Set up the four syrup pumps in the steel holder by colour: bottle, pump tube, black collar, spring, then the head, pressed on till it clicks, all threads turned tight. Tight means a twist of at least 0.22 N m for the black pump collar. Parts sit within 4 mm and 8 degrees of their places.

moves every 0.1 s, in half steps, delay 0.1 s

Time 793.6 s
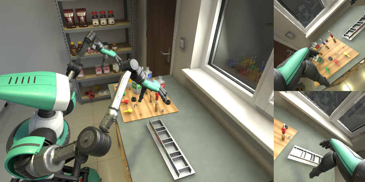C533 R516621423500600500599500513096t515488623i521606624m504606625r487607622l472604602e460617354 L458615504499600500401499487096t515512623i521394624m504394625r487393622l472396602e385628534

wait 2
Li501500500r500511501l500502501
Li502500500m501500500r500542494l502524507
Li502500500m502500500r502563467l506554496
Lr503549448l507560468
Ll505537455
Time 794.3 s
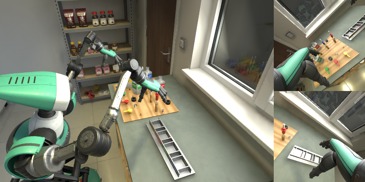C533 R516621423500600500599500513096t515488623i521606624m504606625r487607622l472604602e460617354 L458615504499600500401499487096t515512623i523395624m505394625r489451601l476440605e385628534

Ll501510466
hold
Lr500500498l500498495
R498494500 L498494500r500499496l501499497
R496482499e491478497 L496484499e506492499
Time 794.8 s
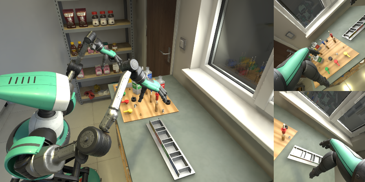C533 R516621423500600500599500513096t515488623i521606624m504606625r487607622l472604602e460617354 L458615504499600500401499487096t515512623i523394624m506394625r490460569l478461561e385628534

R496468499500500498500e485458495 L494470499500500498500r500500498l500500499e506480499
R493454497e479444496 L494458499r500500499e500466500
R494450499e478440500 L494452499e500456498
R498446500e476438504 L498446498e503452495
R502444500e477438508 L502444500e507450495
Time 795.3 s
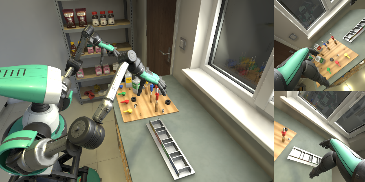C533 R515611423501600500599499513096t515488623i521606624m504606625r487607622l472604602e456605354 L456606504500600500401500487096t515512623i523394624m506394625r490460566l479461560e386621534

R502452500e481444506 L502452500e501454496
R500456500e482448503 L500456500e497456496
R500456500e482450503 L500456500e497456496
R500454500e483448505 L500454500e499456496
R500456500e483450505 L502456500e499458496
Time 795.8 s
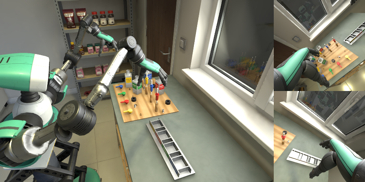C533 R515596423501600500599499513096t515488623i521606624m504606625r487607622l472604602e450590356 L456591504500600500401500487096t515512623i523394624m506394625r490460566l479461560e387608532

R502458500e485450505 L502456500e499458496
R502458500e485452507 L502456500e501458496
R502458500e485452507 L502458500e501460496
R502460500e485454507 L502460500e501462496
R502464502e487458506 L502464500e503466495
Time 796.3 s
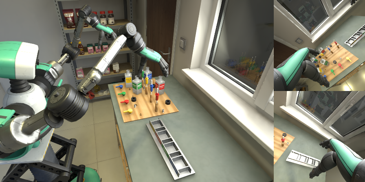C533 R516584423501600500599499513096t515488623i521606624m504606625r487607622l472604602e445576358 L457579504500600500401500487096t515512623i523394624m506394625r490460566l479461560e387596531

R502466502e489458506 L502464500e505466495
R502468500e491460504 L502468502e503468495
R502478500e494468501 L502478500500500502500e504478497
R502490500500500502500e496482501 L502490500e509492494
R502498500 Le508504499
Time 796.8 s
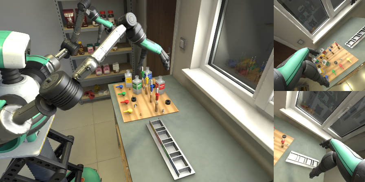C533 R516576423500600500599500513096t515488623i521606624m504606625r487607622l472604602e443565360 L457571504499600500401499487096t515512623i523394624m506394625r490460566l479461560e388588530

R502502500
hold
hold
hold
B501499496
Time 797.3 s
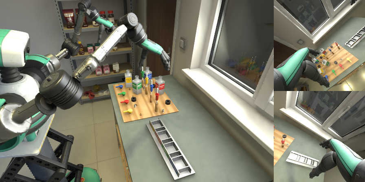C533 R516577423500600500599500513096t515488623i521606624m504606625r487607622l472604602e443564360 L458572504499600500401499487096t515512623i523394624m506394625r490460566l479461560e389588530

B504498486
B508496472
B512494459
B515491447
B517489438
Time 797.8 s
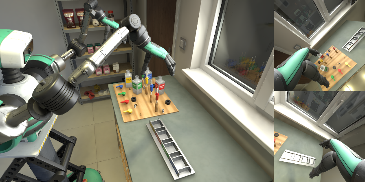C533 R520576411500600500600500505096t515488623i521606624m504606625r487607622l472604602e442564353 L467571496499600500400499495096t515512623i523394624m506394625r490460566l479461560e402588526

B518488431
B519488428
B520488427
B520488428
B518489433
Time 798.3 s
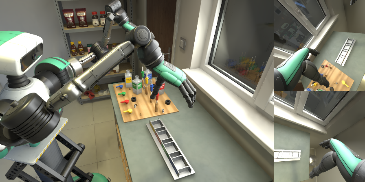C533 R527577359500600500597500477096t515488623i521606624m504606625r487607622l472604602e436564329 L501571456499600500403499523096t515512623i523394624m506394625r490460566l479461560e442588507

B516491440
B513492450
B510494462
B507496476
B503499489
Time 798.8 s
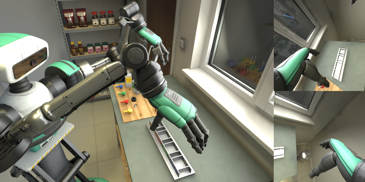C533 R523577325500600501591501459096t515488623i521606624m504606625r487607622l472604602e427564311 L516571425499600501409499541096t515512623i523394624m506394625r490460566l479461560e470588484

hold
hold
hold
hold
hold
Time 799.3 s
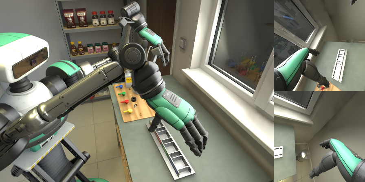C533 R522576324500600500591500458096t515488623i521606624m504606625r487607622l472604602e426564310 L516571424499600500409499542096t515512623i523394624m506394625r490460566l479461560e472588482

hold
hold
hold
R484498503 L495504515500494500500t500498501i500505501m500502500e487500517
R468500502 L491512530500488500500t500493501i500511501m500508500e473502533
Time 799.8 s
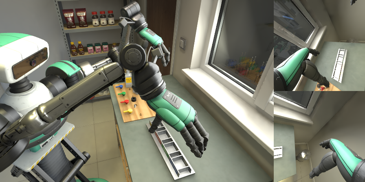C533 R522577324500600500591500458096t515488623i521606624m504606625r487607622l472604602e426564310 L516571424499600501409499542096t515512623i523394624m506394625r490460566l479461560e472588482

R450500503 L486518545500482498500t500489501i500514501m500512500e461508546
R436498505 L482524560500478500500t500488501i501512500m500512500e452512551
R428498507 L479532577500472500500t500488500i501511500m500512500
R428498509 L477538589500466498500t500488500i500511500m500512500
R440500507 L479540597500462500500t500488500i500511500m500512500
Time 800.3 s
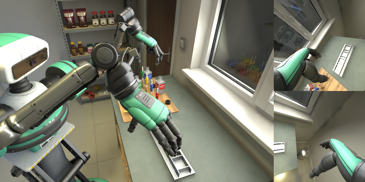C533 R507577325501600500591499458096t515488623i521606624m504606625r487607622l472604602e418564297 L512578440500600500402500522067t515495625i524415626m506411625r490460566l479461560e460591494

R456500504 L482540601500462500500t500488500i500505500m500511500
R472500503 L484542600502462500500t500497500i500504500m500505500
R482500501 L485542598502462500500t500497500m500504500
L489542599500462500500t500501500i500501500m500501500
R498498500 L491542599500462498500t500487498i499506499m500507498r500500499l500500499
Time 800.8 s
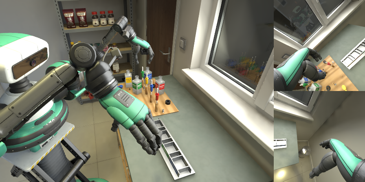C533 R498577326500600500591500458096t515488623i521606624m504606625r487607622l472604602e412564290 L508589465500600501401501489046t515485625i524424626m506423625r490460566l479461560e434593508

L491542599502462498500t500498500i500501500m500501500r499500500l501500500
L493542599502460500500t500491498i500504499m500504499r500500499l500500499
L498542600500460500500t500504501i500498500m500497501r500500501l500500501
R500500500 L502542599500462498500i500498500e460506501
L504542599502462498500
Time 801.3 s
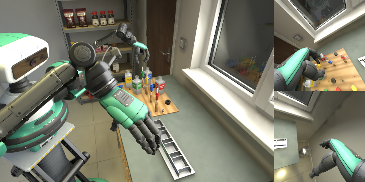C533 R497577326500600500591500458096t515488623i521606624m504606625r487607622l472604602e412564290 L506602495501600500413501451037t515479624i523427625m506426625r490460566l478461560e414593511

L504542599502464500500
L506544601502470500500r500500499l500500499
L510544600502478500500
L512542601
L514542601
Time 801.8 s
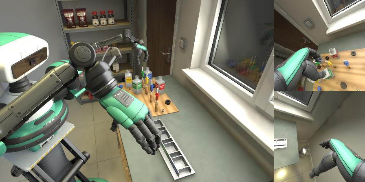C533 R497577326500600500591500458096t515488623i521606624m504606625r487607622l472604602e412564290 L508614522501600501429502430042t515482625i523425625m506425625r490460566l478461559e408592511

L516544601502500498500e508510501
L520544600e523514502
L524542599
L526540599
L528542599
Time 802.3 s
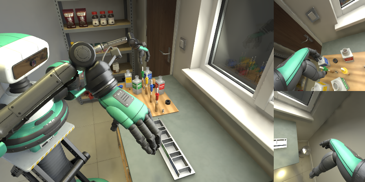C533 R497577326500600500591500458096t515488623i521606624m504606625r487607622l472604602e412564290 L512626550501600501429502429042t515482625i523425625m506424625r490460566l478461559e412595511

L529544596
L529542584
L527540570
L521536549
L515532528
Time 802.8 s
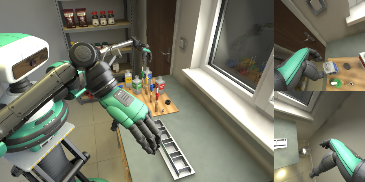C533 R497577326500600500591500458096t515488623i521606624m504606625r487607622l472604602e412564290 L519638573501600501429502429042t515482625i523425625m506424625r490460566l478461559e428596510

L510524512
L505516505
L502508502500500500500
hold
hold
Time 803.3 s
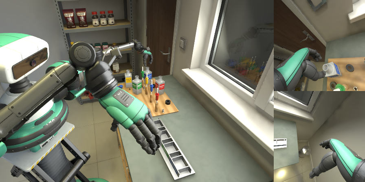C533 R497577326500600500591500458096t515488623i521606624m504606625r487607622l472604602e412564290 L520643576502600502429502429042t515482625i523425625m506424625r490460566l478461559e434597509

hold
hold
L499510496
L499522492
L498528490
L499530492
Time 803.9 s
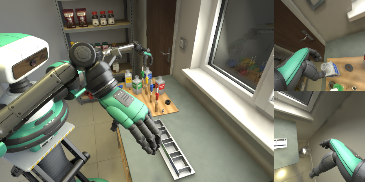C533 R497577326500600500591500458096t515488623i521606624m504606625r487607622l472604602e412564290 L520645575502600502429503429042t515482625i523425625m506424625r490460566l478461559e433597509

L499526496
L500520498
L500514500
L500508500
hold
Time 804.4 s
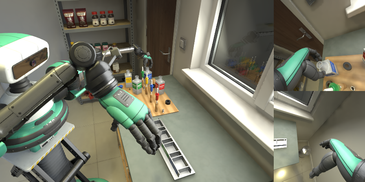C533 R497577326500600500591500458096t515488623i521606624m504606625r487607622l472604602e412564290 L520652574502600502429502429042t515482625i523425625m506424625r490460566l478461559e432598509

hold
L500500500
hold
Lt500496499i500502500m500503500
Lt500494499i500504500m500505500
Li500504500m500505500
Lt500497500i500504500m500505500
Lt500497500i500504500m500505500
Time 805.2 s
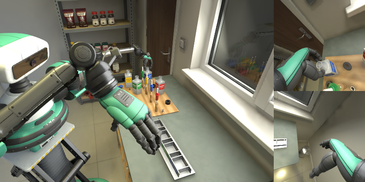C533 R497577326500600500591500458096t515488623i521606624m504606625r487607622l472604602e412564290 L520652574502600502429502429033t515477624i523429625m506429625r490460566l478461559e432598509

Li500504500m500505500
Lt500497500i500504500m501505500
Lt500497500i500504500m501505500
Lt500501500i500504500m500500499
Li500504500m500500499
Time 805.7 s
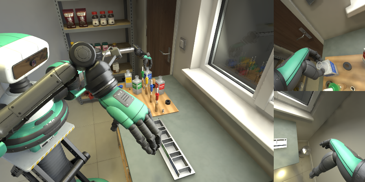C533 R497577326500600500591500458096t515488623i521606624m504606625r487607622l472604602e412564290 L520652574502600502429502429025t515474624i523434625m506435626r490460566l478461559e432598509

Li500504500
Li500505500
Lt500497500i500501500m500501500
Lt501489498i499503499m499504499r500500498l501500499
Lr500500497l501500497
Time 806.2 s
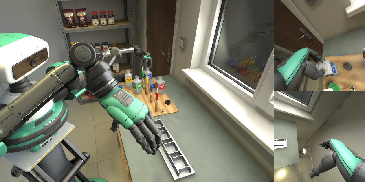C533 R497577326500600500591500458096t515488623i521606624m504606625r487607622l472604602e412564290 L520652574502600502429502429023t515475624i524439626m507435625r490460566l478461559e432598509

Li499505498m500504498r500500497
L500496498t500489498i499506498m500505498r500500497l501500497
L502484498t501487497i499507498m500506498r500500497
L501468496r500500497l500499498
L505452485500504500500t501485496i499509497m500508498r500500497l500500498
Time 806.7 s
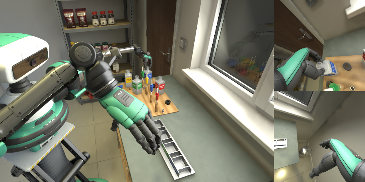C533 R497577326500600500591500458096t515488623i521606624m504606625r487607622l472604602e412564290 L521650574502600502429502429020t515473624i523439625m506436625r490460561l479461555e432598509

L513440469500508500500t501484496l500500498
L520430454500512500500t501482495i499510497m500509497r500499498l500499498
L526424440500516500500t502480494i498510497m500510496r500499498
L528420432500518500500t502479493i498511496l500499499e502498500
L530420430500518500500r499499499l500499499e512502498
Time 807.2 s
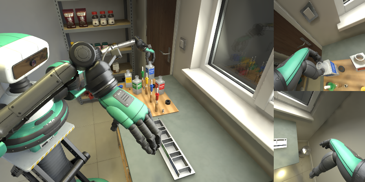C533 R497577326500600500591500458096t515488623i521606624m504606625r487607622l472604602e412564290 L525632563502600502422503437020t515473624i524440625m507437625r490459557l479459552e430596509

L530418430500520500500l500499499
L528420428500520500500
L527430424500520500500t502479494r500498499
L530444417498522500500
L532468409498524500500
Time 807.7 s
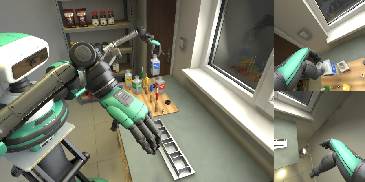C533 R497577326500600500591500458096t515488623i521606624m504606625r487607622l472604602e412564290 L533612542503600502412503453019t515473624i524440625m507437625r490458556l478458551e434595508

L533488401500526500500
L534502394500528500500
L532510393500530500500
L528514393498528500500
L526516394498528500500
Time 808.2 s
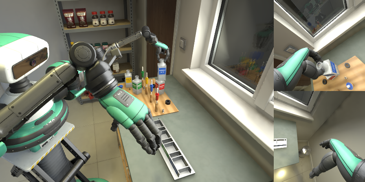C533 R497577326500600500591500458096t515488623i521606624m504606625r487607622l472604602e412564290 L541610518503600501403503474019t515473624i524440625m507437625r490457556l478458551e438595507

L526518394500528500500
L524518394500528500500t503481494i498509497
L521516393498528500500t503483495i498508497m499508496
L517516393498528500500t503484496m499508497
L515518392500528498500t502485496m499507497
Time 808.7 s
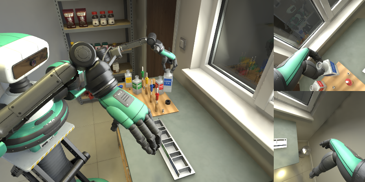C533 R497577326500600500591500458096t515488623i521606624m504606625r487607622l472604602e412564290 L548616485502600500400502503020t516473624i524439625m506437625r490457556l478458551e444595505

L515518392500528498500
L513516392500528500500t501484495m500507497
L511516390500528500500t501485496i499508498
L509516391498528500500
L507516391498528500500
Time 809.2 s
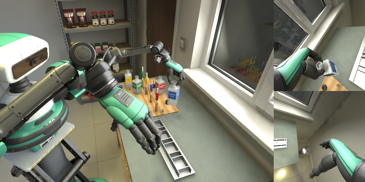C533 R497577326500600500591500458096t515488623i521606624m504606625r487607622l472604602e412564290 L552621456503600500404503529020t516473624i524439625m506437625r490457556l478458551e453596500

L505516391500528500500
L503518392500528498500e541502468
L501516392500528498500e540500464
L499514391500528500500t501484496e543502458
L494518389498528500500t500485496e543502456
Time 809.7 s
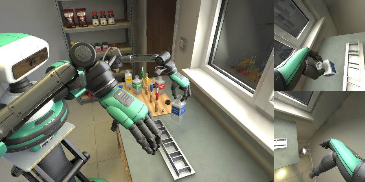C533 R497577326500600500591500458096t515488623i521606624m504606625r487607622l472604602e412564290 L553626426503600499415503553020t516473624i524439626m506437625r490457556l478458551e465597491

L495518391498528500500e539504454
L493516392500528498500t501484496
L490514390500528498500t501485496
L488518390500526500500
L487516395498526500500
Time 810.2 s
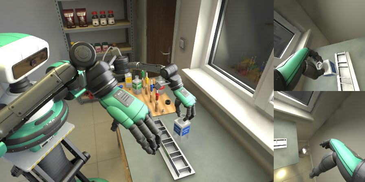C533 R497577326500600500591500458096t515488623i521606624m504606625r487607622l472604602e412564290 L551631396502600498432503574020t515473624i524440626m506437625r490457556l478458551e476599477

L487516403500524500500
L487516417500520498500
L489520441500514498500
L494522465498510500500
L497520482
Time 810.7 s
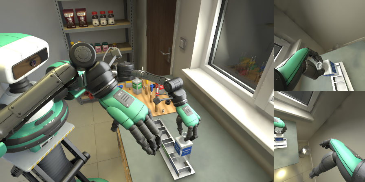C533 R497577326500600500591500458096t515488623i521606624m504606625r487607622l472604602e412564290 L548636374502600498447502585020t515473624i524440626m506437625r490457556l478458551e483602462

L498516490500502500500
L500510498
L500502500500500498500
hold
hold
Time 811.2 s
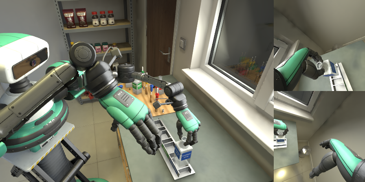C533 R497577326500600500591500458096t515488623i521606624m504606625r487607622l472604602e412564290 L548639372502600498449503586020t515473624i524440626m506437625r490457556l478458551e484603460

hold
L498502502
L498506502500500502500e500492502
L500508502502498502500e500494500
L500508502
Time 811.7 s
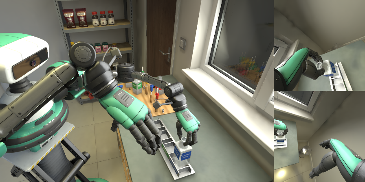C533 R497577326500600500591500458096t515488623i521606624m504606625r487607622l472604602e412564290 L547640373501600498448502586020t515473624i524440626m506437625r490457556l478458551e484603460

L498512500
L500512502500500502500
L500510502
L500510500
L500510500
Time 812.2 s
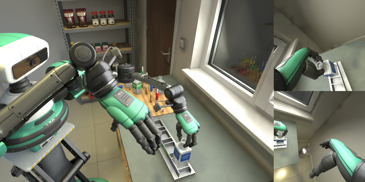C533 R497577326500600500591500458096t515488623i521606624m504606625r487607622l472604602e412564290 L548643373500600499448501585020t515473624i524440626m506437625r490457556l478458551e484603460

L498510500
L498510500
L500510500
L500510500
L500510500
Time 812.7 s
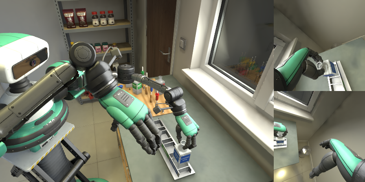C533 R497577326500600500591500458096t515488623i521606624m504606625r487607622l472604602e412564290 L547646373500600499448501585020t515473624i524440626m506437625r490457556l478458551e484605460

L500510500
L500510500
L498510500
L498510500
L500510500
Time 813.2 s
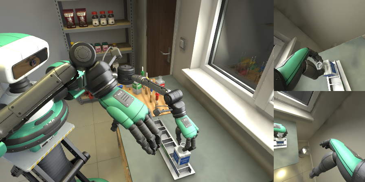C533 R497577326500600500591500458096t515488623i521606624m504606625r487607622l472604602e412564290 L547649373500600499448501585020t515473624i524440626m506437625r490457556l478458551e483606460

L500510500
L500508500
L500504500t502485496i498509497m500506498
hold
L500498500t502483495i498510496m500507497
hold
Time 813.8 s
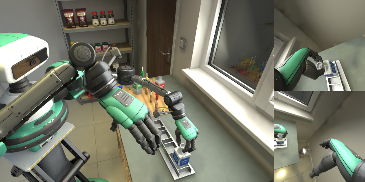C533 R497577326500600500591500458096t515488623i521606624m504606625r487607622l472604602e412564290 L547651373500600499448501585020t515473624i524440626m506437625r490457556l478458551e483607460

L500500500
Li498509497
hold
hold
L500498500t501489497i499506498m500505498
L500496500t500498500i500501500m500501500
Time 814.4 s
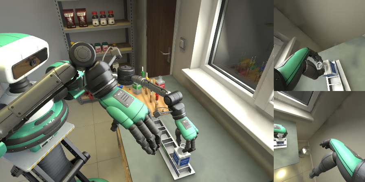C533 R497577326500600500591500458096t515488623i521606624m504606625r487607622l472604602e412564290 L547651373500600499448501585020t515473624i523440625m507437625r490457556l478458551e483607460

Lt500501500i500499500m500499500
Lt500501500i500499500m500499500
Lt500501500i500498500m500498500
L498494500t500502500i500497500m500497500
L498484502t500507500i500490500m500493500r500501502l500501502
L499474504500498500500t500507500i500488500m500491500r500503504l501502503
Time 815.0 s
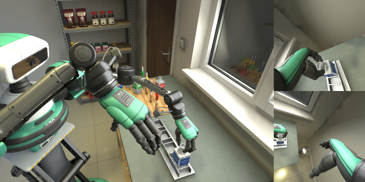C533 R497577326500600500591500458096t515488623i521606624m504606625r487607622l472604602e412564290 L547651373500600499448501585026t515476624i524437626m507434625r490457556l478458551e483606460

L493464518t500504500r500502506l501502506
L488460537500496500500r500501504
L481468562500492500500l500500503
L473478586500490500500r500500502l500500502
L469488601500488500500r500500502l500500502
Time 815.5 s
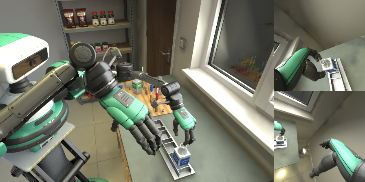C533 R497577326500600500591500458096t515488623i521606624m504606625r487607622l472604602e412564290 L545642381501600499445501583042t515482624i524425626m507425625r490460562l479460557e481604468

L468492605500488500500r500500502
L466496606500488502500r500500502
L466496604500488502500r500500502
L466496604500488500500
L468496605500488500500
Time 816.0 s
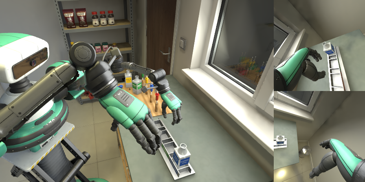C533 R497577326500600500591500458096t515488623i521606624m504606625r487607622l472604602e412564290 L538640406501600499436502577042t515482624i524425626m507425625r490460565l478460559e465601490

L468496605500488502500
L468496605500488502500
L468496605500486500500
L466496606500486500500e419486533
L466494606500488502500e417488527
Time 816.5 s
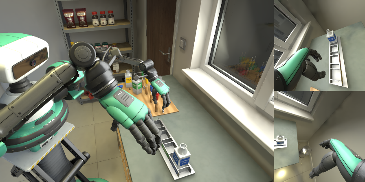C533 R497577326500600500591500458096t515488623i521606624m504606625r487607622l472604602e412564290 L528639437502600498427503568042t515482624i524425626m507425625r490460566l478460559e443594505

L468494605500488502500e422488520
L468496603502488500500
L468496603502490500500
L468496605500492502500
L468496605500494502500
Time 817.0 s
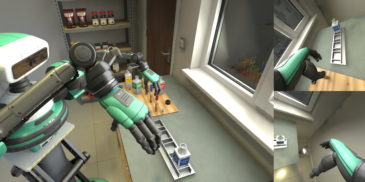C533 R497577326500600500591500458096t515488623i521606624m504606625r487607622l472604602e412564290 L519638466503600499420503559042t515482624i524425626m507425625r490460566l478460559e421591511

L468500605
L468502605
L468504605
L468504605e473518499
L468504603
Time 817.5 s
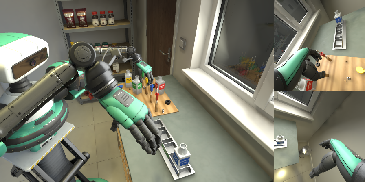C533 R497577326500600500591500458096t515488623i521606624m504606625r487607622l472604602e412564290 L510638495502600499418503557042t515482624i524425626m507425625r490460566l478460559e408592511

L468506603
L468508605
L470508603
L472508592
L476510580
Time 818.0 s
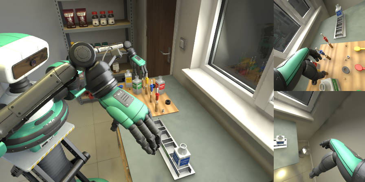C533 R497577326500600500591500458096t515488623i521606624m504606625r487607622l472604602e412564290 L502639520502600498418503557042t515482624i524425626m507425625r490460566l478460559e405596511

L482516556
L490522534
L495520519
L497516509
hold
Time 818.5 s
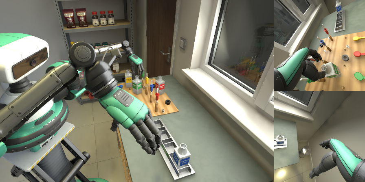C533 R497577326500600500591500458096t515488623i521606624m504606625r487607622l472604602e412564290 L498644537502600499418502557042t515482624i524425626m507425625r490460566l478460559e408598511

hold
hold
hold
L498512500
L496524503500500498500
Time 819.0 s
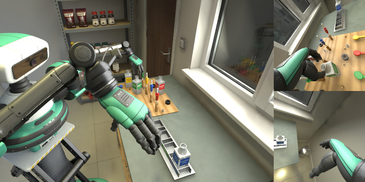C533 R497577326500600500591500458096t515488623i521606624m504606625r487607622l472604602e412564290 L497645537502600499418502557042t515482624i524425626m507425625r490460566l478460559e408598511

L498526502
L500522500
L500518500
L500512500
hold
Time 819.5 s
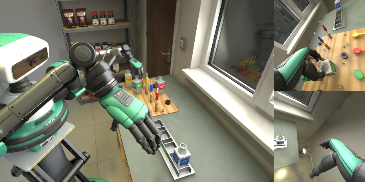C533 R497577326500600500591500458096t515488623i521606624m504606625r487607622l472604602e412564290 L497652538503600499418503557042t515482624i524425626m507425625r490460566l478460559e408600511

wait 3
Lt500497500i500503500m500503500
Lt500495500i500506500m500505500
Lt500495500i500506500m500505500
Lt500495500i500506500m500505500
Lt500496500i500506500m500505500
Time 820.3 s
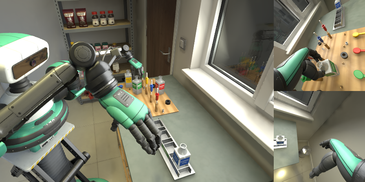C533 R497577326500600500591500458096t515488623i521606624m504606625r487607622l472604602e412564290 L497652538503600499418503557033t515478624i524430626m507429625r490460566l478460559e408600511

Lt500496500i500506500m500505500
Lt500495500i500506500m500505500
Lt500495500i500506500m500505500
Lt500498499i500502499m500501499
Lt501490497i499504498m499504498r500500499l501500499
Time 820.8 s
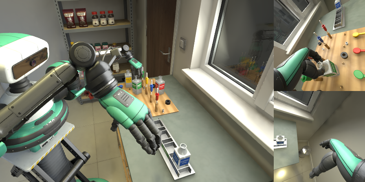C533 R497577326500600500591500458096t515488623i521606624m504606625r487607622l472604602e412564290 L497652538503600499418503557022t515474625i524438626m507435626r490460566l478460559e408600511

Lt502481495i499508497m499507497r500500497l501500497
Lt502477493i498511497m499510496
Lt502479493r500500497l500500498
Lt502479493i498512496m500511496r500500497l500500498
L500496498l500500498
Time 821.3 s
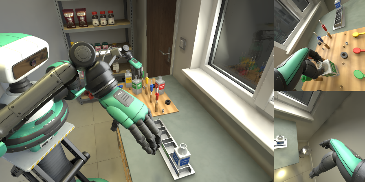C533 R497577326500600500591500458096t515488623i521606624m504606625r487607622l472604602e412564290 L497652538503600499418503557019t515471624i524438626m506435625r490460563l479460557e408600511

L499484496r500500497l501499498
L500472490
L499464472500504500500r500499497l500499498
L499462451500508500500
L501468427500510500500
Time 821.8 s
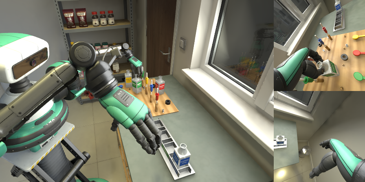C533 R497577326500600500591500458096t515488623i521606624m504606625r487607622l472604602e412564290 L497647535503600499419503558019t515471624i524438626m506436625r490460559l479459553e406599511

L503476406500514500500r500499498l500499498
L506484395498516500500
L509490391498516500500
L513492390498516500500r499498499
L515492390498516500500
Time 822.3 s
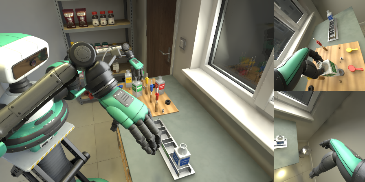C533 R497577326500600500591500458096t515488623i521606624m504606625r487607622l472604602e412564290 L498641510502600499427503568019t515471624i524438626m506436625r490458556l478458551e401597510

L517492389500516500500
L519494391500516500500
L523494392498516500500
L525492392498516500500
L528492393500516500500
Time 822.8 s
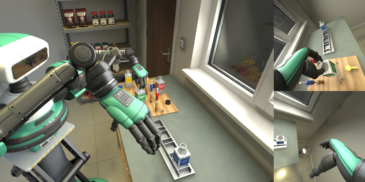C533 R497577326500600500591500458096t515488623i521606624m504606625r487607622l472604602e412564290 L503640480502600498438502578019t515471624i524438626m506436625r490457556l478458551e407595511

L530492395500516500500
L532492395498516500500
L536494396498514498500
L538494396500510498500
L540494397
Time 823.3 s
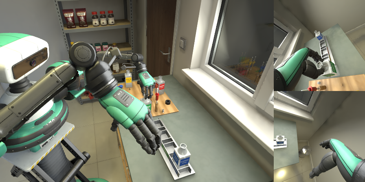C533 R497577326500600500591500458096t515488623i521606624m504606625r487607622l472604602e412564290 L512638451501600498450502587019t515471624i524438626m506436625r490457556l478458551e426594510

L543494399
L545494400
L549494400
L551494401
L554492405498500498500
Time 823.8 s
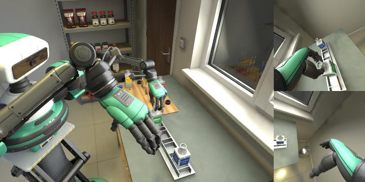C533 R497577326500600500591500458096t515488623i521606624m504606625r487607622l472604602e412564290 L524637423501600498452502588019t515471624i524438626m506436625r490457556l478458551e451597501

L555494409e580502435
L552494415e571500432
L546496429500500498500e556502439
L534508449
L523514469
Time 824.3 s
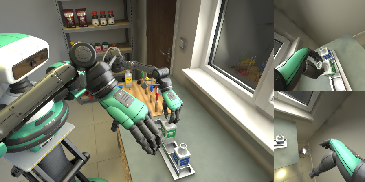C533 R497577326500600500591500458096t515488623i521606624m504606625r487607622l472604602e412564290 L537636399500600498452502588019t515471624i524438626m506436625r490457556l478458551e471599484

L512518486
L505514495
L502508500
hold
Li497513496
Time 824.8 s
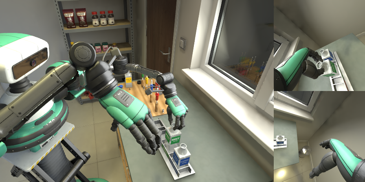C533 R497577326500600500591500458096t515488623i521606624m504606625r487607622l472604602e412564290 L541640395501600497452503588019t515471624i524438626m506436625r490457556l478458551e474600480

hold
hold
hold
hold
hold
hold
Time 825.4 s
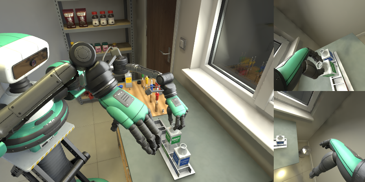C533 R497577326500600500591500458096t515488623i521606624m504606625r487607622l472604602e412564290 L541640395501600497452503588019t515471624i524438626m506436625r490457556l478458551e474600480

L498500500
L498506500
L498510500500498502500
L500510500
L500510500500498500500
L498510500
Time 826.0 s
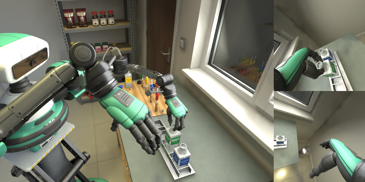C533 R497577326500600500591500458096t515488623i521606624m504606625r487607622l472604602e412564290 L541642395500600497451502587019t515471624i524438626m506436625r490457556l478458551e474601480

L498510500
L500512500
L500512500
L500510500
L500508500
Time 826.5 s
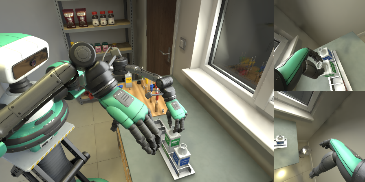C533 R497577326500600500591500458096t515488623i521606624m504606625r487607622l472604602e412564290 L541645395501600498451503587019t515471624i524438626m506436625r490457556l478458551e474601480

L500510500
L498510500
L498510500
L500510500
L500512500
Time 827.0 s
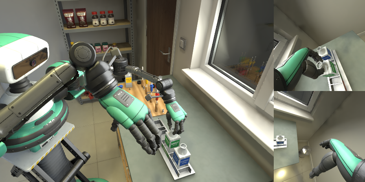C533 R497577326500600500591500458096t515488623i521606624m504606625r487607622l472604602e412564290 L540648395501600497451503587019t515471624i524438626m506436625r490457556l478458551e474602480

L500510500
L500510500
L500510500
L498508500
hold
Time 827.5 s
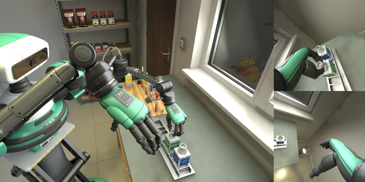C533 R497577326500600500591500458096t515488623i521606624m504606625r487607622l472604602e412564290 L541651395501600497451503587019t515472624i524438626m506436625r490457556l478458551e474603480

L500498500
hold
hold
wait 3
Lt501487497i499508498m500506498
L498498500t500498500i500501500m500501500
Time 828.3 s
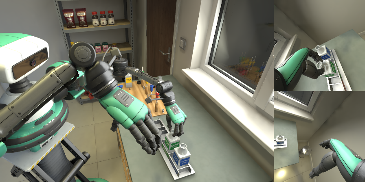C533 R497577326500600500591500458096t515488623i521606624m504606625r487607622l472604602e412564290 L541651395501600497451503587019t515472624i524439626m506436625r490457556l478458551e474603480

Lt500501500i500499500m500499500
L500498500t500501500i500498500m500498500
L500498500t500501500i500498500
L500494500t500502500i499498500m500498500
L500484502t500506499i499491499m500493499r500502502l500501502
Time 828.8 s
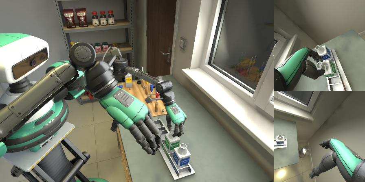C533 R497577326500600500591500458096t515488623i521606624m504606625r487607622l472604602e412564290 L541651395501600497451503587025t515474625i524436626m506433626r490457556l478458551e474603480

L499474506500498500500t500509499i500489499m500491499r500501504l500501503
L498464523500492500500t500506500m500493500r500503504l501502506
L500460543500486500500r500501506l500501504
L501468571500476500500r500501503l500500503
L499480594500468500500t501499500r500500502l500500502
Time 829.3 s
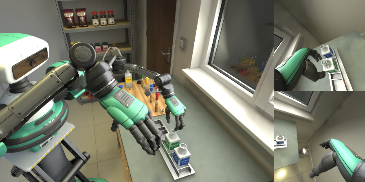C533 R497577326500600500591500458096t515488623i521606624m504606625r487607622l472604602e412564290 L541642401501600497444503583043t514483624i524425625m506424625r490460562l478460556e471601483

L499484606500466500500r500500502
L499486610500464500500
L499486610500462502500r500500502l501500501
L499486608500464502500r500500502
L499484610500464500500
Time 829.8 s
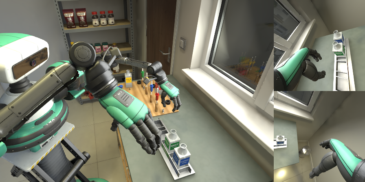C533 R497577326500600500591500458096t515488623i521606624m504606625r487607622l472604602e412564290 L541638430502600498420503559042t515482624i524425625m506424625r490460565l478460558e457598498

L499484610500462500500l500501501
L499486610502462500500
L499486610502464502500
L499486610500464502500e462500517
L501486609500464500500
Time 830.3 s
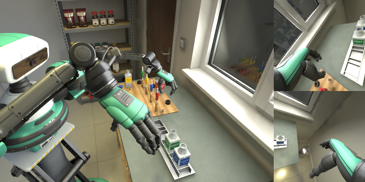C533 R497577326500600500591500458096t515488623i521606624m504606625r487607622l472604602e412564290 L541634461502600499404502528042t515482624i524425625m506424625r490460566l478461559e442595506

L501492609502470500500
L500500612502480500500
L499508610500490500500
L499514610
L501516609
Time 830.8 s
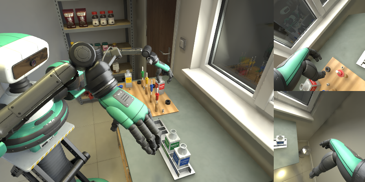C533 R497577326500600500591500458096t515488623i521606624m504606625r487607622l472604602e412564290 L541634491502600499400502509042t515482624i524425625m506424625r490460566l478461559e433595509

L501516609
L499516610
L499516608
L501516597
L501516585
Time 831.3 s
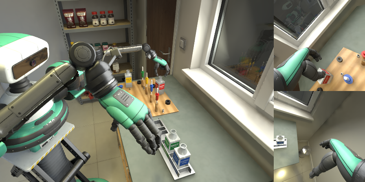C533 R497577326500600500591500458096t515488623i521606624m504606625r487607622l472604602e412564290 L541639520502600499400502509042t515482624i524425625m506424625r490460566l478461559e434595509

L501520561
L499524539
L499520518
L499516508
hold
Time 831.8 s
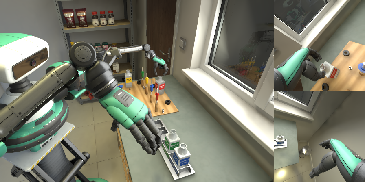C533 R497577326500600500591500458096t515488623i521606624m504606625r487607622l472604602e412564290 L541644533502600499400503509042t515482624i524425625m506424625r490460566l478461559e438596507

L500504500
L500500500
hold
hold
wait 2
L500512502502500500500
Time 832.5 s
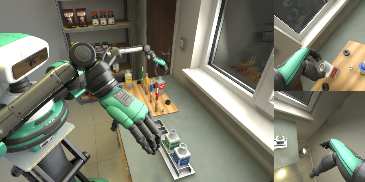C533 R497577326500600500591500458096t515488623i521606624m504606625r487607622l472604602e412564290 L541645533502600499400502509042t515482624i524425625m506424625r490460566l478461559e439596507

L503524506
L503528504
L500524502
L500518500
L500512500
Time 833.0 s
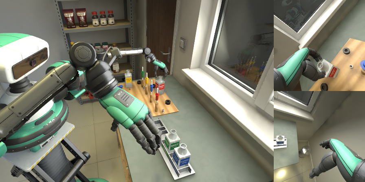C533 R497577326500600500591500458096t515488623i521606624m504606625r487607622l472604602e412564290 L542651534502600500400502509042t515482624i524425625m506424625r490460566l478461559e439597507

hold
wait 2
Lt500495500i500505500m500505500
hold
Lt500495500i500505500m500505500
Lt500496500i500505500m500505500
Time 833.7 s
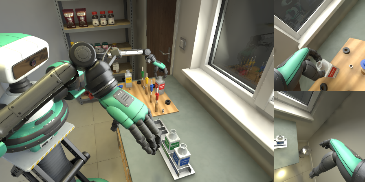C533 R497577326500600500591500458096t515488623i521606624m504606625r487607622l472604602e412564290 L542652534503600500400503509035t515478624i524428625m506428625r490460566l478461559e440597507

L500500500t500496500i500504500m500505500
Lt500496500i500505500m500505500
Lt500496500i500505500m500505500
Lt500495500i500505500m500501500
Lt500499500i500501500m500501500
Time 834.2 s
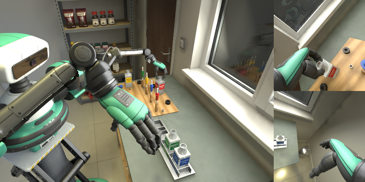C533 R497577326500600500591500458096t515488623i521606624m504606625r487607622l472604602e412564290 L542652534503600500400503509023t516473625i524435625m506435626r490460566l478461559e440597507

Lt500491498i499503499m500505498r500500499l501500499
Lt501484495i499507497m499509496r500500497l501500497
hold
Lt501484495i499507498m500509497r500500497l501500497
Lr500500497
L500490498l501499498
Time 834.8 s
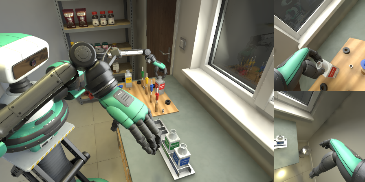C533 R497577326500600500591500458096t515488623i521606624m504606625r487607622l472604602e412564290 L542652534503600500400502509020t516471624i524437625m506436625r490460563l479461557e440597507

L501476496i499507498r500500497l500500498
L507468484
L518466466r500499497l500500498
L531468444500502500500t501483495i498508498m499511496l500499498
L539476424t501481494i498509497m499512495r500499498
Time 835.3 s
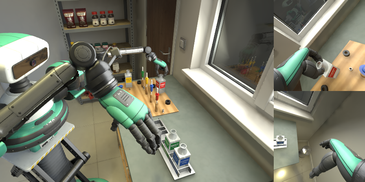C533 R497577326500600500591500458096t515488623i521606624m504606625r487607622l472604602e412564290 L544647530503600500400503509020t516471624i524437625m507435626r490460559l479461553e440596506

L543482409500502500500t501479493i498510497r500499499l500499499
L543484401500504500500l500499499
L537486398500504500500r499499499l500499499
L530488395500504498500r499499499l500499499
L524490394500504498500
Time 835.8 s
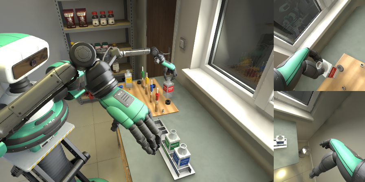C533 R497577326500600500591500458096t515488623i521606624m504606625r487607622l472604602e412564290 L555642506502600500401502511019t516471624i523438625m506436625r490459557l478459551e446596504

L517490393498504500500
L511492390
L503492390500504500500
L494492389500504500500
L486490391500504500500
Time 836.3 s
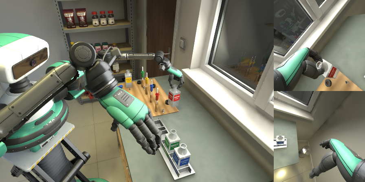C533 R497577326500600500591500458096t515488623i521606624m504606625r487607622l472604602e412564290 L559640476503600500401503515019t516471624i523438625m506436625r490458556l478458551e451597501

L479492392500504500500
L471492395498504500500
L465492397498504500500
L460492400
Re500502500 L452492401500504500500e516494489
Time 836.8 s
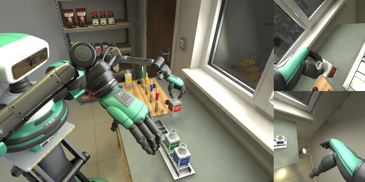C533 R497577326500600500591500458096t515488623i521606624m504606625r487607622l472604602e412564290 L552638447503600499402503518019t516471624i523438625m506436625r490458556l478458551e456598498

L446492404
L446490412500504500500
L446498424
L457502441498502502500
L470512459498502502500
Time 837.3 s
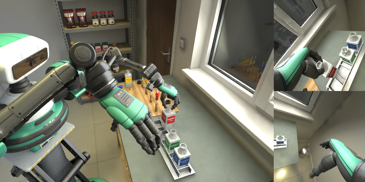C533 R497577326500600500591500458096t515488623i521606624m504606625r487607622l472604602e412564290 L538636423504600500402504521019t516471624i523438625m506436625r490458556l478458551e460597495

L482518477
L490518490
L495512495
hold
L500500500
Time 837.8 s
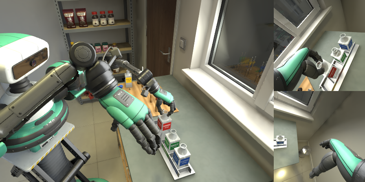C533 R497577326500600500591500458096t515488623i521606624m504606625r487607622l472604602e412565290 L534640417503600499402503521019t516471624i523438625m506436625r490458556l478458551e461598494

hold
hold
hold
L500502500502502500500
L502508498
L503510495502504498500
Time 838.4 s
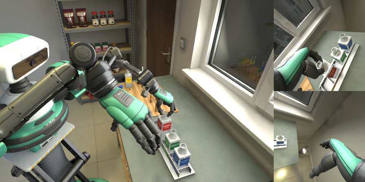C533 R497577326500600500591500458096t515488623i521606624m504606625r487607622l472604602e412565290 L534640417503600500402503522019t516471624i523438625m506436625r490458556l478458551e461598494

L502510498
L500510500
L500510500
L500510500
L500510500t500479493m500512495r500499500
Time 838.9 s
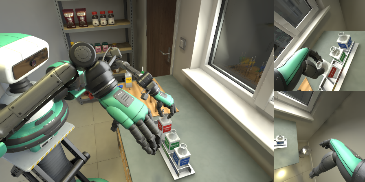C533 R497577326500600500591500458096t515488623i521606624m504606625r487607622l472604602e412565290 L534643416504600500403504524019t516471624i523438625m506436625r490458556l478458551e462599494

L500510500
L500510500
L500510500
L500510500
L498512500
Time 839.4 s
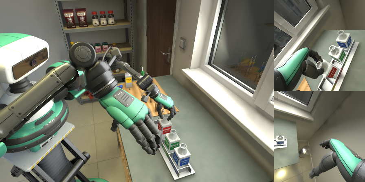C533 R497577326500600500591500458096t515488623i521606624m504606625r487607622l472604602e412565290 L534646416504600500403504524019t515471624i523438625m507436625r490457556l478458551e462599494

L498512500
L500510500
L500508500
L500510500
L500510500
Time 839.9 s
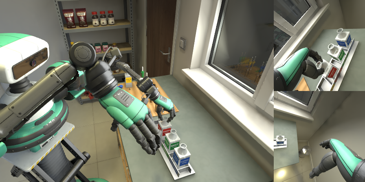C533 R497577326500600500591500458096t515488623i521606624m504606625r487607622l472604602e412565290 L534650416504600500403504524019t515471624i523438625m507436625r490457556l478458551e462600494

L500510500
hold
L500498500
hold
hold
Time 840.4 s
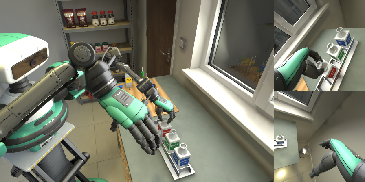C533 R497577326500600500591500458096t515488623i521606624m504606625r487607622l472604602e412565290 L534651416504600500403504524019t515471624i523438625m507436625r490457556l478458551e462600494

hold
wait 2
Lt501484495i499507498m499509496
L498498500t500495499i500502500m500503499
Lt500501500i500499500m500499500
L500496500t500501500i500499500
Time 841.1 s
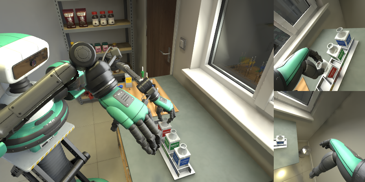C533 R497577326500600500591500458096t515488623i521606624m504606625r487607622l472604602e412565290 L534651416504600500403504524021t515472624i524437625m506435626r490457556l478458551e462600494

Lt500501500i500498500m500498500
L500496500t500502500i500498500m500498500
L498486502t500505500i500494500m500495500r500501501l500501501
L499474506t500509500i500490500m500492500r500502504
L498464523t500506500l501502505
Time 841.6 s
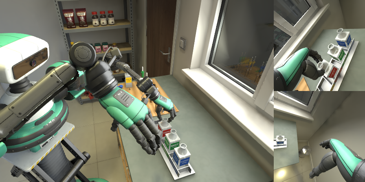C533 R497577326500600500591500458096t515488623i521606624m504606625r487607622l472604602e412565290 L534649416504600500403504524031t515477624i524432625m506430626r490458557l478459551e461600494

L497462541500502500500r500501507l501501504
L494468568i500498500l501502504
L490476591500502500500r500500504l500501504
L488480604500502500500r500500502l500500504
L487480606l501500502
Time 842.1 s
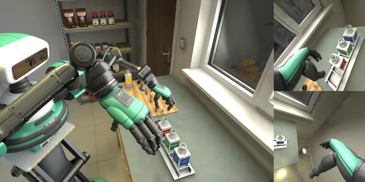C533 R497577326500600500591500458096t515488623i521606624m504606625r487607622l472604602e412565290 L533640433504600500403504525042t515481624i524425625m506425626r490460565l478461558e451597501

L485480606500502502500r500500501l501500501
L481480607e427498525
L479480607500502500500
L477480608500502500500
L474482606500502500500
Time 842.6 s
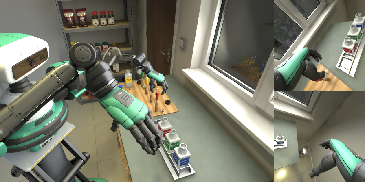C533 R497577326500600500591500458096t515488623i521606624m504606625r487607622l472604602e412564290 L528635462504600500404504527042t515481624i524425625m506425626r490460566l479461559e431596509

L472484605500504500500
L468490605
L466494606e454512502
L464498604502502502500
L462500602
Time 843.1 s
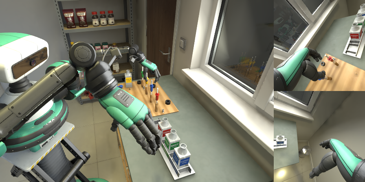C533 R497576326500600500591500458096t515488623i521606624m504606625r487607622l472604602e412564290 L520632491504600499404504529042t515481624i524425625m506425626r490460566l479461559e414597511

L458506603500502502500
L457506601500502500500
L455508600500502500500
L451510598
L448512597500502502500
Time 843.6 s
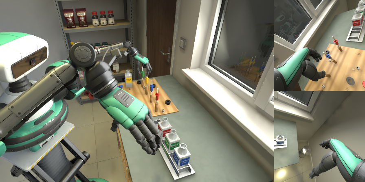C533 R497577326500600500591500458096t515488623i521606624m504606625r487607622l472604602e412564290 L508634519503600499405503531042t515481624i524425625m506425626r490460566l479461559e404599511

L446514595e491520497
L446514593502504500500e493520497
L444514593e498512498
L441512592500502502500e506502501
L439516588500502502500e511498502
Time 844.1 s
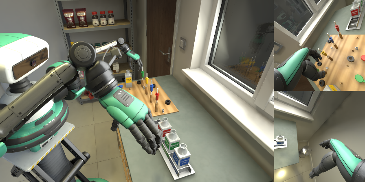C533 R497577326500600500591500458096t515488623i521606624m504606625r487607622l472604602e412564290 L493638545503600499406503533042t515481624i524425625m506425626r490460566l479461559e402603510

L445514579e513496502
L451514568e517500503
L466518547
L479524528
L488522514500502502500
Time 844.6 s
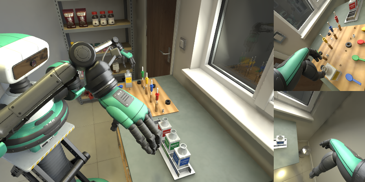C533 R497577326500600500591500458096t515488623i521606624m504606625r487607622l472604602e412565290 L480642562503600499406503534042t515481624i524425625m506425626r490460566l479461559e405604510

L495516507
L498508502
hold
hold
hold
L500512498
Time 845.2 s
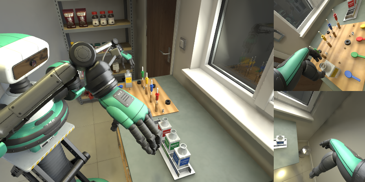C533 R497577326500600500591500458096t515488623i521606624m504606625r487607622l472604602e412565290 L479645564502600499406502535042t515481624i524425625m506425626r490460566l479461559e407605510

L499524496500498498500
L499528496
L500522498
L500518500
L500512500
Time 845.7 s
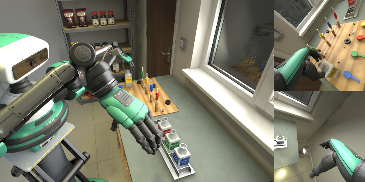C533 R497577326500600500591500458096t515488623i521606624m504606625r487607622l472604602e412565290 L479651563503600499406503534042t515481624i524425625m506425626r490460566l479461559e405607510

hold
hold
hold
Lt500495500i500505500m500506500
hold
L500500500t500495500i500505500m500506500
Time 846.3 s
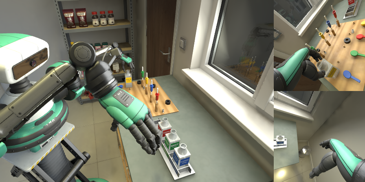C533 R497577326500600500591500458096t515488623i521606624m504606625r487607622l472604602e412565290 L479652563503600499406503534036t515479624i524427625m506428626r490460566l479461559e405608510

Lt500496500i500505500m500506500
Lt500496500i500505500m500506500
Lt500496500i500505500m500506500
Lt500495500i500505500
Lt500500499i500505500m500501499
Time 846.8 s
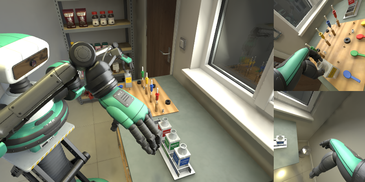C533 R497577326500600500591500458096t515488623i521606624m504606625r487607622l472604602e412565290 L479652563503600499406503534024t515474625i524435626m506436626r490460566l479461559e405608510

hold
Lt501490498i499503499m500506498r500500499
Lt502481496i499505498m500510497r500500497l500500498
Li499506498l501500497
Lr500500497
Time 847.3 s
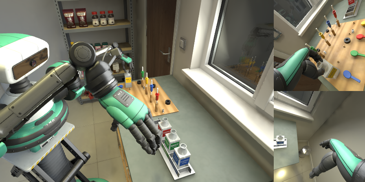C533 R497577326500600500591500458096t515488623i521606624m504606625r487607622l472604602e412565290 L479652563503600499406503534021t515473624i524437625m507436626r490460564l479461558e405608510

Lt501484496m499510496r500500497l501499497
L500492498r500500497
L499478496500502500500r500500497l500500498
L501466484502506500500r500499497l500500498
L503462463502510500500
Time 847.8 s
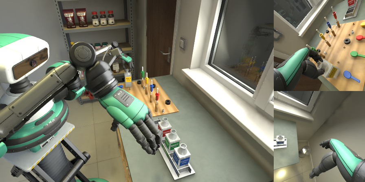C533 R497577326500600500591500458096t515488623i521606624m504606625r487607622l472604602e412565290 L479649563503600499406503535020t515472625i524438625m506436626r490460560l479461554e405607510

L503464438500516500500t501483495i498507497r500499497l500499498
L508470417500524500500t501481494i498508497m499511495
L511478403500528500500t501479494i498509497m499512495r500499498l500499499
L516482396498530500500t501478493m500513495l500499499
L519484393498532500500r499499499
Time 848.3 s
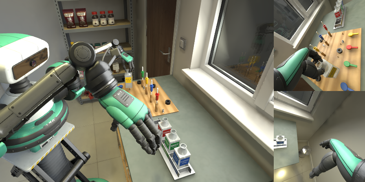C533 R497577326500600500591500458096t515488623i521606624m504606625r487607622l472604602e412565290 L481642542503600500415503552020t515472624i523438625m506437626r490458556l478459552e397607509

L521488393498534500500r499499499l500499499
L524492394498532500500
L528494393498532500500
L530494393500532500500
L534494394500534500500
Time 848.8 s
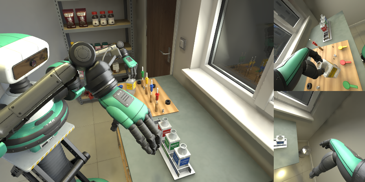C533 R497577326500600500591500458096t515488623i521606624m504606625r487607622l472604602e412565290 L487639513502600499434502575020t515472624i523438625m507437626r490457556l478458551e396607508

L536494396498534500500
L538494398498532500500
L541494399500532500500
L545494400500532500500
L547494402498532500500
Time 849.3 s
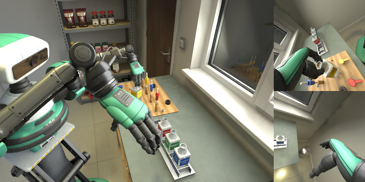C533 R497577326500600500591500458096t515488623i521606624m504606625r487607622l472604602e412565290 L497638488501600499458502591020t515472624i523438625m507437626r490457556l478458551e408606510

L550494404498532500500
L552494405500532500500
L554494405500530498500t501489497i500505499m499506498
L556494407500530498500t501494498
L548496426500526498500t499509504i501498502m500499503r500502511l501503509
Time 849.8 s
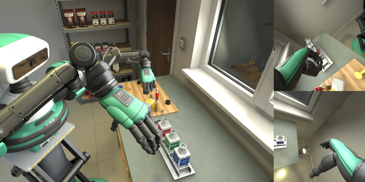C533 R497577326500600500591500458096t515488623i521606624m504606625r487607622l472604602e412565290 L512637459500600498490502599000t516455620i523445623m506448622r490457556l478458551e431601509

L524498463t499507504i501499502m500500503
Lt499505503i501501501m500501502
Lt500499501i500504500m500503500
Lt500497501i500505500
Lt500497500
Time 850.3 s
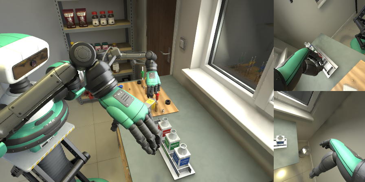C533 R497577326500600500591500458096t515488623i521606624m504606625r487607622l472604602e412565290 L516636452501600498498502600000t515460624i524446625m506449625r490459566l479461559e442599506

Li500501500
L500502502500496500500t500497499r500500499
L496510513502486498500t500509501i501489502m501490502
L492518526503476493500t500526502i501474502m501472502
L492524534504468491500t500534500i500472500m500471500
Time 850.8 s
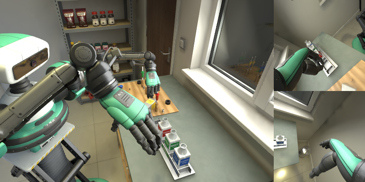C533 R498577326500600500591500458096t515488623i521606624m504606625r487607622l472604602e412565290 L516638454502600499491501600006t515464625i525442627m507443626r490459566l479461560e440599506

L492526536506464491500t500526499i499475498m499474498r500500501
L492528536506462491500
L492528536505462493500
L494528536504464491500
L494528536506464491500
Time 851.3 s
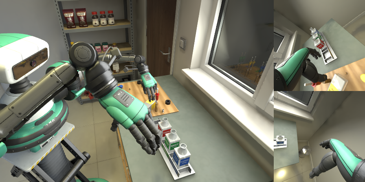C533 R497577326500600500591500458096t515488623i521606624m504606625r487607622l472604602e412565290 L515645464509599506458498591068t515495625i524412625m506411625r490459566l479461560e425600510

L492528536504462491500e454506502
L492528536504462491500
L492530536506464491500
L494532534507466493500
L494534525503472493500
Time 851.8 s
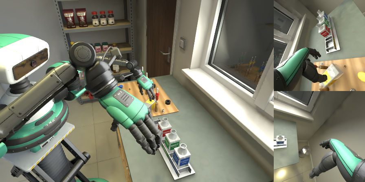C533 R497577326500600500591500458096t515488623i521606624m504606625r487607622l472604602e412565290 L513654474514598516430499571069t515495625i524411625m506411625r490459566l479461560e412600511

L497534517503480495500
L498526511504490497500
L499518504502496498500
hold
hold
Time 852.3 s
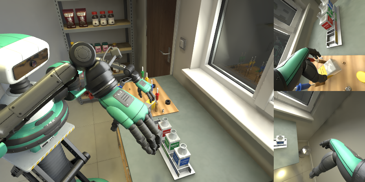C533 R497577326500600500591500458096t515488623i521606624m504606625r487607622l472604602e412565290 L512661478515597519421500561069t515495625i524411625m506411625r490459566l479461560e409599511

hold
L500512502
L500528502
L500544502498500502500
L500550500e511506502
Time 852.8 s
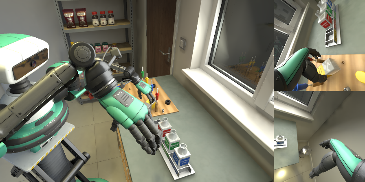C533 R497577326500600500591500458096t515488623i521606624m504606625r487607622l472604602e412565290 L512665478515597519421500561069t515495625i524411625m506411625r490459566l479461560e409598511

L500550500e514512499
L500542500
L498536500
L502520500
L500518500
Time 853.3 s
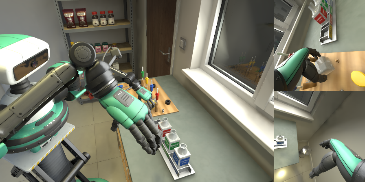C533 R497577326500600500591500458096t515488623i521606624m504606625r487607622l472604602e412565290 L512676478514597519421500561069t515495625i524411625m506411625r490459566l479461560e413600511

L500512500
hold
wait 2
Lt500496500i500505500m500505500
hold
Lt500496500i500505500m500505500
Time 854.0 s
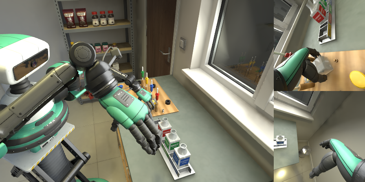C533 R497577326500600500591500458096t515488623i521606624m504606625r487607622l472604602e412565290 L512679478514597519421500561067t515494625i524413625m506412625r490459566l479461560e414600511

Lt500496500i500505500m500505500
Li500505500m500505500
Lt500496500i500505500m500505500
Lt500501500i500505500m500505500
Lt500496500i499502500m500501500r500500499
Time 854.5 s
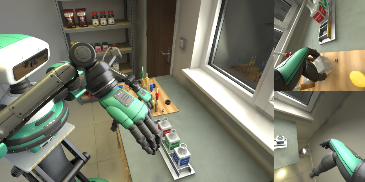C533 R497577326500600500591500458096t515488623i521606624m504606625r487607622l472604602e412565290 L512679478514597519421500561054t515489625i524420625m506420625r490459566l479461560e414600511

Lt501485498i499505499m500505498r500500497l500499498
Lt502474496i499509499m500509498l501500497
Lt502473495i499512498m500511497r500500497l501500497
Lt501473495i499515498m500514497r500500497l501499497
L500494498r500500497l501499498
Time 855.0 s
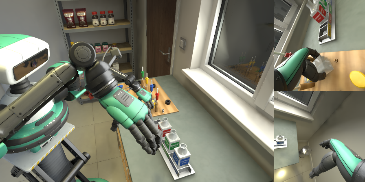C533 R497577326500600500591500458096t515488623i521606624m504606625r487607622l472604602e412565290 L512679478514597519421500561051t516487624i524421625m506421625r490459564l479461557e414600511

L498482498r500500497l500500498
L495472497r500499497l500500498
L492464491
L482464477r500499497l500499498
L468468457e473502499
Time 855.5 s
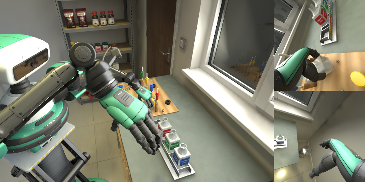C533 R497577326500600500591500458096t515488623i521606624m504606625r487607622l472604602e412565290 L512673477514597519421500561050t515487624i524422625m506422625r490459559l479460553e412599511

L458474445500506500500
L455478439500516500500r500499499l500499499
L455482443500526500500
L465484451500532500500
L473490460500536500500e494500499
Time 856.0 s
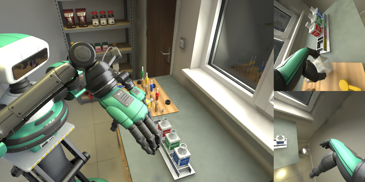C533 R497577326500600500591500458096t515488623i521606624m504606625r487607622l472604602e412565290 L501666463517597517428500569050t515487624i524422625m506422625r490458557l478459551e405598511

L478492465500538500500e496506501
L483494473500538500500
L488498476500536500500
L492498479500536500500
L493498481500538500500
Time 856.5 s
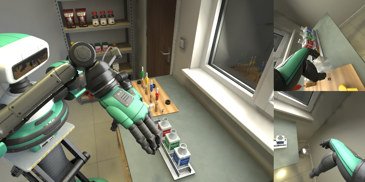C533 R497577326500600500591500458096t515488623i521606624m504606625r487607622l472604602e412565290 L496665455521597512453500588050t515487624i524422625m506422625r490458556l478458551e405598511

L493500481500538500500
L493500481500538502500
L493498481500538502500e527516501
L494498481500536500500
L494500481500536500500
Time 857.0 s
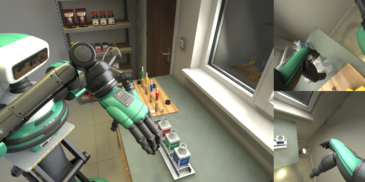C533 R497577326500600500591500458096t515488623i521606624m504606625r487607622l472604602e412565290 L494665449523597504486500599050t515487624i524422625m506422625r490458556l478458551e411601511

L494500481500538500500
L494500481500538500500
L497502482500536500500
L497502482500536500500
L499502482500536500500
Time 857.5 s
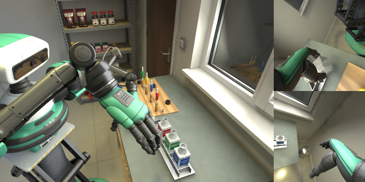C533 R497577326500600500591500458096t515488623i521606624m504606625r487607622l472604602e412565290 L492665443523597494525500597050t515487624i524422625m506422625r490458556l478458551e421602511

L501504482500536500500
L501504482500538500500
L501504484500538500500
L501504484500536500500
L501504482502536500500
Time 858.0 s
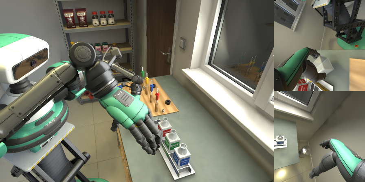C533 R497577326500600500591500458096t515488623i521606624m504606625r487607622l472604602e412565290 L492666438520597486557500582050t515487624i524422625m506422625r490458556l478458551e433601509

L501504482502536500500
L501504484500538500500
L501504484500538500500
L501504482500536500500
L503506481500536500500
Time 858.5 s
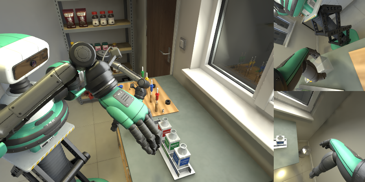C533 R497577326500600500591500458096t515488623i521606624m504606625r487607622l472604602e412565290 L492667433514597480582500557050t515487624i524422625m506422625r490458556l478458551e446600504

L502514479500536500500
L502524479500536500500
L502532479502534500500
L503534481500526500500
L501530486500518500500e530496476
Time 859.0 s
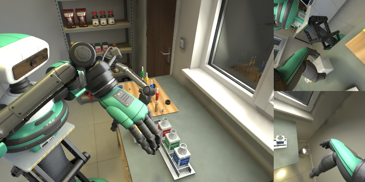C533 R497577326500600500591500458096t515488623i521606624m504606625r487607622l472604602e412565290 L493673428506597477596500527050t515487624i524422625m506422625r490458556l478458551e458600496

L501520492500512498500t503473495r500499499
L501510496500508498500
hold
hold
hold
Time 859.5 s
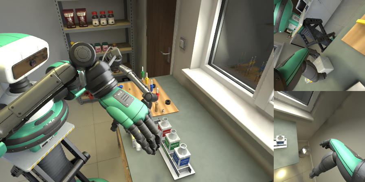C533 R497577326500600500591500458096t515488623i521606624m504606625r487607622l472604602e412564290 L493678425504597477599500516050t516487624i524422625m506422625r490457556l478458551e463600492

L500502500
L500506500
L500510500
L500510500
L498510500
L498510500t501473495
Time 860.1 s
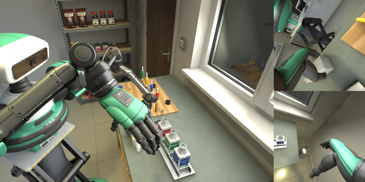C533 R497577326500600500591500458096t515488623i521606624m504606625r487607622l472604602e412564290 L493680425504597476599500516050t516487624i524422625m506422625r490457556l478458551e464600492

L500510500
L500498500
hold
hold
hold
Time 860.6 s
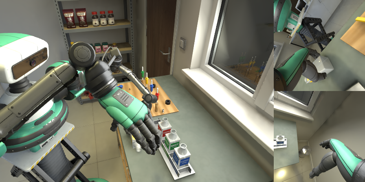C533 R497577326500600500591500458096t515488623i521606624m504606625r487607622l472604602e412564290 L493680425504597476599500517050t516487624i524422626m506422625r490457556l478458551e464601492

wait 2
Lt500482498i500509499m499509498
L500498500t500496500i500502500m500502500
Lt500501500i500499500m500499500
Lt500501500i500498500m500498500
L498496500t500501500i500498500m500498500
L498494500t500502500i500498500m500498500
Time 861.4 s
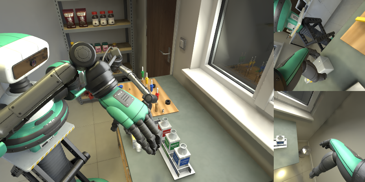C533 R497577326500600500591500458096t515488623i521606624m504606625r487607622l472604602e412564290 L493680425504597476599500516054t516490625i524420626m506420625r490457556l478458551e464601492

L500486500t500505500i500493500m500494500r500501502l500501501
L500474498i500492500m500492500r500500504l501503503
L501458496504500501500t499503500r500501504l501502505
L502446489509500503500r500503504l500501503
L503450473519500503500r500503504l500500502
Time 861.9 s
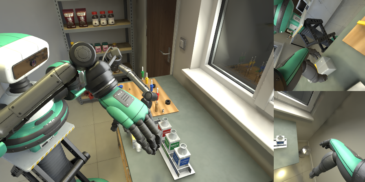C533 R497577326500600500591500458096t515488623i521606624m504606625r487607622l472604602e412564290 L493675425504597478599500517067t516495625i524412626m506412625r490457559l479461554e463600493

L505464459529500505500r500501505l500500502
L509476450536500506500
L509484450536500506500r500500502l501500502
L509486450536500506500r500500501e555486419
L508486452536500508500l500500502e550486414
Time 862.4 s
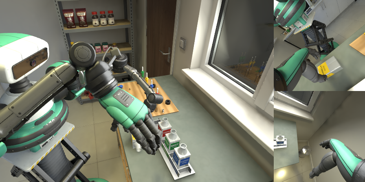C533 R497577326500600500591500458096t515488623i521606624m504606625r487607622l472604602e412564290 L495666416500600504599500516069t515495625i524412626m506412625r490460565l478461557e474597479

L508486452536500506500e544488407
L507488450536500506500l500500501e536494406
L507488450536500506500e528496406
L506496452536500506500e523504400
L507500458531500505500
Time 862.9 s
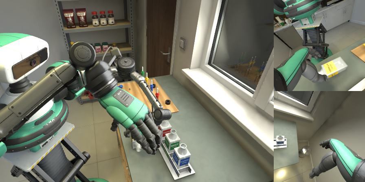C533 R497577326500600500591500458096t515488623i521606624m504606625r487607622l472604602e412565290 L497662404494593537599500516069t515495625i524412626m506412625r490460566l479461559e485595454

L504510467525500504500
L502514479516500501500
L500514490508500501500
L500508498
L500504500
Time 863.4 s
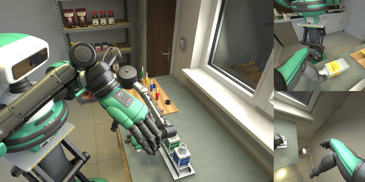C533 R497577326500600500591500458096t515488623i521606624m504606625r487607622l472604602e412564290 L498664397491583555599500517069t515495625i524412626m506412625r490460566l479461559e487598437

hold
hold
hold
Lt500496500i500505500m500506500
Lt500490500i500510500m500511500
Lt500489500i500511500m500512500
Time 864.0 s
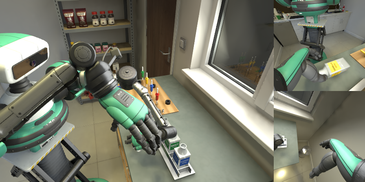C533 R497577326500600500591500458096t515488623i521606624m504606625r487607622l472604602e412564290 L498664396491583555599500516063t515493625i524415626m506415625r490460566l479461559e487598437

Lt500491500i500504500m500505500
Lt500497500i500504500m500503500
Lt500497500
Lt500496499i499504499m500504499
Lt500499500i500501500m500501500
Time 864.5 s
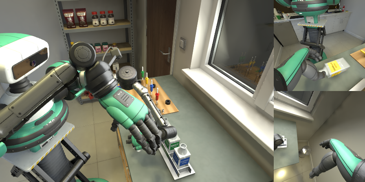C533 R497577326500600500591500458096t515488623i521606624m504606625r487607622l472604602e412564290 L498664396491583555599500516043t515482625i524424626m506424625r490460566l479461559e487598437

hold
Li500499500
L502504502500498500500m500499500
L508516501500496500500
L511534502
L506548501
L502552500
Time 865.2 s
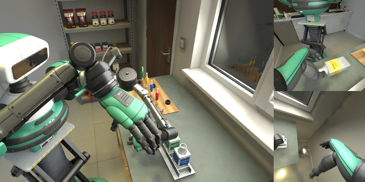C533 R497577326500600500591500458096t515488623i521606624m504606625r487607622l472604602e412564290 L499667397490583555598500518042t515482625i524425625m506425625r490460566l479461559e487600436

L500546500e498520486
L500538500e498514486
L500530500e498512488
L500522500
L498514498
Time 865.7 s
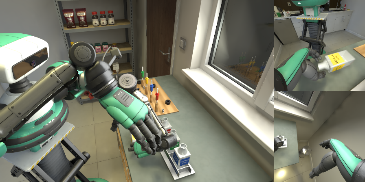C533 R497577326500600500591500458096t515488623i521606624m504606625r487607622l472604602e412564290 L499680397490583555598500518043t515482625i524424625m506425625r490460566l479461559e487606432

L500508500
L500502500
hold
hold
hold
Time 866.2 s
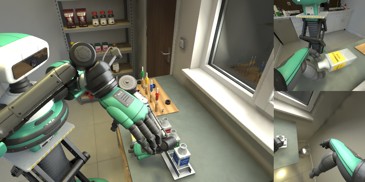C533 R497577326500600500591500458096t515488623i521606624m504606625r487607622l472604602e412564290 L499682397490583555598500518043t515482625i524424625m506425625r490460566l479461559e486607431

Lt500494500i500505500m500505500
hold
Lt500494500i500505500m500505500
Lt500495500i500504500m500505500
Lt500495500i500504500m500505500
Lt500495500i500504500m500505500
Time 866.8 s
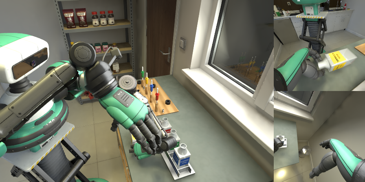C533 R497577326500600500591500458096t515488623i521606624m504606625r487607622l472604602e412564290 L499682397490583555598500518031t515476625i524430625m506430625r490460566l479461559e486607431

Lt500495500i500505500m500505500
Lt500500499i500505500m500500499
Lt500494498i500502499m500503498
Lt501482495i499506498m500508497r500500498l500500498
Lt502472491i498510497m500512496r500500497l501500497
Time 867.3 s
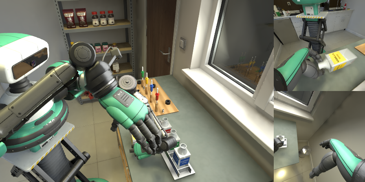C533 R497577326500600500591500458096t515488623i521606624m504606625r487607622l472604602e412564290 L499682397490583555598500518024t515474625i524435625m506434625r490460566l479461559e486607431

Lt503470489i498513496m499514495r500500497
Lm499515494r500500497l501499497
Lr500500497
L500496500498498500500r500500497l500500498
L498488500494498499500r500500497l500500498
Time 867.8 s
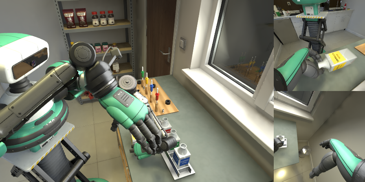C533 R497577326500600500591500458096t515488623i521606624m504606625r487607622l472604602e412564290 L499682397490583555598500518020t516470624i524435625m506434625r490460561l479460555e486607431

L498478502489500498500
L499470506483500497500r500499497l500499498
L499464508477500494500
L500460512471498495500
L501458514469498495500t502473490r499499499l500499499
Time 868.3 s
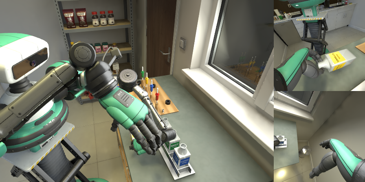C533 R497577326500600500591500458096t515488623i521606624m504606625r487607622l472604602e412564290 L499676397492589544598499519020t516470624i524435625m506434625r491459557l479460552e487602441

L501460516468496493500e489472573
L501464518468496493500
L500466520468496493500r500498499
L500468524470496493500
L501470526470494493500
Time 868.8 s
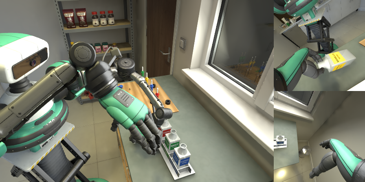C533 R497577326500600500591500458096t515488623i521606624m504606625r487607622l472604602e412564290 L500667400496598518598500521020t516470624i524435625m506434625r490458556l478459551e484596461

L499472529470494493500
L499474531468494493500
L498476533470492493500
L498478533470492491500
L496478533470492491500
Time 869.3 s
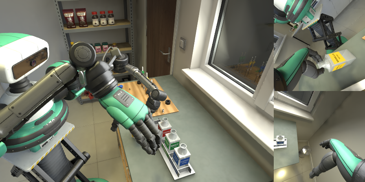C533 R497577326500600500591500458096t515488623i521606624m504606625r487607622l472604602e412564290 L500659407504599487596500528020t516470624i524435625m506434625r490457556l478459551e473596481

L494480536470490491500
L495484538470490489500
L493486540472490489500
L491490540472490489500
L489492539472488489500
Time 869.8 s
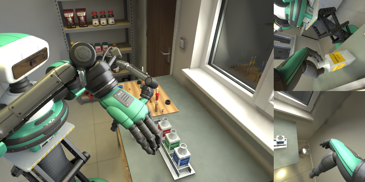C533 R497577326500600500591500458096t515488623i521606624m504606625r487607622l472604602e412564290 L499654416516590460593499536020t516470624i524435625m506434625r490457556l478459551e457598497

L487492539472488489500
L485494539471488487500
L485498539471486485500e418512531
L482502538473486485500e417516525
L482502534475488486500
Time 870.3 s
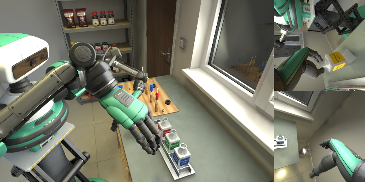C533 R497577326500600500591500458096t515488623i521606624m504606625r487607622l472604602e412565290 L496652426533573440588500548020t516470624i524435625m506434625r490457556l478459551e436600508

L483502529479490487500
L486504523484490491500
L489504516488492492500e458516503
Re500502498 L492502510493496495500e472518501
L496500503496498499500e486508501
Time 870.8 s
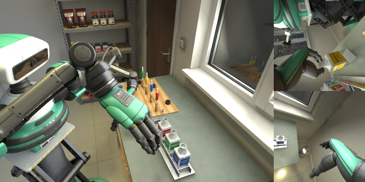C533 R497577326500600500591500458096t515488623i521606624m504606625r487607622l472604602e412565290 L492652433546557433583500556020t516470624i524435625m506434625r490457556l478459551e419604511

hold
hold
hold
hold
hold
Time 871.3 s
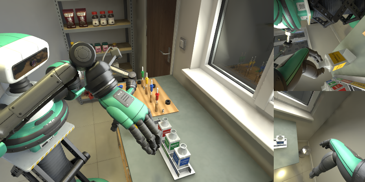C533 R497577326500600500591500458096t515488623i521606624m504606625r487607622l472604602e412565290 L492652433547556432582500557020t516470624i524435625m506434625r490457556l478459551e417605511

L498502498502500500500
L497506496504500499500t501473490i498514495
L499508496506500499500
L499508496
L500510498
L498512500
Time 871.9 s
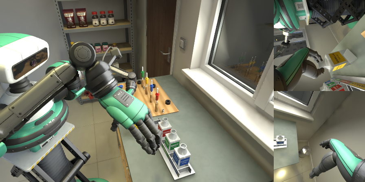C533 R497577326500600500591500458096t515488623i521606624m504606625r487607622l472604602e412565290 L492654432548558434582498557020t515470624i524436625m506434625r490457556l478459551e418604511

L500510500
L500498500
hold
hold
hold
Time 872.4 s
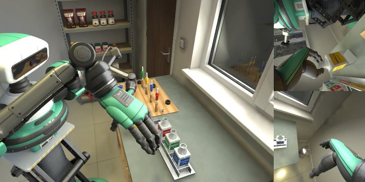C533 R497577326500600500591500458096t515488623i521606624m504606625r487607622l472604602e412565290 L492655432548558434582498557020t514471624i524436625m506435625r490457556l478459551e418604511

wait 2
L500498500t502481494i499508497m500510496
Lt500496499i500502499m500502499
L500496500t500501500i500499500m500499500
Lt500501500i500499500m500499500
Lt500501500i500498500m500498500
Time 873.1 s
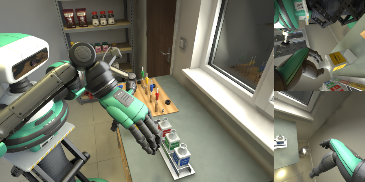C533 R497577326500600500591500458096t515488623i521606624m504606625r487607622l472604602e412565290 L492655432548558434582498557023t514473625i524435625m506434625r490457556l478459551e418604511

L500496500t500502500i500498500m500498500
L500486500502500502500t500507500i500493501m500494500r500501502l500501501
L500478500505500503500t500509500i500491501m500493500r500503503l501503503
L500474498514500510500t501506500i500494501r500501505l500502505
L501474496521500517500i500497500r500501504l500501503
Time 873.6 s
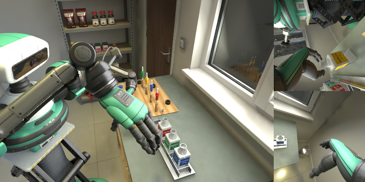C533 R497577326500600500591500458096t515488623i521606624m504606625r487607622l472604602e412565290 L492652432547559435582498557037t514479625i524428625m506427625r490458558l478460552e418604511

L503480495526500520500l500500502
L503486495528500521500r500500502l501500502
L503490495529500523500r500500502
L503492495529500523500r500500502l501500502
L503494493528500521500r500500502l500500502
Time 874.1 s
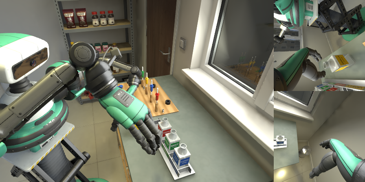C533 R497577326500600500591500458096t515488623i521606624m504606625r487607622l472604602e412565290 L492648432534581452582499557042t515482625i524425626m506425625r490459563l479461557e428600510

L503496493528500521500r500500502
L503496495528500521500r500500502l500500502
L503496495528500521500
L505498493528500521500
L503500493529500523500
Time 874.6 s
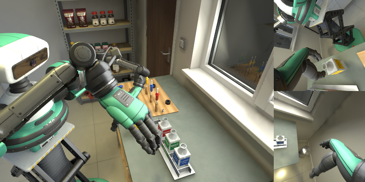C533 R497577326500600500591500458096t515488623i521606624m504606625r487607622l472604602e412565290 L492647432516596476582501557042t515482625i524425626m506425625r490459566l479461560e443598505

L503500493528500521500
L503498495526500520500
L502498498517500513500
hold
hold
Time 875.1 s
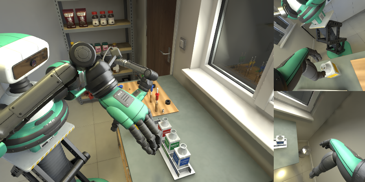C533 R497577326500600500591500458096t515488623i521606624m504606625r487607622l472604602e412565290 L493647431498600498582503557042t515482625i524425626m506425625r490459566l479461560e455598498

hold
hold
L502512502
L505524503
L503528504
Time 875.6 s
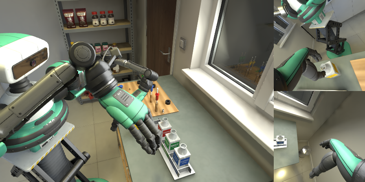C533 R497577326500600500591500458096t515488623i521606624m504606625r487607622l472604602e412565290 L493648432498600499582503557042t515482625i524425626m506425625r490459566l479461560e456598498

L500524502500498498500
L500518500
L500512500
L500506500
hold
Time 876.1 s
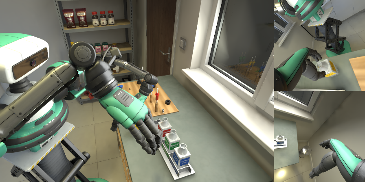C533 R497577326500600500591500458096t515488623i521606624m504606625r487607622l472604602e412565290 L493654432498600499582502558042t515482625i524425626m506425625r490459566l479461560e455599498

hold
Lt500496500i500503500m500503500
Lt500494500i500505500m500505500
Lt500494500i500506500m500505500
Lt500494500i500506500m500505500
Lt500495500i500506500m500505500
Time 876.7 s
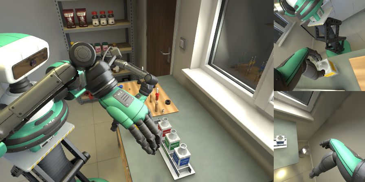C533 R497577326500600500591500458096t515488623i521606624m504606625r487607622l472604602e412565290 L493655432498600499582502558032t515477625i524429626m506429625r490459566l479461560e455599498

Lt500494500i500506500m500505500
Lt500494500i500506500m500505500
Lt500499500i500506500m500500499
Lt500494498i499503499m500503498l500500499
Lt501485496i499505498m500507498r500500498l500499498
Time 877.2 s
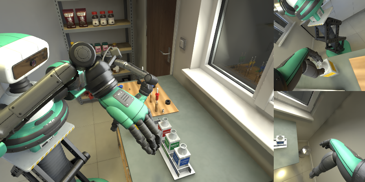C533 R497577326500600500591500458096t515488623i521606624m504606625r487607622l472604602e412565290 L493654432498600499582502558022t515472625i524437626m506434626r490459566l479461560e455599498

Lt501482494i499506497m500508497r500500497l501500497
Lt501483495l501499497
Li498507498m500509497r500500497
Lr500500497l501500498
L500496500m500510497l500500498
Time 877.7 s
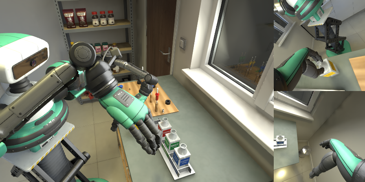C533 R497577326500600500591500458096t515488623i521606624m504606625r487607622l472604602e412565290 L493655432498600499582502558019t516470624i524438625m506434625r490459563l479460557e455599498

L502486500500498500500t501484495i499507498r500500497l500500498
L504472499500494500500
L513464502498484500500r500499497l500499498
L521460504498474500500t501483494l500499498
L528466507500468500500t501481494i498509497m499511496l500499498
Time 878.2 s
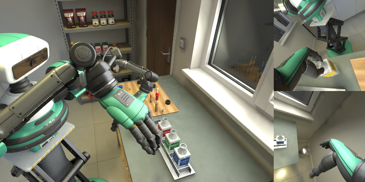C533 R497577326500600500591500458096t515488623i521606624m504606625r487607622l472604602e412565290 L495650432498600498578503562019t516470624i524438625m506434626r490459558l479460553e455598499

L532474507500466500500t501479493i498510497m499512495r499499498
L531478505500464500500l500499499
L531480505500464500500t501479493r499499499
L530480507500464500500
L530482507500464500500
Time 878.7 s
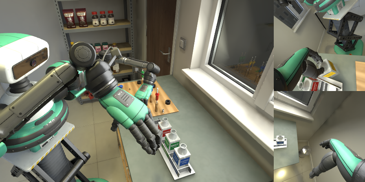C533 R497577326500600500591500458096t515488623i521606624m504606625r487607622l472604602e412565290 L503642434499600498554503584018t515470624i524438625m505434625r490458556l478458551e452598500

L532484507500464500500
L531486505500464500500
L529488505500464500500
L529490505500466498500
L530492507500466498500
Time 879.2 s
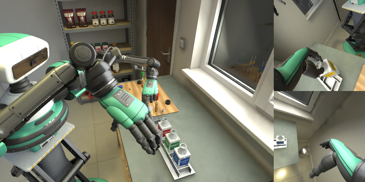C533 R497577326500600500591500458096t515488623i521606624m504606625r487607622l472604602e412565290 L511639435499600497523503597018t515470624i524439625m505434625r489458556l478458551e450597502

L529492505498464500500
L531494505498464500500
L532494507500464500500
L532496507500464498500
L529498505500464498500
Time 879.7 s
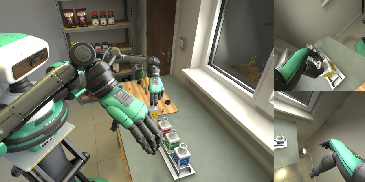C533 R497577326500600500591500458096t515488623i521606624m504606625r487607622l472604602e412565290 L520637437500600497490503599018t515470624i524439625m505434625r489458556l478458551e449597503

L527504503500468500500
L523512504500474500500
L515516503500482500500
L506514501500490498500
L502506500
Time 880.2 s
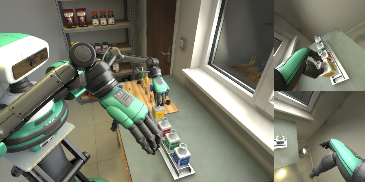C533 R497577326500600500591500458096t515488623i521606624m504606625r487607622l472604602e412565290 L527639438501600497464503593018t515470624i524439625m505434625r489458556l478458551e448597503

hold
hold
hold
L500502500502502500500
L498506498502504500500
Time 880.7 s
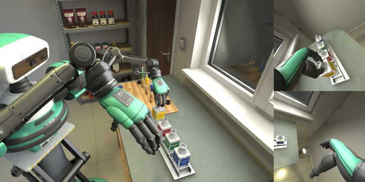C533 R497577326500600500591500458096t515488623i521606624m504606625r487607622l472604602e412565290 L527640438502600497462503593018t515470624i524439625m505434625r489458556l478458551e447597503

L496510499502506498500
L496510499
L496510501500504498500
L498510500
L498510500
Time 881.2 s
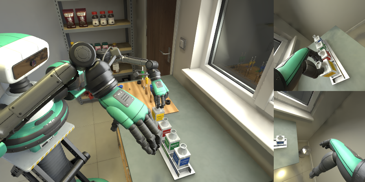C533 R497577326500600500591500458096t515488623i521606624m504606625r487607622l472604602e412565290 L526643438503600498466503594018t515470624i524439625m505434625r489458556l478458551e447597503

L498510498502500500500
L498512500t500479493m500512495r500499500
L500510500
L500510500
L500510500
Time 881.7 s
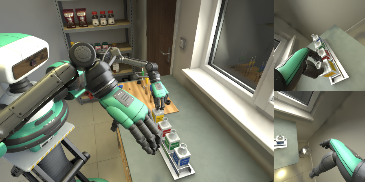C533 R497577326500600500591500458096t515488623i521606624m504606625r487607622l472604602e412565290 L526646438503600499466502594018t515470624i524439625m505434625r490457556l478458551e447597503

L500510500
L500510500
L500510500
L500512500
L498512500
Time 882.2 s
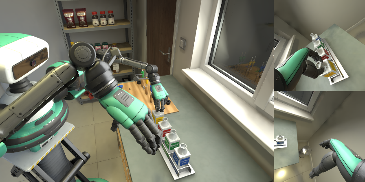C533 R497577326500600500591500458096t515488623i521606624m504606625r487607622l472604602e412565290 L526649438503600499466502594018t515470624i524439625m505434625r490457556l478458551e447597503

L498510500
L500510500
L500508498
hold
L500498500
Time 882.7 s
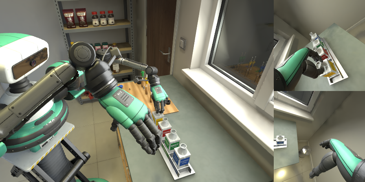C533 R497577326500600500591500458096t515488623i521606624m504606625r487607622l472604602e412565290 L526652438504600498466503594018t515470624i524439625m505434625r490457556l478458551e447598503

hold
hold
L500500500
hold
hold
L500498500t500489497i499504498m500506498
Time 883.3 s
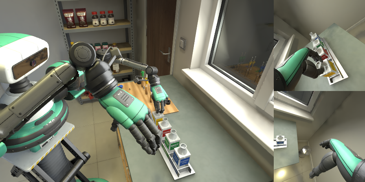C533 R497577326500600500591500458096t515488623i521606624m504606625r487607622l472604602e412565290 L526651438503600499466502594018t515470624i524439625m505434625r490457556l478458551e447598503

Lt501500500i500501500m500501500
Lt500501500i500499500m500499500
L500498500t500501500i500499500m500498500
L500496500t500501500i500498500m500498500
L500494500t500502500i500497500m500497500
L498486500t500508500i500490500m500493500r500502503l501502502
L499478504t500508500i500490500m500493500r500501503l500501503
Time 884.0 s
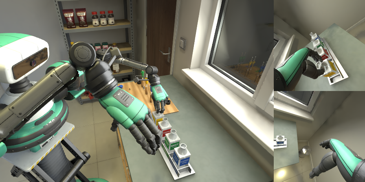C533 R497577326500600500591500458096t515488623i521606624m504606625r487607622l472604602e412565290 L526651438503600499466502594024t515473625i524436625m505431626r490457556l478458551e447598503

L499466514m501497500r500502506l501502506
L499458529498498500500r500500504l500501504
L497462553498496500500r500500502l500500502
L495470576498494500500r500500502l500500502
L494474592498494500500l501501502
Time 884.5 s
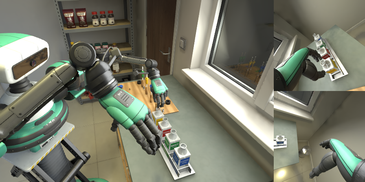C533 R497577326500600500591500458096t515488623i521606624m504606625r487607622l472604602e412565290 L526642444504600498465503594040t515480625i524426625m506426626r490459562l478460557e444597505

L493476599498492500500r500500502l501501503
L493476599498492500500r500500502
L495474598498492500500
L496476600498492502500r500501501
L496480600498492502500r500501501
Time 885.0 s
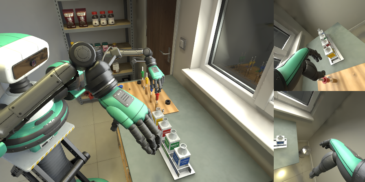C533 R497577326500600500591500458096t515488623i521606624m504606625r487607622l472604602e412565290 L525635470504600496458506591040t515481625i524426625m506426626r490459565l479461560e434595508

L496486600498494500500e490504502
L495492598498494500500e498508500
L495498586500494500500
L496502570500494500500
L497510549
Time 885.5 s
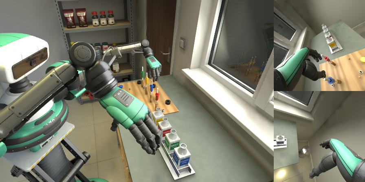C533 R497577326500600500591500458096t515488623i521606624m504606625r487607622l472604602e412565290 L524632495504600493453508588040t515481625i524426625m506426626r490460566l479461560e432596509

L499516531500498502500
L501516516
L499514508
L498508502
hold
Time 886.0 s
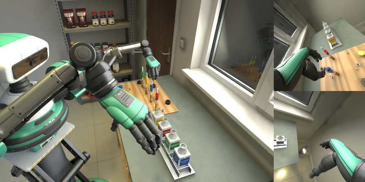C533 R497577326500600500591500458096t515488623i521606624m504606625r487607622l472604602e412565290 L523636505503600493451507587040t515481625i524426625m506426626r490460566l479461560e434596509

hold
L498514500502498500500t500496500i500503500m500503500
L498530502t500494500i500505500m500506500
L497542505i500505500
L497544505t500499500i500501500m500501500
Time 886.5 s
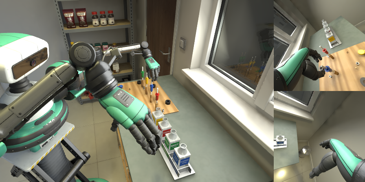C533 R497577326500600500591500458096t515488623i521606624m504606625r487607622l472604602e412565290 L523639505503600494450507586034t515477625i524428625m506429626r490460566l479461560e433596509

L498538502500498498500t501493499i500503500m500503499r500500499l500499499
L498530500t500498500m500502500r501500500
L498520500t501494499i500504499m500504499r500500499
L500512500t500501500i500501500m500501500r500500501
Ll500500501
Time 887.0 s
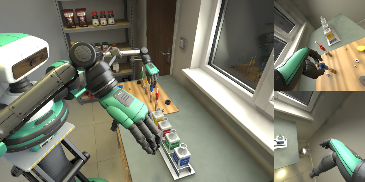C533 R497577326500600500591500458096t515488623i521606624m504606625r487607622l472604602e412565290 L522649506504600494449507586023t515472624i524433625m506433625r490460566l479460559e432597509

Lm500499500
hold
hold
L502500498t500496500i500505500m500504500
L505500495
Lt500496500i500506500m500504500
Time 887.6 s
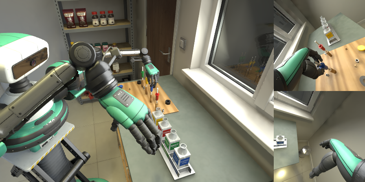C533 R497577326500600500591500458096t515488623i521606624m504606625r487607622l472604602e412565290 L523649505504600494449507586020t515471624i524436626m506435625r490460567l478461560e432597509

Lt500496500i500506500m500504500
Li500506500m500504500
Lt500496500i500506500m500504500
Lt500501500i500506500m500505500
Lt500496499i499502499m500501499r500500499l501500499
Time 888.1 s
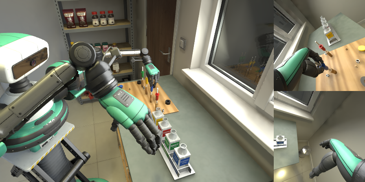C533 R497577326500600500591500458096t515488623i521606624m504606625r487607622l472604602e412565290 L523649505504600494449507586010t515467625i524444626m506441625r490460567l478461560e432597509

Lt501490497i499503498m500502498r500500497l501500498
Lt501483494i498504497m499504497l501500497
Lt501486495i498506497r500500497
L500496500i498507497m500507497r500500497l500500498
L496484503r500500497l500500498
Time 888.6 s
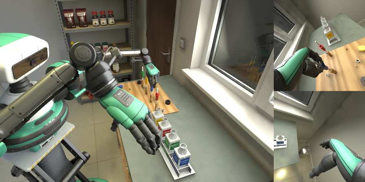C533 R497577326500600500591500458096t515488623i521606624m504606625r487607622l472604602e412565290 L523649505504600494449507586007t515465623i523444625m506441625r490460563l479460557e432597509

L494468503r500500497l500500498
L494452503r500500497l500499498
L498436500
L500418498i499507498r500499497l500499498
L503410495
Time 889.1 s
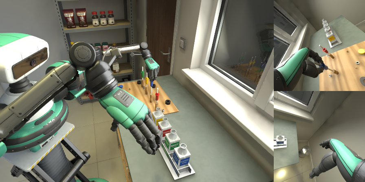C533 R497577326500600500591500458096t515488623i521606624m504606625r487607622l472604602e412565290 L522637506504600494449507586008t515465624i523444625m507441625r490460559l479459554e432596509

L514424485
L527448471r499499499l500499498
L548468451
L565480431
L571484418r500498499
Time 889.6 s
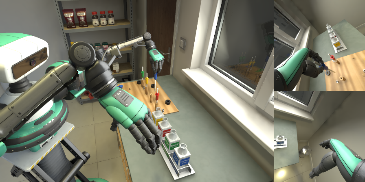C533 R497577326500600500591500458096t515488623i521606624m504606625r487607622l472604602e412565290 L530622497504600494449507586007t515465624i524445625m507441625r490459557l478458551e439595507

L566486415
L562486414
L557484412
L553482409
L548482404
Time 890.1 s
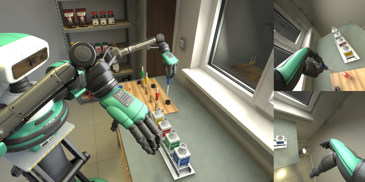C533 R497577326500600500591500458096t515488623i521606624m504606625r487607622l472604602e412565290 L548618474504600494449507586007t515465624i524445625m507441625r490457556l478458551e456595498

L543484403500498500500
L537484402500496500500t502487496e540492464
L531482399500492500500e529488468
L524482396500490500500e525490469
L518484395500488498500e527498469
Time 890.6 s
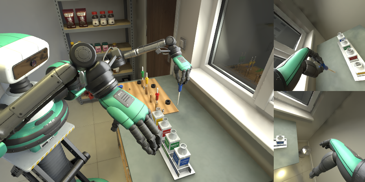C533 R497577326500600500591500458096t515488623i521606624m504606625r487607622l472604602e412565290 L558613447503600495446506584007t515465624i524445625m507441625r490457556l478458551e468594487

L511484394500486498500e527498469
L504484396500486500500e523496469
L499482394500488500500e521492468
L493484394500488500500e519488468
L487484395500488500500
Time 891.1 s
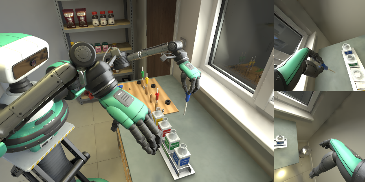C533 R497577326500600500591500458096t515488623i521606624m504606625r487607622l472604602e412565290 L560609418504600496436506577007t515465624i524445625m507441625r490457556l478458551e475592478

L481484396500488500500
L477484396498488498500
L471484397498488498500
L468486400500490500500
L468488410500490500500
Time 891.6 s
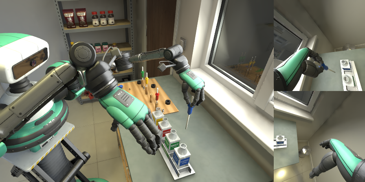C533 R497577326500600500591500458096t515488623i521606624m504606625r487607622l472604602e412565290 L554605390505600496428507569007t515465624i524445625m507441625r490457556l478458551e480589468

L470492426500492500500e512482465
L476502447498494500500
L484512466
L491518483500498500500t503487496
L497516492
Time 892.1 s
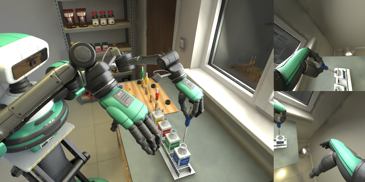C533 R497577326500600500591500458096t515488623i521606624m504606625r487607622l472604602e412565290 L548606374505600496424507565007t515465624i524445625m507441625r490457556l478458551e483587460

hold
hold
hold
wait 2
L500502500
L500508500500500498500
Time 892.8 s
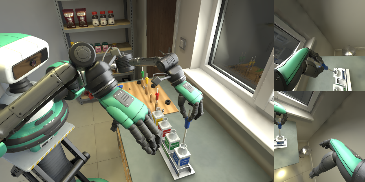C533 R497577326500600500591500458096t515488623i521606624m504606625r487607622l472604602e412565290 L548607374505600496424507564007t516465624i524445625m507441625r490457556l478458551e483588459

L498510498
L498510498500500498500
L500510500
L500510500
L500510500
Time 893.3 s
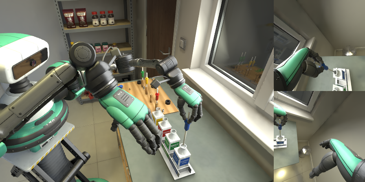C533 R497577326500600500591500458096t515488623i521606624m504606625r487607622l472604602e412565290 L548610373507600496424508564007t516465624i524445625m507441625r490457556l478458551e483589460

L500510500
L500508500
hold
hold
hold
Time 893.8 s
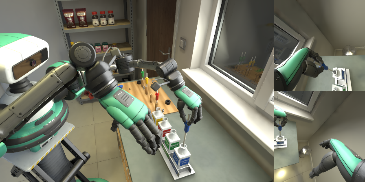C533 R497577326500600500591500458096t515488623i521606624m504606625r487607622l472604602e412565290 L548612373507600496424508564007t516465624i524445625m507441625r490457556l478458551e483590461

L498510500
L498524500
L500540500
L500552500
L500566500
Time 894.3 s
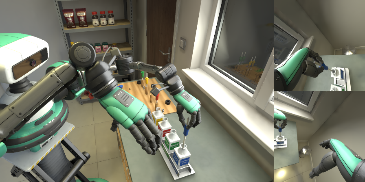C533 R497577326500600500591500458096t515488623i521606624m504606625r487607622l472604602e412565290 L548619373507600496424508565007t516465624i524445625m507441625r490457556l478458551e483592462

L500578500e496522513
L500582500
L500576500
L500562500
L500546500t501488496
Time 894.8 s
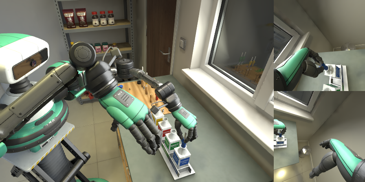C533 R497577326500600500591500458096t515488623i521606624m504606625r487607622l472604602e412565290 L548639373507600496424508565007t516465624i524445625m507441625r490457556l478458551e483598464

L500530500
L500520500
hold
hold
hold
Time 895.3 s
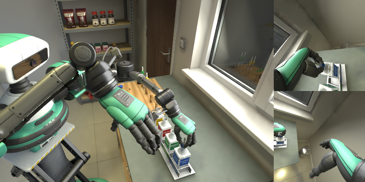C533 R497577326500600500591500458096t515488623i521606624m504606625r487607622l472604602e412565290 L548646373507600496424508565007t516465624i524445625m507441625r490457556l478458551e482602464

Lt501494498i499503499m499503499
Lt501500500i500501500m500501500
L498496500t500501500i500499500m500499500
Lt500501500i500498500m501498500
Lt500501500i500497500m500497500
L500496500t500502500i500497500m500497500
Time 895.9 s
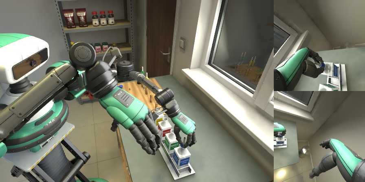C533 R497577326500600500591500458096t515488623i521606624m504606625r487607622l472604602e412565290 L547645373507600496424508565011t516467624i524443626m507440625r490457556l478458551e482601464

L500486500t500506500i500491500m500494500r500502504l500501503
L500470500r500501503
L498452502r500502507l501502506
L497438509r500501505l500501503e499474504
L493446528500496500500t499500500r500500504l500500503
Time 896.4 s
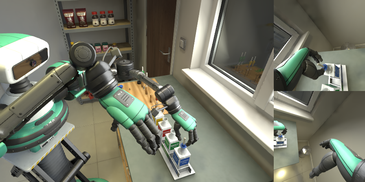C533 R497577326500600500591500458096t515488623i521606624m504606625r487607622l472604602e412565290 L548639373507600496424508565025t516473624i524434626m507433625r490459560l478460554e482600464

L488460549500494500500m499500500r500500502l500500502
L484480578500492500500r500500502
L479490599500490500500
L477498610500488500500r500501501l501500501
L475500610500488502500
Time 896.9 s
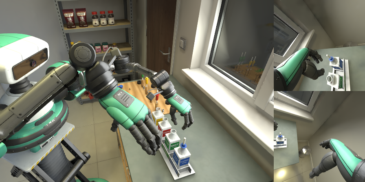C533 R497577326500600500591500458096t515488623i521606624m504606625r487607622l472604602e412565290 L544630389508600496420509560025t515473624i524433626m506433625r490459565l478460558e476597477

L475502608500488502500r500500501
L477502608500488502500l500501501
L477502608500488502500
L477500608500488500500
L477500608500490500500
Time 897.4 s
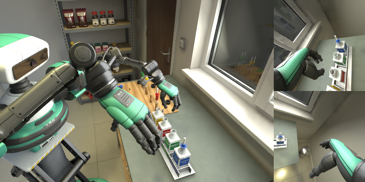C533 R497577326500600500591500458096t515488623i521606624m504606625r487607622l472604602e412565290 L538630416507600496414508551025t515473624i524433626m506433625r490460566l479461559e458597497

L477500608500490502500
L477500610500488502500
L477500608500488502500e426504530
L477500608500488500500
L477502608500488500500
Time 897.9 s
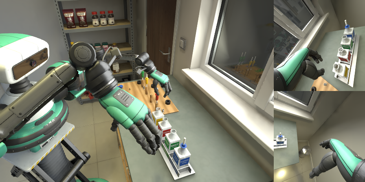C533 R497577326500600500591500458096t515488623i521606624m504606625r487607622l472604602e412565290 L532631449508600497409508540025t515473624i524433626m506433625r490460566l478461560e437597508

L477502608502488502500
L477500608502488502500
L477500608500488500500e446508506
L477500610500488500500e450508503
L477500608500488502500e460508501
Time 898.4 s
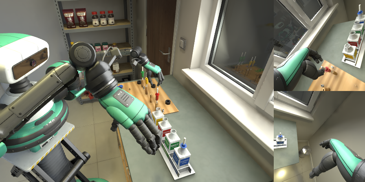C533 R497577326500600500591500458096t515488623i521606624m504606625r487607622l472604602e412565290 L526631475508600498405508531025t515473624i524433626m506433625r490460566l478461560e419598511

L477502608500488502500
L479500607500488500500
L477502608502488500500
L477500608502488500500
L477500608500488500500
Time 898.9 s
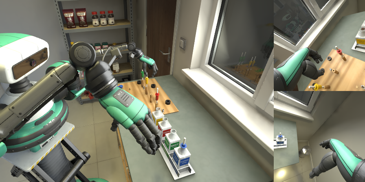C533 R497577326500600500591500458096t515488623i521606624m504606625r487607622l472604602e412565290 L519631508508600499402508519025t515473624i524433626m506433625r490460566l478461560e410599511

L477500608500488500500
L477500608500488502500e504510499
L477500608500488502500
L476502606500488500500
L479502595502490500500
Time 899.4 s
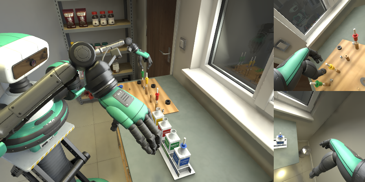C533 R497577326500600500591500458096t515488623i521606624m504606625r487607622l472604602e412565290 L513631535507600499401508509025t515473624i524433626m506433625r490460566l478461560e410601511

L482502582502490500500
L489510561502492500500
L491518540
L496518521
L497516509500498500500
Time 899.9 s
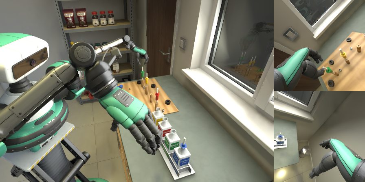C533 R497577326500600500591500458096t515488623i521606624m504606625r487607622l472604602e412565290 L509634557508600500400508501025t515473624i524433626m506433625r490460566l478461560e415601511

hold
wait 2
L500500500
hold
hold
L502514498
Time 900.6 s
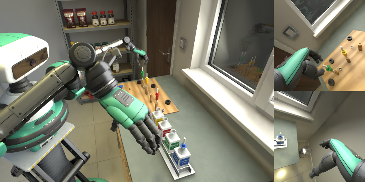C533 R497577326500600500591500458096t515488623i521606624m504606625r487607622l472604602e412565290 L508636559508600500400508500025t515473624i524433626m506433625r490460566l478461560e415602511

L504530497500500502500
L504540497
L504544497
L502538500
L500528500502500500500
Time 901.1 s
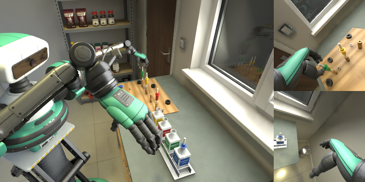C533 R497577326500600500591500458096t515488623i521606624m504606625r487607622l472604602e412565290 L509644558507600500400507500025t515473624i524433626m506433625r490460566l478461560e415603511

L498520498
L500512498
L500506500
hold
hold
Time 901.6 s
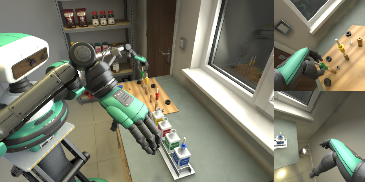C533 R497577326500600500591500458096t515488623i521606624m504606625r487607622l472604602e412565290 L509649558507600501400507500025t515473624i524433626m506433625r490460566l478461560e415605511

hold
Lt500496500i500506499m500504500
hold
Lt500496500i499505500m500504500
Lt500497500i499504500m500504500
Lt500497500i500504500m500504500
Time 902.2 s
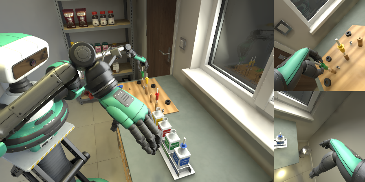C533 R497577326500600500591500458096t515488623i521606624m504606625r487607622l472604602e412565290 L509649558507600501400507500017t515470624i524439625m506437625r490460566l478461560e415605511

Lt500497500i500505500m500504500
Lt500496500i500504500m500504500
Lt500501500m500505500
Lt500497499i500501499m500501499
Lt501491497i499503498m500502498r500500498l501499498
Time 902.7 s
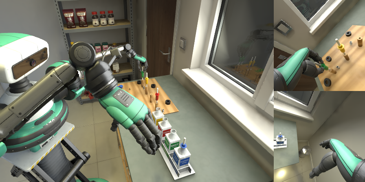C533 R497577326500600500591500458096t515488623i521606624m504606625r487607622l472604602e412565290 L509649558507600501400507500010t515469625i524444625m506443626r490460566l478461560e415605511

Lt502486496i499504499m500503498r500500497
Lt501490497i499504499r500500497l501500497
Lr500500497l500500497
Li499505498r500500497
Lr500500497l500500498
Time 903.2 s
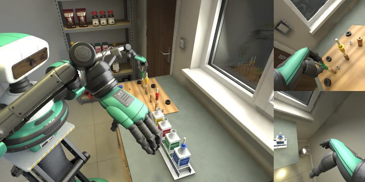C533 R497577326500600500591500458096t515488623i521606624m504606625r487607622l472604602e412565290 L509649558507600501400507500008t515466624i524443625m506441625r490460562l479460556e415605511

Li499505498m500505498r500500497l501499498
L500490500t501490497l501499498
L500476500r500499497l500499498
L500458498l500500498
L500438498i499505498l500499498
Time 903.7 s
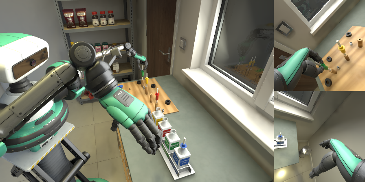C533 R497577326500600500591500458096t515488623i521606624m504606625r487607622l472604602e412565290 L509647558507600500400507500008t515466624i524444625m506442625r490460559l479459553e415604511

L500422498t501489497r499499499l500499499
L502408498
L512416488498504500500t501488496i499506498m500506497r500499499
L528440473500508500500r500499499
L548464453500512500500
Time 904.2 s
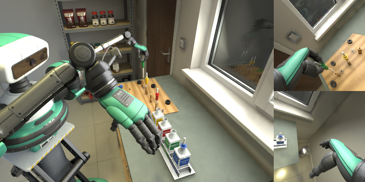C533 R497577326500600500591500458096t515488623i521606624m504606625r487607622l472604602e412565290 L510627557507600500400507501008t515466624i524444625m506442625r490458557l478458551e418598511

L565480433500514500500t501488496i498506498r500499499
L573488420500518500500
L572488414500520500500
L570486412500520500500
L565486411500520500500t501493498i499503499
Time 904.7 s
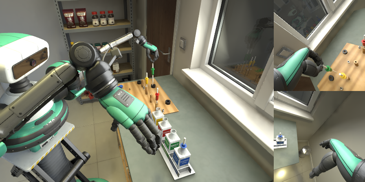C533 R497577326500600500591500458096t515488623i521606624m504606625r487607622l472604602e412565290 L527620539507600499401507515000t516459622i523447624m506445623r490457556l478458551e428596510

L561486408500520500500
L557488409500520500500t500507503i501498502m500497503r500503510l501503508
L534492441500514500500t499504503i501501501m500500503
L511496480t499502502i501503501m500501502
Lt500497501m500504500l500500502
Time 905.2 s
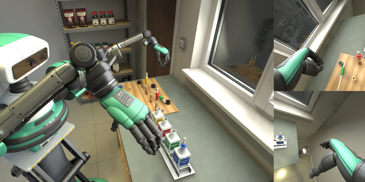C533 R498577326500600500591500458096t515488623i521606624m504606625r487607622l472604602e412565290 L542617516506600499406506533000t515461624i524447625m506446625r490460565l479461558e440595506

L498498502500500500500t500496500
L498500500t501495499i499503499m500503499
L499502492t501496498m500501499
L495506483500504500500t500503499i500496500m500495500
L490510469500508500500t500511500i501485501m500488500
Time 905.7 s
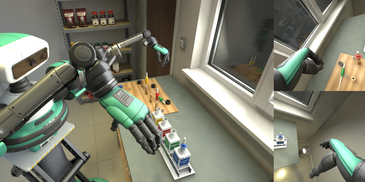C533 R497577326500600500591500458096t515488623i521606624m504606625r487607622l472604602e412565290 L541618515506600499406506533000t515459624i524449626m507448625r490460566l479461559e440595506

L484516456500510500500t500514501i501484501m500486501
L479522441500512500500i500489500
L477526427498516498500
L473530416498518500500t500502500
L472532410498518500500
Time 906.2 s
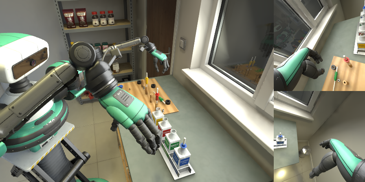C533 R497577326500600500591500458096t515488623i521606624m504606625r487607622l472604602e412565290 L536624500506600498410507544024t515472625i524434626m507433626r490460566l479461559e433595509

L472532414498518500500
L477532427498516500500
L482530444498512500500
L489528463500508500500
L494524481500504500500
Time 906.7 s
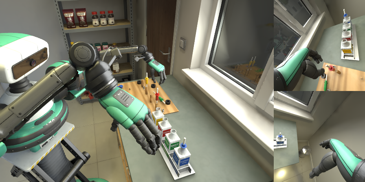C533 R497577326500600500591500458096t515488623i521606624m504606625r487607622l472604602e412565290 L530632480506600496417507556024t515473625i524433626m507433626r490460566l479461559e427595510

L497520492
L499512496e496506501
Le498506500
L500500500500502500500
hold
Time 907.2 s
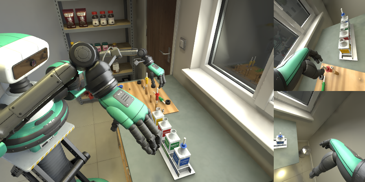C533 R497577326500600500591500458096t515488623i521606624m504606625r487607622l472604602e412565290 L530636478506600496418507557024t515473625i524433626m507433626r490460566l479461559e426596510

hold
L500514500
L500530500
L500540502
L502544502
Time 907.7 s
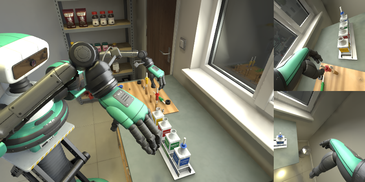C533 R497577326500600500591500458096t515488623i521606624m504606625r487607622l472604602e412565290 L530640478505600496418507558024t515473625i524433626m507433626r490460566l479461559e426596510

L502540502
L500530500
L500518500
L498512500
L500506500
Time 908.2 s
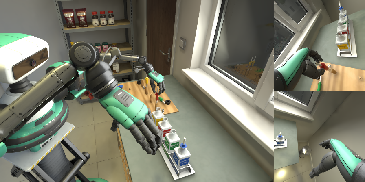C533 R497577326500600500591500458096t515488623i521606624m504606625r487607622l472604602e412565290 L530649479505600496418507557024t515473625i524433626m507433626r490460566l479461559e427596510

hold
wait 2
Lt500494500i500507500m500506500
hold
Lt500494500i500507500m500506500
Lt500495499i500507499m500506499
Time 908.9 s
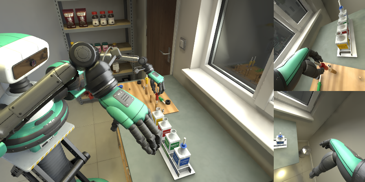C533 R497577326500600500591500458096t515488623i521606624m504606625r487607622l472604602e412565290 L530649479506600496418507557016t515469625i524439626m507438626r490460566l479461559e427596510

Lt500495499i500507499m500506499
Lt500500499i500507500m500501500
Lt500494498i499502499m499503498
Lt501488496i498503497m499505497r500499498l500499498
Lt502485496i498503497m500506497r500500497l501500497
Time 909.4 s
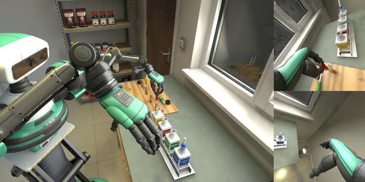C533 R497577326500600500591500458096t515488623i521606624m504606625r487607622l472604602e412565290 L530649479506600496418507557009t515468624i525446626m506442626r490460566l479461559e427596510

Lt501489497m500504498r500500497l501500497
Lm500505498r500500497l501500497
Lr500500497
Lr500500497l500500498
Lr500500497l500500498
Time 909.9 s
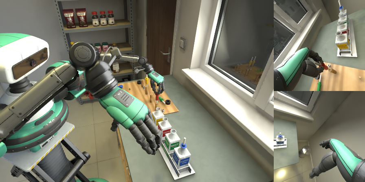C533 R497577326500600500591500458096t515488623i521606624m504606625r487607622l472604602e412565290 L530649479506600496418507557008t516465624i524444625m506441625r490460561l479461555e427596510

L500490500
L498476500r500499498l500499498
L498458500
L498440498
L500422498t499491498r499499499l500499499
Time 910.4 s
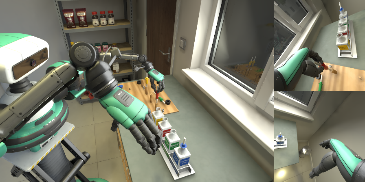C533 R497577326500600500591500458096t515488623i521606624m504606625r487607622l472604602e412565290 L530645479506600496418507557008t516465624i524444625m506441625r491459558l479460552e426596510

L502408498e508502499
L510412486e524504496
L523432467t500490497r500499499l500499499
L537452445t500489496
L547462422i499505498m500506497r500498499
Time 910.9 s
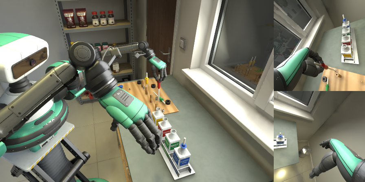C533 R497576326500600500591500458096t515488623i521606624m504606625r487607622l472604602e412565290 L532623475506600496418507557008t515465624i524444625m506441625r490458557l478459551e431596509

L546466404i499506498m500507497
L537466398
L522466396500498498500t500488496
L508466395
L493466396
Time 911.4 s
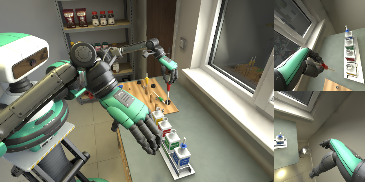C533 R498577326500600500591500458096t515488623i521606624m504606625r487607622l472604602e412565290 L543614451506600496418507557007t515465624i524444625m507441625r490457556l478458550e450595502

L483464395m499507497
L474468403t501487496
L468474414m499508497
L470486432
L475498454
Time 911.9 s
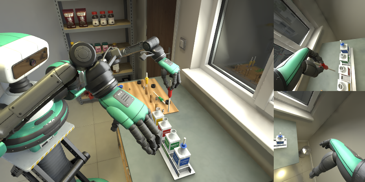C533 R497577326500600500591500458096t515488623i521606624m504606625r487607622l472604602e412565290 L538605424506600496418507557007t515465624i524444625m506441625r490457556l478458550e461594494

L483508473
L489516486
L497514494498500500500
hold
hold
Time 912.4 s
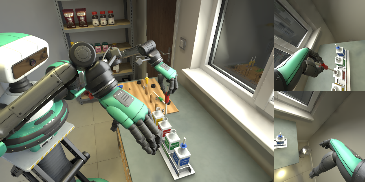C533 R497577326500600500591500458096t515488623i521606624m504606625r487607622l472604602e412565290 L534607416506600496418508557007t515465624i524444625m506442625r490457556l478458550e462595493

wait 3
L500502500502500500500
L500506498506500499500
L499508496508500499500
L499510496506500499500
L500512498
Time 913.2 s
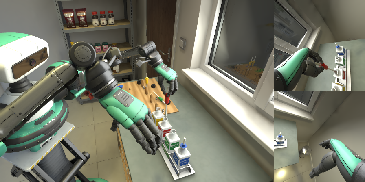C533 R497577326500600500591500458096t515488623i521606624m504606625r487607622l472604602e412565290 L534609416507600499418506557007t515465624i524444625m506442625r490457556l478458550e463595492

L498512500t499487496
L498510502
L500510500
hold
hold
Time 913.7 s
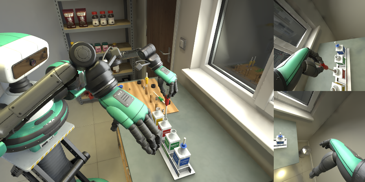C533 R497577326500600500591500458096t515488623i521606624m504606625r487607622l472604602e412565290 L534611416507600500418506557007t515465624i524445625m506441626r490457556l478458550e462595493

hold
hold
L498510500
L498526500
L500542500
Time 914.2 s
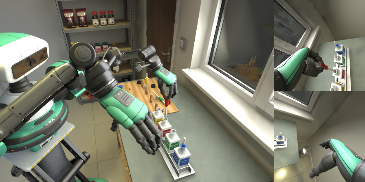C533 R497577326500600500591500458096t515488623i521606624m504606625r487607622l472604602e412565290 L534613416507600500418506557007t515465624i524445625m506441626r490457556l478458550e462595493

L500552502
L500566502
L500578500
L500580500
L500578500
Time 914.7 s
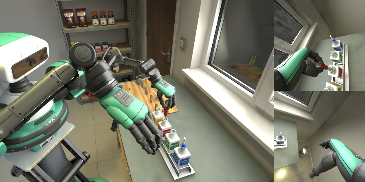C533 R497577326500600500591500458096t515488623i521606624m504606625r487607622l472604602e412565290 L534631416507600500418506557007t515465624i524445625m506441626r490457556l478458550e459598496

L500564500
L500546500
L500530500502500500500
L498520500
L498510500500500500500
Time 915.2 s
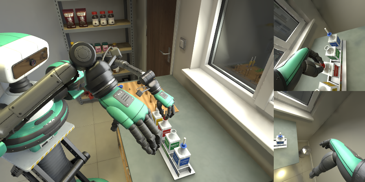C533 R497577326500600500591500458096t515488623i521606624m504606625r487607622l472604602e412565290 L534645416507600501418505557007t515465624i524445625m506441626r490457556l478458550e458600497

hold
L500498500
hold
Lt500490497i499504499m500506497
Lt500497499i500501500m500502499
L500496500t500501500i500499500m500499500
Lt500501500i500499500m500499500
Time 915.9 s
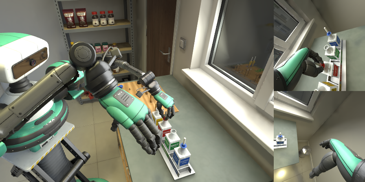C533 R497577326500600500591500458096t515488623i521606624m504606625r487607622l472604602e412565290 L534646416507600501418505557008t515465624i524444625m506441626r490457556l478458550e458600497

Lt500502500i500498500m500498500
Lt500502500i500497500m500498500
L500496500t500505500i500493500m500495500r500501501l500501501
L500484500t500508500i500489500m500492500r500501502l501503503
L498470500r500502506l500501504
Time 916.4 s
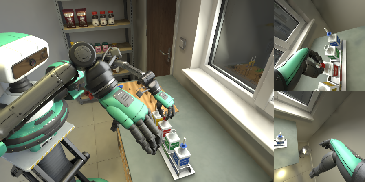C533 R497577326500600500591500458096t515488623i521606624m504606625r487607622l472604602e412565290 L534645416507600501418505557013t514468624i524441625m506438626r490457556l478458550e458600497

L498452500r500501504l501502504
L497440507502498500500r500503504l501501505
L494446523504494501500r500502504
L490464545504486501500m501500499l500499503
L488494571508478501500l500500502
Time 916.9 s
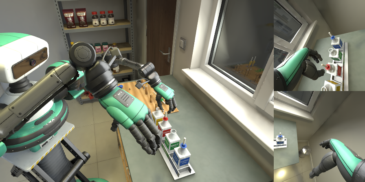C533 R497577326500600500591500458096t515488623i521606624m504606625r487607622l472604602e412565290 L533633418507600502417504555030t514475624i524431625m506431626r490461563l479461558e457598497

L486518592512472500500r500499502
L487536600512470500500t501500500e447494532
L491542599513470502500e452498525
L497546598513470502500e459500520
L501544597512470500500e462496517
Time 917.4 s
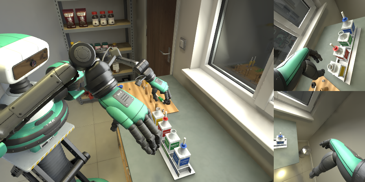C533 R497577326500600500591500458096t515488623i521606624m504606625r487607622l472604602e412565290 L530638442505599513406500533030t515476624i524431625m507431625r490460566l479461559e445596504

L503546597512470500500e470496512
L507546596512470500500
L511548598513470502500
L517544596513470502500
L519546596514470499500
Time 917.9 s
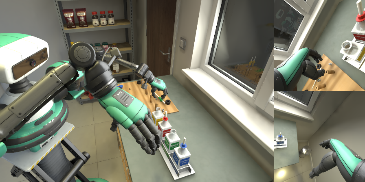C533 R497577326500600500591500458096t515488623i521606624m504606625r487607622l472604602e412565290 L532650470499597524400498505030t515476624i524431625m507431625r490460566l479461559e437595507

L523546595514470499500
L527544595512470500500
L529544592512472500500
L529542582512474500500
L527538568510478500500
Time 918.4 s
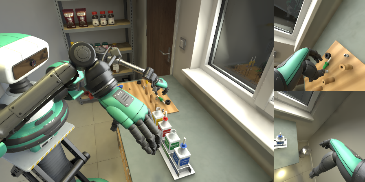C533 R497577326500600500591500458096t515488623i521606624m504606625r487607622l472604602e412565290 L538663496490594534403498477030t515476624i524431625m507431625r490460566l479461559e442596506

L521536547506486499500
L513532528504492499500
L506524513504496499500
L503516504502498500500
L500508502
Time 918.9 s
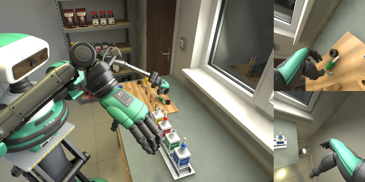C533 R497577326500600500591500458096t515488623i521606624m504606625r487607622l472604602e412565290 L542672508485591538406499465030t515476624i524431625m507431625r490460566l479461559e448599503

hold
hold
L500500498
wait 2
L496512501
L492524503
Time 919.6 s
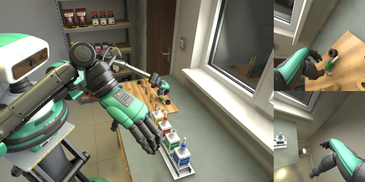C533 R497577326500600500591500458096t515488623i521606624m504606625r487607622l472604602e412565290 L542673508485591538407500465030t515476624i524431625m507431625r490460566l479461559e449599502

L494534503502500498500
L498536500
L498532500500500500500
L500524500
L500516500
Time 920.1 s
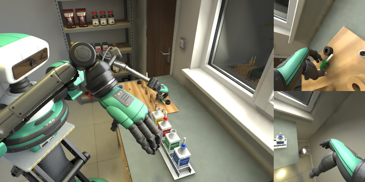C533 R497577326500600500591500458096t515488623i521606624m504606625r487607622l472604602e412565290 L541681509486591538406500465030t515476624i524431625m507431625r490460566l479461559e450601502

L500510500
L500506500
hold
hold
Lt500498500i500503500m500502500
Lt500495500i500505500m500504500
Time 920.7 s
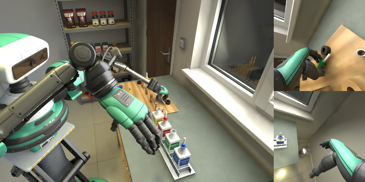C533 R497577326500600500591500458096t515488623i521606624m504606625r487607622l472604602e412565290 L541684509486591538407500464030t515476624i524431625m507431625r490460566l479461559e451601501

Li500505500m500504500
Lt500496500i500505500m500504500
Lt500496500i500505500m500504500
Lt500496500i500506500m500504500
Lt500496500i500506500m500504500
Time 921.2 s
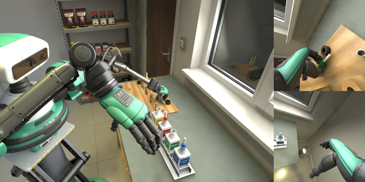C533 R497577326500600500591500458096t515488623i521606624m504606625r487607622l472604602e412565290 L541684509486591538407500464017t515469624i524438626m507437625r490460566l479461559e451601501

Lt500501500i499501499m500505500
Lt500496499i499504499m500501500
Lt501487496i499507498m499503498r500500498l500499498
Lt502483495i499508498m499504498r500500497l501500497
Lt502483495i499509497m499506497r500500497l501499497
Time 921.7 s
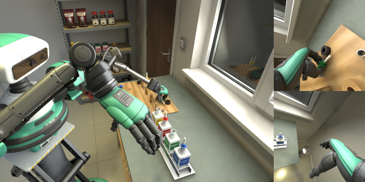C533 R497577326500600500591500458096t515488623i521606624m504606625r487607622l472604602e412565290 L541684509486591538407500464014t515469624i524440626m506439625r490460565l478461558e451601501

Lt502483495i498510497m500507497r500500497l501499497
Lt502481493i498511496m500508496r500500497
Lt502480493r500500497l500500498
Lr500500497l500500498
L498498498l500500498
L498486498r500499497l500499498
L500474500t503483495i498509497m499507498l500499498
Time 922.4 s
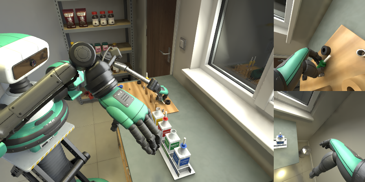C533 R497577326500600500591500458096t515488623i521606624m504606625r487607622l472604602e412565290 L541684509486591538407500464013t514468624i524441626m506439624r490460559l479460553e451601501

L500468502t502486496i498508497m499505498
L498468502r499499499l500499499
L500474500
L500482498m500505498r500498499
L500490500
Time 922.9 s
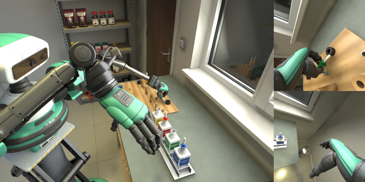C533 R497577326500600500591500458096t515488623i521606624m504606625r487607622l472604602e412565290 L541677509486591538407500465013t515468624i524440626m506439625r490458556l478458551e449599502

hold
hold
hold
L497490494498500500500
L496478489496502501500
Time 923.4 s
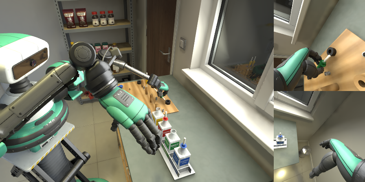C533 R497577326500600500591500458096t515488623i521606624m504606625r487607622l472604602e412565290 L541676509486591538407500464013t515468624i524440626m506439625r490457556l478458551e448599503

L494470481492504501500
L491468471488506500500
L487464464486506501500
L486460458482508501500
L487456450478510504500e479496510
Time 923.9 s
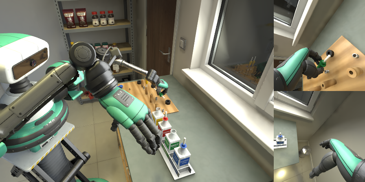C533 R497577326500600500591500458096t515488623i521606624m504606625r487607622l472604602e412565290 L539667501487595529405496469013t515468624i524440626m506439625r490457556l478458551e444597505

L486452444476510504500t502484495i498509497m500506497r499500500e477500510
L485450440476510502500t503482494i498510497m500507497
L487450439476512502500t503480493i498511496m500508497
L487450439474512505500
L489448437474512503500
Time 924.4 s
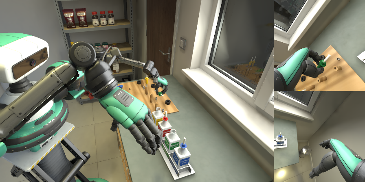C533 R497577326500600500591500458096t515488623i521606624m504606625r487607622l472604602e412565290 L535655485486599510403488481013t515468624i523440626m506440625r490457556l478458551e439595507

L491450437474512503500
L493450438474510503500
L493448436474510503500
L495450436474512503500t502483494i499509497m499506497
L497450438474512505500t502486496i499508498m500505498
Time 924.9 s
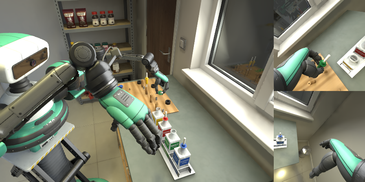C533 R497577326500600500591500458096t515488623i521606624m504606625r487607622l472604602e412565290 L533641466484598487402483494013t515468624i524440626m506440625r490457556l478458551e439595507

L499450437472512503500m500505498
L499450437472512503500
L501450437474512503500
L503450437474512503500i498508497
L503452437474512503500
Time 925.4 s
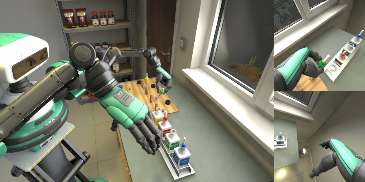C533 R497577326500600500591500458096t515488623i521606624m504606625r487607622l472604602e412565290 L532627448479592466402481510013t515468624i524440626m507439625r490457556l478458551e444596505

L503452437474510503500
L505452436474510503500
L509452437474512503500
L509452437474512503500
L511454435474512503500
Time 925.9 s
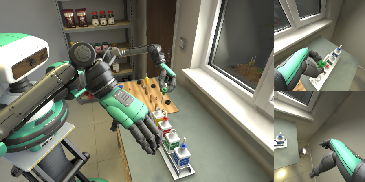C533 R497577326500600500591500458096t515488623i521606624m504606625r487607622l472604602e412565290 L534614430471580448405482525013t515468624i523440626m507439625r490457556l478458551e452596501

L513456435474512503500
L513462437474510503500
L513472439474510503500e531498478
L514488441476510502500e527496479
L516502442476510502500e524504477
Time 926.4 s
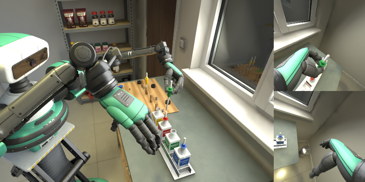C533 R497577326500600500591500458096t515488623i521606624m504606625r487607622l472604602e412565290 L537603412463565434409488539013t515468624i523440626m507439625r490457556l478458551e461596494

L517522446478510502500t502485495i499509497m499506497
L515534450480508502500
L513536461484506501500t502486496i499508497m500505498
L509532472488504500500
L505526481492502499500
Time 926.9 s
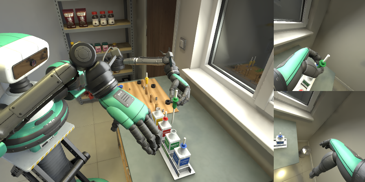C533 R497577326500600500591500458096t515488623i521606624m504606625r487607622l472604602e412565290 L541610399456552427412494548013t515468624i524440626m506439625r490457556l478458551e468599488

L502522487
L501518494498500500500
L501514496498500500500
hold
hold
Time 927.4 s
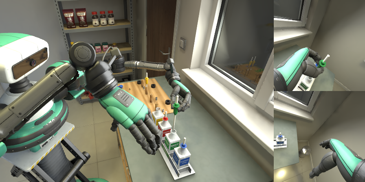C533 R497577326500600500591500458096t515488623i521606624m504606625r487607622l472604602e412565290 L541615396456549425413495549013t515468624i524440626m507439625r490457556l478458551e469601486

hold
hold
L498500500
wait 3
L500500500502502500500
L502504498508502499500
L502508498511500496500
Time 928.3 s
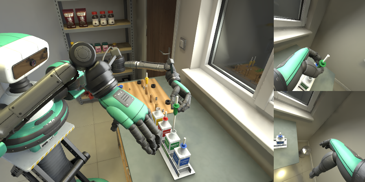C533 R497577326500600500591500458096t515488623i521606624m504606625r487607622l472604602e412565290 L541615396455550426413495549013t515468624i524440626m507439625r490457556l478458551e469601486

L502510500509500496500
L500510500
L500510500502500500500
L500510500
L500510500
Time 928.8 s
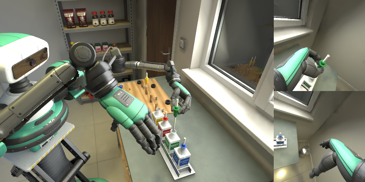C533 R497577326500600500591500458096t515488623i521606624m504606625r487607622l472604602e412565290 L542618396456555429413494549013t515468624i524440626m507439625r490457556l478458551e470601485

L498508500
hold
hold
L500510500
L500524500
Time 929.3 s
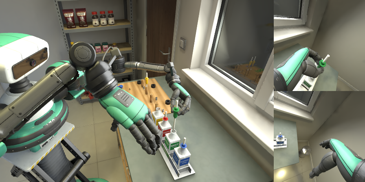C533 R497577326500600500591500458096t515488623i521606624m504606625r487607622l472604602e412565290 L542620396456555429413494549013t515468624i524440626m507439625r490457556l478458551e470601486

L500536500
L500546500
L500556500
L500560500
L500552500
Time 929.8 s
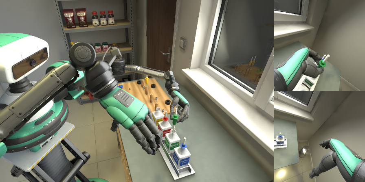C533 R497577326500600500591500458096t515488623i521606624m504606625r487607622l472604602e412565290 L542632396456555429413494549013t515468624i524440626m507439625r490457556l478458551e469604486

L500540500
L500528500
L500518500
hold
hold
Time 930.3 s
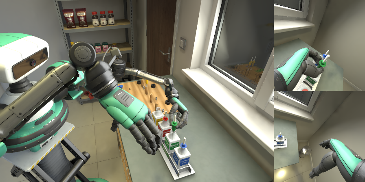C533 R497577326500600500591500458096t515488623i521606624m504606625r487607622l472604602e412565290 L542641396456555429413494549013t515468624i524440626m507439625r490457556l478458551e469607485

hold
L498502500
L500506500
L500510500e500496500
L500510498
L500510500
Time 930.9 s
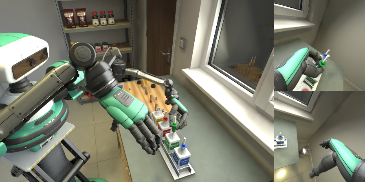C533 R497577326500600500591500458096t515488623i521606624m504606625r487607622l472604602e412565290 L542642396456555429413494549013t515468624i524440626m507439625r490457556l478458551e470607485

L500510500
L500506500
hold
hold
Lt502489496i499506498
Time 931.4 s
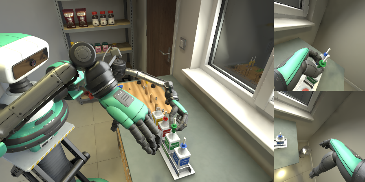C533 R497577326500600500591500458096t515488623i521606624m504606625r487607622l472604602e412565290 L542645396456555429413494549013t515468624i524440626m507439625r490457556l478458551e470608484

Lt501496499i500502499m500502499
Lt500501500i500499500m500499500
Lt500501500i500499500
Lt500501500i500498500m500498500
Lt500502500i500498500m500497500
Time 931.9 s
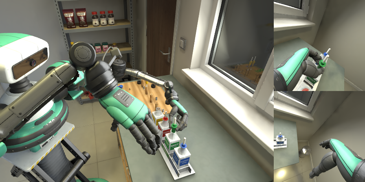C533 R497577326500600500591500458096t515488623i521606624m504606625r487607622l472604602e412565290 L542645396456555429413494549016t515470624i524439626m507438625r490457556l478458551e470608484

L498500500t500505500i500494500m500495500r500500501l500500501
Lt500510500i499489500m500490500r500502504l500502504
Lt500510500i499488500m500490501r500501503l500501503
Lr500502506l501502505
Li500497500l500500503
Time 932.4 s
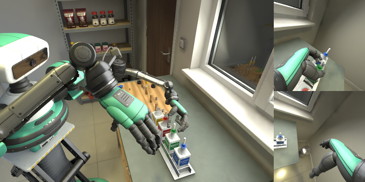C533 R497577326500600500591500458096t515488623i521606624m504606625r487607622l472604602e412565290 L542645396456555429413494549039t515480624i524426626m507427625r490459559l478460554e470608485

Lr500500504l500500503
Lr500500502l501500502
Lr500500502
Lr500500502
Ll500500501
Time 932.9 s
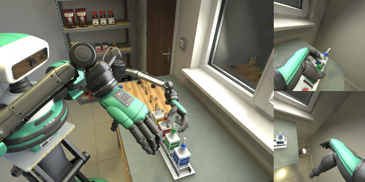C533 R497577326500600500591500458096t515488623i521606624m504606625r487607622l472604602e412565290 L542645396456555429413494549042t515482624i524425626m507425626r490460565l479460558e470608485

Ll500501501
hold
hold
L500498500
hold
L500496500
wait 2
L500496500
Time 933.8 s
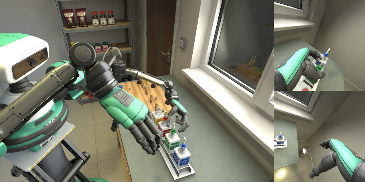C533 R497577326500600500591500458096t515488623i521606624m504606625r487607622l472604602e412565290 L542644396456555429413494549042t515482624i524425626m507425626r490460566l478461560e470608485

L500486500
L498472502
L499452504
L496440509504498499500
L491448530511496494500
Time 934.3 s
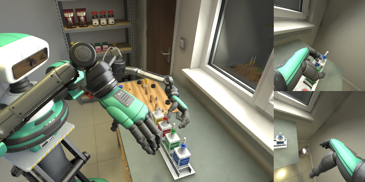C533 R497577326500600500591500458096t515488623i521606624m504606625r487607622l472604602e412565290 L542637397456556429413494549042t515482624i524425626m507425626r490460566l478461560e469606485

L488464555517494491500
L482478578524492488500
L479486595530490484500
L476492602532488484500
L475496600534488484500
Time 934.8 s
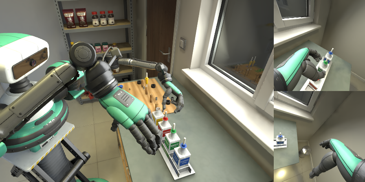C533 R497577326500600500591500458096t515488623i521606624m504606625r487607622l472604602e412565290 L538630416469574440409494540042t515482624i524425626m507425626r490460566l478461560e459600496

L477498598534490484500
L477498598534490486500
L477498600534490486500
L477500600532490484500e436492526
L477500598532488484500
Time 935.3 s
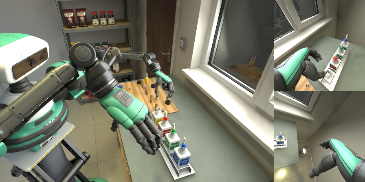C533 R497577326500600500591500458096t515488623i521606624m504606625r487607622l472604602e412565290 L532630444487592464404498529042t515482624i524425626m507425626r490460566l478461560e442595506

L477500598532488484500
L477500598534490486500
L477500600532490486500
L478500602526490487500
L476502604521494490500e442498504
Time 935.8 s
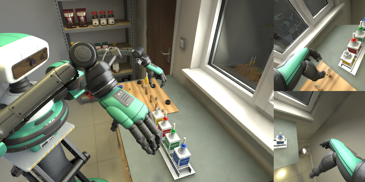C533 R497577326500600500591500458096t515488623i521606624m504606625r487607622l472604602e412565290 L527631473504600492402505519042t515482624i524425626m507425626r490460566l478461560e424592510

L478502605
L479502609504498499500
L479502609
L479502607500500500500
L481500607
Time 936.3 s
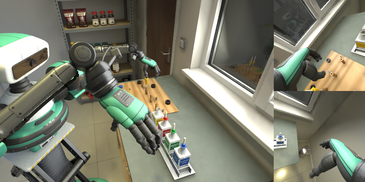C533 R497577326500600500591500458096t515488623i521606624m504606625r487607622l472604602e412565290 L521631502507600499402507517042t515482624i524425626m507425626r490460566l478461560e411592511

L481500607
L481502597
L484506582
L488512559
L493518538
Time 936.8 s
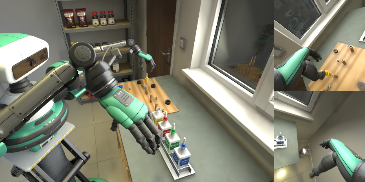C533 R497577326500600500591500458096t515488623i521606624m504606625r487607622l472604602e412565290 L517632528507600498402508517042t515482624i524425626m507425626r490460566l478461560e410595511

L496518521
L499514508
L498508502
hold
hold
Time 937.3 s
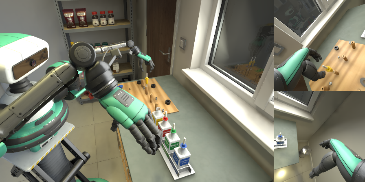C533 R497577326500600500591500458096t515488623i521606624m504606625r487607622l472604602e412565290 L516636532507600498402507517042t515482624i524425626m507425626r490460566l478461560e411596511

hold
L500514500t500495500i500506500m500506500
L502530500
L502542498t500495500i500506500m500506500
L500544498t500496500i500504500
L500538500t501500500i500502500
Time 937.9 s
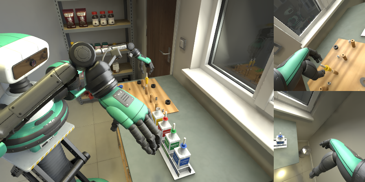C533 R497577326500600500591500458096t515488623i521606624m504606625r487607622l472604602e412565290 L516642532507600498402507517031t515477624i524431626m507431626r490460566l478461560e411597511

L500530500t501494499i500504499m499504499r500500499
L500520498t500498500i500501500m500501500r500501500
L500512498t500495499i500503499m500503499r501500500
L500506500t499500500i500499500m500499500r500500501
hold
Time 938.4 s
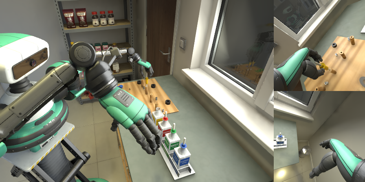C533 R497577326500600500591500458096t515488623i521606624m504606625r487607622l472604602e412565290 L516649531507600498402507517023t515473624i524434625m506435625r490460566l478461559e411599511

hold
Lm500499500
Lt500498500i500502500m500503500
Lt500496500i500504500m500505500
Li500505500m500505500
Lt500497500i500505500m500505500
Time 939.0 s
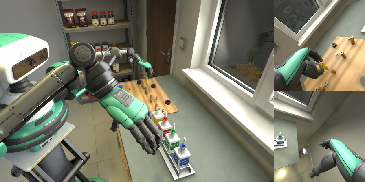C533 R497577326500600500591500458096t515488623i521606624m504606625r487607622l472604602e412565290 L516649532507600498402507517018t515470624i524436625m506437625r490460566l478461559e411599511

Lt500497500i500505500m500505500
Lt500497500i500505500m500505500
Lt500497500i500505500m500505500
Lt500501500i500505500m500500499
Lt500497499i500501499m500502499
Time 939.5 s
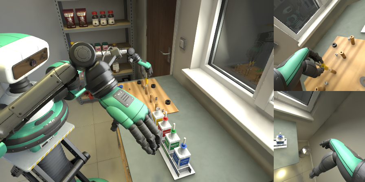C533 R497577326500600500591500458096t515488623i521606624m504606625r487607622l472604602e412565290 L516649532507600498402507517010t515468624i524443626m506443626r490460566l478461559e411599511

Lt501491498i499502499m500504498r500500498l501499499
Lt501488497i499503498m500505498r500500497l501500497
Lr500500497l501500497
Li499505498m499506498r500500497l501500497
Lr500500497
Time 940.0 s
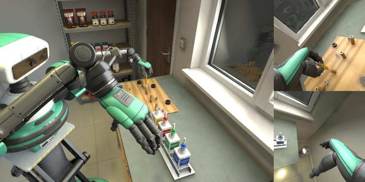C533 R497577326500600500591500458096t515488623i521606624m504606625r487607622l472604602e412565290 L516649532507600498402507517008t515467624i524443625m507443625r490460564l479461557e411599511

Lr500500497l500500498
hold
L500498500r500499497l500500498
L500486500
L500470500t501489497r500499497l500499498
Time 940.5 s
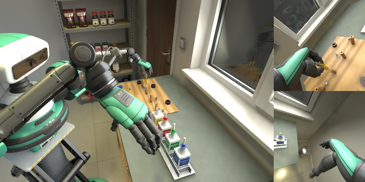C533 R497577326500600500591500458096t515488623i521606624m504606625r487607622l472604602e412565290 L516649532507600498402507517008t515467624i524444625m506444626r490460559l479461554e411599511

L498452498e498496500
L498436498m500506497r500499498l500499499e500494500
L500418498t500489496i499505498l500499499e506486501
L501410496t500488496i498506498r500499499l500499499e510484500
L507422484502506500500r499498499l500499499
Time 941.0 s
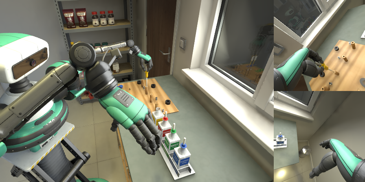C533 R497577326500600500591500458096t515488623i521606624m504606625r487607622l472604602e412565290 L516632531507600499402507517007t516466624i524444625m506444625r490458556l478459551e411597511

L514444465500514500500t500487496
L525460437500524500500m500507497
L533472415500532500500
L536478404500536500500
L533478401500536500500i499507498
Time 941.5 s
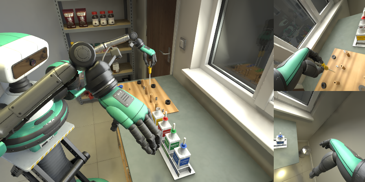C533 R497577326500600500591500458096t515488623i521606624m504606625r487607622l472604602e412565290 L522620516507600498407507536007t516466624i523444625m506444625r490457556l478458551e417594511

L527476400500536500500
L522476398500536500500
L518478397500536500500
L516478398500536500500
L512478398500532500500
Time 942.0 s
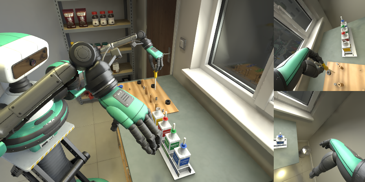C533 R497577326500600500591500458096t515488623i521606624m504606625r487607622l472604602e412565290 L528614488506600496425507565007t515466624i524444625m506444625r490457556l478458551e429594510

L508476397500524500500
L502478398498514500500
L500478396498506500500
L496478397
L492478398t499486496
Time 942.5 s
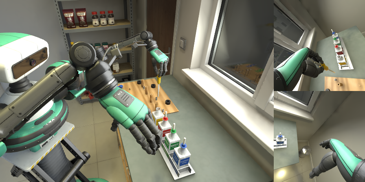C533 R497577326500600500591500458096t515488623i521606624m504606625r487607622l472604602e412565290 L530608460505600495436507577007t515466624i524444625m506444625r490457556l478458551e440594506

L490480410
L490486424
L490498445
L493510463
L496514480
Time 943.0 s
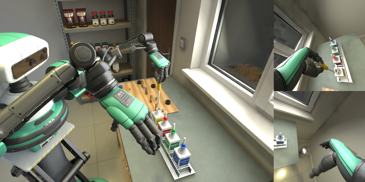C533 R497577326500600500591500458096t515488623i521606624m504606625r487607622l472604602e412565290 L527605440505600495436507576007t515466624i524444625m506444626r490457556l478458551e447594503

L499514492
L500510498
hold
hold
L498498500
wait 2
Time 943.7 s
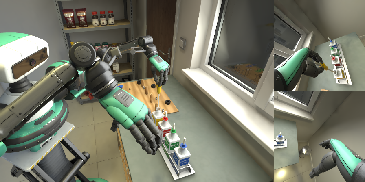C533 R497577326500600500591500458096t515488623i521606624m504606625r487607622l472604602e412565290 L527608438505600495436507576007t515466624i524444625m506444626r490457556l478458551e447594503

hold
L502502500
L504506499498500502500
L504508497
L504510497
L502510500
L500510500
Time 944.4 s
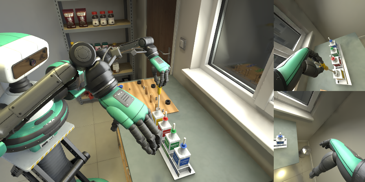C533 R497577326500600500591500458096t515488623i521606624m504606625r487607622l472604602e412565290 L527609437504600494436507576007t515466624i524444625m506444626r490457556l478458551e447594503

L498510500
L500510500
L500506500
hold
hold
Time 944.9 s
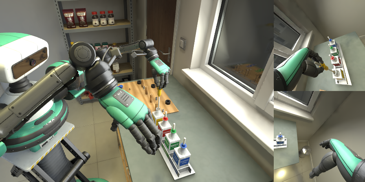C533 R497577326500600500591500458096t515488623i521606624m504606625r487607622l472604602e412565290 L528612438504600494436507576007t515466624i524444625m506444626r490457556l478458551e447594504

L500512500
L500526500
L500540500
L500550500
L500566500e485506509
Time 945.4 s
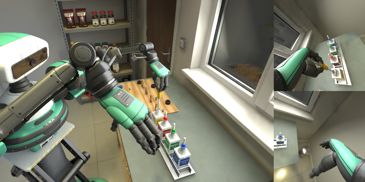C533 R497577326500600500591500458096t515488623i521606624m504606625r487607622l472604602e412565290 L528617438504600494436507576007t515466624i524444625m506444626r490457556l478458551e445594504

L500576500e485506507
L500580500e489506506
L500578500
L500562500
L498548500
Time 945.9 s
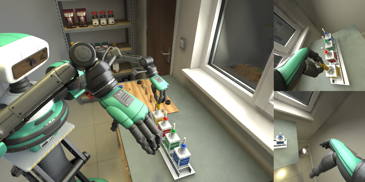C533 R497577326500600500591500458096t515488623i521606624m504606625r487607622l472604602e412565290 L528637437504600494436507576007t515466624i524444625m506444626r490457556l478458551e442595506

L498532500
L500518500
L500508500
hold
hold
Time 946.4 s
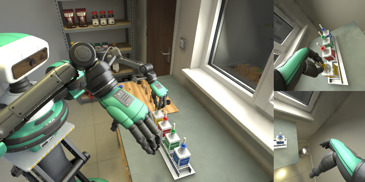C533 R497577326500600500591500458096t515488623i521606624m504606625r487607622l472604602e412565290 L528646438504600494436507576007t515466624i524444625m506444626r490457556l478458551e442595506

L500498500t500490497i499505498m500505498
Lt500496499i500502499m500502499
L500496500t500501500i500499500m500499500
Lt500501500i500499500m500499500
Lt500502500i500498500m500498500
L500496500t500502500i500497500m500498500
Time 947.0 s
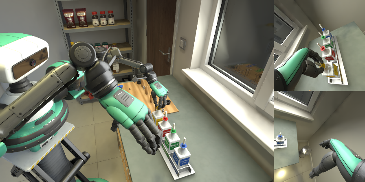C533 R497577326500600500591500458096t515488623i521606624m504606625r487607622l472604602e412565290 L528645438504600494436507576011t515468625i524443625m506442626r490457556l478458551e442595506

L500486500t500505500i500492500m500493500r500501501l500501501
L500472500t500510500i500488500m500489500r500501502
L498454500t500514500i500485500m500485499r500502506l501502505
L497442505t500514500i500485500m500485499r500501504l501501504
L496446521500496500500t500508500r500501507l501502504
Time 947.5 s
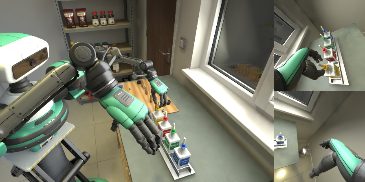C533 R497577326500600500591500458096t515488623i521606624m504606625r487607622l472604602e412565290 L528639438504600494436507576033t515478625i524430625m506430626r490458558l478460553e442595506

L493462542500492502500l501501503
L490490567500488502500r500501503
L491514587502486502500r500500502l501500502
L499538594502486502500
L506556590502484502500
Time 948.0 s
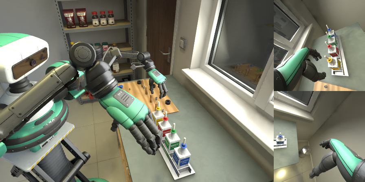C533 R497577326500600500591500458096t515488623i521606624m504606625r487607622l472604602e412565290 L526632449504600495431506572051t514486625i524420625m506420625r490460565l479462558e434593508

L513564585502484502500l500499501
L521564582502484502500
L528564578503484504500
L536564575502484502500
L545562571502484502500
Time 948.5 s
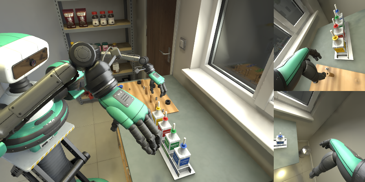C533 R497577326500600500591500458096t515488623i521606624m504606625r487607622l472604602e412565290 L529648473502600497421504561051t514486625i524420625m506420625r490459566l479461559e430593509

L551562568502484502500
L558562563502484502500
L561560558502486500500
L557554549502488500500
L551546537504490499500
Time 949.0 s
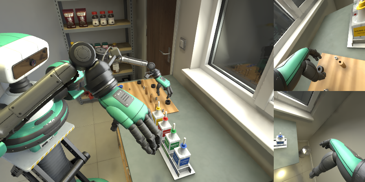C533 R497577326500600500591500458096t515488623i521606624m504606625r487607622l472604602e412565290 L544666493500600498412501548051t515486625i524420625m506420625r490459566l479461560e443597505

L537540524502492500500
L523534512
L511524504502498500500
L504514501
L500508500
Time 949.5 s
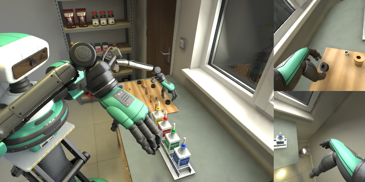C533 R497577326500600500591500458096t515488623i521606624m504606625r487607622l472604602e412565290 L553677499500600500409500542051t515486625i524420625m506420625r490459566l479461560e454602499

hold
hold
hold
L502510500
L502522500
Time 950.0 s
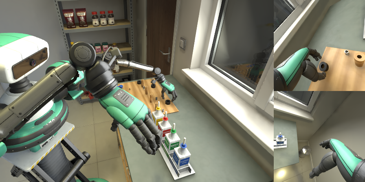C533 R497577326500600500591500458096t515488623i521606624m504606625r487607622l472604602e412565290 L553678499500600500409500542051t515486625i524420625m506420625r490459566l479461560e455602499

L500526500
L498524502
L500518500
L500512500
hold
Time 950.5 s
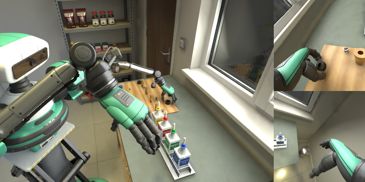C533 R497577326500600500591500458096t515488623i521606624m504606625r487607622l472604602e412565290 L553684499500600500409500542051t515486625i524420625m506420625r490459566l479461560e457604497

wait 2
Lt500495500i500505500m500505500
hold
Lt500495500i499505500m500504500
Lt500495500i499505500m500504500
Lt500495500i500505500m500504500
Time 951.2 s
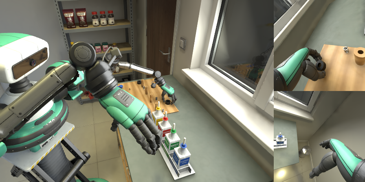C533 R497577326500600500591500458096t515488623i521606624m504606625r487607622l472604602e412565290 L553685500500600500409500542042t515482625i524425625m506424625r490459566l479461560e457604497

Lt500495500i500505500m500504500
Lt500495500i500505500m500504500
Lt500500499i500505500m500504500
Lt501493498i500503499m500502499
Lt502480495i499507498m500507498r500500497l500500498
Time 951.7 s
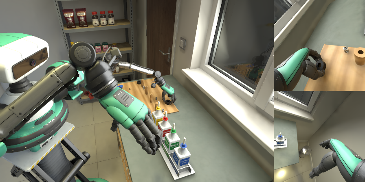C533 R497577326500600500591500458096t515488623i521606624m504606625r487607622l472604602e412565290 L553685500500600500409500542033t515478625i524431626m506429625r490459566l479461560e457604497

Lt503469490i498512496m500511496
Lt503469490i498514496m500514495r500500497l501500497
Li498516495m500515494r500500497
Ll501499498
L500492498t503470489r500500497l501499498
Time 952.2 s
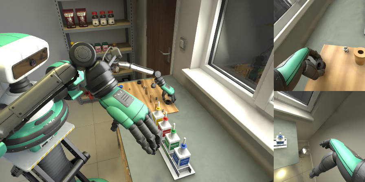C533 R497577326500600500591500458096t515488623i521606624m504606625r487607622l472604602e412565290 L553685500500600500409500542029t515475624i524432625m506429625r490459563l479461556e457604497

L501476496l500500498
L508464486r500499497l500500498
L519458470
L531458446r500499497l500499498
L540462426
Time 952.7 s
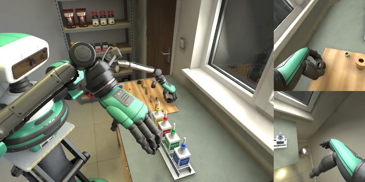C533 R497577326500600500591500458096t515488623i521606624m504606625r487607622l472604602e412565290 L555678496500600500409500542029t515475624i524432625m507430625r490459559l479460553e456603498

L543462413
L545460409r500499499l500499499e532492474
L540460405e534488472
L535458402
L529460401
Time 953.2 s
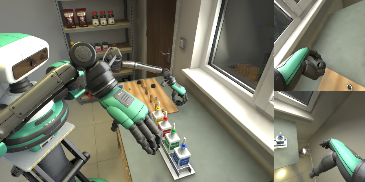C533 R497577326500600500591500458096t515488623i521606624m504606625r487607622l472604602e412565290 L566668473500600500409500542029t515475624i524432625m507430625r490458556l478458551e464601491

L523458400
L516458400498494498500
L513458400498482498500
L507458403500472500500
L499460407500466500500e525476469
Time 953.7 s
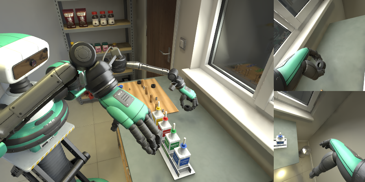C533 R497577326500600500591500458096t515488623i521606624m504606625r487607622l472604602e412565290 L572657446500600500407500537029t515475624i524432625m507430625r490458556l478458551e471599484

L494462410500464500500e523474467
L490462412500462500500
L484464413500460500500
L480462412498460500500
L476462411498462500500
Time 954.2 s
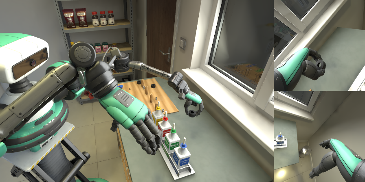C533 R497577326500600500591500458096t515488623i521606624m504606625r487607622l472604602e412565290 L571646422501600501400501504029t515475624i524432625m507430625r490458556l478458551e477593474

L472464412500462500500e525472437
L466464413500462500500
L460462414500462500500
L456466414500462502500
L452462413498462502500
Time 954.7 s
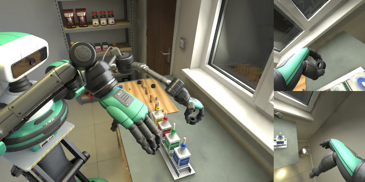C533 R497577326500600500591500458096t515488623i521606624m504606625r487607622l472604602e412564290 L562636398501600500405501468029t515475624i524432625m507430625r490458556l478458551e484587457

Re500500502 L451464417500464502500e508476417
L452468427500468500500e504478420
L459480442500474500500e500488435
L468496459500482502500e500498453
L479510475500488502500e499502470
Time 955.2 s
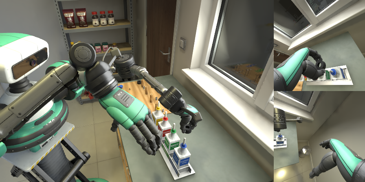C533 R497577326500600500591500458096t515488623i521606624m504606625r487607622l472604602e412564290 L550628378501600500420501440029t515475624i524432625m507430625r490458556l478458551e486582437

L490514488
L497512494500498500500
hold
hold
hold
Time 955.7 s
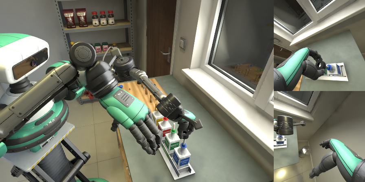C533 R497577326500600500591500458096t515488623i521606624m504606625r487607622l472604602e412565290 L547631374501600500424501435029t515475624i524432625m507430625r490458556l478458551e486583432

hold
hold
L504508497
L507520495498500502500
L505536495
L502544498500500500500
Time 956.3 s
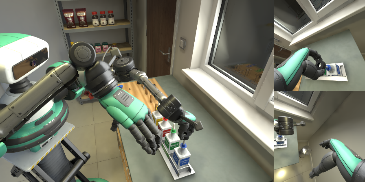C533 R497577326500600500591500458096t515488623i521606624m504606625r487607622l472604602e412565290 L548633373500600500424500436029t515475624i524432625m507430625r490458556l478458551e486584432

L500544500
L500536500
L500526500
L498518500
L498510500
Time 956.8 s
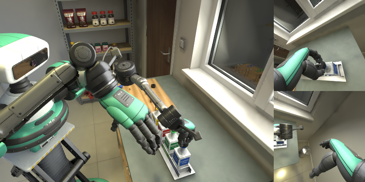C533 R497577326500600500591500458096t515488623i521606624m504606625r487607622l472604602e412565290 L548642373500600500424500436029t515475624i524432625m507430625r490458556l478458551e487589431

hold
L500498500
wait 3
L500500500
L500502500
L500504500
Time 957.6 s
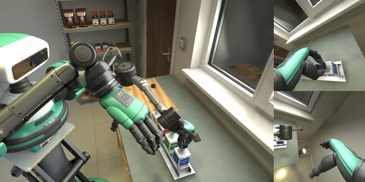C533 R497577326500600500591500458096t515488623i521606624m504606625r487607622l472604602e412565290 L548644373500600500424500436029t515475624i524432625m507430625r490458556l478458551e487589431

L500504500
hold
L500502500
L500504500
L498504500
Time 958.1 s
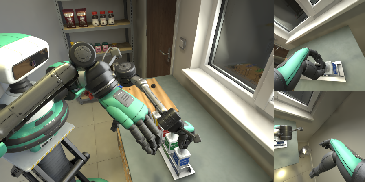C533 R497577326500600500591500458096t515488623i521606624m504606625r487607622l472604602e412565290 L548645373500600500424500436029t515475624i524432625m507430625r490458556l478458551e487590431

L498504500
L500504500
L500504500
L500504500
hold
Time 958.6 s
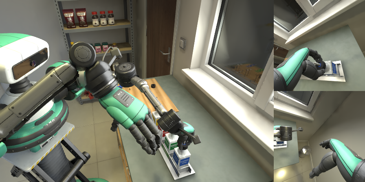C533 R497577326500600500591500458096t515488623i521606624m504606625r487607622l472604602e412565290 L548647373500600500424500436029t515475624i524432625m507430625r490458556l478458551e487591431

hold
hold
L500500500500508500500
L500500500500522500500
L498502500500542500500
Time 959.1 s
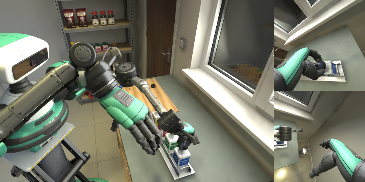C533 R497577326500600500591500458096t515488623i521606624m504606625r487607622l472604602e412565290 L548647373500600500421500439029t515475624i524432625m507430625r490458556l478458551e487591432

L500502500500560500500
L500502502500576500500
L500504502500588500500
L500504502500596500500
L500502500498598500500
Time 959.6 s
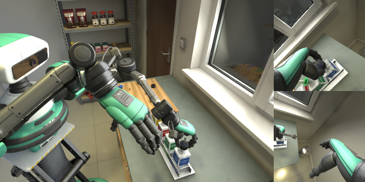C533 R497577326500600500591500458096t515488623i521606624m504606625r487607622l472604602e412565290 L548647373500600501400500492029t515475624i524432625m507430624r490458556l478458551e486591448

L500502502498598500500
L500504502500598500500
L502504502500598498500
L504502501498596500500
L504504501498596500500
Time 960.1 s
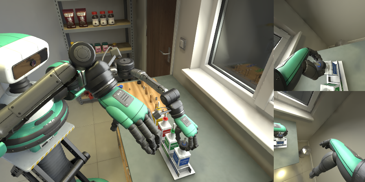C533 R497577326500600500591500458096t515488623i521606624m504606625r487607622l472604602e412565290 L548647373501600501440500580029t516475624i524432625m507430624r490458556l478458551e484596460

L502504500498598500500
L500504498500600500500
L500506498500600502500
L497506496500578502500
L495506497500538502500
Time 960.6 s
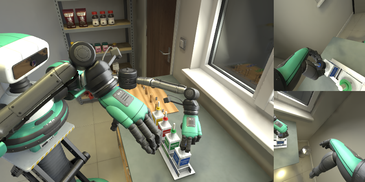C533 R497577326500600500591500458096t515488623i521606624m504606625r487607622l472604602e412565290 L549647373501600499525500597029t516475624i524432625m507430624r490458556l478458551e487602443

L498506498500510502500
hold
L500504502
L502500500500496500500t500485496i499508498m499508498
L500500500500490502500t500501500i500501500m500501500
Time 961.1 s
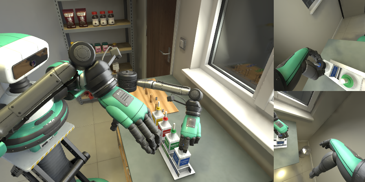C533 R497577326500600500591500458096t515488623i521606624m504606625r487607622l472604602e412565290 L548647373501600499534501594029t516475624i524432625m507430625r490458556l478458551e487602434

L498500502503482504500i500499500m500499500
L498500502502472502500t500501500i500498500m500498500
L500500502500450502500t501500500i500497500m500498500
L500500502500422500500t501501500i500497500m500497500
L498498502500408500500t500506500i499495500m500495500r500501502l501502502e484486592
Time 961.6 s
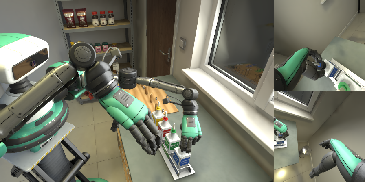C533 R497577326500600500591500458096t515488623i521606624m504606625r487607622l472604602e412565290 L548648373499600501502499600035t516478624i524428625m506427625r490458556l478458551e487603445

L498498500498408500500t499505500m500497500r500502506l501503503
L498498498498412500500t499503500m500499500l500502505
L497498496498412500500
L497498496498412500500r500500502l501501503e499490504
L500500498498406502500r500500502l501500502
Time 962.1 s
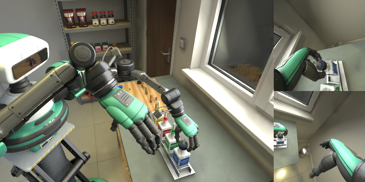C533 R497577326500600500591500458096t515488623i521606624m504606625r487607622l472604602e412565290 L548647374500600500427500568044t515483624i523424625m506424625r490460562l478461556e484598461

L500500500500398502500r500500502
L500498500500394500500r500500502l500500502
L500500498502394500500r500500502
L500500498502394502500l500500501
L500500498500392502500e509488393
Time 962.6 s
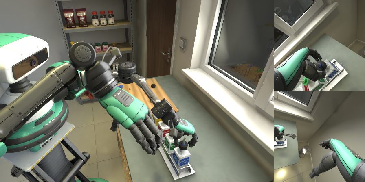C533 R497577326500600500591500458096t515488623i521606624m504606625r487607622l472604602e412565290 L548647374500600499400500491044t515483624i523424625m506424625r490460565l479462559e486597450

L500500500500392502500
L500498500502394502500
L494502499503414504500
L494502499502448502500
L496502501500476502500
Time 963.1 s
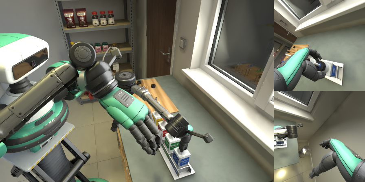C533 R497577326500600500591500458096t515488623i521606624m504606625r487607622l472604602e412565290 L548647373501600499452500412044t515483624i523424625m506424625r490460566l479461559e486597422

hold
L498500502500498500500
hold
Lt500499500
L500498500500504502500t500495500i500505500m500504500
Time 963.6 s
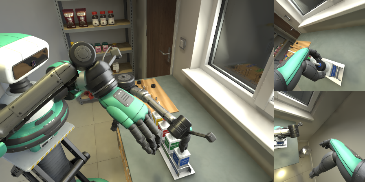C533 R497577326500600500591500458096t515488623i521606624m504606625r487607622l472604602e412565290 L548647374501600499458500409044t515483624i523424625m506424625r490460566l479461559e485598418

L498498500500510502500
L498498500500518500500t500495500i500505500m500504500
L498498502500528498500t500496500i500505500m500504500
L498498502500552498500t499501500i500505500m500504500
L500500500500582500500t499499500i500501500m500499500
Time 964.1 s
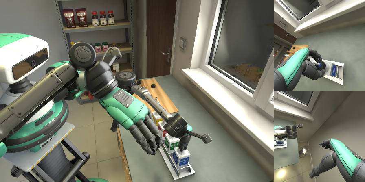C533 R497577326500600500591500458096t515488623i521606624m504606625r487607622l472604602e412565290 L548647373501600500446500416034t516478625i523430625m506429625r490460566l479461559e486598423

L500500500500598500500t500490498i500503499m500502499r500500499
L498502502500604500500t501481496i499505498m500505498r500500497l501499498
L498502500500604500500t501479494i499508498m500509497
L500502500500604500500t500481495i499509498r500500497l501500497
L500502502498604500500i499510498m500510497r500500497l500500498
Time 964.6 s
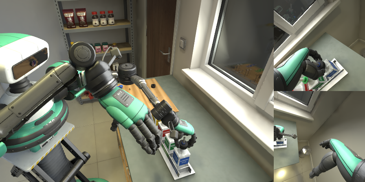C533 R497577326500600500591500458096t515488623i521606624m504606625r487607622l472604602e412565290 L548648373500600500400500497030t516475624i523431625m506429625r490460563l479461557e487598448

L500504502498604500500l500500498
L502504502498604500500r500500497l500500498
L503504504500602500500
L505502503500602500500r500499497l500499498
L504504501498604500500
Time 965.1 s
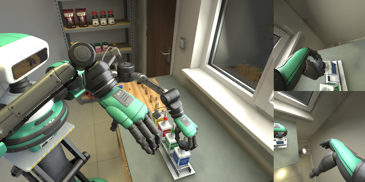C533 R497577326500600500591500458096t515488623i521606624m504606625r487607622l472604602e412565290 L547648374500600501441499581030t516475624i524431625m507430625r491460559l479461554e484602461

L504506499498604502500
L502506500500604502500r499499498l500499498
L500506498500600502500
L497506496498566502500
L495504497498526502500
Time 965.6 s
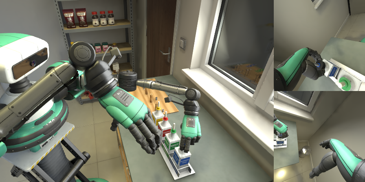C533 R497577326500600500591500458096t515488623i521606624m504606625r487607622l472604602e412565290 L548648374500600500529500596029t516475624i524432625m507430625r490458556l478459551e487605440

hold
hold
hold
hold
L500500498500494500500t500485496i499507498m499508498r500499500
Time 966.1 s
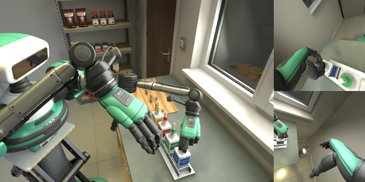C533 R497577326500600500591500458096t515488623i521606624m504606625r487607622l472604602e412565290 L548648374500600500534500594029t516475624i524432625m507430625r490458556l478459551e487604435

L500500500500486502500t500494499i500503499m500503499
L500500502502476502500t500501500i500499500m501500500r500501500
L500500502500464502500m500499500r500501500
L500500500500438500500t501501500i500498500m500498500
L500498500500414500500t501501500i500497500m500498500
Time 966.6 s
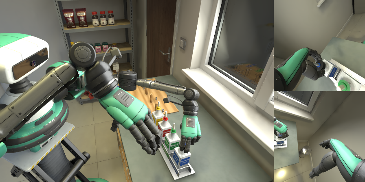C533 R497577326500600500591500458096t515488623i521606624m504606625r487607622l472604602e412565290 L548648374499600501511499599033t515478624i524430625m507428625r490459556l478459551e487605443

L498498500498406500500t501503500i500496500m500497500e483490584
L496498499498404500500m500498500
L496498499498406500500i500499500m500500499
L497498496498406500500m500501500
L500498498498404502500t499501500r500501504l500500503
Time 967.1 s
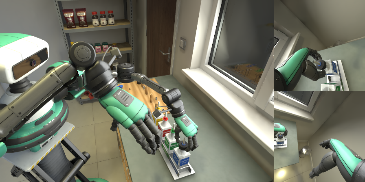C533 R497577326500600500591500458096t515488623i521606624m504606625r487607622l472604602e412565290 L548648374500600500431500572039t516480624i524426625m507426625r490459556l478459551e483603461

L500500498498402502500m500499501l500501503
L502500498500400500500i500499500r500501507l501502506
L502500500502398500500e516490432
L500498498502398502500r500500504l501501504
L498498498500400502500r500500502l500500502
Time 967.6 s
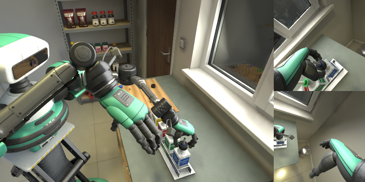C533 R497577326500600500591500458096t515488623i521606624m504606625r487607622l472604602e412565290 L548648374500600499401500489041t516481624i524425625m507425625r490460564l479461557e486601452

L498500498500400502500r500500502
L498502500502402502500l500500501e497498395
L496502501502424502500
L496500499502456502500
L498500500500480502500
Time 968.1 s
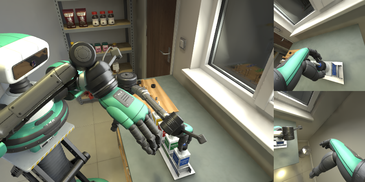C533 R497577326500600500591500458096t515488623i521606624m504606625r487607622l472604602e412565290 L548648374501600499439500421041t515481624i524425625m507425626r490460566l479461559e487601428

hold
L498500502
hold
Lt500498500i500501500m500502500
L500498498500504500500t500495500i500505500m500506500
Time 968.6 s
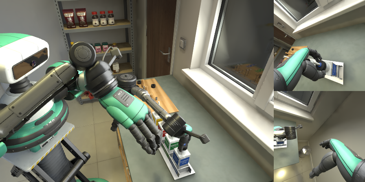C533 R497577326500600500591500458096t515488623i521606624m504606625r487607622l472604602e412565290 L548648374501600499443500418041t515481624i524425625m507425626r490460566l479461560e486601425

L500498498500510500500
L500498500500522500500t499496500i500505500m500506500
L500498500500534500500t499501500i500505500m500500499
L500498500500558500500i500505500
L498500500500584500500t500495499i500501500m500503499
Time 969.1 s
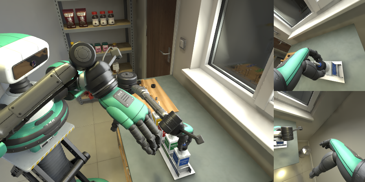C533 R497577326500600500591500458096t515488623i521606624m504606625r487607622l472604602e412565290 L548648373501600499431500428033t516479625i524431625m507430626r490460566l479461560e487601430

L498502502500598500500t501486497i499502499m499507498r500499498l500499498
L498502502500602500500t501480496i499506498m499510498r500500497l501500497
L498502500500604500500t500479495i499509498m500512497r500500497l501500497
L500502500498604500500t499481495r500500497l501499497
L500502502498602500500m500513496r500500497l501500498
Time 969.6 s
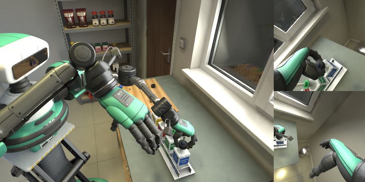C533 R497577326500600500591500458096t515488623i521606624m504606625r487607622l472604602e412565290 L547648373499600500401499517029t517476624i524434625m506430626r490460563l479461556e486603453

L500504502498602498500t499481495r500500497l500500498
L502502502498602498500r500500497l500500498
L505502503500602500500
L504504501500602500500r500499497l500499498
L502504500498604502500
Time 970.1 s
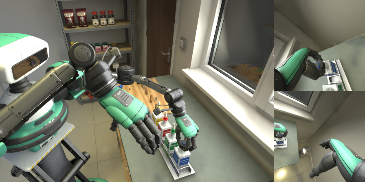C533 R497577326500600500591500458096t515488623i521606624m504606625r487607622l472604602e412565290 L548648374500600501457499590029t517476624i524434625m506430626r490460559l479460553e484606459

L502506500500604502500
L500506500500602500500t498481495r499499499l500499499
L498504498498570500500
L495504497498528502500
Lr500498499
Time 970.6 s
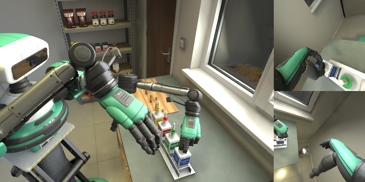C533 R497577326500600500591500458096t515488623i521606624m504606625r487607622l472604602e412565290 L548648373500600500533500594029t516476624i524434625m506430626r490458557l478459551e487605436

hold
L500500502500500500500t499484496i499506498m500511496
L502500500500496500500t499493499i499502500m500505499r500501500
L500500498500490502500t500501500i500499500m500499500
L500500500502478502500
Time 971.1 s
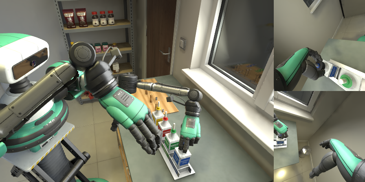C533 R497577326500600500591500458096t515488623i521606624m504606625r487607622l472604602e412565290 L548648374500600500533500594030t516477624i524434625m506430626r490457556l478458551e487605435

L500498502502466502500t501501500i500498500m500498500
L500498502500444500500t501501500i500497500m500498500
L500498500498420500500t500504500i500495500m500496500r500500501l500500501
L498498500498408500500i500494500r500502503e485502584
L498498500498406500500t499502500m500499500r500501506l501502505
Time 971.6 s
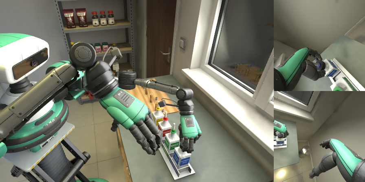C533 R497577326500600500591500458096t515488623i521606624m504606625r487607622l472604602e412565290 L548648374500600501481499598038t516481625i524429625m506426626r490458557l478459552e485609451

L498498498498404500500l500501503
L497498496498404502500r500500503l501502504
L498498498498404502500r500500502l501502503e504482497
L500500498500404500500r500500502l501501503
L500500498500404500500r500500502
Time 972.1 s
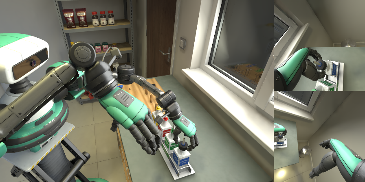C533 R497577326500600500591500458096t515488623i521606624m504606625r487607622l472604602e412565290 L548648374499600499412500547041t515482625i524425625m506425626r490459563l479462557e484605460

L500498498500404500500r500500502
L500500500500402502500r500500502l500500501
L500500500502402502500
L500500500502402502500e507492403
L498500500502406502500
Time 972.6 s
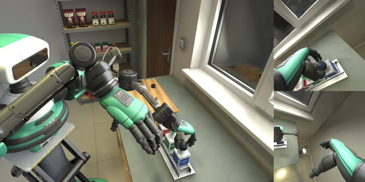C533 R497577326500600500591500458096t515488623i521606624m504606625r487607622l472604602e412565290 L548648374501600499408500460041t515482625i524425625m506425626r490459566l479461559e487605444

L498500498502428502500
L496502499500456502500
L498500500500480502500
L498500502
hold
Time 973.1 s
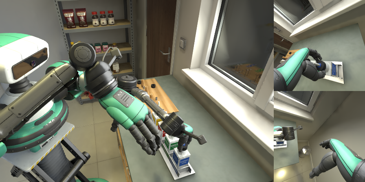C533 R497577326500600500591500458096t515488623i521606624m504606625r487607622l472604602e412565290 L548648373501600499436500423041t515482625i524425625m506425626r490459566l479461559e486604427

hold
Lt500498500i500502500m500503500
L500498498500504500500t500494500i500505500m500506500
L498498498500510500500m500506500
L498498500500522500500t500495500i500505500m500506500
L498498502500534500500t500500499i500505500m500501499
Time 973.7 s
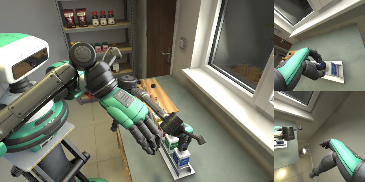C533 R497577326500600500591500458096t515488623i521606624m504606625r487607622l472604602e412565290 L548648373500600499434500425035t515479625i524429625m506429626r490459566l479461559e486604428

L500500500500556500500t500493498i499502499m500504498
L500502500500582500500t500485496i499505498m500507497r500500497l500499498
L500502500500596500500t501478495i499508498m500509497l501500497
L498502500500598500500t500479495i499510498m500510497r500500497l501499497
L498502500498598500500r500500497l501499497
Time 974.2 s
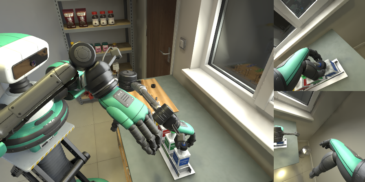C533 R497577326500600500591500458096t515488623i521606624m504606625r487607622l472604602e412565290 L548648373500600500403500477031t516477624i524431625m506431625r490459564l479461557e487606445

L500502500498600500500r500500497
L500504500498600500500r500500497l500500498
L500502500498598500500r500500497l500500498
L500504500500598500500
L502504500500598500500r500499497l500499498
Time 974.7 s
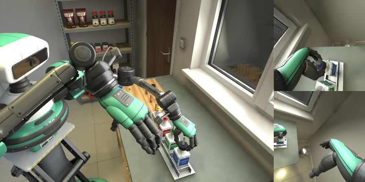C533 R497577326500600500591500458096t515488623i521606624m504606625r487607622l472604602e412565290 L547649373499600500423499564030t516476624i524431625m507431625r490459559l479460554e483608460

L502504500498598500500
L500504500498600500500
L500504500500600500500r499499499l500499499
L500504498500598500500
L498504498500568502500
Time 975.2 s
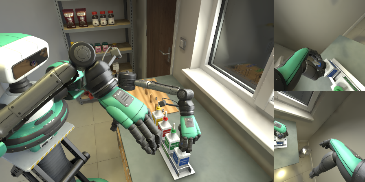C533 R497577326500600500591500458096t515488623i521606624m504606625r487607622l472604602e412564290 L548649374500600500504500600030t516476624i524431625m507431625r490458557l478459551e486609446

L496504499500528502500
hold
hold
hold
L500498500500494500500t500483496i499508498m499508497r500499500
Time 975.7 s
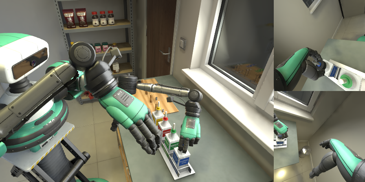C533 R497577326500600500591500458096t515488623i521606624m504606625r487607622l472604602e412565290 L548649374500600500534500594030t516476624i524431625m507431625r490458556l478458551e487606434

L500498498502486502500t500493499i499504499m500504499
L498498500502476502500t500501500i500499500m501500500r500501500
L498496502500462502500m500499500r500501500
L500496502500434500500t501501500i500498500m500498500
L500498500500408500500t501501500i500497500m500498500
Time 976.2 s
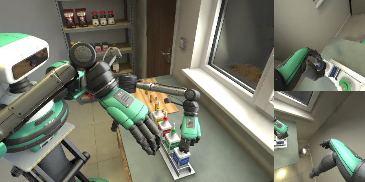C533 R497577326500600500591500458096t515488623i521606624m504606625r487607622l472604602e412565290 L548648373499600501516499599034t515479624i524430625m507430626r490458556l478458551e487608442

L498498500498398500500t501503500i500496500m500497500e483500586
L496498499498400500500t500502500
L496500499498402500500m500497500r500500503l500502504e491504528
L497498496498398500500r500501504l500501503
L500500498498394500500r500501507l501502506
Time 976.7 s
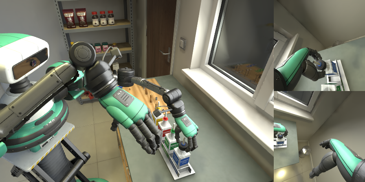C533 R497577326500600500591500458096t515488623i521606624m504606625r487607622l472604602e412565290 L548648374500600500433499574040t516481624i524425625m507426626r490458557l478459552e483610460

L500500498500392500500l501501504
L500500498500392502500r500500504l500500503
L500500498500392502500r500500502l500500502e517494416
L500500500500390502500r500500502
L500498500502392502500e507486393
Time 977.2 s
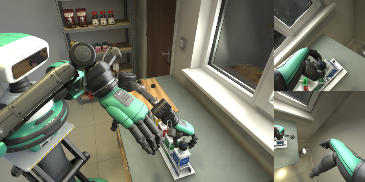C533 R497577326500600500591500458096t515488623i521606624m504606625r487607622l472604602e412564290 L548648373500600498401500485041t516481624i524425625m507425626r490460565l478461558e486610447

L498498498502416502500l501500501
L496500499502450502500
L496500501502476502500
hold
hold
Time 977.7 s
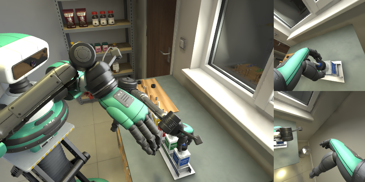C533 R497577326500600500591500458096t515488623i521606624m504606625r487607622l472604602e412565290 L548648373501600499430500429041t516481624i524425625m507425626r490459566l479461559e486609429

hold
hold
hold
L500500500500502500500t499496500i500504500m499505499
L500500500500508500500t499495500i500505500m499506499
L500500500500514500500i500505500m500506500
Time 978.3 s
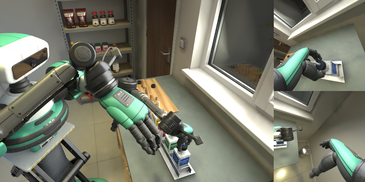C533 R497577326500600500591500458096t515488623i521606624m504606625r487607622l472604602e412565290 L548648373501600500429500430037t515479624i524427625m506428625r490459566l479461559e486608429

L500498500500524500500t500501500i500505500m500505500
L500500502500540500500t500498500i499501500m500501500
L500502500500566500500t501489498i499503499m500503498r500500498l500500499
L500502500500588500500t501481495i499506498m500505497r500500497l500500497
L498502502498596500500t501479495i499509498m500508497
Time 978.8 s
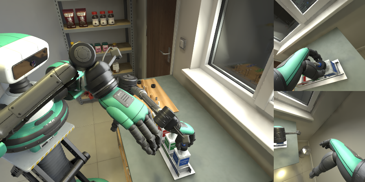C533 R497577326500600500591500458096t515488623i521606624m504606625r487607622l472604602e412565290 L548648373500600500407500464031t516477624i524430625m506431625r490459565l479461559e486610438

L498502502498596500500t500481495r500500497l501500497
L500502500500596500500i499511497m500510497r500500497
L500502500500596500500l501499498
L500504500498596500500i499510498r500500497l500499498
L502502500498596500500
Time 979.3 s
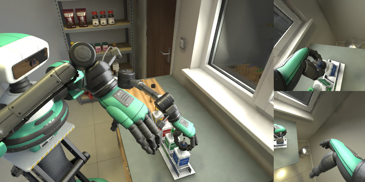C533 R497577326500600500591500458096t515488623i521606624m504606625r487607622l472604602e412565290 L548649373499600501410499543030t515476624i524431625m506431625r490460561l479460555e484611457

L502502500498594500500t501481495r500499497l500500498
L502504500498596500500
L502504500500596500500m500509497r500499498l500499498
L500504498500596500500
L500504498500596500500
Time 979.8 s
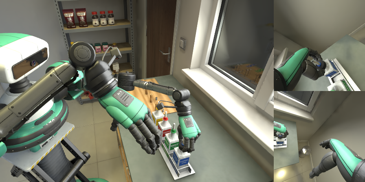C533 R497577326500600500591500458096t515488623i521606624m504606625r487607622l472604602e412565290 L548649374499600500485499599030t516476624i524431625m506431625r490459557l478459552e484612453

L500504498500586500500r499499499l500499499
L498504498500550500500
hold
hold
L500498502500494500500t500483496i498509498m500508498r500499500
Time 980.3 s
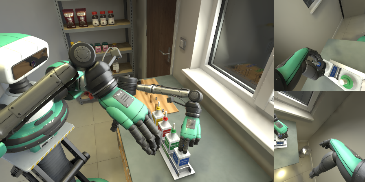C533 R497577326500600500591500458096t515488623i521606624m504606625r487607622l472604602e412565290 L548649373500600499533501594030t516476624i524431625m506431625r490458556l478458551e487607433

L498498500502488500500t500492498i499504499m500504499
L498498500502476502500t501500500i501500500m500500499r500501500
L498496502502464502500t501501500i500499500m500499500r500501500
L500496502500436500500t501501500i500498500m500498500
L500498502500410500500t501502500i500498500m500498500
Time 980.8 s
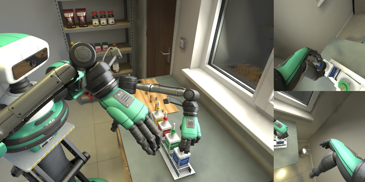C533 R497577326500600500591500458096t515488623i521606624m504606625r487607622l472604602e412565290 L548649373499600501517499599033t515478624i525430625m506430625r490458556l478458551e486610441

L498498502498400500500t501503500i500497500m500497500
L496498501498400500500e485496564
L495498497498402500500
L497498496498402500500t499501500m500499500r500502502l500501501
L500500498500398502500i499499500r500501506l501502505
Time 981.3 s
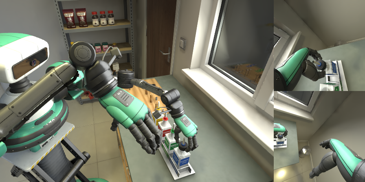C533 R497577326500600500591500458096t515488623i521606624m504606625r487607622l472604602e412564290 L547649374499600500428500569040t516481624i525426626m506426625r490458556l478458551e483612459

L502500498500396500500r500501506l500502504
L500498498500396500500l501501505
L500498498500394502500r500500502l501501504e515494424
L500500500500394502500r500500502l501501504
L500500500502398502500r500500502l500500502
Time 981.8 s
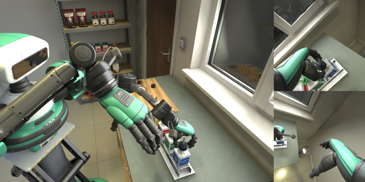C533 R497577326500600500591500458096t515488623i521606624m504606625r487607622l472604602e412564290 L548648373500600498402500480041t515481624i524425626m506426625r490460563l479461558e485612448

L498500498502422502500r500500502l500500501
L496500499502454502500r500500502
L496500501502480502500
hold
L498500502500498500500
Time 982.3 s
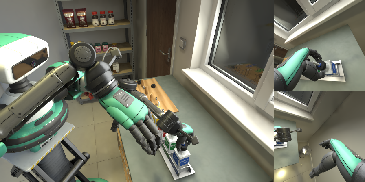C533 R497577326500600500591500458096t515488623i521606624m504606625r487607622l472604602e412564290 L548648373501600499423500436041t515481624i524425626m506426625r490460566l479461559e486612431

L500500500
L500500500
Lt500498500i500502500m500501500
L500500500500506500500t500495500i500505500m500505500
L500498500500512500500i500505500
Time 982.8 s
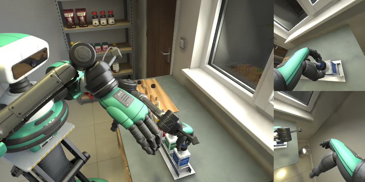C533 R497577326500600500591500458096t515488623i521606624m504606625r487607622l472604602e412564290 L548648373501600499423500436039t515480624i524426626m506426625r490460566l479461559e486612431

L500498500500520500500t500496500i500506500m500505500
L500500498500532500500t500501500i500506500m500499500
L502500500500558500500t500498500i500501500m500501500
L500502500500586500500t500489498i499504499m500504499r500500498l500500499
L498502502500600500500t501481496i499506498m500508498r500500497l501500497
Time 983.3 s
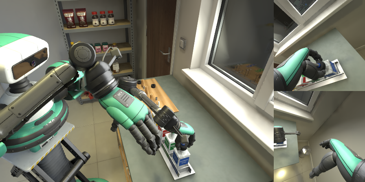C533 R497577326500600500591500458096t515488623i521606624m504606625r487607622l472604602e412564290 L548649373500600500405500467033t516479625i524432626m506429625r490460566l479461559e486613439

L498502502500602500500t500479494i499508497m500510496r500500497
L500502502500602500500t500481495r500500497l501499497
L500502500498604500500t500480495i499509498m499512497r500500497
L502502500498604500500r500500497l500500498
L502502502498602500500m500512497r500500497l500500498
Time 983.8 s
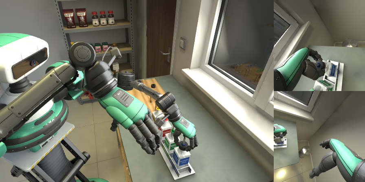C533 R497577326500600500591500458096t515488623i521606624m504606625r487607622l472604602e412565290 L547649373499600501419499559029t516476624i524433625m506430625r490460561l479460555e483614457

L502504502498602500500
L502504502498604500500t499480495r500499497l500499498
L502504502500604500500
L502504500500604500500
L499504496498592500500t499480494r500499499l500499499
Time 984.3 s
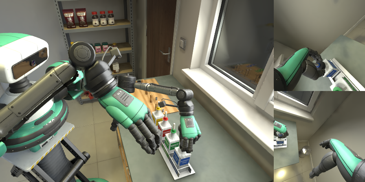C533 R497577326500600500591500458096t515488623i521606624m504606625r487607622l472604602e412564290 L548649374500600501501499600029t516476624i524433625m506430625r490459557l478460552e485613448

L497504496498554500500
hold
Lr499499499
hold
hold
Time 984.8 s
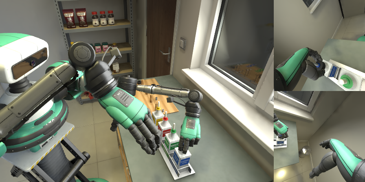C533 R497577326500600500591500458096t515488623i521606624m504606625r487607622l472604602e412565290 L548649373500600500534500594029t516476624i524433625m506430626r490458556l478459551e487608433

hold
L500500498500494500500t499487497i499505499m500508498r500499500
L498500500500486502500t500497500i500501500m500502500r500499500
L498500502500476502500t500501500i500499500m500499500r500501500
L500500502500464502500t501501500i500499500m500499500r500501500
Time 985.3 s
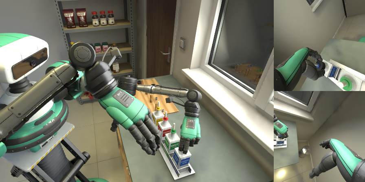C533 R497577326500600500591500458096t515488623i521606624m504606625r487607622l472604602e412565290 L548649373500600500527500596031t515477624i524433625m507429626r490457556l478459551e486609435

L500500502500436502500t501501500i500498500m500498500
L500498500500410500500t501502500i500497500m500498500
L498498500500398500500t500504500i500495500m500496500
L496498499498396500500
L498498498498396500500t500501500e492492536
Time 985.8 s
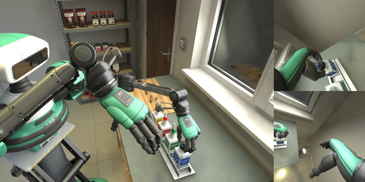C533 R497577326500600500591500458096t515488623i521606624m504606625r487607622l472604602e412565290 L548649374499600501456499590039t516481624i524428625m507425626r490458556l478459551e483615454

L497498496498396500500i500499500r500500502l500500501
L499498496498396500500i500499500m500501499r500500504
L500500498500396502500r500501503l501502505
L500500498500396502500i499499500r500501506l500501503
L500500500500394500500t499500500l501502504
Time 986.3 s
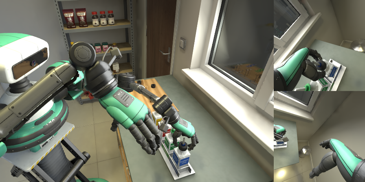C533 R497577326500600500591500458096t515488623i521606624m504606625r487607622l472604602e412565290 L548649373499600499401500515041t516481624i524426625m507425625r490459560l478460555e484615454

L500500500502394502500r500500504l501502503e512492406
L498500498502400502500l501501503
L498498498502428502500r500500502
L498498498500460502500
L498500500500484502500l500499501
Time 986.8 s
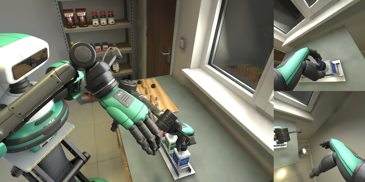C533 R497577326500600500591500458096t515488623i521606624m504606625r487607622l472604602e412565290 L548649373501600499421500438041t515481624i523425625m507425625r490460566l479461559e486614433

hold
L498500502
hold
Lt500497500i500503500m500503500
L498500500500504500500t500495500i500505500m500505500
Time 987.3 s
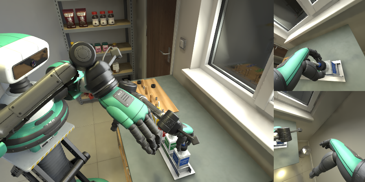C533 R497577326500600500591500458096t515488623i521606624m504606625r487607622l472604602e412565290 L548649373500600499424500436041t515481624i523425625m507425625r490460566l479461559e485614430

L498500500500512500500t500495500i500505500m500505500
L500498500500524500500t500495500i500505500m500505500
L500498500500536500500t500494499i500503499m500503499
L500500500500562500500t502479494i499510497m499509496r500500497l500500498
L498502500500586500500t503465487i498516495m499515494
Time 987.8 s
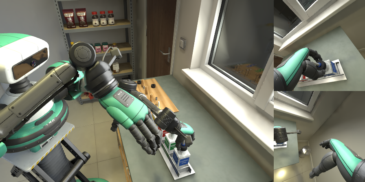C533 R497577326500600500591500458096t515488623i521606624m504606625r487607622l472604602e412565290 L548649373500600499411500455032t515477625i524430625m506430625r490460566l479461559e486614435

L498502502500596500500t503462485i498519494m499517493r500500497l501500497
L500502502500598500500t503463485i498520494m500519493r500500497
L500502500498600500500r500500497l501499498
L500502500498600500500r500500497l501499498
L500504500498598498500r500500497l500500498
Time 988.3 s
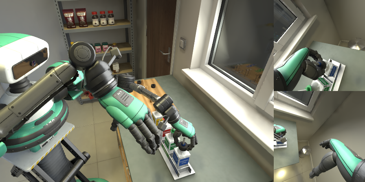C533 R497577326500600500591500458096t515488623i521606624m504606625r487607622l472604602e412565290 L547649373499600500406499533029t516475624i525431625m506431625r490460561l479460556e483616455

L500504500498594498500l500500498
L500502500498578500500r500499497l500500498
L500502498500562500500
L500504498500554500500l500499498
L500504498500550500500
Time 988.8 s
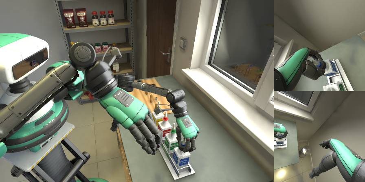C533 R497577326500600500591500458096t515488623i521606624m504606625r487607622l472604602e412565290 L548649373500600500460500592029t516475624i525431625m506431625r490459557l479460552e483616456

L500504498500550500500r500499499
L500502498500550500500
L500502498500550502500
L500504498500552502500r499499499l500499500
L498504498500552500500
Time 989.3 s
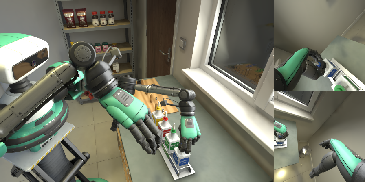C533 R497577326500600500591500458096t515488623i521606624m504606625r487607622l472604602e412565290 L548649373499600500506500600029t516475624i525431625m506431625r490458556l478459551e485615445

L498504498500548500500
L498502498502530500500
hold
hold
hold
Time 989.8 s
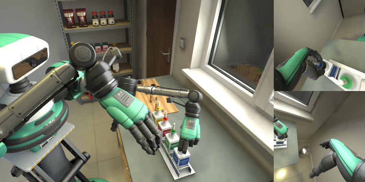C533 R497577326500600500591500458096t515488623i521606624m504606625r487607622l472604602e412565290 L548649373500600500533500594028t516475624i525432625m506431625r489457556l478458551e486609433

L500498500500494500500t501480495i498510498m500510497
L500498498500486502500t500501500i500501500m500501500
L500498500500476502500i500499500m500499500
L500498500500462500500t500501500i500498500m500499500
L500498502500436500500t501500500i500498500m500498500
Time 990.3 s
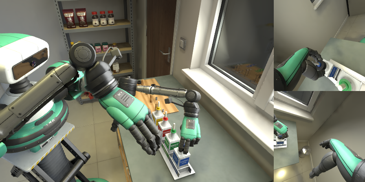C533 R497577326500600500591500458096t515488623i521606624m504606625r487607622l472604602e412565290 L548649373499600501520499598033t515478625i525430625m506430626r489457556l478458551e486611437

L500498502500414500500t501501500i500498500m500497500
L498498502498404500500t501505500i499494500m500495500r500500503l501502502
L498498498498400500500t500504500i499496500r500501504l500501503
L497498496498400500500t499502500i499499500m500499500r500502507l501502505e492496536
L497498496498400500500l500501503
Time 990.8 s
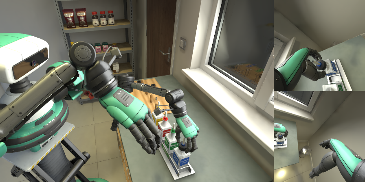C533 R497577326500600500591500458096t515488623i521606624m504606625r487607622l472604602e412565290 L548649374499600500442499581043t516482625i524424626m507425626r490458559l478459554e482618456

L498500498498400500500r500499503
L500500498500400500500r500500502l500500502
L500500498500398502500r500500502
L500498498500398502500
L500500500500398502500r500500501l501500502e511494415
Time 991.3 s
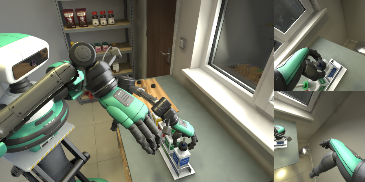C533 R497577326500600500591500458096t515488623i521606624m504606625r487607622l472604602e412565290 L548649373500600499400500501041t515482625i524425626m506425626r490459565l478460558e484618451

L500500500502404502500r500501501
L498500498502432502500
L496500499502462502500l500501501
L498500500500482502500
hold
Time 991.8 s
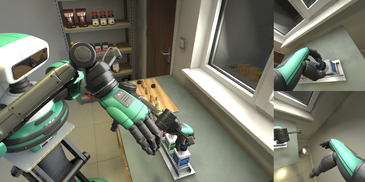C533 R497577326500600500591500458096t515488623i521606624m504606625r487607622l472604602e412565290 L548649373501600499418500443041t515482625i524425626m506425626r490460566l478461560e485617433

hold
hold
L498500500502502500500t500497500i500503500m500503500
L500498500502506500500t500494500i500505500m500506500
L500498502500512500500i500505500
L500498502500524500500t500495500i500506500m500506500
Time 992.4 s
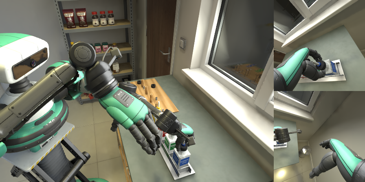C533 R497577326500600500591500458096t515488623i521606624m504606625r487607622l472604602e412565290 L548649373500600500418500443036t515479625i524428626m506428626r490460566l478461560e485616432

L500500500500534500500t500500499i500506500m500500499
L500502500500542500500t500491498i499504499m500504498l501500499
L500502500498548500500t501475493i498510497m499511496r500499498l501499498
L498502500498552500500t503462486i498516494m499517493r500500497l501500497
L498502500500552500500t503461484i498519493m499519492r500500497l501500497
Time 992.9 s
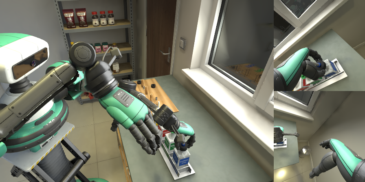C533 R497577326500600500591500458096t515488623i521606624m504606625r487607622l472604602e412565290 L548649373500600500405500469031t516478624i524432626m506431625r490460566l479461559e485618441

L500502502500552500500i498520493r500500497l501500497
L500504502500552500500r500500497
L500502502500550500500r500500497l500500498
L500502502500550500500r500499497l500500498
L500504500498552500500
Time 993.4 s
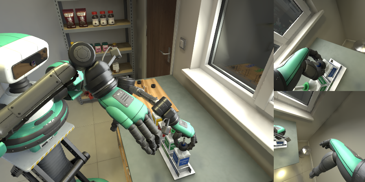C533 R497577326500600500591500458096t515488623i521606624m504606625r487607622l472604602e412565290 L547649373500600500402500522029t516475624i524432625m506431625r490460561l479461555e483619452

L500502502498552500500r500499497l500499498
L502502502500552500500
L502504500500552500500
L502504500500550500500r500499499l500499499
L500504502500550500500
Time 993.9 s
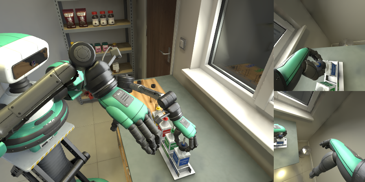C533 R497577326500600500591500458096t515488623i521606624m504606625r487607622l472604602e412565290 L547650373499600500421500561029t516475624i524432625m506431625r490459557l478460552e482619457

L500502500500552500500
L502502500500552500500r499499499l500499499
L502504500500552500500
L502504500500552500500
L500504500500552500500
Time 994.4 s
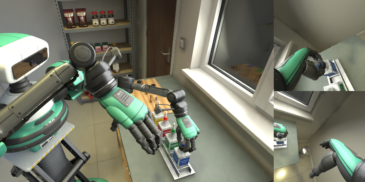C533 R497577326500600500591500458096t515488623i521606624m504606625r487607622l472604602e412565290 L548650373500600500458500591029t516475624i524432625m506431625r490458556l478458551e483618454

L500504498500552500500
L500502498500552502500t499463485m500518493r500499500
L500502498500552502500
L500504498500540500500
L498502498500526500500t494462484
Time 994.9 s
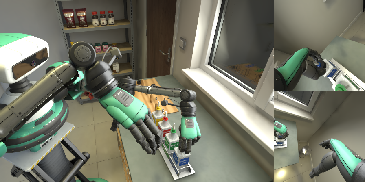C533 R497577326500600500591500458096t515488623i521606624m504606625r487607622l472604602e412565290 L548650373499600500509500600028t522475624i524432625m505433625r490457556l478458551e485615442

L500500500500490500500
L500500500t491463484
hold
Lt492463484
hold
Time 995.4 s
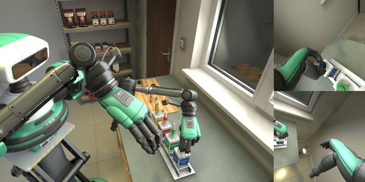C533 R497577326500600500591500458096t515488623i521606624m504606625r487607622l472604602e412565290 L548650373500600500510500599028t521475624i525432625m505432625r490457556l478458551e485615441

Lt494479494i498511497m501510497
L500498500t499498500i500501500m500501500
Lt500501500i500499500m500499500
L500498500t500501500i500499500m500498500
Lt499501500i500498500m500498500
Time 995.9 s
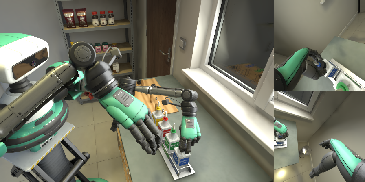C533 R497577326500600500591500458096t515488623i521606624m504606625r487607622l472604602e412565290 L548649373500600500511500599032t522477624i525430625m505431626r490457556l478458551e485615441

L500496500t499501500i500498500m500498500
L500490500t497507500i500493500m500493500r500501502l500501501
L498480500t495511500i499490500m501490500r500502506l501502505
L498464500t495508500i499493500r500501504l501502504
L500442500t497503500r501503504l501501505
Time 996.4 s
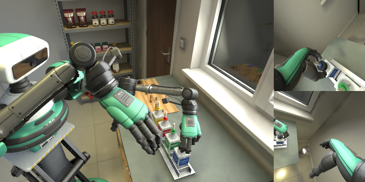C533 R497577326500600500591500458096t515488623i521606624m504606625r487607622l472604602e412565290 L548646373499600500511500599050t518486625i524421626m505422626r490459560l478460554e486614441

L497430505r500502504l501501504
L493430516500496500500t499499500l500501504
L485444539500486502500r500500502l500500502
L472464570500476502500r500499502l500500501
L462482592500470500500e469520623
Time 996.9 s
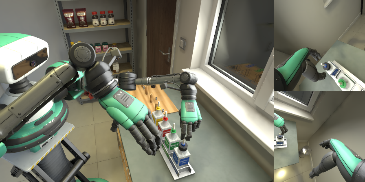C533 R497577326500600500591500458096t515488623i521606624m504606625r487607622l472604602e412565290 L545630379499600500504500600052t515487625i524420626m506419626r490461564l478461559e486609445

L456492603500466500500
L454498606500464502500m501500500
L454498604500464502500
L455500602500466502500
L455500602500466502500
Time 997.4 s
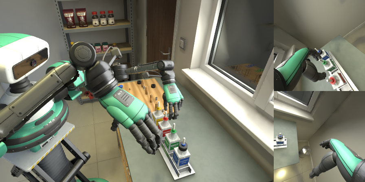C533 R497577326500600500591500458096t515488623i521606624m504606625r487607622l472604602e412565290 L534628407500600500472500596052t515487625i524420626m507419626r490460566l478461559e474611479

L456500603500466500500
L454498604500466500500
L456500603500466502500
L456502603500464502500e380392544
L457512601500464500500
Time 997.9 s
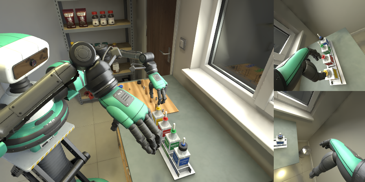C533 R497577326500600500591500458096t515488623i521606624m504606625r487607622l472604602e412565290 L522629435500600500442500582052t515487625i524420626m507419626r490460566l478461559e446590504

L461530598500468500500
L462548594500474502500
L464554592500482502500
L463558590500490500500
L463560588
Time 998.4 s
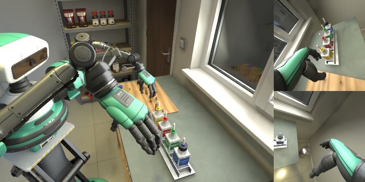C533 R497577326500600500591500458096t515488623i521606624m504606625r487607622l472604602e412564290 L511639460500600499424500565052t515487625i524420626m507419626r490460566l478461559e419575507

L463560588
L463558588502500502500
L465558588
L465558588
L463558588
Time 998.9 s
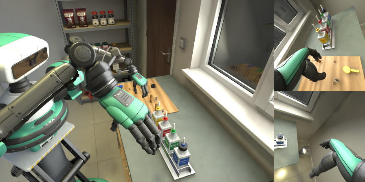C533 R497577326500600500591500458096t515488623i521606624m504606625r487607622l472604602e412564290 L501656484500600499424500565052t515487625i524420626m507419626r490460566l478461559e407579508

L463560588
L464558584
L469552575
L476546559
L484540537
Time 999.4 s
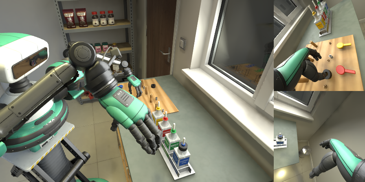C533 R497577326500600500591500458096t515488623i521606624m504606625r487607622l472604602e412564290 L492671506500600499424500565052t515487625i524420626m507419626r490460566l478461559e402588509

L491532520
L496522509
L497514505
hold
L500502500
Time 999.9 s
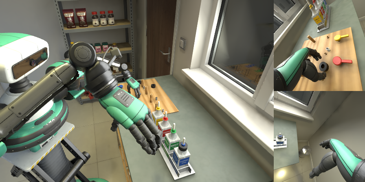C533 R497577326500600500591500458096t515488623i521606624m504606625r487607622l472604602e412564290 L490678511500600499424500565052t515487625i524420626m507419626r490460566l478461559e402592510

hold
hold
hold
L500510500
L502520500
L502524500
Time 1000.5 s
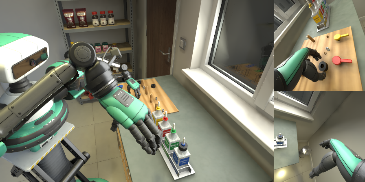C533 R497577326500600500591500458096t515488623i521606624m504606625r487607622l472604602e412564290 L490680511500600500424500565052t515487625i524420626m507419626r490460566l478461559e403592510

L500522500502498500500
L500516500
L500510498500500500500
hold
hold
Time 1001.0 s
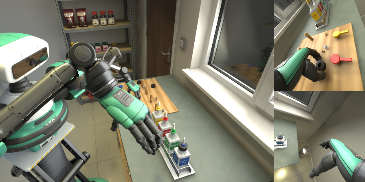C533 R497577326500600500591500458096t515488623i521606624m504606625r487607622l472604602e412564290 L490684510500600500423500564052t515487625i524420626m507419626r490460566l478461559e404595510

hold
Lt500495500i500505500m500506500
hold
Lt500495500i500505500m500506500
Lt500496500i500506500m500506500
Lt500496500i500506500m500506500
Lt500496500i500506500m500506500
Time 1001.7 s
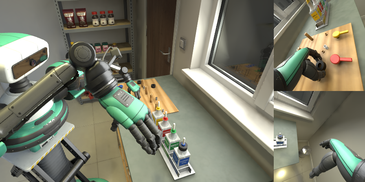C533 R497577326500600500591500458096t515488623i521606624m504606625r487607622l472604602e412564290 L490684510500600500423500564039t515481625i524427626m507427626r490460566l478461559e404595511

Lt500495500i500506500m500506500
Lt499500500i500506500m500501500
Li500503500m500500499
Lt501486497i499505498m499507497r500500499l501500499
Lt503473493i498509497m499513495r500500497l501500497
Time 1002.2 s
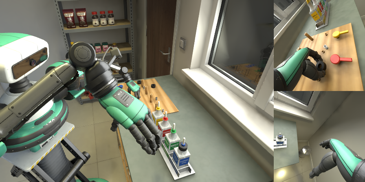C533 R497577326500600500591500458096t515488623i521606624m504606625r487607622l472604602e412564290 L490684510500600500423500564033t515481625i524434626m507431626r490460566l478461559e404595511

Li498510497
L500500500r500500497l501500497
Li499511497m500513496r500500497
L500492500t502475493l501499498
L502478500r500500497l500500498
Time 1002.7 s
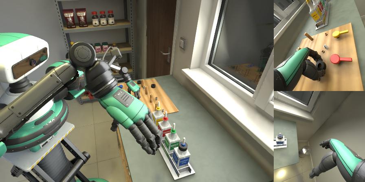C533 R497577326500600500591500458096t515488623i521606624m504606625r487607622l472604602e412564290 L490684511500600500423500564030t516478624i524434625m506432625r490460562l479461555e404595511

L513466492t502474493i498512497m499513495l500500498
L527460483t502474492i498512496m499514494r500499497l500500498
L545458470t502473492l500499498
L561460456i498513496
L572460446t502472491m500514495r500499499l500499499
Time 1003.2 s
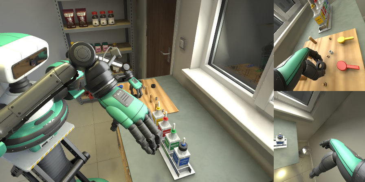C533 R497577326500600500591500458096t515488623i521606624m504606625r487607622l472604602e412564290 L494677508500600500423500564029t516478624i524434625m506432625r490460558l479460553e406591511

L577458441t502471491l500499499
L576458438500500498500i498513496r499499499
L572458434t502470490i498514495m500515494r499499499l500499500
L567456431m500516494r500499499l500499500
L562454428t502469490r500499499
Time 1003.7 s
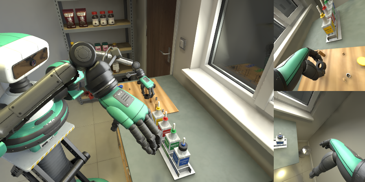C533 R497577326500600500591500458096t515488623i521606624m504606625r487607622l472604602e412564290 L516665491500600500423500564029t516477624i524434625m506432626r490458556l478459551e421589510

L560454424500498500500t502469489i497514495
L557454421500494500500t502468489i497515495m499517493
L551454420500486500500
L546454417500478498500
L539454414500474498500
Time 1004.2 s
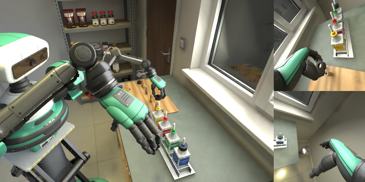C533 R497577326500600500591500458096t515488623i521606624m504606625r487607622l472604602e412564290 L532653470499600501420499560029t515477624i524434625m506432626r490457556l478458551e435590508

L535454410498472500500
L530454407498470500500
L524454408500470498500
L520454405500470498500
L515456404500470500500
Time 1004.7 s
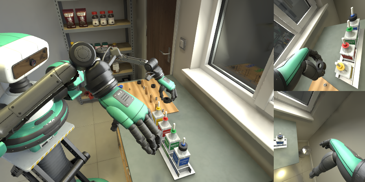C533 R497577326500600500591500458096t515488623i521606624m504606625r487607622l472604602e412564290 L541641446500600500407500538029t515477624i524434625m506432626r490457556l478458551e449595502

L509460401500472500500
L504462400500472500500
L500468398500472500500
L494474397500472500500
L491480404500474500500
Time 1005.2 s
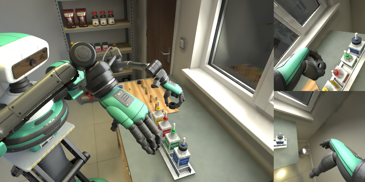C533 R497577326500600500591500458096t515488623i521606624m504606625r487607622l472604602e412564290 L544630419500600500401500512029t515477624i524434625m506432626r490457556l478458551e468604487

L489486415500478500500
L488496433500482500500e534500443
L490508455500488500500
L495514474500494500500
L498516486
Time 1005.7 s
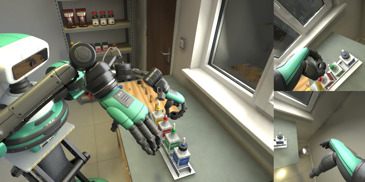C533 R497577326500600500591500458096t515488623i521606624m504606625r487607622l472604602e412565290 L541628398500600500400500493029t515477624i524434625m506432626r490457556l478458551e480606470

L499514496500498500500
hold
hold
hold
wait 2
L501508492
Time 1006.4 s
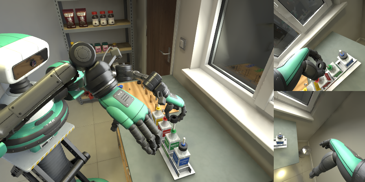C533 R497577326500600500591500458096t515488623i521606624m504606625r487607622l472604602e412565290 L541630397500600500400500491029t515477624i524434625m506432626r490457556l478458551e480607468

L503518485502500502500
L502532487
L501542494
L500544498
L500540500
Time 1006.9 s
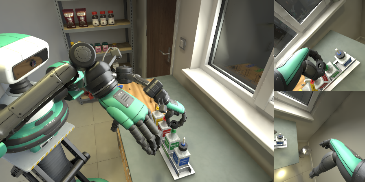C533 R497577326500600500591500458096t515488623i521606624m504606625r487607622l472604602e412565290 L541638394499600501400499491029t515477624i524434625m506432626r490457556l478458551e481609467

L500530500
L500518500
L498510500
hold
hold
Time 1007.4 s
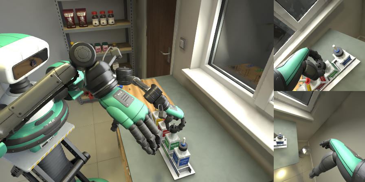C533 R497577326500600500591500458096t515488623i521606624m504606625r487607622l472604602e412565290 L541644394499600501400500491029t515477624i524434625m506432626r490457556l478458551e480612467

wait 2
L500500500
L500502500
L500504500
L500504500
L500504500
L500504500
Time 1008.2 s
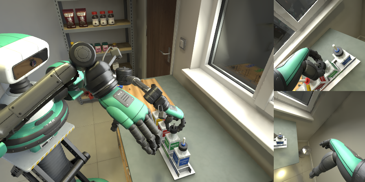C533 R497577326500600500591500458096t515488623i521606624m504606625r487607622l472604602e412565290 L541645394500600501400500491029t515477624i524434625m506432626r490457556l478458551e480612468

hold
L500504500
hold
hold
hold
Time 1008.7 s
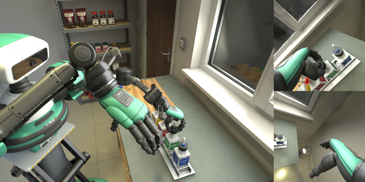C533 R497577326500600500591500458096t515488623i521606624m504606625r487607622l472604602e412565290 L541645394500600501400500491029t515477624i524434625m506432625r490457556l478458551e480612468

L500504500
hold
hold
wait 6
L500500502498500502500
L501492504495500505500
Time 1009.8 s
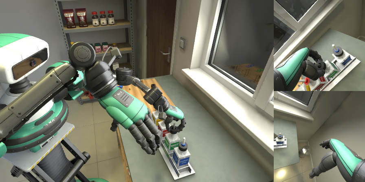C533 R497577326500600500591500458096t515488623i521606624m504606625r487607622l472604602e412565290 L541645394500600501400500491029t515477624i524434625m506432625r490457556l478458551e480612467

L501492504493500505500
L500498502
L500504500
L500506500
hold
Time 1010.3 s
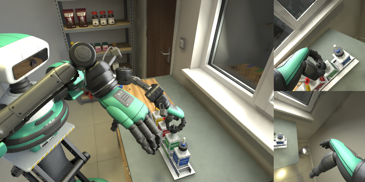C533 R497577326500600500591500458096t515488623i521606624m504606625r487607622l472604602e412565290 L541645395497600498400497491029t515477624i524434625m506432625r490457556l478458551e479612468

L500504500
L500504500
L500504500
L498502500
L498502500
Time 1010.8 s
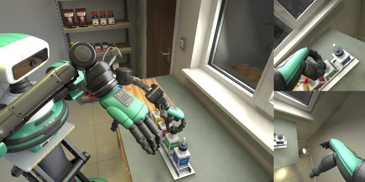C533 R497577326500600500591500458096t515488623i521606624m504606625r487607622l472604602e412565290 L542646395497600498400497491029t515477624i524434625m506432625r490457556l478458551e479613469

L500504500
hold
L500502500
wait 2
L500502500500508500500
L500502500500524500500
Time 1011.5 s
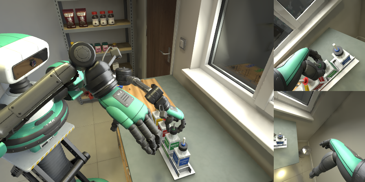C533 R497577326500600500591500458096t515488623i521606624m504606625r487607622l472604602e412565290 L541647395497600498400497491029t515477624i524435625m506433625r490457556l478458551e479613469

L500502500500544502500
L500502500500560502500
L500502500498578500500
L498502500498592500500
L500502502500600500500
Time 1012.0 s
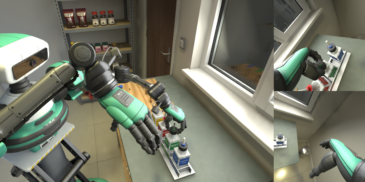C533 R497577326500600500591500458096t515488623i521606624m504606625r487607622l472604602e412565290 L541647394496600500407496536029t515478625i524435625m506433625r490457556l478458551e476612475

L502502502500604500500
L502502502500604500500
L502502502500604500500
L500504500500604500500
L500504500500604500500
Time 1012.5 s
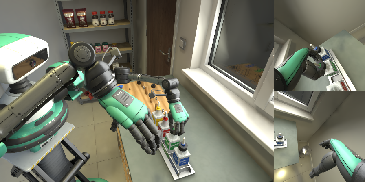C533 R497577326500600500591500458096t515488623i521606624m504606625r487607622l472604602e412565290 L541647395497600503474496597029t516478625i524434625m506433625r490457556l478458551e478613471

L500504500500604500500
L500504498502604500500
L500502498502598500500
L500502500502562502500
L500502500502524502500
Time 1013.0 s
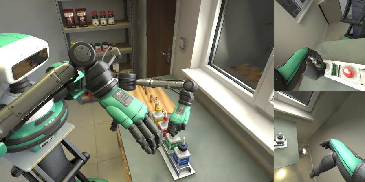C533 R497577326500600500591500458096t515488623i521606624m504606625r487607622l472604602e412565290 L541647394501600503563497578029t516478625i524434625m506433625r490457556l478458551e486609445

hold
hold
L501502504500494500500t500475493i498512497m500512496
L501502504498486500500t500491498i499504499m500504499
L501502504496476501500t500501500i500499500m500499500
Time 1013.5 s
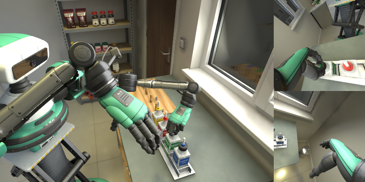C533 R497577326500600500591500458096t515488623i521606624m504606625r487607622l472604602e412565290 L541647394501600503571497571029t516478625i524434625m506433625r490457556l478458551e487607441

L501502504496462501500i500499500
L501502504498436498500t501501500i500498500m500499500e481526585
L501500504500410498500t501502500i500498500m500498500
L498498502498398500500t501504500i500494500m500494500r500501501l500501501
L498496500498396500500i500493500m500493500r500501502l500500503
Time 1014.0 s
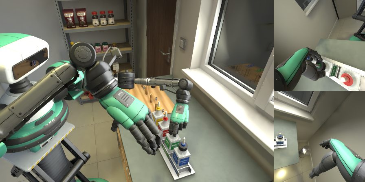C533 R497577326500600500591500458096t515488623i521606624m504606625r487607622l472604602e412564290 L541648395500600502528498596035t516481625i524431625m506430625r490457556l478458551e482613459

L498496500498398500500t499501500r500502506l500501504
L500498498498398500500m501499500r500501504l501503504
L500500498498398500500l501502505e479484540
L498500498498398500500r500500502
L498498500498398500500
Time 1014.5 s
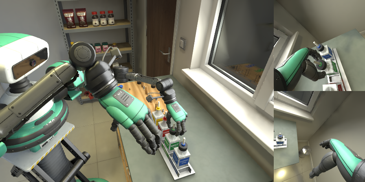C533 R497577326500600500591500458096t515488623i521606624m504606625r487607622l472604602e412565290 L541648395499600501438498578044t515483625i524425625m506424625r490459561l478461556e474613477

L500498500500396500500t500499500r500500502l500500502
L502498498500396500500r500500502
L502500498500396500500r500500502
L500502500500396502500r500500502l501500500
L500500500500402502500e532506417
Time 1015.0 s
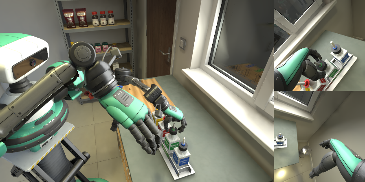C533 R497577326500600500591500458096t515488623i521606624m504606625r487607622l472604602e412565290 L541647395500600499400500494043t515482625i524424625m507424625r490459564l478461560e478615469

L498498498502430502500r500500501
L498500500502460502500
L498502500502482502500
hold
hold
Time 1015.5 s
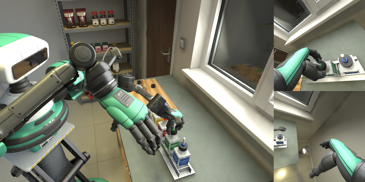C533 R497577326500600500591500458096t515488623i521606624m504606625r487607622l472604602e412564290 L541647395500600499418500442043t515482625i524424625m507424625r490459566l479461559e483616456

L500498500
hold
L498498498
L497498496
L497498496
hold
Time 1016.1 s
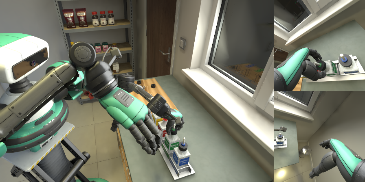C533 R497577326500600500591500458096t515488623i521606624m504606625r487607622l472604602e412565290 L541647394500600500418500442043t515482625i524424625m507424625r490459566l479461559e483616455

hold
L500500500500502500500t500497500i500503500m500503500
L500500500500506500500t500494500i500505500m500505500
L500500500500512500500i500505500m500505500
L498500500500524500500t500495500i500505500m500505500
L498500500500536500500t500500499i500505500m500501500
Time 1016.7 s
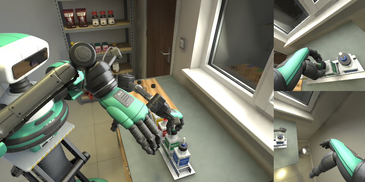C533 R497577326500600500591500458096t515488623i521606624m504606625r487607622l472604602e412565290 L541647394500600500414500448034t515478625i524429625m507429626r490459566l479461559e483616456

L500500502500562500500t500495499i500502500m500502499
L500502500500588500500t500486497i499504499m500505498r500500498l500500498
L498502500500600500500t501479495i499507498m499509497r500500497
L498502502498602500500i499508498m499510497r500500497l501500497
L500502502498602500500t500481495i499509498m500512497r500500497
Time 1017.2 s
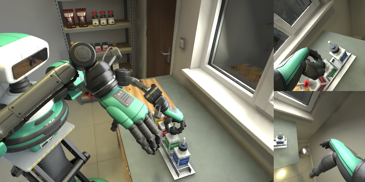C533 R497577326500600500591500458096t515488623i521606624m504606625r487607622l472604602e412565290 L541648394499600501401499517030t516475624i524431625m506429625r490459563l479461558e477615470

L500502502498600498500r500500497l501499498
L500502502498600498500t499481495r500500497l500500498
L502502502500600500500r500500497l500500498
L502504500500602500500
L502504500498602500500m499511496r500499498l500499498
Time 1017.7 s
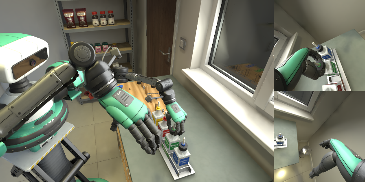C533 R497577326500600500591500458096t515488623i521606624m504606625r487607622l472604602e412565290 L540648395500600502455498589029t517475624i524432625m507430626r490460559l479460554e474614476

L502504498498602500500
L502504498500602500500
L500504498502602500500t498480494r499499498l500499498
L499506496502602502500
L499504496500588502500
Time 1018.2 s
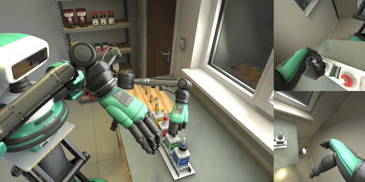C533 R497577326500600500591500458096t515488623i521606624m504606625r487607622l472604602e412564290 L541648395501600500546499589029t516475624i524432625m506430625r490458557l478459552e483614457

L497502496500550502500
hold
L498504502
hold
hold
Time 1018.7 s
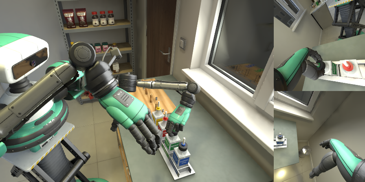C533 R497577326500600500591500458096t515488623i521606624m504606625r487607622l472604602e412565290 L541648395500600500571500570029t515475624i524432625m506430625r490458556l478459551e486608442

hold
L500500498500494500500t499488498i499505499m500507498r500499500
L500498500500486500500t500498500i500501500m500501500r500499500
L498500502500476502500t500501500i500499500m500499500r500501500
L498500500500464502500t500501500i500498500m500499500r500501500
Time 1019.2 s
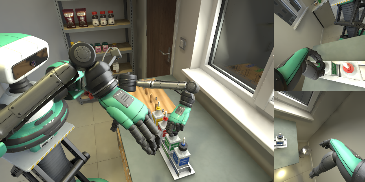C533 R497577326500600500591500458096t515488623i521606624m504606625r487607622l472604602e412565290 L541647394501600500566499575031t515477625i524432625m506429626r490458556l478459551e486609444

L500500500500438500500t501501500i500498500m500498500
L500500502500414500500t501502500i500497500m500498500
L498498502500402500500t501503500i500496500m500497500
L498498502498400500500i500497500e462508592
L500498500498400500500i500498500r500501502l500501501
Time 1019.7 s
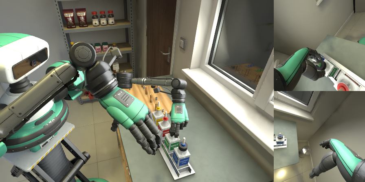C533 R497577326500600500591500458096t515488623i521606624m504606625r487607622l472604602e412565290 L541648395500600502502498600039t515480624i524427626m506425626r490459556l478459551e480617463

L500498498498402500500r500501506l500501503
L498498498498402500500m500500499r500501505l501502506
L498500500498400500500
L500500498498400500500r500500502
L500500498500400500500r500500502l500500502
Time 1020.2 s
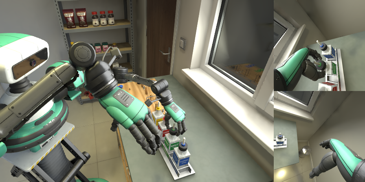C533 R497577326500600500591500458096t515488623i521606624m504606625r487607622l472604602e412565290 L540648395499600500421499562041t515481624i524426626m506425625r490460562l479461557e473615477

L500500500500400500500r500500502
L502498500500400500500r500500502l500500502
L502500500500400502500r500500502e532508429
L500500500500406502500r500500502
L498500498502432502500
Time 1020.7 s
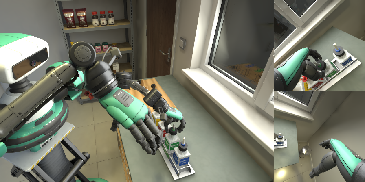C533 R497577326500600500591500458096t515488623i521606624m504606625r487607622l472604602e412564290 L541648395500600499403500475041t515481625i524426626m506425625r490460565l478461559e479618466

L498500498502460502500
hold
L498500502500496502500
hold
L500500500
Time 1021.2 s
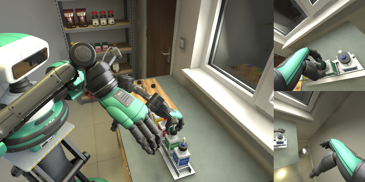C533 R497577326500600500591500458096t515488623i521606624m504606625r487607622l472604602e412564290 L541647395500600499413499451041t515481625i524426626m506425625r490460566l478461559e482619457

Lt500497500i500503500m500502500
L500500498500506500500t500495500i500505500m500504500
L500498498500512500500t500495500i500505500m500504500
L500498500500524500500t500495500i500506500m500504500
L500500502500538500500t499500500i500501500m500505500
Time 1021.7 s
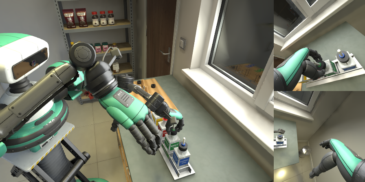C533 R497577326500600500591500458096t515488623i521606624m504606625r487607622l472604602e412564290 L541647394499600499410499456033t516477625i524429626m506428625r490460566l478461559e481619458

L500500500500564500500t500495499i499503499m500501500
L498502500500588500500t500487497i499506498m500504498r500499498l501500498
L498502500500600500500t501479494i499510497m500506497r500500497
L498502500500602498500t501479494m500508497r500500497l501499497
L500502500498602498500i498511498m500509498r500500497
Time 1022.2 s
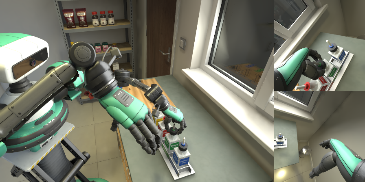C533 R497577326500600500591500458096t515488623i521606624m504606625r487607622l472604602e412565290 L541648394499600501404498527030t516475624i524431625m506430625r490460563l479461557e476617472

L500502500498602500500r500500497l500500498
L502502500500602500500r500500497l500500498
L502504500500602500500r500500497l500500498
L500504500498604500500
L500504500498604500500i499511497r500499497l500499498
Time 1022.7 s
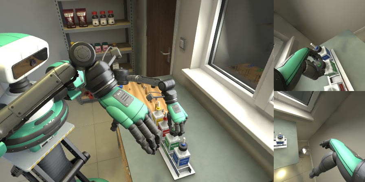C533 R497577326500600500591500458096t515488623i521606624m504606625r487607622l472604602e412564290 L541648395500600501466499594030t516475624i524431626m505430625r490460559l479460554e475616474

L500504498500604500500
L500504498502604500500
L500504498502604500500r500499499l500499499
L497504496502596500500
L497502496502560500500
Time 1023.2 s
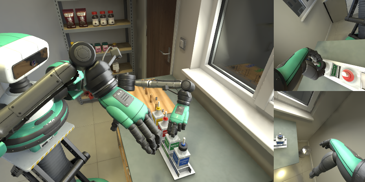C533 R497577326500600500591500458096t515488623i521606624m504606625r487607622l472604602e412564290 L541648395501600500557500582029t516475624i524431625m505430625r490458557l478459552e484614451

L498502498502524502500t500480495r499499499
hold
L498504502
L500500500500498500500t501485496i499508498m500506497
L498500500500494500500t500495499i500503499m500502499
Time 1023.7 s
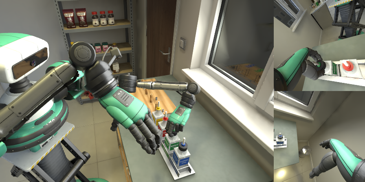C533 R497577326500600500591500458096t515488623i521606624m504606625r487607622l472604602e412564290 L541648394500600499571500570030t515476624i524431625m505430625r490458556l478458551e486609441

L496500503502486502500t500501500i500499500m500499500
L498498502502476502500t500501500m500499500
L499498504502464500500t501501500i500498500m500498500
L498498502500438500500t501502500i500497500m500498500
L500500502500414500500t501503500i500496500m500497500
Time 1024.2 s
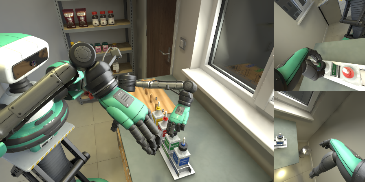C533 R497577326500600500591500458096t515488623i521606624m504606625r487607622l472604602e412564290 L541648394500600501558499582034t515478624i525430625m505428625r490458556l478458551e485613448

L500498502500402500500e463524598
L498498502498400500500r500501501l500500501
L498498500498400500500t500501500i499499500r500501504l501502503
L500498500498402500500m501500500l500501503
L500500498498402500500r500501507l501502505
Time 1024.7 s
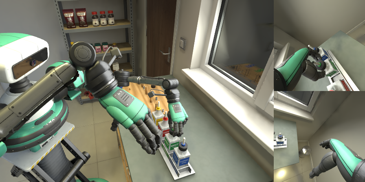C533 R497577326500600500591500458096t515488623i521606624m504606625r487607622l472604602e412564290 L541648395499600501466499594041t516481624i524425625m506425625r490459559l478460553e476618471

L498500498500400500500
L500500498500400500500r500501505l501501504
L500498498498400500500r500500502
L500500500498400500500
L502500500500400500500r500500501l500500501e529510444
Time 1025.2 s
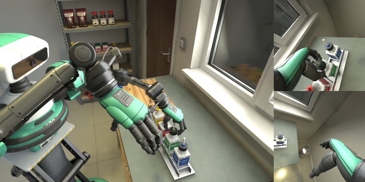C533 R497577326500600500591500458096t515488623i521606624m504606625r487607622l472604602e412564290 L540648395499600500407499538041t515481624i524425625m506425625r490460565l479461559e474618475

L502500500500400502500
L500498500502406502500
L498500498502432502500
L498500500502460502500
L498500502
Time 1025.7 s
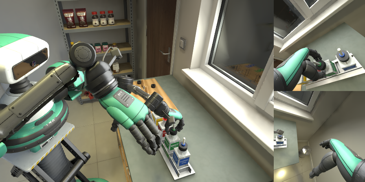C533 R497577326500600500591500458096t515488623i521606624m504606625r487607622l472604602e412565290 L541648395500600499410500457041t515481624i524425625m506425625r490460566l478461560e480621459

L498500500500496502500
hold
L500500500
hold
hold
L500498500500502500500t500495500i500505500m500505500
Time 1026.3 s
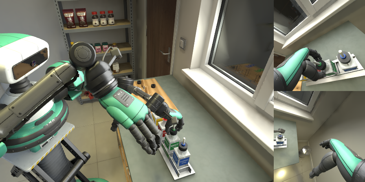C533 R497577326500600500591500458096t515488623i521606624m504606625r487607622l472604602e412565290 L540648395500600499413499451041t515481624i524425625m506425625r490460566l478461560e481621456

L500498500500508500500
L500498500500518500500i500505500m500505500
L500500498500528500500t499500500i500501500m500501500
L500500498500550500500t500493499i500503499m500503499r500500499l501500499
L500502500500578500500t501485497i499507499m500506498r500500497l501500497
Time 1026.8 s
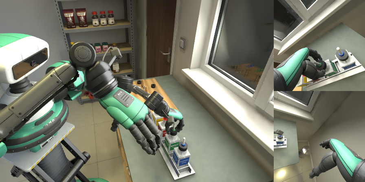C533 R497577326500600500591500458096t515488623i521606624m504606625r487607622l472604602e412565290 L541648394499600499406499466034t515478625i524429626m506430625r490460566l478461560e480621459

L500502502500596500500t501480495i499510498m500508497
L498502500500602498500r500500497l501500497
L498502500500604498500t501481495i499511497m500510497r500500497l501499497
L500502500500604500500r500500497
L502502500498602500500r500500497l500500498
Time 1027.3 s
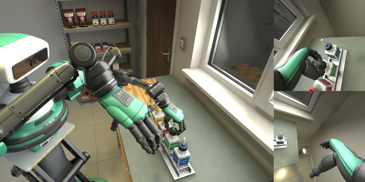C533 R497577326500600500591500458096t515488623i521606624m504606625r487607622l472604602e412565290 L540648395499600501415499553030t516476624i524430625m506431625r490460561l479461555e474619475

L502502500498602500500r500499497l500500498
L500502500500602500500
L500502498500604500500
L500504498498604500500r500499498l500499499
L500504498500604498500
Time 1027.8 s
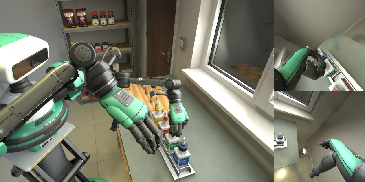C533 R497577326500600500591500458096t515488623i521606624m504606625r487607622l472604602e412565290 L541648395499600501494499600030t516476624i524431625m507431625r490459558l479460553e477619469

L500504498500604498500
L500504498502604500500t500480495r499499499l500499499
L498502498502580500500
L498502498502540500500
L498502500
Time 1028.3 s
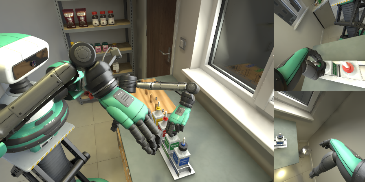C533 R497577326500600500591500458096t515488623i521606624m504606625r487607622l472604602e412565290 L541648394500600500570500571030t516476624i524431625m507431625r490458556l478459551e486611443

hold
hold
hold
hold
Le502494502
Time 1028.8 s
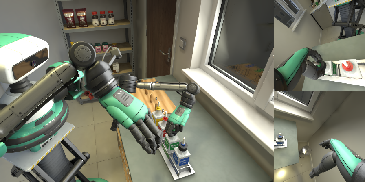C533 R497577326500600500591500458096t515488623i521606624m504606625r487607622l472604602e412565290 L541648394500600500572500570030t516476624i524431625m507431625r490458556l478459551e486610441

Le501484508
Le502480512
Le504476511
Le504476509
Le503476508
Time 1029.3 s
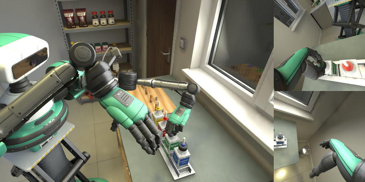C533 R497577326500600500591500458096t515488623i521606624m504606625r487607622l472604602e412565290 L541648394501600501571499570030t516476624i524431625m507431625r490458556l478459551e487606443

Le503476506
L500502500e501480504
Le500478502
Le502474500
Le500476500
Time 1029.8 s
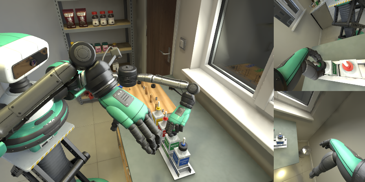C533 R497577326500600500591500458096t515488623i521606624m504606625r487607622l472604602e412564290 L541648395501600501571499570030t516476624i524431625m507431625r490458556l478459551e487599444

Le500476498
Le499476496
hold
hold
Lt501482495i498509498m500508497r500499499
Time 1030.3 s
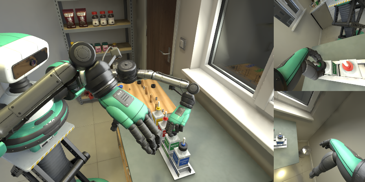C533 R497577326500600500591500458096t515488623i521606624m504606625r487607622l472604602e412564290 L541648395501600501571499570030t516476624i524431625m507431625r490458556l478459551e487593444

Lt502480495i498510498m499509497
hold
Lt501487497i499507498m500506498
L500500498500494500500t500497500i500502500m501501500
L500498498500484500500t500501500i500499500m501499500
L498498500500474502500t500501500i500498500m500498500
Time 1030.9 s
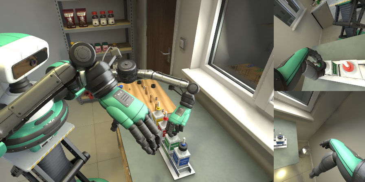C533 R497577326500600500591500458096t515488623i521606624m504606625r487607622l472604602e412564290 L541648394501600501570499571031t516477624i524431625m506431625r490457556l478459551e487593445

L498498500500458500500t500501500i500498500m500498500
L500496500500430500500t501502500i500497500m500497500e479484587
L500496502498408500500t501503500i500497500m500497500
L498498502498398500500e461474600
L498498500498398498500
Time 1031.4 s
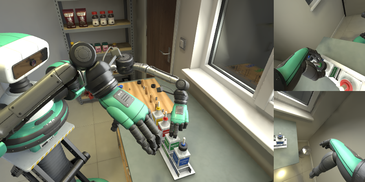C533 R497577326500600500591500458096t515488623i521606624m504606625r487607622l472604602e412564290 L541648394499600502516498599039t516481625i524426625m507427625r490457556l478459551e483590463

L498496498498406498500m500499500r500502504l500501503
L500496498498416498500t499500500r500501504
L500498498498422500500r500502507l501503504e481464518
L500500500498424500500l501501504e489470506
L500498500500424500500r500501505e496492503
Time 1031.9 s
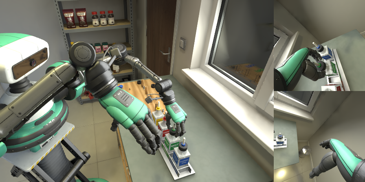C533 R497577326500600500591500458096t515488623i521606624m504606625r487607622l472604602e412565290 L541648394499600500438499579041t515481625i524426625m507425625r490459562l478461555e474583477

L500500500500420502500r500500502l500499503e506514497
L502500500500412500500r500500502l500500502e515518483
L502500500500406500500
L502498500500400500500l501500501
L500498498500396500500e533480423
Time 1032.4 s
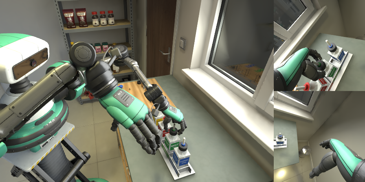C533 R497577326500600500591500458096t515488623i521606624m504606625r487607622l472604602e412565290 L541648394499600499401499511041t515481625i524426625m507425625r490460566l478461559e476583474

L500500498502394502500
L500500500502394502500e529488403
L498502500500394502500
L498500500500412502500e516502420
L498500498502446502500
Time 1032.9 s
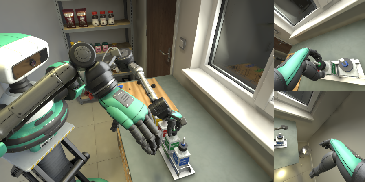C533 R497577326500600500591500458096t515488623i521606624m504606625r487607622l472604602e412565290 L541648394500600498434499424041t515481625i524426625m507425625r490460566l479460559e484580452

L498500500502474502500
L498500500500490502500
hold
hold
hold
hold
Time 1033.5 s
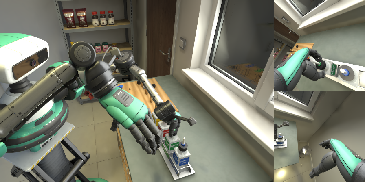C533 R497577326500600500591500458096t515488623i521606624m504606625r487607622l472604602e412565290 L541648394500600499449499414041t515481625i524426625m507425625r490460566l479460559e485581444

Lt500496500i500503500m500503500
L500498502500506500500t500494500i500505500m500505500
L500498502500514500500i500505500m500505500
L500498502500524500500t500495500i500505500m500505500
L500500502500536500500t500495499i499502499m500502499
L500500500500560498500t500487497i499506498m500504498r500500498l500500498
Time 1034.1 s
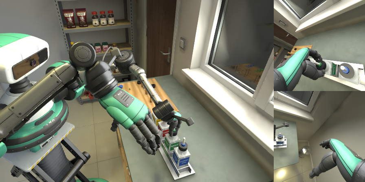C533 R497577326500600500591500458096t515488623i521606624m504606625r487607622l472604602e412565290 L541648394500600500441499419033t515478625i524429626m507430626r490460566l479460559e485581447

L500502500500584498500t501480495i499509498m499507497r500500497
L500502502500596500500t501480494i499511498m499509497r500500497l500500497
L498502502500598500500t501480494m500509497r500500497
L500502500500598500500i499512497r500500497l501499498
L500502500500598500500r500500497l501499498
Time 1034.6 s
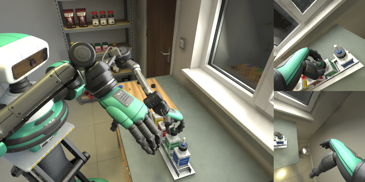C533 R497577326500600500591500458096t515488623i521606624m504606625r487607622l472604602e412565290 L541648395499600500402499482030t516475624i524429626m506430625r490460562l479460556e480583466

L500502500498598500500t500481495i498512497r500500497l500499498
L500504500498596500500
L500504502498596500500r500499497l500500498
L500504502500598500500
L502504502500598500500l500499498
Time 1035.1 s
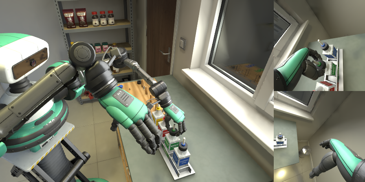C533 R497577326500600500591500458096t515488623i521606624m504606625r487607622l472604602e412565290 L541649395499600501425499567030t515475624i524430625m506430625r490460558l478459553e474589479

L502502500498598500500
L502504498498598500500r500499499
L500504498500598500500
L498504498500598502500
L500504498500598502500r499498499
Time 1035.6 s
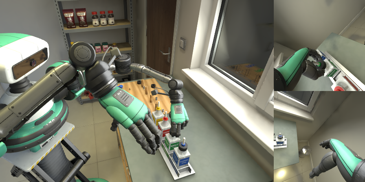C533 R497577326500600500591500458096t515488623i521606624m504606625r487607622l472604602e412565290 L541649395501600501498499600030t515475624i524430625m506430625r490459556l478458551e480595469

L499504496500600502500
L497504496500594502500
L495504497502558502500
L496504499502520502500
L498504500502504502500
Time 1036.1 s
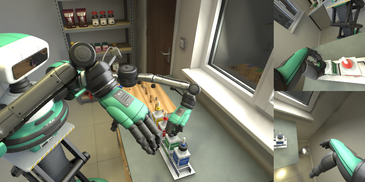C533 R497577326500600500591500458096t515488623i521606624m504606625r487607622l472604602e412565290 L541649394501600500576500565030t515475624i524430625m506431625r489457556l478458551e487598442

hold
hold
hold
L498498498500494500500t500485496i499508498m500507498
L498498498500486502500t500495499i500503499m500502499
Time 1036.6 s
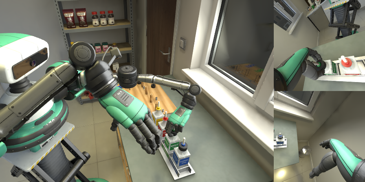C533 R497577326500600500591500458096t515488623i521606624m504606625r487607622l472604602e412565290 L541649395501600500577499564030t515475624i524430625m506431625r489457556l478458551e487598440

L498498500500476502500t500501500i500499500m500499500
L498498500500464502500t500501500i500499500m500499500
L498498500500434500500t501501500i500498500m500498500
L498498500500408500500t501502500i500497500m500498500e470492617
L498496502498396500500t501503500i500497500m500497500
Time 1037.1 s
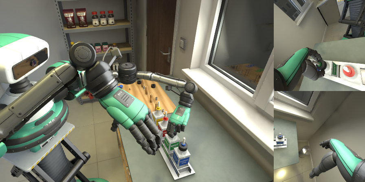C533 R497577326500600500591500458096t515488623i521606624m504606625r487607622l472604602e412565290 L541649394500600501553499585035t514478624i524428625m506429625r489457556l478458551e486598454

L498496500498394500500
L498498500498398500500t500501500m500499500
L498498498498406500500t500501500r500502504l501502502
L500498498498412498500r500501503l500501503e476478537
L500500498498414500500m500499500r500502507l501502505
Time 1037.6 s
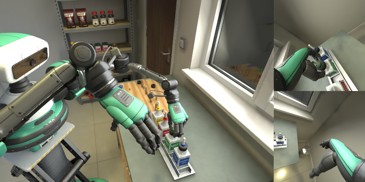C533 R497577326500600500591500458096t515488623i521606624m504606625r487607622l472604602e412564290 L541649395499600501462499593040t515481624i524425625m506426625r490457557l478459552e476595477

L498500500498412500500r500500504l500500504
L500498500500410500500r500500504l500500502
L502498500500408500500r500500502l500500502e516500475
L502500498500402502500r500500502
L500502500500394502500r500500502
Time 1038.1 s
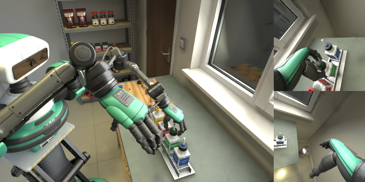C533 R497577326500600500591500458096t515488623i521606624m504606625r487607622l472604602e412565290 L541648395499600500406499535041t515481624i524425625m506425625r490459564l478460557e475592478

L500500500502392500500l501500501e537490424
L500500500502392502500r500501501
L500500500502392502500e533486401
L500500498502394502500l500501501
L498498498502418502500
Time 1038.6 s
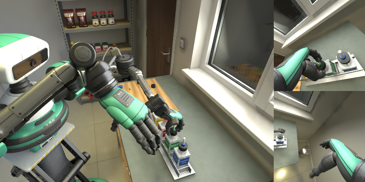C533 R497577326500600500591500458096t515488623i521606624m504606625r487607622l472604602e412565290 L541649395500600499419499442041t515481624i524425625m506425625r490459566l479460559e484590458

L496502501500452502500
L498500502500480502500
L498500502500494502500
hold
hold
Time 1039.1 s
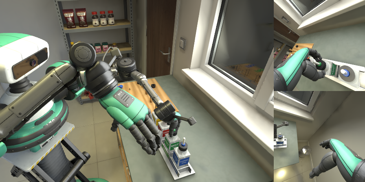C533 R497577326500600500591500458096t515488623i521606624m504606625r487607622l472604602e412564290 L541648395500600499450499414041t515481624i524425625m506425625r490460566l478461560e486591447

hold
hold
L500500500500502500500t500496500i500504500m500504500
L500500500500508500500t500495500i500505500m500505500
L502498500500516500500i500505500m500505500
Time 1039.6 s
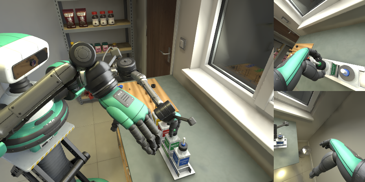C533 R497577326500600500591500458096t515488623i521606624m504606625r487607622l472604602e412564290 L541649394500600499448499414037t515479624i524427625m506427625r490460566l478461560e486591447

L502498500500526500500t500496500i500505500m500502500
L502500500500544500500t500501500i500502500m500499500
L500500500500570500500t500494499i499502499m500503499l501500499
L500502502500588498500t500486497i499506499m500507498r500500497l501499498
L498502502500596498500t501479495i499508498m499511497l501499497
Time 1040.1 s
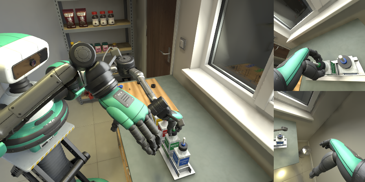C533 R497577326500600500591500458096t515488623i521606624m504606625r487607622l472604602e412564290 L541649394499600500417499445032t516477624i524431625m506429625r490460566l479461559e485591456

L498502500500598500500r500500497
L500502500500598500500t500480495i499509498m500512497r500500497l501500498
L500502502498598500500m500512496l500500498
L500502502498598500500i499508498r500500497l500500498
L502502502498598500500
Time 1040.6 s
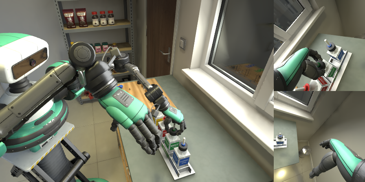C533 R497577326500600500591500458096t515488623i521606624m504606625r487607622l472604602e412565290 L541649394499600501403499523029t516476624i524433625m506430625r490460561l479460555e477594475

L502502502498596500500r500499497l500499498
L502502502498596498500
L504504501500598498500
L504504499500598500500t499480494r500499498l500499498
L502504498498598502500
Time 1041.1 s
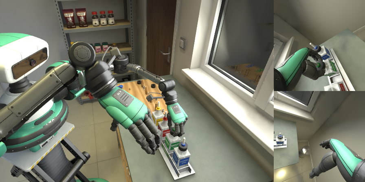C533 R497577326500600500591500458096t515488623i521606624m504606625r487607622l472604602e412564290 L541649395500600502467498594029t516476624i524433625m506430625r490459558l478459553e476597478

L500504498498598502500
L500504498500598502500r500499499
L499504496500600502500
L499506496500600502500
L497504496500584502500
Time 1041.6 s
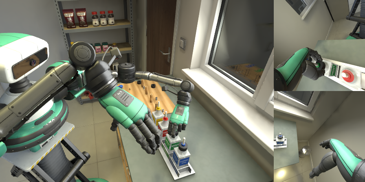C533 R497577326500600500591500458096t515488623i521606624m504606625r487607622l472604602e412564290 L541649395501600500555499583029t516476624i524433625m506430625r490458556l478458551e485601456

L497504496500546502500
L498504498
hold
hold
Lt498481494
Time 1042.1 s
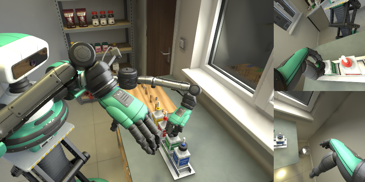C533 R497577326500600500591500458096t515488623i521606624m504606625r487607622l472604602e412564290 L541649395501600500577499564029t516475624i524433625m506430625r490458556l478458551e487600440

hold
L500500500500498500500t499488497i499504499m500507498
L500500500500492502500t501498500i500501500m500501500
L498500500500484502500t501501500i500499500m500499500
L498500500500474502500t501501500i500498500m500499500
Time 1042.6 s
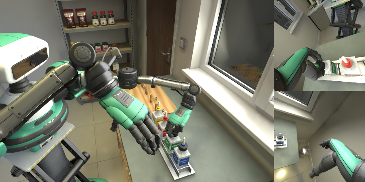C533 R497577326500600500591500458096t515488623i521606624m504606625r487607622l472604602e412565290 L541649394501600500574499567031t515477624i524432625m506429626r490458556l478458551e487601441

L498498502500456502500t501501500i500498500m500498500
L500498502500426500500t501502500i500497500m500498500
L498498502500404500500t500503500i500497500m500497500e467502620
L498496502498396500500m500499500
L498496500498396500500i500498500
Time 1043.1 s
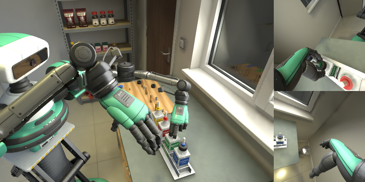C533 R497577326500600500591500458096t515488623i521606624m504606625r487607622l472604602e412564290 L541649395500600502522498598038t515480624i524428625m506425626r490458556l478458551e483602462

L498500498498400500500i500498500r500500503l500501503
L500498498498404500500r500501504e471482552
L500498498498408500500r500503504
L498500498498410500500r500501505l501502503
L498498500498408500500i499499500r500501504l501502503
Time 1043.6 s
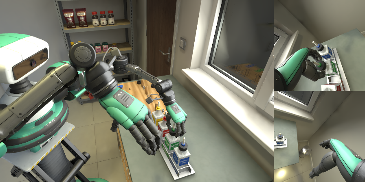C533 R497577326500600500591500458096t515488623i521606624m504606625r487607622l472604602e412565290 L541649395499600501437499577040t515481624i524426625m506426626r490460560l478460554e475599479

L500498500500406500500r500500504l501501503
L502500498500402500500e522490466
L502500498500398500500r500500502l500500502
L502500500500394500500
L500502500502394502500l500500502
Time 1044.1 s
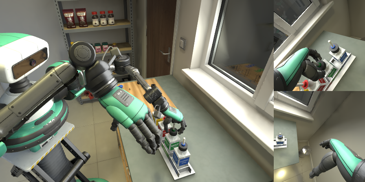C533 R497577326500600500591500458096t515488623i521606624m504606625r487607622l472604602e412564290 L541649395500600499400499498040t515481624i523425625m506426626r490460565l479461558e478597474

L500500500502394502500e535496412
L500500500502394502500
L498500500502416502500
L496500499500448502500
L498500500500476502500
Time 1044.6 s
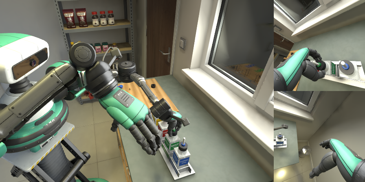C533 R497577326500600500591500458096t515488623i521606624m504606625r487607622l472604602e412565290 L541649395501600499437500423040t515481624i523425625m506426626r490460566l478461560e486597453

L498500500500492502500
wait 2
L500500500
hold
Lt500497500i500502500m501504499
L500500502500506500500t500496500i500504500m501506499
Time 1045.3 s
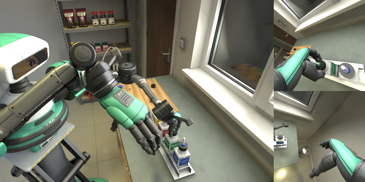C533 R497577326500600500591500458096t515488623i521606624m504606625r487607622l472604602e412565290 L541649395500600499442499418040t515481624i523425625m506426626r490460566l478461560e486598450

L500500500500514500500m500505500
L500498500500524500500t500497500i500504500m500499500
L500498500500538500500t500502500i500504500m500499500
L500500500500560500500i500501500
L500502500500580500500t501485497i500505499m500509498r500500499l500499499
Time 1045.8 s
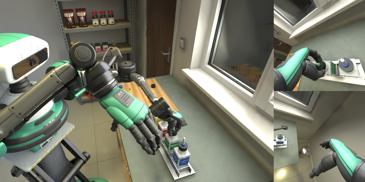C533 R497577326500600500591500458096t515488623i521606624m504606625r487607622l472604602e412565290 L541649395500600499424499435035t516479624i523430625m506428625r490460566l478461560e486598454

L500502502500588500500t502470491i499512497m499515495r500500497l501500497
L498502502500590498500t503462485i498517494m499519492l501499497
L498502500500590498500t502464486m499519492r500500497
L500502500500588500500i498518494m500521492r500500497l501500498
L502502502500574500500r500500497l500500498
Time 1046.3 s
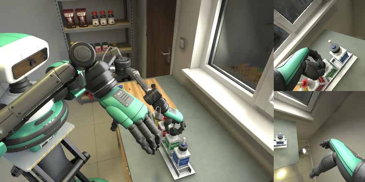C533 R497577326500600500591500458096t515488623i521606624m504606625r487607622l472604602e412565290 L541650395499600501401499511029t517475624i523432624m505430625r490460562l479460556e479599472

L502502502498560498500t501464485m500520492r500500497l500500498
L500502502498554500500
L500502502500552500500i497516495r500499497l500499498
L502504500500552500500
L502502500498552500500
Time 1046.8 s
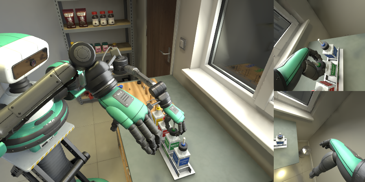C533 R497577326500600500591500458096t515488623i521606624m504606625r487607622l472604602e412565290 L541650395500600501422499562029t517475624i524432625m506430625r491460558l479460553e474600480

L502502502498554500500i498517495r499499499l500499498
L502504502500554500500
L502504500500554500500
L500504500500554500500r500498499
L500502500500554500500
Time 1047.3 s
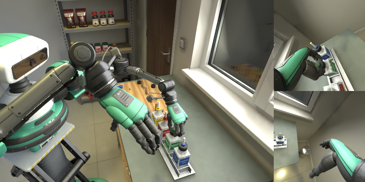C533 R497577326500600500591500458096t515488623i521606624m504606625r487607622l472604602e412565290 L541650395500600501461499592029t517475624i524432625m506430625r490458557l478458551e475602478

L502502498500554500500
L502504498500552500500
L500504498500552500500
L500504500500554500500
L500504500502554500500
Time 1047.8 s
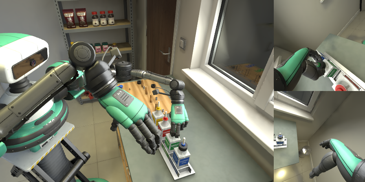C533 R497577326500600500591500458096t515488623i521606624m504606625r487607622l472604602e412565290 L541650395500600500509500600028t517475624i524432625m506430625r490457556l478458551e480604469

L500504498502554502500t499464486
L500502498502554502500
L500504498500556500500
L500502498500552500500t495464485i498518494
L498502500502538500500
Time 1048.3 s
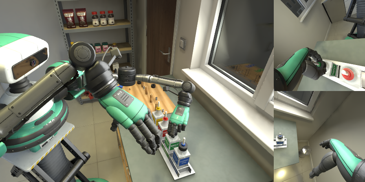C533 R497577326500600500591500458096t515488623i521606624m504606625r487607622l472604602e412565290 L541650395500600500556500583027t523474624i523432625m506433625r490457556l478458551e485605454

L500500500500484500500t490464485m500516493
Lt488464485i499519494
hold
hold
Lt490465485i498518494m500518492
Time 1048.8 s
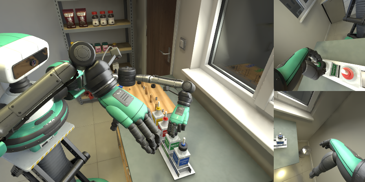C533 R497576326500600500591500458096t515488623i521606624m504606625r487607622l472604602e412565290 L541649395501600499552500585028t521474624i523432625m505432625r490457556l478458551e485605453

Lt494480494i499510497m500510496
L500498500t499498500i500501500m500501500
Lt500501500i500499500m500499500
L500498500t500501500i500499500m500498500
Lt499501500i500498500m500498500
L500496500t499502500i500498500m500498500
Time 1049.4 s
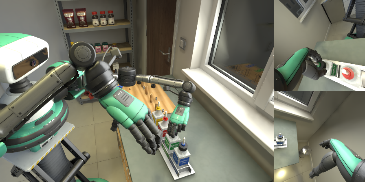C533 R497577326500600500591500458096t515488623i521606624m504606625r487607622l472604602e412565290 L541649395501600500553500585032t522477624i523430625m505430625r490457556l478458551e485605453

L500490500t497508500i500492500m500493500r500501502l500501501
L498480500t495510500i500490500m501491500r500500504l501502505
L498466500t495507500r500501503l500501504
L500446500i500498500r500502506l500501503
L497434505500496500500r500502505l500500502
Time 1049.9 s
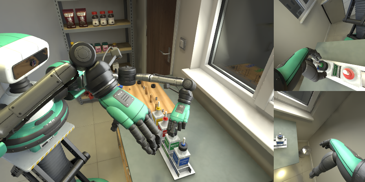C533 R497577326500600500591500458096t515488623i521606624m504606625r487607622l472604602e412565290 L541646395500600500553500585049t518485624i523421625m506421626r490457559l479460554e486604453

L493432516500488500500t499500500r500500503e495472527
L490444526500480500500r500500502l500500502
L486466537500470500500r500500502
L483486544500464502500l500500502
L484494546498462502500
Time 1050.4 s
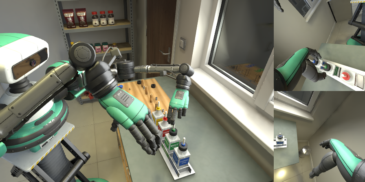C533 R497577326500600500591500458096t515488623i521606624m504606625r487607622l472604602e412565290 L540631398501600500543500590052t516487624i523420625m506420626r490459564l478460557e483598462

L484494546498462500500l501500501
L484496546500462500500
L484498546500464500500
L484498546500464500500l500501501
L486498545500462500500
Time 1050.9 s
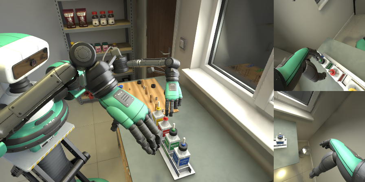C533 R497577326500600500591500458096t515488623i521606624m504606625r487607622l472604602e412565290 L535629412501600500505500600052t516487624i523420625m506420626r490459566l479460559e473599482

L488498545498462502500
L488498545498462502500
L486498545500462500500
L486500545500464500500
L488500545500464500500
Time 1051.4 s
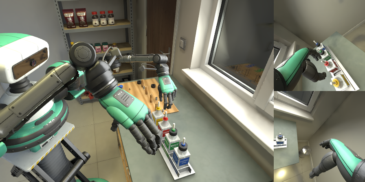C533 R497577326500600500591500458096t515488623i521606624m504606625r487607622l472604602e412565290 L532629424500600500470500595052t516487624i523420625m506420626r490459566l478461560e460598495

L490500545500462500500
L490500545500462500500
L490502545500464500500
L490502545500464500500
L490504545500462502500
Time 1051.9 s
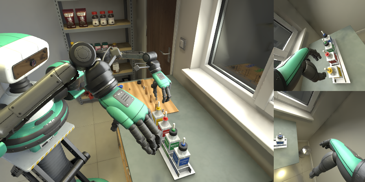C533 R497577326500600500591500458096t515488623i521606624m504606625r487607622l472604602e412565290 L529629437501600500439501579052t516487624i523420625m506420626r490459566l478461560e447595503

L490506545500462500500e458500518
L490508546500462500500
L492510546500462500500
L492514546500464500500
L492516544500464500500
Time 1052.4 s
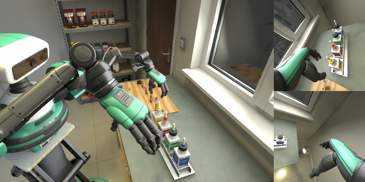C533 R497577326500600500591500458096t515488623i521606624m504606625r487607622l472604602e412565290 L526631448500600500417501555052t516487624i523420625m506420626r490459566l478461560e435594508

L494516544500462502500
L494516544500462502500
L494516546500462500500
L494514546500462500500
L494514546500462500500
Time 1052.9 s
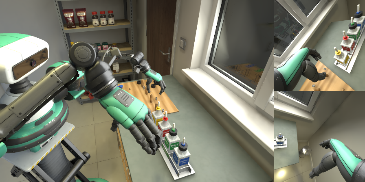C533 R497577326500600500591500458096t515488623i521606624m504606625r487607622l472604602e412565290 L524636462500600499402500519052t516487624i523420625m506420626r490459566l478461560e427592510

L496516545500464500500e484500503
L496516545500464500500
L496516545500462500500
L496518545500462502500
L498516545500462502500
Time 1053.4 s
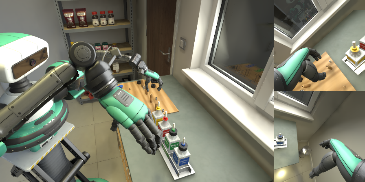C533 R497577326500600500591500458096t515488623i521606624m504606625r487607622l472604602e412564290 L523640474501600499401500484052t516487624i523420625m506420626r490459566l478461560e423591510

L498514545502462500500
L498514545502462500500
L499518549500464500500
L498520555500464500500
L498524569500468500500
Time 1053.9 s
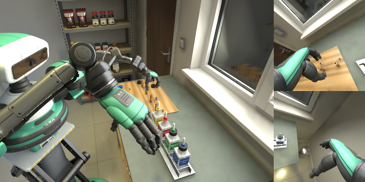C533 R497577326500600500591500458096t515488623i521606624m504606625r487607622l472604602e412564290 L523644485500600500412500453052t516487624i523420625m506420626r490459566l478461560e423590510

L501530587500480500500e488506502
L504534599500490500500
L504534603
L506536603
L508536602
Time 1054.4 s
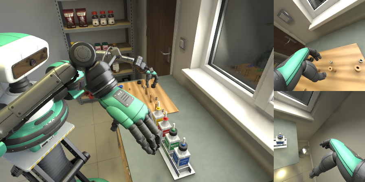C533 R497577326500600500591500458096t515488623i521606624m504606625r487607622l472604602e412564290 L523653510500600499423500436052t516487624i523420625m506420626r490459566l478461560e421590511

L512536601
L514534603
L516538601
L518542598
L518546590
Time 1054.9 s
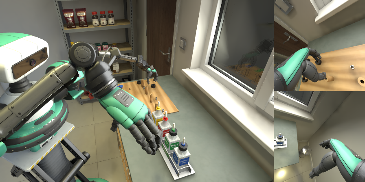C533 R497577326500600500591500458096t515488623i521606624m504606625r487607622l472604602e412564290 L526662536500600499423499436052t516487624i523420625m506420626r490459566l478461560e426592510

L518546578
L515542560
L511536539
L508528521
L504522509
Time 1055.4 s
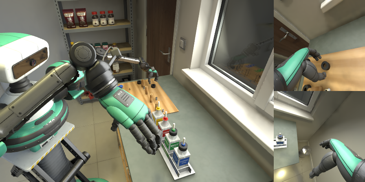C533 R497577326500600500591500458096t515488623i521606624m504606625r487607622l472604602e412564290 L530675557500600499423499436052t515487624i523420625m506420626r490459566l478461560e440598507

L503514504
hold
hold
hold
hold
hold
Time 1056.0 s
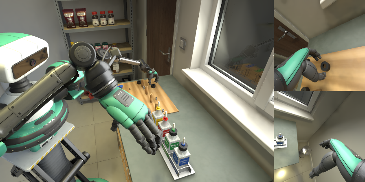C533 R497577326500600500591500458096t515488623i521606624m504606625r487607622l472604602e412564290 L531678559500600500423500436052t515487624i523420625m506420626r490459566l478461560e443599505

L500500498
L500502498
hold
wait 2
L501508494
L502520489500498502500
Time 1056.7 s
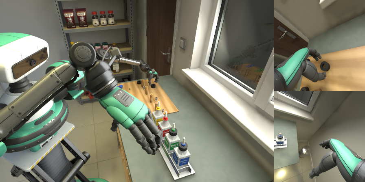C533 R497577326500600500591500458096t515488623i521606624m504606625r487607622l472604602e412564290 L531678559500600500423500436052t515487624i523420625m506420626r490459566l478461560e443599505

L503524491
L501520496
L502516498
L500512500
hold
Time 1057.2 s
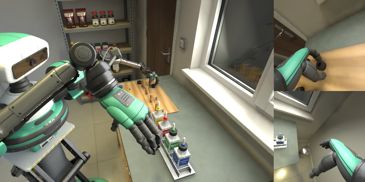C533 R497577326500600500591500458096t515488623i521606624m504606625r487607622l472604602e412564290 L531684557500600500423499436052t515487624i523420625m506420626r490459566l478461560e445600504

hold
hold
Lt500495500i500505500m500505500
hold
Lt499495500i500505500m500505500
Lt499496500i500505500m500505500
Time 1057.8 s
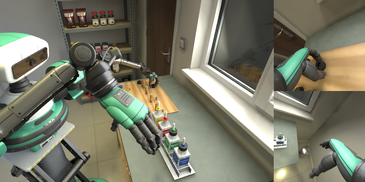C533 R497577326500600500591500458096t515488623i521606624m504606625r487607622l472604602e412564290 L531684557500600500423500436043t516483624i523424625m506424626r490459566l478461560e446601504

Lt500496500i500505500m500505500
Lt500496500i500505500m500505500
Lt500496500i500505500m500505500
Lt500501500i500505500m500506500
Lt501493499i500503500m500503499
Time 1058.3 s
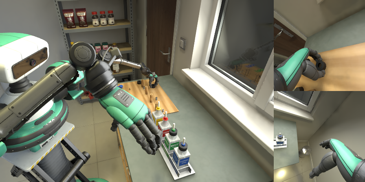C533 R497577326500600500591500458096t515488623i521606624m504606625r487607622l472604602e412564290 L531684557500600500423500436034t515479625i523430626m506430626r490459566l478461560e446601504

Lt502480495i499507498m500507497r500500498l501499498
Lt503468490i499511496m500511495r500500497
Lt503469489i498514495m500514494r500500497l501500497
Lt502469490i498516495m500516494r500500497l501500497
Li498517495r500500497
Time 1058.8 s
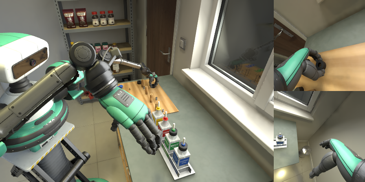C533 R497577326500600500591500458096t515488623i521606624m504606625r487607622l472604602e412564290 L531684557500600500423500436030t516476624i524431625m506431625r490459563l479461557e446601504

L500492498r500500497l500500498
L501478496r500500497l500500498
L508466488
L519460472i497515496r500499497l500499498
L532460452500502500500
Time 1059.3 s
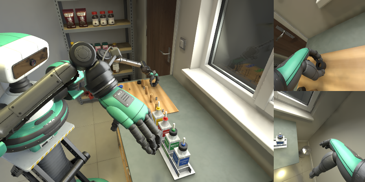C533 R497577326500600500591500458096t515488623i521606624m504606625r487607622l472604602e412564290 L533679555500600500423500436029t515476624i525433625m507432625r490460559l479461554e444599505

L543464433500504500500
L551468420t504469489i497515495r499499499l500499499
L551468412500504500500
L547466410
L543464409500504500500
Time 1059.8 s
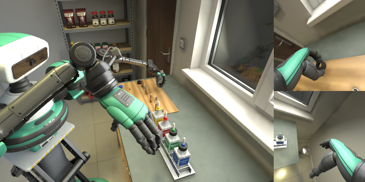C533 R497577326500600500591500458096t515488623i521606624m504606625r487607622l472604602e412564290 L544671537500600500422500438029t515476624i525433625m507432625r490458557l478459552e445598504

L540462405
L536462404500504500500
L531464401
L525464402500504500500
L519462401
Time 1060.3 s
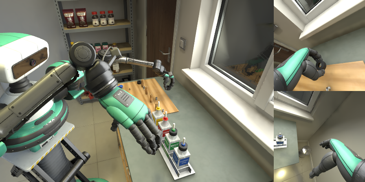C533 R497577326500600500591500458096t515488623i521606624m504606625r487607622l472604602e412564290 L555660509500600501420500440029t515476624i525433625m507432625r490458557l478459552e450598502

L515462400498504500500
L510462399498504500500
L502462400500504500500
L496462399500504500500t505469489r500499499l500499499
L492462398500504502500
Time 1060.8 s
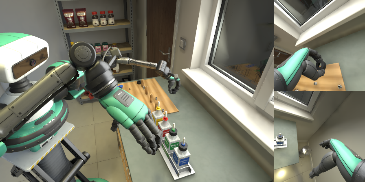C533 R497577326500600500591500458096t515488623i521606624m504606625r487607622l472604602e412564290 L557650482500600501418501443029t515476624i525433625m507432625r490458556l478459552e455599498

L486462401500504502500e525494483
L482462400498504500500e525492481
L476464401498504500500e523492482
L471466404500504502500e525494479
L467462404500504500500e524494477
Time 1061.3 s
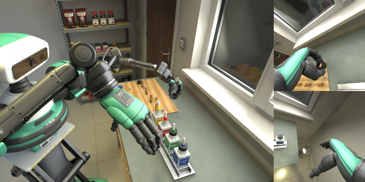C533 R497577326500600500591500458096t515488623i521606624m504606625r487607622l472604602e412565290 L552640455500600500416500446029t517476624i525432625m507432625r490457556l478458551e462598493

L463466405500504500500e524492477
L457466408500504502500
L453466409500504502500
L454468415
L458474426t502469490i497516495
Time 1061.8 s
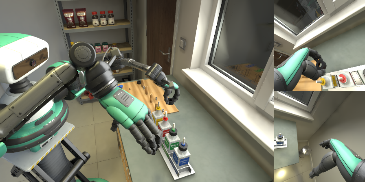C533 R497577326500600500591500458096t515488623i521606624m504606625r487607622l472604602e412565290 L541630429501600501414501449029t517476624i525432625m507432625r490457556l478458551e469596486

L465484443498502502500
L473498460
L483510475500502500500
L492516487
L497512494
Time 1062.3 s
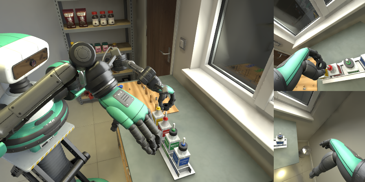C533 R497577326500600500591500458096t515488623i521606624m504606625r487607622l472604602e412565290 L534629418500600501414500450029t517476624i525432625m507432625r490457556l478458551e474595480

hold
hold
L498500502
hold
Lt501469489
hold
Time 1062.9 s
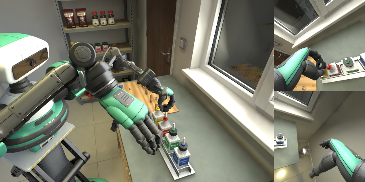C533 R497577326500600500591500458096t515488623i521606624m504606625r487607622l472604602e412565290 L533630417500600501413500450029t517476624i525432625m507432625r490457556l478458551e474596480

hold
L504510497
L507522495498500502500
L506534497
L502542500
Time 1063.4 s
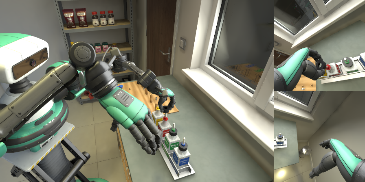C533 R497577326500600500591500458096t515488623i521606624m504606625r487607622l472604602e412565290 L534633417499600500413500450029t516476624i525432625m507432625r490457556l478458551e474596480

L500544500
L500536500e498502502
L500526500
L500516500
L500510500
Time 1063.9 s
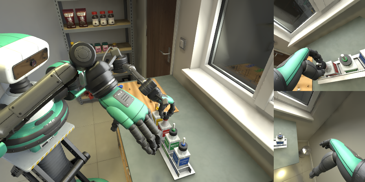C533 R497577326500600500591500458096t515488623i521606624m504606625r487607622l472604602e412565290 L534643416499600500413499450029t516476624i525432625m507432625r490457556l478458551e474598480

hold
hold
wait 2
L498500498502500498500
L498502498
L500504498
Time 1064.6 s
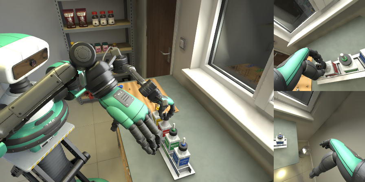C533 R497577326500600500591500458096t515488623i521606624m504606625r487607622l472604602e412565290 L534644416500600500413500450029t516476624i525432625m507432625r490457556l478458551e474599480

L500504500
hold
L500502500
L500504500
hold
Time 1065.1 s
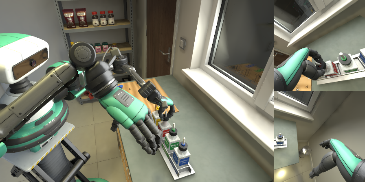C533 R497577326500600500591500458096t515488623i521606624m504606625r487607622l472604602e412565290 L534645416500600501413500450029t516476624i525432625m507432625r490457556l478458551e474599480

hold
L500504500
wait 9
L500500502
L500492502498500502500
L500492502
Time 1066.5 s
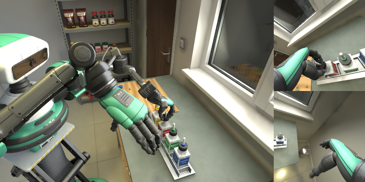C533 R497577326500600500591500458096t515488623i521606624m504606625r487607622l472604602e412565290 L534645416500600501413501450029t516476624i525433625m507432625r490457556l478458551e474599480

L500498502
L500504502
L500504500
L500504500
hold
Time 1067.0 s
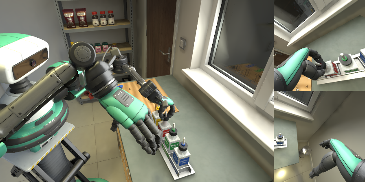C533 R497577326500600500591500458096t515488623i521606624m504606625r487607622l472604602e412565290 L535645417500600500413499450029t516476624i525433625m507432625r490457556l478458551e474599481

L500502500
L500504500
hold
L498504500
hold
hold
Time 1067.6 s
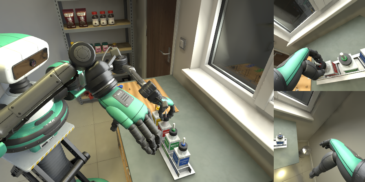C533 R497577326500600500591500458096t515488623i521606624m504606625r487607622l472604602e412565290 L535646417500600500413500450029t516476624i525432625m507432625r490457556l478458551e474599481

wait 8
L500498500
L498492500
L498492500500500498500
L498498500
L498504500
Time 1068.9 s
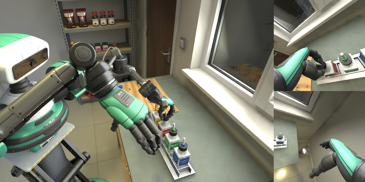C533 R497577326500600500591500458096t515488623i521606624m504606625r487607622l472604602e412565290 L534645417500600500413500450029t516476624i525433625m507432625r490457556l478458551e474599481

hold
L500504500
hold
L500504500
hold
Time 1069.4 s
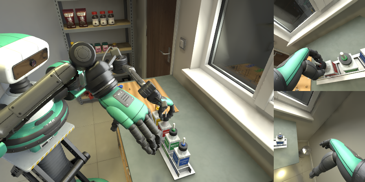C533 R497577326500600500591500458096t515488623i521606624m504606625r487607622l472604602e412565290 L534646417500600500413500450029t516476624i525433625m507432625r490457556l478458551e473599481

hold
L500502500
hold
L500502500
L500502500
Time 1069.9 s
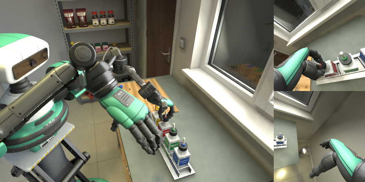C533 R497577326500600500591500458096t515488623i521606624m504606625r487607622l472604602e412565290 L534647417500600500413500450029t516476624i525432625m507432625r490457556l478458551e473599481

hold
hold
L500502502500508500500
L500502502500524500500
L498502502500542500500
L498502502500560500500
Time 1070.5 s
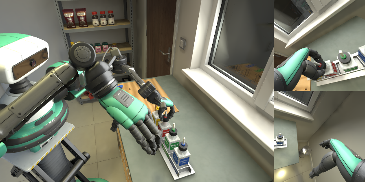C533 R497577326500600500591500458096t515488623i521606624m504606625r487607622l472604602e412565290 L535647417500600500410500457029t516476624i525432625m507432625r490457556l478458551e472600483

L500502502500578500500
L500502500500592500500
L500502502500598500500
L500500502500600500500
L500502502500602500500
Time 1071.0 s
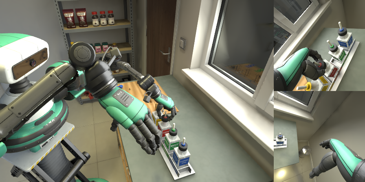C533 R497577326500600500591500458096t515488623i521606624m504606625r487607622l472604602e412565290 L534647416499600500402499519029t516476624i525432625m507432625r490457556l478458551e462599494

L500502502500602498500
L501502504498600498500
L503502504498600500500
L502502502500602500500
L502504500500602500500
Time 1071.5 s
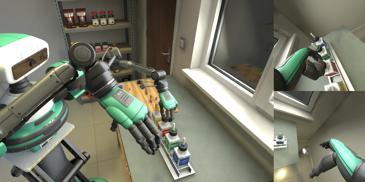C533 R497577326500600500591500458096t515488623i521606624m504606625r487607622l472604602e412565290 L534647417500600500466500594029t516476624i525432625m507432625r490457556l478458551e463600492

L500504500500602500500
L500502500502602500500
L500504500502602500500
L500504502502602500500
L500502502502580502500t503469489i496517495
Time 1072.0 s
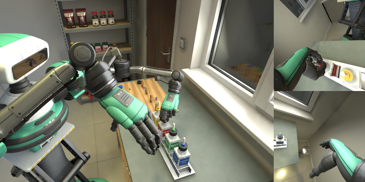C533 R497577326500600500591500458096t515488623i521606624m504606625r487607622l472604602e412565290 L534647417501600499556500583029t516476624i525432625m507432625r490457556l478458551e478604473

L500502500502540502500
hold
hold
hold
L502498500500494500500t500484496i499509498m500508497
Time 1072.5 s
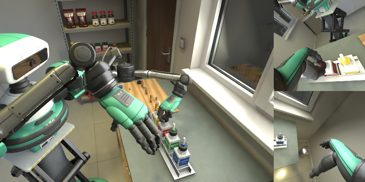C533 R497577326500600500591500458096t515488623i521606624m504606625r487607622l472604602e412565290 L534647417500600500582500558029t517476624i523432625m506432625r490457556l478458551e483604462

L502498500502488500500t499500500i500501500m500501500
L502498500502478500500t500501500i500499500m500499500
L500498500502464500500t500501500i500498500m500498500
L500500502500436500500t501501500i499498500m500498500
L500498502500412498500t501502500i499498500m500498500
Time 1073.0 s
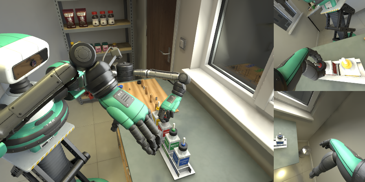C533 R497577326500600500591500458096t515488623i521606624m504606625r487607622l472604602e412565290 L535647416500600501571499571034t516479625i524430626m506430626r490457556l478458551e481604466

L498498502500400500500t500505500i500494500m500494500r500501504l500502503
L498496500498398500500t499503500i501495500l500501503e440488584
L500498500498398498500t498502500r500502507l500501503
L500498500498398498500t499500500l501502504
L498498498498402500500r500500503
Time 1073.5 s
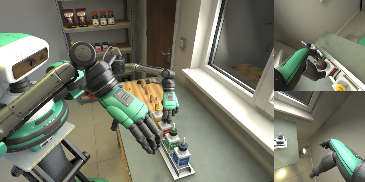C533 R497576326500600500591500458096t515488623i521606624m504606625r487607622l472604602e412564290 L535647417499600502489498599044t516483625i524424626m506424626r490459560l478459554e468603488

L498498498498406500500t499499500r500500502l501501503
L500500498498408498500r500500502
L500500498500408500500l500500502
L500500498500406500500r500500501
L500498500500402500500
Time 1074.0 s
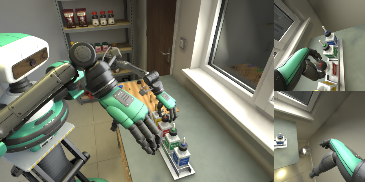C533 R497577326500600500591500458096t515488623i521606624m504606625r487607622l472604602e412565290 L534647417499600500416499555043t515482625i524424626m506424626r490459565l479461558e460601495

L500498500500398500500m500501500e540504464
L502500500500398500500l501500501
L502498500500398500500
L500500500500398502500
L500500500502418502500
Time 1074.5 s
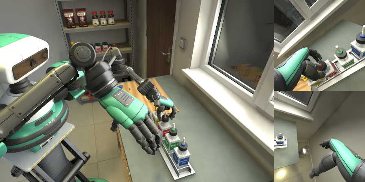C533 R497577326500600500591500458096t515488623i521606624m504606625r487607622l472604602e412565290 L535647417500600498406499466043t515482625i524424626m506424626r490459566l479461560e470603485

L500500500502448502500
L498500500502476502500e514496477
L498500500500492502500
L498498500
hold
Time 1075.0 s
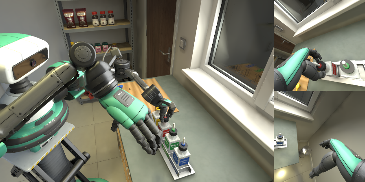C533 R497577326500600500591500458096t515488623i521606624m504606625r487607622l472604602e412565290 L535647416500600499429500430043t515482625i524424626m506425626r490459566l479461560e477604475

Lt500499500i500501500m500501500
L500500500502504500500t500494500i500506500m500506500
L498500498502510500500
L498500498500518500500t500494500i500506500m500506500
L498500498498528500500t500499500i500506500
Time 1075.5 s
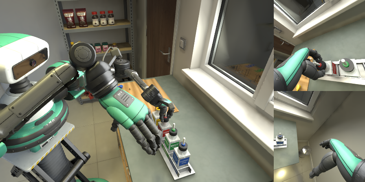C533 R497577326500600500591500458096t515488623i521606624m504606625r487607622l472604602e412565290 L534647416500600500426500433034t515478625i524429626m506429626r490459566l479461560e477604475

L498500500500552500500t500498499i500502499m500502499
L498502500500582500500t500489498i499504499m500505498r500500499l500500499
L498502500500600500500t501481495i499507498m500507497r500500497l500500497
L498500500500604500500t501478494i499509498m500509497l501500497
L498502500500604500500i499510498r500500497
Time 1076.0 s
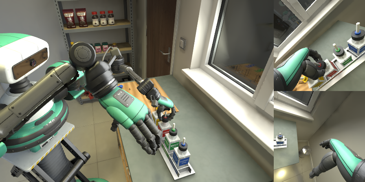C533 R497577326500600500591500458096t515488623i521606624m504606625r487607622l472604602e412565290 L534648416499600500400499493030t516476624i524431625m506431625r490459564l479461558e468602487

L500502500498604500500i498511497m500511496r500500497l501499497
L500502500498606500500t500480495
L500502500498604498500r500500497l500500498
L502502500498604498500m500510497r500499497l500500498
L502504500500604500500
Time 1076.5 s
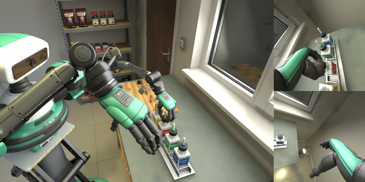C533 R497577326500600500591500458096t515488623i521606624m504606625r487607622l472604602e412565290 L534648416499600501438499579030t516476624i524431625m506431625r490460560l479461554e460601495

L502502500500604500500
L500502498500606500500i499510498r500499498l500499499
L500504498500606500500
L500504498500606502500
L500504498500606502500r499499499l500499499
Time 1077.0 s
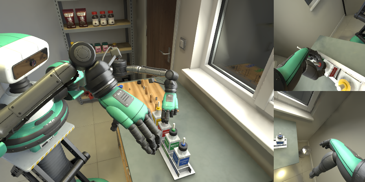C533 R497577326500600500591500458096t515488623i521606624m504606625r487607622l472604602e412565290 L534648416501600501530499595030t516476624i524431625m506431625r490458557l479459552e472605482

L500504498502604500500
L498502498502578500500
L498502498502536502500
L498502500504510501500
L498502502
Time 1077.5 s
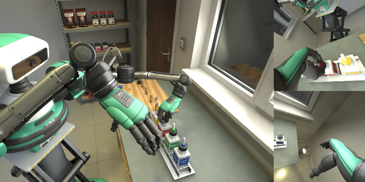C533 R497577326500600500591500458096t515488623i521606624m504606625r487607622l472604602e412565290 L534648416500600500582500558030t516476624i524432625m506431625r490457556l478459551e483606463

hold
Lt499480494
L500500500500500500500i498509498m500509497
L500500500500496500500t500491498i499504499m500504499
L500500500502490500500t501500500i501500500m500501500
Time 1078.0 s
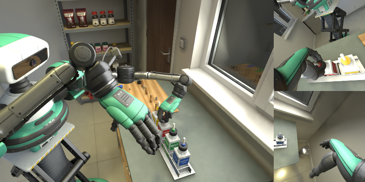C533 R497577326500600500591500458096t515488623i521606624m504606625r487607622l472604602e412565290 L534648416501600500582500558030t515476624i524431625m506431625r490457556l478459551e483606462

L498498502502480502500t501501500i500499500m500499500
L498498502500470502500t500501500i500498500m500498500
L500498502500448500500t500501500i500498500m500498500
L500498502500422500500t501503500i500497500m500497500
L498498502500408500500t500504500i499496500m500496500r500501504l500501503
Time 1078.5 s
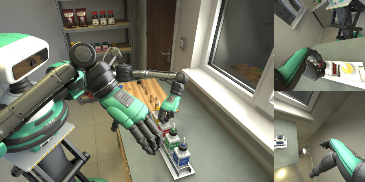C533 R497577326500600500591500458096t515488623i521606624m504606625r487607622l472604602e412565290 L534648416500600502559499581035t515479624i525428626m506428626r490457556l478459551e480607469

L498498500498402498500t500502500i499497500e443486588
L500498500498400498500r501503504l501503504
L498498500498400500500r500501505l501501504
L500500500498404500500l501501504
L500500500498406500500r500499503l500499503
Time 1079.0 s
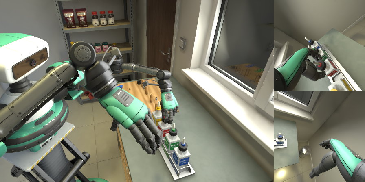C533 R497577326500600500591500458096t515488623i521606624m504606625r487607622l472604602e412565290 L534648417499600501471499596042t515482624i524425626m506425626r490460563l479461557e466604489

L498500500500406500500r500500502l500500502
L498498498500406500500r500500502
L500498498498406498500
L502498498498404500500
L502500500500402500500
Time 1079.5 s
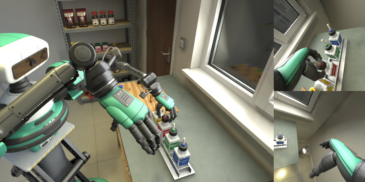C533 R497577326500600500591500458096t515488623i521606624m504606625r487607622l472604602e412565290 L534648417499600500408499540042t515482624i524425626m506425626r490459566l478461559e460602495

L502500500500400500500e547514455
L500500500500400500500
L500498500502400502500
L500498500502414502500
L500500498502444502500
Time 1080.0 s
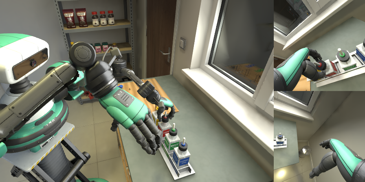C533 R497577326500600500591500458096t515488623i521606624m504606625r487607622l472604602e412565290 L534648416500600498409500459042t515482624i524425626m506425626r490459566l478461559e471606483

L498500500500470502500
hold
hold
hold
hold
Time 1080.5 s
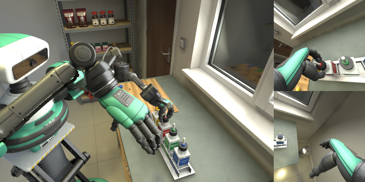C533 R497577326500600500591500458096t515488623i521606624m504606625r487607622l472604602e412565290 L534648416500600499424499435042t515482624i524425626m506425626r490459566l478461559e476608476

L500500500500502500500t500495500i500506500m500506500
L500500498500508500500
L500500498500518500500t499495500i500506500m500506500
L500500500500528500500t499500500
L500500500500546500500t500493499i499504499m500504499r500500499
L500502500500574500500t501485496i499507498m500506497r500500497l501499498
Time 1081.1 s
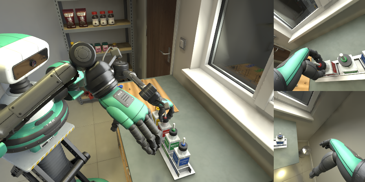C533 R497577326500600500591500458096t515488623i521606624m504606625r487607622l472604602e412565290 L534648416500600499416499446033t515479625i524431626m506431626r490459566l478461559e474608479

L500502500500594500500t501478494i499509497m500509496
L498500500500600500500r500500497l501499497
L498500500500602500500i499511498m500510497r500500497
L500500500500602498500l500500498
L500502500498602498500r500500497l500500498
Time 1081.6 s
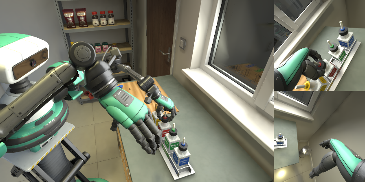C533 R497577326500600500591500458096t515488623i521606624m504606625r487607622l472604602e412565290 L534648416498600501403498525030t516476624i524431625m506431625r490459562l479460556e463603493

L500502500498602500500
L502502500498600500500r500499497l500499498
L502504500500600500500
L500504500500602500500r500499498l500499498
L500502498500604500500
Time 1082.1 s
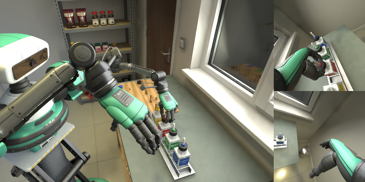C533 R497577326500600500591500458096t515488623i521606624m504606625r487607622l472604602e412565290 L534648416499600501454499589030t516476624i524432626m506431625r490459558l478459553e464605492

L500502498500602500500i498510497r500499498l500499498
L500504500500602500500
L500504500502602500500
L500502498502602500500
L500502498502584500500
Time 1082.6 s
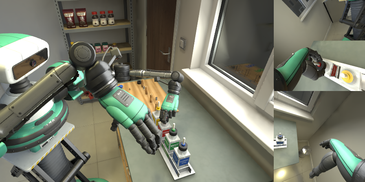C533 R497577326500600500591500458096t515488623i521606624m504606625r487607622l472604602e412565290 L534648416500600500554500584030t516476624i524432625m506432625r490458556l478458551e478610472

L500502498502544500500
L498502500504514499500
hold
hold
hold
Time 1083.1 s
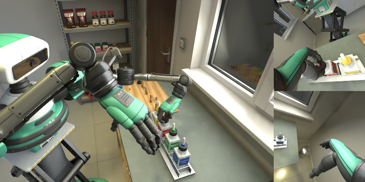C533 R497577326500600500591500458096t515488623i521606624m504606625r487607622l472604602e412565290 L534648416501600500582500557030t516476624i524432625m506432625r490458556l478458551e483609461

hold
L500498500500494500500t500489498i499506499m500505499
L500498502502486502500t500499500i500501500m500501500
L501498504502476502500t500501500i500499500m500499500
L498498502502462500500t500501500i500498500m500499500
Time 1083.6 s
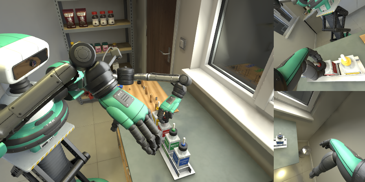C533 R497577326500600500591500458096t515488623i521606624m504606625r487607622l472604602e412565290 L534648416500600500580500560031t516477624i524431626m506431626r490458556l478458551e482609462

L498498502500432500500t501501500i500498500m500498500
L500498502500406500500t501502500i500498500m500497500
L500498502500394500500t501503500i500497500e438488598
L498496502498390500500t500502500i500497500m500497500r500501502l500501501
L498498502498390498500r500503503
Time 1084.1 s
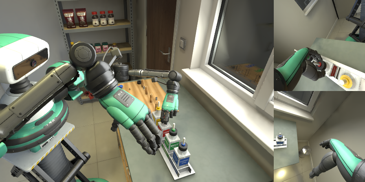C533 R497577326500600500591500458096t515488623i521606624m504606625r487607622l472604602e412565290 L534648416500600502523498597038t516480624i524428626m506427626r490458556l478458551e473610480

L500498500498392498500t499500500r500501505l500501504
L500498498498396500500r500501504l501503505
L500500498498402500500l501502505
L500500498500404500500r500499504l501501504
L500498498500402500500r500499504
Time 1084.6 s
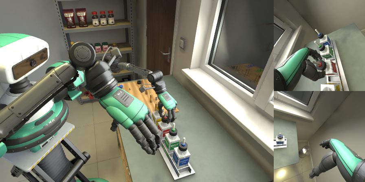C533 R497577326500600500591500458096t515488623i521606624m504606625r487607622l472604602e412565290 L534648417498600501432499573041t515481624i524426626m506425626r490460561l478461556e460604495

L500498498500398498500l500500502
L500500500500394498500
L500500500500390500500r500501501
L502500500500390502500e560530428
L500500500500410502500
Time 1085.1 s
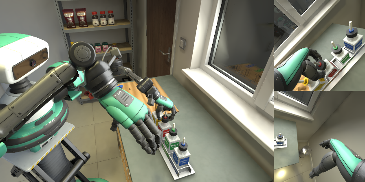C533 R497577326500600500591500458096t515488623i521606624m504606625r487607622l472604602e412565290 L534648416500600499400500497041t515481624i524426626m506425626r490459565l478461559e467608488

L498498498502444502500
L498500500502472502500
hold
hold
hold
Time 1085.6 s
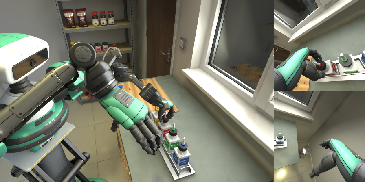C533 R497577326500600500591500458096t515488623i521606624m504606625r487607622l472604602e412565290 L534648416500600499418499443041t515481624i524426626m506425626r490460566l478461559e474611478

hold
L500498498500502500500t500495500i500506500m500506500
L500498498500508500500
L500498500500518500500t500495500i499506500m500506500
L500500500500528500500t500501500i499507500m500501499
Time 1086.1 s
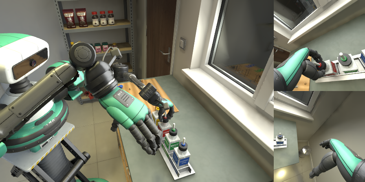C533 R497577326500600500591500458096t515488623i521606624m504606625r487607622l472604602e412565290 L534648416500600499416499446033t515478625i524430626m506430626r490460566l478461559e474611478

L500500500500548500500t500495499i499503499m500503498
L498502500500576500500t500486497i499506498m500506498r500500498l501499498
L498502500500594500500t501478494i499508497m500509497r500500497
L498502500500598500500i499510498m500510497l501500497
L498502500500598500500t500480495r500500497l500500498
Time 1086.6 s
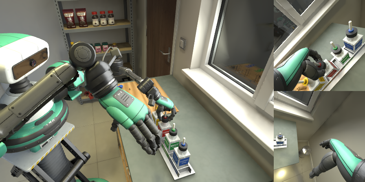C533 R497577326500600500591500458096t515488623i521606624m504606625r487607622l472604602e412565290 L534648416499600500400499506030t516476624i523432625m506431625r491460564l479460557e466607489

L500502500498598498500i499511497r500500497l500500498
L500502500498600500500m500511497r500500497l500500498
L500502502498600500500r500500497l500499498
L500502502498598500500
L500504500500598500500r499499497l500499498
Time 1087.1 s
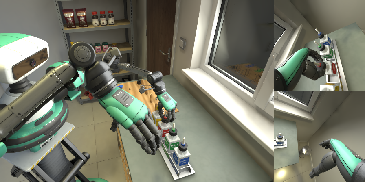C533 R497577326500600500591500458096t515488623i521606624m504606625r487607622l472604602e412565290 L534648416499600501444499583030t516477624i524433625m506431625r491460559l479460554e461605494

L502504500500600500500
L502504500500600500500
L500504500500600500500i499509498r500499499l500499498
L500504500500600502500
L500504498500600502500
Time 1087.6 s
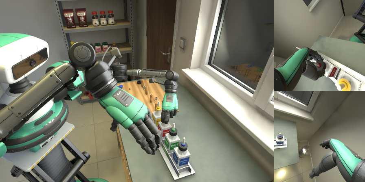C533 R497577326500600500591500458096t515488623i521606624m504606625r487607622l472604602e412565290 L534648416501600501523499597030t516477624i524433625m506432625r490459557l478459552e472611480

L500504498502600500500t499480495r500498499
L500502498502578500500
L500502498502538502500
hold
hold
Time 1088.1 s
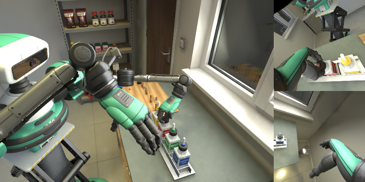C533 R497577326500600500591500458096t515488623i521606624m504606625r487607622l472604602e412565290 L534648416501600500581499558030t515477624i524433626m507431626r490457556l478458551e483611461

hold
L500500500500494500500t500490498i499505499m500506498
L500500498500488500500t501500500i500501500m500501500
L500500500500478502500t500501500i500499500m500499500
L500500500500462502500t500501500i500498500m500498500
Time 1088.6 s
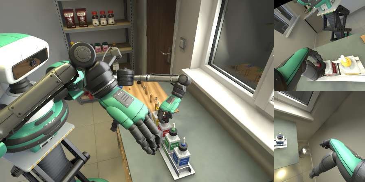C533 R497577326500600500591500458096t515488623i521606624m504606625r487607622l472604602e412565290 L534648416501600500578499563032t515479624i524432626m507431626r490457556l478458551e482611462

L500500500500434500500t500501500i500497500m500498500
L498498502500406500500t500502500i500497500m500497500
L498498502500392500500t500504500i500494500m500496500r500501504l500501503e441494600
L498498502498390500500t500502500i499496500
L498498500498392500500r500502507l501502506
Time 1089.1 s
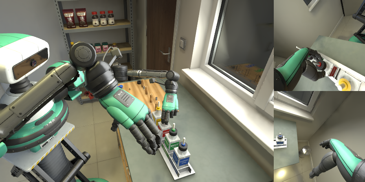C533 R497577326500600500591500458096t515488623i521606624m504606625r487607622l472604602e412565290 L534649416500600502513498599041t515482624i524426626m507426626r490458558l478459552e473613479

L500496498498392500500t500499500l500501503
L500498498498396498500r500499503
L498500498498402498500r500500502l500500502
L498500498498404500500r500500502
L500498500498402500500r500501502
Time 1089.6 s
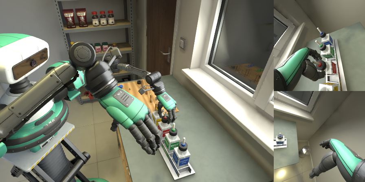C533 R497577326500600500591500458096t515488623i521606624m504606625r487607622l472604602e412565290 L534648416499600501432499573041t515481624i523425626m507425626r490458564l478460556e460606494

L502500500500398500500l501500501
L502500500500394500500e540524460
L500500498500392500500l500500501
L500498500500390502500
L500500500500408502500l500501501
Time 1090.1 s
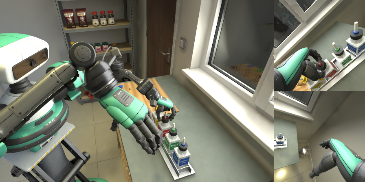C533 R497577326500600500591500458096t515488623i521606624m504606625r487607622l472604602e412565290 L534648416500600498403499477041t515481624i523425626m507425626r490459566l479460559e467610488

L500500498502442502500
L498500500502472502500
hold
hold
hold
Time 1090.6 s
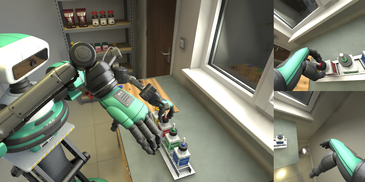C533 R497577326500600500591500458096t515488623i521606624m504606625r487607622l472604602e412565290 L534648416500600499418499442041t515481624i523425626m507425626r490460566l479461560e474615477

hold
L500500498500502500500t500495500i500506500m500506500
L500500498500508500500
L498500500500518500500t500495500i500507500m500506500
L498500500500530500500t500500499i500502499m500502499
L500502500500550500500t500492498i500505498m499504498r500500499l500500499
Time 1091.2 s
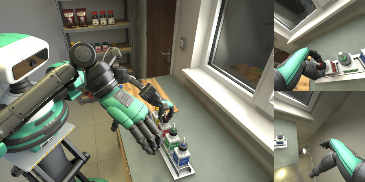C533 R497577326500600500591500458096t515488623i521606624m504606625r487607622l472604602e412565290 L534648416500600499415499448033t515478625i524430626m507430626r490460566l479461560e473615478

L500502500500574500500t500484496i499508498m499507497r500500497l501500497
L498502500500592500500t501479495i499510498m500509497
L498500498500598500500r500500497l501499497
L498502498500598500500r500500497l501499497
L500502500498598500500
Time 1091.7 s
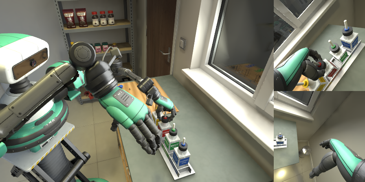C533 R497577326500600500591500458096t515488623i521606624m504606625r487607622l472604602e412565290 L534649416499600500401499515031t516477624i524431625m506431625r490460563l479461556e463608491

L500502500498598500500r500500497l500500498
L502502500498598498500
L502502500500598498500r499499497l500500498
L500502500500598500500
L500502500500600500500
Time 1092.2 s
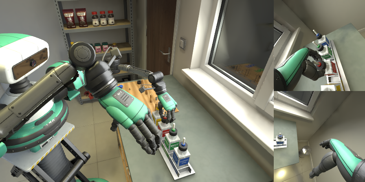C533 R497577326500600500591500458096t515488623i521606624m504606625r487607622l472604602e412565290 L534649416500600501451499587031t516477624i524431625m507431625r490459559l479460553e462607493

L500504498500600500500t500481495r500499499l500499499
L500504498500600500500
L500502498502600500500
L500502498502600500500r500499499l500499499
L500504498502598500500
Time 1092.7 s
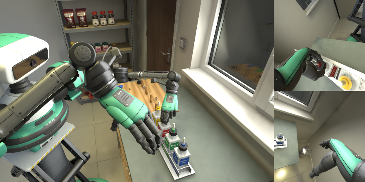C533 R497577326500600500591500458096t515488623i521606624m504606625r487607622l472604602e412565290 L534649416500600500540500591031t515477624i524431625m507431625r490458557l478459552e475615474

L498504498502576500500
L498502500502538500500
hold
hold
hold
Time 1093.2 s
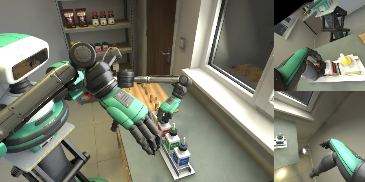C533 R497577326500600500591500458096t515488623i521606624m504606625r487607622l472604602e412565290 L534649416500600499581500558030t515477624i524431625m507431625r490458556l478458551e482613460

hold
hold
L500498500502494500500t500490498i499505499m500504499
L500498500502486500500t499500500i500501500m500501500e498496513
L500500502502476500500t500501500i500499500m500499500
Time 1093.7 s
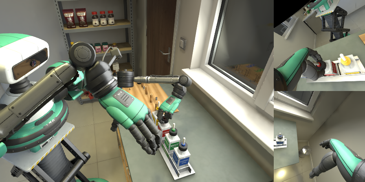C533 R497577326500600500591500458096t515488623i521606624m504606625r487607622l472604602e412565290 L534649416500600500581500559031t515477624i524431625m507431625r490458556l478458551e482613460

L500498502502462500500t500501500i500498500m500498500e486496537
L500498502500434500500t501501500i500497500m500498500
L500498502498408500500t501502500i500497500m500498500
L500500502498396500500m500498500
L500498502498394500500t500501500i500498500m500497500r500502503l500501501
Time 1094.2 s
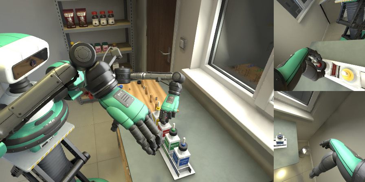C533 R497577326500600500591500458096t515488623i521606624m504606625r487607622l472604602e412565290 L534649416500600501542499591037t515480624i524428626m507428626r490458556l478458551e476613474

L500496502498394500500i500498500r500502506l501502505
L498496500500394500500r500502506l500501504
L498498498500398498500r500500503l500500504
L500500498498402498500r500500502l500501504
L500500498498404500500r500500502l501501504
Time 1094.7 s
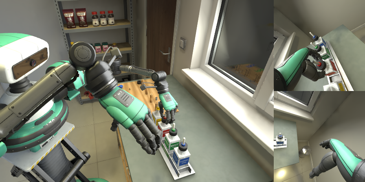C533 R497577326500600500591500458096t515488623i521606624m504606625r487607622l472604602e412565290 L534649416499600501448498586041t515481624i524425626m507425626r490460562l478460555e462607493

L500500500498404500500r500500502
L500498500500402500500r500500502
L500498498500398500500r500500502
L502500500500394500500
L502500500500392500500e557534431
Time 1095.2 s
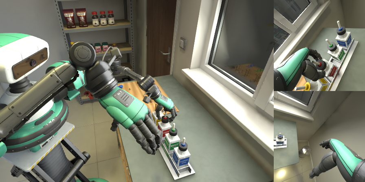C533 R497577326500600500591500458096t515488623i521606624m504606625r487607622l472604602e412565290 L534649416499600499401499512041t515481624i524425626m507425626r490460565l479461559e463609491

L500500500502414502500
L500498500502448502500
L498498500502474502500
hold
L498500500
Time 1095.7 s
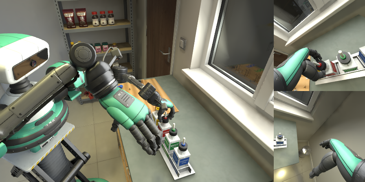C533 R497577326500600500591500458096t515488623i521606624m504606625r487607622l472604602e412565290 L534649416500600499414499450041t515481624i524425626m507425626r490460566l479461559e473615479

hold
Li500501500m499501500
L500500500500504500500t500496500i500506500m499506500
L500500500500510500500
L500500500500520500500t500496500i500506500m500506500
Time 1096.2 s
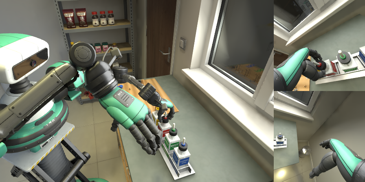C533 R497577326500600500591500458096t515488623i521606624m504606625r487607622l472604602e412565290 L534649416500600500413499451035t515479624i524429626m506429626r490460566l479461559e473615478

L498500498500530500500t500501501i500506500m500501500
L498500498500552500500t500496499i499503499m500502499
L500502500500580500500t500487497i499505498m500505497r500500498l500500498
L500502502500598500500t501480495i499506498m500509497r500500497
L498500500498604500500t500480495i499508498m500510497r500500497l501500497
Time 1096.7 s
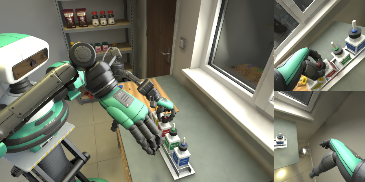C533 R497577326500600500591500458096t515488623i521606624m504606625r487607622l472604602e412565290 L534649416499600500400499499031t516477624i524432625m506431625r490460565l479461558e467612487

L498500500498606500500t500482496i499509498r500500497
L500500500498606498500r500500497l501499498
L502502502498604498500r500500497l500500498
L502502502500604500500r500500497l500500498
L502502500500604500500
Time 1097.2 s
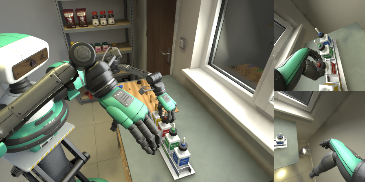C533 R497577326500600500591500458096t515488623i521606624m504606625r487607622l472604602e412565290 L534649416499600501443498582030t516477624i524432625m506431625r490460560l479461555e461607494

L502504500498604500500t499482495r500499497l500499498
L500504500498604500500
L500504498500606500500
L500504498502606500500r499499499l500499499
L500504498502606502500
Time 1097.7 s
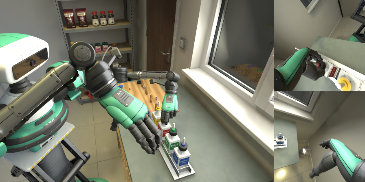C533 R497577326500600500591500458096t515488623i521606624m504606625r487607622l472604602e412565290 L534649416501600500536499593030t516477624i524433625m506431625r491459557l479460552e473615478

L500504498502600502500
L500502498502566502500i499508498r500498499l500499499
L500502498502526502500
hold
hold
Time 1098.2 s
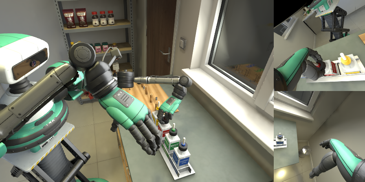C533 R497577326500600500591500458096t515488623i521606624m504606625r487607622l472604602e412565290 L534649416500600500582500558030t516476624i524433625m506431625r490457556l478458551e483613460

L500498502500494500500t499490498i499504499m500505498
L500498500502486500500t500499500i500501500m500501500e495496517
L498498500502476500500t500501500i500499500m500499500
L498498502500462500500t501501500i500498500m500499500e485498541
L498498502500434500500t501501500i500498500m500498500
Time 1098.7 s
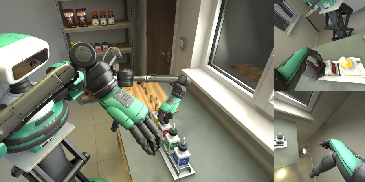C533 R497577326500600500591500458096t515488623i521606624m504606625r487607622l472604602e412565290 L534649416501600501573499568033t515479624i524431625m506429626r490457556l478458551e482613463

L498498502500410502500t501502500i500497500m500498500
L498498502498398500500t500503500i500497500m500497500
L500498502498394500500
L500498500498392500500t500501500i500497500m500498500r500502504l500502503
L500498498498394498500r500501503l500501503
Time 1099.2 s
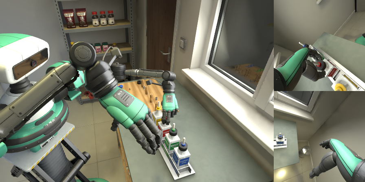C533 R497577326500600500591500458096t515488623i521606624m504606625r487607622l472604602e412565290 L534649416499600502495498600040t516481624i524427625m506426626r490457556l478458551e470613483

L500498498498398498500t499500500r500502507l501502505
L498498500498402500500r500501505l500500503
L498498500500404500500r500500504l500500503
L500500498500404500500i499500500r500500502l500500502
L502500498500400500500r500500502
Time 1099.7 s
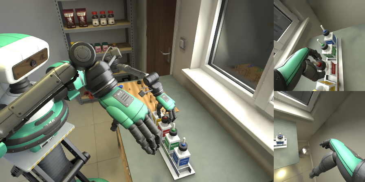C533 R497577326500600500591500458096t515488623i521606624m504606625r487607622l472604602e412565290 L534649416499600501417499556041t515482624i524425625m506425626r490459564l478460557e460606495

L502500500500396500500l501500501
L502500500500394500500r500500501l501500501
L500500500500394500500e553530436
L500498500500414500500l500501501
L500496500502448500500
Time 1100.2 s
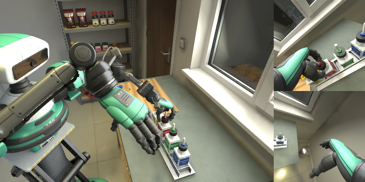C533 R497577326500600500591500458096t515488623i521606624m504606625r487607622l472604602e412565290 L534649416500600498406499465041t515482624i523425625m506425626r490459565l479460559e469613485

L498500500502476502500
hold
L498500500500498502500
hold
Lm500501499
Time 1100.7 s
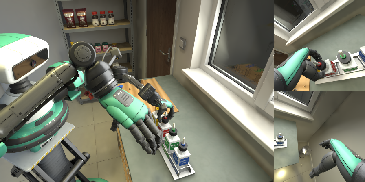C533 R497577326500600500591500458096t515488623i521606624m504606625r487607622l472604602e412565290 L534649416500600499414499450041t515482624i523425625m506425626r490459566l478461559e473615479

L500500500500504500500t500495500i500505500m500506499
L500500500500510500500m500505500
L500500500500518500500i500505500m500504500
L500500498500530500500t500501500i500505500m500499500
L500500498500548500500t500491499i500504499m500504499
L500500498500568500500t502476493i499511497m500511496r500500498l501500498
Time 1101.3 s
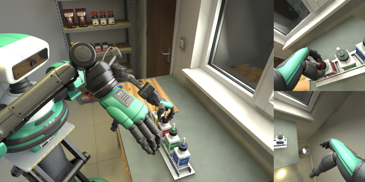C533 R497577326500600500591500458096t515488623i521606624m504606625r487607622l472604602e412565290 L534649416499600499409499459034t515478624i523430626m506430625r490459566l478461559e471614482

L500502500500580500500t503465487i498515495m499517494r500500497
L498500500500584498500t503463485i498517494m499518492l501499497
L498500500500576498500t503465486i498518494r500500497
L500500502498564500500r500500497l500500498
L502502500498556500500r500500497l500500498
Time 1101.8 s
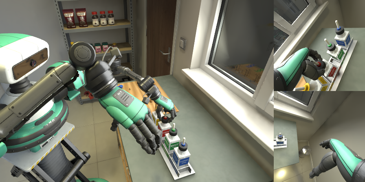C533 R497577326500600500591500458096t515488623i521606624m504606625r487607622l472604602e412565290 L534650416499600501405499530028t516474624i524431625m505430625r490459562l479460556e462607493

L502502500500554498500t502470488i498516495m501516494r500500497l500500498
L500502500500554500500t501475491i498513496m501514495l500499498
L500504500500554500500t501471489i497515495m500515494r500499497l500499498
L500502500500554500500t500476493i498512497m500513496l500499498
L500502500500554500500t501474492
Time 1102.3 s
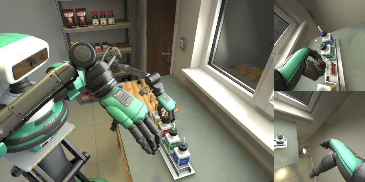C533 R497577326500600500591500458096t515488623i521606624m504606625r487607622l472604602e412565290 L534650416499600500432499573029t516475624i524432625m506431625r490459558l479459553e460606494

L500504500500554500500t500470490i498514496m500515495r499499499l500499499
L500504498500556500500t499466487i498517495m500516493
L500502498500546500500t497465486i498518494m500517493r499499499
L500502498500532500500r500499499
L498502498500524500500t494465486m500515494
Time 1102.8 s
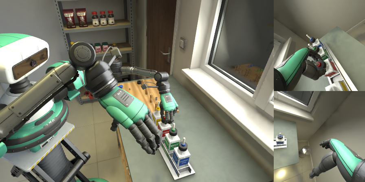C533 R497577326500600500591500458096t515488623i521606624m504606625r487607622l472604602e412565290 L534650416499600500472499596028t522475624i523431625m505432624r490458556l478458551e464610490

L500500500500492500500
Lt491465486m501514494
hold
Lt492465486
L500500498
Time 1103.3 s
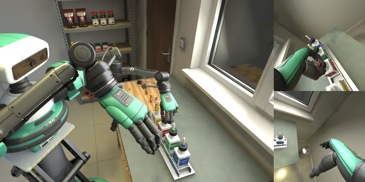C533 R497577326500600500591500458096t515488623i521606624m504606625r487607622l472604602e412565290 L534650416499600500473500596028t521475624i523431625m506432625r490457556l478458551e465611490

Lt494480494i499510498m500509497
L500498500t499498500i500501500m500501500
L500496500t500501500i500499500m500499500
Lt500501500i500499500m500499500
Lt499501500i500498500m500498500
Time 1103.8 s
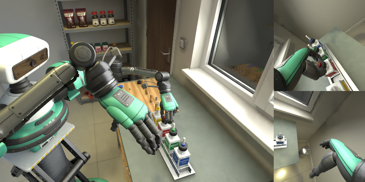C533 R497577326500600500591500458096t515488623i521606624m504606625r487607622l472604602e412565290 L534649416499600500473499596032t522477624i523430625m505431625r490457556l478458551e465611490

L500498500t499502500i500497500m500498500
L500492500t497508500i500492500m500492500r500501502l500501501
L500480500t496509500i500491500m501491500r500502506l501502505
L500464500t496507500i500494500r500500505l500501503
L498444500t497503500r500501503l501501505
L497432505500498500500t498500500m500499500r500500502l501501504
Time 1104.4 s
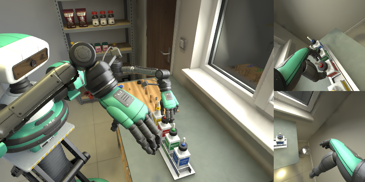C533 R497577326500600500591500458096t515488623i521606624m504606625r487607622l472604602e412565290 L534645416499600500473500596051t518486624i523420625m506421625r490459561l478460555e465610489

L495432515500492500500t498500500r500500503
L493442530500482500500r500500502l500500502
L490462546500472500500i501500500r500500502
L488480559500464500500r500500502l500500501
L485494564500462500500
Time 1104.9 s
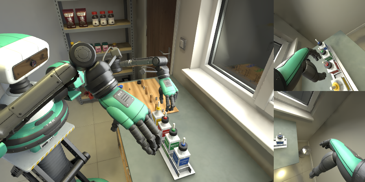C533 R497577326500600500591500458096t515488623i521606624m504606625r487607622l472604602e412565290 L533630422500600500461500592052t515487624i523420625m506420625r490459564l479461559e462604493

L485500562500462500500r500501501
L487504561500462502500r500501501
L487506561500462500500
L487508561500462500500
L487510561500462500500e444460516
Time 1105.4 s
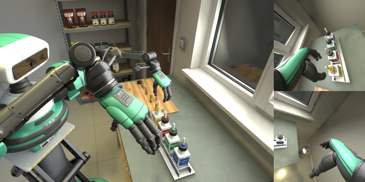C533 R497577326500600500591500458096t515488623i521606624m504606625r487607622l472604602e412565290 L530630439500600500431500572052t515487624i524420625m506420625r490460566l479461560e445591504

L487512561500464500500
L487516561500464500500
L487518563500462500500
L487518561500462500500
L487518561502462500500
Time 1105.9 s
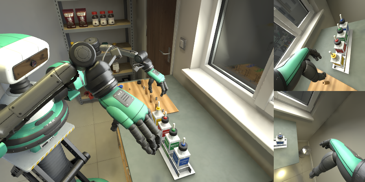C533 R497577326500600500591500458096t515488623i521606624m504606625r487607622l472604602e412565290 L526634456500600499410500543052t515487624i524420625m506420625r490460566l479461560e430580507

L487518561502462502500
L487516561500462502500
L487516563500462500500
L487518561500464500500
L487518561500464500500
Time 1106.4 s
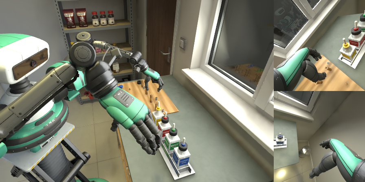C533 R497577326500600500591500458096t515488623i521606624m504606625r487607622l472604602e412565290 L522639473500600500400500508052t515487624i524420625m506420625r490460566l479461560e421572506

L487518561500462500500
L487518561502462500500
L487516561502462500500
L487518563500462500500
L487518561500462500500
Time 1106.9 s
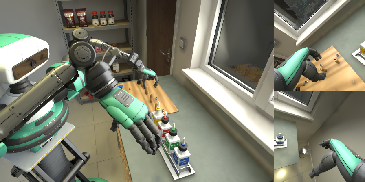C533 R497577326500600500591500458096t515488623i521606624m504606625r487607622l472604602e412565290 L519643488500600500403500477052t515487624i524420625m506420625r490460566l479461560e417568504

L487518563500462500500
L487518565500462500500
L485520574502466502500
L481526587502474502500
L479528597500484500500
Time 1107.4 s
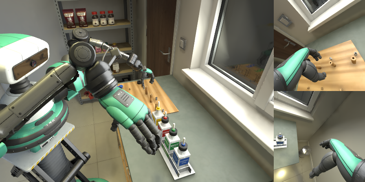C533 R497577326500600500591500458096t515488623i521606624m504606625r487607622l472604602e412565290 L515649508500600500418500442052t515487624i524420625m506420625r490460566l479461560e417567504

L478528604
L478528604
L478530604
L480530603
L480530603
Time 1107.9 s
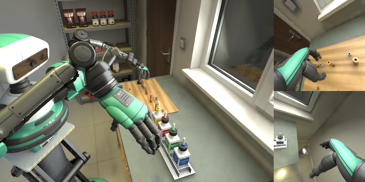C533 R497577326500600500591500458096t515488623i521606624m504606625r487607622l472604602e412565290 L509657536500600499423499437052t515487624i524420625m506420625r490460566l479461560e416569505

L478532602502498500500
L477538600
L482544593
L484548578
L488548559
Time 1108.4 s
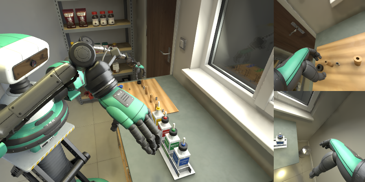C533 R497577326500600500591500458096t515488623i521606624m504606625r487607622l472604602e412565290 L504667563500600499423499436052t515487624i524420625m506420625r490460566l479461560e419582509

L493540538
L497532519
L497522509
L499514504
hold
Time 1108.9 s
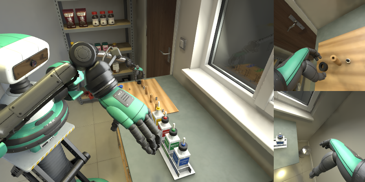C533 R497577326500600500591500458096t515488623i521606624m504606625r487607622l472604602e412565290 L502677573500600500423500436052t515487624i524420625m506420625r490460566l479461560e424592510

hold
hold
L498512502
L499524504
L501526504
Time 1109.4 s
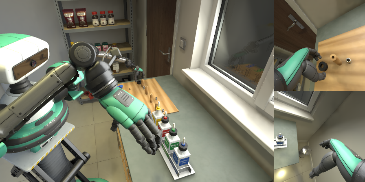C533 R497577326500600500591500458096t515488623i521606624m504606625r487607622l472604602e412565290 L502679573500600500423500436052t515487624i524420625m506420625r490460566l479461560e424593510

L500522502
L500516500
L500510500
L498506500
hold
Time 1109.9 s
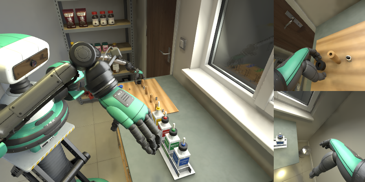C533 R497577326500600500591500458096t515488623i521606624m504606625r487607622l472604602e412565290 L502685574500600500423500436052t515487624i524420625m506420625r490460566l479461560e427597510

hold
hold
L500498502t500495500i500505500m500505500
L501498504
Lt500495500i500505500m500505500
Lt500496500i500505500m500505500
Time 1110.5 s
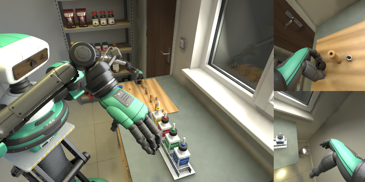C533 R497577326500600500591500458096t515488623i521606624m504606625r487607622l472604602e412565290 L502685574500600500423500436047t515485624i524423625m506423625r490460566l479461560e427597510

L500500500t500496500i500505500m500505500
Lt500496500i500505500m500505500
Lt500496500i500505500m500505500
Lt500499500i500505500m501500500
Li500501500m500501500
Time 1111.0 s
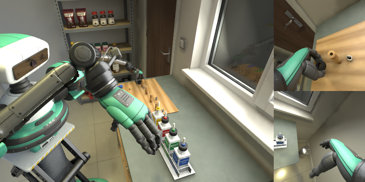C533 R497577326500600500591500458096t515488623i521606624m504606625r487607622l472604602e412565290 L502685574500600500423500436034t515479625i524430625m506430625r490460566l479461560e427597510

L500498500t501487497i499505498m500506498r500500499l500500499
L500486498t502475493i498510497m499511496r500500497l500500497
L501468494t503468489i498515495m499515494l501500497
L508450486t503470490r500500497
L517438481t502470490i498516495m500516494r500500497l501499498
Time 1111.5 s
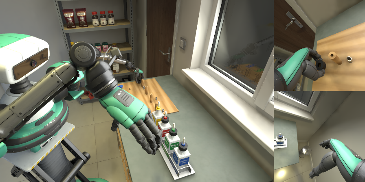C533 R497577326500600500591500458096t515488623i521606624m504606625r487607622l472604602e412565290 L502682574500600500423500436030t515476624i524432625m506431625r490460564l479461557e426595510

L529428470r500500497l500500498
L539422458500502500500r500500497l500500498
L549434444t503470490i497515496r500500497l500500498
L557450433500504500500
L562462424r500499498l500499498
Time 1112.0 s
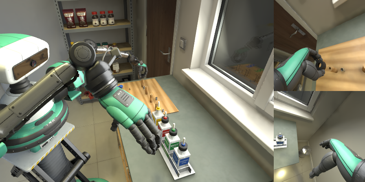C533 R497577326500600500591500458096t515488623i521606624m504606625r487607622l472604602e412565290 L511663564500600501423500437029t515477624i524433625m507432625r490460559l479460554e424584509

L562470418498504498500
L559472412498504498500
L555472409500504500500r499499499l500499499
L550472406500504500500e516506499
L546470404e516508499
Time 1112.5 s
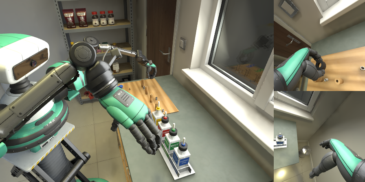C533 R497577326500600500591500458096t515488623i521606624m504606625r487607622l472604602e412565290 L527655542500600501421500439029t515477624i524433625m507432625r490459557l478459552e428580507

L540468405500504500500r500499499
L535472402
L529470399498504500500
L522470396498504500500
L516470396500504500500
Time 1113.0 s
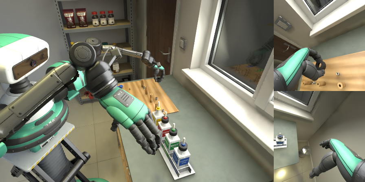C533 R497577326500600500591500458096t515488623i521606624m504606625r487607622l472604602e412565290 L537647515500600500419500442029t515477624i524433625m507432625r490458556l478458551e433582507

L511470394500504500500
L504470396500504500500
L498470397498504500500
L493470396498504500500
L487472395500504500500
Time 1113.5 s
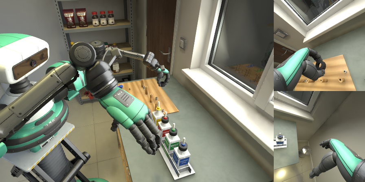C533 R497577326500600500591500458096t515488623i521606624m504606625r487607622l472604602e412565290 L540639486500600501417501445029t515477624i524433625m507432625r490458556l478458551e439586506

L481472396500504500500
L478472398498504500500
L472474399498504500500
L468474402500504502500
L468476410500504502500
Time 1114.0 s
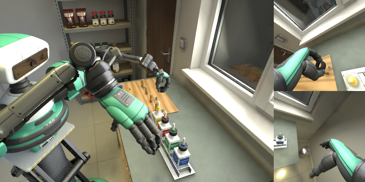C533 R497577326500600500591500458096t515488623i521606624m504606625r487607622l472604602e412565290 L534631458501600500415501447029t515477624i524433625m507432625r490458556l478458551e449594502

L472484424
L478498443
L483508462500502500500
L490514479
L496514491
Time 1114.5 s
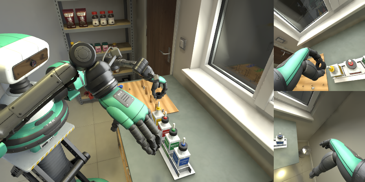C533 R497577326500600500591500458096t515488623i521606624m504606625r487607622l472604602e412565290 L528628441501600501414501449029t515477624i524433625m507432625r490458556l478458551e459604496

L500510498
hold
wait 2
L498498500
hold
hold
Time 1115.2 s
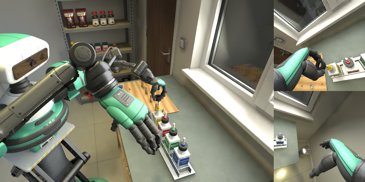C533 R497577326500600500591500458096t515488623i521606624m504606625r487607622l472604602e412565290 L527630439501600501414501450029t515477624i524433625m507432625r490458556l478458551e459604495

hold
Le498488502
Lt504470490r500499499
L500498500e497484505
Le499480504
hold
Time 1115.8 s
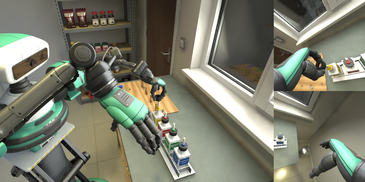C533 R497577326500600500591500458096t515488623i521606624m504606625r487607622l472604602e412565290 L527630439501600501414501450029t515477624i524433625m507432625r490457556l478458551e459602496

Le499488504
hold
Le499486504
hold
Re498498500 Le498488502
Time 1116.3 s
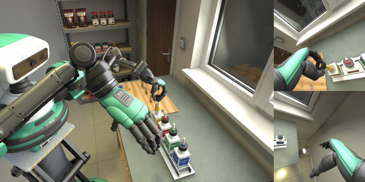C533 R497577326500600500591500458096t515488623i521606624m504606625r487607622l472604602e412565290 L527631439500600501414501450029t516477624i524433625m507432625r490457556l478458551e458598496

hold
Le498490502
Re502502500
Re500504500 Le498490500
hold
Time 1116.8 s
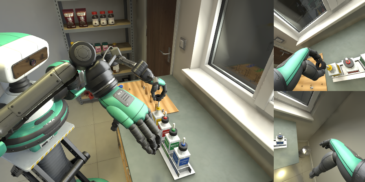C533 R497576326500600500591500458096t515488623i521606624m504606625r487607622l472604602e412564290 L527630439501600501414501450029t516477624i524433625m507432625r490457556l478458551e458596497

hold
hold
hold
L503508495498500500500
L508520490498500502500
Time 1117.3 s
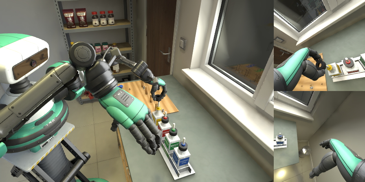C533 R497577326500600500591500458096t515488623i521606624m504606625r487607622l472604602e412565290 L527631439501600500414501450029t516477624i524433625m507432625r490457556l478458551e458595497

L507534493498500502500
L504544497
L500544500
L500538500
L500528500
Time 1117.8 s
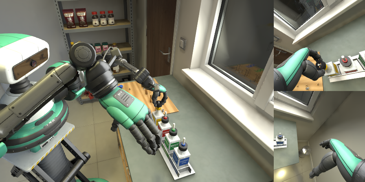C533 R497577326500600500591500458096t515488623i521606624m504606625r487607622l472604602e412565290 L528640437499600499414499450029t516477624i524433625m507432625r490457556l478458551e458596496

L500520500
hold
L500502500
hold
hold
Lt502470490i499515495
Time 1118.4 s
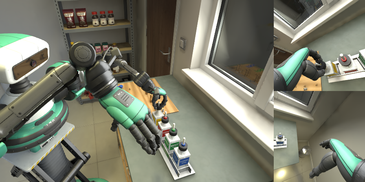C533 R497577326500600500591500458096t515488623i521606624m504606625r487607622l472604602e412565290 L528644437499600499414499450029t516477624i524433625m507432625r490457556l478458551e458597496

hold
L498500500
L496502501
L498504500
L500504500
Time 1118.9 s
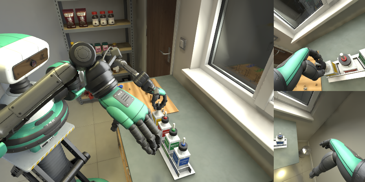C533 R497577326500600500591500458096t515488623i521606624m504606625r487607622l472604602e412565290 L528645437499600499414499450029t515477624i525434625m507432625r490457556l478458551e458597496

L500504500
L498504500
L498504500
hold
L500504500
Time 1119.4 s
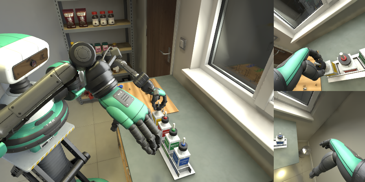C533 R497577326500600500591500458096t515488623i521606624m504606625r487607622l472604602e412564290 L528646437500600499414499450029t515477624i525434625m507432625r490457556l478458551e458597497

hold
hold
L500504500500500500500
Lt504469490
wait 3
L500502500
hold
hold
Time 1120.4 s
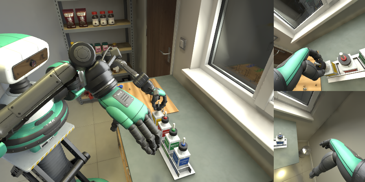C533 R497577326500600500591500458096t515488623i521606624m504606625r487607622l472604602e412565290 L528646437500600499414500450029t515477624i525434625m507432625r490457556l478458551e458597497

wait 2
L498498500
L498492500
L500492502
L500498502
L500504500
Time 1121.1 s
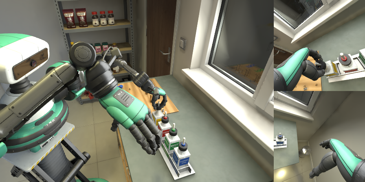C533 R497577326500600500591500458096t515488623i521606624m504606625r487607622l472604602e412565290 L528645438500600499414499450029t515477624i525434625m507432625r490457556l478458551e458597497

L500504500
L500504500
L500504500t505469490i497514496
L500504500
L500504500
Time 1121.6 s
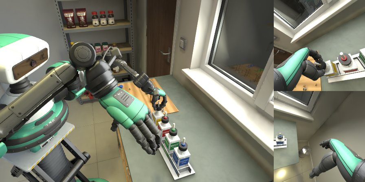C533 R497577326500600500591500458096t515488623i521606624m504606625r487607622l472604602e412565290 L528646438500600499414499450029t516477624i525433625m507432625r490457556l478458551e458597497

hold
L498504500
hold
hold
Lt502469489i497515495m498514495
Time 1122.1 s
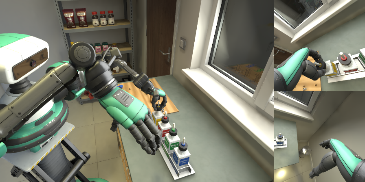C533 R497577326500600500591500458096t515488623i521606624m504606625r487607622l472604602e412564290 L528646438500600499414500450029t517477624i525433625m507432625r490457556l478458551e458597497

hold
hold
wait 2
Lt501470490
hold
hold
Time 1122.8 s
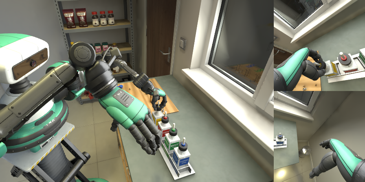C533 R497577326500600500591500458096t515488623i521606624m504606625r487607622l472604602e412565290 L528646438500600499414500450029t517477624i524433625m505432625r490457556l478458551e458597497

hold
L500498502496500501500
L498492502490500500500
L498494502487500498500
L498498502
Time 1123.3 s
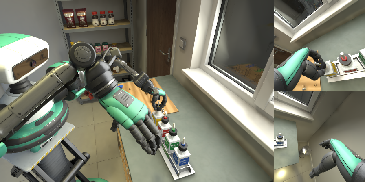C533 R497577326500600500591500458096t515488623i521606624m504606625r487607622l472604602e412565290 L528646438500600496414498450029t516477624i524433625m505432625r490457556l478458551e457597498

L498502502t501470490m501514495
L500504500
L500504500
L500504500
hold
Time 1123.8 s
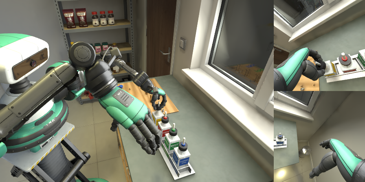C533 R497577326500600500591500458096t515488623i521606624m504606625r487607622l472604602e412564290 L528646438501600493414497450029t515477624i524433625m507432625r490457556l478458551e455598499

L500504500
hold
hold
hold
L498500500
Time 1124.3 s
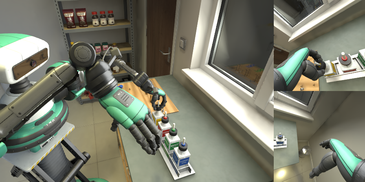C533 R497577326500600500591500458096t515488623i521606624m504606625r487607622l472604602e412565290 L528647438501600493414497450029t514477624i524433625m507431625r490457556l478458551e455598499

L498502500
hold
hold
hold
hold
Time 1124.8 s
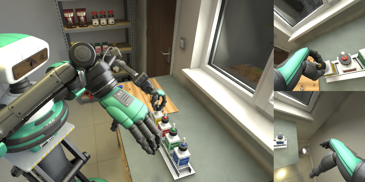C533 R497577326500600500591500458096t515488623i521606624m504606625r487607622l472604602e412564290 L528647438501600493414497450029t514477624i524433625m507431625r490457556l478458551e455598499

hold
L500500500500508500500
L500500500500524500500
L500502500500542500500
L500502500500560500500
L500502500500562500500
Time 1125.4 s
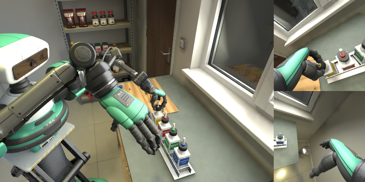C533 R497577326500600500591500458096t515488623i521606624m504606625r487607622l472604602e412565290 L528647438499600493406497465029t514477624i524433625m507432625r490457556l478458551e452598501

L500502502500550500500
L500502500500538500500
L500502500498534500500
L500502500498534500500
L500502502500534500500
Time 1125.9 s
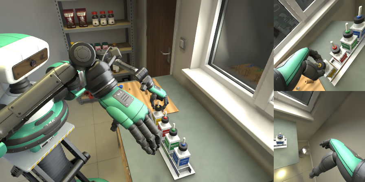C533 R497577326500600500591500458096t515488623i521606624m504606625r487607622l472604602e412565290 L528648438497600495401497510029t515477624i524433625m507432625r490457556l478458551e445599504

L500502502500534500500
L500502500500534502500
L500502500500534502500
L500502500500534500500
L500502502500534500500
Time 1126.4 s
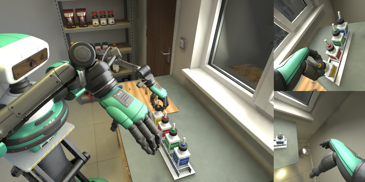C533 R497577326500600500591500458096t515488623i521606624m504606625r487607622l472604602e412565290 L528648438495600496407497538029t515477624i524433625m507432625r490457556l478458551e443599505

L500502502500534502500
L500502500500534502500
L500502500500536502500
L498504500500536502500
L498504500500534500500t503469490
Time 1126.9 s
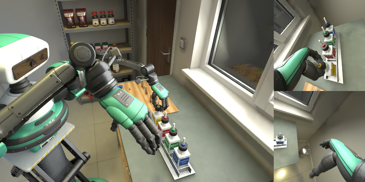C533 R497577326500600500591500458096t515488623i521606624m504606625r487607622l472604602e412565290 L528648438494600498426497568029t515477624i524433625m507432625r490457556l478458551e445598504

L500502500500534500500
L500502502500534502500
L500502502502534502500
L500504500502534500500
L500504500500536500500
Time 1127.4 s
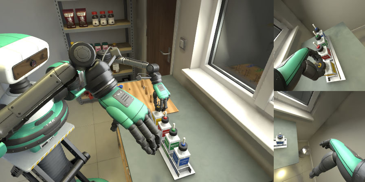C533 R497577326500600500591500458096t515488623i521606624m504606625r487607622l472604602e412565290 L528648438494600499452497587029t516477624i524433625m507432625r490457556l478458551e449598502

L498502502500536502500
L500502502502534502500
L500502500502534500500
L500502500502534500500
L500502502502534502500
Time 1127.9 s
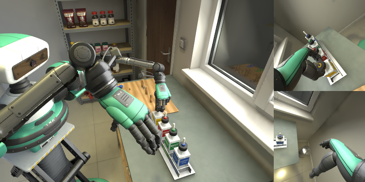C533 R497577326500600500591500458096t515488623i521606624m504606625r487607622l472604602e412565290 L528648438494600501482498598029t516477624i524433625m507432625r490457556l478458551e455598499

L500504502502536502500
L500504500502536500500
L500502500502534500500
L500502502502534502500
L500502502502534502500
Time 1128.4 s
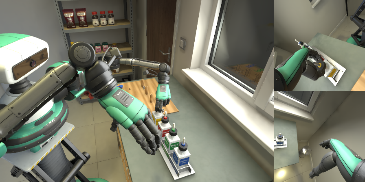C533 R497577326500600500591500458096t515488623i521606624m504606625r487607622l472604602e412564290 L528648438495600503514497599029t516477624i524433625m507432625r490457556l478458551e462598494

L500502500502534500500
L500504500502534500500
L500502502502534500500
L500502502502534500500
L500504500502536500500
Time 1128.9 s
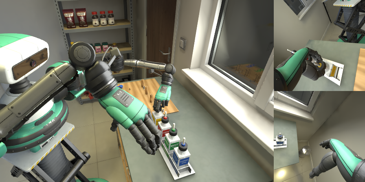C533 R497577326500600500591500458096t515488623i521606624m504606625r487607622l472604602e412564290 L527648438496600505545498589029t516477624i524433625m507432625r490457556l478458551e468599488

L500502500502536500500
L500502502502534500500
L502502502502534500500
L502502500502534500500
L500502500504534499500
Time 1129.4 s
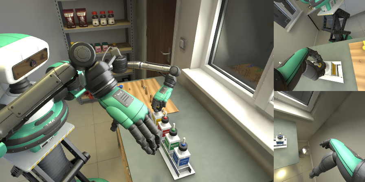C533 R497577326500600500591500458096t515488623i521606624m504606625r487607622l472604602e412565290 L527648438498600505569498572029t516477624i524433625m507432625r490457556l478458551e473599481

L500502500504534499500
L502502500502526500500
L502502502502512500500
hold
hold
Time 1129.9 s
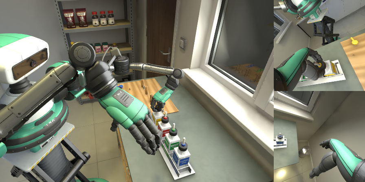C533 R497577326500600500591500458096t515488623i521606624m504606625r487607622l472604602e412564290 L527648438499600506586498551029t516477624i524433625m507432625r490457556l478458551e476599477

L502498502498494498500t501476493i498511496m499511496
L504496501496488499500t500492498i499504499m500504499
L504496501495476497500t500501500i500499500m500499500
L502496500497462496500i500499500
L500498502498434498500t501501500i500498500m500498500
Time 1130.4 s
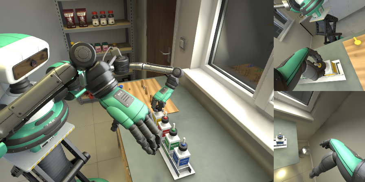C533 R497577326500600500591500458096t515488623i521606624m504606625r487607622l472604602e412565290 L528647438499600504583499556031t515478624i524433625m506431625r490457556l478458551e475599479

L500500502498408500500t501501500i500498500m500498500
L500498502498396500500t501505500i500494500m500495500r500501501l500501501
L498498500500392500500t500504500i500494500m500495500r500501502l500500503
L498496500500392498500t500502500r500500505l500501503
L500498500498392498500r500501504l501503504
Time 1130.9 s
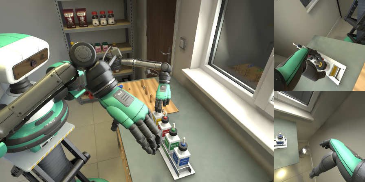C533 R497577326500600500591500458096t515488623i521606624m504606625r487607622l472604602e412565290 L528647438498600503513498599042t516483624i524426625m506425625r490458557l478459552e461599494

L500498500498396498500r500502507l501502505
L498498500498400500500t499499500r500501505
L498498498498404500500r500500504l500499503
L500498498500406498500r500500502l500500502e478500512
L500500498500406498500
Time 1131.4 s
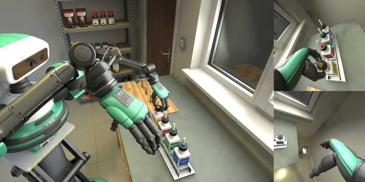C533 R497577326500600500591500458096t515488623i521606624m504606625r487607622l472604602e412565290 L528647438497600500427498568043t515483624i524424625m506424625r490459565l478461559e445597505

L500500500498404500500
L502498500498400500500
L500500500500396500500
L500500498500394502500
L500500498500392502500e584508446
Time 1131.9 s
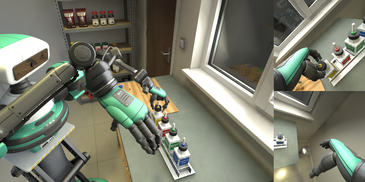C533 R497577326500600500591500458096t515488623i521606624m504606625r487607622l472604602e412565290 L528647438499600497401499484043t515482624i524424625m506424625r490460566l478461560e449598502

L500500500502404502500
L500498500502438502500
L498504500502468502500
hold
L498500500500496502500
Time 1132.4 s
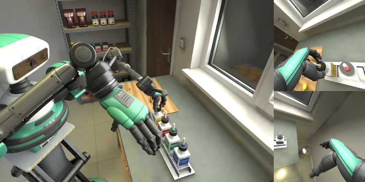C533 R497577326500600500591500458096t515488623i521606624m504606625r487607622l472604602e412565290 L528647438501600497435499424043t515482624i524424625m506424625r490460566l478461560e464600492

hold
hold
L498498498
L494500499
hold
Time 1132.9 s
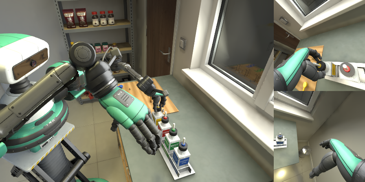C533 R497577326500600500591500458096t515488623i521606624m504606625r487607622l472604602e412565290 L528647438501600498436498423043t515482624i524424625m506424625r490460566l478461560e464600491

hold
hold
L500498500500502500500t500497500i500502500m500503500
L500498500500506500500t500495500i500505500m500505500
L500498500500512500500t500495500m500505500
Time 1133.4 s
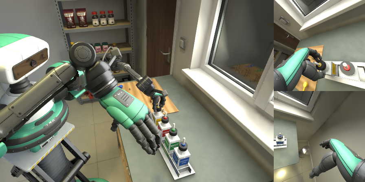C533 R497577326500600500591500458096t515488623i521606624m504606625r487607622l472604602e412565290 L527647438501600498435498424040t515481624i524425625m506426625r490460566l478461560e464600491

L498500500500524500500t500495500i500504500m500505500
L498500500500536500500t500496500i500504500m500505500
L500500500500562500500t500501500i500504500m500499500
L500500500500586500500t500495499i499501500m500502499l501500499
L498502500500596500500t500487497i499504499m500506498r500500497l501499498
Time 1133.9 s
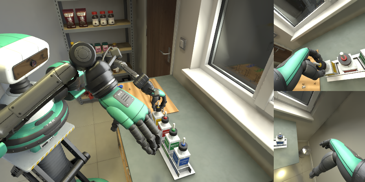C533 R497577326500600500591500458096t515488623i521606624m504606625r487607622l472604602e412565290 L527647438499600498411498454033t515478625i524431625m506429626r490460566l478461560e458599497

L498502500500598498500t501479495i499507498m500510497l501500497
L498502500500598498500t500480495i499508498m500511497r500500497l501500497
L500502502500598500500i499509498r500500497
L500502502498598500500m499512496r500500497l500500498
L502502502498598500500r500500497l500500498
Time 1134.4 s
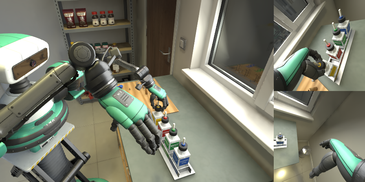C533 R497577326500600500591500458096t515488623i521606624m504606625r487607622l472604602e412565290 L527648438497600500409497542030t516475624i524431625m507430625r490460562l479461556e444597505

L502502502498598500500r500500497l500500498
L500504500498598500500
L502504500500598500500r500499498l500499498
L502502500500598500500
L500504498500598500500
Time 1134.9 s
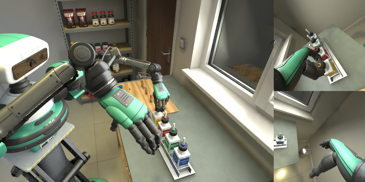C533 R497577326500600500591500458096t515488623i521606624m504606625r487607622l472604602e412565290 L527648438498600502478498597030t516475624i524431625m506430625r491460558l479460553e451598501

L500504498500600502500t499481495r499499498l500499499
L500504498500600502500
L500502498500600502500
L500502498502600502500r500498499l500499499
L500502498502592502500
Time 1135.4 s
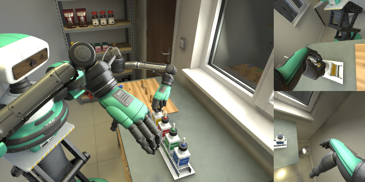C533 R497577326500600500591500458096t515488623i521606624m504606625r487607622l472604602e412565290 L527648438500600502564498577030t516475624i524431625m506430625r490458556l478459551e469602487

L499502496500558502500
L500502498500522502500
hold
Lt498480495
hold
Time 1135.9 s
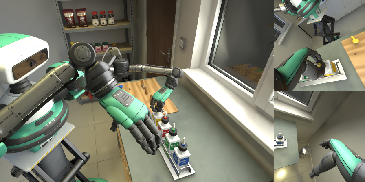C533 R497577326500600500591500458096t515488623i521606624m504606625r487607622l472604602e412565290 L527648438501600502586499550030t516475624i524431625m506430625r490457556l478458551e475603478

L500500500500500500500t499485496i499506498m500508497
L500500498500494500500t500495499i500502499m500503499
L497500496502486502500t501500500i500499500m500499500
L498498498502476502500t501501500i500499500m500499500
L498498500500464502500t501501500i500498500m500499500
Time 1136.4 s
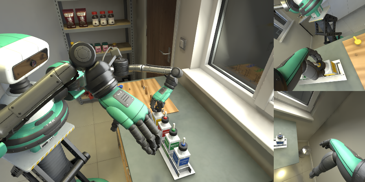C533 R497577326500600500591500458096t515488623i521606624m504606625r487607622l472604602e412565290 L527648437500600503583498556033t515477625i524430625m506429625r490457556l478458551e475603479

L498500500498436500500t501502500i500497500m500498500
L500500500500408500500t501503500i500496500m500497500
L500498502500394500500t501504500m500498500
L498496502498392498500t500502500
L498496500498392498500r500501502l500501501
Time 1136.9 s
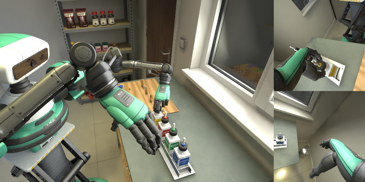C533 R497577326500600500591500458096t515488623i521606624m504606625r487607622l472604602e412565290 L527648438498600503523497597040t516481625i524426625m506426625r490457556l478458551e464602491

L500498500498394500500r500502506l501502505
L500498500498396500500r500501504l500501504
L498500498498400498500t499500500r500503504l501502504
L498498498498406498500r500502504l501502503e459488522
L500498500498410498500l501501503
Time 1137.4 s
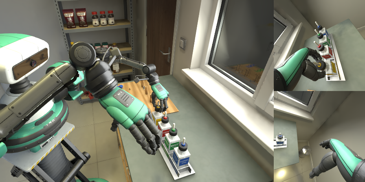C533 R497577326500600500591500458096t515488623i521606624m504606625r487607622l472604602e412565290 L527648438497600500433498574041t515482625i524426625m506426625r490460562l478461556e446596504

L500498500500408500500
L498502500500406502500r500500502l500500501
L502500498500402500500l500500501
L502500498500396500500r500499501
L502500500500392500500r500499501
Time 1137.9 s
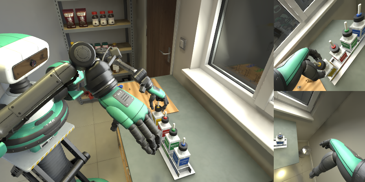C533 R497577326500600500591500458096t515488623i521606624m504606625r487607622l472604602e412564290 L527648438498600498400498496041t515482625i524426625m506426625r490461565l479461559e446596504

L500500500500392500500
L500500500500402502500l500500501
L498500500502434502500
L498500500502466502500
L498500500500486502500
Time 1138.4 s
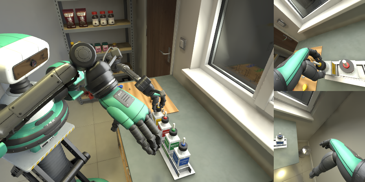C533 R498577326500600500591500458096t515488623i521606624m504606625r487607622l472604602e412564290 L527648437502600497433499426041t515482625i524426625m506426625r490460566l478461560e463603493

L498500500500496502500
hold
hold
Lt500495500i500503501m500504500
L500498500500506500500t500494500i500504501m500505500
L500498500500516500500i500505500m500505500
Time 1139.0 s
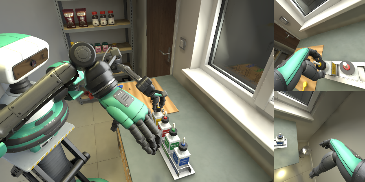C533 R497577326500600500591500458096t515488623i521606624m504606625r487607622l472604602e412564290 L527648438501600498436499423039t515481625i524426625m506427625r490460566l478461560e464604491

L500498500500526500500t500495500i500506500m500505500
L500500500500540500500t500495499i499504499m500502499
L500502500500566500500t501487497i499506498m500505498r500500497l501499498
L500502500500588500500t501480494i499509497m500508497
L498502500500598500500t501480494i499511497r500500497l501500497
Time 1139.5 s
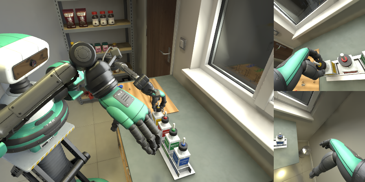C533 R497577326500600500591500458096t515488623i521606624m504606625r487607622l472604602e412564290 L527648437500600498414498449031t516477625i524430625m506431625r490460565l479461559e457601497

L498502500500598500500t501480495m500509497r500500497l501500497
L498502500500598500500t500481495r500500497
L500502500498598500500r500500497l500500498
L500504500498598500500i498511498r500500497l500500498
L502504500498598498500
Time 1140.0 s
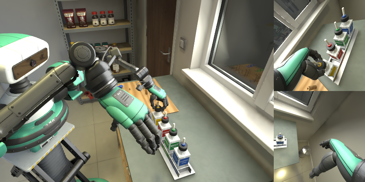C533 R497577326500600500591500458096t515488623i521606624m504606625r487607622l472604602e412564290 L527648438497600500407497537030t515475624i524430625m506431625r490460561l479461555e444594505

L502502500500598498500r500499497l500499498
L500504500500598500500
L500504498500598502500
L500504498500600502500r499499499l500499499
L500504498500600500500
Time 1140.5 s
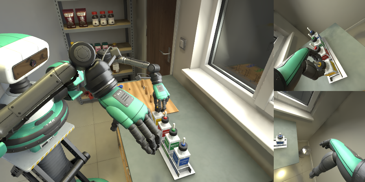C533 R497577326500600500591500458096t515488623i521606624m504606625r487607622l472604602e412564290 L527648438498600501463498593030t515475624i524430626m506431625r491459557l479460552e451598501

L498504498500598500500
L497502496502598502500r500498499l500499499
L498504498502600502500
L498504498502600502500
L498504498502586502500
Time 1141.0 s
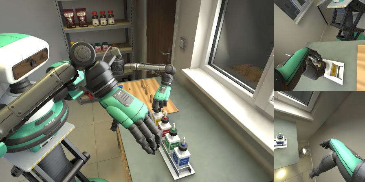C533 R497577326500600500591500458096t515488623i521606624m504606625r487607622l472604602e412564290 L527648438500600502552499586030t515475624i524430626m506431625r490457556l478458551e469606486

L500502498502550502500
hold
hold
L498500502502494500500t500482495m500508497
L498500502502488500500t500492498i499504499m500504499
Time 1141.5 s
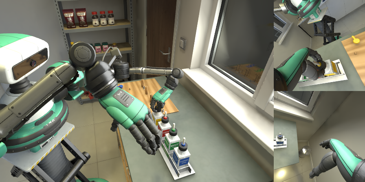C533 R497577326500600500591500458096t515488623i521606624m504606625r487607622l472604602e412564290 L527648437500600501586499551030t515475624i524430626m506431625r490457556l478458551e475607477

L498500502502478500500t501500500i500499500m500499500
L498498500500462500500t501501500
L498498502500434502500t501501500i500498500m500498500
L498500502500410502500t501501500i500498500m500498500
L498498502500398500500t501503500i500496500m500496500
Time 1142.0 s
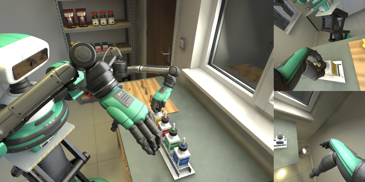C533 R497577326500600500591500458096t515488623i521606624m504606625r487607622l472604602e412564290 L527648438499600503566498575034t515478624i524429626m506429625r490457556l478458551e471607483

L500498500498396498500
L500498500498396498500t500502500
L498498500498396500500r500502504l501502502
L498498500498396500500r500501503l500501503
L500500500500400500500r500502507l501502506
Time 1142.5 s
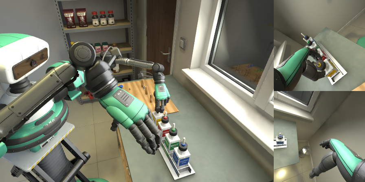C533 R497577326500600500591500458096t515488623i521606624m504606625r487607622l472604602e412564290 L527648438497600502476498597041t515481624i524425626m506425625r490457557l478458551e452599500

L500500500500406498500i500501500r500500504l500501504e459476520
L500498500498410498500r500500504
L500496498498412498500r500500502l500500502
L498500498500410500500r500500502
L500500498500408500500
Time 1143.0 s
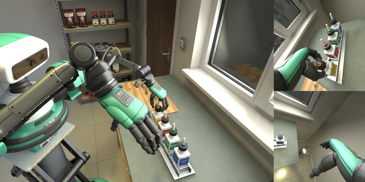C533 R497577326500600500591500458096t515488623i521606624m504606625r487607622l472604602e412564290 L527648438498600499410498544041t515481624i524425626m506425625r490459564l478460557e443592505

L502500500500402500500r500501501l501500501
L502500500500396500500r500501501
L500500500500394500500r500501501
L500500500500404502500l500500501
L500500500500436502500
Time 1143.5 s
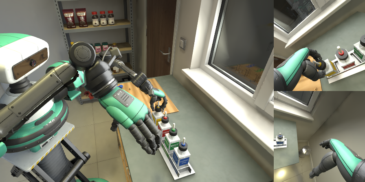C533 R497577326500600500591500458096t515488623i521606624m504606625r487607622l472604602e412564290 L527648438500600497411499455041t515481624i524426626m506425625r490460566l479460559e455601499

L498500500500466502500
L496500501502486502500
hold
hold
hold
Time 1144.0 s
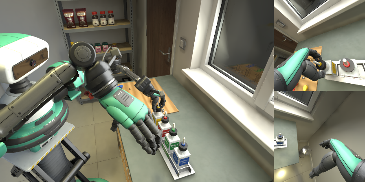C533 R497577326500600500591500458096t515488623i521606624m504606625r487607622l472604602e412564290 L527648438501600498430499429041t515481624i524426626m506425625r490460566l479461560e462606493

Lt500496500i500505500m501504500
L502500500500506500500t500495500i500506500m501505500
L502498500500516500500i500506500m500505500
L500498500500526500500t499501500i500501500m500505500
L500500498500542500500m500502500
L500502498500570500500t500493499i499505499m500502499l500500499
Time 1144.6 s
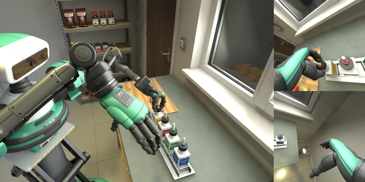C533 R497577326500600500591500458096t515488623i521606624m504606625r487607622l472604602e412564290 L527648438500600498422499437033t515479625i524430626m506431625r490460566l479461560e460605494

L500502500500592500500t501484497i499509498m500503498r500500497l500500498
L498500500500600500500t502478494i498512497m500507497l501500497
L498500500498602500500t501480495r500500497
L500500500498602500500t501480495i498513497m500508498r500500497l501499498
L500502500498602500500r500500497l500500498
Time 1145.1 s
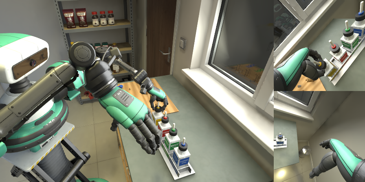C533 R497577326500600500591500458096t515488623i521606624m504606625r487607622l472604602e412564290 L527649438497600499401498513030t516476624i524430626m506432625r490460563l479460557e446593504

L500502500500602498500r500500497l500500498
L502502500500602498500
L502502500498602500500r500499497l500499498
L500504500498602500500
L500504498500604500500
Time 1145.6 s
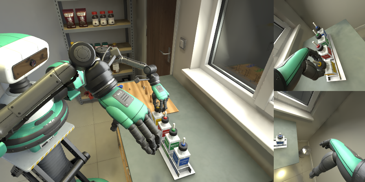C533 R497577326500600500591500458096t515488623i521606624m504606625r487607622l472604602e412564290 L527649438497600501453498588030t515476624i524431626m506432625r490460559l479460554e448595503

L500502498502604500500r499499498l500499498
L500502498502604500500
L498504498502602500500
L498504500502602500500r500498499
L498504500502604500500
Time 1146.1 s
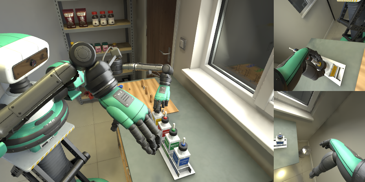C533 R497577326500600500591500458096t515488623i521606624m504606625r487607622l472604602e412564290 L527649437500600502545499589030t515476624i524431626m506432625r490459556l478458551e466608488

L498504500502584502500
L500502500504544501500
hold
L498502502
hold
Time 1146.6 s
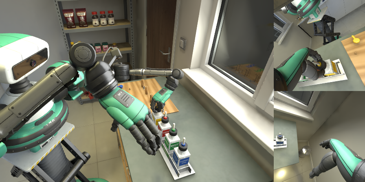C533 R497577326500600500591500458096t515488623i521606624m504606625r487607622l472604602e412564290 L527649437500600502586499550030t515476624i524431626m506432625r490457556l478458551e476610476

L500500500500498500500t501489498i499507499m500504499
L500498502500492500500t500499500i500501500m500501500
L499496504502482500500t500501500i500499500m500499500
L499496504502472500500t500501500i500498500m500498500
L498496502500452500500t500501500i500498500m500498500
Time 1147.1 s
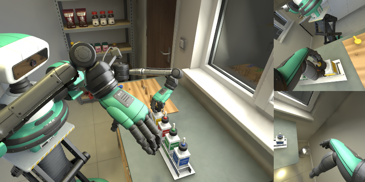C533 R497577326500600500591500458096t515488623i521606624m504606625r487607622l472604602e412564290 L527649437500600502584499554032t515478625i524430626m506432626r490457556l478458551e475610478

L500498502500424500500t500502500i500498500m500498500
L500498502500404500500t500504500i500496500m500496500r500501502l500501501
L498498502498396500500t500503500r500502506l500501503
L498496502498394500500t500501500r500501504l500501503
L500498500500394500500i499500499r500503504l501502505
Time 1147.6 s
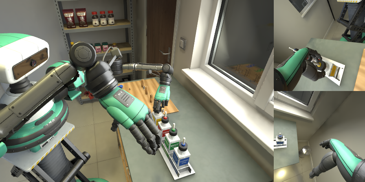C533 R497577326500600500591500458096t515488623i521606624m504606625r487607622l472604602e412564290 L527649438498600502526498596041t515482625i524425626m506426626r490458558l478459552e463606492

L500498498500396498500r500501505l501501503
L500500500498398498500l500500503
L498500500498402498500r500499503l500500502e448458526
L498498500498408498500r500500502
L500496498498412498500l501500501
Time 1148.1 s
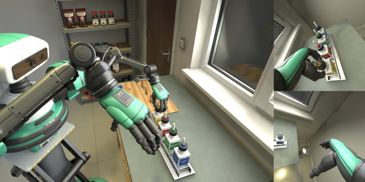C533 R497577326500600500591500458096t515488623i521606624m504606625r487607622l472604602e412564290 L527649438497600501436497577041t515482624i523425625m506426626r490460565l478460558e445593504

L500500498500412500500l501500501
L500500498500410500500
L500500500500404500500
L502500500500400500500
L502500500500396500500
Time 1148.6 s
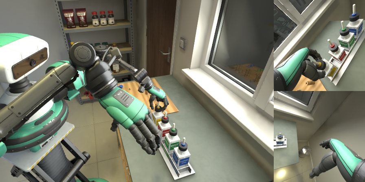C533 R497577326500600500591500458096t515488623i521606624m504606625r487607622l472604602e412564290 L527648438498600498400498503041t515482625i523425625m506426626r490460566l479461559e446593504

L500500500500394500500
L498500500500416502500
L498500498500448502500
L498500500502476502500
L498500500502492502500
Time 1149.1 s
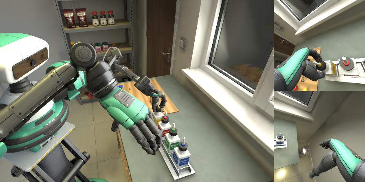C533 R498577326500600500591500458096t515488623i521606624m504606625r487607622l472604602e412564290 L527648438501600497427499431041t515482625i523425625m506426626r490460566l479461559e461607493

hold
hold
Lt500499500m500501500
L500500500500504500500t500494500i500504500m500506500
L500500500500510500500
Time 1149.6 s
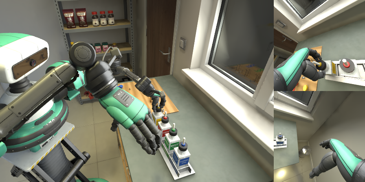C533 R497577326500600500591500458096t515488623i521606624m504606625r487607622l472604602e412564290 L527648438500600498430499429040t515481625i523425625m506426626r490460566l479461559e462608492

L500498500500518500500t500495500i500504500m500506500
L500498500500528500500t500500499i500504500m500501499
L500500500500552500500i500504500m500500499
L500502498500580500500t500494499i500501500m500504499
L498502498500598500500t501486498i500503499m500507498r500500498l500500498
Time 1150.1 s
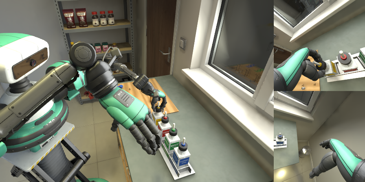C533 R497577326500600500591500458096t515488623i521606624m504606625r487607622l472604602e412564290 L527649438500600498414499449034t515479624i523430625m506430625r490460566l479461559e457604497

L498498498498604500500t501479495i499506498m499511497r500500497
L498498500498604500500t500479495i499508498m499512496r500500497l500500497
L500500500498602498500r500500497
L502502500498602498500t500481495r500500497l501499498
L502502502500602498500t499481495r500500497l501499498
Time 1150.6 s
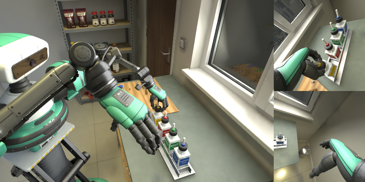C533 R497577326500600500591500458096t515488623i521606624m504606625r487607622l472604602e412564290 L527649438497600500412497547030t516476624i523430625m505430625r490460562l479461556e444590504

L502502502500602500500r500500497l500499498
L502502500500602500500
L502502498498604500500r500499497l500500498
L500504498500604500500
L500504498500604500500l500499498
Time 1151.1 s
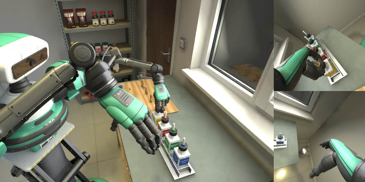C533 R497577326500600500591500458096t515488623i521606624m504606625r487607622l472604602e412564290 L527649438498600501487498599030t516476624i523431625m505431625r490460558l479459553e453599500

L500504500500602500500
L500504498502602500500t498481495r499499499
L500504498504604499500
L500504498504602501500
L500504498502570502500r500498499
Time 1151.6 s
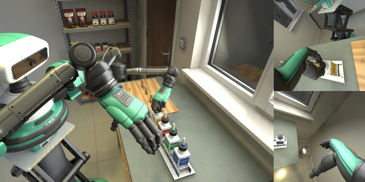C533 R497577326500600500591500458096t515488623i521606624m504606625r487607622l472604602e412564290 L527649438501600501574499568030t516476624i523431625m505431625r490459556l478458551e471612482

L500502500502528502500
hold
L498504502
Le499490504
L500500500500500500500t499484496i500507499m501511497e500500500
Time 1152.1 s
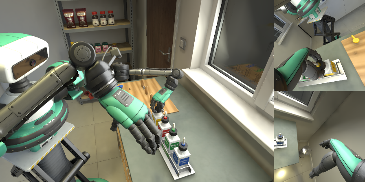C533 R497577326500600500591500458096t515488623i521606624m504606625r487607622l472604602e412564290 L527649438500600501586499550030t515476624i523431625m505431625r490457556l478458551e475610476

L500500500500496500500t499493499i500503500m500504499
L498500500502488502500t500501500i500499500m499500500
L496500503504478501500t500501500m499499500
L498498502502468500500t500501500i500498500m500498500
L500498502500442500500t501501500i500497500
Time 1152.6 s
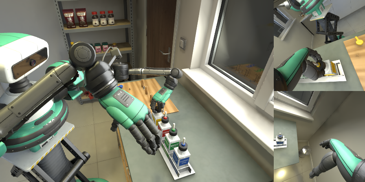C533 R497577326500600500591500458096t515488623i521606624m504606625r487607622l472604602e412564290 L527649438500600503580499560034t514478624i524430625m505429626r490457556l478458551e474610478

L500498502500414500500t501503500i500496500m500497500
L500498502500400500500
L498498502498396500500i500499500r500501502l500501501
L498498500498394498500t500501500m500499499r500502504
L500496500498394498500m501500499r500503505l501502505
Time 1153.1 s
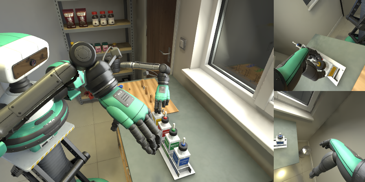C533 R497577326500600500591500458096t515488623i521606624m504606625r487607622l472604602e412564290 L527649438498600502509498600040t515481624i524426625m505425626r490458557l478459552e461605494

L500498500498398500500r500501506l501501503
L500500500498402500500e441454533
L498500500500408498500i500499500r500500504l500500502
L500498498500412498500r500500502
L498500498498412500500r500500502
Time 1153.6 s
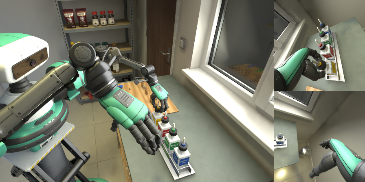C533 R497577326500600500591500458096t515488623i521606624m504606625r487607622l472604602e412564290 L527649438497600501427498568041t515481624i524425625m506425625r490460565l479460556e445592504

L498498498498410500500l500500502
L500498500500410500500
L502500500500404500500l500500502
L502500500500398500500
L502500502500394500500l501500501
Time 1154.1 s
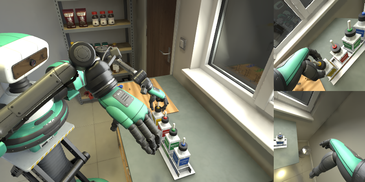C533 R497577326500600500591500458096t515488623i521606624m504606625r487607622l472604602e412564290 L527649438498600498401498489041t515481624i524425625m506425625r490460566l478461559e447593503

L500500500500398500500
L500500500500424502500
L498500500502458502500
L498500500502482502500
hold
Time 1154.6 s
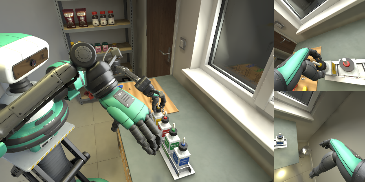C533 R498577326500600500591500458096t515488623i521606624m504606625r487607622l472604602e412564290 L527649438501600497429499430041t515481624i524425625m506425625r490460566l479461560e461608493

hold
hold
Lt500497500i500502500m500502500
L500500498500504500500t500495500i500505500m500505500
L500498498500512500500t500495500
L500498498500522500500t500495500i500505500m500505500
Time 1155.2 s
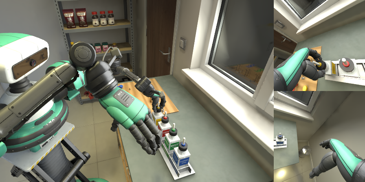C533 R497577326500600500591500458096t515488623i521606624m504606625r487607622l472604602e412564290 L527649438500600498428499431035t515478625i524428625m506429625r490460566l479461560e462608492

L500498500500534500500t500501500i500505500m500499500
L500500500500562500500t500494499i500503500m500503499
L498502498500588500500t501478494i499509498m500510497r500500498l500500498
L498502498500600500500t503464487i498514496m499517494r500500497
L498502500500602500500t503462484i498517494m499519492r500500497l500500497
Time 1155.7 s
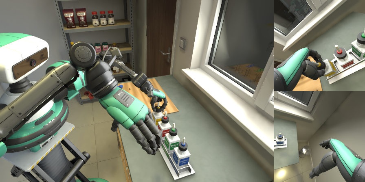C533 R497577326500600500591500458096t515488623i521606624m504606625r487607622l472604602e412564290 L527649437499600498402498479030t516475624i524431626m506430625r490460565l479461558e453599500

L498500500498604500500t502462484i498519493m499521491r500500497
L500500502498604500500r500500497l501499498
L502502502500602498500m500521492r500500497l501499498
L502502502500602498500i497518494r500500497l500499498
L502504500498602500500
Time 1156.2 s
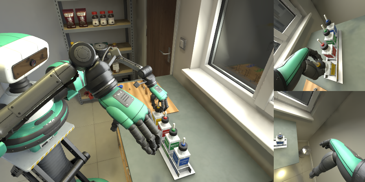C533 R497577326500600500591500458096t515488623i521606624m504606625r487607622l472604602e412564290 L527649438498600501427498568028t516475624i524432625m506430625r490460560l479460555e444590504

L502504500498604500500r500499497l500500498
L502504498498596500500
L500504498498576502500l500499498
L500504498500560502500
L500504498500554500500r499499499l500499499
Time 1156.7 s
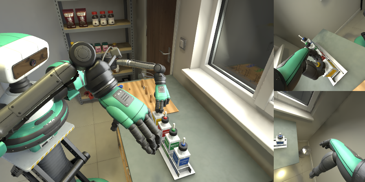C533 R497577326500600500591500458096t515488623i521606624m504606625r487607622l472604602e412564290 L527649438498600501500499600028t516475624i524432625m506431625r490459557l478459552e456602498

L499502496500554502500
L499502496500554502500
L500504498500554502500
L498504498502554502500
L498504498502554500500
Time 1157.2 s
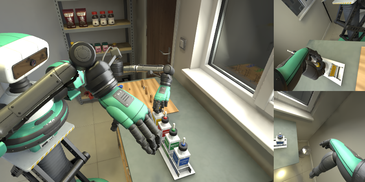C533 R497577326500600500591500458096t515488623i521606624m504606625r487607622l472604602e412564290 L527649438499600502543499590028t516475624i524432625m506430625r490458556l478458551e466610488

L500504498500554500500
L500502498500554502500
L499502496502554502500
L499502496502544502500
L498502498502524502500t501462484r500499499
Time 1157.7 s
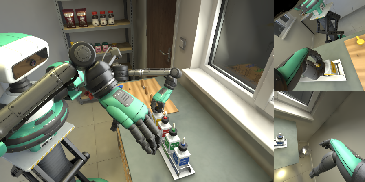C533 R497577326500600500591500458096t515488623i521606624m504606625r487607622l472604602e412564290 L527649438501600502580498559028t516475624i524432625m506430625r490458556l478458551e474612478

hold
hold
hold
L500500500500494500500t500478493i499510497m500512496
L500500498500488502500t500498500i500501500m500501500
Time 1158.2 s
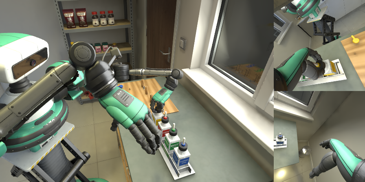C533 R497577326500600500591500458096t515488623i521606624m504606625r487607622l472604602e412564290 L527649438501600502586498551028t516475624i524432625m506430625r490457556l478458551e475610476

L500500498500478502500t500501500i500499500m500499500
L500498500500464500500t501501500i500498500m500499500
L500500502500436500500t501501500i500498500m500499500
L500500502498412500500t501502500i500497500m500498500
L498498502498400500500t501506499i499494500m500495499r500501502l500501501
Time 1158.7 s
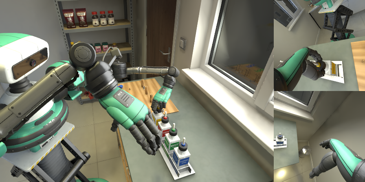C533 R497577326500600500591500458096t515488623i521606624m504606625r487607622l472604602e412564290 L527650437499600503560498580035t515478625i524429625m507428626r490457556l478458551e471610482

L498496500498398500500t500505499i499494500r500502506l501502505
L500496498498398500500t500502500i500497500m500499500r500501504l500501503
L500498498498398500500i500501500r500502504l501501505
L500500500498400498500r500501505l501501504
L498498500500400498500t499499500m500501500
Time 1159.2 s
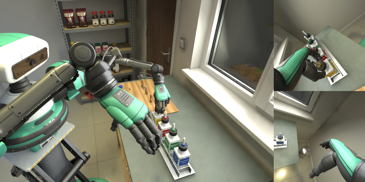C533 R497577326500600500591500458096t515488623i521606624m504606625r487607622l472604602e412564290 L527649437497600502469498595043t516482624i524425625m507424625r490460562l479460556e453599500

L498498500498406500500r500499503l500500502e457462520
L500498498498412498500l500500501
L500498498500414498500r500500501
L498502500500414500500
L500500500498410500500
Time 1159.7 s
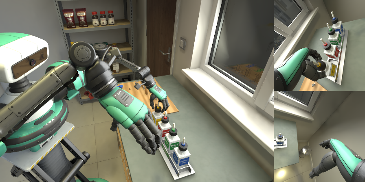C533 R497577326500600500591500458096t515488623i521606624m504606625r487607622l472604602e412564290 L527649438498600499408498540041t515482624i524425625m507425625r490460566l479461559e443590505

L502500500498404500500
L502498500500412500500
L500498500502440500500
L500500500502468500500
hold
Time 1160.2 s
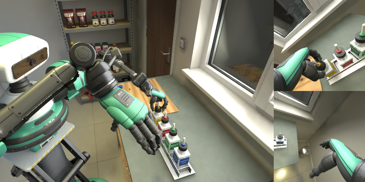C533 R497577326500600500591500458096t515488623i521606624m504606625r487607622l472604602e412564290 L527649437500600498404499472041t515482624i524425625m507425625r490460566l479461559e451598501

L498500500500496502500
hold
hold
L500500500500504500500t500496500i500504500m500505500
L500498500500508500500t500495500
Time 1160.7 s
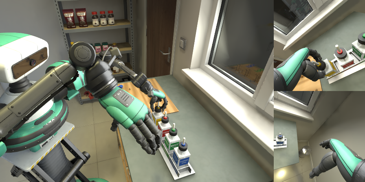C533 R497577326500600500591500458096t515488623i521606624m504606625r487607622l472604602e412564290 L527649437499600498405498468041t515482624i524425625m507425625r490460566l479461559e453599500

L500498500500516500500i500504500m500505500
L500498502500526500500t500496500i500504500m500501500
L498500502500536500500t500501500i500504500
L498502500500546500500t500499500i500499500m500502499
L498502500500550500500t500487498i499504499m500507498r500500499l500500499
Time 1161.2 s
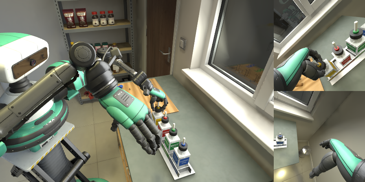C533 R497577326500600500591500458096t515488623i521606624m504606625r487607622l472604602e412564290 L527649438499600498400498492034t515479625i524431625m506429626r490460566l479461559e449595502

L500502500500552500500t502472492i499511497m499513495r500500497l500500497
L500502500500552500500t503461484i498519494m499519492l501500497
L500502500500552500500t503464485i498519494m499520492r500500497
L500502502500552498500t502469488i498517495m500518493r500500497l501499498
L500502500500552500500t501471489m500517494l501500498
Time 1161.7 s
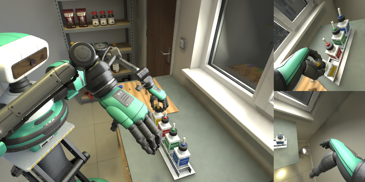C533 R497577326500600500591500458096t515488623i521606624m504606625r487607622l472604602e412564290 L527650437498600499408498539029t516475624i524431625m506430625r490460562l479461556e444590504

L500502500500552500500t501467487i498518494m500518493r500500497l500500498
L502502500500552500500t501463485i498520494m499520492l500500498
L500502500500552500500r500499497l500500498
L500504498500554500500m499518493l500499498
L500502498500550500500t496463484r500499498
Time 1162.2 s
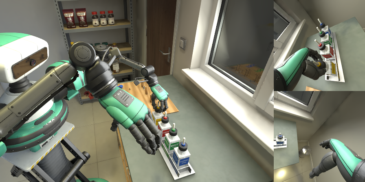C533 R497577326500600500591500458096t515488623i521606624m504606625r487607622l472604602e412564290 L527650438498600500436498577027t522475624i525432625m505432625r490460558l479460553e445591504

L498502498500536500500
L500500500500486500500t491464485r500499499l500499499
hold
Lt490464485m502517493r499499499
hold
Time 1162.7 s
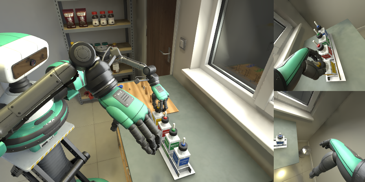C533 R497577326500600500591500458096t515488623i521606624m504606625r487607622l472604602e412564290 L527650438498600500441499581027t521474624i525432625m504432625r490458557l478459551e446592504

hold
L502500500t494479493i498510497m501510496r500499500
L500498500t499498500i500501500m500501500r501500500
Lt500501500i500499500m499499500
Lt499501500i500499500m499499500
L500498500t499501500i500498500m500498500
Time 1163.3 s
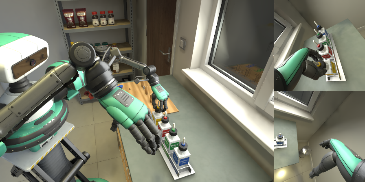C533 R497577326500600500591500458096t515488623i521606624m504606625r487607622l472604602e412564290 L527650438498600500441499581031t522477624i525431625m504431625r491458556l478458551e446592504

L500494500500500500500t499502500i500498500m500498500
L500484500t497508500i499493500m501492500r499501502l500501501
L500474500t495510500i499491500m501490500r499501506l500502505
L500456500t495507500m502493500l500501504
L498440500t496502500i499497500
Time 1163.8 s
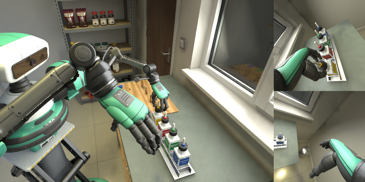C533 R497577326500600500591500458096t515488623i521606624m504606625r487607622l472604602e412564290 L528647438498600500441499581046t519484624i525424625m504423626r490459559l478460553e446592504

L497434507r500500502l501500502
L495436519r500500502
L494456544r500500502l500500502
L493482564r500500502l500500502
L498516569500504500500r500500502
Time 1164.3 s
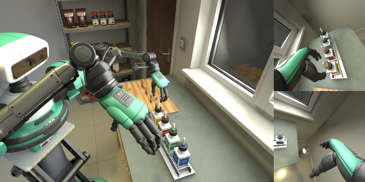C533 R497577326500600500591500458096t515488623i521606624m504606625r487607622l472604602e412564290 L527631443498600500441499581051t515486624i524421625m506420626r490459564l478460557e443589505

L506546566500508500500
L513570559498518498500l501500501
L518584554495528497500
L523590551495534497500l500501501
L529588548497536496500r500501500
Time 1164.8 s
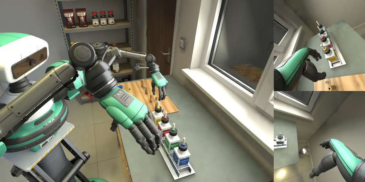C533 R497577326500600500591500458096t515488623i521606624m504606625r487607622l472604602e412564290 L529644460499600498452501588051t515486624i524421625m506420626r490459566l479460559e441589506

L534586545497536496500
L538584542497534496500
L537576536497530496500l501500500
L531566527497524496500
L521552517500516498500
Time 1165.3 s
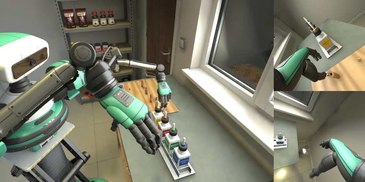C533 R497577326500600500591500458096t515488623i521606624m504606625r487607622l472604602e412564290 L538667471500600494483506598051t515486624i524421625m506420626r490460566l478461560e456604498

L512538510502510498500
L505524505
L503516504
L500508502500500500500
hold
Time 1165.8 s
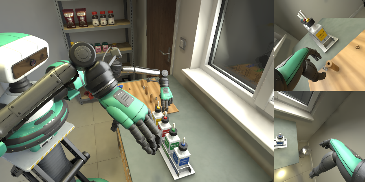C533 R497577326500600500591500458096t515488623i521606624m504606625r487607622l472604602e412564290 L541677474501600493491507599051t515486624i524421625m506420626r490460566l479461560e463611491

L500500500
hold
hold
hold
Le504490499
hold
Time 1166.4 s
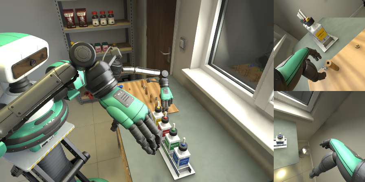C533 R497577326500600500591500458096t515488623i521606624m504606625r487607622l472604602e412564290 L541678474501600493492507599051t515486624i524421625m506420626r490460566l479461560e463612490

Le504486501
hold
Le506482499
hold
Le506488499
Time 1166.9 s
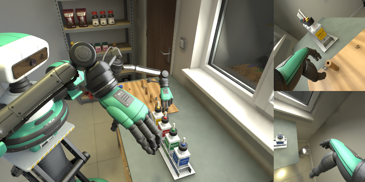C533 R497576326500600500591500458096t515488623i521606624m504606625r487607622l472604602e412564290 L541678474501600493492507599051t515486624i524421625m506420626r490460566l479461560e464608490

hold
Le506488499
hold
hold
hold
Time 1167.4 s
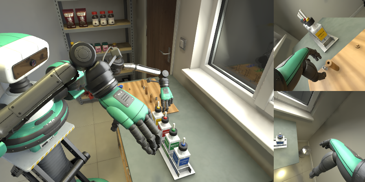C533 R497577326500600500591500458096t515488623i521606624m504606625r487607622l472604602e412564290 L541678474501600493491507599051t515486624i524421625m506420626r490460566l479461560e465605490

hold
L499510504t500496500i500504500m500504500
L497522509t500490500i500510500m500510500
L497526509t500496500i500502500m500502500
L499524504t501484497i499507499m500507498r500499498l500499498
L500518500t500498500i500504500m500505500r500499500l500499500
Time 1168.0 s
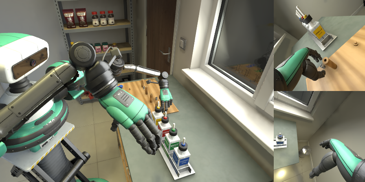C533 R497577326500600500591500458096t515488623i521606624m504606625r487607622l472604602e412564290 L541681475501600493491507599038t515480625i524427625m506427626r490460566l479461560e466607489

L500512498t499498500r500500501l500500501
L500506500t500497500i500502500m500502500r500500501l500500501
Lt501479494i499510497m500509496r500500498l500500498
Lt500498500i500502500m500502500r500501500l501500500
Lt499507502i501498501m500498501r500500501
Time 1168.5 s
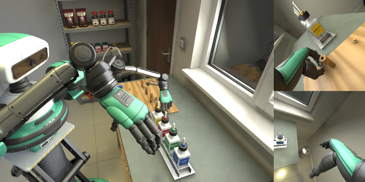C533 R497577326500600500591500458096t515488623i521606624m504606625r487607622l472604602e412564290 L541685475501600493491507599018t516467623i523434624m506434624r490459565l478461559e467608487

Ll500500501
Lt500501501i500501500m500502500
Lt500495500i500505500m500504500
Lt500494500m500504500
Lt500495500i500505500m500504500
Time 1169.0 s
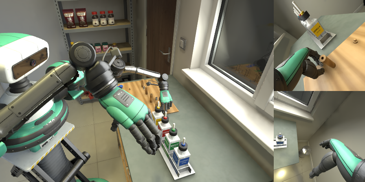C533 R497577326500600500591500458096t515488623i521606624m504606625r487607622l472604602e412564290 L541685475501600493491507599020t515470624i524435625m506436625r490460566l478461560e467608487

Lt500496500i500505500m500504500
Lt500496500i500505500m500504500
Lt500496500i500505500m500504500
Lt500495500i500506500m500504500
Lt500498500i499501500m501500500
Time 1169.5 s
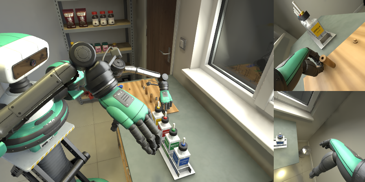C533 R497577326500600500591500458096t515488623i521606624m504606625r487607622l472604602e412564290 L541685475501600493491507599008t515464625i524442626m506441625r490460566l478461560e467608487

Lt501494498i499502499m500501499r500500499l501500499
Lt501490496i499504498m500504498r500500497l501500497
Lt501488495i499506497m499505497
Lt501490496r500500497l501500497
Lt501489497i498507498m500506498r500500497
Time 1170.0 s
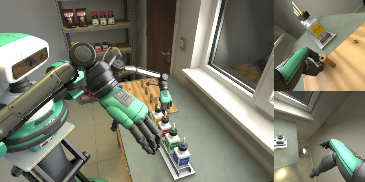C533 R497577326500600500591500458096t515488623i521606624m504606625r487607622l472604602e412564290 L541685475501600493491507599005t515462624i524443626m506441625r490460564l479461558e467608487

Lr500500497l500500498
Lr500500497l500500498
L500496500
L500484498r500499497l500499498
L499468496
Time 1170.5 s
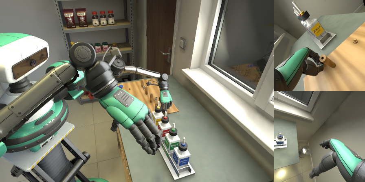C533 R497577326500600500591500458096t515488623i521606624m504606625r487607622l472604602e412564290 L541684475501600493492507599005t515463624i524444626m506442625r490460560l479460554e467608487

L501454484500496500500
L502444467500492502500r500499498l500499498
L502440443500488502500
L504440422500484500500
L506440411500482500500r499498499
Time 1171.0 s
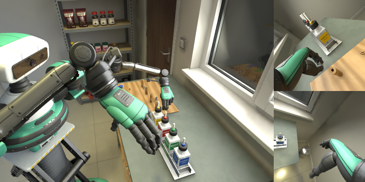C533 R497577326500600500591500458096t515488623i521606624m504606625r487607622l472604602e412564290 L541674470500600493487507599005t515463624i524444626m506442625r490459557l478459552e462603493

L508438409500482500500
L506438409498482500500
L506438409498482500500
L506438408500482500500
L505438406500482500500
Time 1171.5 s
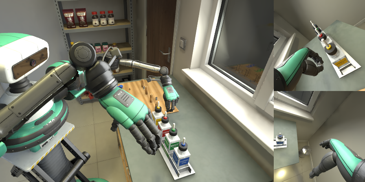C533 R497577326500600500591500458096t515488623i521606624m504606625r487607622l472604602e412564290 L543658446501600494471507596005t515463624i524444626m506442625r490457556l478459551e460599495

L506440408498480500500
L507442405498480500500e525480479
L507444405498482500500e531478470
L507444405500482500500
L507450403500480500500
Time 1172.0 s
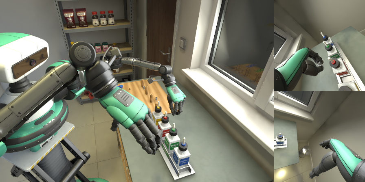C533 R497577326500600500591500458096t515488623i521606624m504606625r487607622l472604602e412564290 L545640418503600494454507588005t515463624i524444626m506442625r490457556l478459551e466595490

L506452399500480500500
L506460397500478500500
L508468397498478500500
L507476403498480500500e536474439
L505482416500484498500
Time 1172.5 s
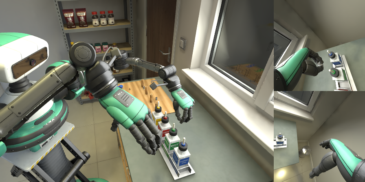C533 R497577326500600500591500458096t515488623i521606624m504606625r487607622l472604602e412564290 L547629393503600495439506579005t515463624i524444626m506442625r490457556l478459551e477590475

L504496440500488498500
L503510461500492500500
L502516479500494500500
L500514490
L499508496
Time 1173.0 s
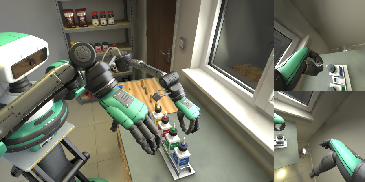C533 R497577326500600500591500458096t515488623i521606624m504606625r487607622l472604602e412564290 L549628375504600495430506571005t515463624i524444626m506442625r490457556l478459551e482587464

hold
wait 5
L500498502
hold
hold
hold
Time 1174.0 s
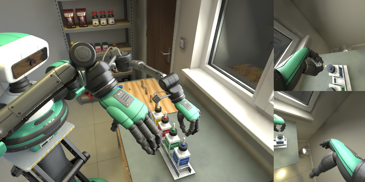C533 R497577326500600500591500458096t515488623i521606624m504606625r487607622l472604602e412564290 L549629375504600495430506571005t515463624i524444626m506442625r490457556l478459551e482588464

L498502500
L496506499
L493508497498500498500
L493508497
L495510497
L495512497
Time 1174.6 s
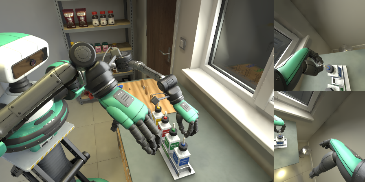C533 R497577326500600500591500458096t515488623i521606624m504606625r487607622l472604602e412564290 L548631375505600494430508571005t515463624i524444626m506442625r490457556l478459551e481588465

L495512497500500498500t502489496
L498510498
L498510500
L498510500
L500510500
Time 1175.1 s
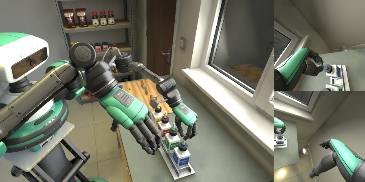C533 R497577326500600500591500458096t515488623i521606624m504606625r487607622l472604602e412564290 L547634374506600494430508570005t515463624i524444626m506442625r490457556l478459551e481589466

L500510500
L500512500
L500512500
L500512502
L500510502
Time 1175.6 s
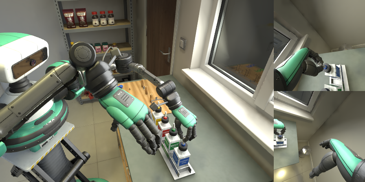C533 R497577326500600500591500458096t515488623i521606624m504606625r487607622l472604602e412564290 L547637374506600494430508571005t515463624i524444626m506442625r490457556l478459551e481591466

L500510500
L500510500
L500510500
L498510500
L498512500
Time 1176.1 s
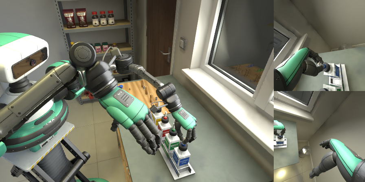C533 R497577326500600500591500458096t515488623i521606624m504606625r487607622l472604602e412564290 L547640374506600494430509571005t515463624i524444626m506442625r490457556l478459551e482592466

L500512500
L500508500
hold
hold
L500498500t501495499i500503499m500503499
Lt500501500i500501500m500501500e500494500
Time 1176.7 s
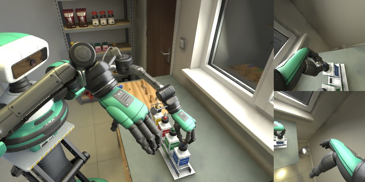C533 R497577326500600500591500458096t515488623i521606624m504606625r487607622l472604602e412564290 L547643374506600494430509571005t515463624i524444626m506442625r490457556l478459551e482593466

L500496500i500499500m500499500
Lt500501500i499498500m500498500
Lt500501500i499497500m500497500
L500496500t500502500i500497500m500497500
L500486500t500508500i500491500m500492500r500502504l500500502
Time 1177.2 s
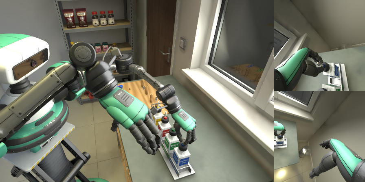C533 R497577326500600500591500458096t515488623i521606624m504606625r487607622l472604602e412565290 L547642374506600494430509571010t515465625i523441626m506439625r490457556l478459551e482592466

L498472500t500509500r500501504l500501503
L497456507r500502507l501502506
L493448516t500503500r500500504
L481456540500502500500r500499503l500500503
L469470565i500500499r500500502l500500502e468494561
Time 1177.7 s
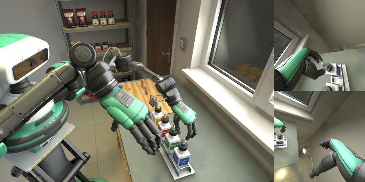C533 R497577326500600500591500458096t515488623i521606624m504606625r487607622l472604602e412565290 L546632377506600494430509571027t515474625i524432626m506432625r490459563l479461557e481590467

L461482586500504500500e457502575
L454490596e445512581
L451500600500504502500r500501501l501500501e439520580
L453500600500506502500e432520575
L453500600502506502500r500501501
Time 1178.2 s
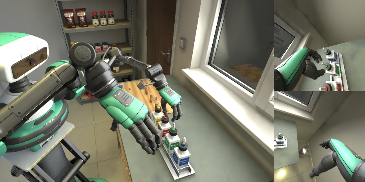C533 R497577326500600500591500458096t515488623i521606624m504606625r487607622l472604602e412564290 L536629398506600493432509572027t515474625i524432625m506432625r490459565l478461559e468591487

L451502600502504502500r500500501
L451502600500504502500
L453504602500506502500
L453508602e413528538
L453514600502504502500e412534530
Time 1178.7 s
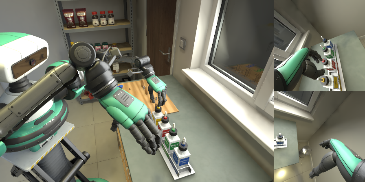C533 R497577326500600500591500458096t515488623i521606624m504606625r487607622l472604602e412564290 L522629428506600493435509576027t515474625i524432625m506432625r490460566l479461559e446597504

L456530595502504502500e415534523
L459544589500504502500
L460558584500504502500
L462566582500504502500
L464568580502504502500
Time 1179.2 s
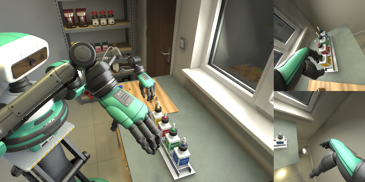C533 R497577326500600500591500458096t515488623i521606624m504606625r487607622l472604602e412564290 L511639450505600494438508578027t515474625i524432625m506432625r490460566l479461559e422605510

L464568580502504502500e437522497
L463566578e446522493
L463566578500504500500e452518492
L464566580e455520490
L463566578500504502500
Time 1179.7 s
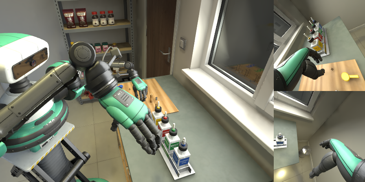C533 R497577326500600500591500458096t515488623i521606624m504606625r487607622l472604602e412564290 L501657472505600494440508580027t515474625i524432625m506432625r490460566l479461559e405611510

L468560569
L472558558502502502500
L483546540502502500500
L490536522
L496526511
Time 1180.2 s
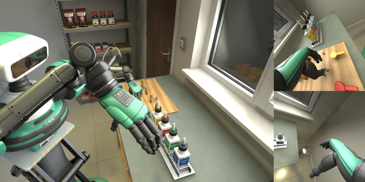C533 R497577326500600500591500458096t515488623i521606624m504606625r487607622l472604602e412564290 L493674489504600494443507582027t515474625i524432625m506432625r490460566l479461559e398615507

L499518504
L500508502
L500502500
hold
hold
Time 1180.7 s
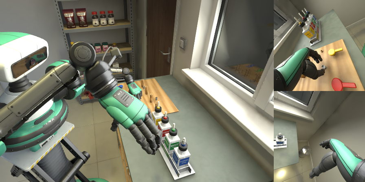C533 R497577326500600500591500458096t515488623i521606624m504606625r487607622l472604602e412564290 L493678490504600494443507582027t515474625i524432625m506432625r490460566l479461559e399616507

hold
L498512500
L498524500
L498526502
L500522500
L500518500
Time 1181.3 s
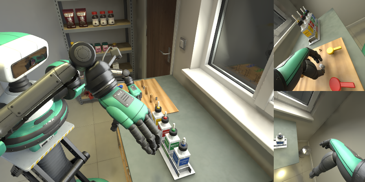C533 R497577326500600500591500458096t515488623i521606624m504606625r487607622l472604602e412564290 L492682490504600494443507582027t515474625i524432625m506432625r490460566l479461559e399617507

L500512500
hold
hold
hold
Lt500494500i500504500m500505500
hold
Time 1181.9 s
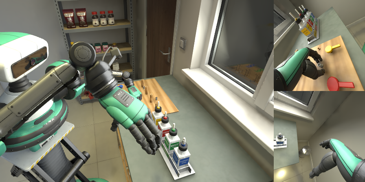C533 R497577326500600500591500458096t515488623i521606624m504606625r487607622l472604602e412564290 L492684490504600494443507582027t515474625i524432625m506432625r490460566l479461559e400617507

Lt500494500i500504500m500506500
Lt500495500i500504500m500506500
Lt500495500i500504500m500506500
Lt500495500i500504501m500506500
Lt500499499i500504500m500501499
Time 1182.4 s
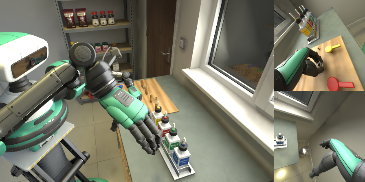C533 R497577326500600500591500458096t515488623i521606624m504606625r487607622l472604602e412564290 L492684490504600494443507582010t515466625i524439625m506441626r490460566l479461559e399617507

Lt500500499i500506500m500500499
Li500506499
Li500506500
Lt500497499i500501499m500501499
Lt500493499i499502499m500503499r500500499l500500499
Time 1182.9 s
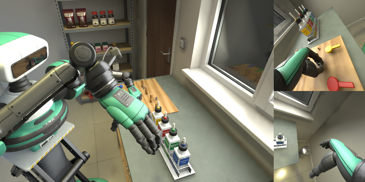C533 R497577326500600500591500458096t515488623i521606624m504606625r487607622l472604602e412564290 L492684490504600494443507582008t515467624i524446626m506441625r490460566l479461559e399617507

Lt501491498i499502499m500504499r500500497l500500497
Li499503499
Li499505498m499506498r500500497l501500497
Lt500493498r500500497
Li499504499l501499498
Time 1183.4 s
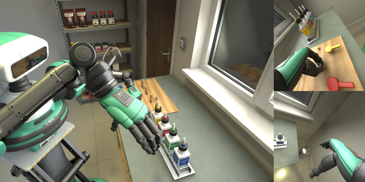C533 R497577326500600500591500458096t515488623i521606624m504606625r487607622l472604602e412564290 L492684490504600494443507582005t515464624i523447625m506442625r490460562l479461556e399617507

Li499503499m500505498r500500497l500500498
L500492500
L500478498r500499497l500500498
L503462491500502500500e496496501
L509448482
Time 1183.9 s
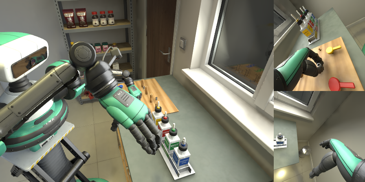C533 R497577326500600500591500458096t515488623i521606624m504606625r487607622l472604602e412564290 L493682490504600494443507582005t515465624i523447625m506442625r490460559l479460553e399617507

L518438464500504500500r500499499l500499499
L529434446500506500500
L537432432500508500500
L540430426500508500500
L540428426500508500500e552490507
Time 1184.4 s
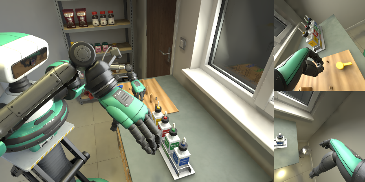C533 R497577326500600500591500458096t515488623i521606624m504606625r487607622l472604602e412564290 L500664477504600494447507585005t515465624i523447625m506442625r490458557l478459552e404612509

L538428428500508500500
L538428426500508500500t499492498i500502500r499499499l500499500
L538430426498508500500
L540428426498508500500
L540428426500506500500
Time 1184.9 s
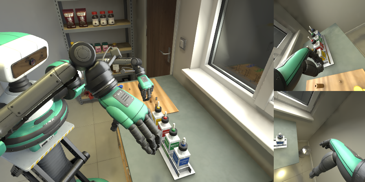C533 R497577326500600500591500458096t515488623i521606624m504606625r487607622l472604602e412564290 L510645457503600494454507588005t515465625i524447626m506442626r490458556l478458551e420608510

L539432424500508498500
L543440421500508498500
L546452417500508500500
L549472410500510500500
L550484404498510498500t500490497i499503498m500506497
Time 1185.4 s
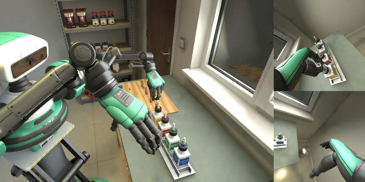C533 R497577326500600500591500458096t515488623i521606624m504606625r487607622l472604602e412564290 L522629435502600494460506592005t515465625i524447626m506442626r490457556l478458551e442599506

L550490404498510498500t500489496m500507497
L550490404500510498500l500500499
L552490403500510498500
L549492410500510498500
L543494421500508498500m500508496r500499500e555478433
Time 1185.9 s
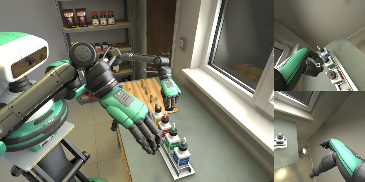C533 R497577326500600500591500458096t515488623i521606624m504606625r487607622l472604602e412564290 L534626411502600494469507595004t515464624i524447625m506442626r490458556l478458551e465591491

L534500439500506498500e541484446
L525510459500504498500e526494463
L514518475e515502479
L506516489t500491497i500502500m499507497e506500491
L501512496t500492498i500501500m499506497
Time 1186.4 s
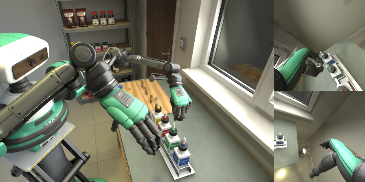C533 R497577326500600500591500458096t515488623i521606624m504606625r487607622l472604602e412564290 L543628396502600494474506596005t515464624i524447625m507442625r490457556l478458551e475588477

hold
Ll501500501
hold
hold
L500500502500502500500
hold
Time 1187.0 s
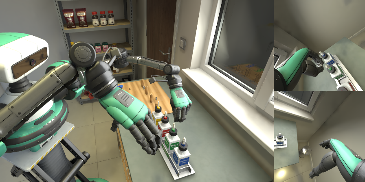C533 R497577326500600500591500458096t515488623i521606624m504606625r487607622l472604602e412564290 L543630395502600494474507596005t515464624i524447625m506442625r490457556l478458551e475588477

hold
hold
L498500498
L494504499498500502500
L492506501
L492508501
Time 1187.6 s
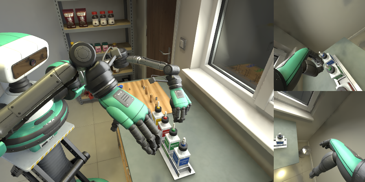C533 R497577326500600500591500458096t515488623i521606624m504606625r487607622l472604602e412564290 L542630395501600493475507596005t515464624i524447625m506442625r490457556l478458551e475588477

L492508499498500502500
L492508499
L492508499
L496508501
L498510500498500500500
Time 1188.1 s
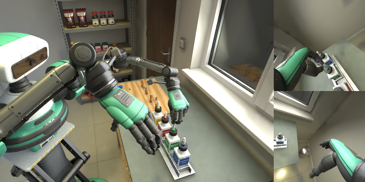C533 R497577326500600500591500458096t515488623i521606624m504606625r487607622l472604602e412564290 L540633395500600492474508596005t515464624i524447625m506442625r490457556l478458551e474590479

L498510500
L498510500
L500510500
L500512500
L500512500
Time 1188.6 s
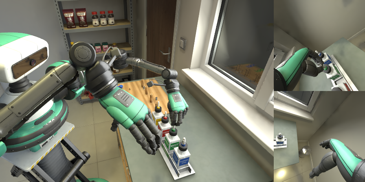C533 R497577326500600500591500458096t515488623i521606624m504606625r487607622l472604602e412564290 L540636395500600491474508596005t515464624i524447625m506442625r490457556l478458551e474591479

L500510500
L500510500
L500512500
L500512500
L500510500
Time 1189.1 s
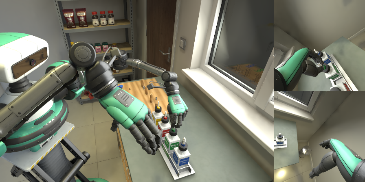C533 R497577326500600500591500458096t515488623i521606624m504606625r487607622l472604602e412564290 L540639395500600491474508596005t515464624i524447625m506442625r490457556l478458551e474592479

L500510500
L498510500
L498510500
L500510500
L500506500
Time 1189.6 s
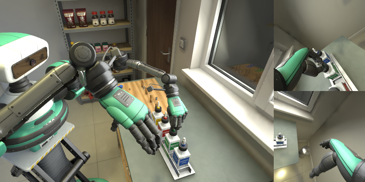C533 R497577326500600500591500458096t515488623i521606624m504606625r487607622l472604602e412564290 L540642395500600491474508596005t515464624i524447625m506442625r490457556l478458551e474593479

hold
hold
Lt501496499i500501500m500503499
L500498500t501500500i500500501m500501500
Lt500501500i500499500m500499500
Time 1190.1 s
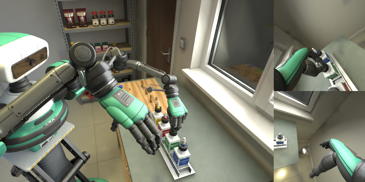C533 R497577326500600500591500458096t515488623i521606624m504606625r487607622l472604602e412564290 L540642395500600491474508596006t515465624i524446626m506442625r490457556l478458551e474593479

L500498500t499502500i500498500m500498500
Lt499502499i500497499m500498499
L498494500t500503500i500497500m500497500
L498484500t500507500i500489500m500492500r500502503l500502502
L500472502t500507500i500489500m500493500r500501504l500501503
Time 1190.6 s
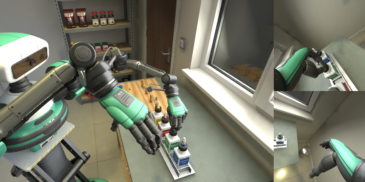C533 R497577326500600500591500458096t515488623i521606624m504606625r487607622l472604602e412564290 L540642395500600491474508596011t515468624i524444625m506439625r490457556l478458551e474593479

L499458506500498500500r500502506l501502506
L499448514m500499500r500500504
L497454539500494500500r500500503l500500503e482486524
L494470568502490500500r500500502l500500502
L492484591502486500500
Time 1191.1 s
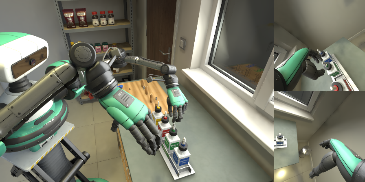C533 R497577326500600500591500458096t515488623i521606624m504606625r487607622l472604602e412564290 L540630401501600491471508595027t515474624i524433625m506432625r490458563l478460558e472590482

L492498605500484502500r500501501
L495506607500484500500r500501501l501500501
L494518605502484500500
L494530603502484500500r500501501
L493536599500486500500r500500501
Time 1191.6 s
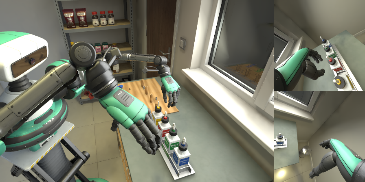C533 R497577326500600500591500458096t515488623i521606624m504606625r487607622l472604602e412564290 L538632429502600492457508590027t515474624i524433625m506432625r490460565l479461559e459594496

L493540599500486500500e451524531
L493542599502484502500e454522527
L493544599502484502500e457520520
Re500500500 L495542596500486500500e459516520
L493544597500486500500
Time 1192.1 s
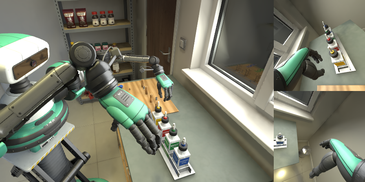C533 R497577326500600500591500458096t515488623i521606624m504606625r487607622l472604602e412564290 L536644456503600493445507583027t515474624i524433625m506432625r490460566l479461560e445599504

L493542597502484500500
L493546597502484500500
L495544596502486500500
L495544598502486500500
L495544596502486500500
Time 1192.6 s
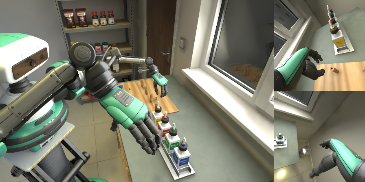C533 R497577326500600500591500458096t515488623i521606624m504606625r487607622l472604602e412565290 L535656483504600494434507575027t515474624i524433625m506432625r490460566l479461560e437602507

L493546597502484500500
L492550593500486500500e502510498
L495552576500488500500e505512495
L498552557502490500500
L498548537
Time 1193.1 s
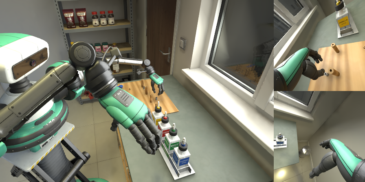C533 R497577326500600500591500458096t515488623i521606624m504606625r487607622l472604602e412565290 L533668505505600495425507566027t515474624i524433625m506432625r490460566l479461560e436604508

L499538518502498500500
L499526508
L499518504500498500500
hold
hold
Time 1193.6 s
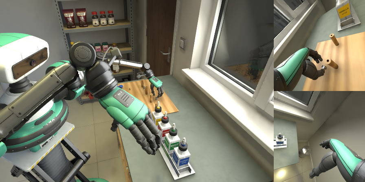C533 R497577326500600500591500458096t515488623i521606624m504606625r487607622l472604602e412564290 L533677511505600495423507564027t515474624i524433625m506432625r490460566l479461560e440604506

L500500500
L500500500
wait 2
L498512500
L496524501500502498500
L498526500
L500522500
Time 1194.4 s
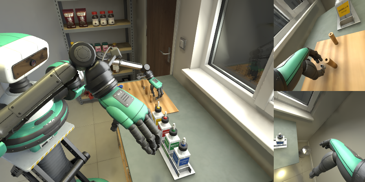C533 R497577326500600500591500458096t515488623i521606624m504606625r487607622l472604602e412564290 L533680511505600496424507564027t515474624i524433625m506432625r490460566l479461560e441604506

L500516500
L500512502
hold
hold
hold
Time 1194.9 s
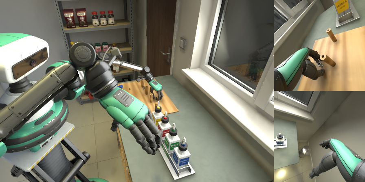C533 R497577326500600500591500458096t515488623i521606624m504606625r487607622l472604602e412564290 L533684511506600495424507564027t515474624i524433625m506432625r490460566l479461560e443604505

hold
Lt500498500i500503500m500503500
Lt500496500i500505500m500505500
Lt500496500m500505500
Lt500496500i500505500m500505500
Lt500496500i500505500m500505500
Li500505500m500505500
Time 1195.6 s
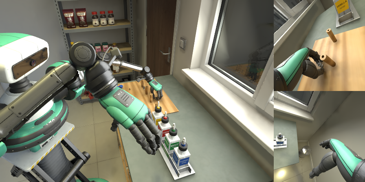C533 R497577326500600500591500458096t515488623i521606624m504606625r487607622l472604602e412564290 L533684511506600495424507564017t515470624i524438625m506438625r490460566l479461560e443604505

Lt500496500i499505500m500505500
Lt500496500i499505500m500505500
Lt500496500i500506500m500505500
Lt500499499i500501499m500501499
Lt501494498i499502498m500502498r500500499l500500499
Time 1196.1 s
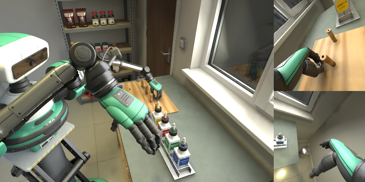C533 R497577326500600500591500458096t515488623i521606624m504606625r487607622l472604602e412564290 L533684511506600495424507564007t515467625i524444626m506444626r490460566l479461560e443604505

Lt501489496i499503498m500504497r500500497l500500497
Lt501488496i499505498m500505497
Lt501489497r500500497l501500497
Lr500500497
Ll501499498
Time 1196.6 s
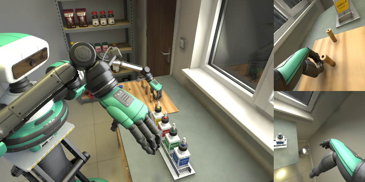C533 R497577326500600500591500458096t515488623i521606624m504606625r487607622l472604602e412564290 L533684511506600495424507564005t515465624i524445625m507444625r490460563l479461557e443604505

L500498498r500500497l500500498
L500486498
L497470496r500499497l500500498
L498452490500502500500
L498440480500504500500
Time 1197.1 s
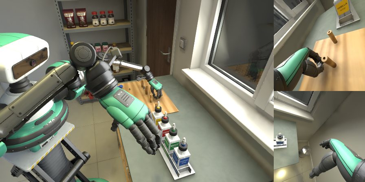C533 R497577326500600500591500458096t515488623i521606624m504606625r487607622l472604602e412564290 L533682511506600495424507565005t515465624i524445625m507444625r490460559l479460554e441604506

L501430461500508500500m499505498r500499498l500499499
L502426443500512500500
L503432424500516500500
L503440414500518500500r499499499l500499499
L504444408500520500500
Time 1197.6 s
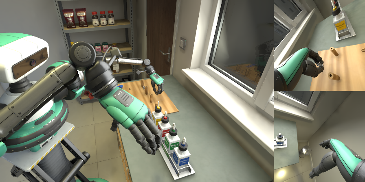C533 R497577326500600500591500458096t515488623i521606624m504606625r487607622l472604602e412564290 L533664498506600495430507571005t515465624i524445625m506444625r490458556l478459552e435603508

L503446406498520500500
L503446406498520502500
L503448406500520502500
L503448406500520500500
L501446406498520500500
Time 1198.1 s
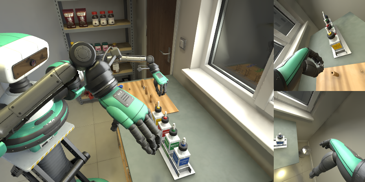C533 R497577326500600500591500458096t515488623i521606624m504606625r487607622l472604602e412564290 L534649473504600495444507583005t515465624i524445625m506445625r490458556l478458551e439601507

L501446406498520500500
L503448406500520500500
L505450406500520500500
L503454404500520500500
L502462400498520500500
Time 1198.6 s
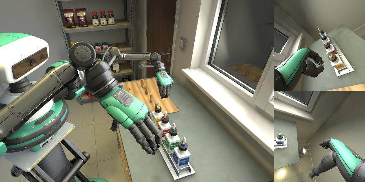C533 R497577326500600500591500458096t515488623i521606624m504606625r487607622l472604602e412564290 L535635447503600494461507592005t515465624i524445625m506445625r490458556l478458551e449597502

L502468400498522500500e554478464
Re498496500 L504476410500520500500e548474463
L502482422500516498500
L502496443500510500500
L501506461498508500500
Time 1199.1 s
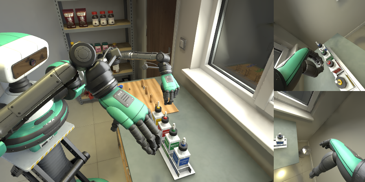C533 R497577326500600500591500458096t515488623i521606624m504606625r487607622l472604602e412564290 L536627422502600494478507597005t515465624i524445625m506445625r490458556l478458551e462592493

L500512480
L499514492
L500508498
hold
hold
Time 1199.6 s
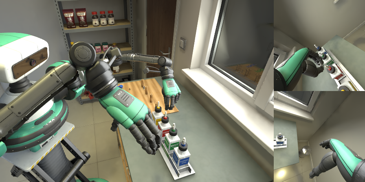C533 R497577326500600500591500458096t515488623i521606624m504606625r487607622l472604602e412564290 L536630417501600493482507598005t515465624i524445625m506445625r490458556l478458551e465592490

Lt500490497r500499500
hold
hold
L498502500
L494504499502502500500
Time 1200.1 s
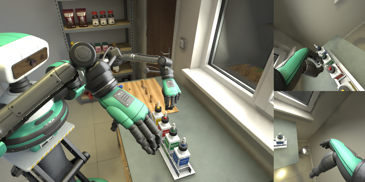C533 R497577326500600500591500458096t515488623i521606624m504606625r487607622l472604602e412564290 L536630417501600493482507598005t515465624i524445625m506444625r490457556l478458551e465592490

L492508499502502502500
L494508499502500502500
L496510499
L496510499
L496510501
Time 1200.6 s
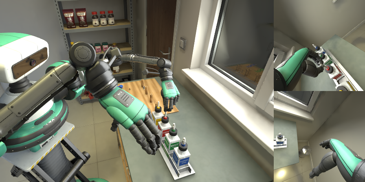C533 R497577326500600500591500458096t515488623i521606624m504606625r487607622l472604602e412564290 L534632416501600494482506598005t515465624i524445625m506444625r490457556l478458551e465592491

L498510500
L498510500
L500510500
L500512500
L500512500
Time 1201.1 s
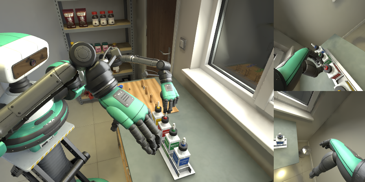C533 R497577326500600500591500458096t515488623i521606624m504606625r487607622l472604602e412564290 L534635416501600494482506598005t515465624i524445625m506444625r490457556l478458551e464593491

L500510500
L500510500
L500510500
L498510500
L498512500
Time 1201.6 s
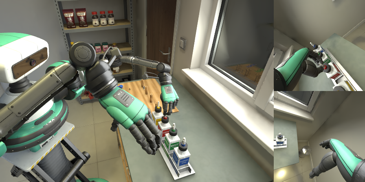C533 R497577326500600500591500458096t515488623i521606624m504606625r487607622l472604602e412564290 L534638416501600494482506598005t515465624i524445625m506444625r490457556l478458551e464594491

L500512500
L500510500
L500510498
L500510498
L500510500
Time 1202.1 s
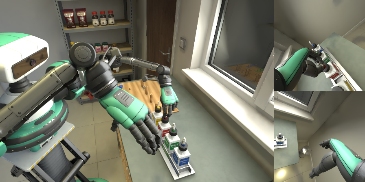C533 R497577326500600500591500458096t515488623i521606624m504606625r487607622l472604602e412564290 L534641416501600494482506598005t515465624i524445625m506444625r490457556l478458551e464594491

hold
hold
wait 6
L500498500t500494498i499504499m500503499
L500496500t500498500i500501500m500501500
Lt500501500i500499500m500499500
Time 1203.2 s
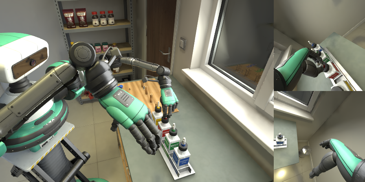C533 R497577326500600500591500458096t515488623i521606624m504606625r487607622l472604602e412564290 L534642416501600494482506598005t515465624i524445625m506444625r490457556l478458551e464594491

Lt500501500i500498500m500499500
Lt500502500i500498500m500498500
L498494500t500502500i500497500m500497500
L498484500t500506500i500492500m500492500r500501502l500501501
L498474500t500512500i500487500m500487500r501503503l500500503
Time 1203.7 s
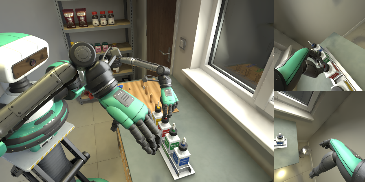C533 R497577326500600500591500458096t515488623i521606624m504606625r487607622l472604602e412564290 L534642416501600494482506598010t515467624i524443625m506442625r490457556l478458551e464594491

L497458505t500515500i500484500m500484500r500501505l500501503
L494446513t500510500r500501503l501502506
L482452536500496502500r500500502l501501503
L468466559502494502500r500500502l500500503
L457482579502494500500i499499500r500500502l500500502
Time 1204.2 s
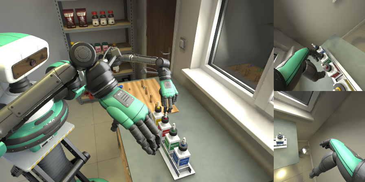C533 R497577326500600500591500458096t515488623i521606624m504606625r487607622l472604602e412564290 L532631420501600495481505598043t515482624i524424625m506424625r490459561l478460557e462593493

L452494592500494500500r500500502
L450502596500494502500r500500502
L450510594500494502500r500500502l501500501
L452520592500494502500r500500502e424528528
L453530592502494502500e425532524
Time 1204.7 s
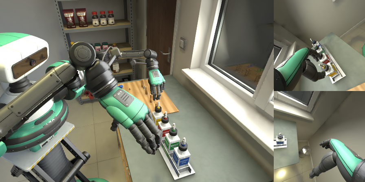C533 R497577326500600500591500458096t515488623i521606624m504606625r487607622l472604602e412564290 L520630444501600495475505597045t515483624i523424625m506423625r490459564l478460559e443599505

L453534590502494502500r500501501
L453534590500494502500
L453534590500494500500
L453534592502494500500
L453534592502494502500
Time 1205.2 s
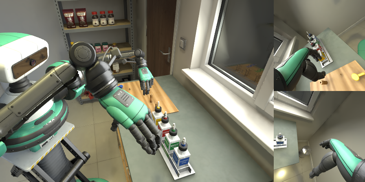C533 R497577326500600500591500458096t515488623i521606624m504606625r487607622l472604602e412564290 L507638469501600495469505595045t515483624i523423625m506423625r490460566l479460559e422606510

L453532590502494502500e445518498
L455534589502494502500e448520495
L455534589500494502500
L453534590500494502500
L453534590502492500500
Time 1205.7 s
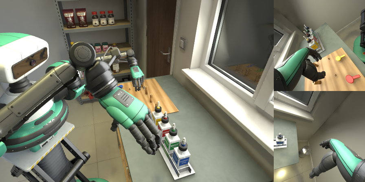C533 R497577326500600500591500458096t515488623i521606624m504606625r487607622l472604602e412564290 L494648494501600496464504593045t515483624i523423625m506423625r490460566l479460559e407610510

L453534590502492500500
L453534590502494502500
L453534590502494502500
L453532590502494500500
L453532590500494500500
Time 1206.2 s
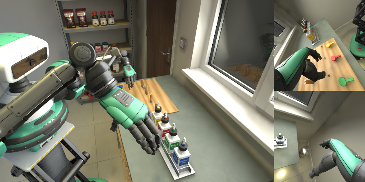C533 R497577326500600500591500458096t515488623i521606624m504606625r487607622l472604602e412564290 L481657518501600497458503591045t515483624i523423625m506423625r490460566l479460559e400612508

L453534590500494502500
L455534589502494502500
L457534587502494502500
L461532578502494502500
L467530565502496500500
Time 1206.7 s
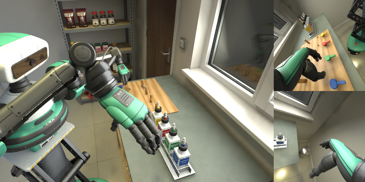C533 R497577326500600500591500458096t515488623i521606624m504606625r487607622l472604602e412564290 L469666543501600497452503588045t515483624i523423625m506423625r490460566l479460559e403612509

L478528545502496500500
L487528527
L494522513
L499516506
hold
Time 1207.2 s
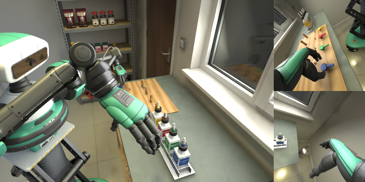C533 R497577326500600500591500458096t515488623i521606624m504606625r487607622l472604602e412564290 L463673554501600497450503586045t515483624i523423625m506423625r490460566l479460559e411613509

hold
hold
L500500500
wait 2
L502510498
L504520497
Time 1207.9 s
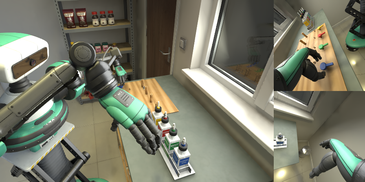C533 R497577326500600500591500458096t515488623i521606624m504606625r487607622l472604602e412564290 L463675554501600498450502587045t515483624i523423625m506423625r490460566l479460559e412613509

L504524499
L502520500
L500516500
L498510500
L500504500
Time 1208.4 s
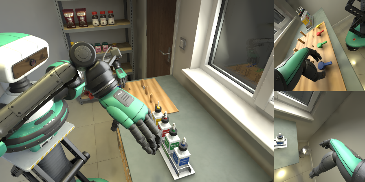C533 R497577326500600500591500458096t515488623i521606624m504606625r487607622l472604602e412564290 L463681554501600498450503587045t515483624i523423625m506423625r490460566l479460559e414616509

hold
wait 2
Lt500495500i500505500m500505500
hold
Lt500495500i500505500m500505500
Lt500496500i500505500m500505500
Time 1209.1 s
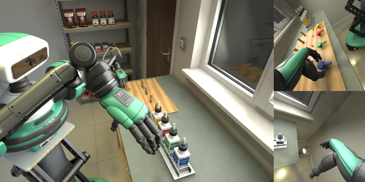C533 R497577326500600500591500458096t515488623i521606624m504606625r487607622l472604602e412564290 L464681554501600498450502587038t515480624i523427625m506427625r490460566l479460559e415616509

Lt500496500i500505500m500505500
Lt500496500i500505500m500505500
Lt500496500i500505500m500505500
Lt500499500i500501500m500501500
Lt501491498i500503499m500504498r500500499l500500499
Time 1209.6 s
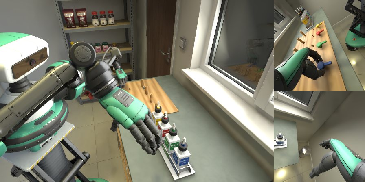C533 R497577326500600500591500458096t515488623i521606624m504606625r487607622l472604602e412564290 L464681554501600498450502587027t515476625i523434626m506434626r490460566l479460559e415616509

Lt502482495i499507497m500507496r500500497l500500497
Lt502477493i499511497m500511496
Lr500500497l501500497
Lt502478493i498511497r500500497
Lm499511496r500500497l501499498
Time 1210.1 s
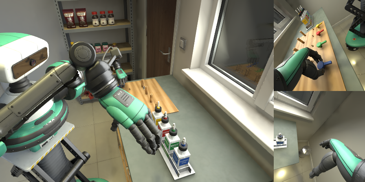C533 R497577326500600500591500458096t515488623i521606624m504606625r487607622l472604602e412564290 L463681554501600498450502587024t515473624i524434625m507434625r490460562l479460556e415616509

L500492498r500500497l500500498
L500478498
L503464491r500499497l500500498
L510454478
L520452456
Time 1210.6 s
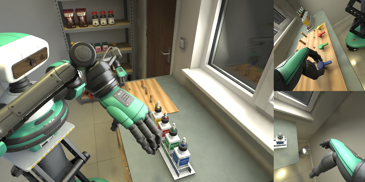C533 R497577326500600500591500458096t515488623i521606624m504606625r487607622l472604602e412564290 L464677553501600498450502587024t515473624i523434625m506434625r490460558l479460553e412615509

L533456433r499499499l500499499
L540462416
L545464409
L546464406t501479494r500498499l500499499
L546464406
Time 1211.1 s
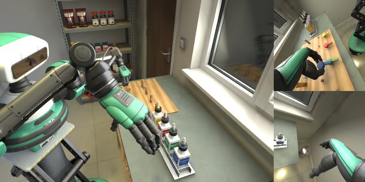C533 R497577326500600500591500458096t515488623i521606624m504606625r487607622l472604602e412564290 L474665532501600499450502587024t515473624i523434625m506434625r490459557l478459552e399613508

L546462406500498498500
L544462407
L544464407
L546464406
L546462406
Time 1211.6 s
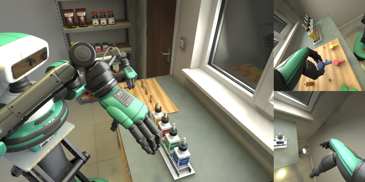C533 R497577326500600500591500458096t515488623i521606624m504606625r487607622l472604602e412564290 L486655507501600499449501586024t515473624i523434625m506434625r490457556l478458551e396612508

L545462409
L545464409e536494508
L544464407e540498507
L546462406498498498500
L546462406
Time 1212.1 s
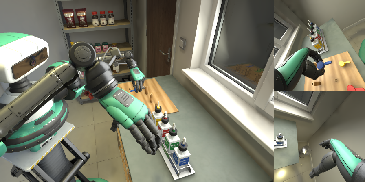C533 R497577326500600500591500458096t515488623i521606624m504606625r487607622l472604602e412564290 L498645481501600499449502586024t515473624i523434625m506434625r490457556l478458551e405610510

L544464407
L544464407
L545462409
L545464409
L544464407t500478493i499511497
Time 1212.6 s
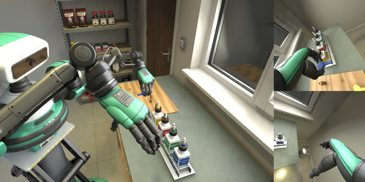C533 R497577326500600500591500458096t515488623i521606624m504606625r487607622l472604602e412564290 L509636459501600498448502586024t515473624i523434625m506434625r490457556l478458551e422604510

L544466405
L546472404500498500500
L546482404
L545488402
L547488402
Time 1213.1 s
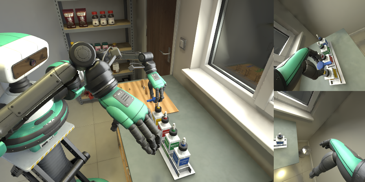C533 R497577326500600500591500458096t515488623i521606624m504606625r487607622l472604602e412564290 L523628430501600499448501585024t514473624i524435625m506434625r490457556l478458551e445597504

L547490402
Re500500500 L548490404498498498500e573476442
L548490404
L548490404
L547492402
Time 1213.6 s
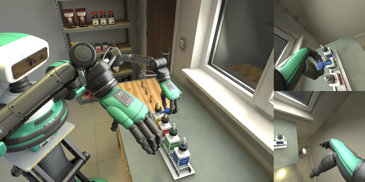C533 R497577326500600500591500458096t515488623i521606624m504606625r487607622l472604602e412564290 L536626403501600498447502585024t514473624i524435625m506434625r490457556l478458551e467591489

L547490402t503478494
L545492409e548482418
L540494420e537484424
L533500437e525490437
L523512459
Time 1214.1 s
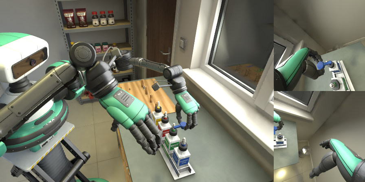C533 R497577326500600500591500458096t515488623i521606624m504606625r487607622l472604602e412564290 L547624379501600498447502585024t515473624i524435625m506434625r490457556l478458551e481587466

L514516477500498498500
L506516491
L504512497
hold
hold
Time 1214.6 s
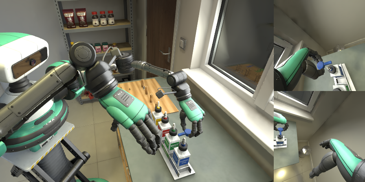C533 R497577326500600500591500458096t515488623i521606624m504606625r487607622l472604602e412564290 L550628374501600498446502584024t515473624i524435625m506434625r490457556l478458551e483588459

hold
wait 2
L490504500501502504500
L482510499501504506500
L486512501
L494510501
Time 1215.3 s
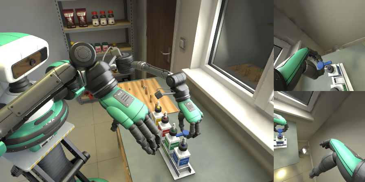C533 R497577326500600500591500458096t515488623i521606624m504606625r487607622l472604602e412564290 L548629374499600499448501585024t515473624i524435625m506434625r490457556l478458551e483588460

L498510500
L500508500
L500506500
L500506500
L498508500
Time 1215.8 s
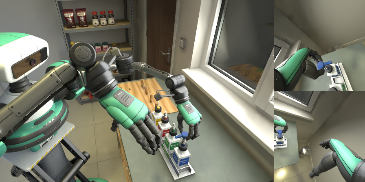C533 R497577326500600500591500458096t515488623i521606624m504606625r487607622l472604602e412564290 L548632374499600499448501585024t515473624i524435625m506434625r490457556l478458551e483589460

L498508500
hold
hold
Lt502474491i498514496m500513495
L500504500t504462483i497520493m500518492
L500508500t505461482i497520492m500519491
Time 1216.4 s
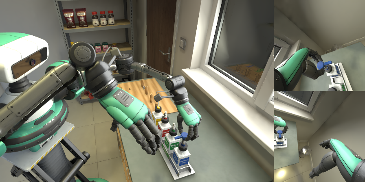C533 R497577326500600500591500458096t515488623i521606624m504606625r487607622l472604602e412564290 L547633374499600499448501585024t515473624i524435625m506434625r490457556l478458551e483590460

L500510500t505460481i497522491m499521490
hold
L500510500
hold
L500512502
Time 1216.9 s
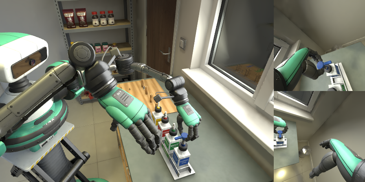C533 R497577326500600500591500458096t515488623i521606624m504606625r487607622l472604602e412564290 L547633374499600498448501585023t515472624i523435625m505435625r490457556l478458551e483590460

hold
hold
hold
L500514500
L500520500
L500524502
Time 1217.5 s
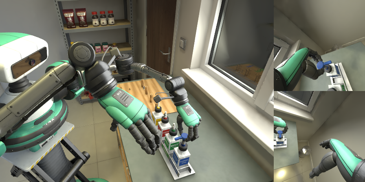C533 R497577326500600500591500458096t515488623i521606624m504606625r487607622l472604602e412564290 L547634373500600498448502585023t515473624i523435625m505435625r490457556l478458551e483590461

L502528502
L502532502
L500536502
L502538502
L502532502
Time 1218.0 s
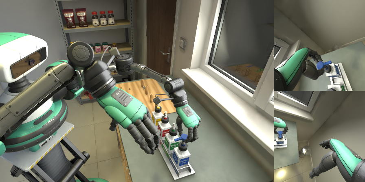C533 R497576326500600500591500458096t515488623i521606624m504606625r487607622l472604602e412564290 L547635373500600497448502585023t514473624i523435625m505435624r490457556l478458551e483591461

L500536502
L502538502
L502540502
L502542502
hold
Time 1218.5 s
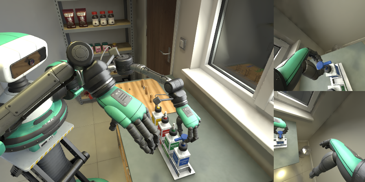C533 R496576326500600500591500458096t515488623i521606624m504606625r487607622l472604602e412564290 L547636373500600497448503585023t514474624i523436624m505436624r490457556l478458551e483591461

hold
L504508501t504467488i499515495m500515495
L502510502t501488498i500505499m500505499
L500514502t500501500i499500500m500500499
L499514504502500502500t500501500i499499500m500499500
L498512502t500501499i499498500m500498500
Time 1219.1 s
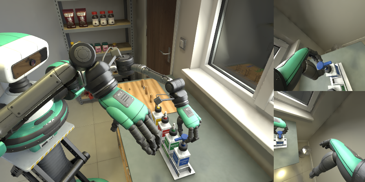C533 R497577326500600500591500458096t515488623i521606624m504606625r487607622l472604602e412564290 L548636373499600498448501585025t514476624i523435625m505435624r490457556l478458551e483591461

L500500500t500501499i500498500m500498500
L500486502t500506500i500494500m500494500r500501501l500501501
L497474505t500508501i501490501m500490501r500501502
L491464516i501491500m501492501r500502506l501502505
L481460532t501502500i501495500r500501504l501501503
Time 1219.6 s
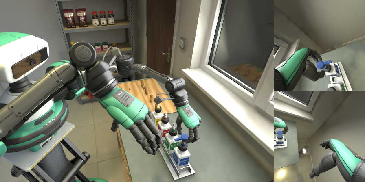C533 R497577326500600500591500458096t515488623i521606624m504606625r487607622l472604602e412564290 L547635374499600499448500585038t514481624i523428625m505428624r490458557l478459552e483591461

L472470558500502500500r500502504l501501505
L462486580500504500500r500502503l500501504
L453500592500504500500m500499500r500501503l500501504e454504585
L452506596500504500500r500500502
L450508596500504502500
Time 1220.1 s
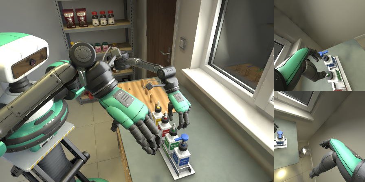C533 R497577326500600500591500458096t515488623i521606624m504606625r487607622l472604602e412564290 L540629388499600499449501586044t515483624i524423625m506424625r490461563l478461558e476590477

L450510596500504502500r500499501
L450512596500504502500r500499501
L452514596502504502500r500499501
L452520596502504502500
L452526596500504502500
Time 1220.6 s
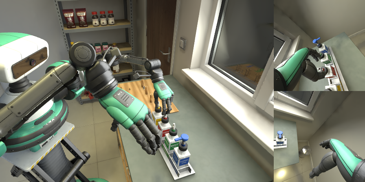C533 R497577326500600500591500458096t515488623i521606624m504606625r487607622l472604602e412564290 L526631417500600499452501588045t515483624i524423625m506423625r490460565l478461559e457595497

L454532594500504502500
L453534592500504502500
Re500500500 L453536592502504502500e418520529
L453536592502504500500
L455534589500504500500
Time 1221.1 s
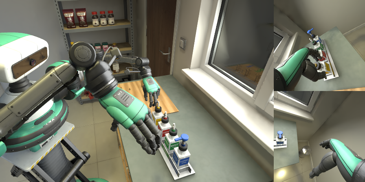C533 R497577326500600500591500458096t515488623i521606624m504606625r487607622l472604602e412564290 L513640442499600499455500590045t515483624i524423625m506423625r490460566l478461559e434600508

L453536590500504502500
L455536591
L455536591502504502500e434518504
L455534591e439518499
L455534591500504500500
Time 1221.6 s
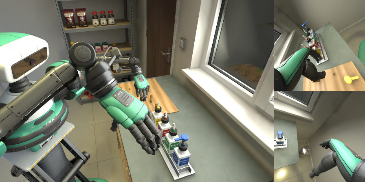C533 R497577326500600500591500458096t515488623i521606624m504606625r487607622l472604602e412564290 L501649467499600499459500591045t515483624i524423625m506423625r490460566l478461559e414604511

L453534592500504500500
L453534590
L455534589502504502500
L455536591
L455536591500504500500
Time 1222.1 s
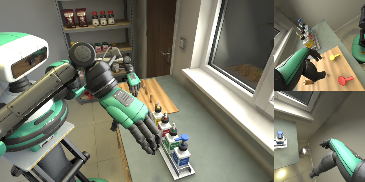C533 R497577326500600500591500458096t515488623i521606624m504606625r487607622l472604602e412564290 L488659492500600499461500592045t515483624i524423625m506423625r490460566l478461559e400606509

L455534591500504500500
L455534589e493512495
L455534587502502502500e493514495
L459532578502504500500
L467530567
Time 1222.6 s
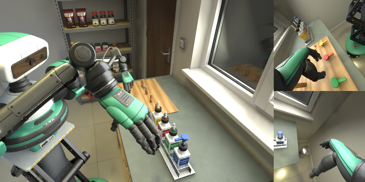C533 R497577326500600500591500458096t515488623i521606624m504606625r487607622l472604602e412564290 L476668516500600499464501593045t515483624i524423625m506423625r490460566l478461559e396609508

L478530547
L487528527502502502500
L494522513
L497516507
L498508502
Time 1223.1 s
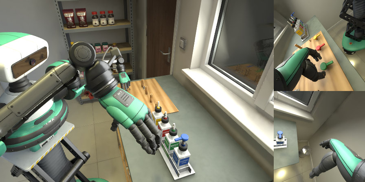C533 R497577326500600500591500458096t515488623i521606624m504606625r487607622l472604602e412564290 L470676528499600500466500594045t515483624i524423625m506423625r490460566l478461559e399611508

hold
hold
L500508498498498498500
L499516496495498497500
L500516498
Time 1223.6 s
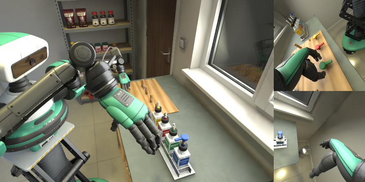C533 R497577326500600500591500458096t515488623i521606624m504606625r487607622l472604602e412564290 L470678528500600499466501594045t515483624i524423625m506423625r490460566l478461559e399612508

L500514500
L500512500
L500508498
hold
L500500500
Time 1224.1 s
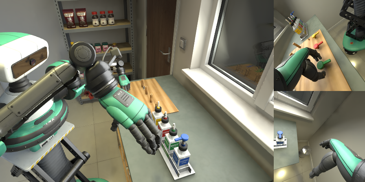C533 R497577326500600500591500458096t515488623i521606624m504606625r487607622l472604602e412564290 L470682527501600498465502594045t515483624i524423625m506423625r490460566l478461559e399613508

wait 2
L502500500t500497500i500502500m500502500
L504500497t500495500i500504500m500504500
L504498497i500504500m500504500
L502498500t500496500i500504500m500504500
Lt500497500i500504500m500504500
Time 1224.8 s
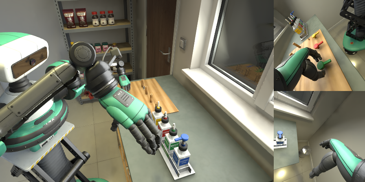C533 R497577326500600500591500458096t515488623i521606624m504606625r487607622l472604602e412564290 L471682527501600498465502594039t515480624i524426625m506426625r490460566l478461559e400613508

Lt500497500i500504500m500504500
Lt500497500i500504500m500504500
Lt500496500i500504500m500504500
Lt500501500i500504500m500504500
L500498500i500499500m500504500
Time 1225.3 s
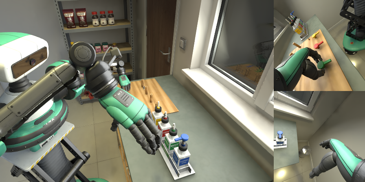C533 R497577326500600500591500458096t515488623i521606624m504606625r487607622l472604602e412564290 L471682527501600498465502594028t515475624i524432625m506433625r490460566l478461559e400613508

L498484500t500495499i500501500m500501500
L497470496t501484497i499505499m500503499r500500498l501499498
L503456485t501481495i499508498m500505497r500500497
L515450469t501484496m500507497r500500497l501499497
L529450448498500500500i499509498m500508497r500500497
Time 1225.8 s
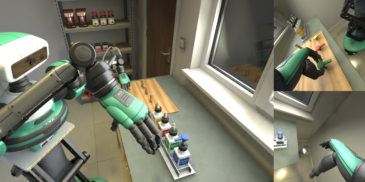C533 R497577326500600500591500458096t515488623i521606624m504606625r487607622l472604602e412564290 L471676526501600498465502594025t515473624i524433625m506434625r490460564l479460558e398611508

L540454428r500500497l500500498
L546454417t502484496i498510498r500500497l500500498
L550454414500498500500t502482495i498510497m500509497r500500497l500500498
L549454412t502480494i498511496m500510496l500499498
L547454412t502478493i498512496m499511496r500499497l500499498
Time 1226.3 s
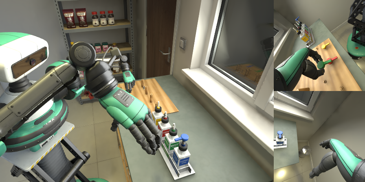C533 R497577326500600500591500458096t515488623i521606624m504606625r487607622l472604602e412564290 L482663507501600498465502594024t515473624i524433626m506434625r490460560l479460554e398608509

L547456412l500499498
L547456412l500499498
L549454412m500510496r499499499
L549454412498498498500e548496506
L547454412e553496501
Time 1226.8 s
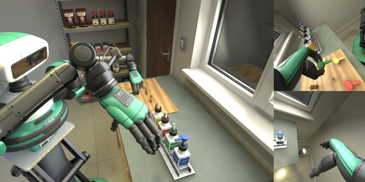C533 R497577326500600500591500458096t515488623i521606624m504606625r487607622l472604602e412564290 L493652485500600498465502593024t515473624i523434625m505435625r490459557l478458551e407604511

L547454412e561492501
L550454414
L550454414
L547456412
L547456412500498500500
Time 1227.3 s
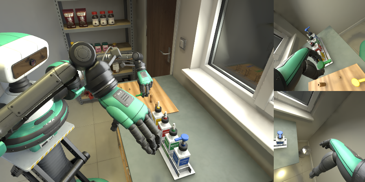C533 R497577326500600500591500458096t515488623i521606624m504606625r487607622l472604602e412564290 L508639459501600498464503593024t515473624i523434625m506435625r490458556l478458551e424602510

L549458412
L549464410
L550472408
L552480405498498498500
L552486405
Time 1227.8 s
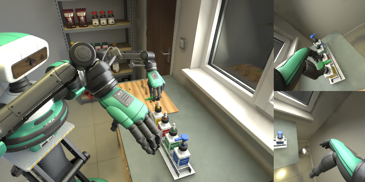C533 R497577326500600500591500458096t515488623i521606624m504606625r487607622l472604602e412564290 L522629435500600498463502593024t515473624i523434625m506435625r490458556l478458551e447597504

L552488405
L552486405e575480440
L552486405e572478434
L548488414e559482434
L540496428500498498500e547488443
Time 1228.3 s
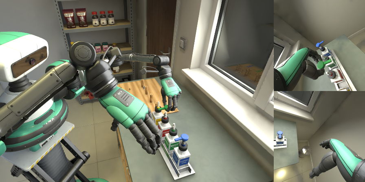C533 R497576326500600500591500458096t515488623i521606624m504606625r487607622l472604602e411563290 L536625408500600497462503593024t515473624i523434625m506435625r490458556l478458551e468592488

L531502448
L519514468
L509518484
L505514493
L502508498
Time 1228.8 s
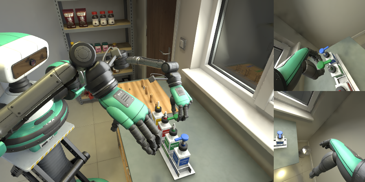C533 R497577326500600500591500458096t515488623i521606624m504606625r487607622l472604602e412564290 L543627395501600497461503592024t515473624i523434625m506435625r490458556l478458551e476591477

hold
hold
hold
hold
L488506502501496504500
L480512504503492508500
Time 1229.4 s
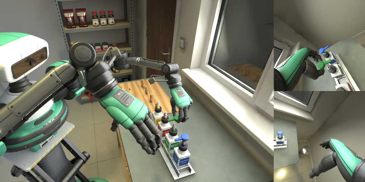C533 R497577326500600500591500458096t515488623i521606624m504606625r487607622l472604602e412564290 L543628395501600497461503592024t515473624i523434625m506435625r490458556l478458551e476591477

L486514502
L494510499
L498510500
L500508500
L500506500
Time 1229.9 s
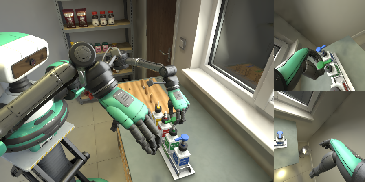C533 R497577326500600500591500458096t515488623i521606624m504606625r487607622l472604602e412564290 L541631395498600499458501591024t515473624i523434625m506435625r490458556l478458551e475592478

L500506500
L500506500
L500506500
hold
hold
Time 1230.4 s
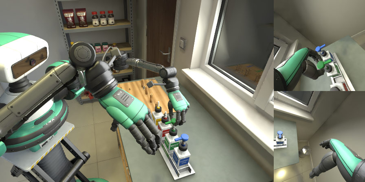C533 R497577326500600500591500458096t515488623i521606624m504606625r487607622l472604602e412564290 L541633395498600498458501591024t515473624i523434625m506435625r490458556l478458551e475592478

L500502502
hold
Lt502473491i499514496m500512495r500499500
L500506500t504462483i498520493m500518492
L500508500t505461482
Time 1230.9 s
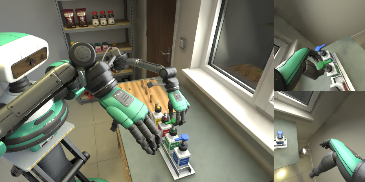C533 R497577326500600500591500458096t515488623i521606624m504606625r487607622l472604602e412564290 L541633395498600498458501591023t515473624i524434625m506435625r490458556l478458551e475592478

L500508500t505460482i497521493m499520491
L500510500
hold
L500510502
L500512502
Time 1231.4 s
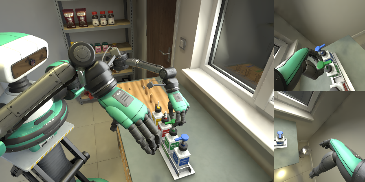C533 R497577326500600500591500458096t515488623i521606624m504606625r487607622l472604602e412564290 L541634395499600498458501591022t513472624i526435625m506435625r490457556l478458551e475593478

Lt508460481r500499499
hold
hold
L500514502
L500518502
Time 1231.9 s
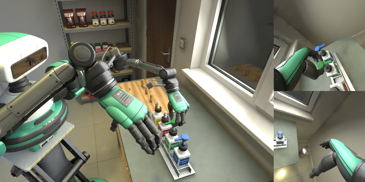C533 R497577326500600500591500458096t515488623i521606624m504606625r487607622l472604602e412564290 L541634395499600498458501591022t514472624i526435625m506435625r490457556l478458551e475593478

L500524502i495521492
L500528502
L500530502
L500534502t506460481i496521492
L502530502
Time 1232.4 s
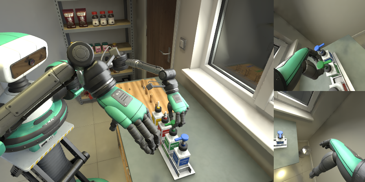C533 R497576326500600500591500458096t515488623i521606624m504606625r487607622l472604602e412564290 L541636395499600498458502591022t514472624i524434625m505435624r490457556l478458551e475593479

L500532502
L500534502
L500536502
L502538502
L502540502
hold
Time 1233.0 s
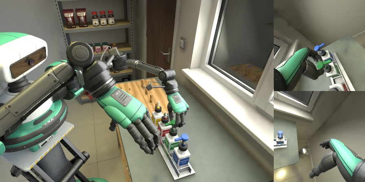C533 R496576326500600500591500458096t515488623i521606624m504606625r487607622l472604602e412564290 L541636395500600497458503591022t514473624i524435625m505435624r490457556l478458551e475594479

hold
hold
L504506501t503478493i499510497m500510497
L500508502t500499500i500500501m500500501
Lt500501500i500499500m500499500
Lt500501500i499499500
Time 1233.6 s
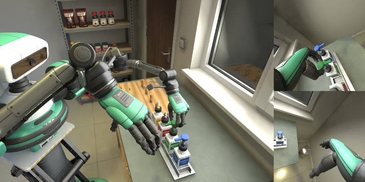C533 R497577326500600500591500458096t515488623i521606624m504606625r487607622l472604602e412564290 L541636395498600498458501591026t514475624i524434626m505434625r490457556l478458551e475594478

L498502502t500501499i500499499m500498499
L498494500t500503500i500497500m500497500
L498484500t500508500i500492500m500491500r500502504l501502502
L496474503t501508500i500491500m501491501r500501503l501503503
L491466516t501506500i500493500r500502507l500502505
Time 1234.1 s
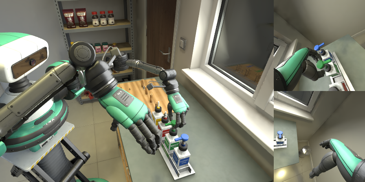C533 R497577326500600500591500458096t515488623i521606624m504606625r487607622l472604602e412564290 L541635396498600499458501591037t514480624i524428625m505428624r490458558l479460552e475594479

L481462530500502500500t501502500i500497500r500500504
L467470553r500500504
L455486575500504500500r500500502l501500502
L447504589500504500500r500500502
L445516591500504500500l501500502
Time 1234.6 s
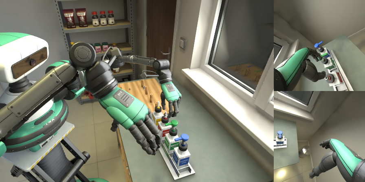C533 R497577326500600500591500458096t515488623i521606624m504606625r487607622l472604602e412564290 L533628409499600498460501592045t515483624i524423625m506424625r490459564l479461557e468593488

L447524589502506502500r500501501l500500502
L447532589502506502500r500501501
L447540587r500501501
L448542585500504502500
Re500500500 L448544585500504502500e421516533
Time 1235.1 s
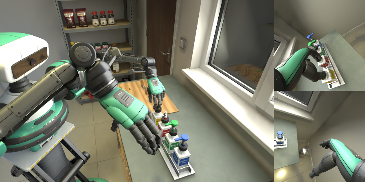C533 R497577326500600500591500458096t515488623i521606624m504606625r487607622l472604602e412564290 L518636433499600499463501593045t515483624i524423625m506424625r490460566l478461559e447597504

L448546585500504500500
L450546584500504500500
L450544586502504502500
L450544584502506502500
L450544584
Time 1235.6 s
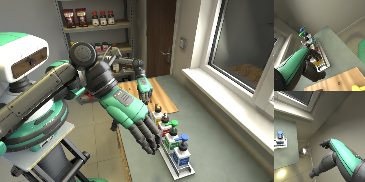C533 R497577326500600500591500458096t515488623i521606624m504606625r487607622l472604602e412564290 L504649456499600499467500594045t515483624i524423625m506424625r490460566l478461559e424600510

L448544585500504500500e435512501
L448544585500504500500e437516497
L450544584500504500500
L450546584502504502500
L452540582502504500500
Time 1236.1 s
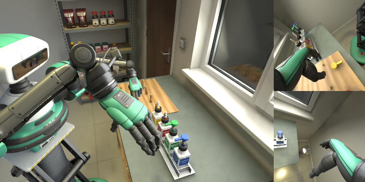C533 R497577326500600500591500458096t515488623i521606624m504606625r487607622l472604602e412565290 L490661479500600499471501596045t515483624i524423625m506424625r490460566l478461559e406603511

L450544582500504502500
L455540575500504502500
L464536561
L477534541502502500500
L486532523
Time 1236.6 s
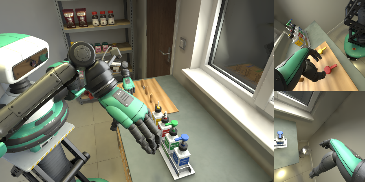C533 R497577326500600500591500458096t515488623i521606624m504606625r487607622l472604602e412564290 L479672499499600499474501596045t515483624i524423625m506424625r490460566l478461559e398604509

L492524512
L497516507
L498508502
hold
hold
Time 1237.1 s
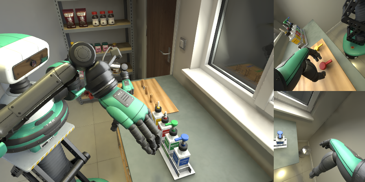C533 R497577326500600500591500458096t515488623i521606624m504606625r487607622l472604602e412564290 L477677501499600500474500597045t515483624i524423625m506424625r490460566l478461559e398605509

hold
L502508498498500498500
L502516498495500497500
L500518500
L500516500
L500512498e500510500
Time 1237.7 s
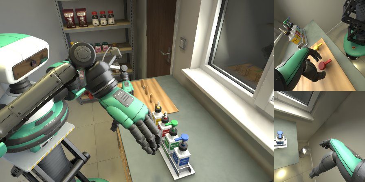C533 R497577326500600500591500458096t515488623i521606624m504606625r487607622l472604602e412564290 L477680501501600498474502597045t515483624i524423625m506424625r490460566l478461559e398607509

L500508498
L500504500
hold
hold
Lt500498500i500502500m500502500
Lt500495500i500504500m500505500
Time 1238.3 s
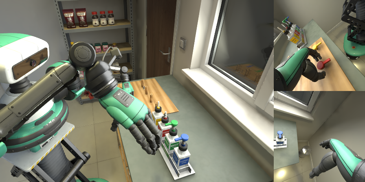C533 R497577326500600500591500458096t515488623i521606624m504606625r487607622l472604602e412564290 L477682501501600498474502597045t515483624i524423625m506424625r490460566l478461559e398608509

Li500504500
Lt500496500i500504500m500505500
Lt500497500i500504500m500504500
Lt500497500i500504500m500504500
Lt500497500i500504500m500504500
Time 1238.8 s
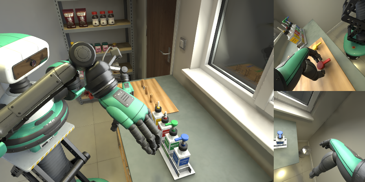C533 R497577326500600500591500458096t515488623i521606624m504606625r487607622l472604602e412564290 L477682501501600498474502597032t515477624i524430625m506431625r490460566l478461559e398608509

Lt500497500i500504500m500504500
Lt500497500i500504500m500499500
Lt500502500i500504500m500499500
Lt500497499i500501499m500503499
Lt501488498i499504499m500507498r500500498l500500498
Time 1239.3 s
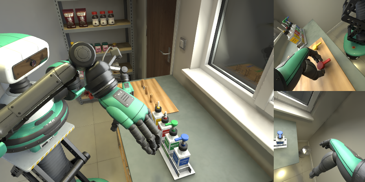C533 R497577326500600500591500458096t515488623i521606624m504606625r487607622l472604602e412564290 L477682501501600498474502597029t515477624i524434625m506432625r490460566l478461559e398608509

Lt501487498i499505499m500507498r500500497l501500497
Lt501486497i499507499m500507498r500500497
L500498500t500486496i499507498m500508497r500500497l501499497
L500484498t500485496i499508498m500510497r500500497
L501468496r500500497l500499498
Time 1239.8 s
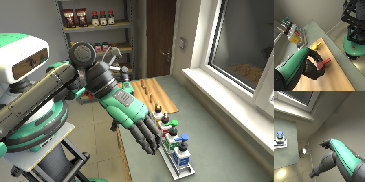C533 R497577326500600500591500458096t515488623i521606624m504606625r487607622l472604602e412564290 L477681501501600498474502597025t515474624i524435625m507434625r490460562l479460556e398608509

L505456483m499509497r500500497l500500498
L510448466
L520448440t501484496r500499498l500499498
L530452419498498500500
L537452410
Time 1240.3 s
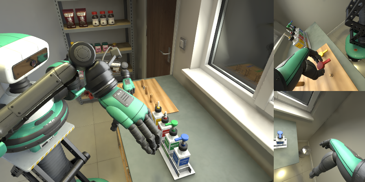C533 R497577326500600500591500458096t515488623i521606624m504606625r487607622l472604602e412564290 L481669491501600498474502597025t515474624i524435625m506434625r490459558l479459552e397605509

L540452407t501483496i499508498m500509497r499499499l500499499
L543452409t502482495m500510496
L545452411500498500500r500499499e548500508
L547450412t502481495i498509497r500499499
L552448414t501480494m500511496
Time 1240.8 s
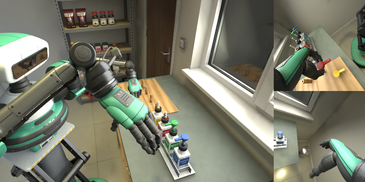C533 R497576326500600500591500458096t515488623i521606624m504606625r487607622l472604602e412564290 L492656466500600498473502596024t515474624i524435625m506434625r490458557l478458551e407602511

L554452415t501479494i498510497r500499499
L558452416498498498500t501482495i499508498m500510497
L561450420t501484496i499507498m500509497
L561450422t501483496
L563450424
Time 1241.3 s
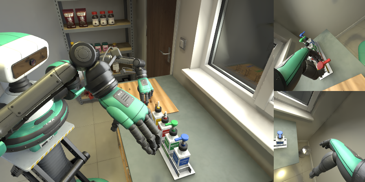C533 R497577326500600500591500458096t515488623i521606624m504606625r487607622l472604602e412564290 L508642444500600497472503596025t515474624i524435625m507434626r490457556l478458551e429599510

L568450427500498500500t501481495i499509498m499511496
L570450428t502478493i498510497m499512495
L571452430500498498500t502477493
L566456439
L558464449
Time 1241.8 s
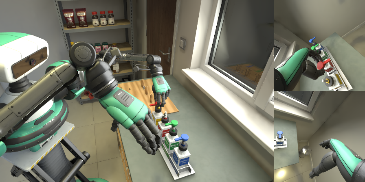C533 R497577326500600500591500458096t515488623i521606624m504606625r487607622l472604602e412564290 L525630426500600498471502596024t515474624i524435625m506434625r490457556l478458551e454596499

L546480461
L534496474e530490474
L520508486
L507512495t501484496i499507498m500509497
L500512500
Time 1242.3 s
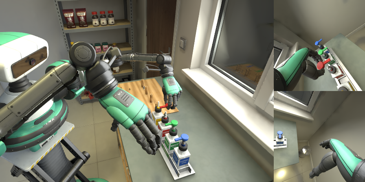C533 R497577326500600500591500458096t515488623i521606624m504606625r487607622l472604602e411563290 L537627416501600498471503596024t515474624i523435625m506434625r490457556l478458551e466593490

hold
L500498500
hold
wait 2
L490506500502498502500
L482512499
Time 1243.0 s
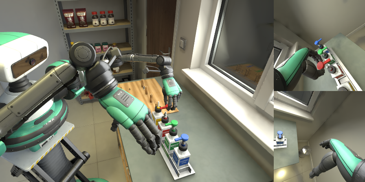C533 R497577326500600500591500458096t515488623i521606624m504606625r487607622l472604602e411564290 L536628416501600498470502595025t515474624i524435625m506434626r490457556l478458551e466593490

L486514501502498502500
L494512501
L500508500
L500506500
L500506500
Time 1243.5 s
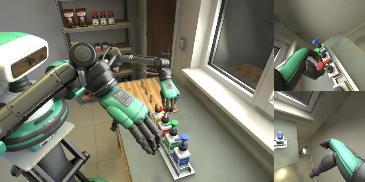C533 R497577326500600500591500458096t515488623i521606624m504606625r487607622l472604602e411564290 L534631416500600499469501595025t515474624i524435625m506434626r490457556l478458551e464594491

L500508500
L500508500
L498506500
hold
L500502500t501483495
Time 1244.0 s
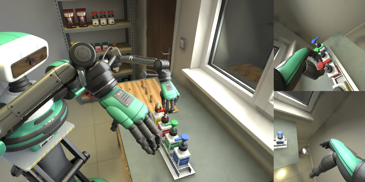C533 R497577326500600500591500458096t515488623i521606624m504606625r487607622l472604602e411564290 L534633416500600499469501595025t515474624i524435625m506434625r490457556l478458551e464594491

Lt501481494i499508497m500510496
Lt501478493i499509497m500511495
L500502500t502473491i498512496m500514494
L500506500t504462484i497518494m499520491
L500508500t504461482i497519493
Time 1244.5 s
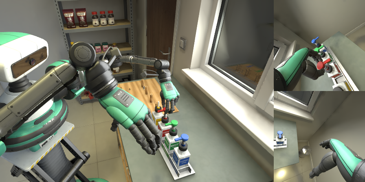C533 R497577326500600500591500458096t515488623i521606624m504606625r487607622l472604602e411564290 L534633416500600499469501595024t515474624i524435625m506434625r490457556l478458551e464595491

L500508500t504460482m499521490
L500508500i497520493
L500510500
hold
L502512500
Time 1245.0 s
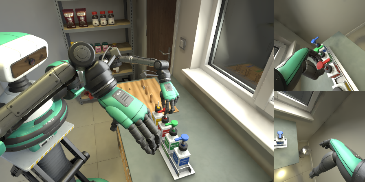C533 R497577326500600500591500458096t515488623i521606624m504606625r487607622l472604602e411564290 L534633416500600499469501595023t515473624i523436625m504435625r490457556l478458551e464595491

hold
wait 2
L502512502
L502518502
L502524500
L500526500
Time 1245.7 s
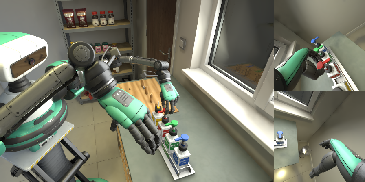C533 R497576326500600500591500458096t515488623i521606624m504606625r487607622l472604602e411564290 L534634416500600499469501595022t515473624i523436625m504435625r490457556l478458551e464595491

L502530502
L504532501
L504532501
L502528502
L502532502
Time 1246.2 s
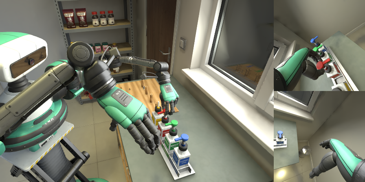C533 R497576326500600500591500458096t515488623i521606624m504606625r487607622l472604602e411564290 L534635416501600498469502595022t515473624i523436625m504436624r490457556l478458551e464595492

L504534501
L504534501
L504536501
hold
hold
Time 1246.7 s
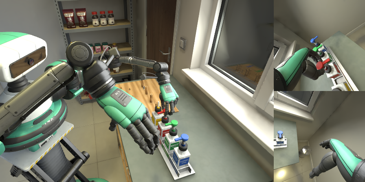C533 R496576326500600500591500458096t515488623i521606624m504606625r487607622l472604602e411564290 L534636416501600498469502595022t516474624i523437625m504436623r490457556l478458551e464595492

L504504501t503468488i499514495m501514495
L504506501t501489498i500505499m501505499
L504510501t500501500i499500500m500500499
L498508502t499501500i499499500m500499500
Lt499501500i499498500m499498500
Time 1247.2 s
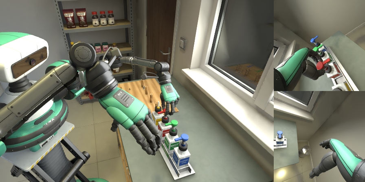C533 R497577326500600500591500458096t515488623i521606624m504606625r487607622l472604602e412564290 L534636416500600499469501595025t516476625i523437625m504436624r490457556l478458551e464595491

L500500502t500501499i500498500m500498500
L502488502t500505499i500494500m500494500r500501501l500501501
L501474504500502500500t500507500i500490500m501489501r500501502l500500503
L499464514500506500500t499505500i501491500m502491501r500502506l501502505
L495460531500508500500m502496501r500501504l500501503
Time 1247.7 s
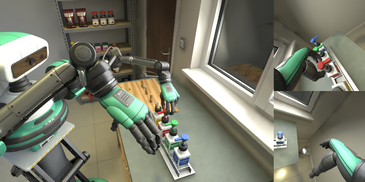C533 R497577326500600500591500458096t515488623i521606624m504606625r487607622l472604602e411564290 L534634416500600499470501595037t516481624i523429625m504428624r490458557l478459552e464595491

L494470558500516500500r500503504l501502504
L492484581500522500500r500502503
L489498596498528500500m501500500r500501503l501501503
L484510602498530502500
L480518601500530502500r500499501
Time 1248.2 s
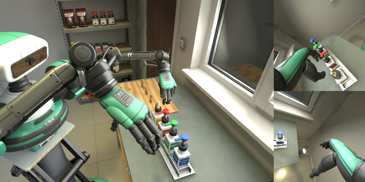C533 R497577326500600500591500458096t515488623i521606624m504606625r487607622l472604602e411564290 L532628433500600498486502599044t515483624i524424625m506424625r490461564l479461558e459595495

L477522600500530500500r500499501
L475528596500530500500r500499501
L472532594500530502500r500499501
L468534593500528502500
L466534593500528502500
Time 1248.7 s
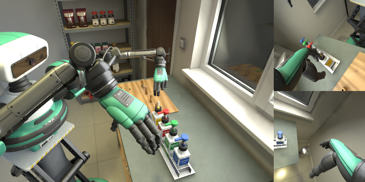C533 R497577326500600500591500458096t515488623i521606624m504606625r487607622l472604602e411564290 L526634460499600497514503599044t515483624i524424625m506424625r490460565l479461559e453596500

L462536592500530502500
L459536589500530500500
L455536587500528500500
L452534586500528502500
L450534584500530502500
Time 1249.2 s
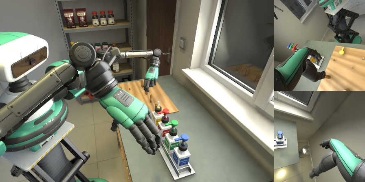C533 R497577326500600500591500458096t515488623i521606624m504606625r487607622l472604602e411564290 L515644485498600496540504591044t515483624i524424625m506424625r490460566l479461559e448596503

L449534580500530502500
L454530569500524500500
L461528556500520500500
L472528538500514500500
Re500500500 L483528521500508502500e498510500
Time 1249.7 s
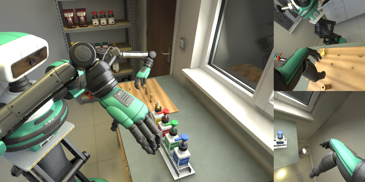C533 R497577326500600500591500458096t515488623i521606624m504606625r487607622l472604602e411564290 L503652505497600496561505579044t515483624i524424625m506424625r490460566l479461559e444596505

L494522509
L499516504502502500500
hold
L498502500
hold
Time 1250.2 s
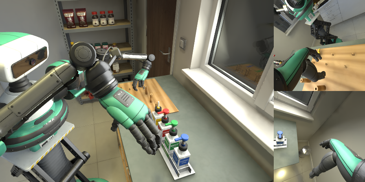C533 R497577326500600500591500458096t515488623i521606624m504606625r487607622l472604602e411564290 L500658508496600497564505577044t515483624i524424625m506424625r490460566l479461559e444598505

hold
hold
B499501499
B496503497
B492507495
B488511492
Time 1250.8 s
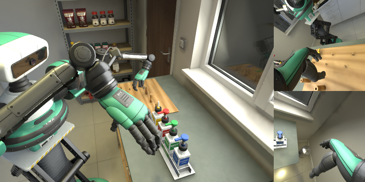C533 R497577326500600500591500458096t515488623i521606624m504606625r487607622l472604602e411564291 L500658508496600497564505576044t515483624i524424625m506424625r490460566l479461559e443598506

B484514488
B480517485
B477520483
B474523481
B472526479
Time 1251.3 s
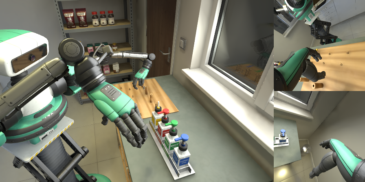C533 R489577332500600500588500453096t515488623i521606624m504606625r487607622l472604602e401564301 L501658514496600497568505573044t515483624i524424625m506424625r490460566l479461559e444598514

B469528478
B467530476
B465531475
B465532474
B464533474
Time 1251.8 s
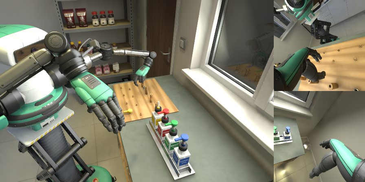C533 R475577345500600500584500446096t515488623i521606624m504606625r487607622l472604602e385564321 L503658525495600498574505567044t515483624i524424625m506424625r490460566l479461559e446598530

B464533473
B464532473
B465531474
B467530476
B468529477
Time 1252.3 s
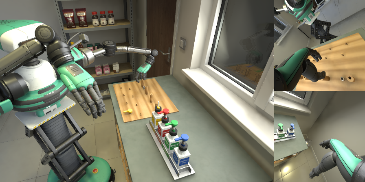C533 R462577359500600500579500438096t515488623i521606624m504606625r487607622l472604602e368564346 L505658536495600498580505560044t515483624i524424625m506424625r490460566l479461559e450598547

B470527478
B473524480
B476521483
B479519485
B483516487
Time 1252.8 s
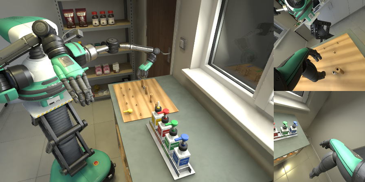C533 R450576375500600500573500432096t515488623i521606624m504606625r487607622l472604602e357564367 L509658547495600498585505553044t515483624i524424625m506424625r490460566l479461559e454598561

B487512490
B490508493
B494505496
hold
hold
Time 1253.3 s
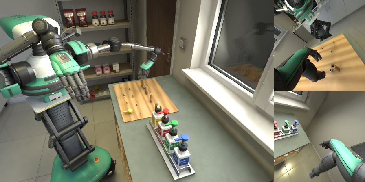C533 R446577381500600500571500429096t515488623i521606624m504606625r487607622l472604602e353564376 L511658551495600498586505550044t515483624i524424625m506424625r490460566l479461559e457598567

hold
hold
hold
hold
hold
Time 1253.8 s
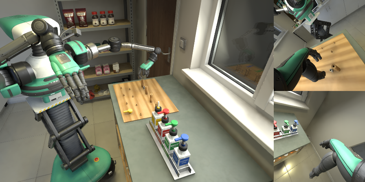C533 R446577380500600500571500429096t515488623i521606624m504606625r487607622l472604602e353564376 L511658550495600499587505550044t515483624i524424625m506424625r490460566l479461559e457598567

hold
hold
L500512500t500496500i500504500m500504500
L500526500
L500538500498500500500t500496500i500504500m500504500
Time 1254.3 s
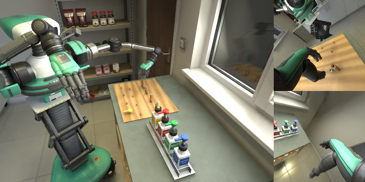C533 R446577380500600500571500429096t515488623i521606624m504606625r487607622l472604602e353564376 L511659550495600499586505550043t515483624i524425625m506425625r490460566l479461559e457598567

L500548500t500497500i500504500m500504500
L500554498t500497500i500504500m500504500
L502552498498502500500t500497500i500503500
L502542500t500497500
L500532498m500501500
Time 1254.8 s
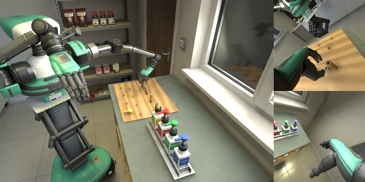C533 R446577380500600500571500429096t515488623i521606624m504606625r487607622l472604602e353564376 L511670550495600498587506550032t515478624i524431625m506431625r490460566l479461559e460599564

L500522498500500500500t501485497i499507499m500507498r500500498l500499499
L500514500t500500501i499500500m500500501r499500500l500500501
Lt501488497i499506498m500506498r500500499l500500499
Lt499506501i501497501m500497501r500500501l500500501
L500500500i501497501r500500501
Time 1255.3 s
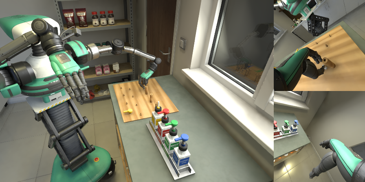C533 R446577380500600500571500429096t515488623i521606624m504606625r487607622l472604602e353564376 L511677550494600497587507549019t516469623i523435624m506435625r490460565l479461559e462600561

hold
Lt500503501
hold
L498500500
L500512502498500500500
L503524504
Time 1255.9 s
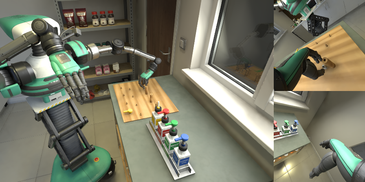C533 R446577380500600500571500429096t515488623i521606624m504606625r487607622l472604602e353564376 L511678550494600497587506549027t515474624i524432625m506433625r490460566l479461560e462600561

L503526504
L500522502
L500518500
L500512500
hold
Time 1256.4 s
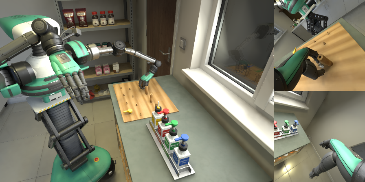C533 R446577380500600500571500429096t515488623i521606624m504606625r487607622l472604602e353564376 L512684551494600496587507549027t515474624i524432625m506433625r490460566l479461560e464602558

hold
hold
Lt500494500i500505500m500505500
hold
Lt500494500i500505500m500505500
Lt500495500i500505500m500505500
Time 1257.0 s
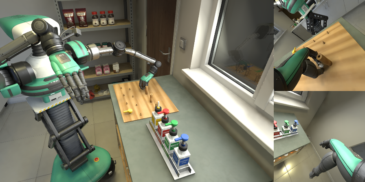C533 R446577380500600500571500429096t515488623i521606624m504606625r487607622l472604602e353564376 L512684551494600496587507549018t515469625i524437625m506437625r490460566l479461560e465603558

Lt500495500i500505500m500505500
Lt500495500i500506500m500505500
Lt500495500i500506500m500505500
Lt500500499m500501500
Lt500495498i499502499m500502499l500500499
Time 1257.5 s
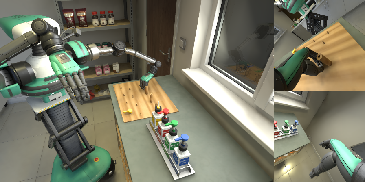C533 R446577380500600500571500429096t515488623i521606624m504606625r487607622l472604602e353564376 L512684551494600496587507549007t515465625i524443626m506443626r490460566l479461560e465603558

Lt501490497i499503498m500503498r500500497l500500498
Lt502486496i499504498m499505498l501500497
Lm499505497r500500497
L498500500i498506498m500506497r500500497l501499497
Lr500500497
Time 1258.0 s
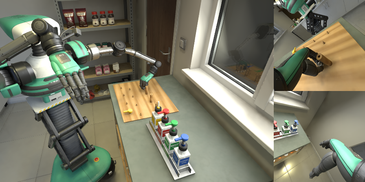C533 R446577380500600500571500429096t515488623i521606624m504606625r487607622l472604602e353564376 L512684551494600496587507549004t515463624i524443626m506443625r490460563l479461557e465603558

Lr500500497l500500498
Lr500500497l500500498
L500490500
L500476500500498500500t500489496r500499498l500499498
L501458494500496500500
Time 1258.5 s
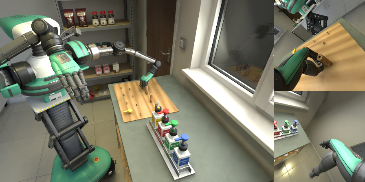C533 R446577380500600500571500429096t515488623i521606624m504606625r487607622l472604602e353564376 L512683550494600496587507549005t516463624i524443626m507443625r490460558l479460553e464602558

L503444483500494500500
L504432467500488502500r500499499l500499499
L507424446500480502500
L511428427500472500500
L513440412498466500500r499499499
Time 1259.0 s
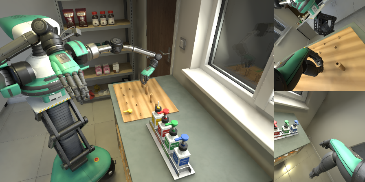C533 R446577380500600500571500429096t515488623i521606624m504606625r487607622l472604602e353564376 L513666541494600496580507560005t515463624i524443626m507443625r490458557l478458551e460599564

L513452404498462500500
L515458402498460500500
L515460400498460500500
L516462400498462500500
L516462398498462500500
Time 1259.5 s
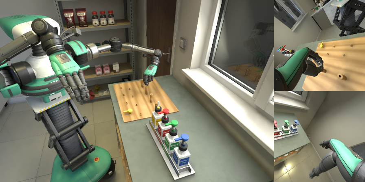C533 R446577380500600500571500429096t515488623i521606624m504606625r487607622l472604602e353564376 L517655518496600494557507582005t515463624i524443626m507443625r490458556l478458551e459597565

L514462398500460500500
L514462398500460500500
L516460400498460500500
L516460400498462500500
L516462398500462498500
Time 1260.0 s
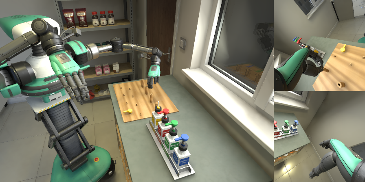C533 R446577380500600500571500429096t515488623i521606624m504606625r487607622l472604602e353564376 L521643488498600493521507598005t515463624i524443626m507443625r490458556l478458551e462597561

L516462398500460498500
L514462398498460500500e526492465
L514462398498462500500e529488456
L516462398500462498500e532486450
L515468402500462498500e531486444
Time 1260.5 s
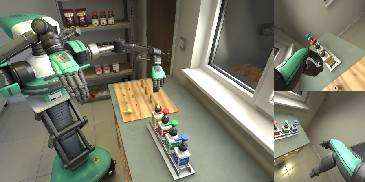C533 R446576380500600500571500429096t515488623i521606624m504606625r487607622l472604602e353563376 L525633460500600493485507599005t515463624i524443626m507443625r490458556l478458551e469595552

L514468410500466498500
L511478427500472500500
L507496448500478500500
L505508469500486498500
L503512483500492498500
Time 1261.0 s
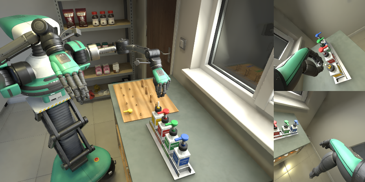C533 R446577380500600500571500429096t515488623i521606624m504606625r487607622l472604602e353564376 L528628440502600493460507591005t515463624i524443626m507443625r490458556l478458551e475592538

L503512493
hold
L500502500
hold
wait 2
L498502500
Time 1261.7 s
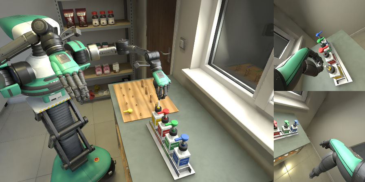C533 R446577380500600500571500429096t515488623i521606624m504606625r487607622l472604602e353564376 L529630439503600493458508590005t515463624i524443626m507443625r490458556l478458551e476592536

L496506501
L494508499
L494510499
L494510499
L496510501
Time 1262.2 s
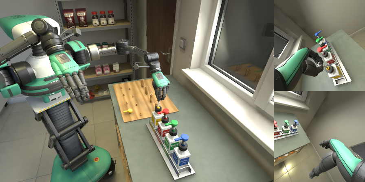C533 R446577380500600500571500429096t515488623i521606624m504606625r487607622l472604602e353564376 L528632439503600493458507590005t515463624i524443626m507443625r490458556l478458551e476593537

L498508500
L498510500
L498510500
L500510500
L500512500
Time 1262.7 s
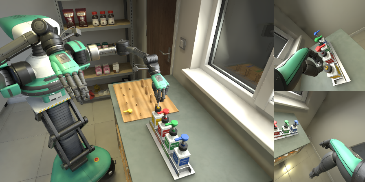C533 R446577380500600500571500429096t515488623i521606624m504606625r487607622l472604602e353564376 L527635439503600493458508590005t515463624i524443626m507443625r490458556l478458551e475594537

L500512500
L498510500
L498510500
L500510500
L500510500
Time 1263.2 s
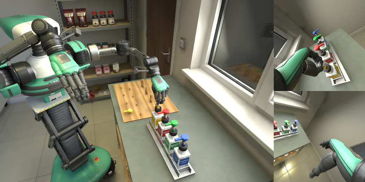C533 R446577380500600500571500429096t515488623i521606624m504606625r487607622l472604602e353564376 L527638439503600493458508590005t515463624i524443626m507443625r490458556l478458551e475595538

L500510500
L500512500
L500512500
L498510500
L498510500
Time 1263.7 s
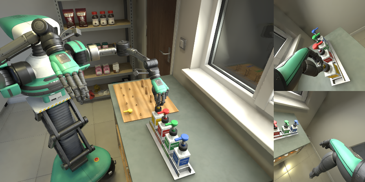C533 R446577380500600500571500429096t515488623i521606624m504606625r487607622l472604602e353564376 L527641438503600493458508590005t515463624i524443626m507443625r490458556l478458551e475595538

L500510500
L500506500
hold
hold
Lt500495499i499504499m500502499
L500498500t501500500i500501500m500501500
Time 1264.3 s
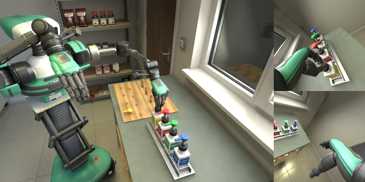C533 R446577380500600500571500429096t515488623i521606624m504606625r487607622l472604602e353564376 L527643438503600493458508590005t515463624i524443626m507443625r490458556l478458551e475596538

L500496500t500501500i500499500m500499500
Lt500501500i500498500m500498500
Lt500502500i500497500m500497500
L498496500t500502500i500497500m500497500
L498486500t500508500i500492500m500492500r500501502l501502502
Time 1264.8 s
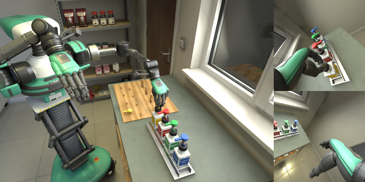C533 R446577380500600500571500429096t515488623i521606624m504606625r487607622l472604602e353564376 L527642438503600493458507590011t515466625i524440626m507440625r490458556l478458551e475596538

L498474502t500513500i500488500m500488500r500502506l501502503
L497460505t500515500i500486500m500486500l500502506
L491448508
L477454518502502500500i500495499r500500502l500500503
L461472531r500500502l501500502
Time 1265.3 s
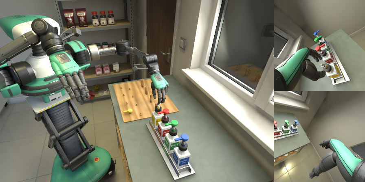C533 R446577380500600500571500429096t515488623i521606624m504606625r487607622l472604602e353564376 L526634439503600493458508590041t515481625i524425626m507425625r490460562l478461557e475594539

L449500544502504500500r500500502
L442526551r500500502l501500502
L440550551502504502500r500500502
L442564549502504502500
L443570547502504502500
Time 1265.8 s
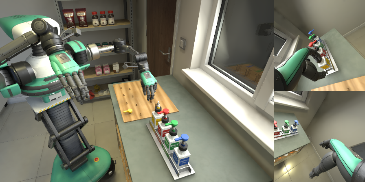C533 R446577380500600500571500429096t515488623i521606624m504606625r487607622l472604602e353564376 L513636451504600495461506592045t515483625i524423625m507424625r490460565l479461560e468596553

L443570547502504502500
L443570547502504502500
L441570547502504502500
Re500500500 L442570549502504502500e458508540
L445568546502504502500e460508536
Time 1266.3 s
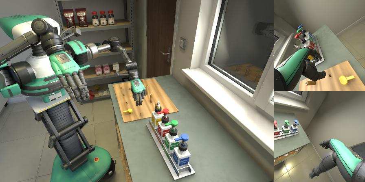C533 R446577380500600500571500429096t515488623i521606624m504606625r487607622l472604602e353564376 L497656464503600496464504593045t515483625i524423625m507424625r490460566l479461560e457597566

L454560539e468504526
L463554531502502502500
L475544521
L486536511
L493524505
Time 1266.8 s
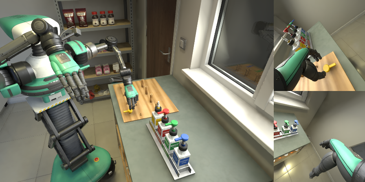C533 R446577380500600500571500429096t515488623i521606624m504606625r487607622l472604602e353564376 L485672474502600498466503594045t515483625i524423625m507424625r490460566l479461560e450598573

L498516502
L500508500500502500500
hold
hold
hold
L500510502500498502500
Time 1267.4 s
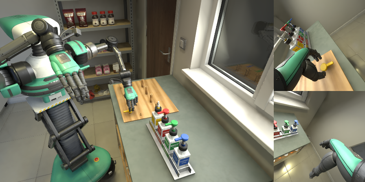C533 R446577380500600500571500429096t515488623i521606624m504606625r487607622l472604602e353564376 L485675474502600498467503594045t515483625i524423625m507424625r490460566l479461560e450598573

L499522504
L498524502
L500520500
L500514500
L500510500
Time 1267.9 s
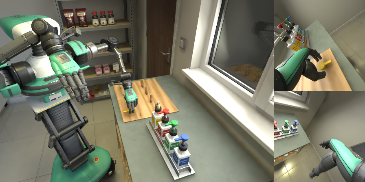C533 R446577380500600500571500429096t515488623i521606624m504606625r487607622l472604602e353564376 L484679475501600498466502594045t515483625i524423625m507424625r490460566l479461560e451598572

L500506500
hold
hold
hold
Lt500495500i500504500m500505500
hold
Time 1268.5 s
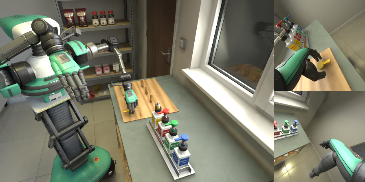C533 R446577380500600500571500429096t515488623i521606624m504606625r487607622l472604602e353564376 L485682475501600498466502594045t515483625i524423625m507424625r490460566l479461560e452598571

Lt500495500i500504500m500505500
Lt500495500i500504500m500505500
Lt500495500i500504500m500505500
Lt500495500i500504500m500505500
Lt500495500i500504501m500501500
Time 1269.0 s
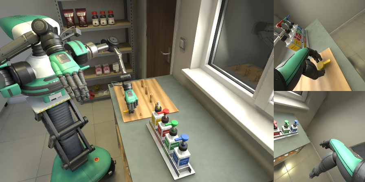C533 R446577380500600500571500429096t515488623i521606624m504606625r487607622l472604602e353564376 L485681475501600498466502594030t515476625i524430625m507432625r490460566l479461560e452598571

Lt500500499i500504500
Li500505500
Lt500493498i499503499m499504498l500500499
Lt501483496i499505498m499508497r500500498l500500498
Lt501480495i499507498m499509497r500500497l501500497
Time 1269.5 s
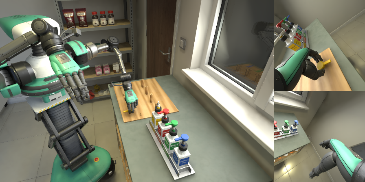C533 R446577380500600500571500429096t515488623i521606624m504606625r487607622l472604602e353564376 L485681475501600498466502594026t515475624i524434626m506433625r490460566l479461560e452598571

Lt501482496r500500497
Li499508498r500500497l501499497
L500490500m500510497r500500497
L500476500t501483495i498509497l500500498
L505460495t501482495r500499497l500500498
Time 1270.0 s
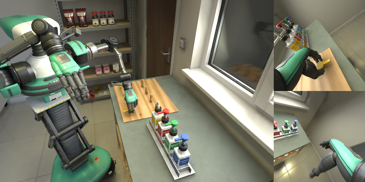C533 R446577380500600500571500429096t515488623i521606624m504606625r487607622l472604602e353564376 L485680475501600498466502594024t515472624i524434625m506433625r490460561l479460555e452598571

L512446488l500500498
L526436477r500499497l500499498
L544428464500498500500i499509498l500499498
L555424454
L560424451r500499499l500499499
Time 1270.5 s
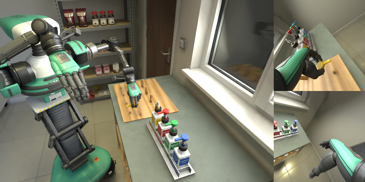C533 R446577380500600500571500429096t515488623i521606624m504606625r487607622l472604602e353564376 L492664469501600498465502594024t515473624i524434625m506433625r490459557l478459552e453598570

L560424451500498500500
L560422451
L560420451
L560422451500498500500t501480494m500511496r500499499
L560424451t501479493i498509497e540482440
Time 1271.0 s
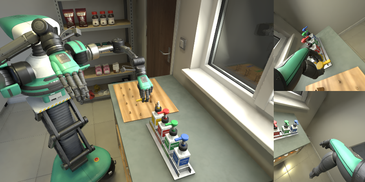C533 R446577380500600500571500429096t515488623i521606624m504606625r487607622l472604602e353564376 L509643455501600498464502593023t515472624i524436625m506432626r490458557l478458551e465597557

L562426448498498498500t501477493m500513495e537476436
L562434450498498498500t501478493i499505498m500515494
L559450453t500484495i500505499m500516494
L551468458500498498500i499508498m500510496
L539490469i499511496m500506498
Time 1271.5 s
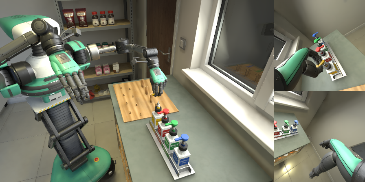C533 R446577380500600500571500429096t515488623i521606624m504606625r487607622l472604602e353564376 L525626441500600497463503593006t515462622i523440624m506442623r490457556l478458551e475592539

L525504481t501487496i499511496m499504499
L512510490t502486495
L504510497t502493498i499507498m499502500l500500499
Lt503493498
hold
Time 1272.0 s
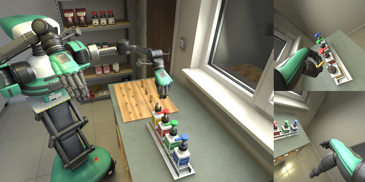C533 R446577380500600500571500429096t515488623i521606624m504606625r487607622l472604602e353564376 L530627438501600497462503593006t514462623i523441624m506441624r490457556l478458551e477591532

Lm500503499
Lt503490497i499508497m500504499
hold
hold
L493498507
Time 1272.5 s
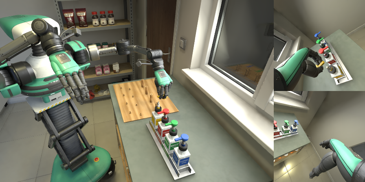C533 R446577380500600500571500429096t515488623i521606624m504606625r487607622l472604602e353564376 L530628438501600497462503593006t514463623i523442624m506442624r490457556l478458550e477592532

L486498515502502498500i498509497m500503499
L483498521
L480502524501502496500
L477508529501504496500
L475514533501504496500
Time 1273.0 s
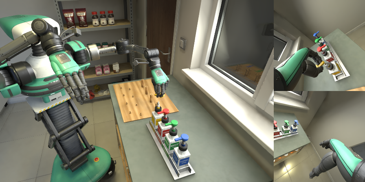C533 R446577380500600500571500429096t515488623i521606624m504606625r487607622l472604602e353564376 L527628442503600498463503593006t514463623i522442624m507442624r490457556l478458550e475592537

L472524538501506494500
L471534542501506494500t504489497i499510496
L471540544503506493500
L473544543503504493500
L475548541501504494500
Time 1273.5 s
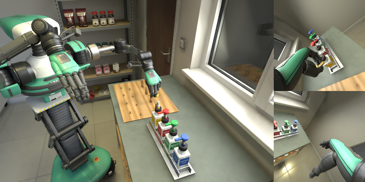C533 R446577380500600500571500429096t515488623i521606624m504606625r487607622l472604602e353564376 L519636453510599499469504595006t515464624i523443624m507442624r490457556l478458550e470595550

L477550541501506494500
L479552542501506496500m499502500
L481554544503504495500
L483552544503504493500
L483552544501506494500
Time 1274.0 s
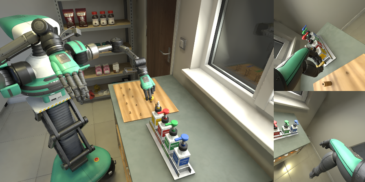C533 R446577380500600500571500429096t515488623i521606624m504606625r487607622l472604602e353564376 L513650465516599500473504596006t515464624i523443624m506442625r490457556l478458550e462597561

L483552544501506496500
Re500500500 L483552544501504496500e471508530
L486552545501504494500
L488550545501506492500
L491550542503504493500
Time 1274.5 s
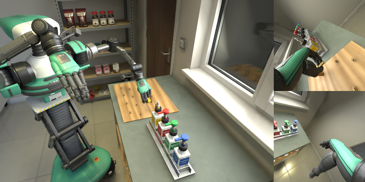C533 R446577380500600500571500429096t515488623i521606624m504606625r487607622l472604602e353564376 L509665477521598500478505597006t515464624i523443624m506442625r490457556l478458550e454599570

L493546538501504496500
L492542534501504496500
L493538532501502496500
L496532521502502498500
L498524513
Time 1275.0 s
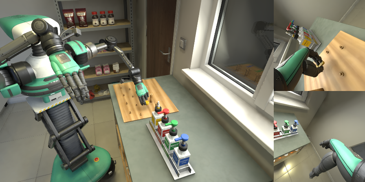C533 R446577380500600500571500429096t515488623i521606624m504606625r487607622l472604602e353564376 L507677487526597500482505598006t515464624i523443624m506442625r490457556l478458550e449598574

L499520506
L501518504
L501514504500500498500
L498508502
L498504500
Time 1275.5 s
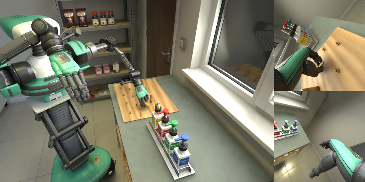C533 R446577380500600500571500429096t515488623i521606624m504606625r487607622l472604602e353564376 L508681488527596500482505598006t515464624i523443624m506442625r490457556l478458550e449598573

hold
L500500500
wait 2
L500502500
L500504500
L500508500
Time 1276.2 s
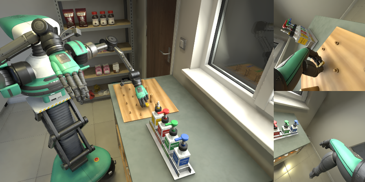C533 R446577380500600500571500429096t515488623i521606624m504606625r487607622l472604602e353564376 L507682488527596500482505598006t515464624i523443624m506442625r490457556l478458550e449598573

L500510500
L500510500
L500508500
L500498500
Lt505488496
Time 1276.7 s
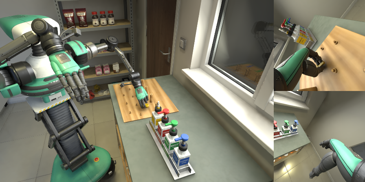C533 R446577380500600500571500429096t515488623i521606624m504606625r487607622l472604602e353564376 L507684488527596500482505598006t515464624i523443624m506442625r490457556l478458550e450598573

Lm500502499
L500500500
Lt504488496
hold
Lt503490497i499509497m500501500
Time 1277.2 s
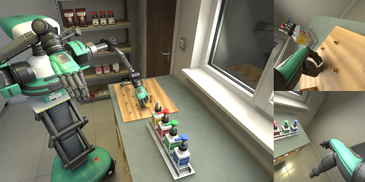C533 R446577380500600500571500429096t515488623i521606624m504606625r487607622l472604602e353564376 L507684488527596500482505598006t516464624i523443624m506442625r490457556l478458550e450598573

Lt501496499i499504499
L500498502t500501500i500499500m500499500
hold
L500498500t501502500i500498500m500498500
Lt501502500i500498500m500497500
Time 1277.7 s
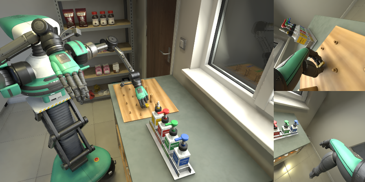C533 R446577380500600500571500429096t515488623i521606624m504606625r487607622l472604602e353564376 L507684488527596500482505598009t515465624i523441624m506441625r490457556l478458550e450598573

L500496500t500505500i500496500m500495500
L500490500t500510500i500489500m500489500r500501502l500501501
L500482500500496500500t499515500i500484501m500485500r500502506l501502505
L504476501498488498500i500488501r500502505l501501504
L509474503497480496500r500503504l501501506
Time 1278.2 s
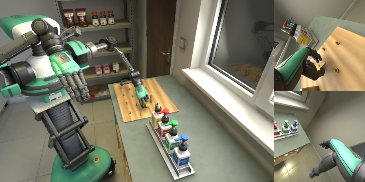C533 R446577380500600500571500429096t515488623i521606624m504606625r487607622l472604602e353564376 L508681488527596501480505598037t515478624i523427625m506427625r490459560l478460554e449598573

L511478504497474496500r500502503
L513486504497470496500r500501503l500501504
L513492504497472496500l500500502
L511496504497474496500r500500502
L507498503498484498500r500499501
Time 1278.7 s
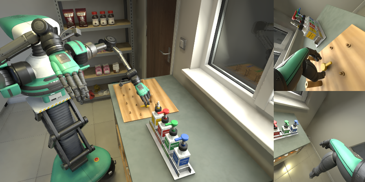C533 R446577380500600500571500429096t515488623i521606624m504606625r487607622l472604602e353564376 L511677490529595505459508591044t515483624i523424625m506423625r490461564l478461559e447598575

L502498500498494498500r500499501
hold
hold
L505504503499504514500r500500501
L511508504495508529500
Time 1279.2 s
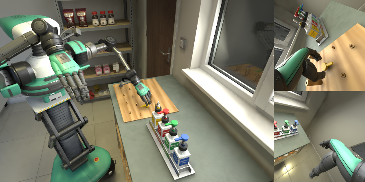C533 R446577380500600500571500429096t515488623i521606624m504606625r487607622l472604602e353564376 L512677490529596506453509588044t515483624i523424625m506423625r490460566l478461559e447599575

L514512501492510534500
L514514501492510532500
L510516500492506524500
L506518497495504515500
L502516500
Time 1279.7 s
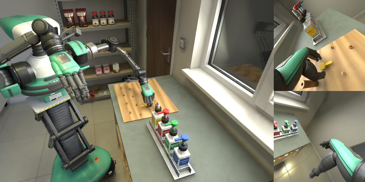C533 R446577380500600500571500429096t515488623i521606624m504606625r487607622l472604602e353564376 L514681490503600498458503591044t515483624i523424625m506423625r490460566l479461559e453598571

L500512500
L498506500
hold
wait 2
Lt500495500i501505500m500504500
hold
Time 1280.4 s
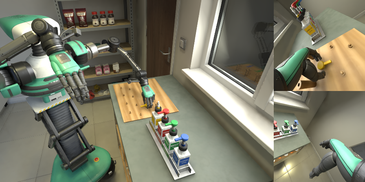C533 R446577380500600500571500429096t515488623i521606624m504606625r487607622l472604602e353564376 L514683490501600498458502591044t515483624i523424625m506423625r490460566l479461559e454598569

Li500505500m500504500
Lt500497500i500505500m500504500
Lt500497500i500505500m500504500
Li500505500m500504500
Lt500497500i500505500m500504500
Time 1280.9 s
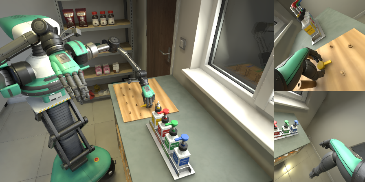C533 R446577380500600500571500429096t515488623i521606624m504606625r487607622l472604602e353564376 L514683490501600498458502591032t515477624i524431625m506429625r490460566l479461559e454598569

Li500501500m500504501
Lt500501500m500504500
Lm500505500
Lt501492499i499506499m500503499r500500499
Lt502482496i499510497m500505497r500500497l501500497
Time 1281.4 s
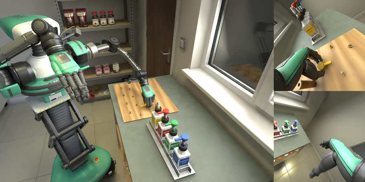C533 R446577380500600500571500429096t515488623i521606624m504606625r487607622l472604602e353564376 L514683490501600498458502591028t515478624i524434626m506435626r490460566l479461559e454598569

Lt501485497i499507498m500503498
Lt501485496i499507498m500505498r500500497
Lt502484496i498508498m499506498r500500497l500500498
Lr500500497l500500498
L500492500t502484496i499509497m500507497r500500497l500499498
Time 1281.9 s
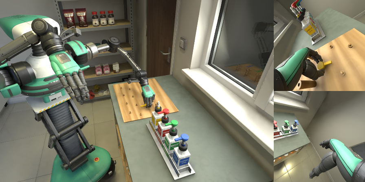C533 R446577380500600500571500429096t515488623i521606624m504606625r487607622l472604602e353564376 L514683490501600498458502591025t514475624i524436625m507435625r491460563l479461556e454598569

L500478498t502483496i499510497r500500497l501499498
L501460494l500499498
L503446485t502482495r500499498l500499498
L509434470
L515428450t502481495i498510497m499507497r499499499l500499498
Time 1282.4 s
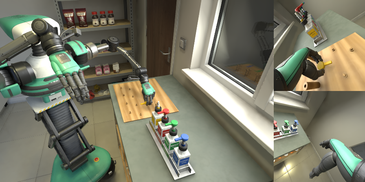C533 R446577380500600500571500429096t515488623i521606624m504606625r487607622l472604602e353564376 L514676489501600498458502591024t514475624i524436625m507435625r491460558l479459553e453598570

L519424436m499508497r499499499
L520422431t502480495
L522420429498498502500t503480494i498511497r500499499
L522418429
L520418429t503479494r500498499
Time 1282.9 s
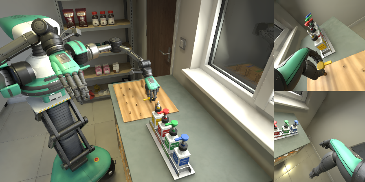C533 R446577380500600500571500429096t515488623i521606624m504606625r487607622l472604602e353564376 L520655472501600498458502591024t514475624i524436625m506435625r490459557l478458551e461598563

L520420429t502479494i499512496m500509497
L522422429500498498500i499513496e540484440
L521424427e539476434
L521430427
L520448431
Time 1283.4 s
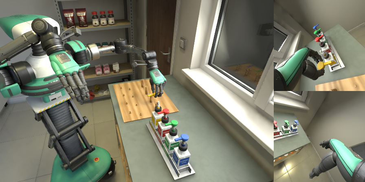C533 R446577380500600500571500429096t515488623i521606624m504606625r487607622l472604602e353563376 L526634453501600498457503590024t514474624i525436625m506435625r490457556l478458551e471594547

L518466442
L512486455
L507502472
L504510487
L503510495
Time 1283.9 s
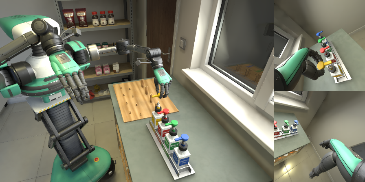C533 R446577380500600500571500429096t515488623i521606624m504606625r487607622l472604602e353564376 L530626438501600498457502590024t514474624i525436625m506435625r490457556l478458551e477591533

hold
hold
L498500500
hold
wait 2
L490506500499492504500
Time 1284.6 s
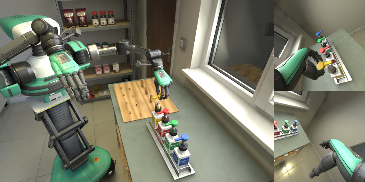C533 R446577380500600500571500429096t515488623i521606624m504606625r487607622l472604602e353564376 L530628438501600498457503590024t514474624i525436625m506435625r490457556l478458551e477592532

L482512499499488506500
L488512500499492504500
L496510501t504478494
L498510500
L500508500
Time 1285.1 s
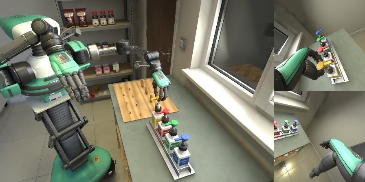C533 R446577380500600500571500429096t515488623i521606624m504606625r487607622l472604602e353564376 L527630438498600497451502587024t514474624i525436625m506435625r490457556l478458551e476592534

L500506500
L500504500
L500506500
L500506500
L500506502
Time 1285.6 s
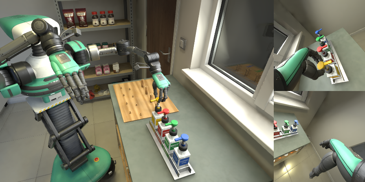C533 R446577380500600500571500429096t515488623i521606624m504606625r487607622l472604602e353564376 L527632438498600496451502587024t515474624i525436625m506435625r490457556l478458551e476593534

hold
L500506500
hold
hold
Lt503474491i497515495m500510496
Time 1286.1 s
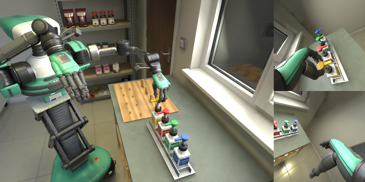C533 R446577380500600500571500429096t515488623i521606624m504606625r487607622l472604602e353564376 L528633438498600496451502587024t515474624i525436625m506435625r490457556l478458551e476593534

L500506500t504463484i496521492m499516493
L500510500t505461482i496522491m499517492
L500510500t505460482i496524491m499519492
L500510500
L500512500
hold
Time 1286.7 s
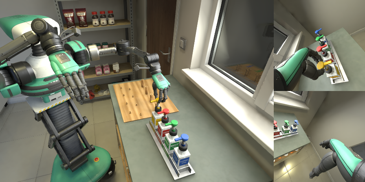C533 R446577380500600500571500429096t515488623i521606624m504606625r487607622l472604602e353564376 L527633438499600496451503587023t514473624i524436626m506435625r490457556l478458551e476593534

L500512502
L500514502
hold
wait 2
L500516500
L500522500
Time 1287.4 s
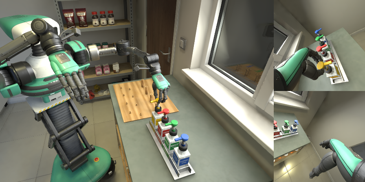C533 R446577380500600500571500429096t515488623i521606624m504606625r487607622l472604602e353564376 L527634438499600496451503587023t514473624i524436626m506435625r490457556l478458551e476594534

L500528502
L502530502
L502534502i496522491m499520491
L502536502
L502536502
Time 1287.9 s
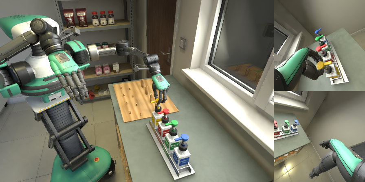C533 R445576381500600500571500429096t515488623i521606624m504606625r487607622l472604602e353564376 L527634438499600495451504587022t513473624i524436626m505435625r490457556l478458551e476594534

L502534502
L502536502
L502538502
L502540502
L502542502
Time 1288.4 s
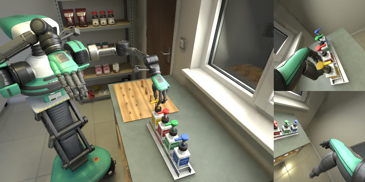C533 R445576381500600500571500429096t515488623i521606624m504606625r487607622l472604602e353564376 L527635437500600495451504587022t513474624i523437625m504436624r490457556l478458551e476594534

hold
hold
L504508499t505468488i498517494m501514494
L502510502t501489498i500506499m501505499
L502514502t500501500i500499500m499500500
Lm499499500
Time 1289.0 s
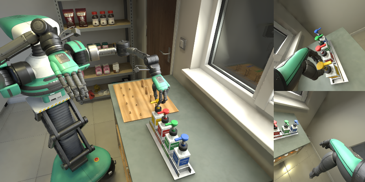C533 R445577380500600500571500429096t515488623i521606624m504606625r487607622l472604602e353564376 L527635437499600496451503587023t513475624i523437625m505436624r490457556l478458551e477594534

L501510504t500501500i499498500m499498500
L500500502t500501500i500498500m500498500
L500486500t500505500i500494500m500494500r500501501l500501501
L496472499t501507500i500490500m501490501r500501502
L485456495i500492500m502492501r500502506l500501504
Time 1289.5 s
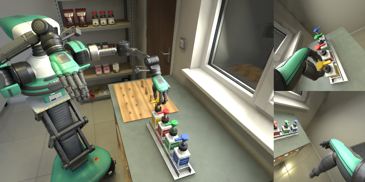C533 R446577380500600500571500429096t515488623i521606624m504606625r487607622l472604602e353564376 L527636438498600497451502587031t513478624i523432626m504432624r490457556l478459551e476594534

L472444491t501502500i501495500r500501504l500501503
L452434484t501500500r500501507l501501506
L436434481m501499500l500500503
L433440479r500501503l500500503
L442448482r500500501l500500502
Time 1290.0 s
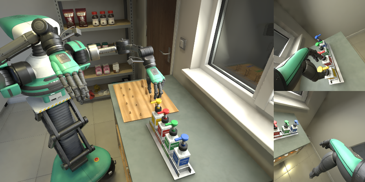C533 R446577380500600500571500429096t515488623i521606624m504606625r487607622l472604602e353564376 L518621435498600496451502587044t515483624i524424626m506424625r490459564l478460557e476591534

L455468486r500500501l501501502e497482496
L466486490
L479502494
L489510498
L498508498
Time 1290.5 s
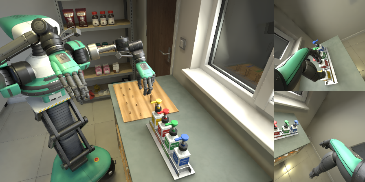C533 R446577380500600500571500429096t515488623i521606624m504606625r487607622l472604602e353563376 L506614431499600497451502587044t515483624i524424626m506424625r490460566l479461559e476588534

hold
hold
hold
hold
hold
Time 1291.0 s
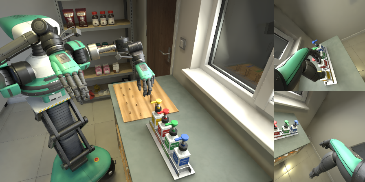C533 R446577380500600500571500429096t515488623i521606624m504606625r487607622l472604602e353563376 L506615431498600497451502587044t515483624i524424626m506424625r490460566l479461559e476588534

hold
hold
hold
hold
hold
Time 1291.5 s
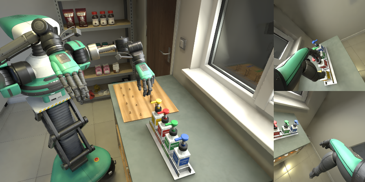C533 R446577380500600500571500429096t515488623i521606624m504606625r487607622l472604602e353563376 L506615431498600497451502587044t515483624i524424626m506424625r490460566l479461559e476588534

done
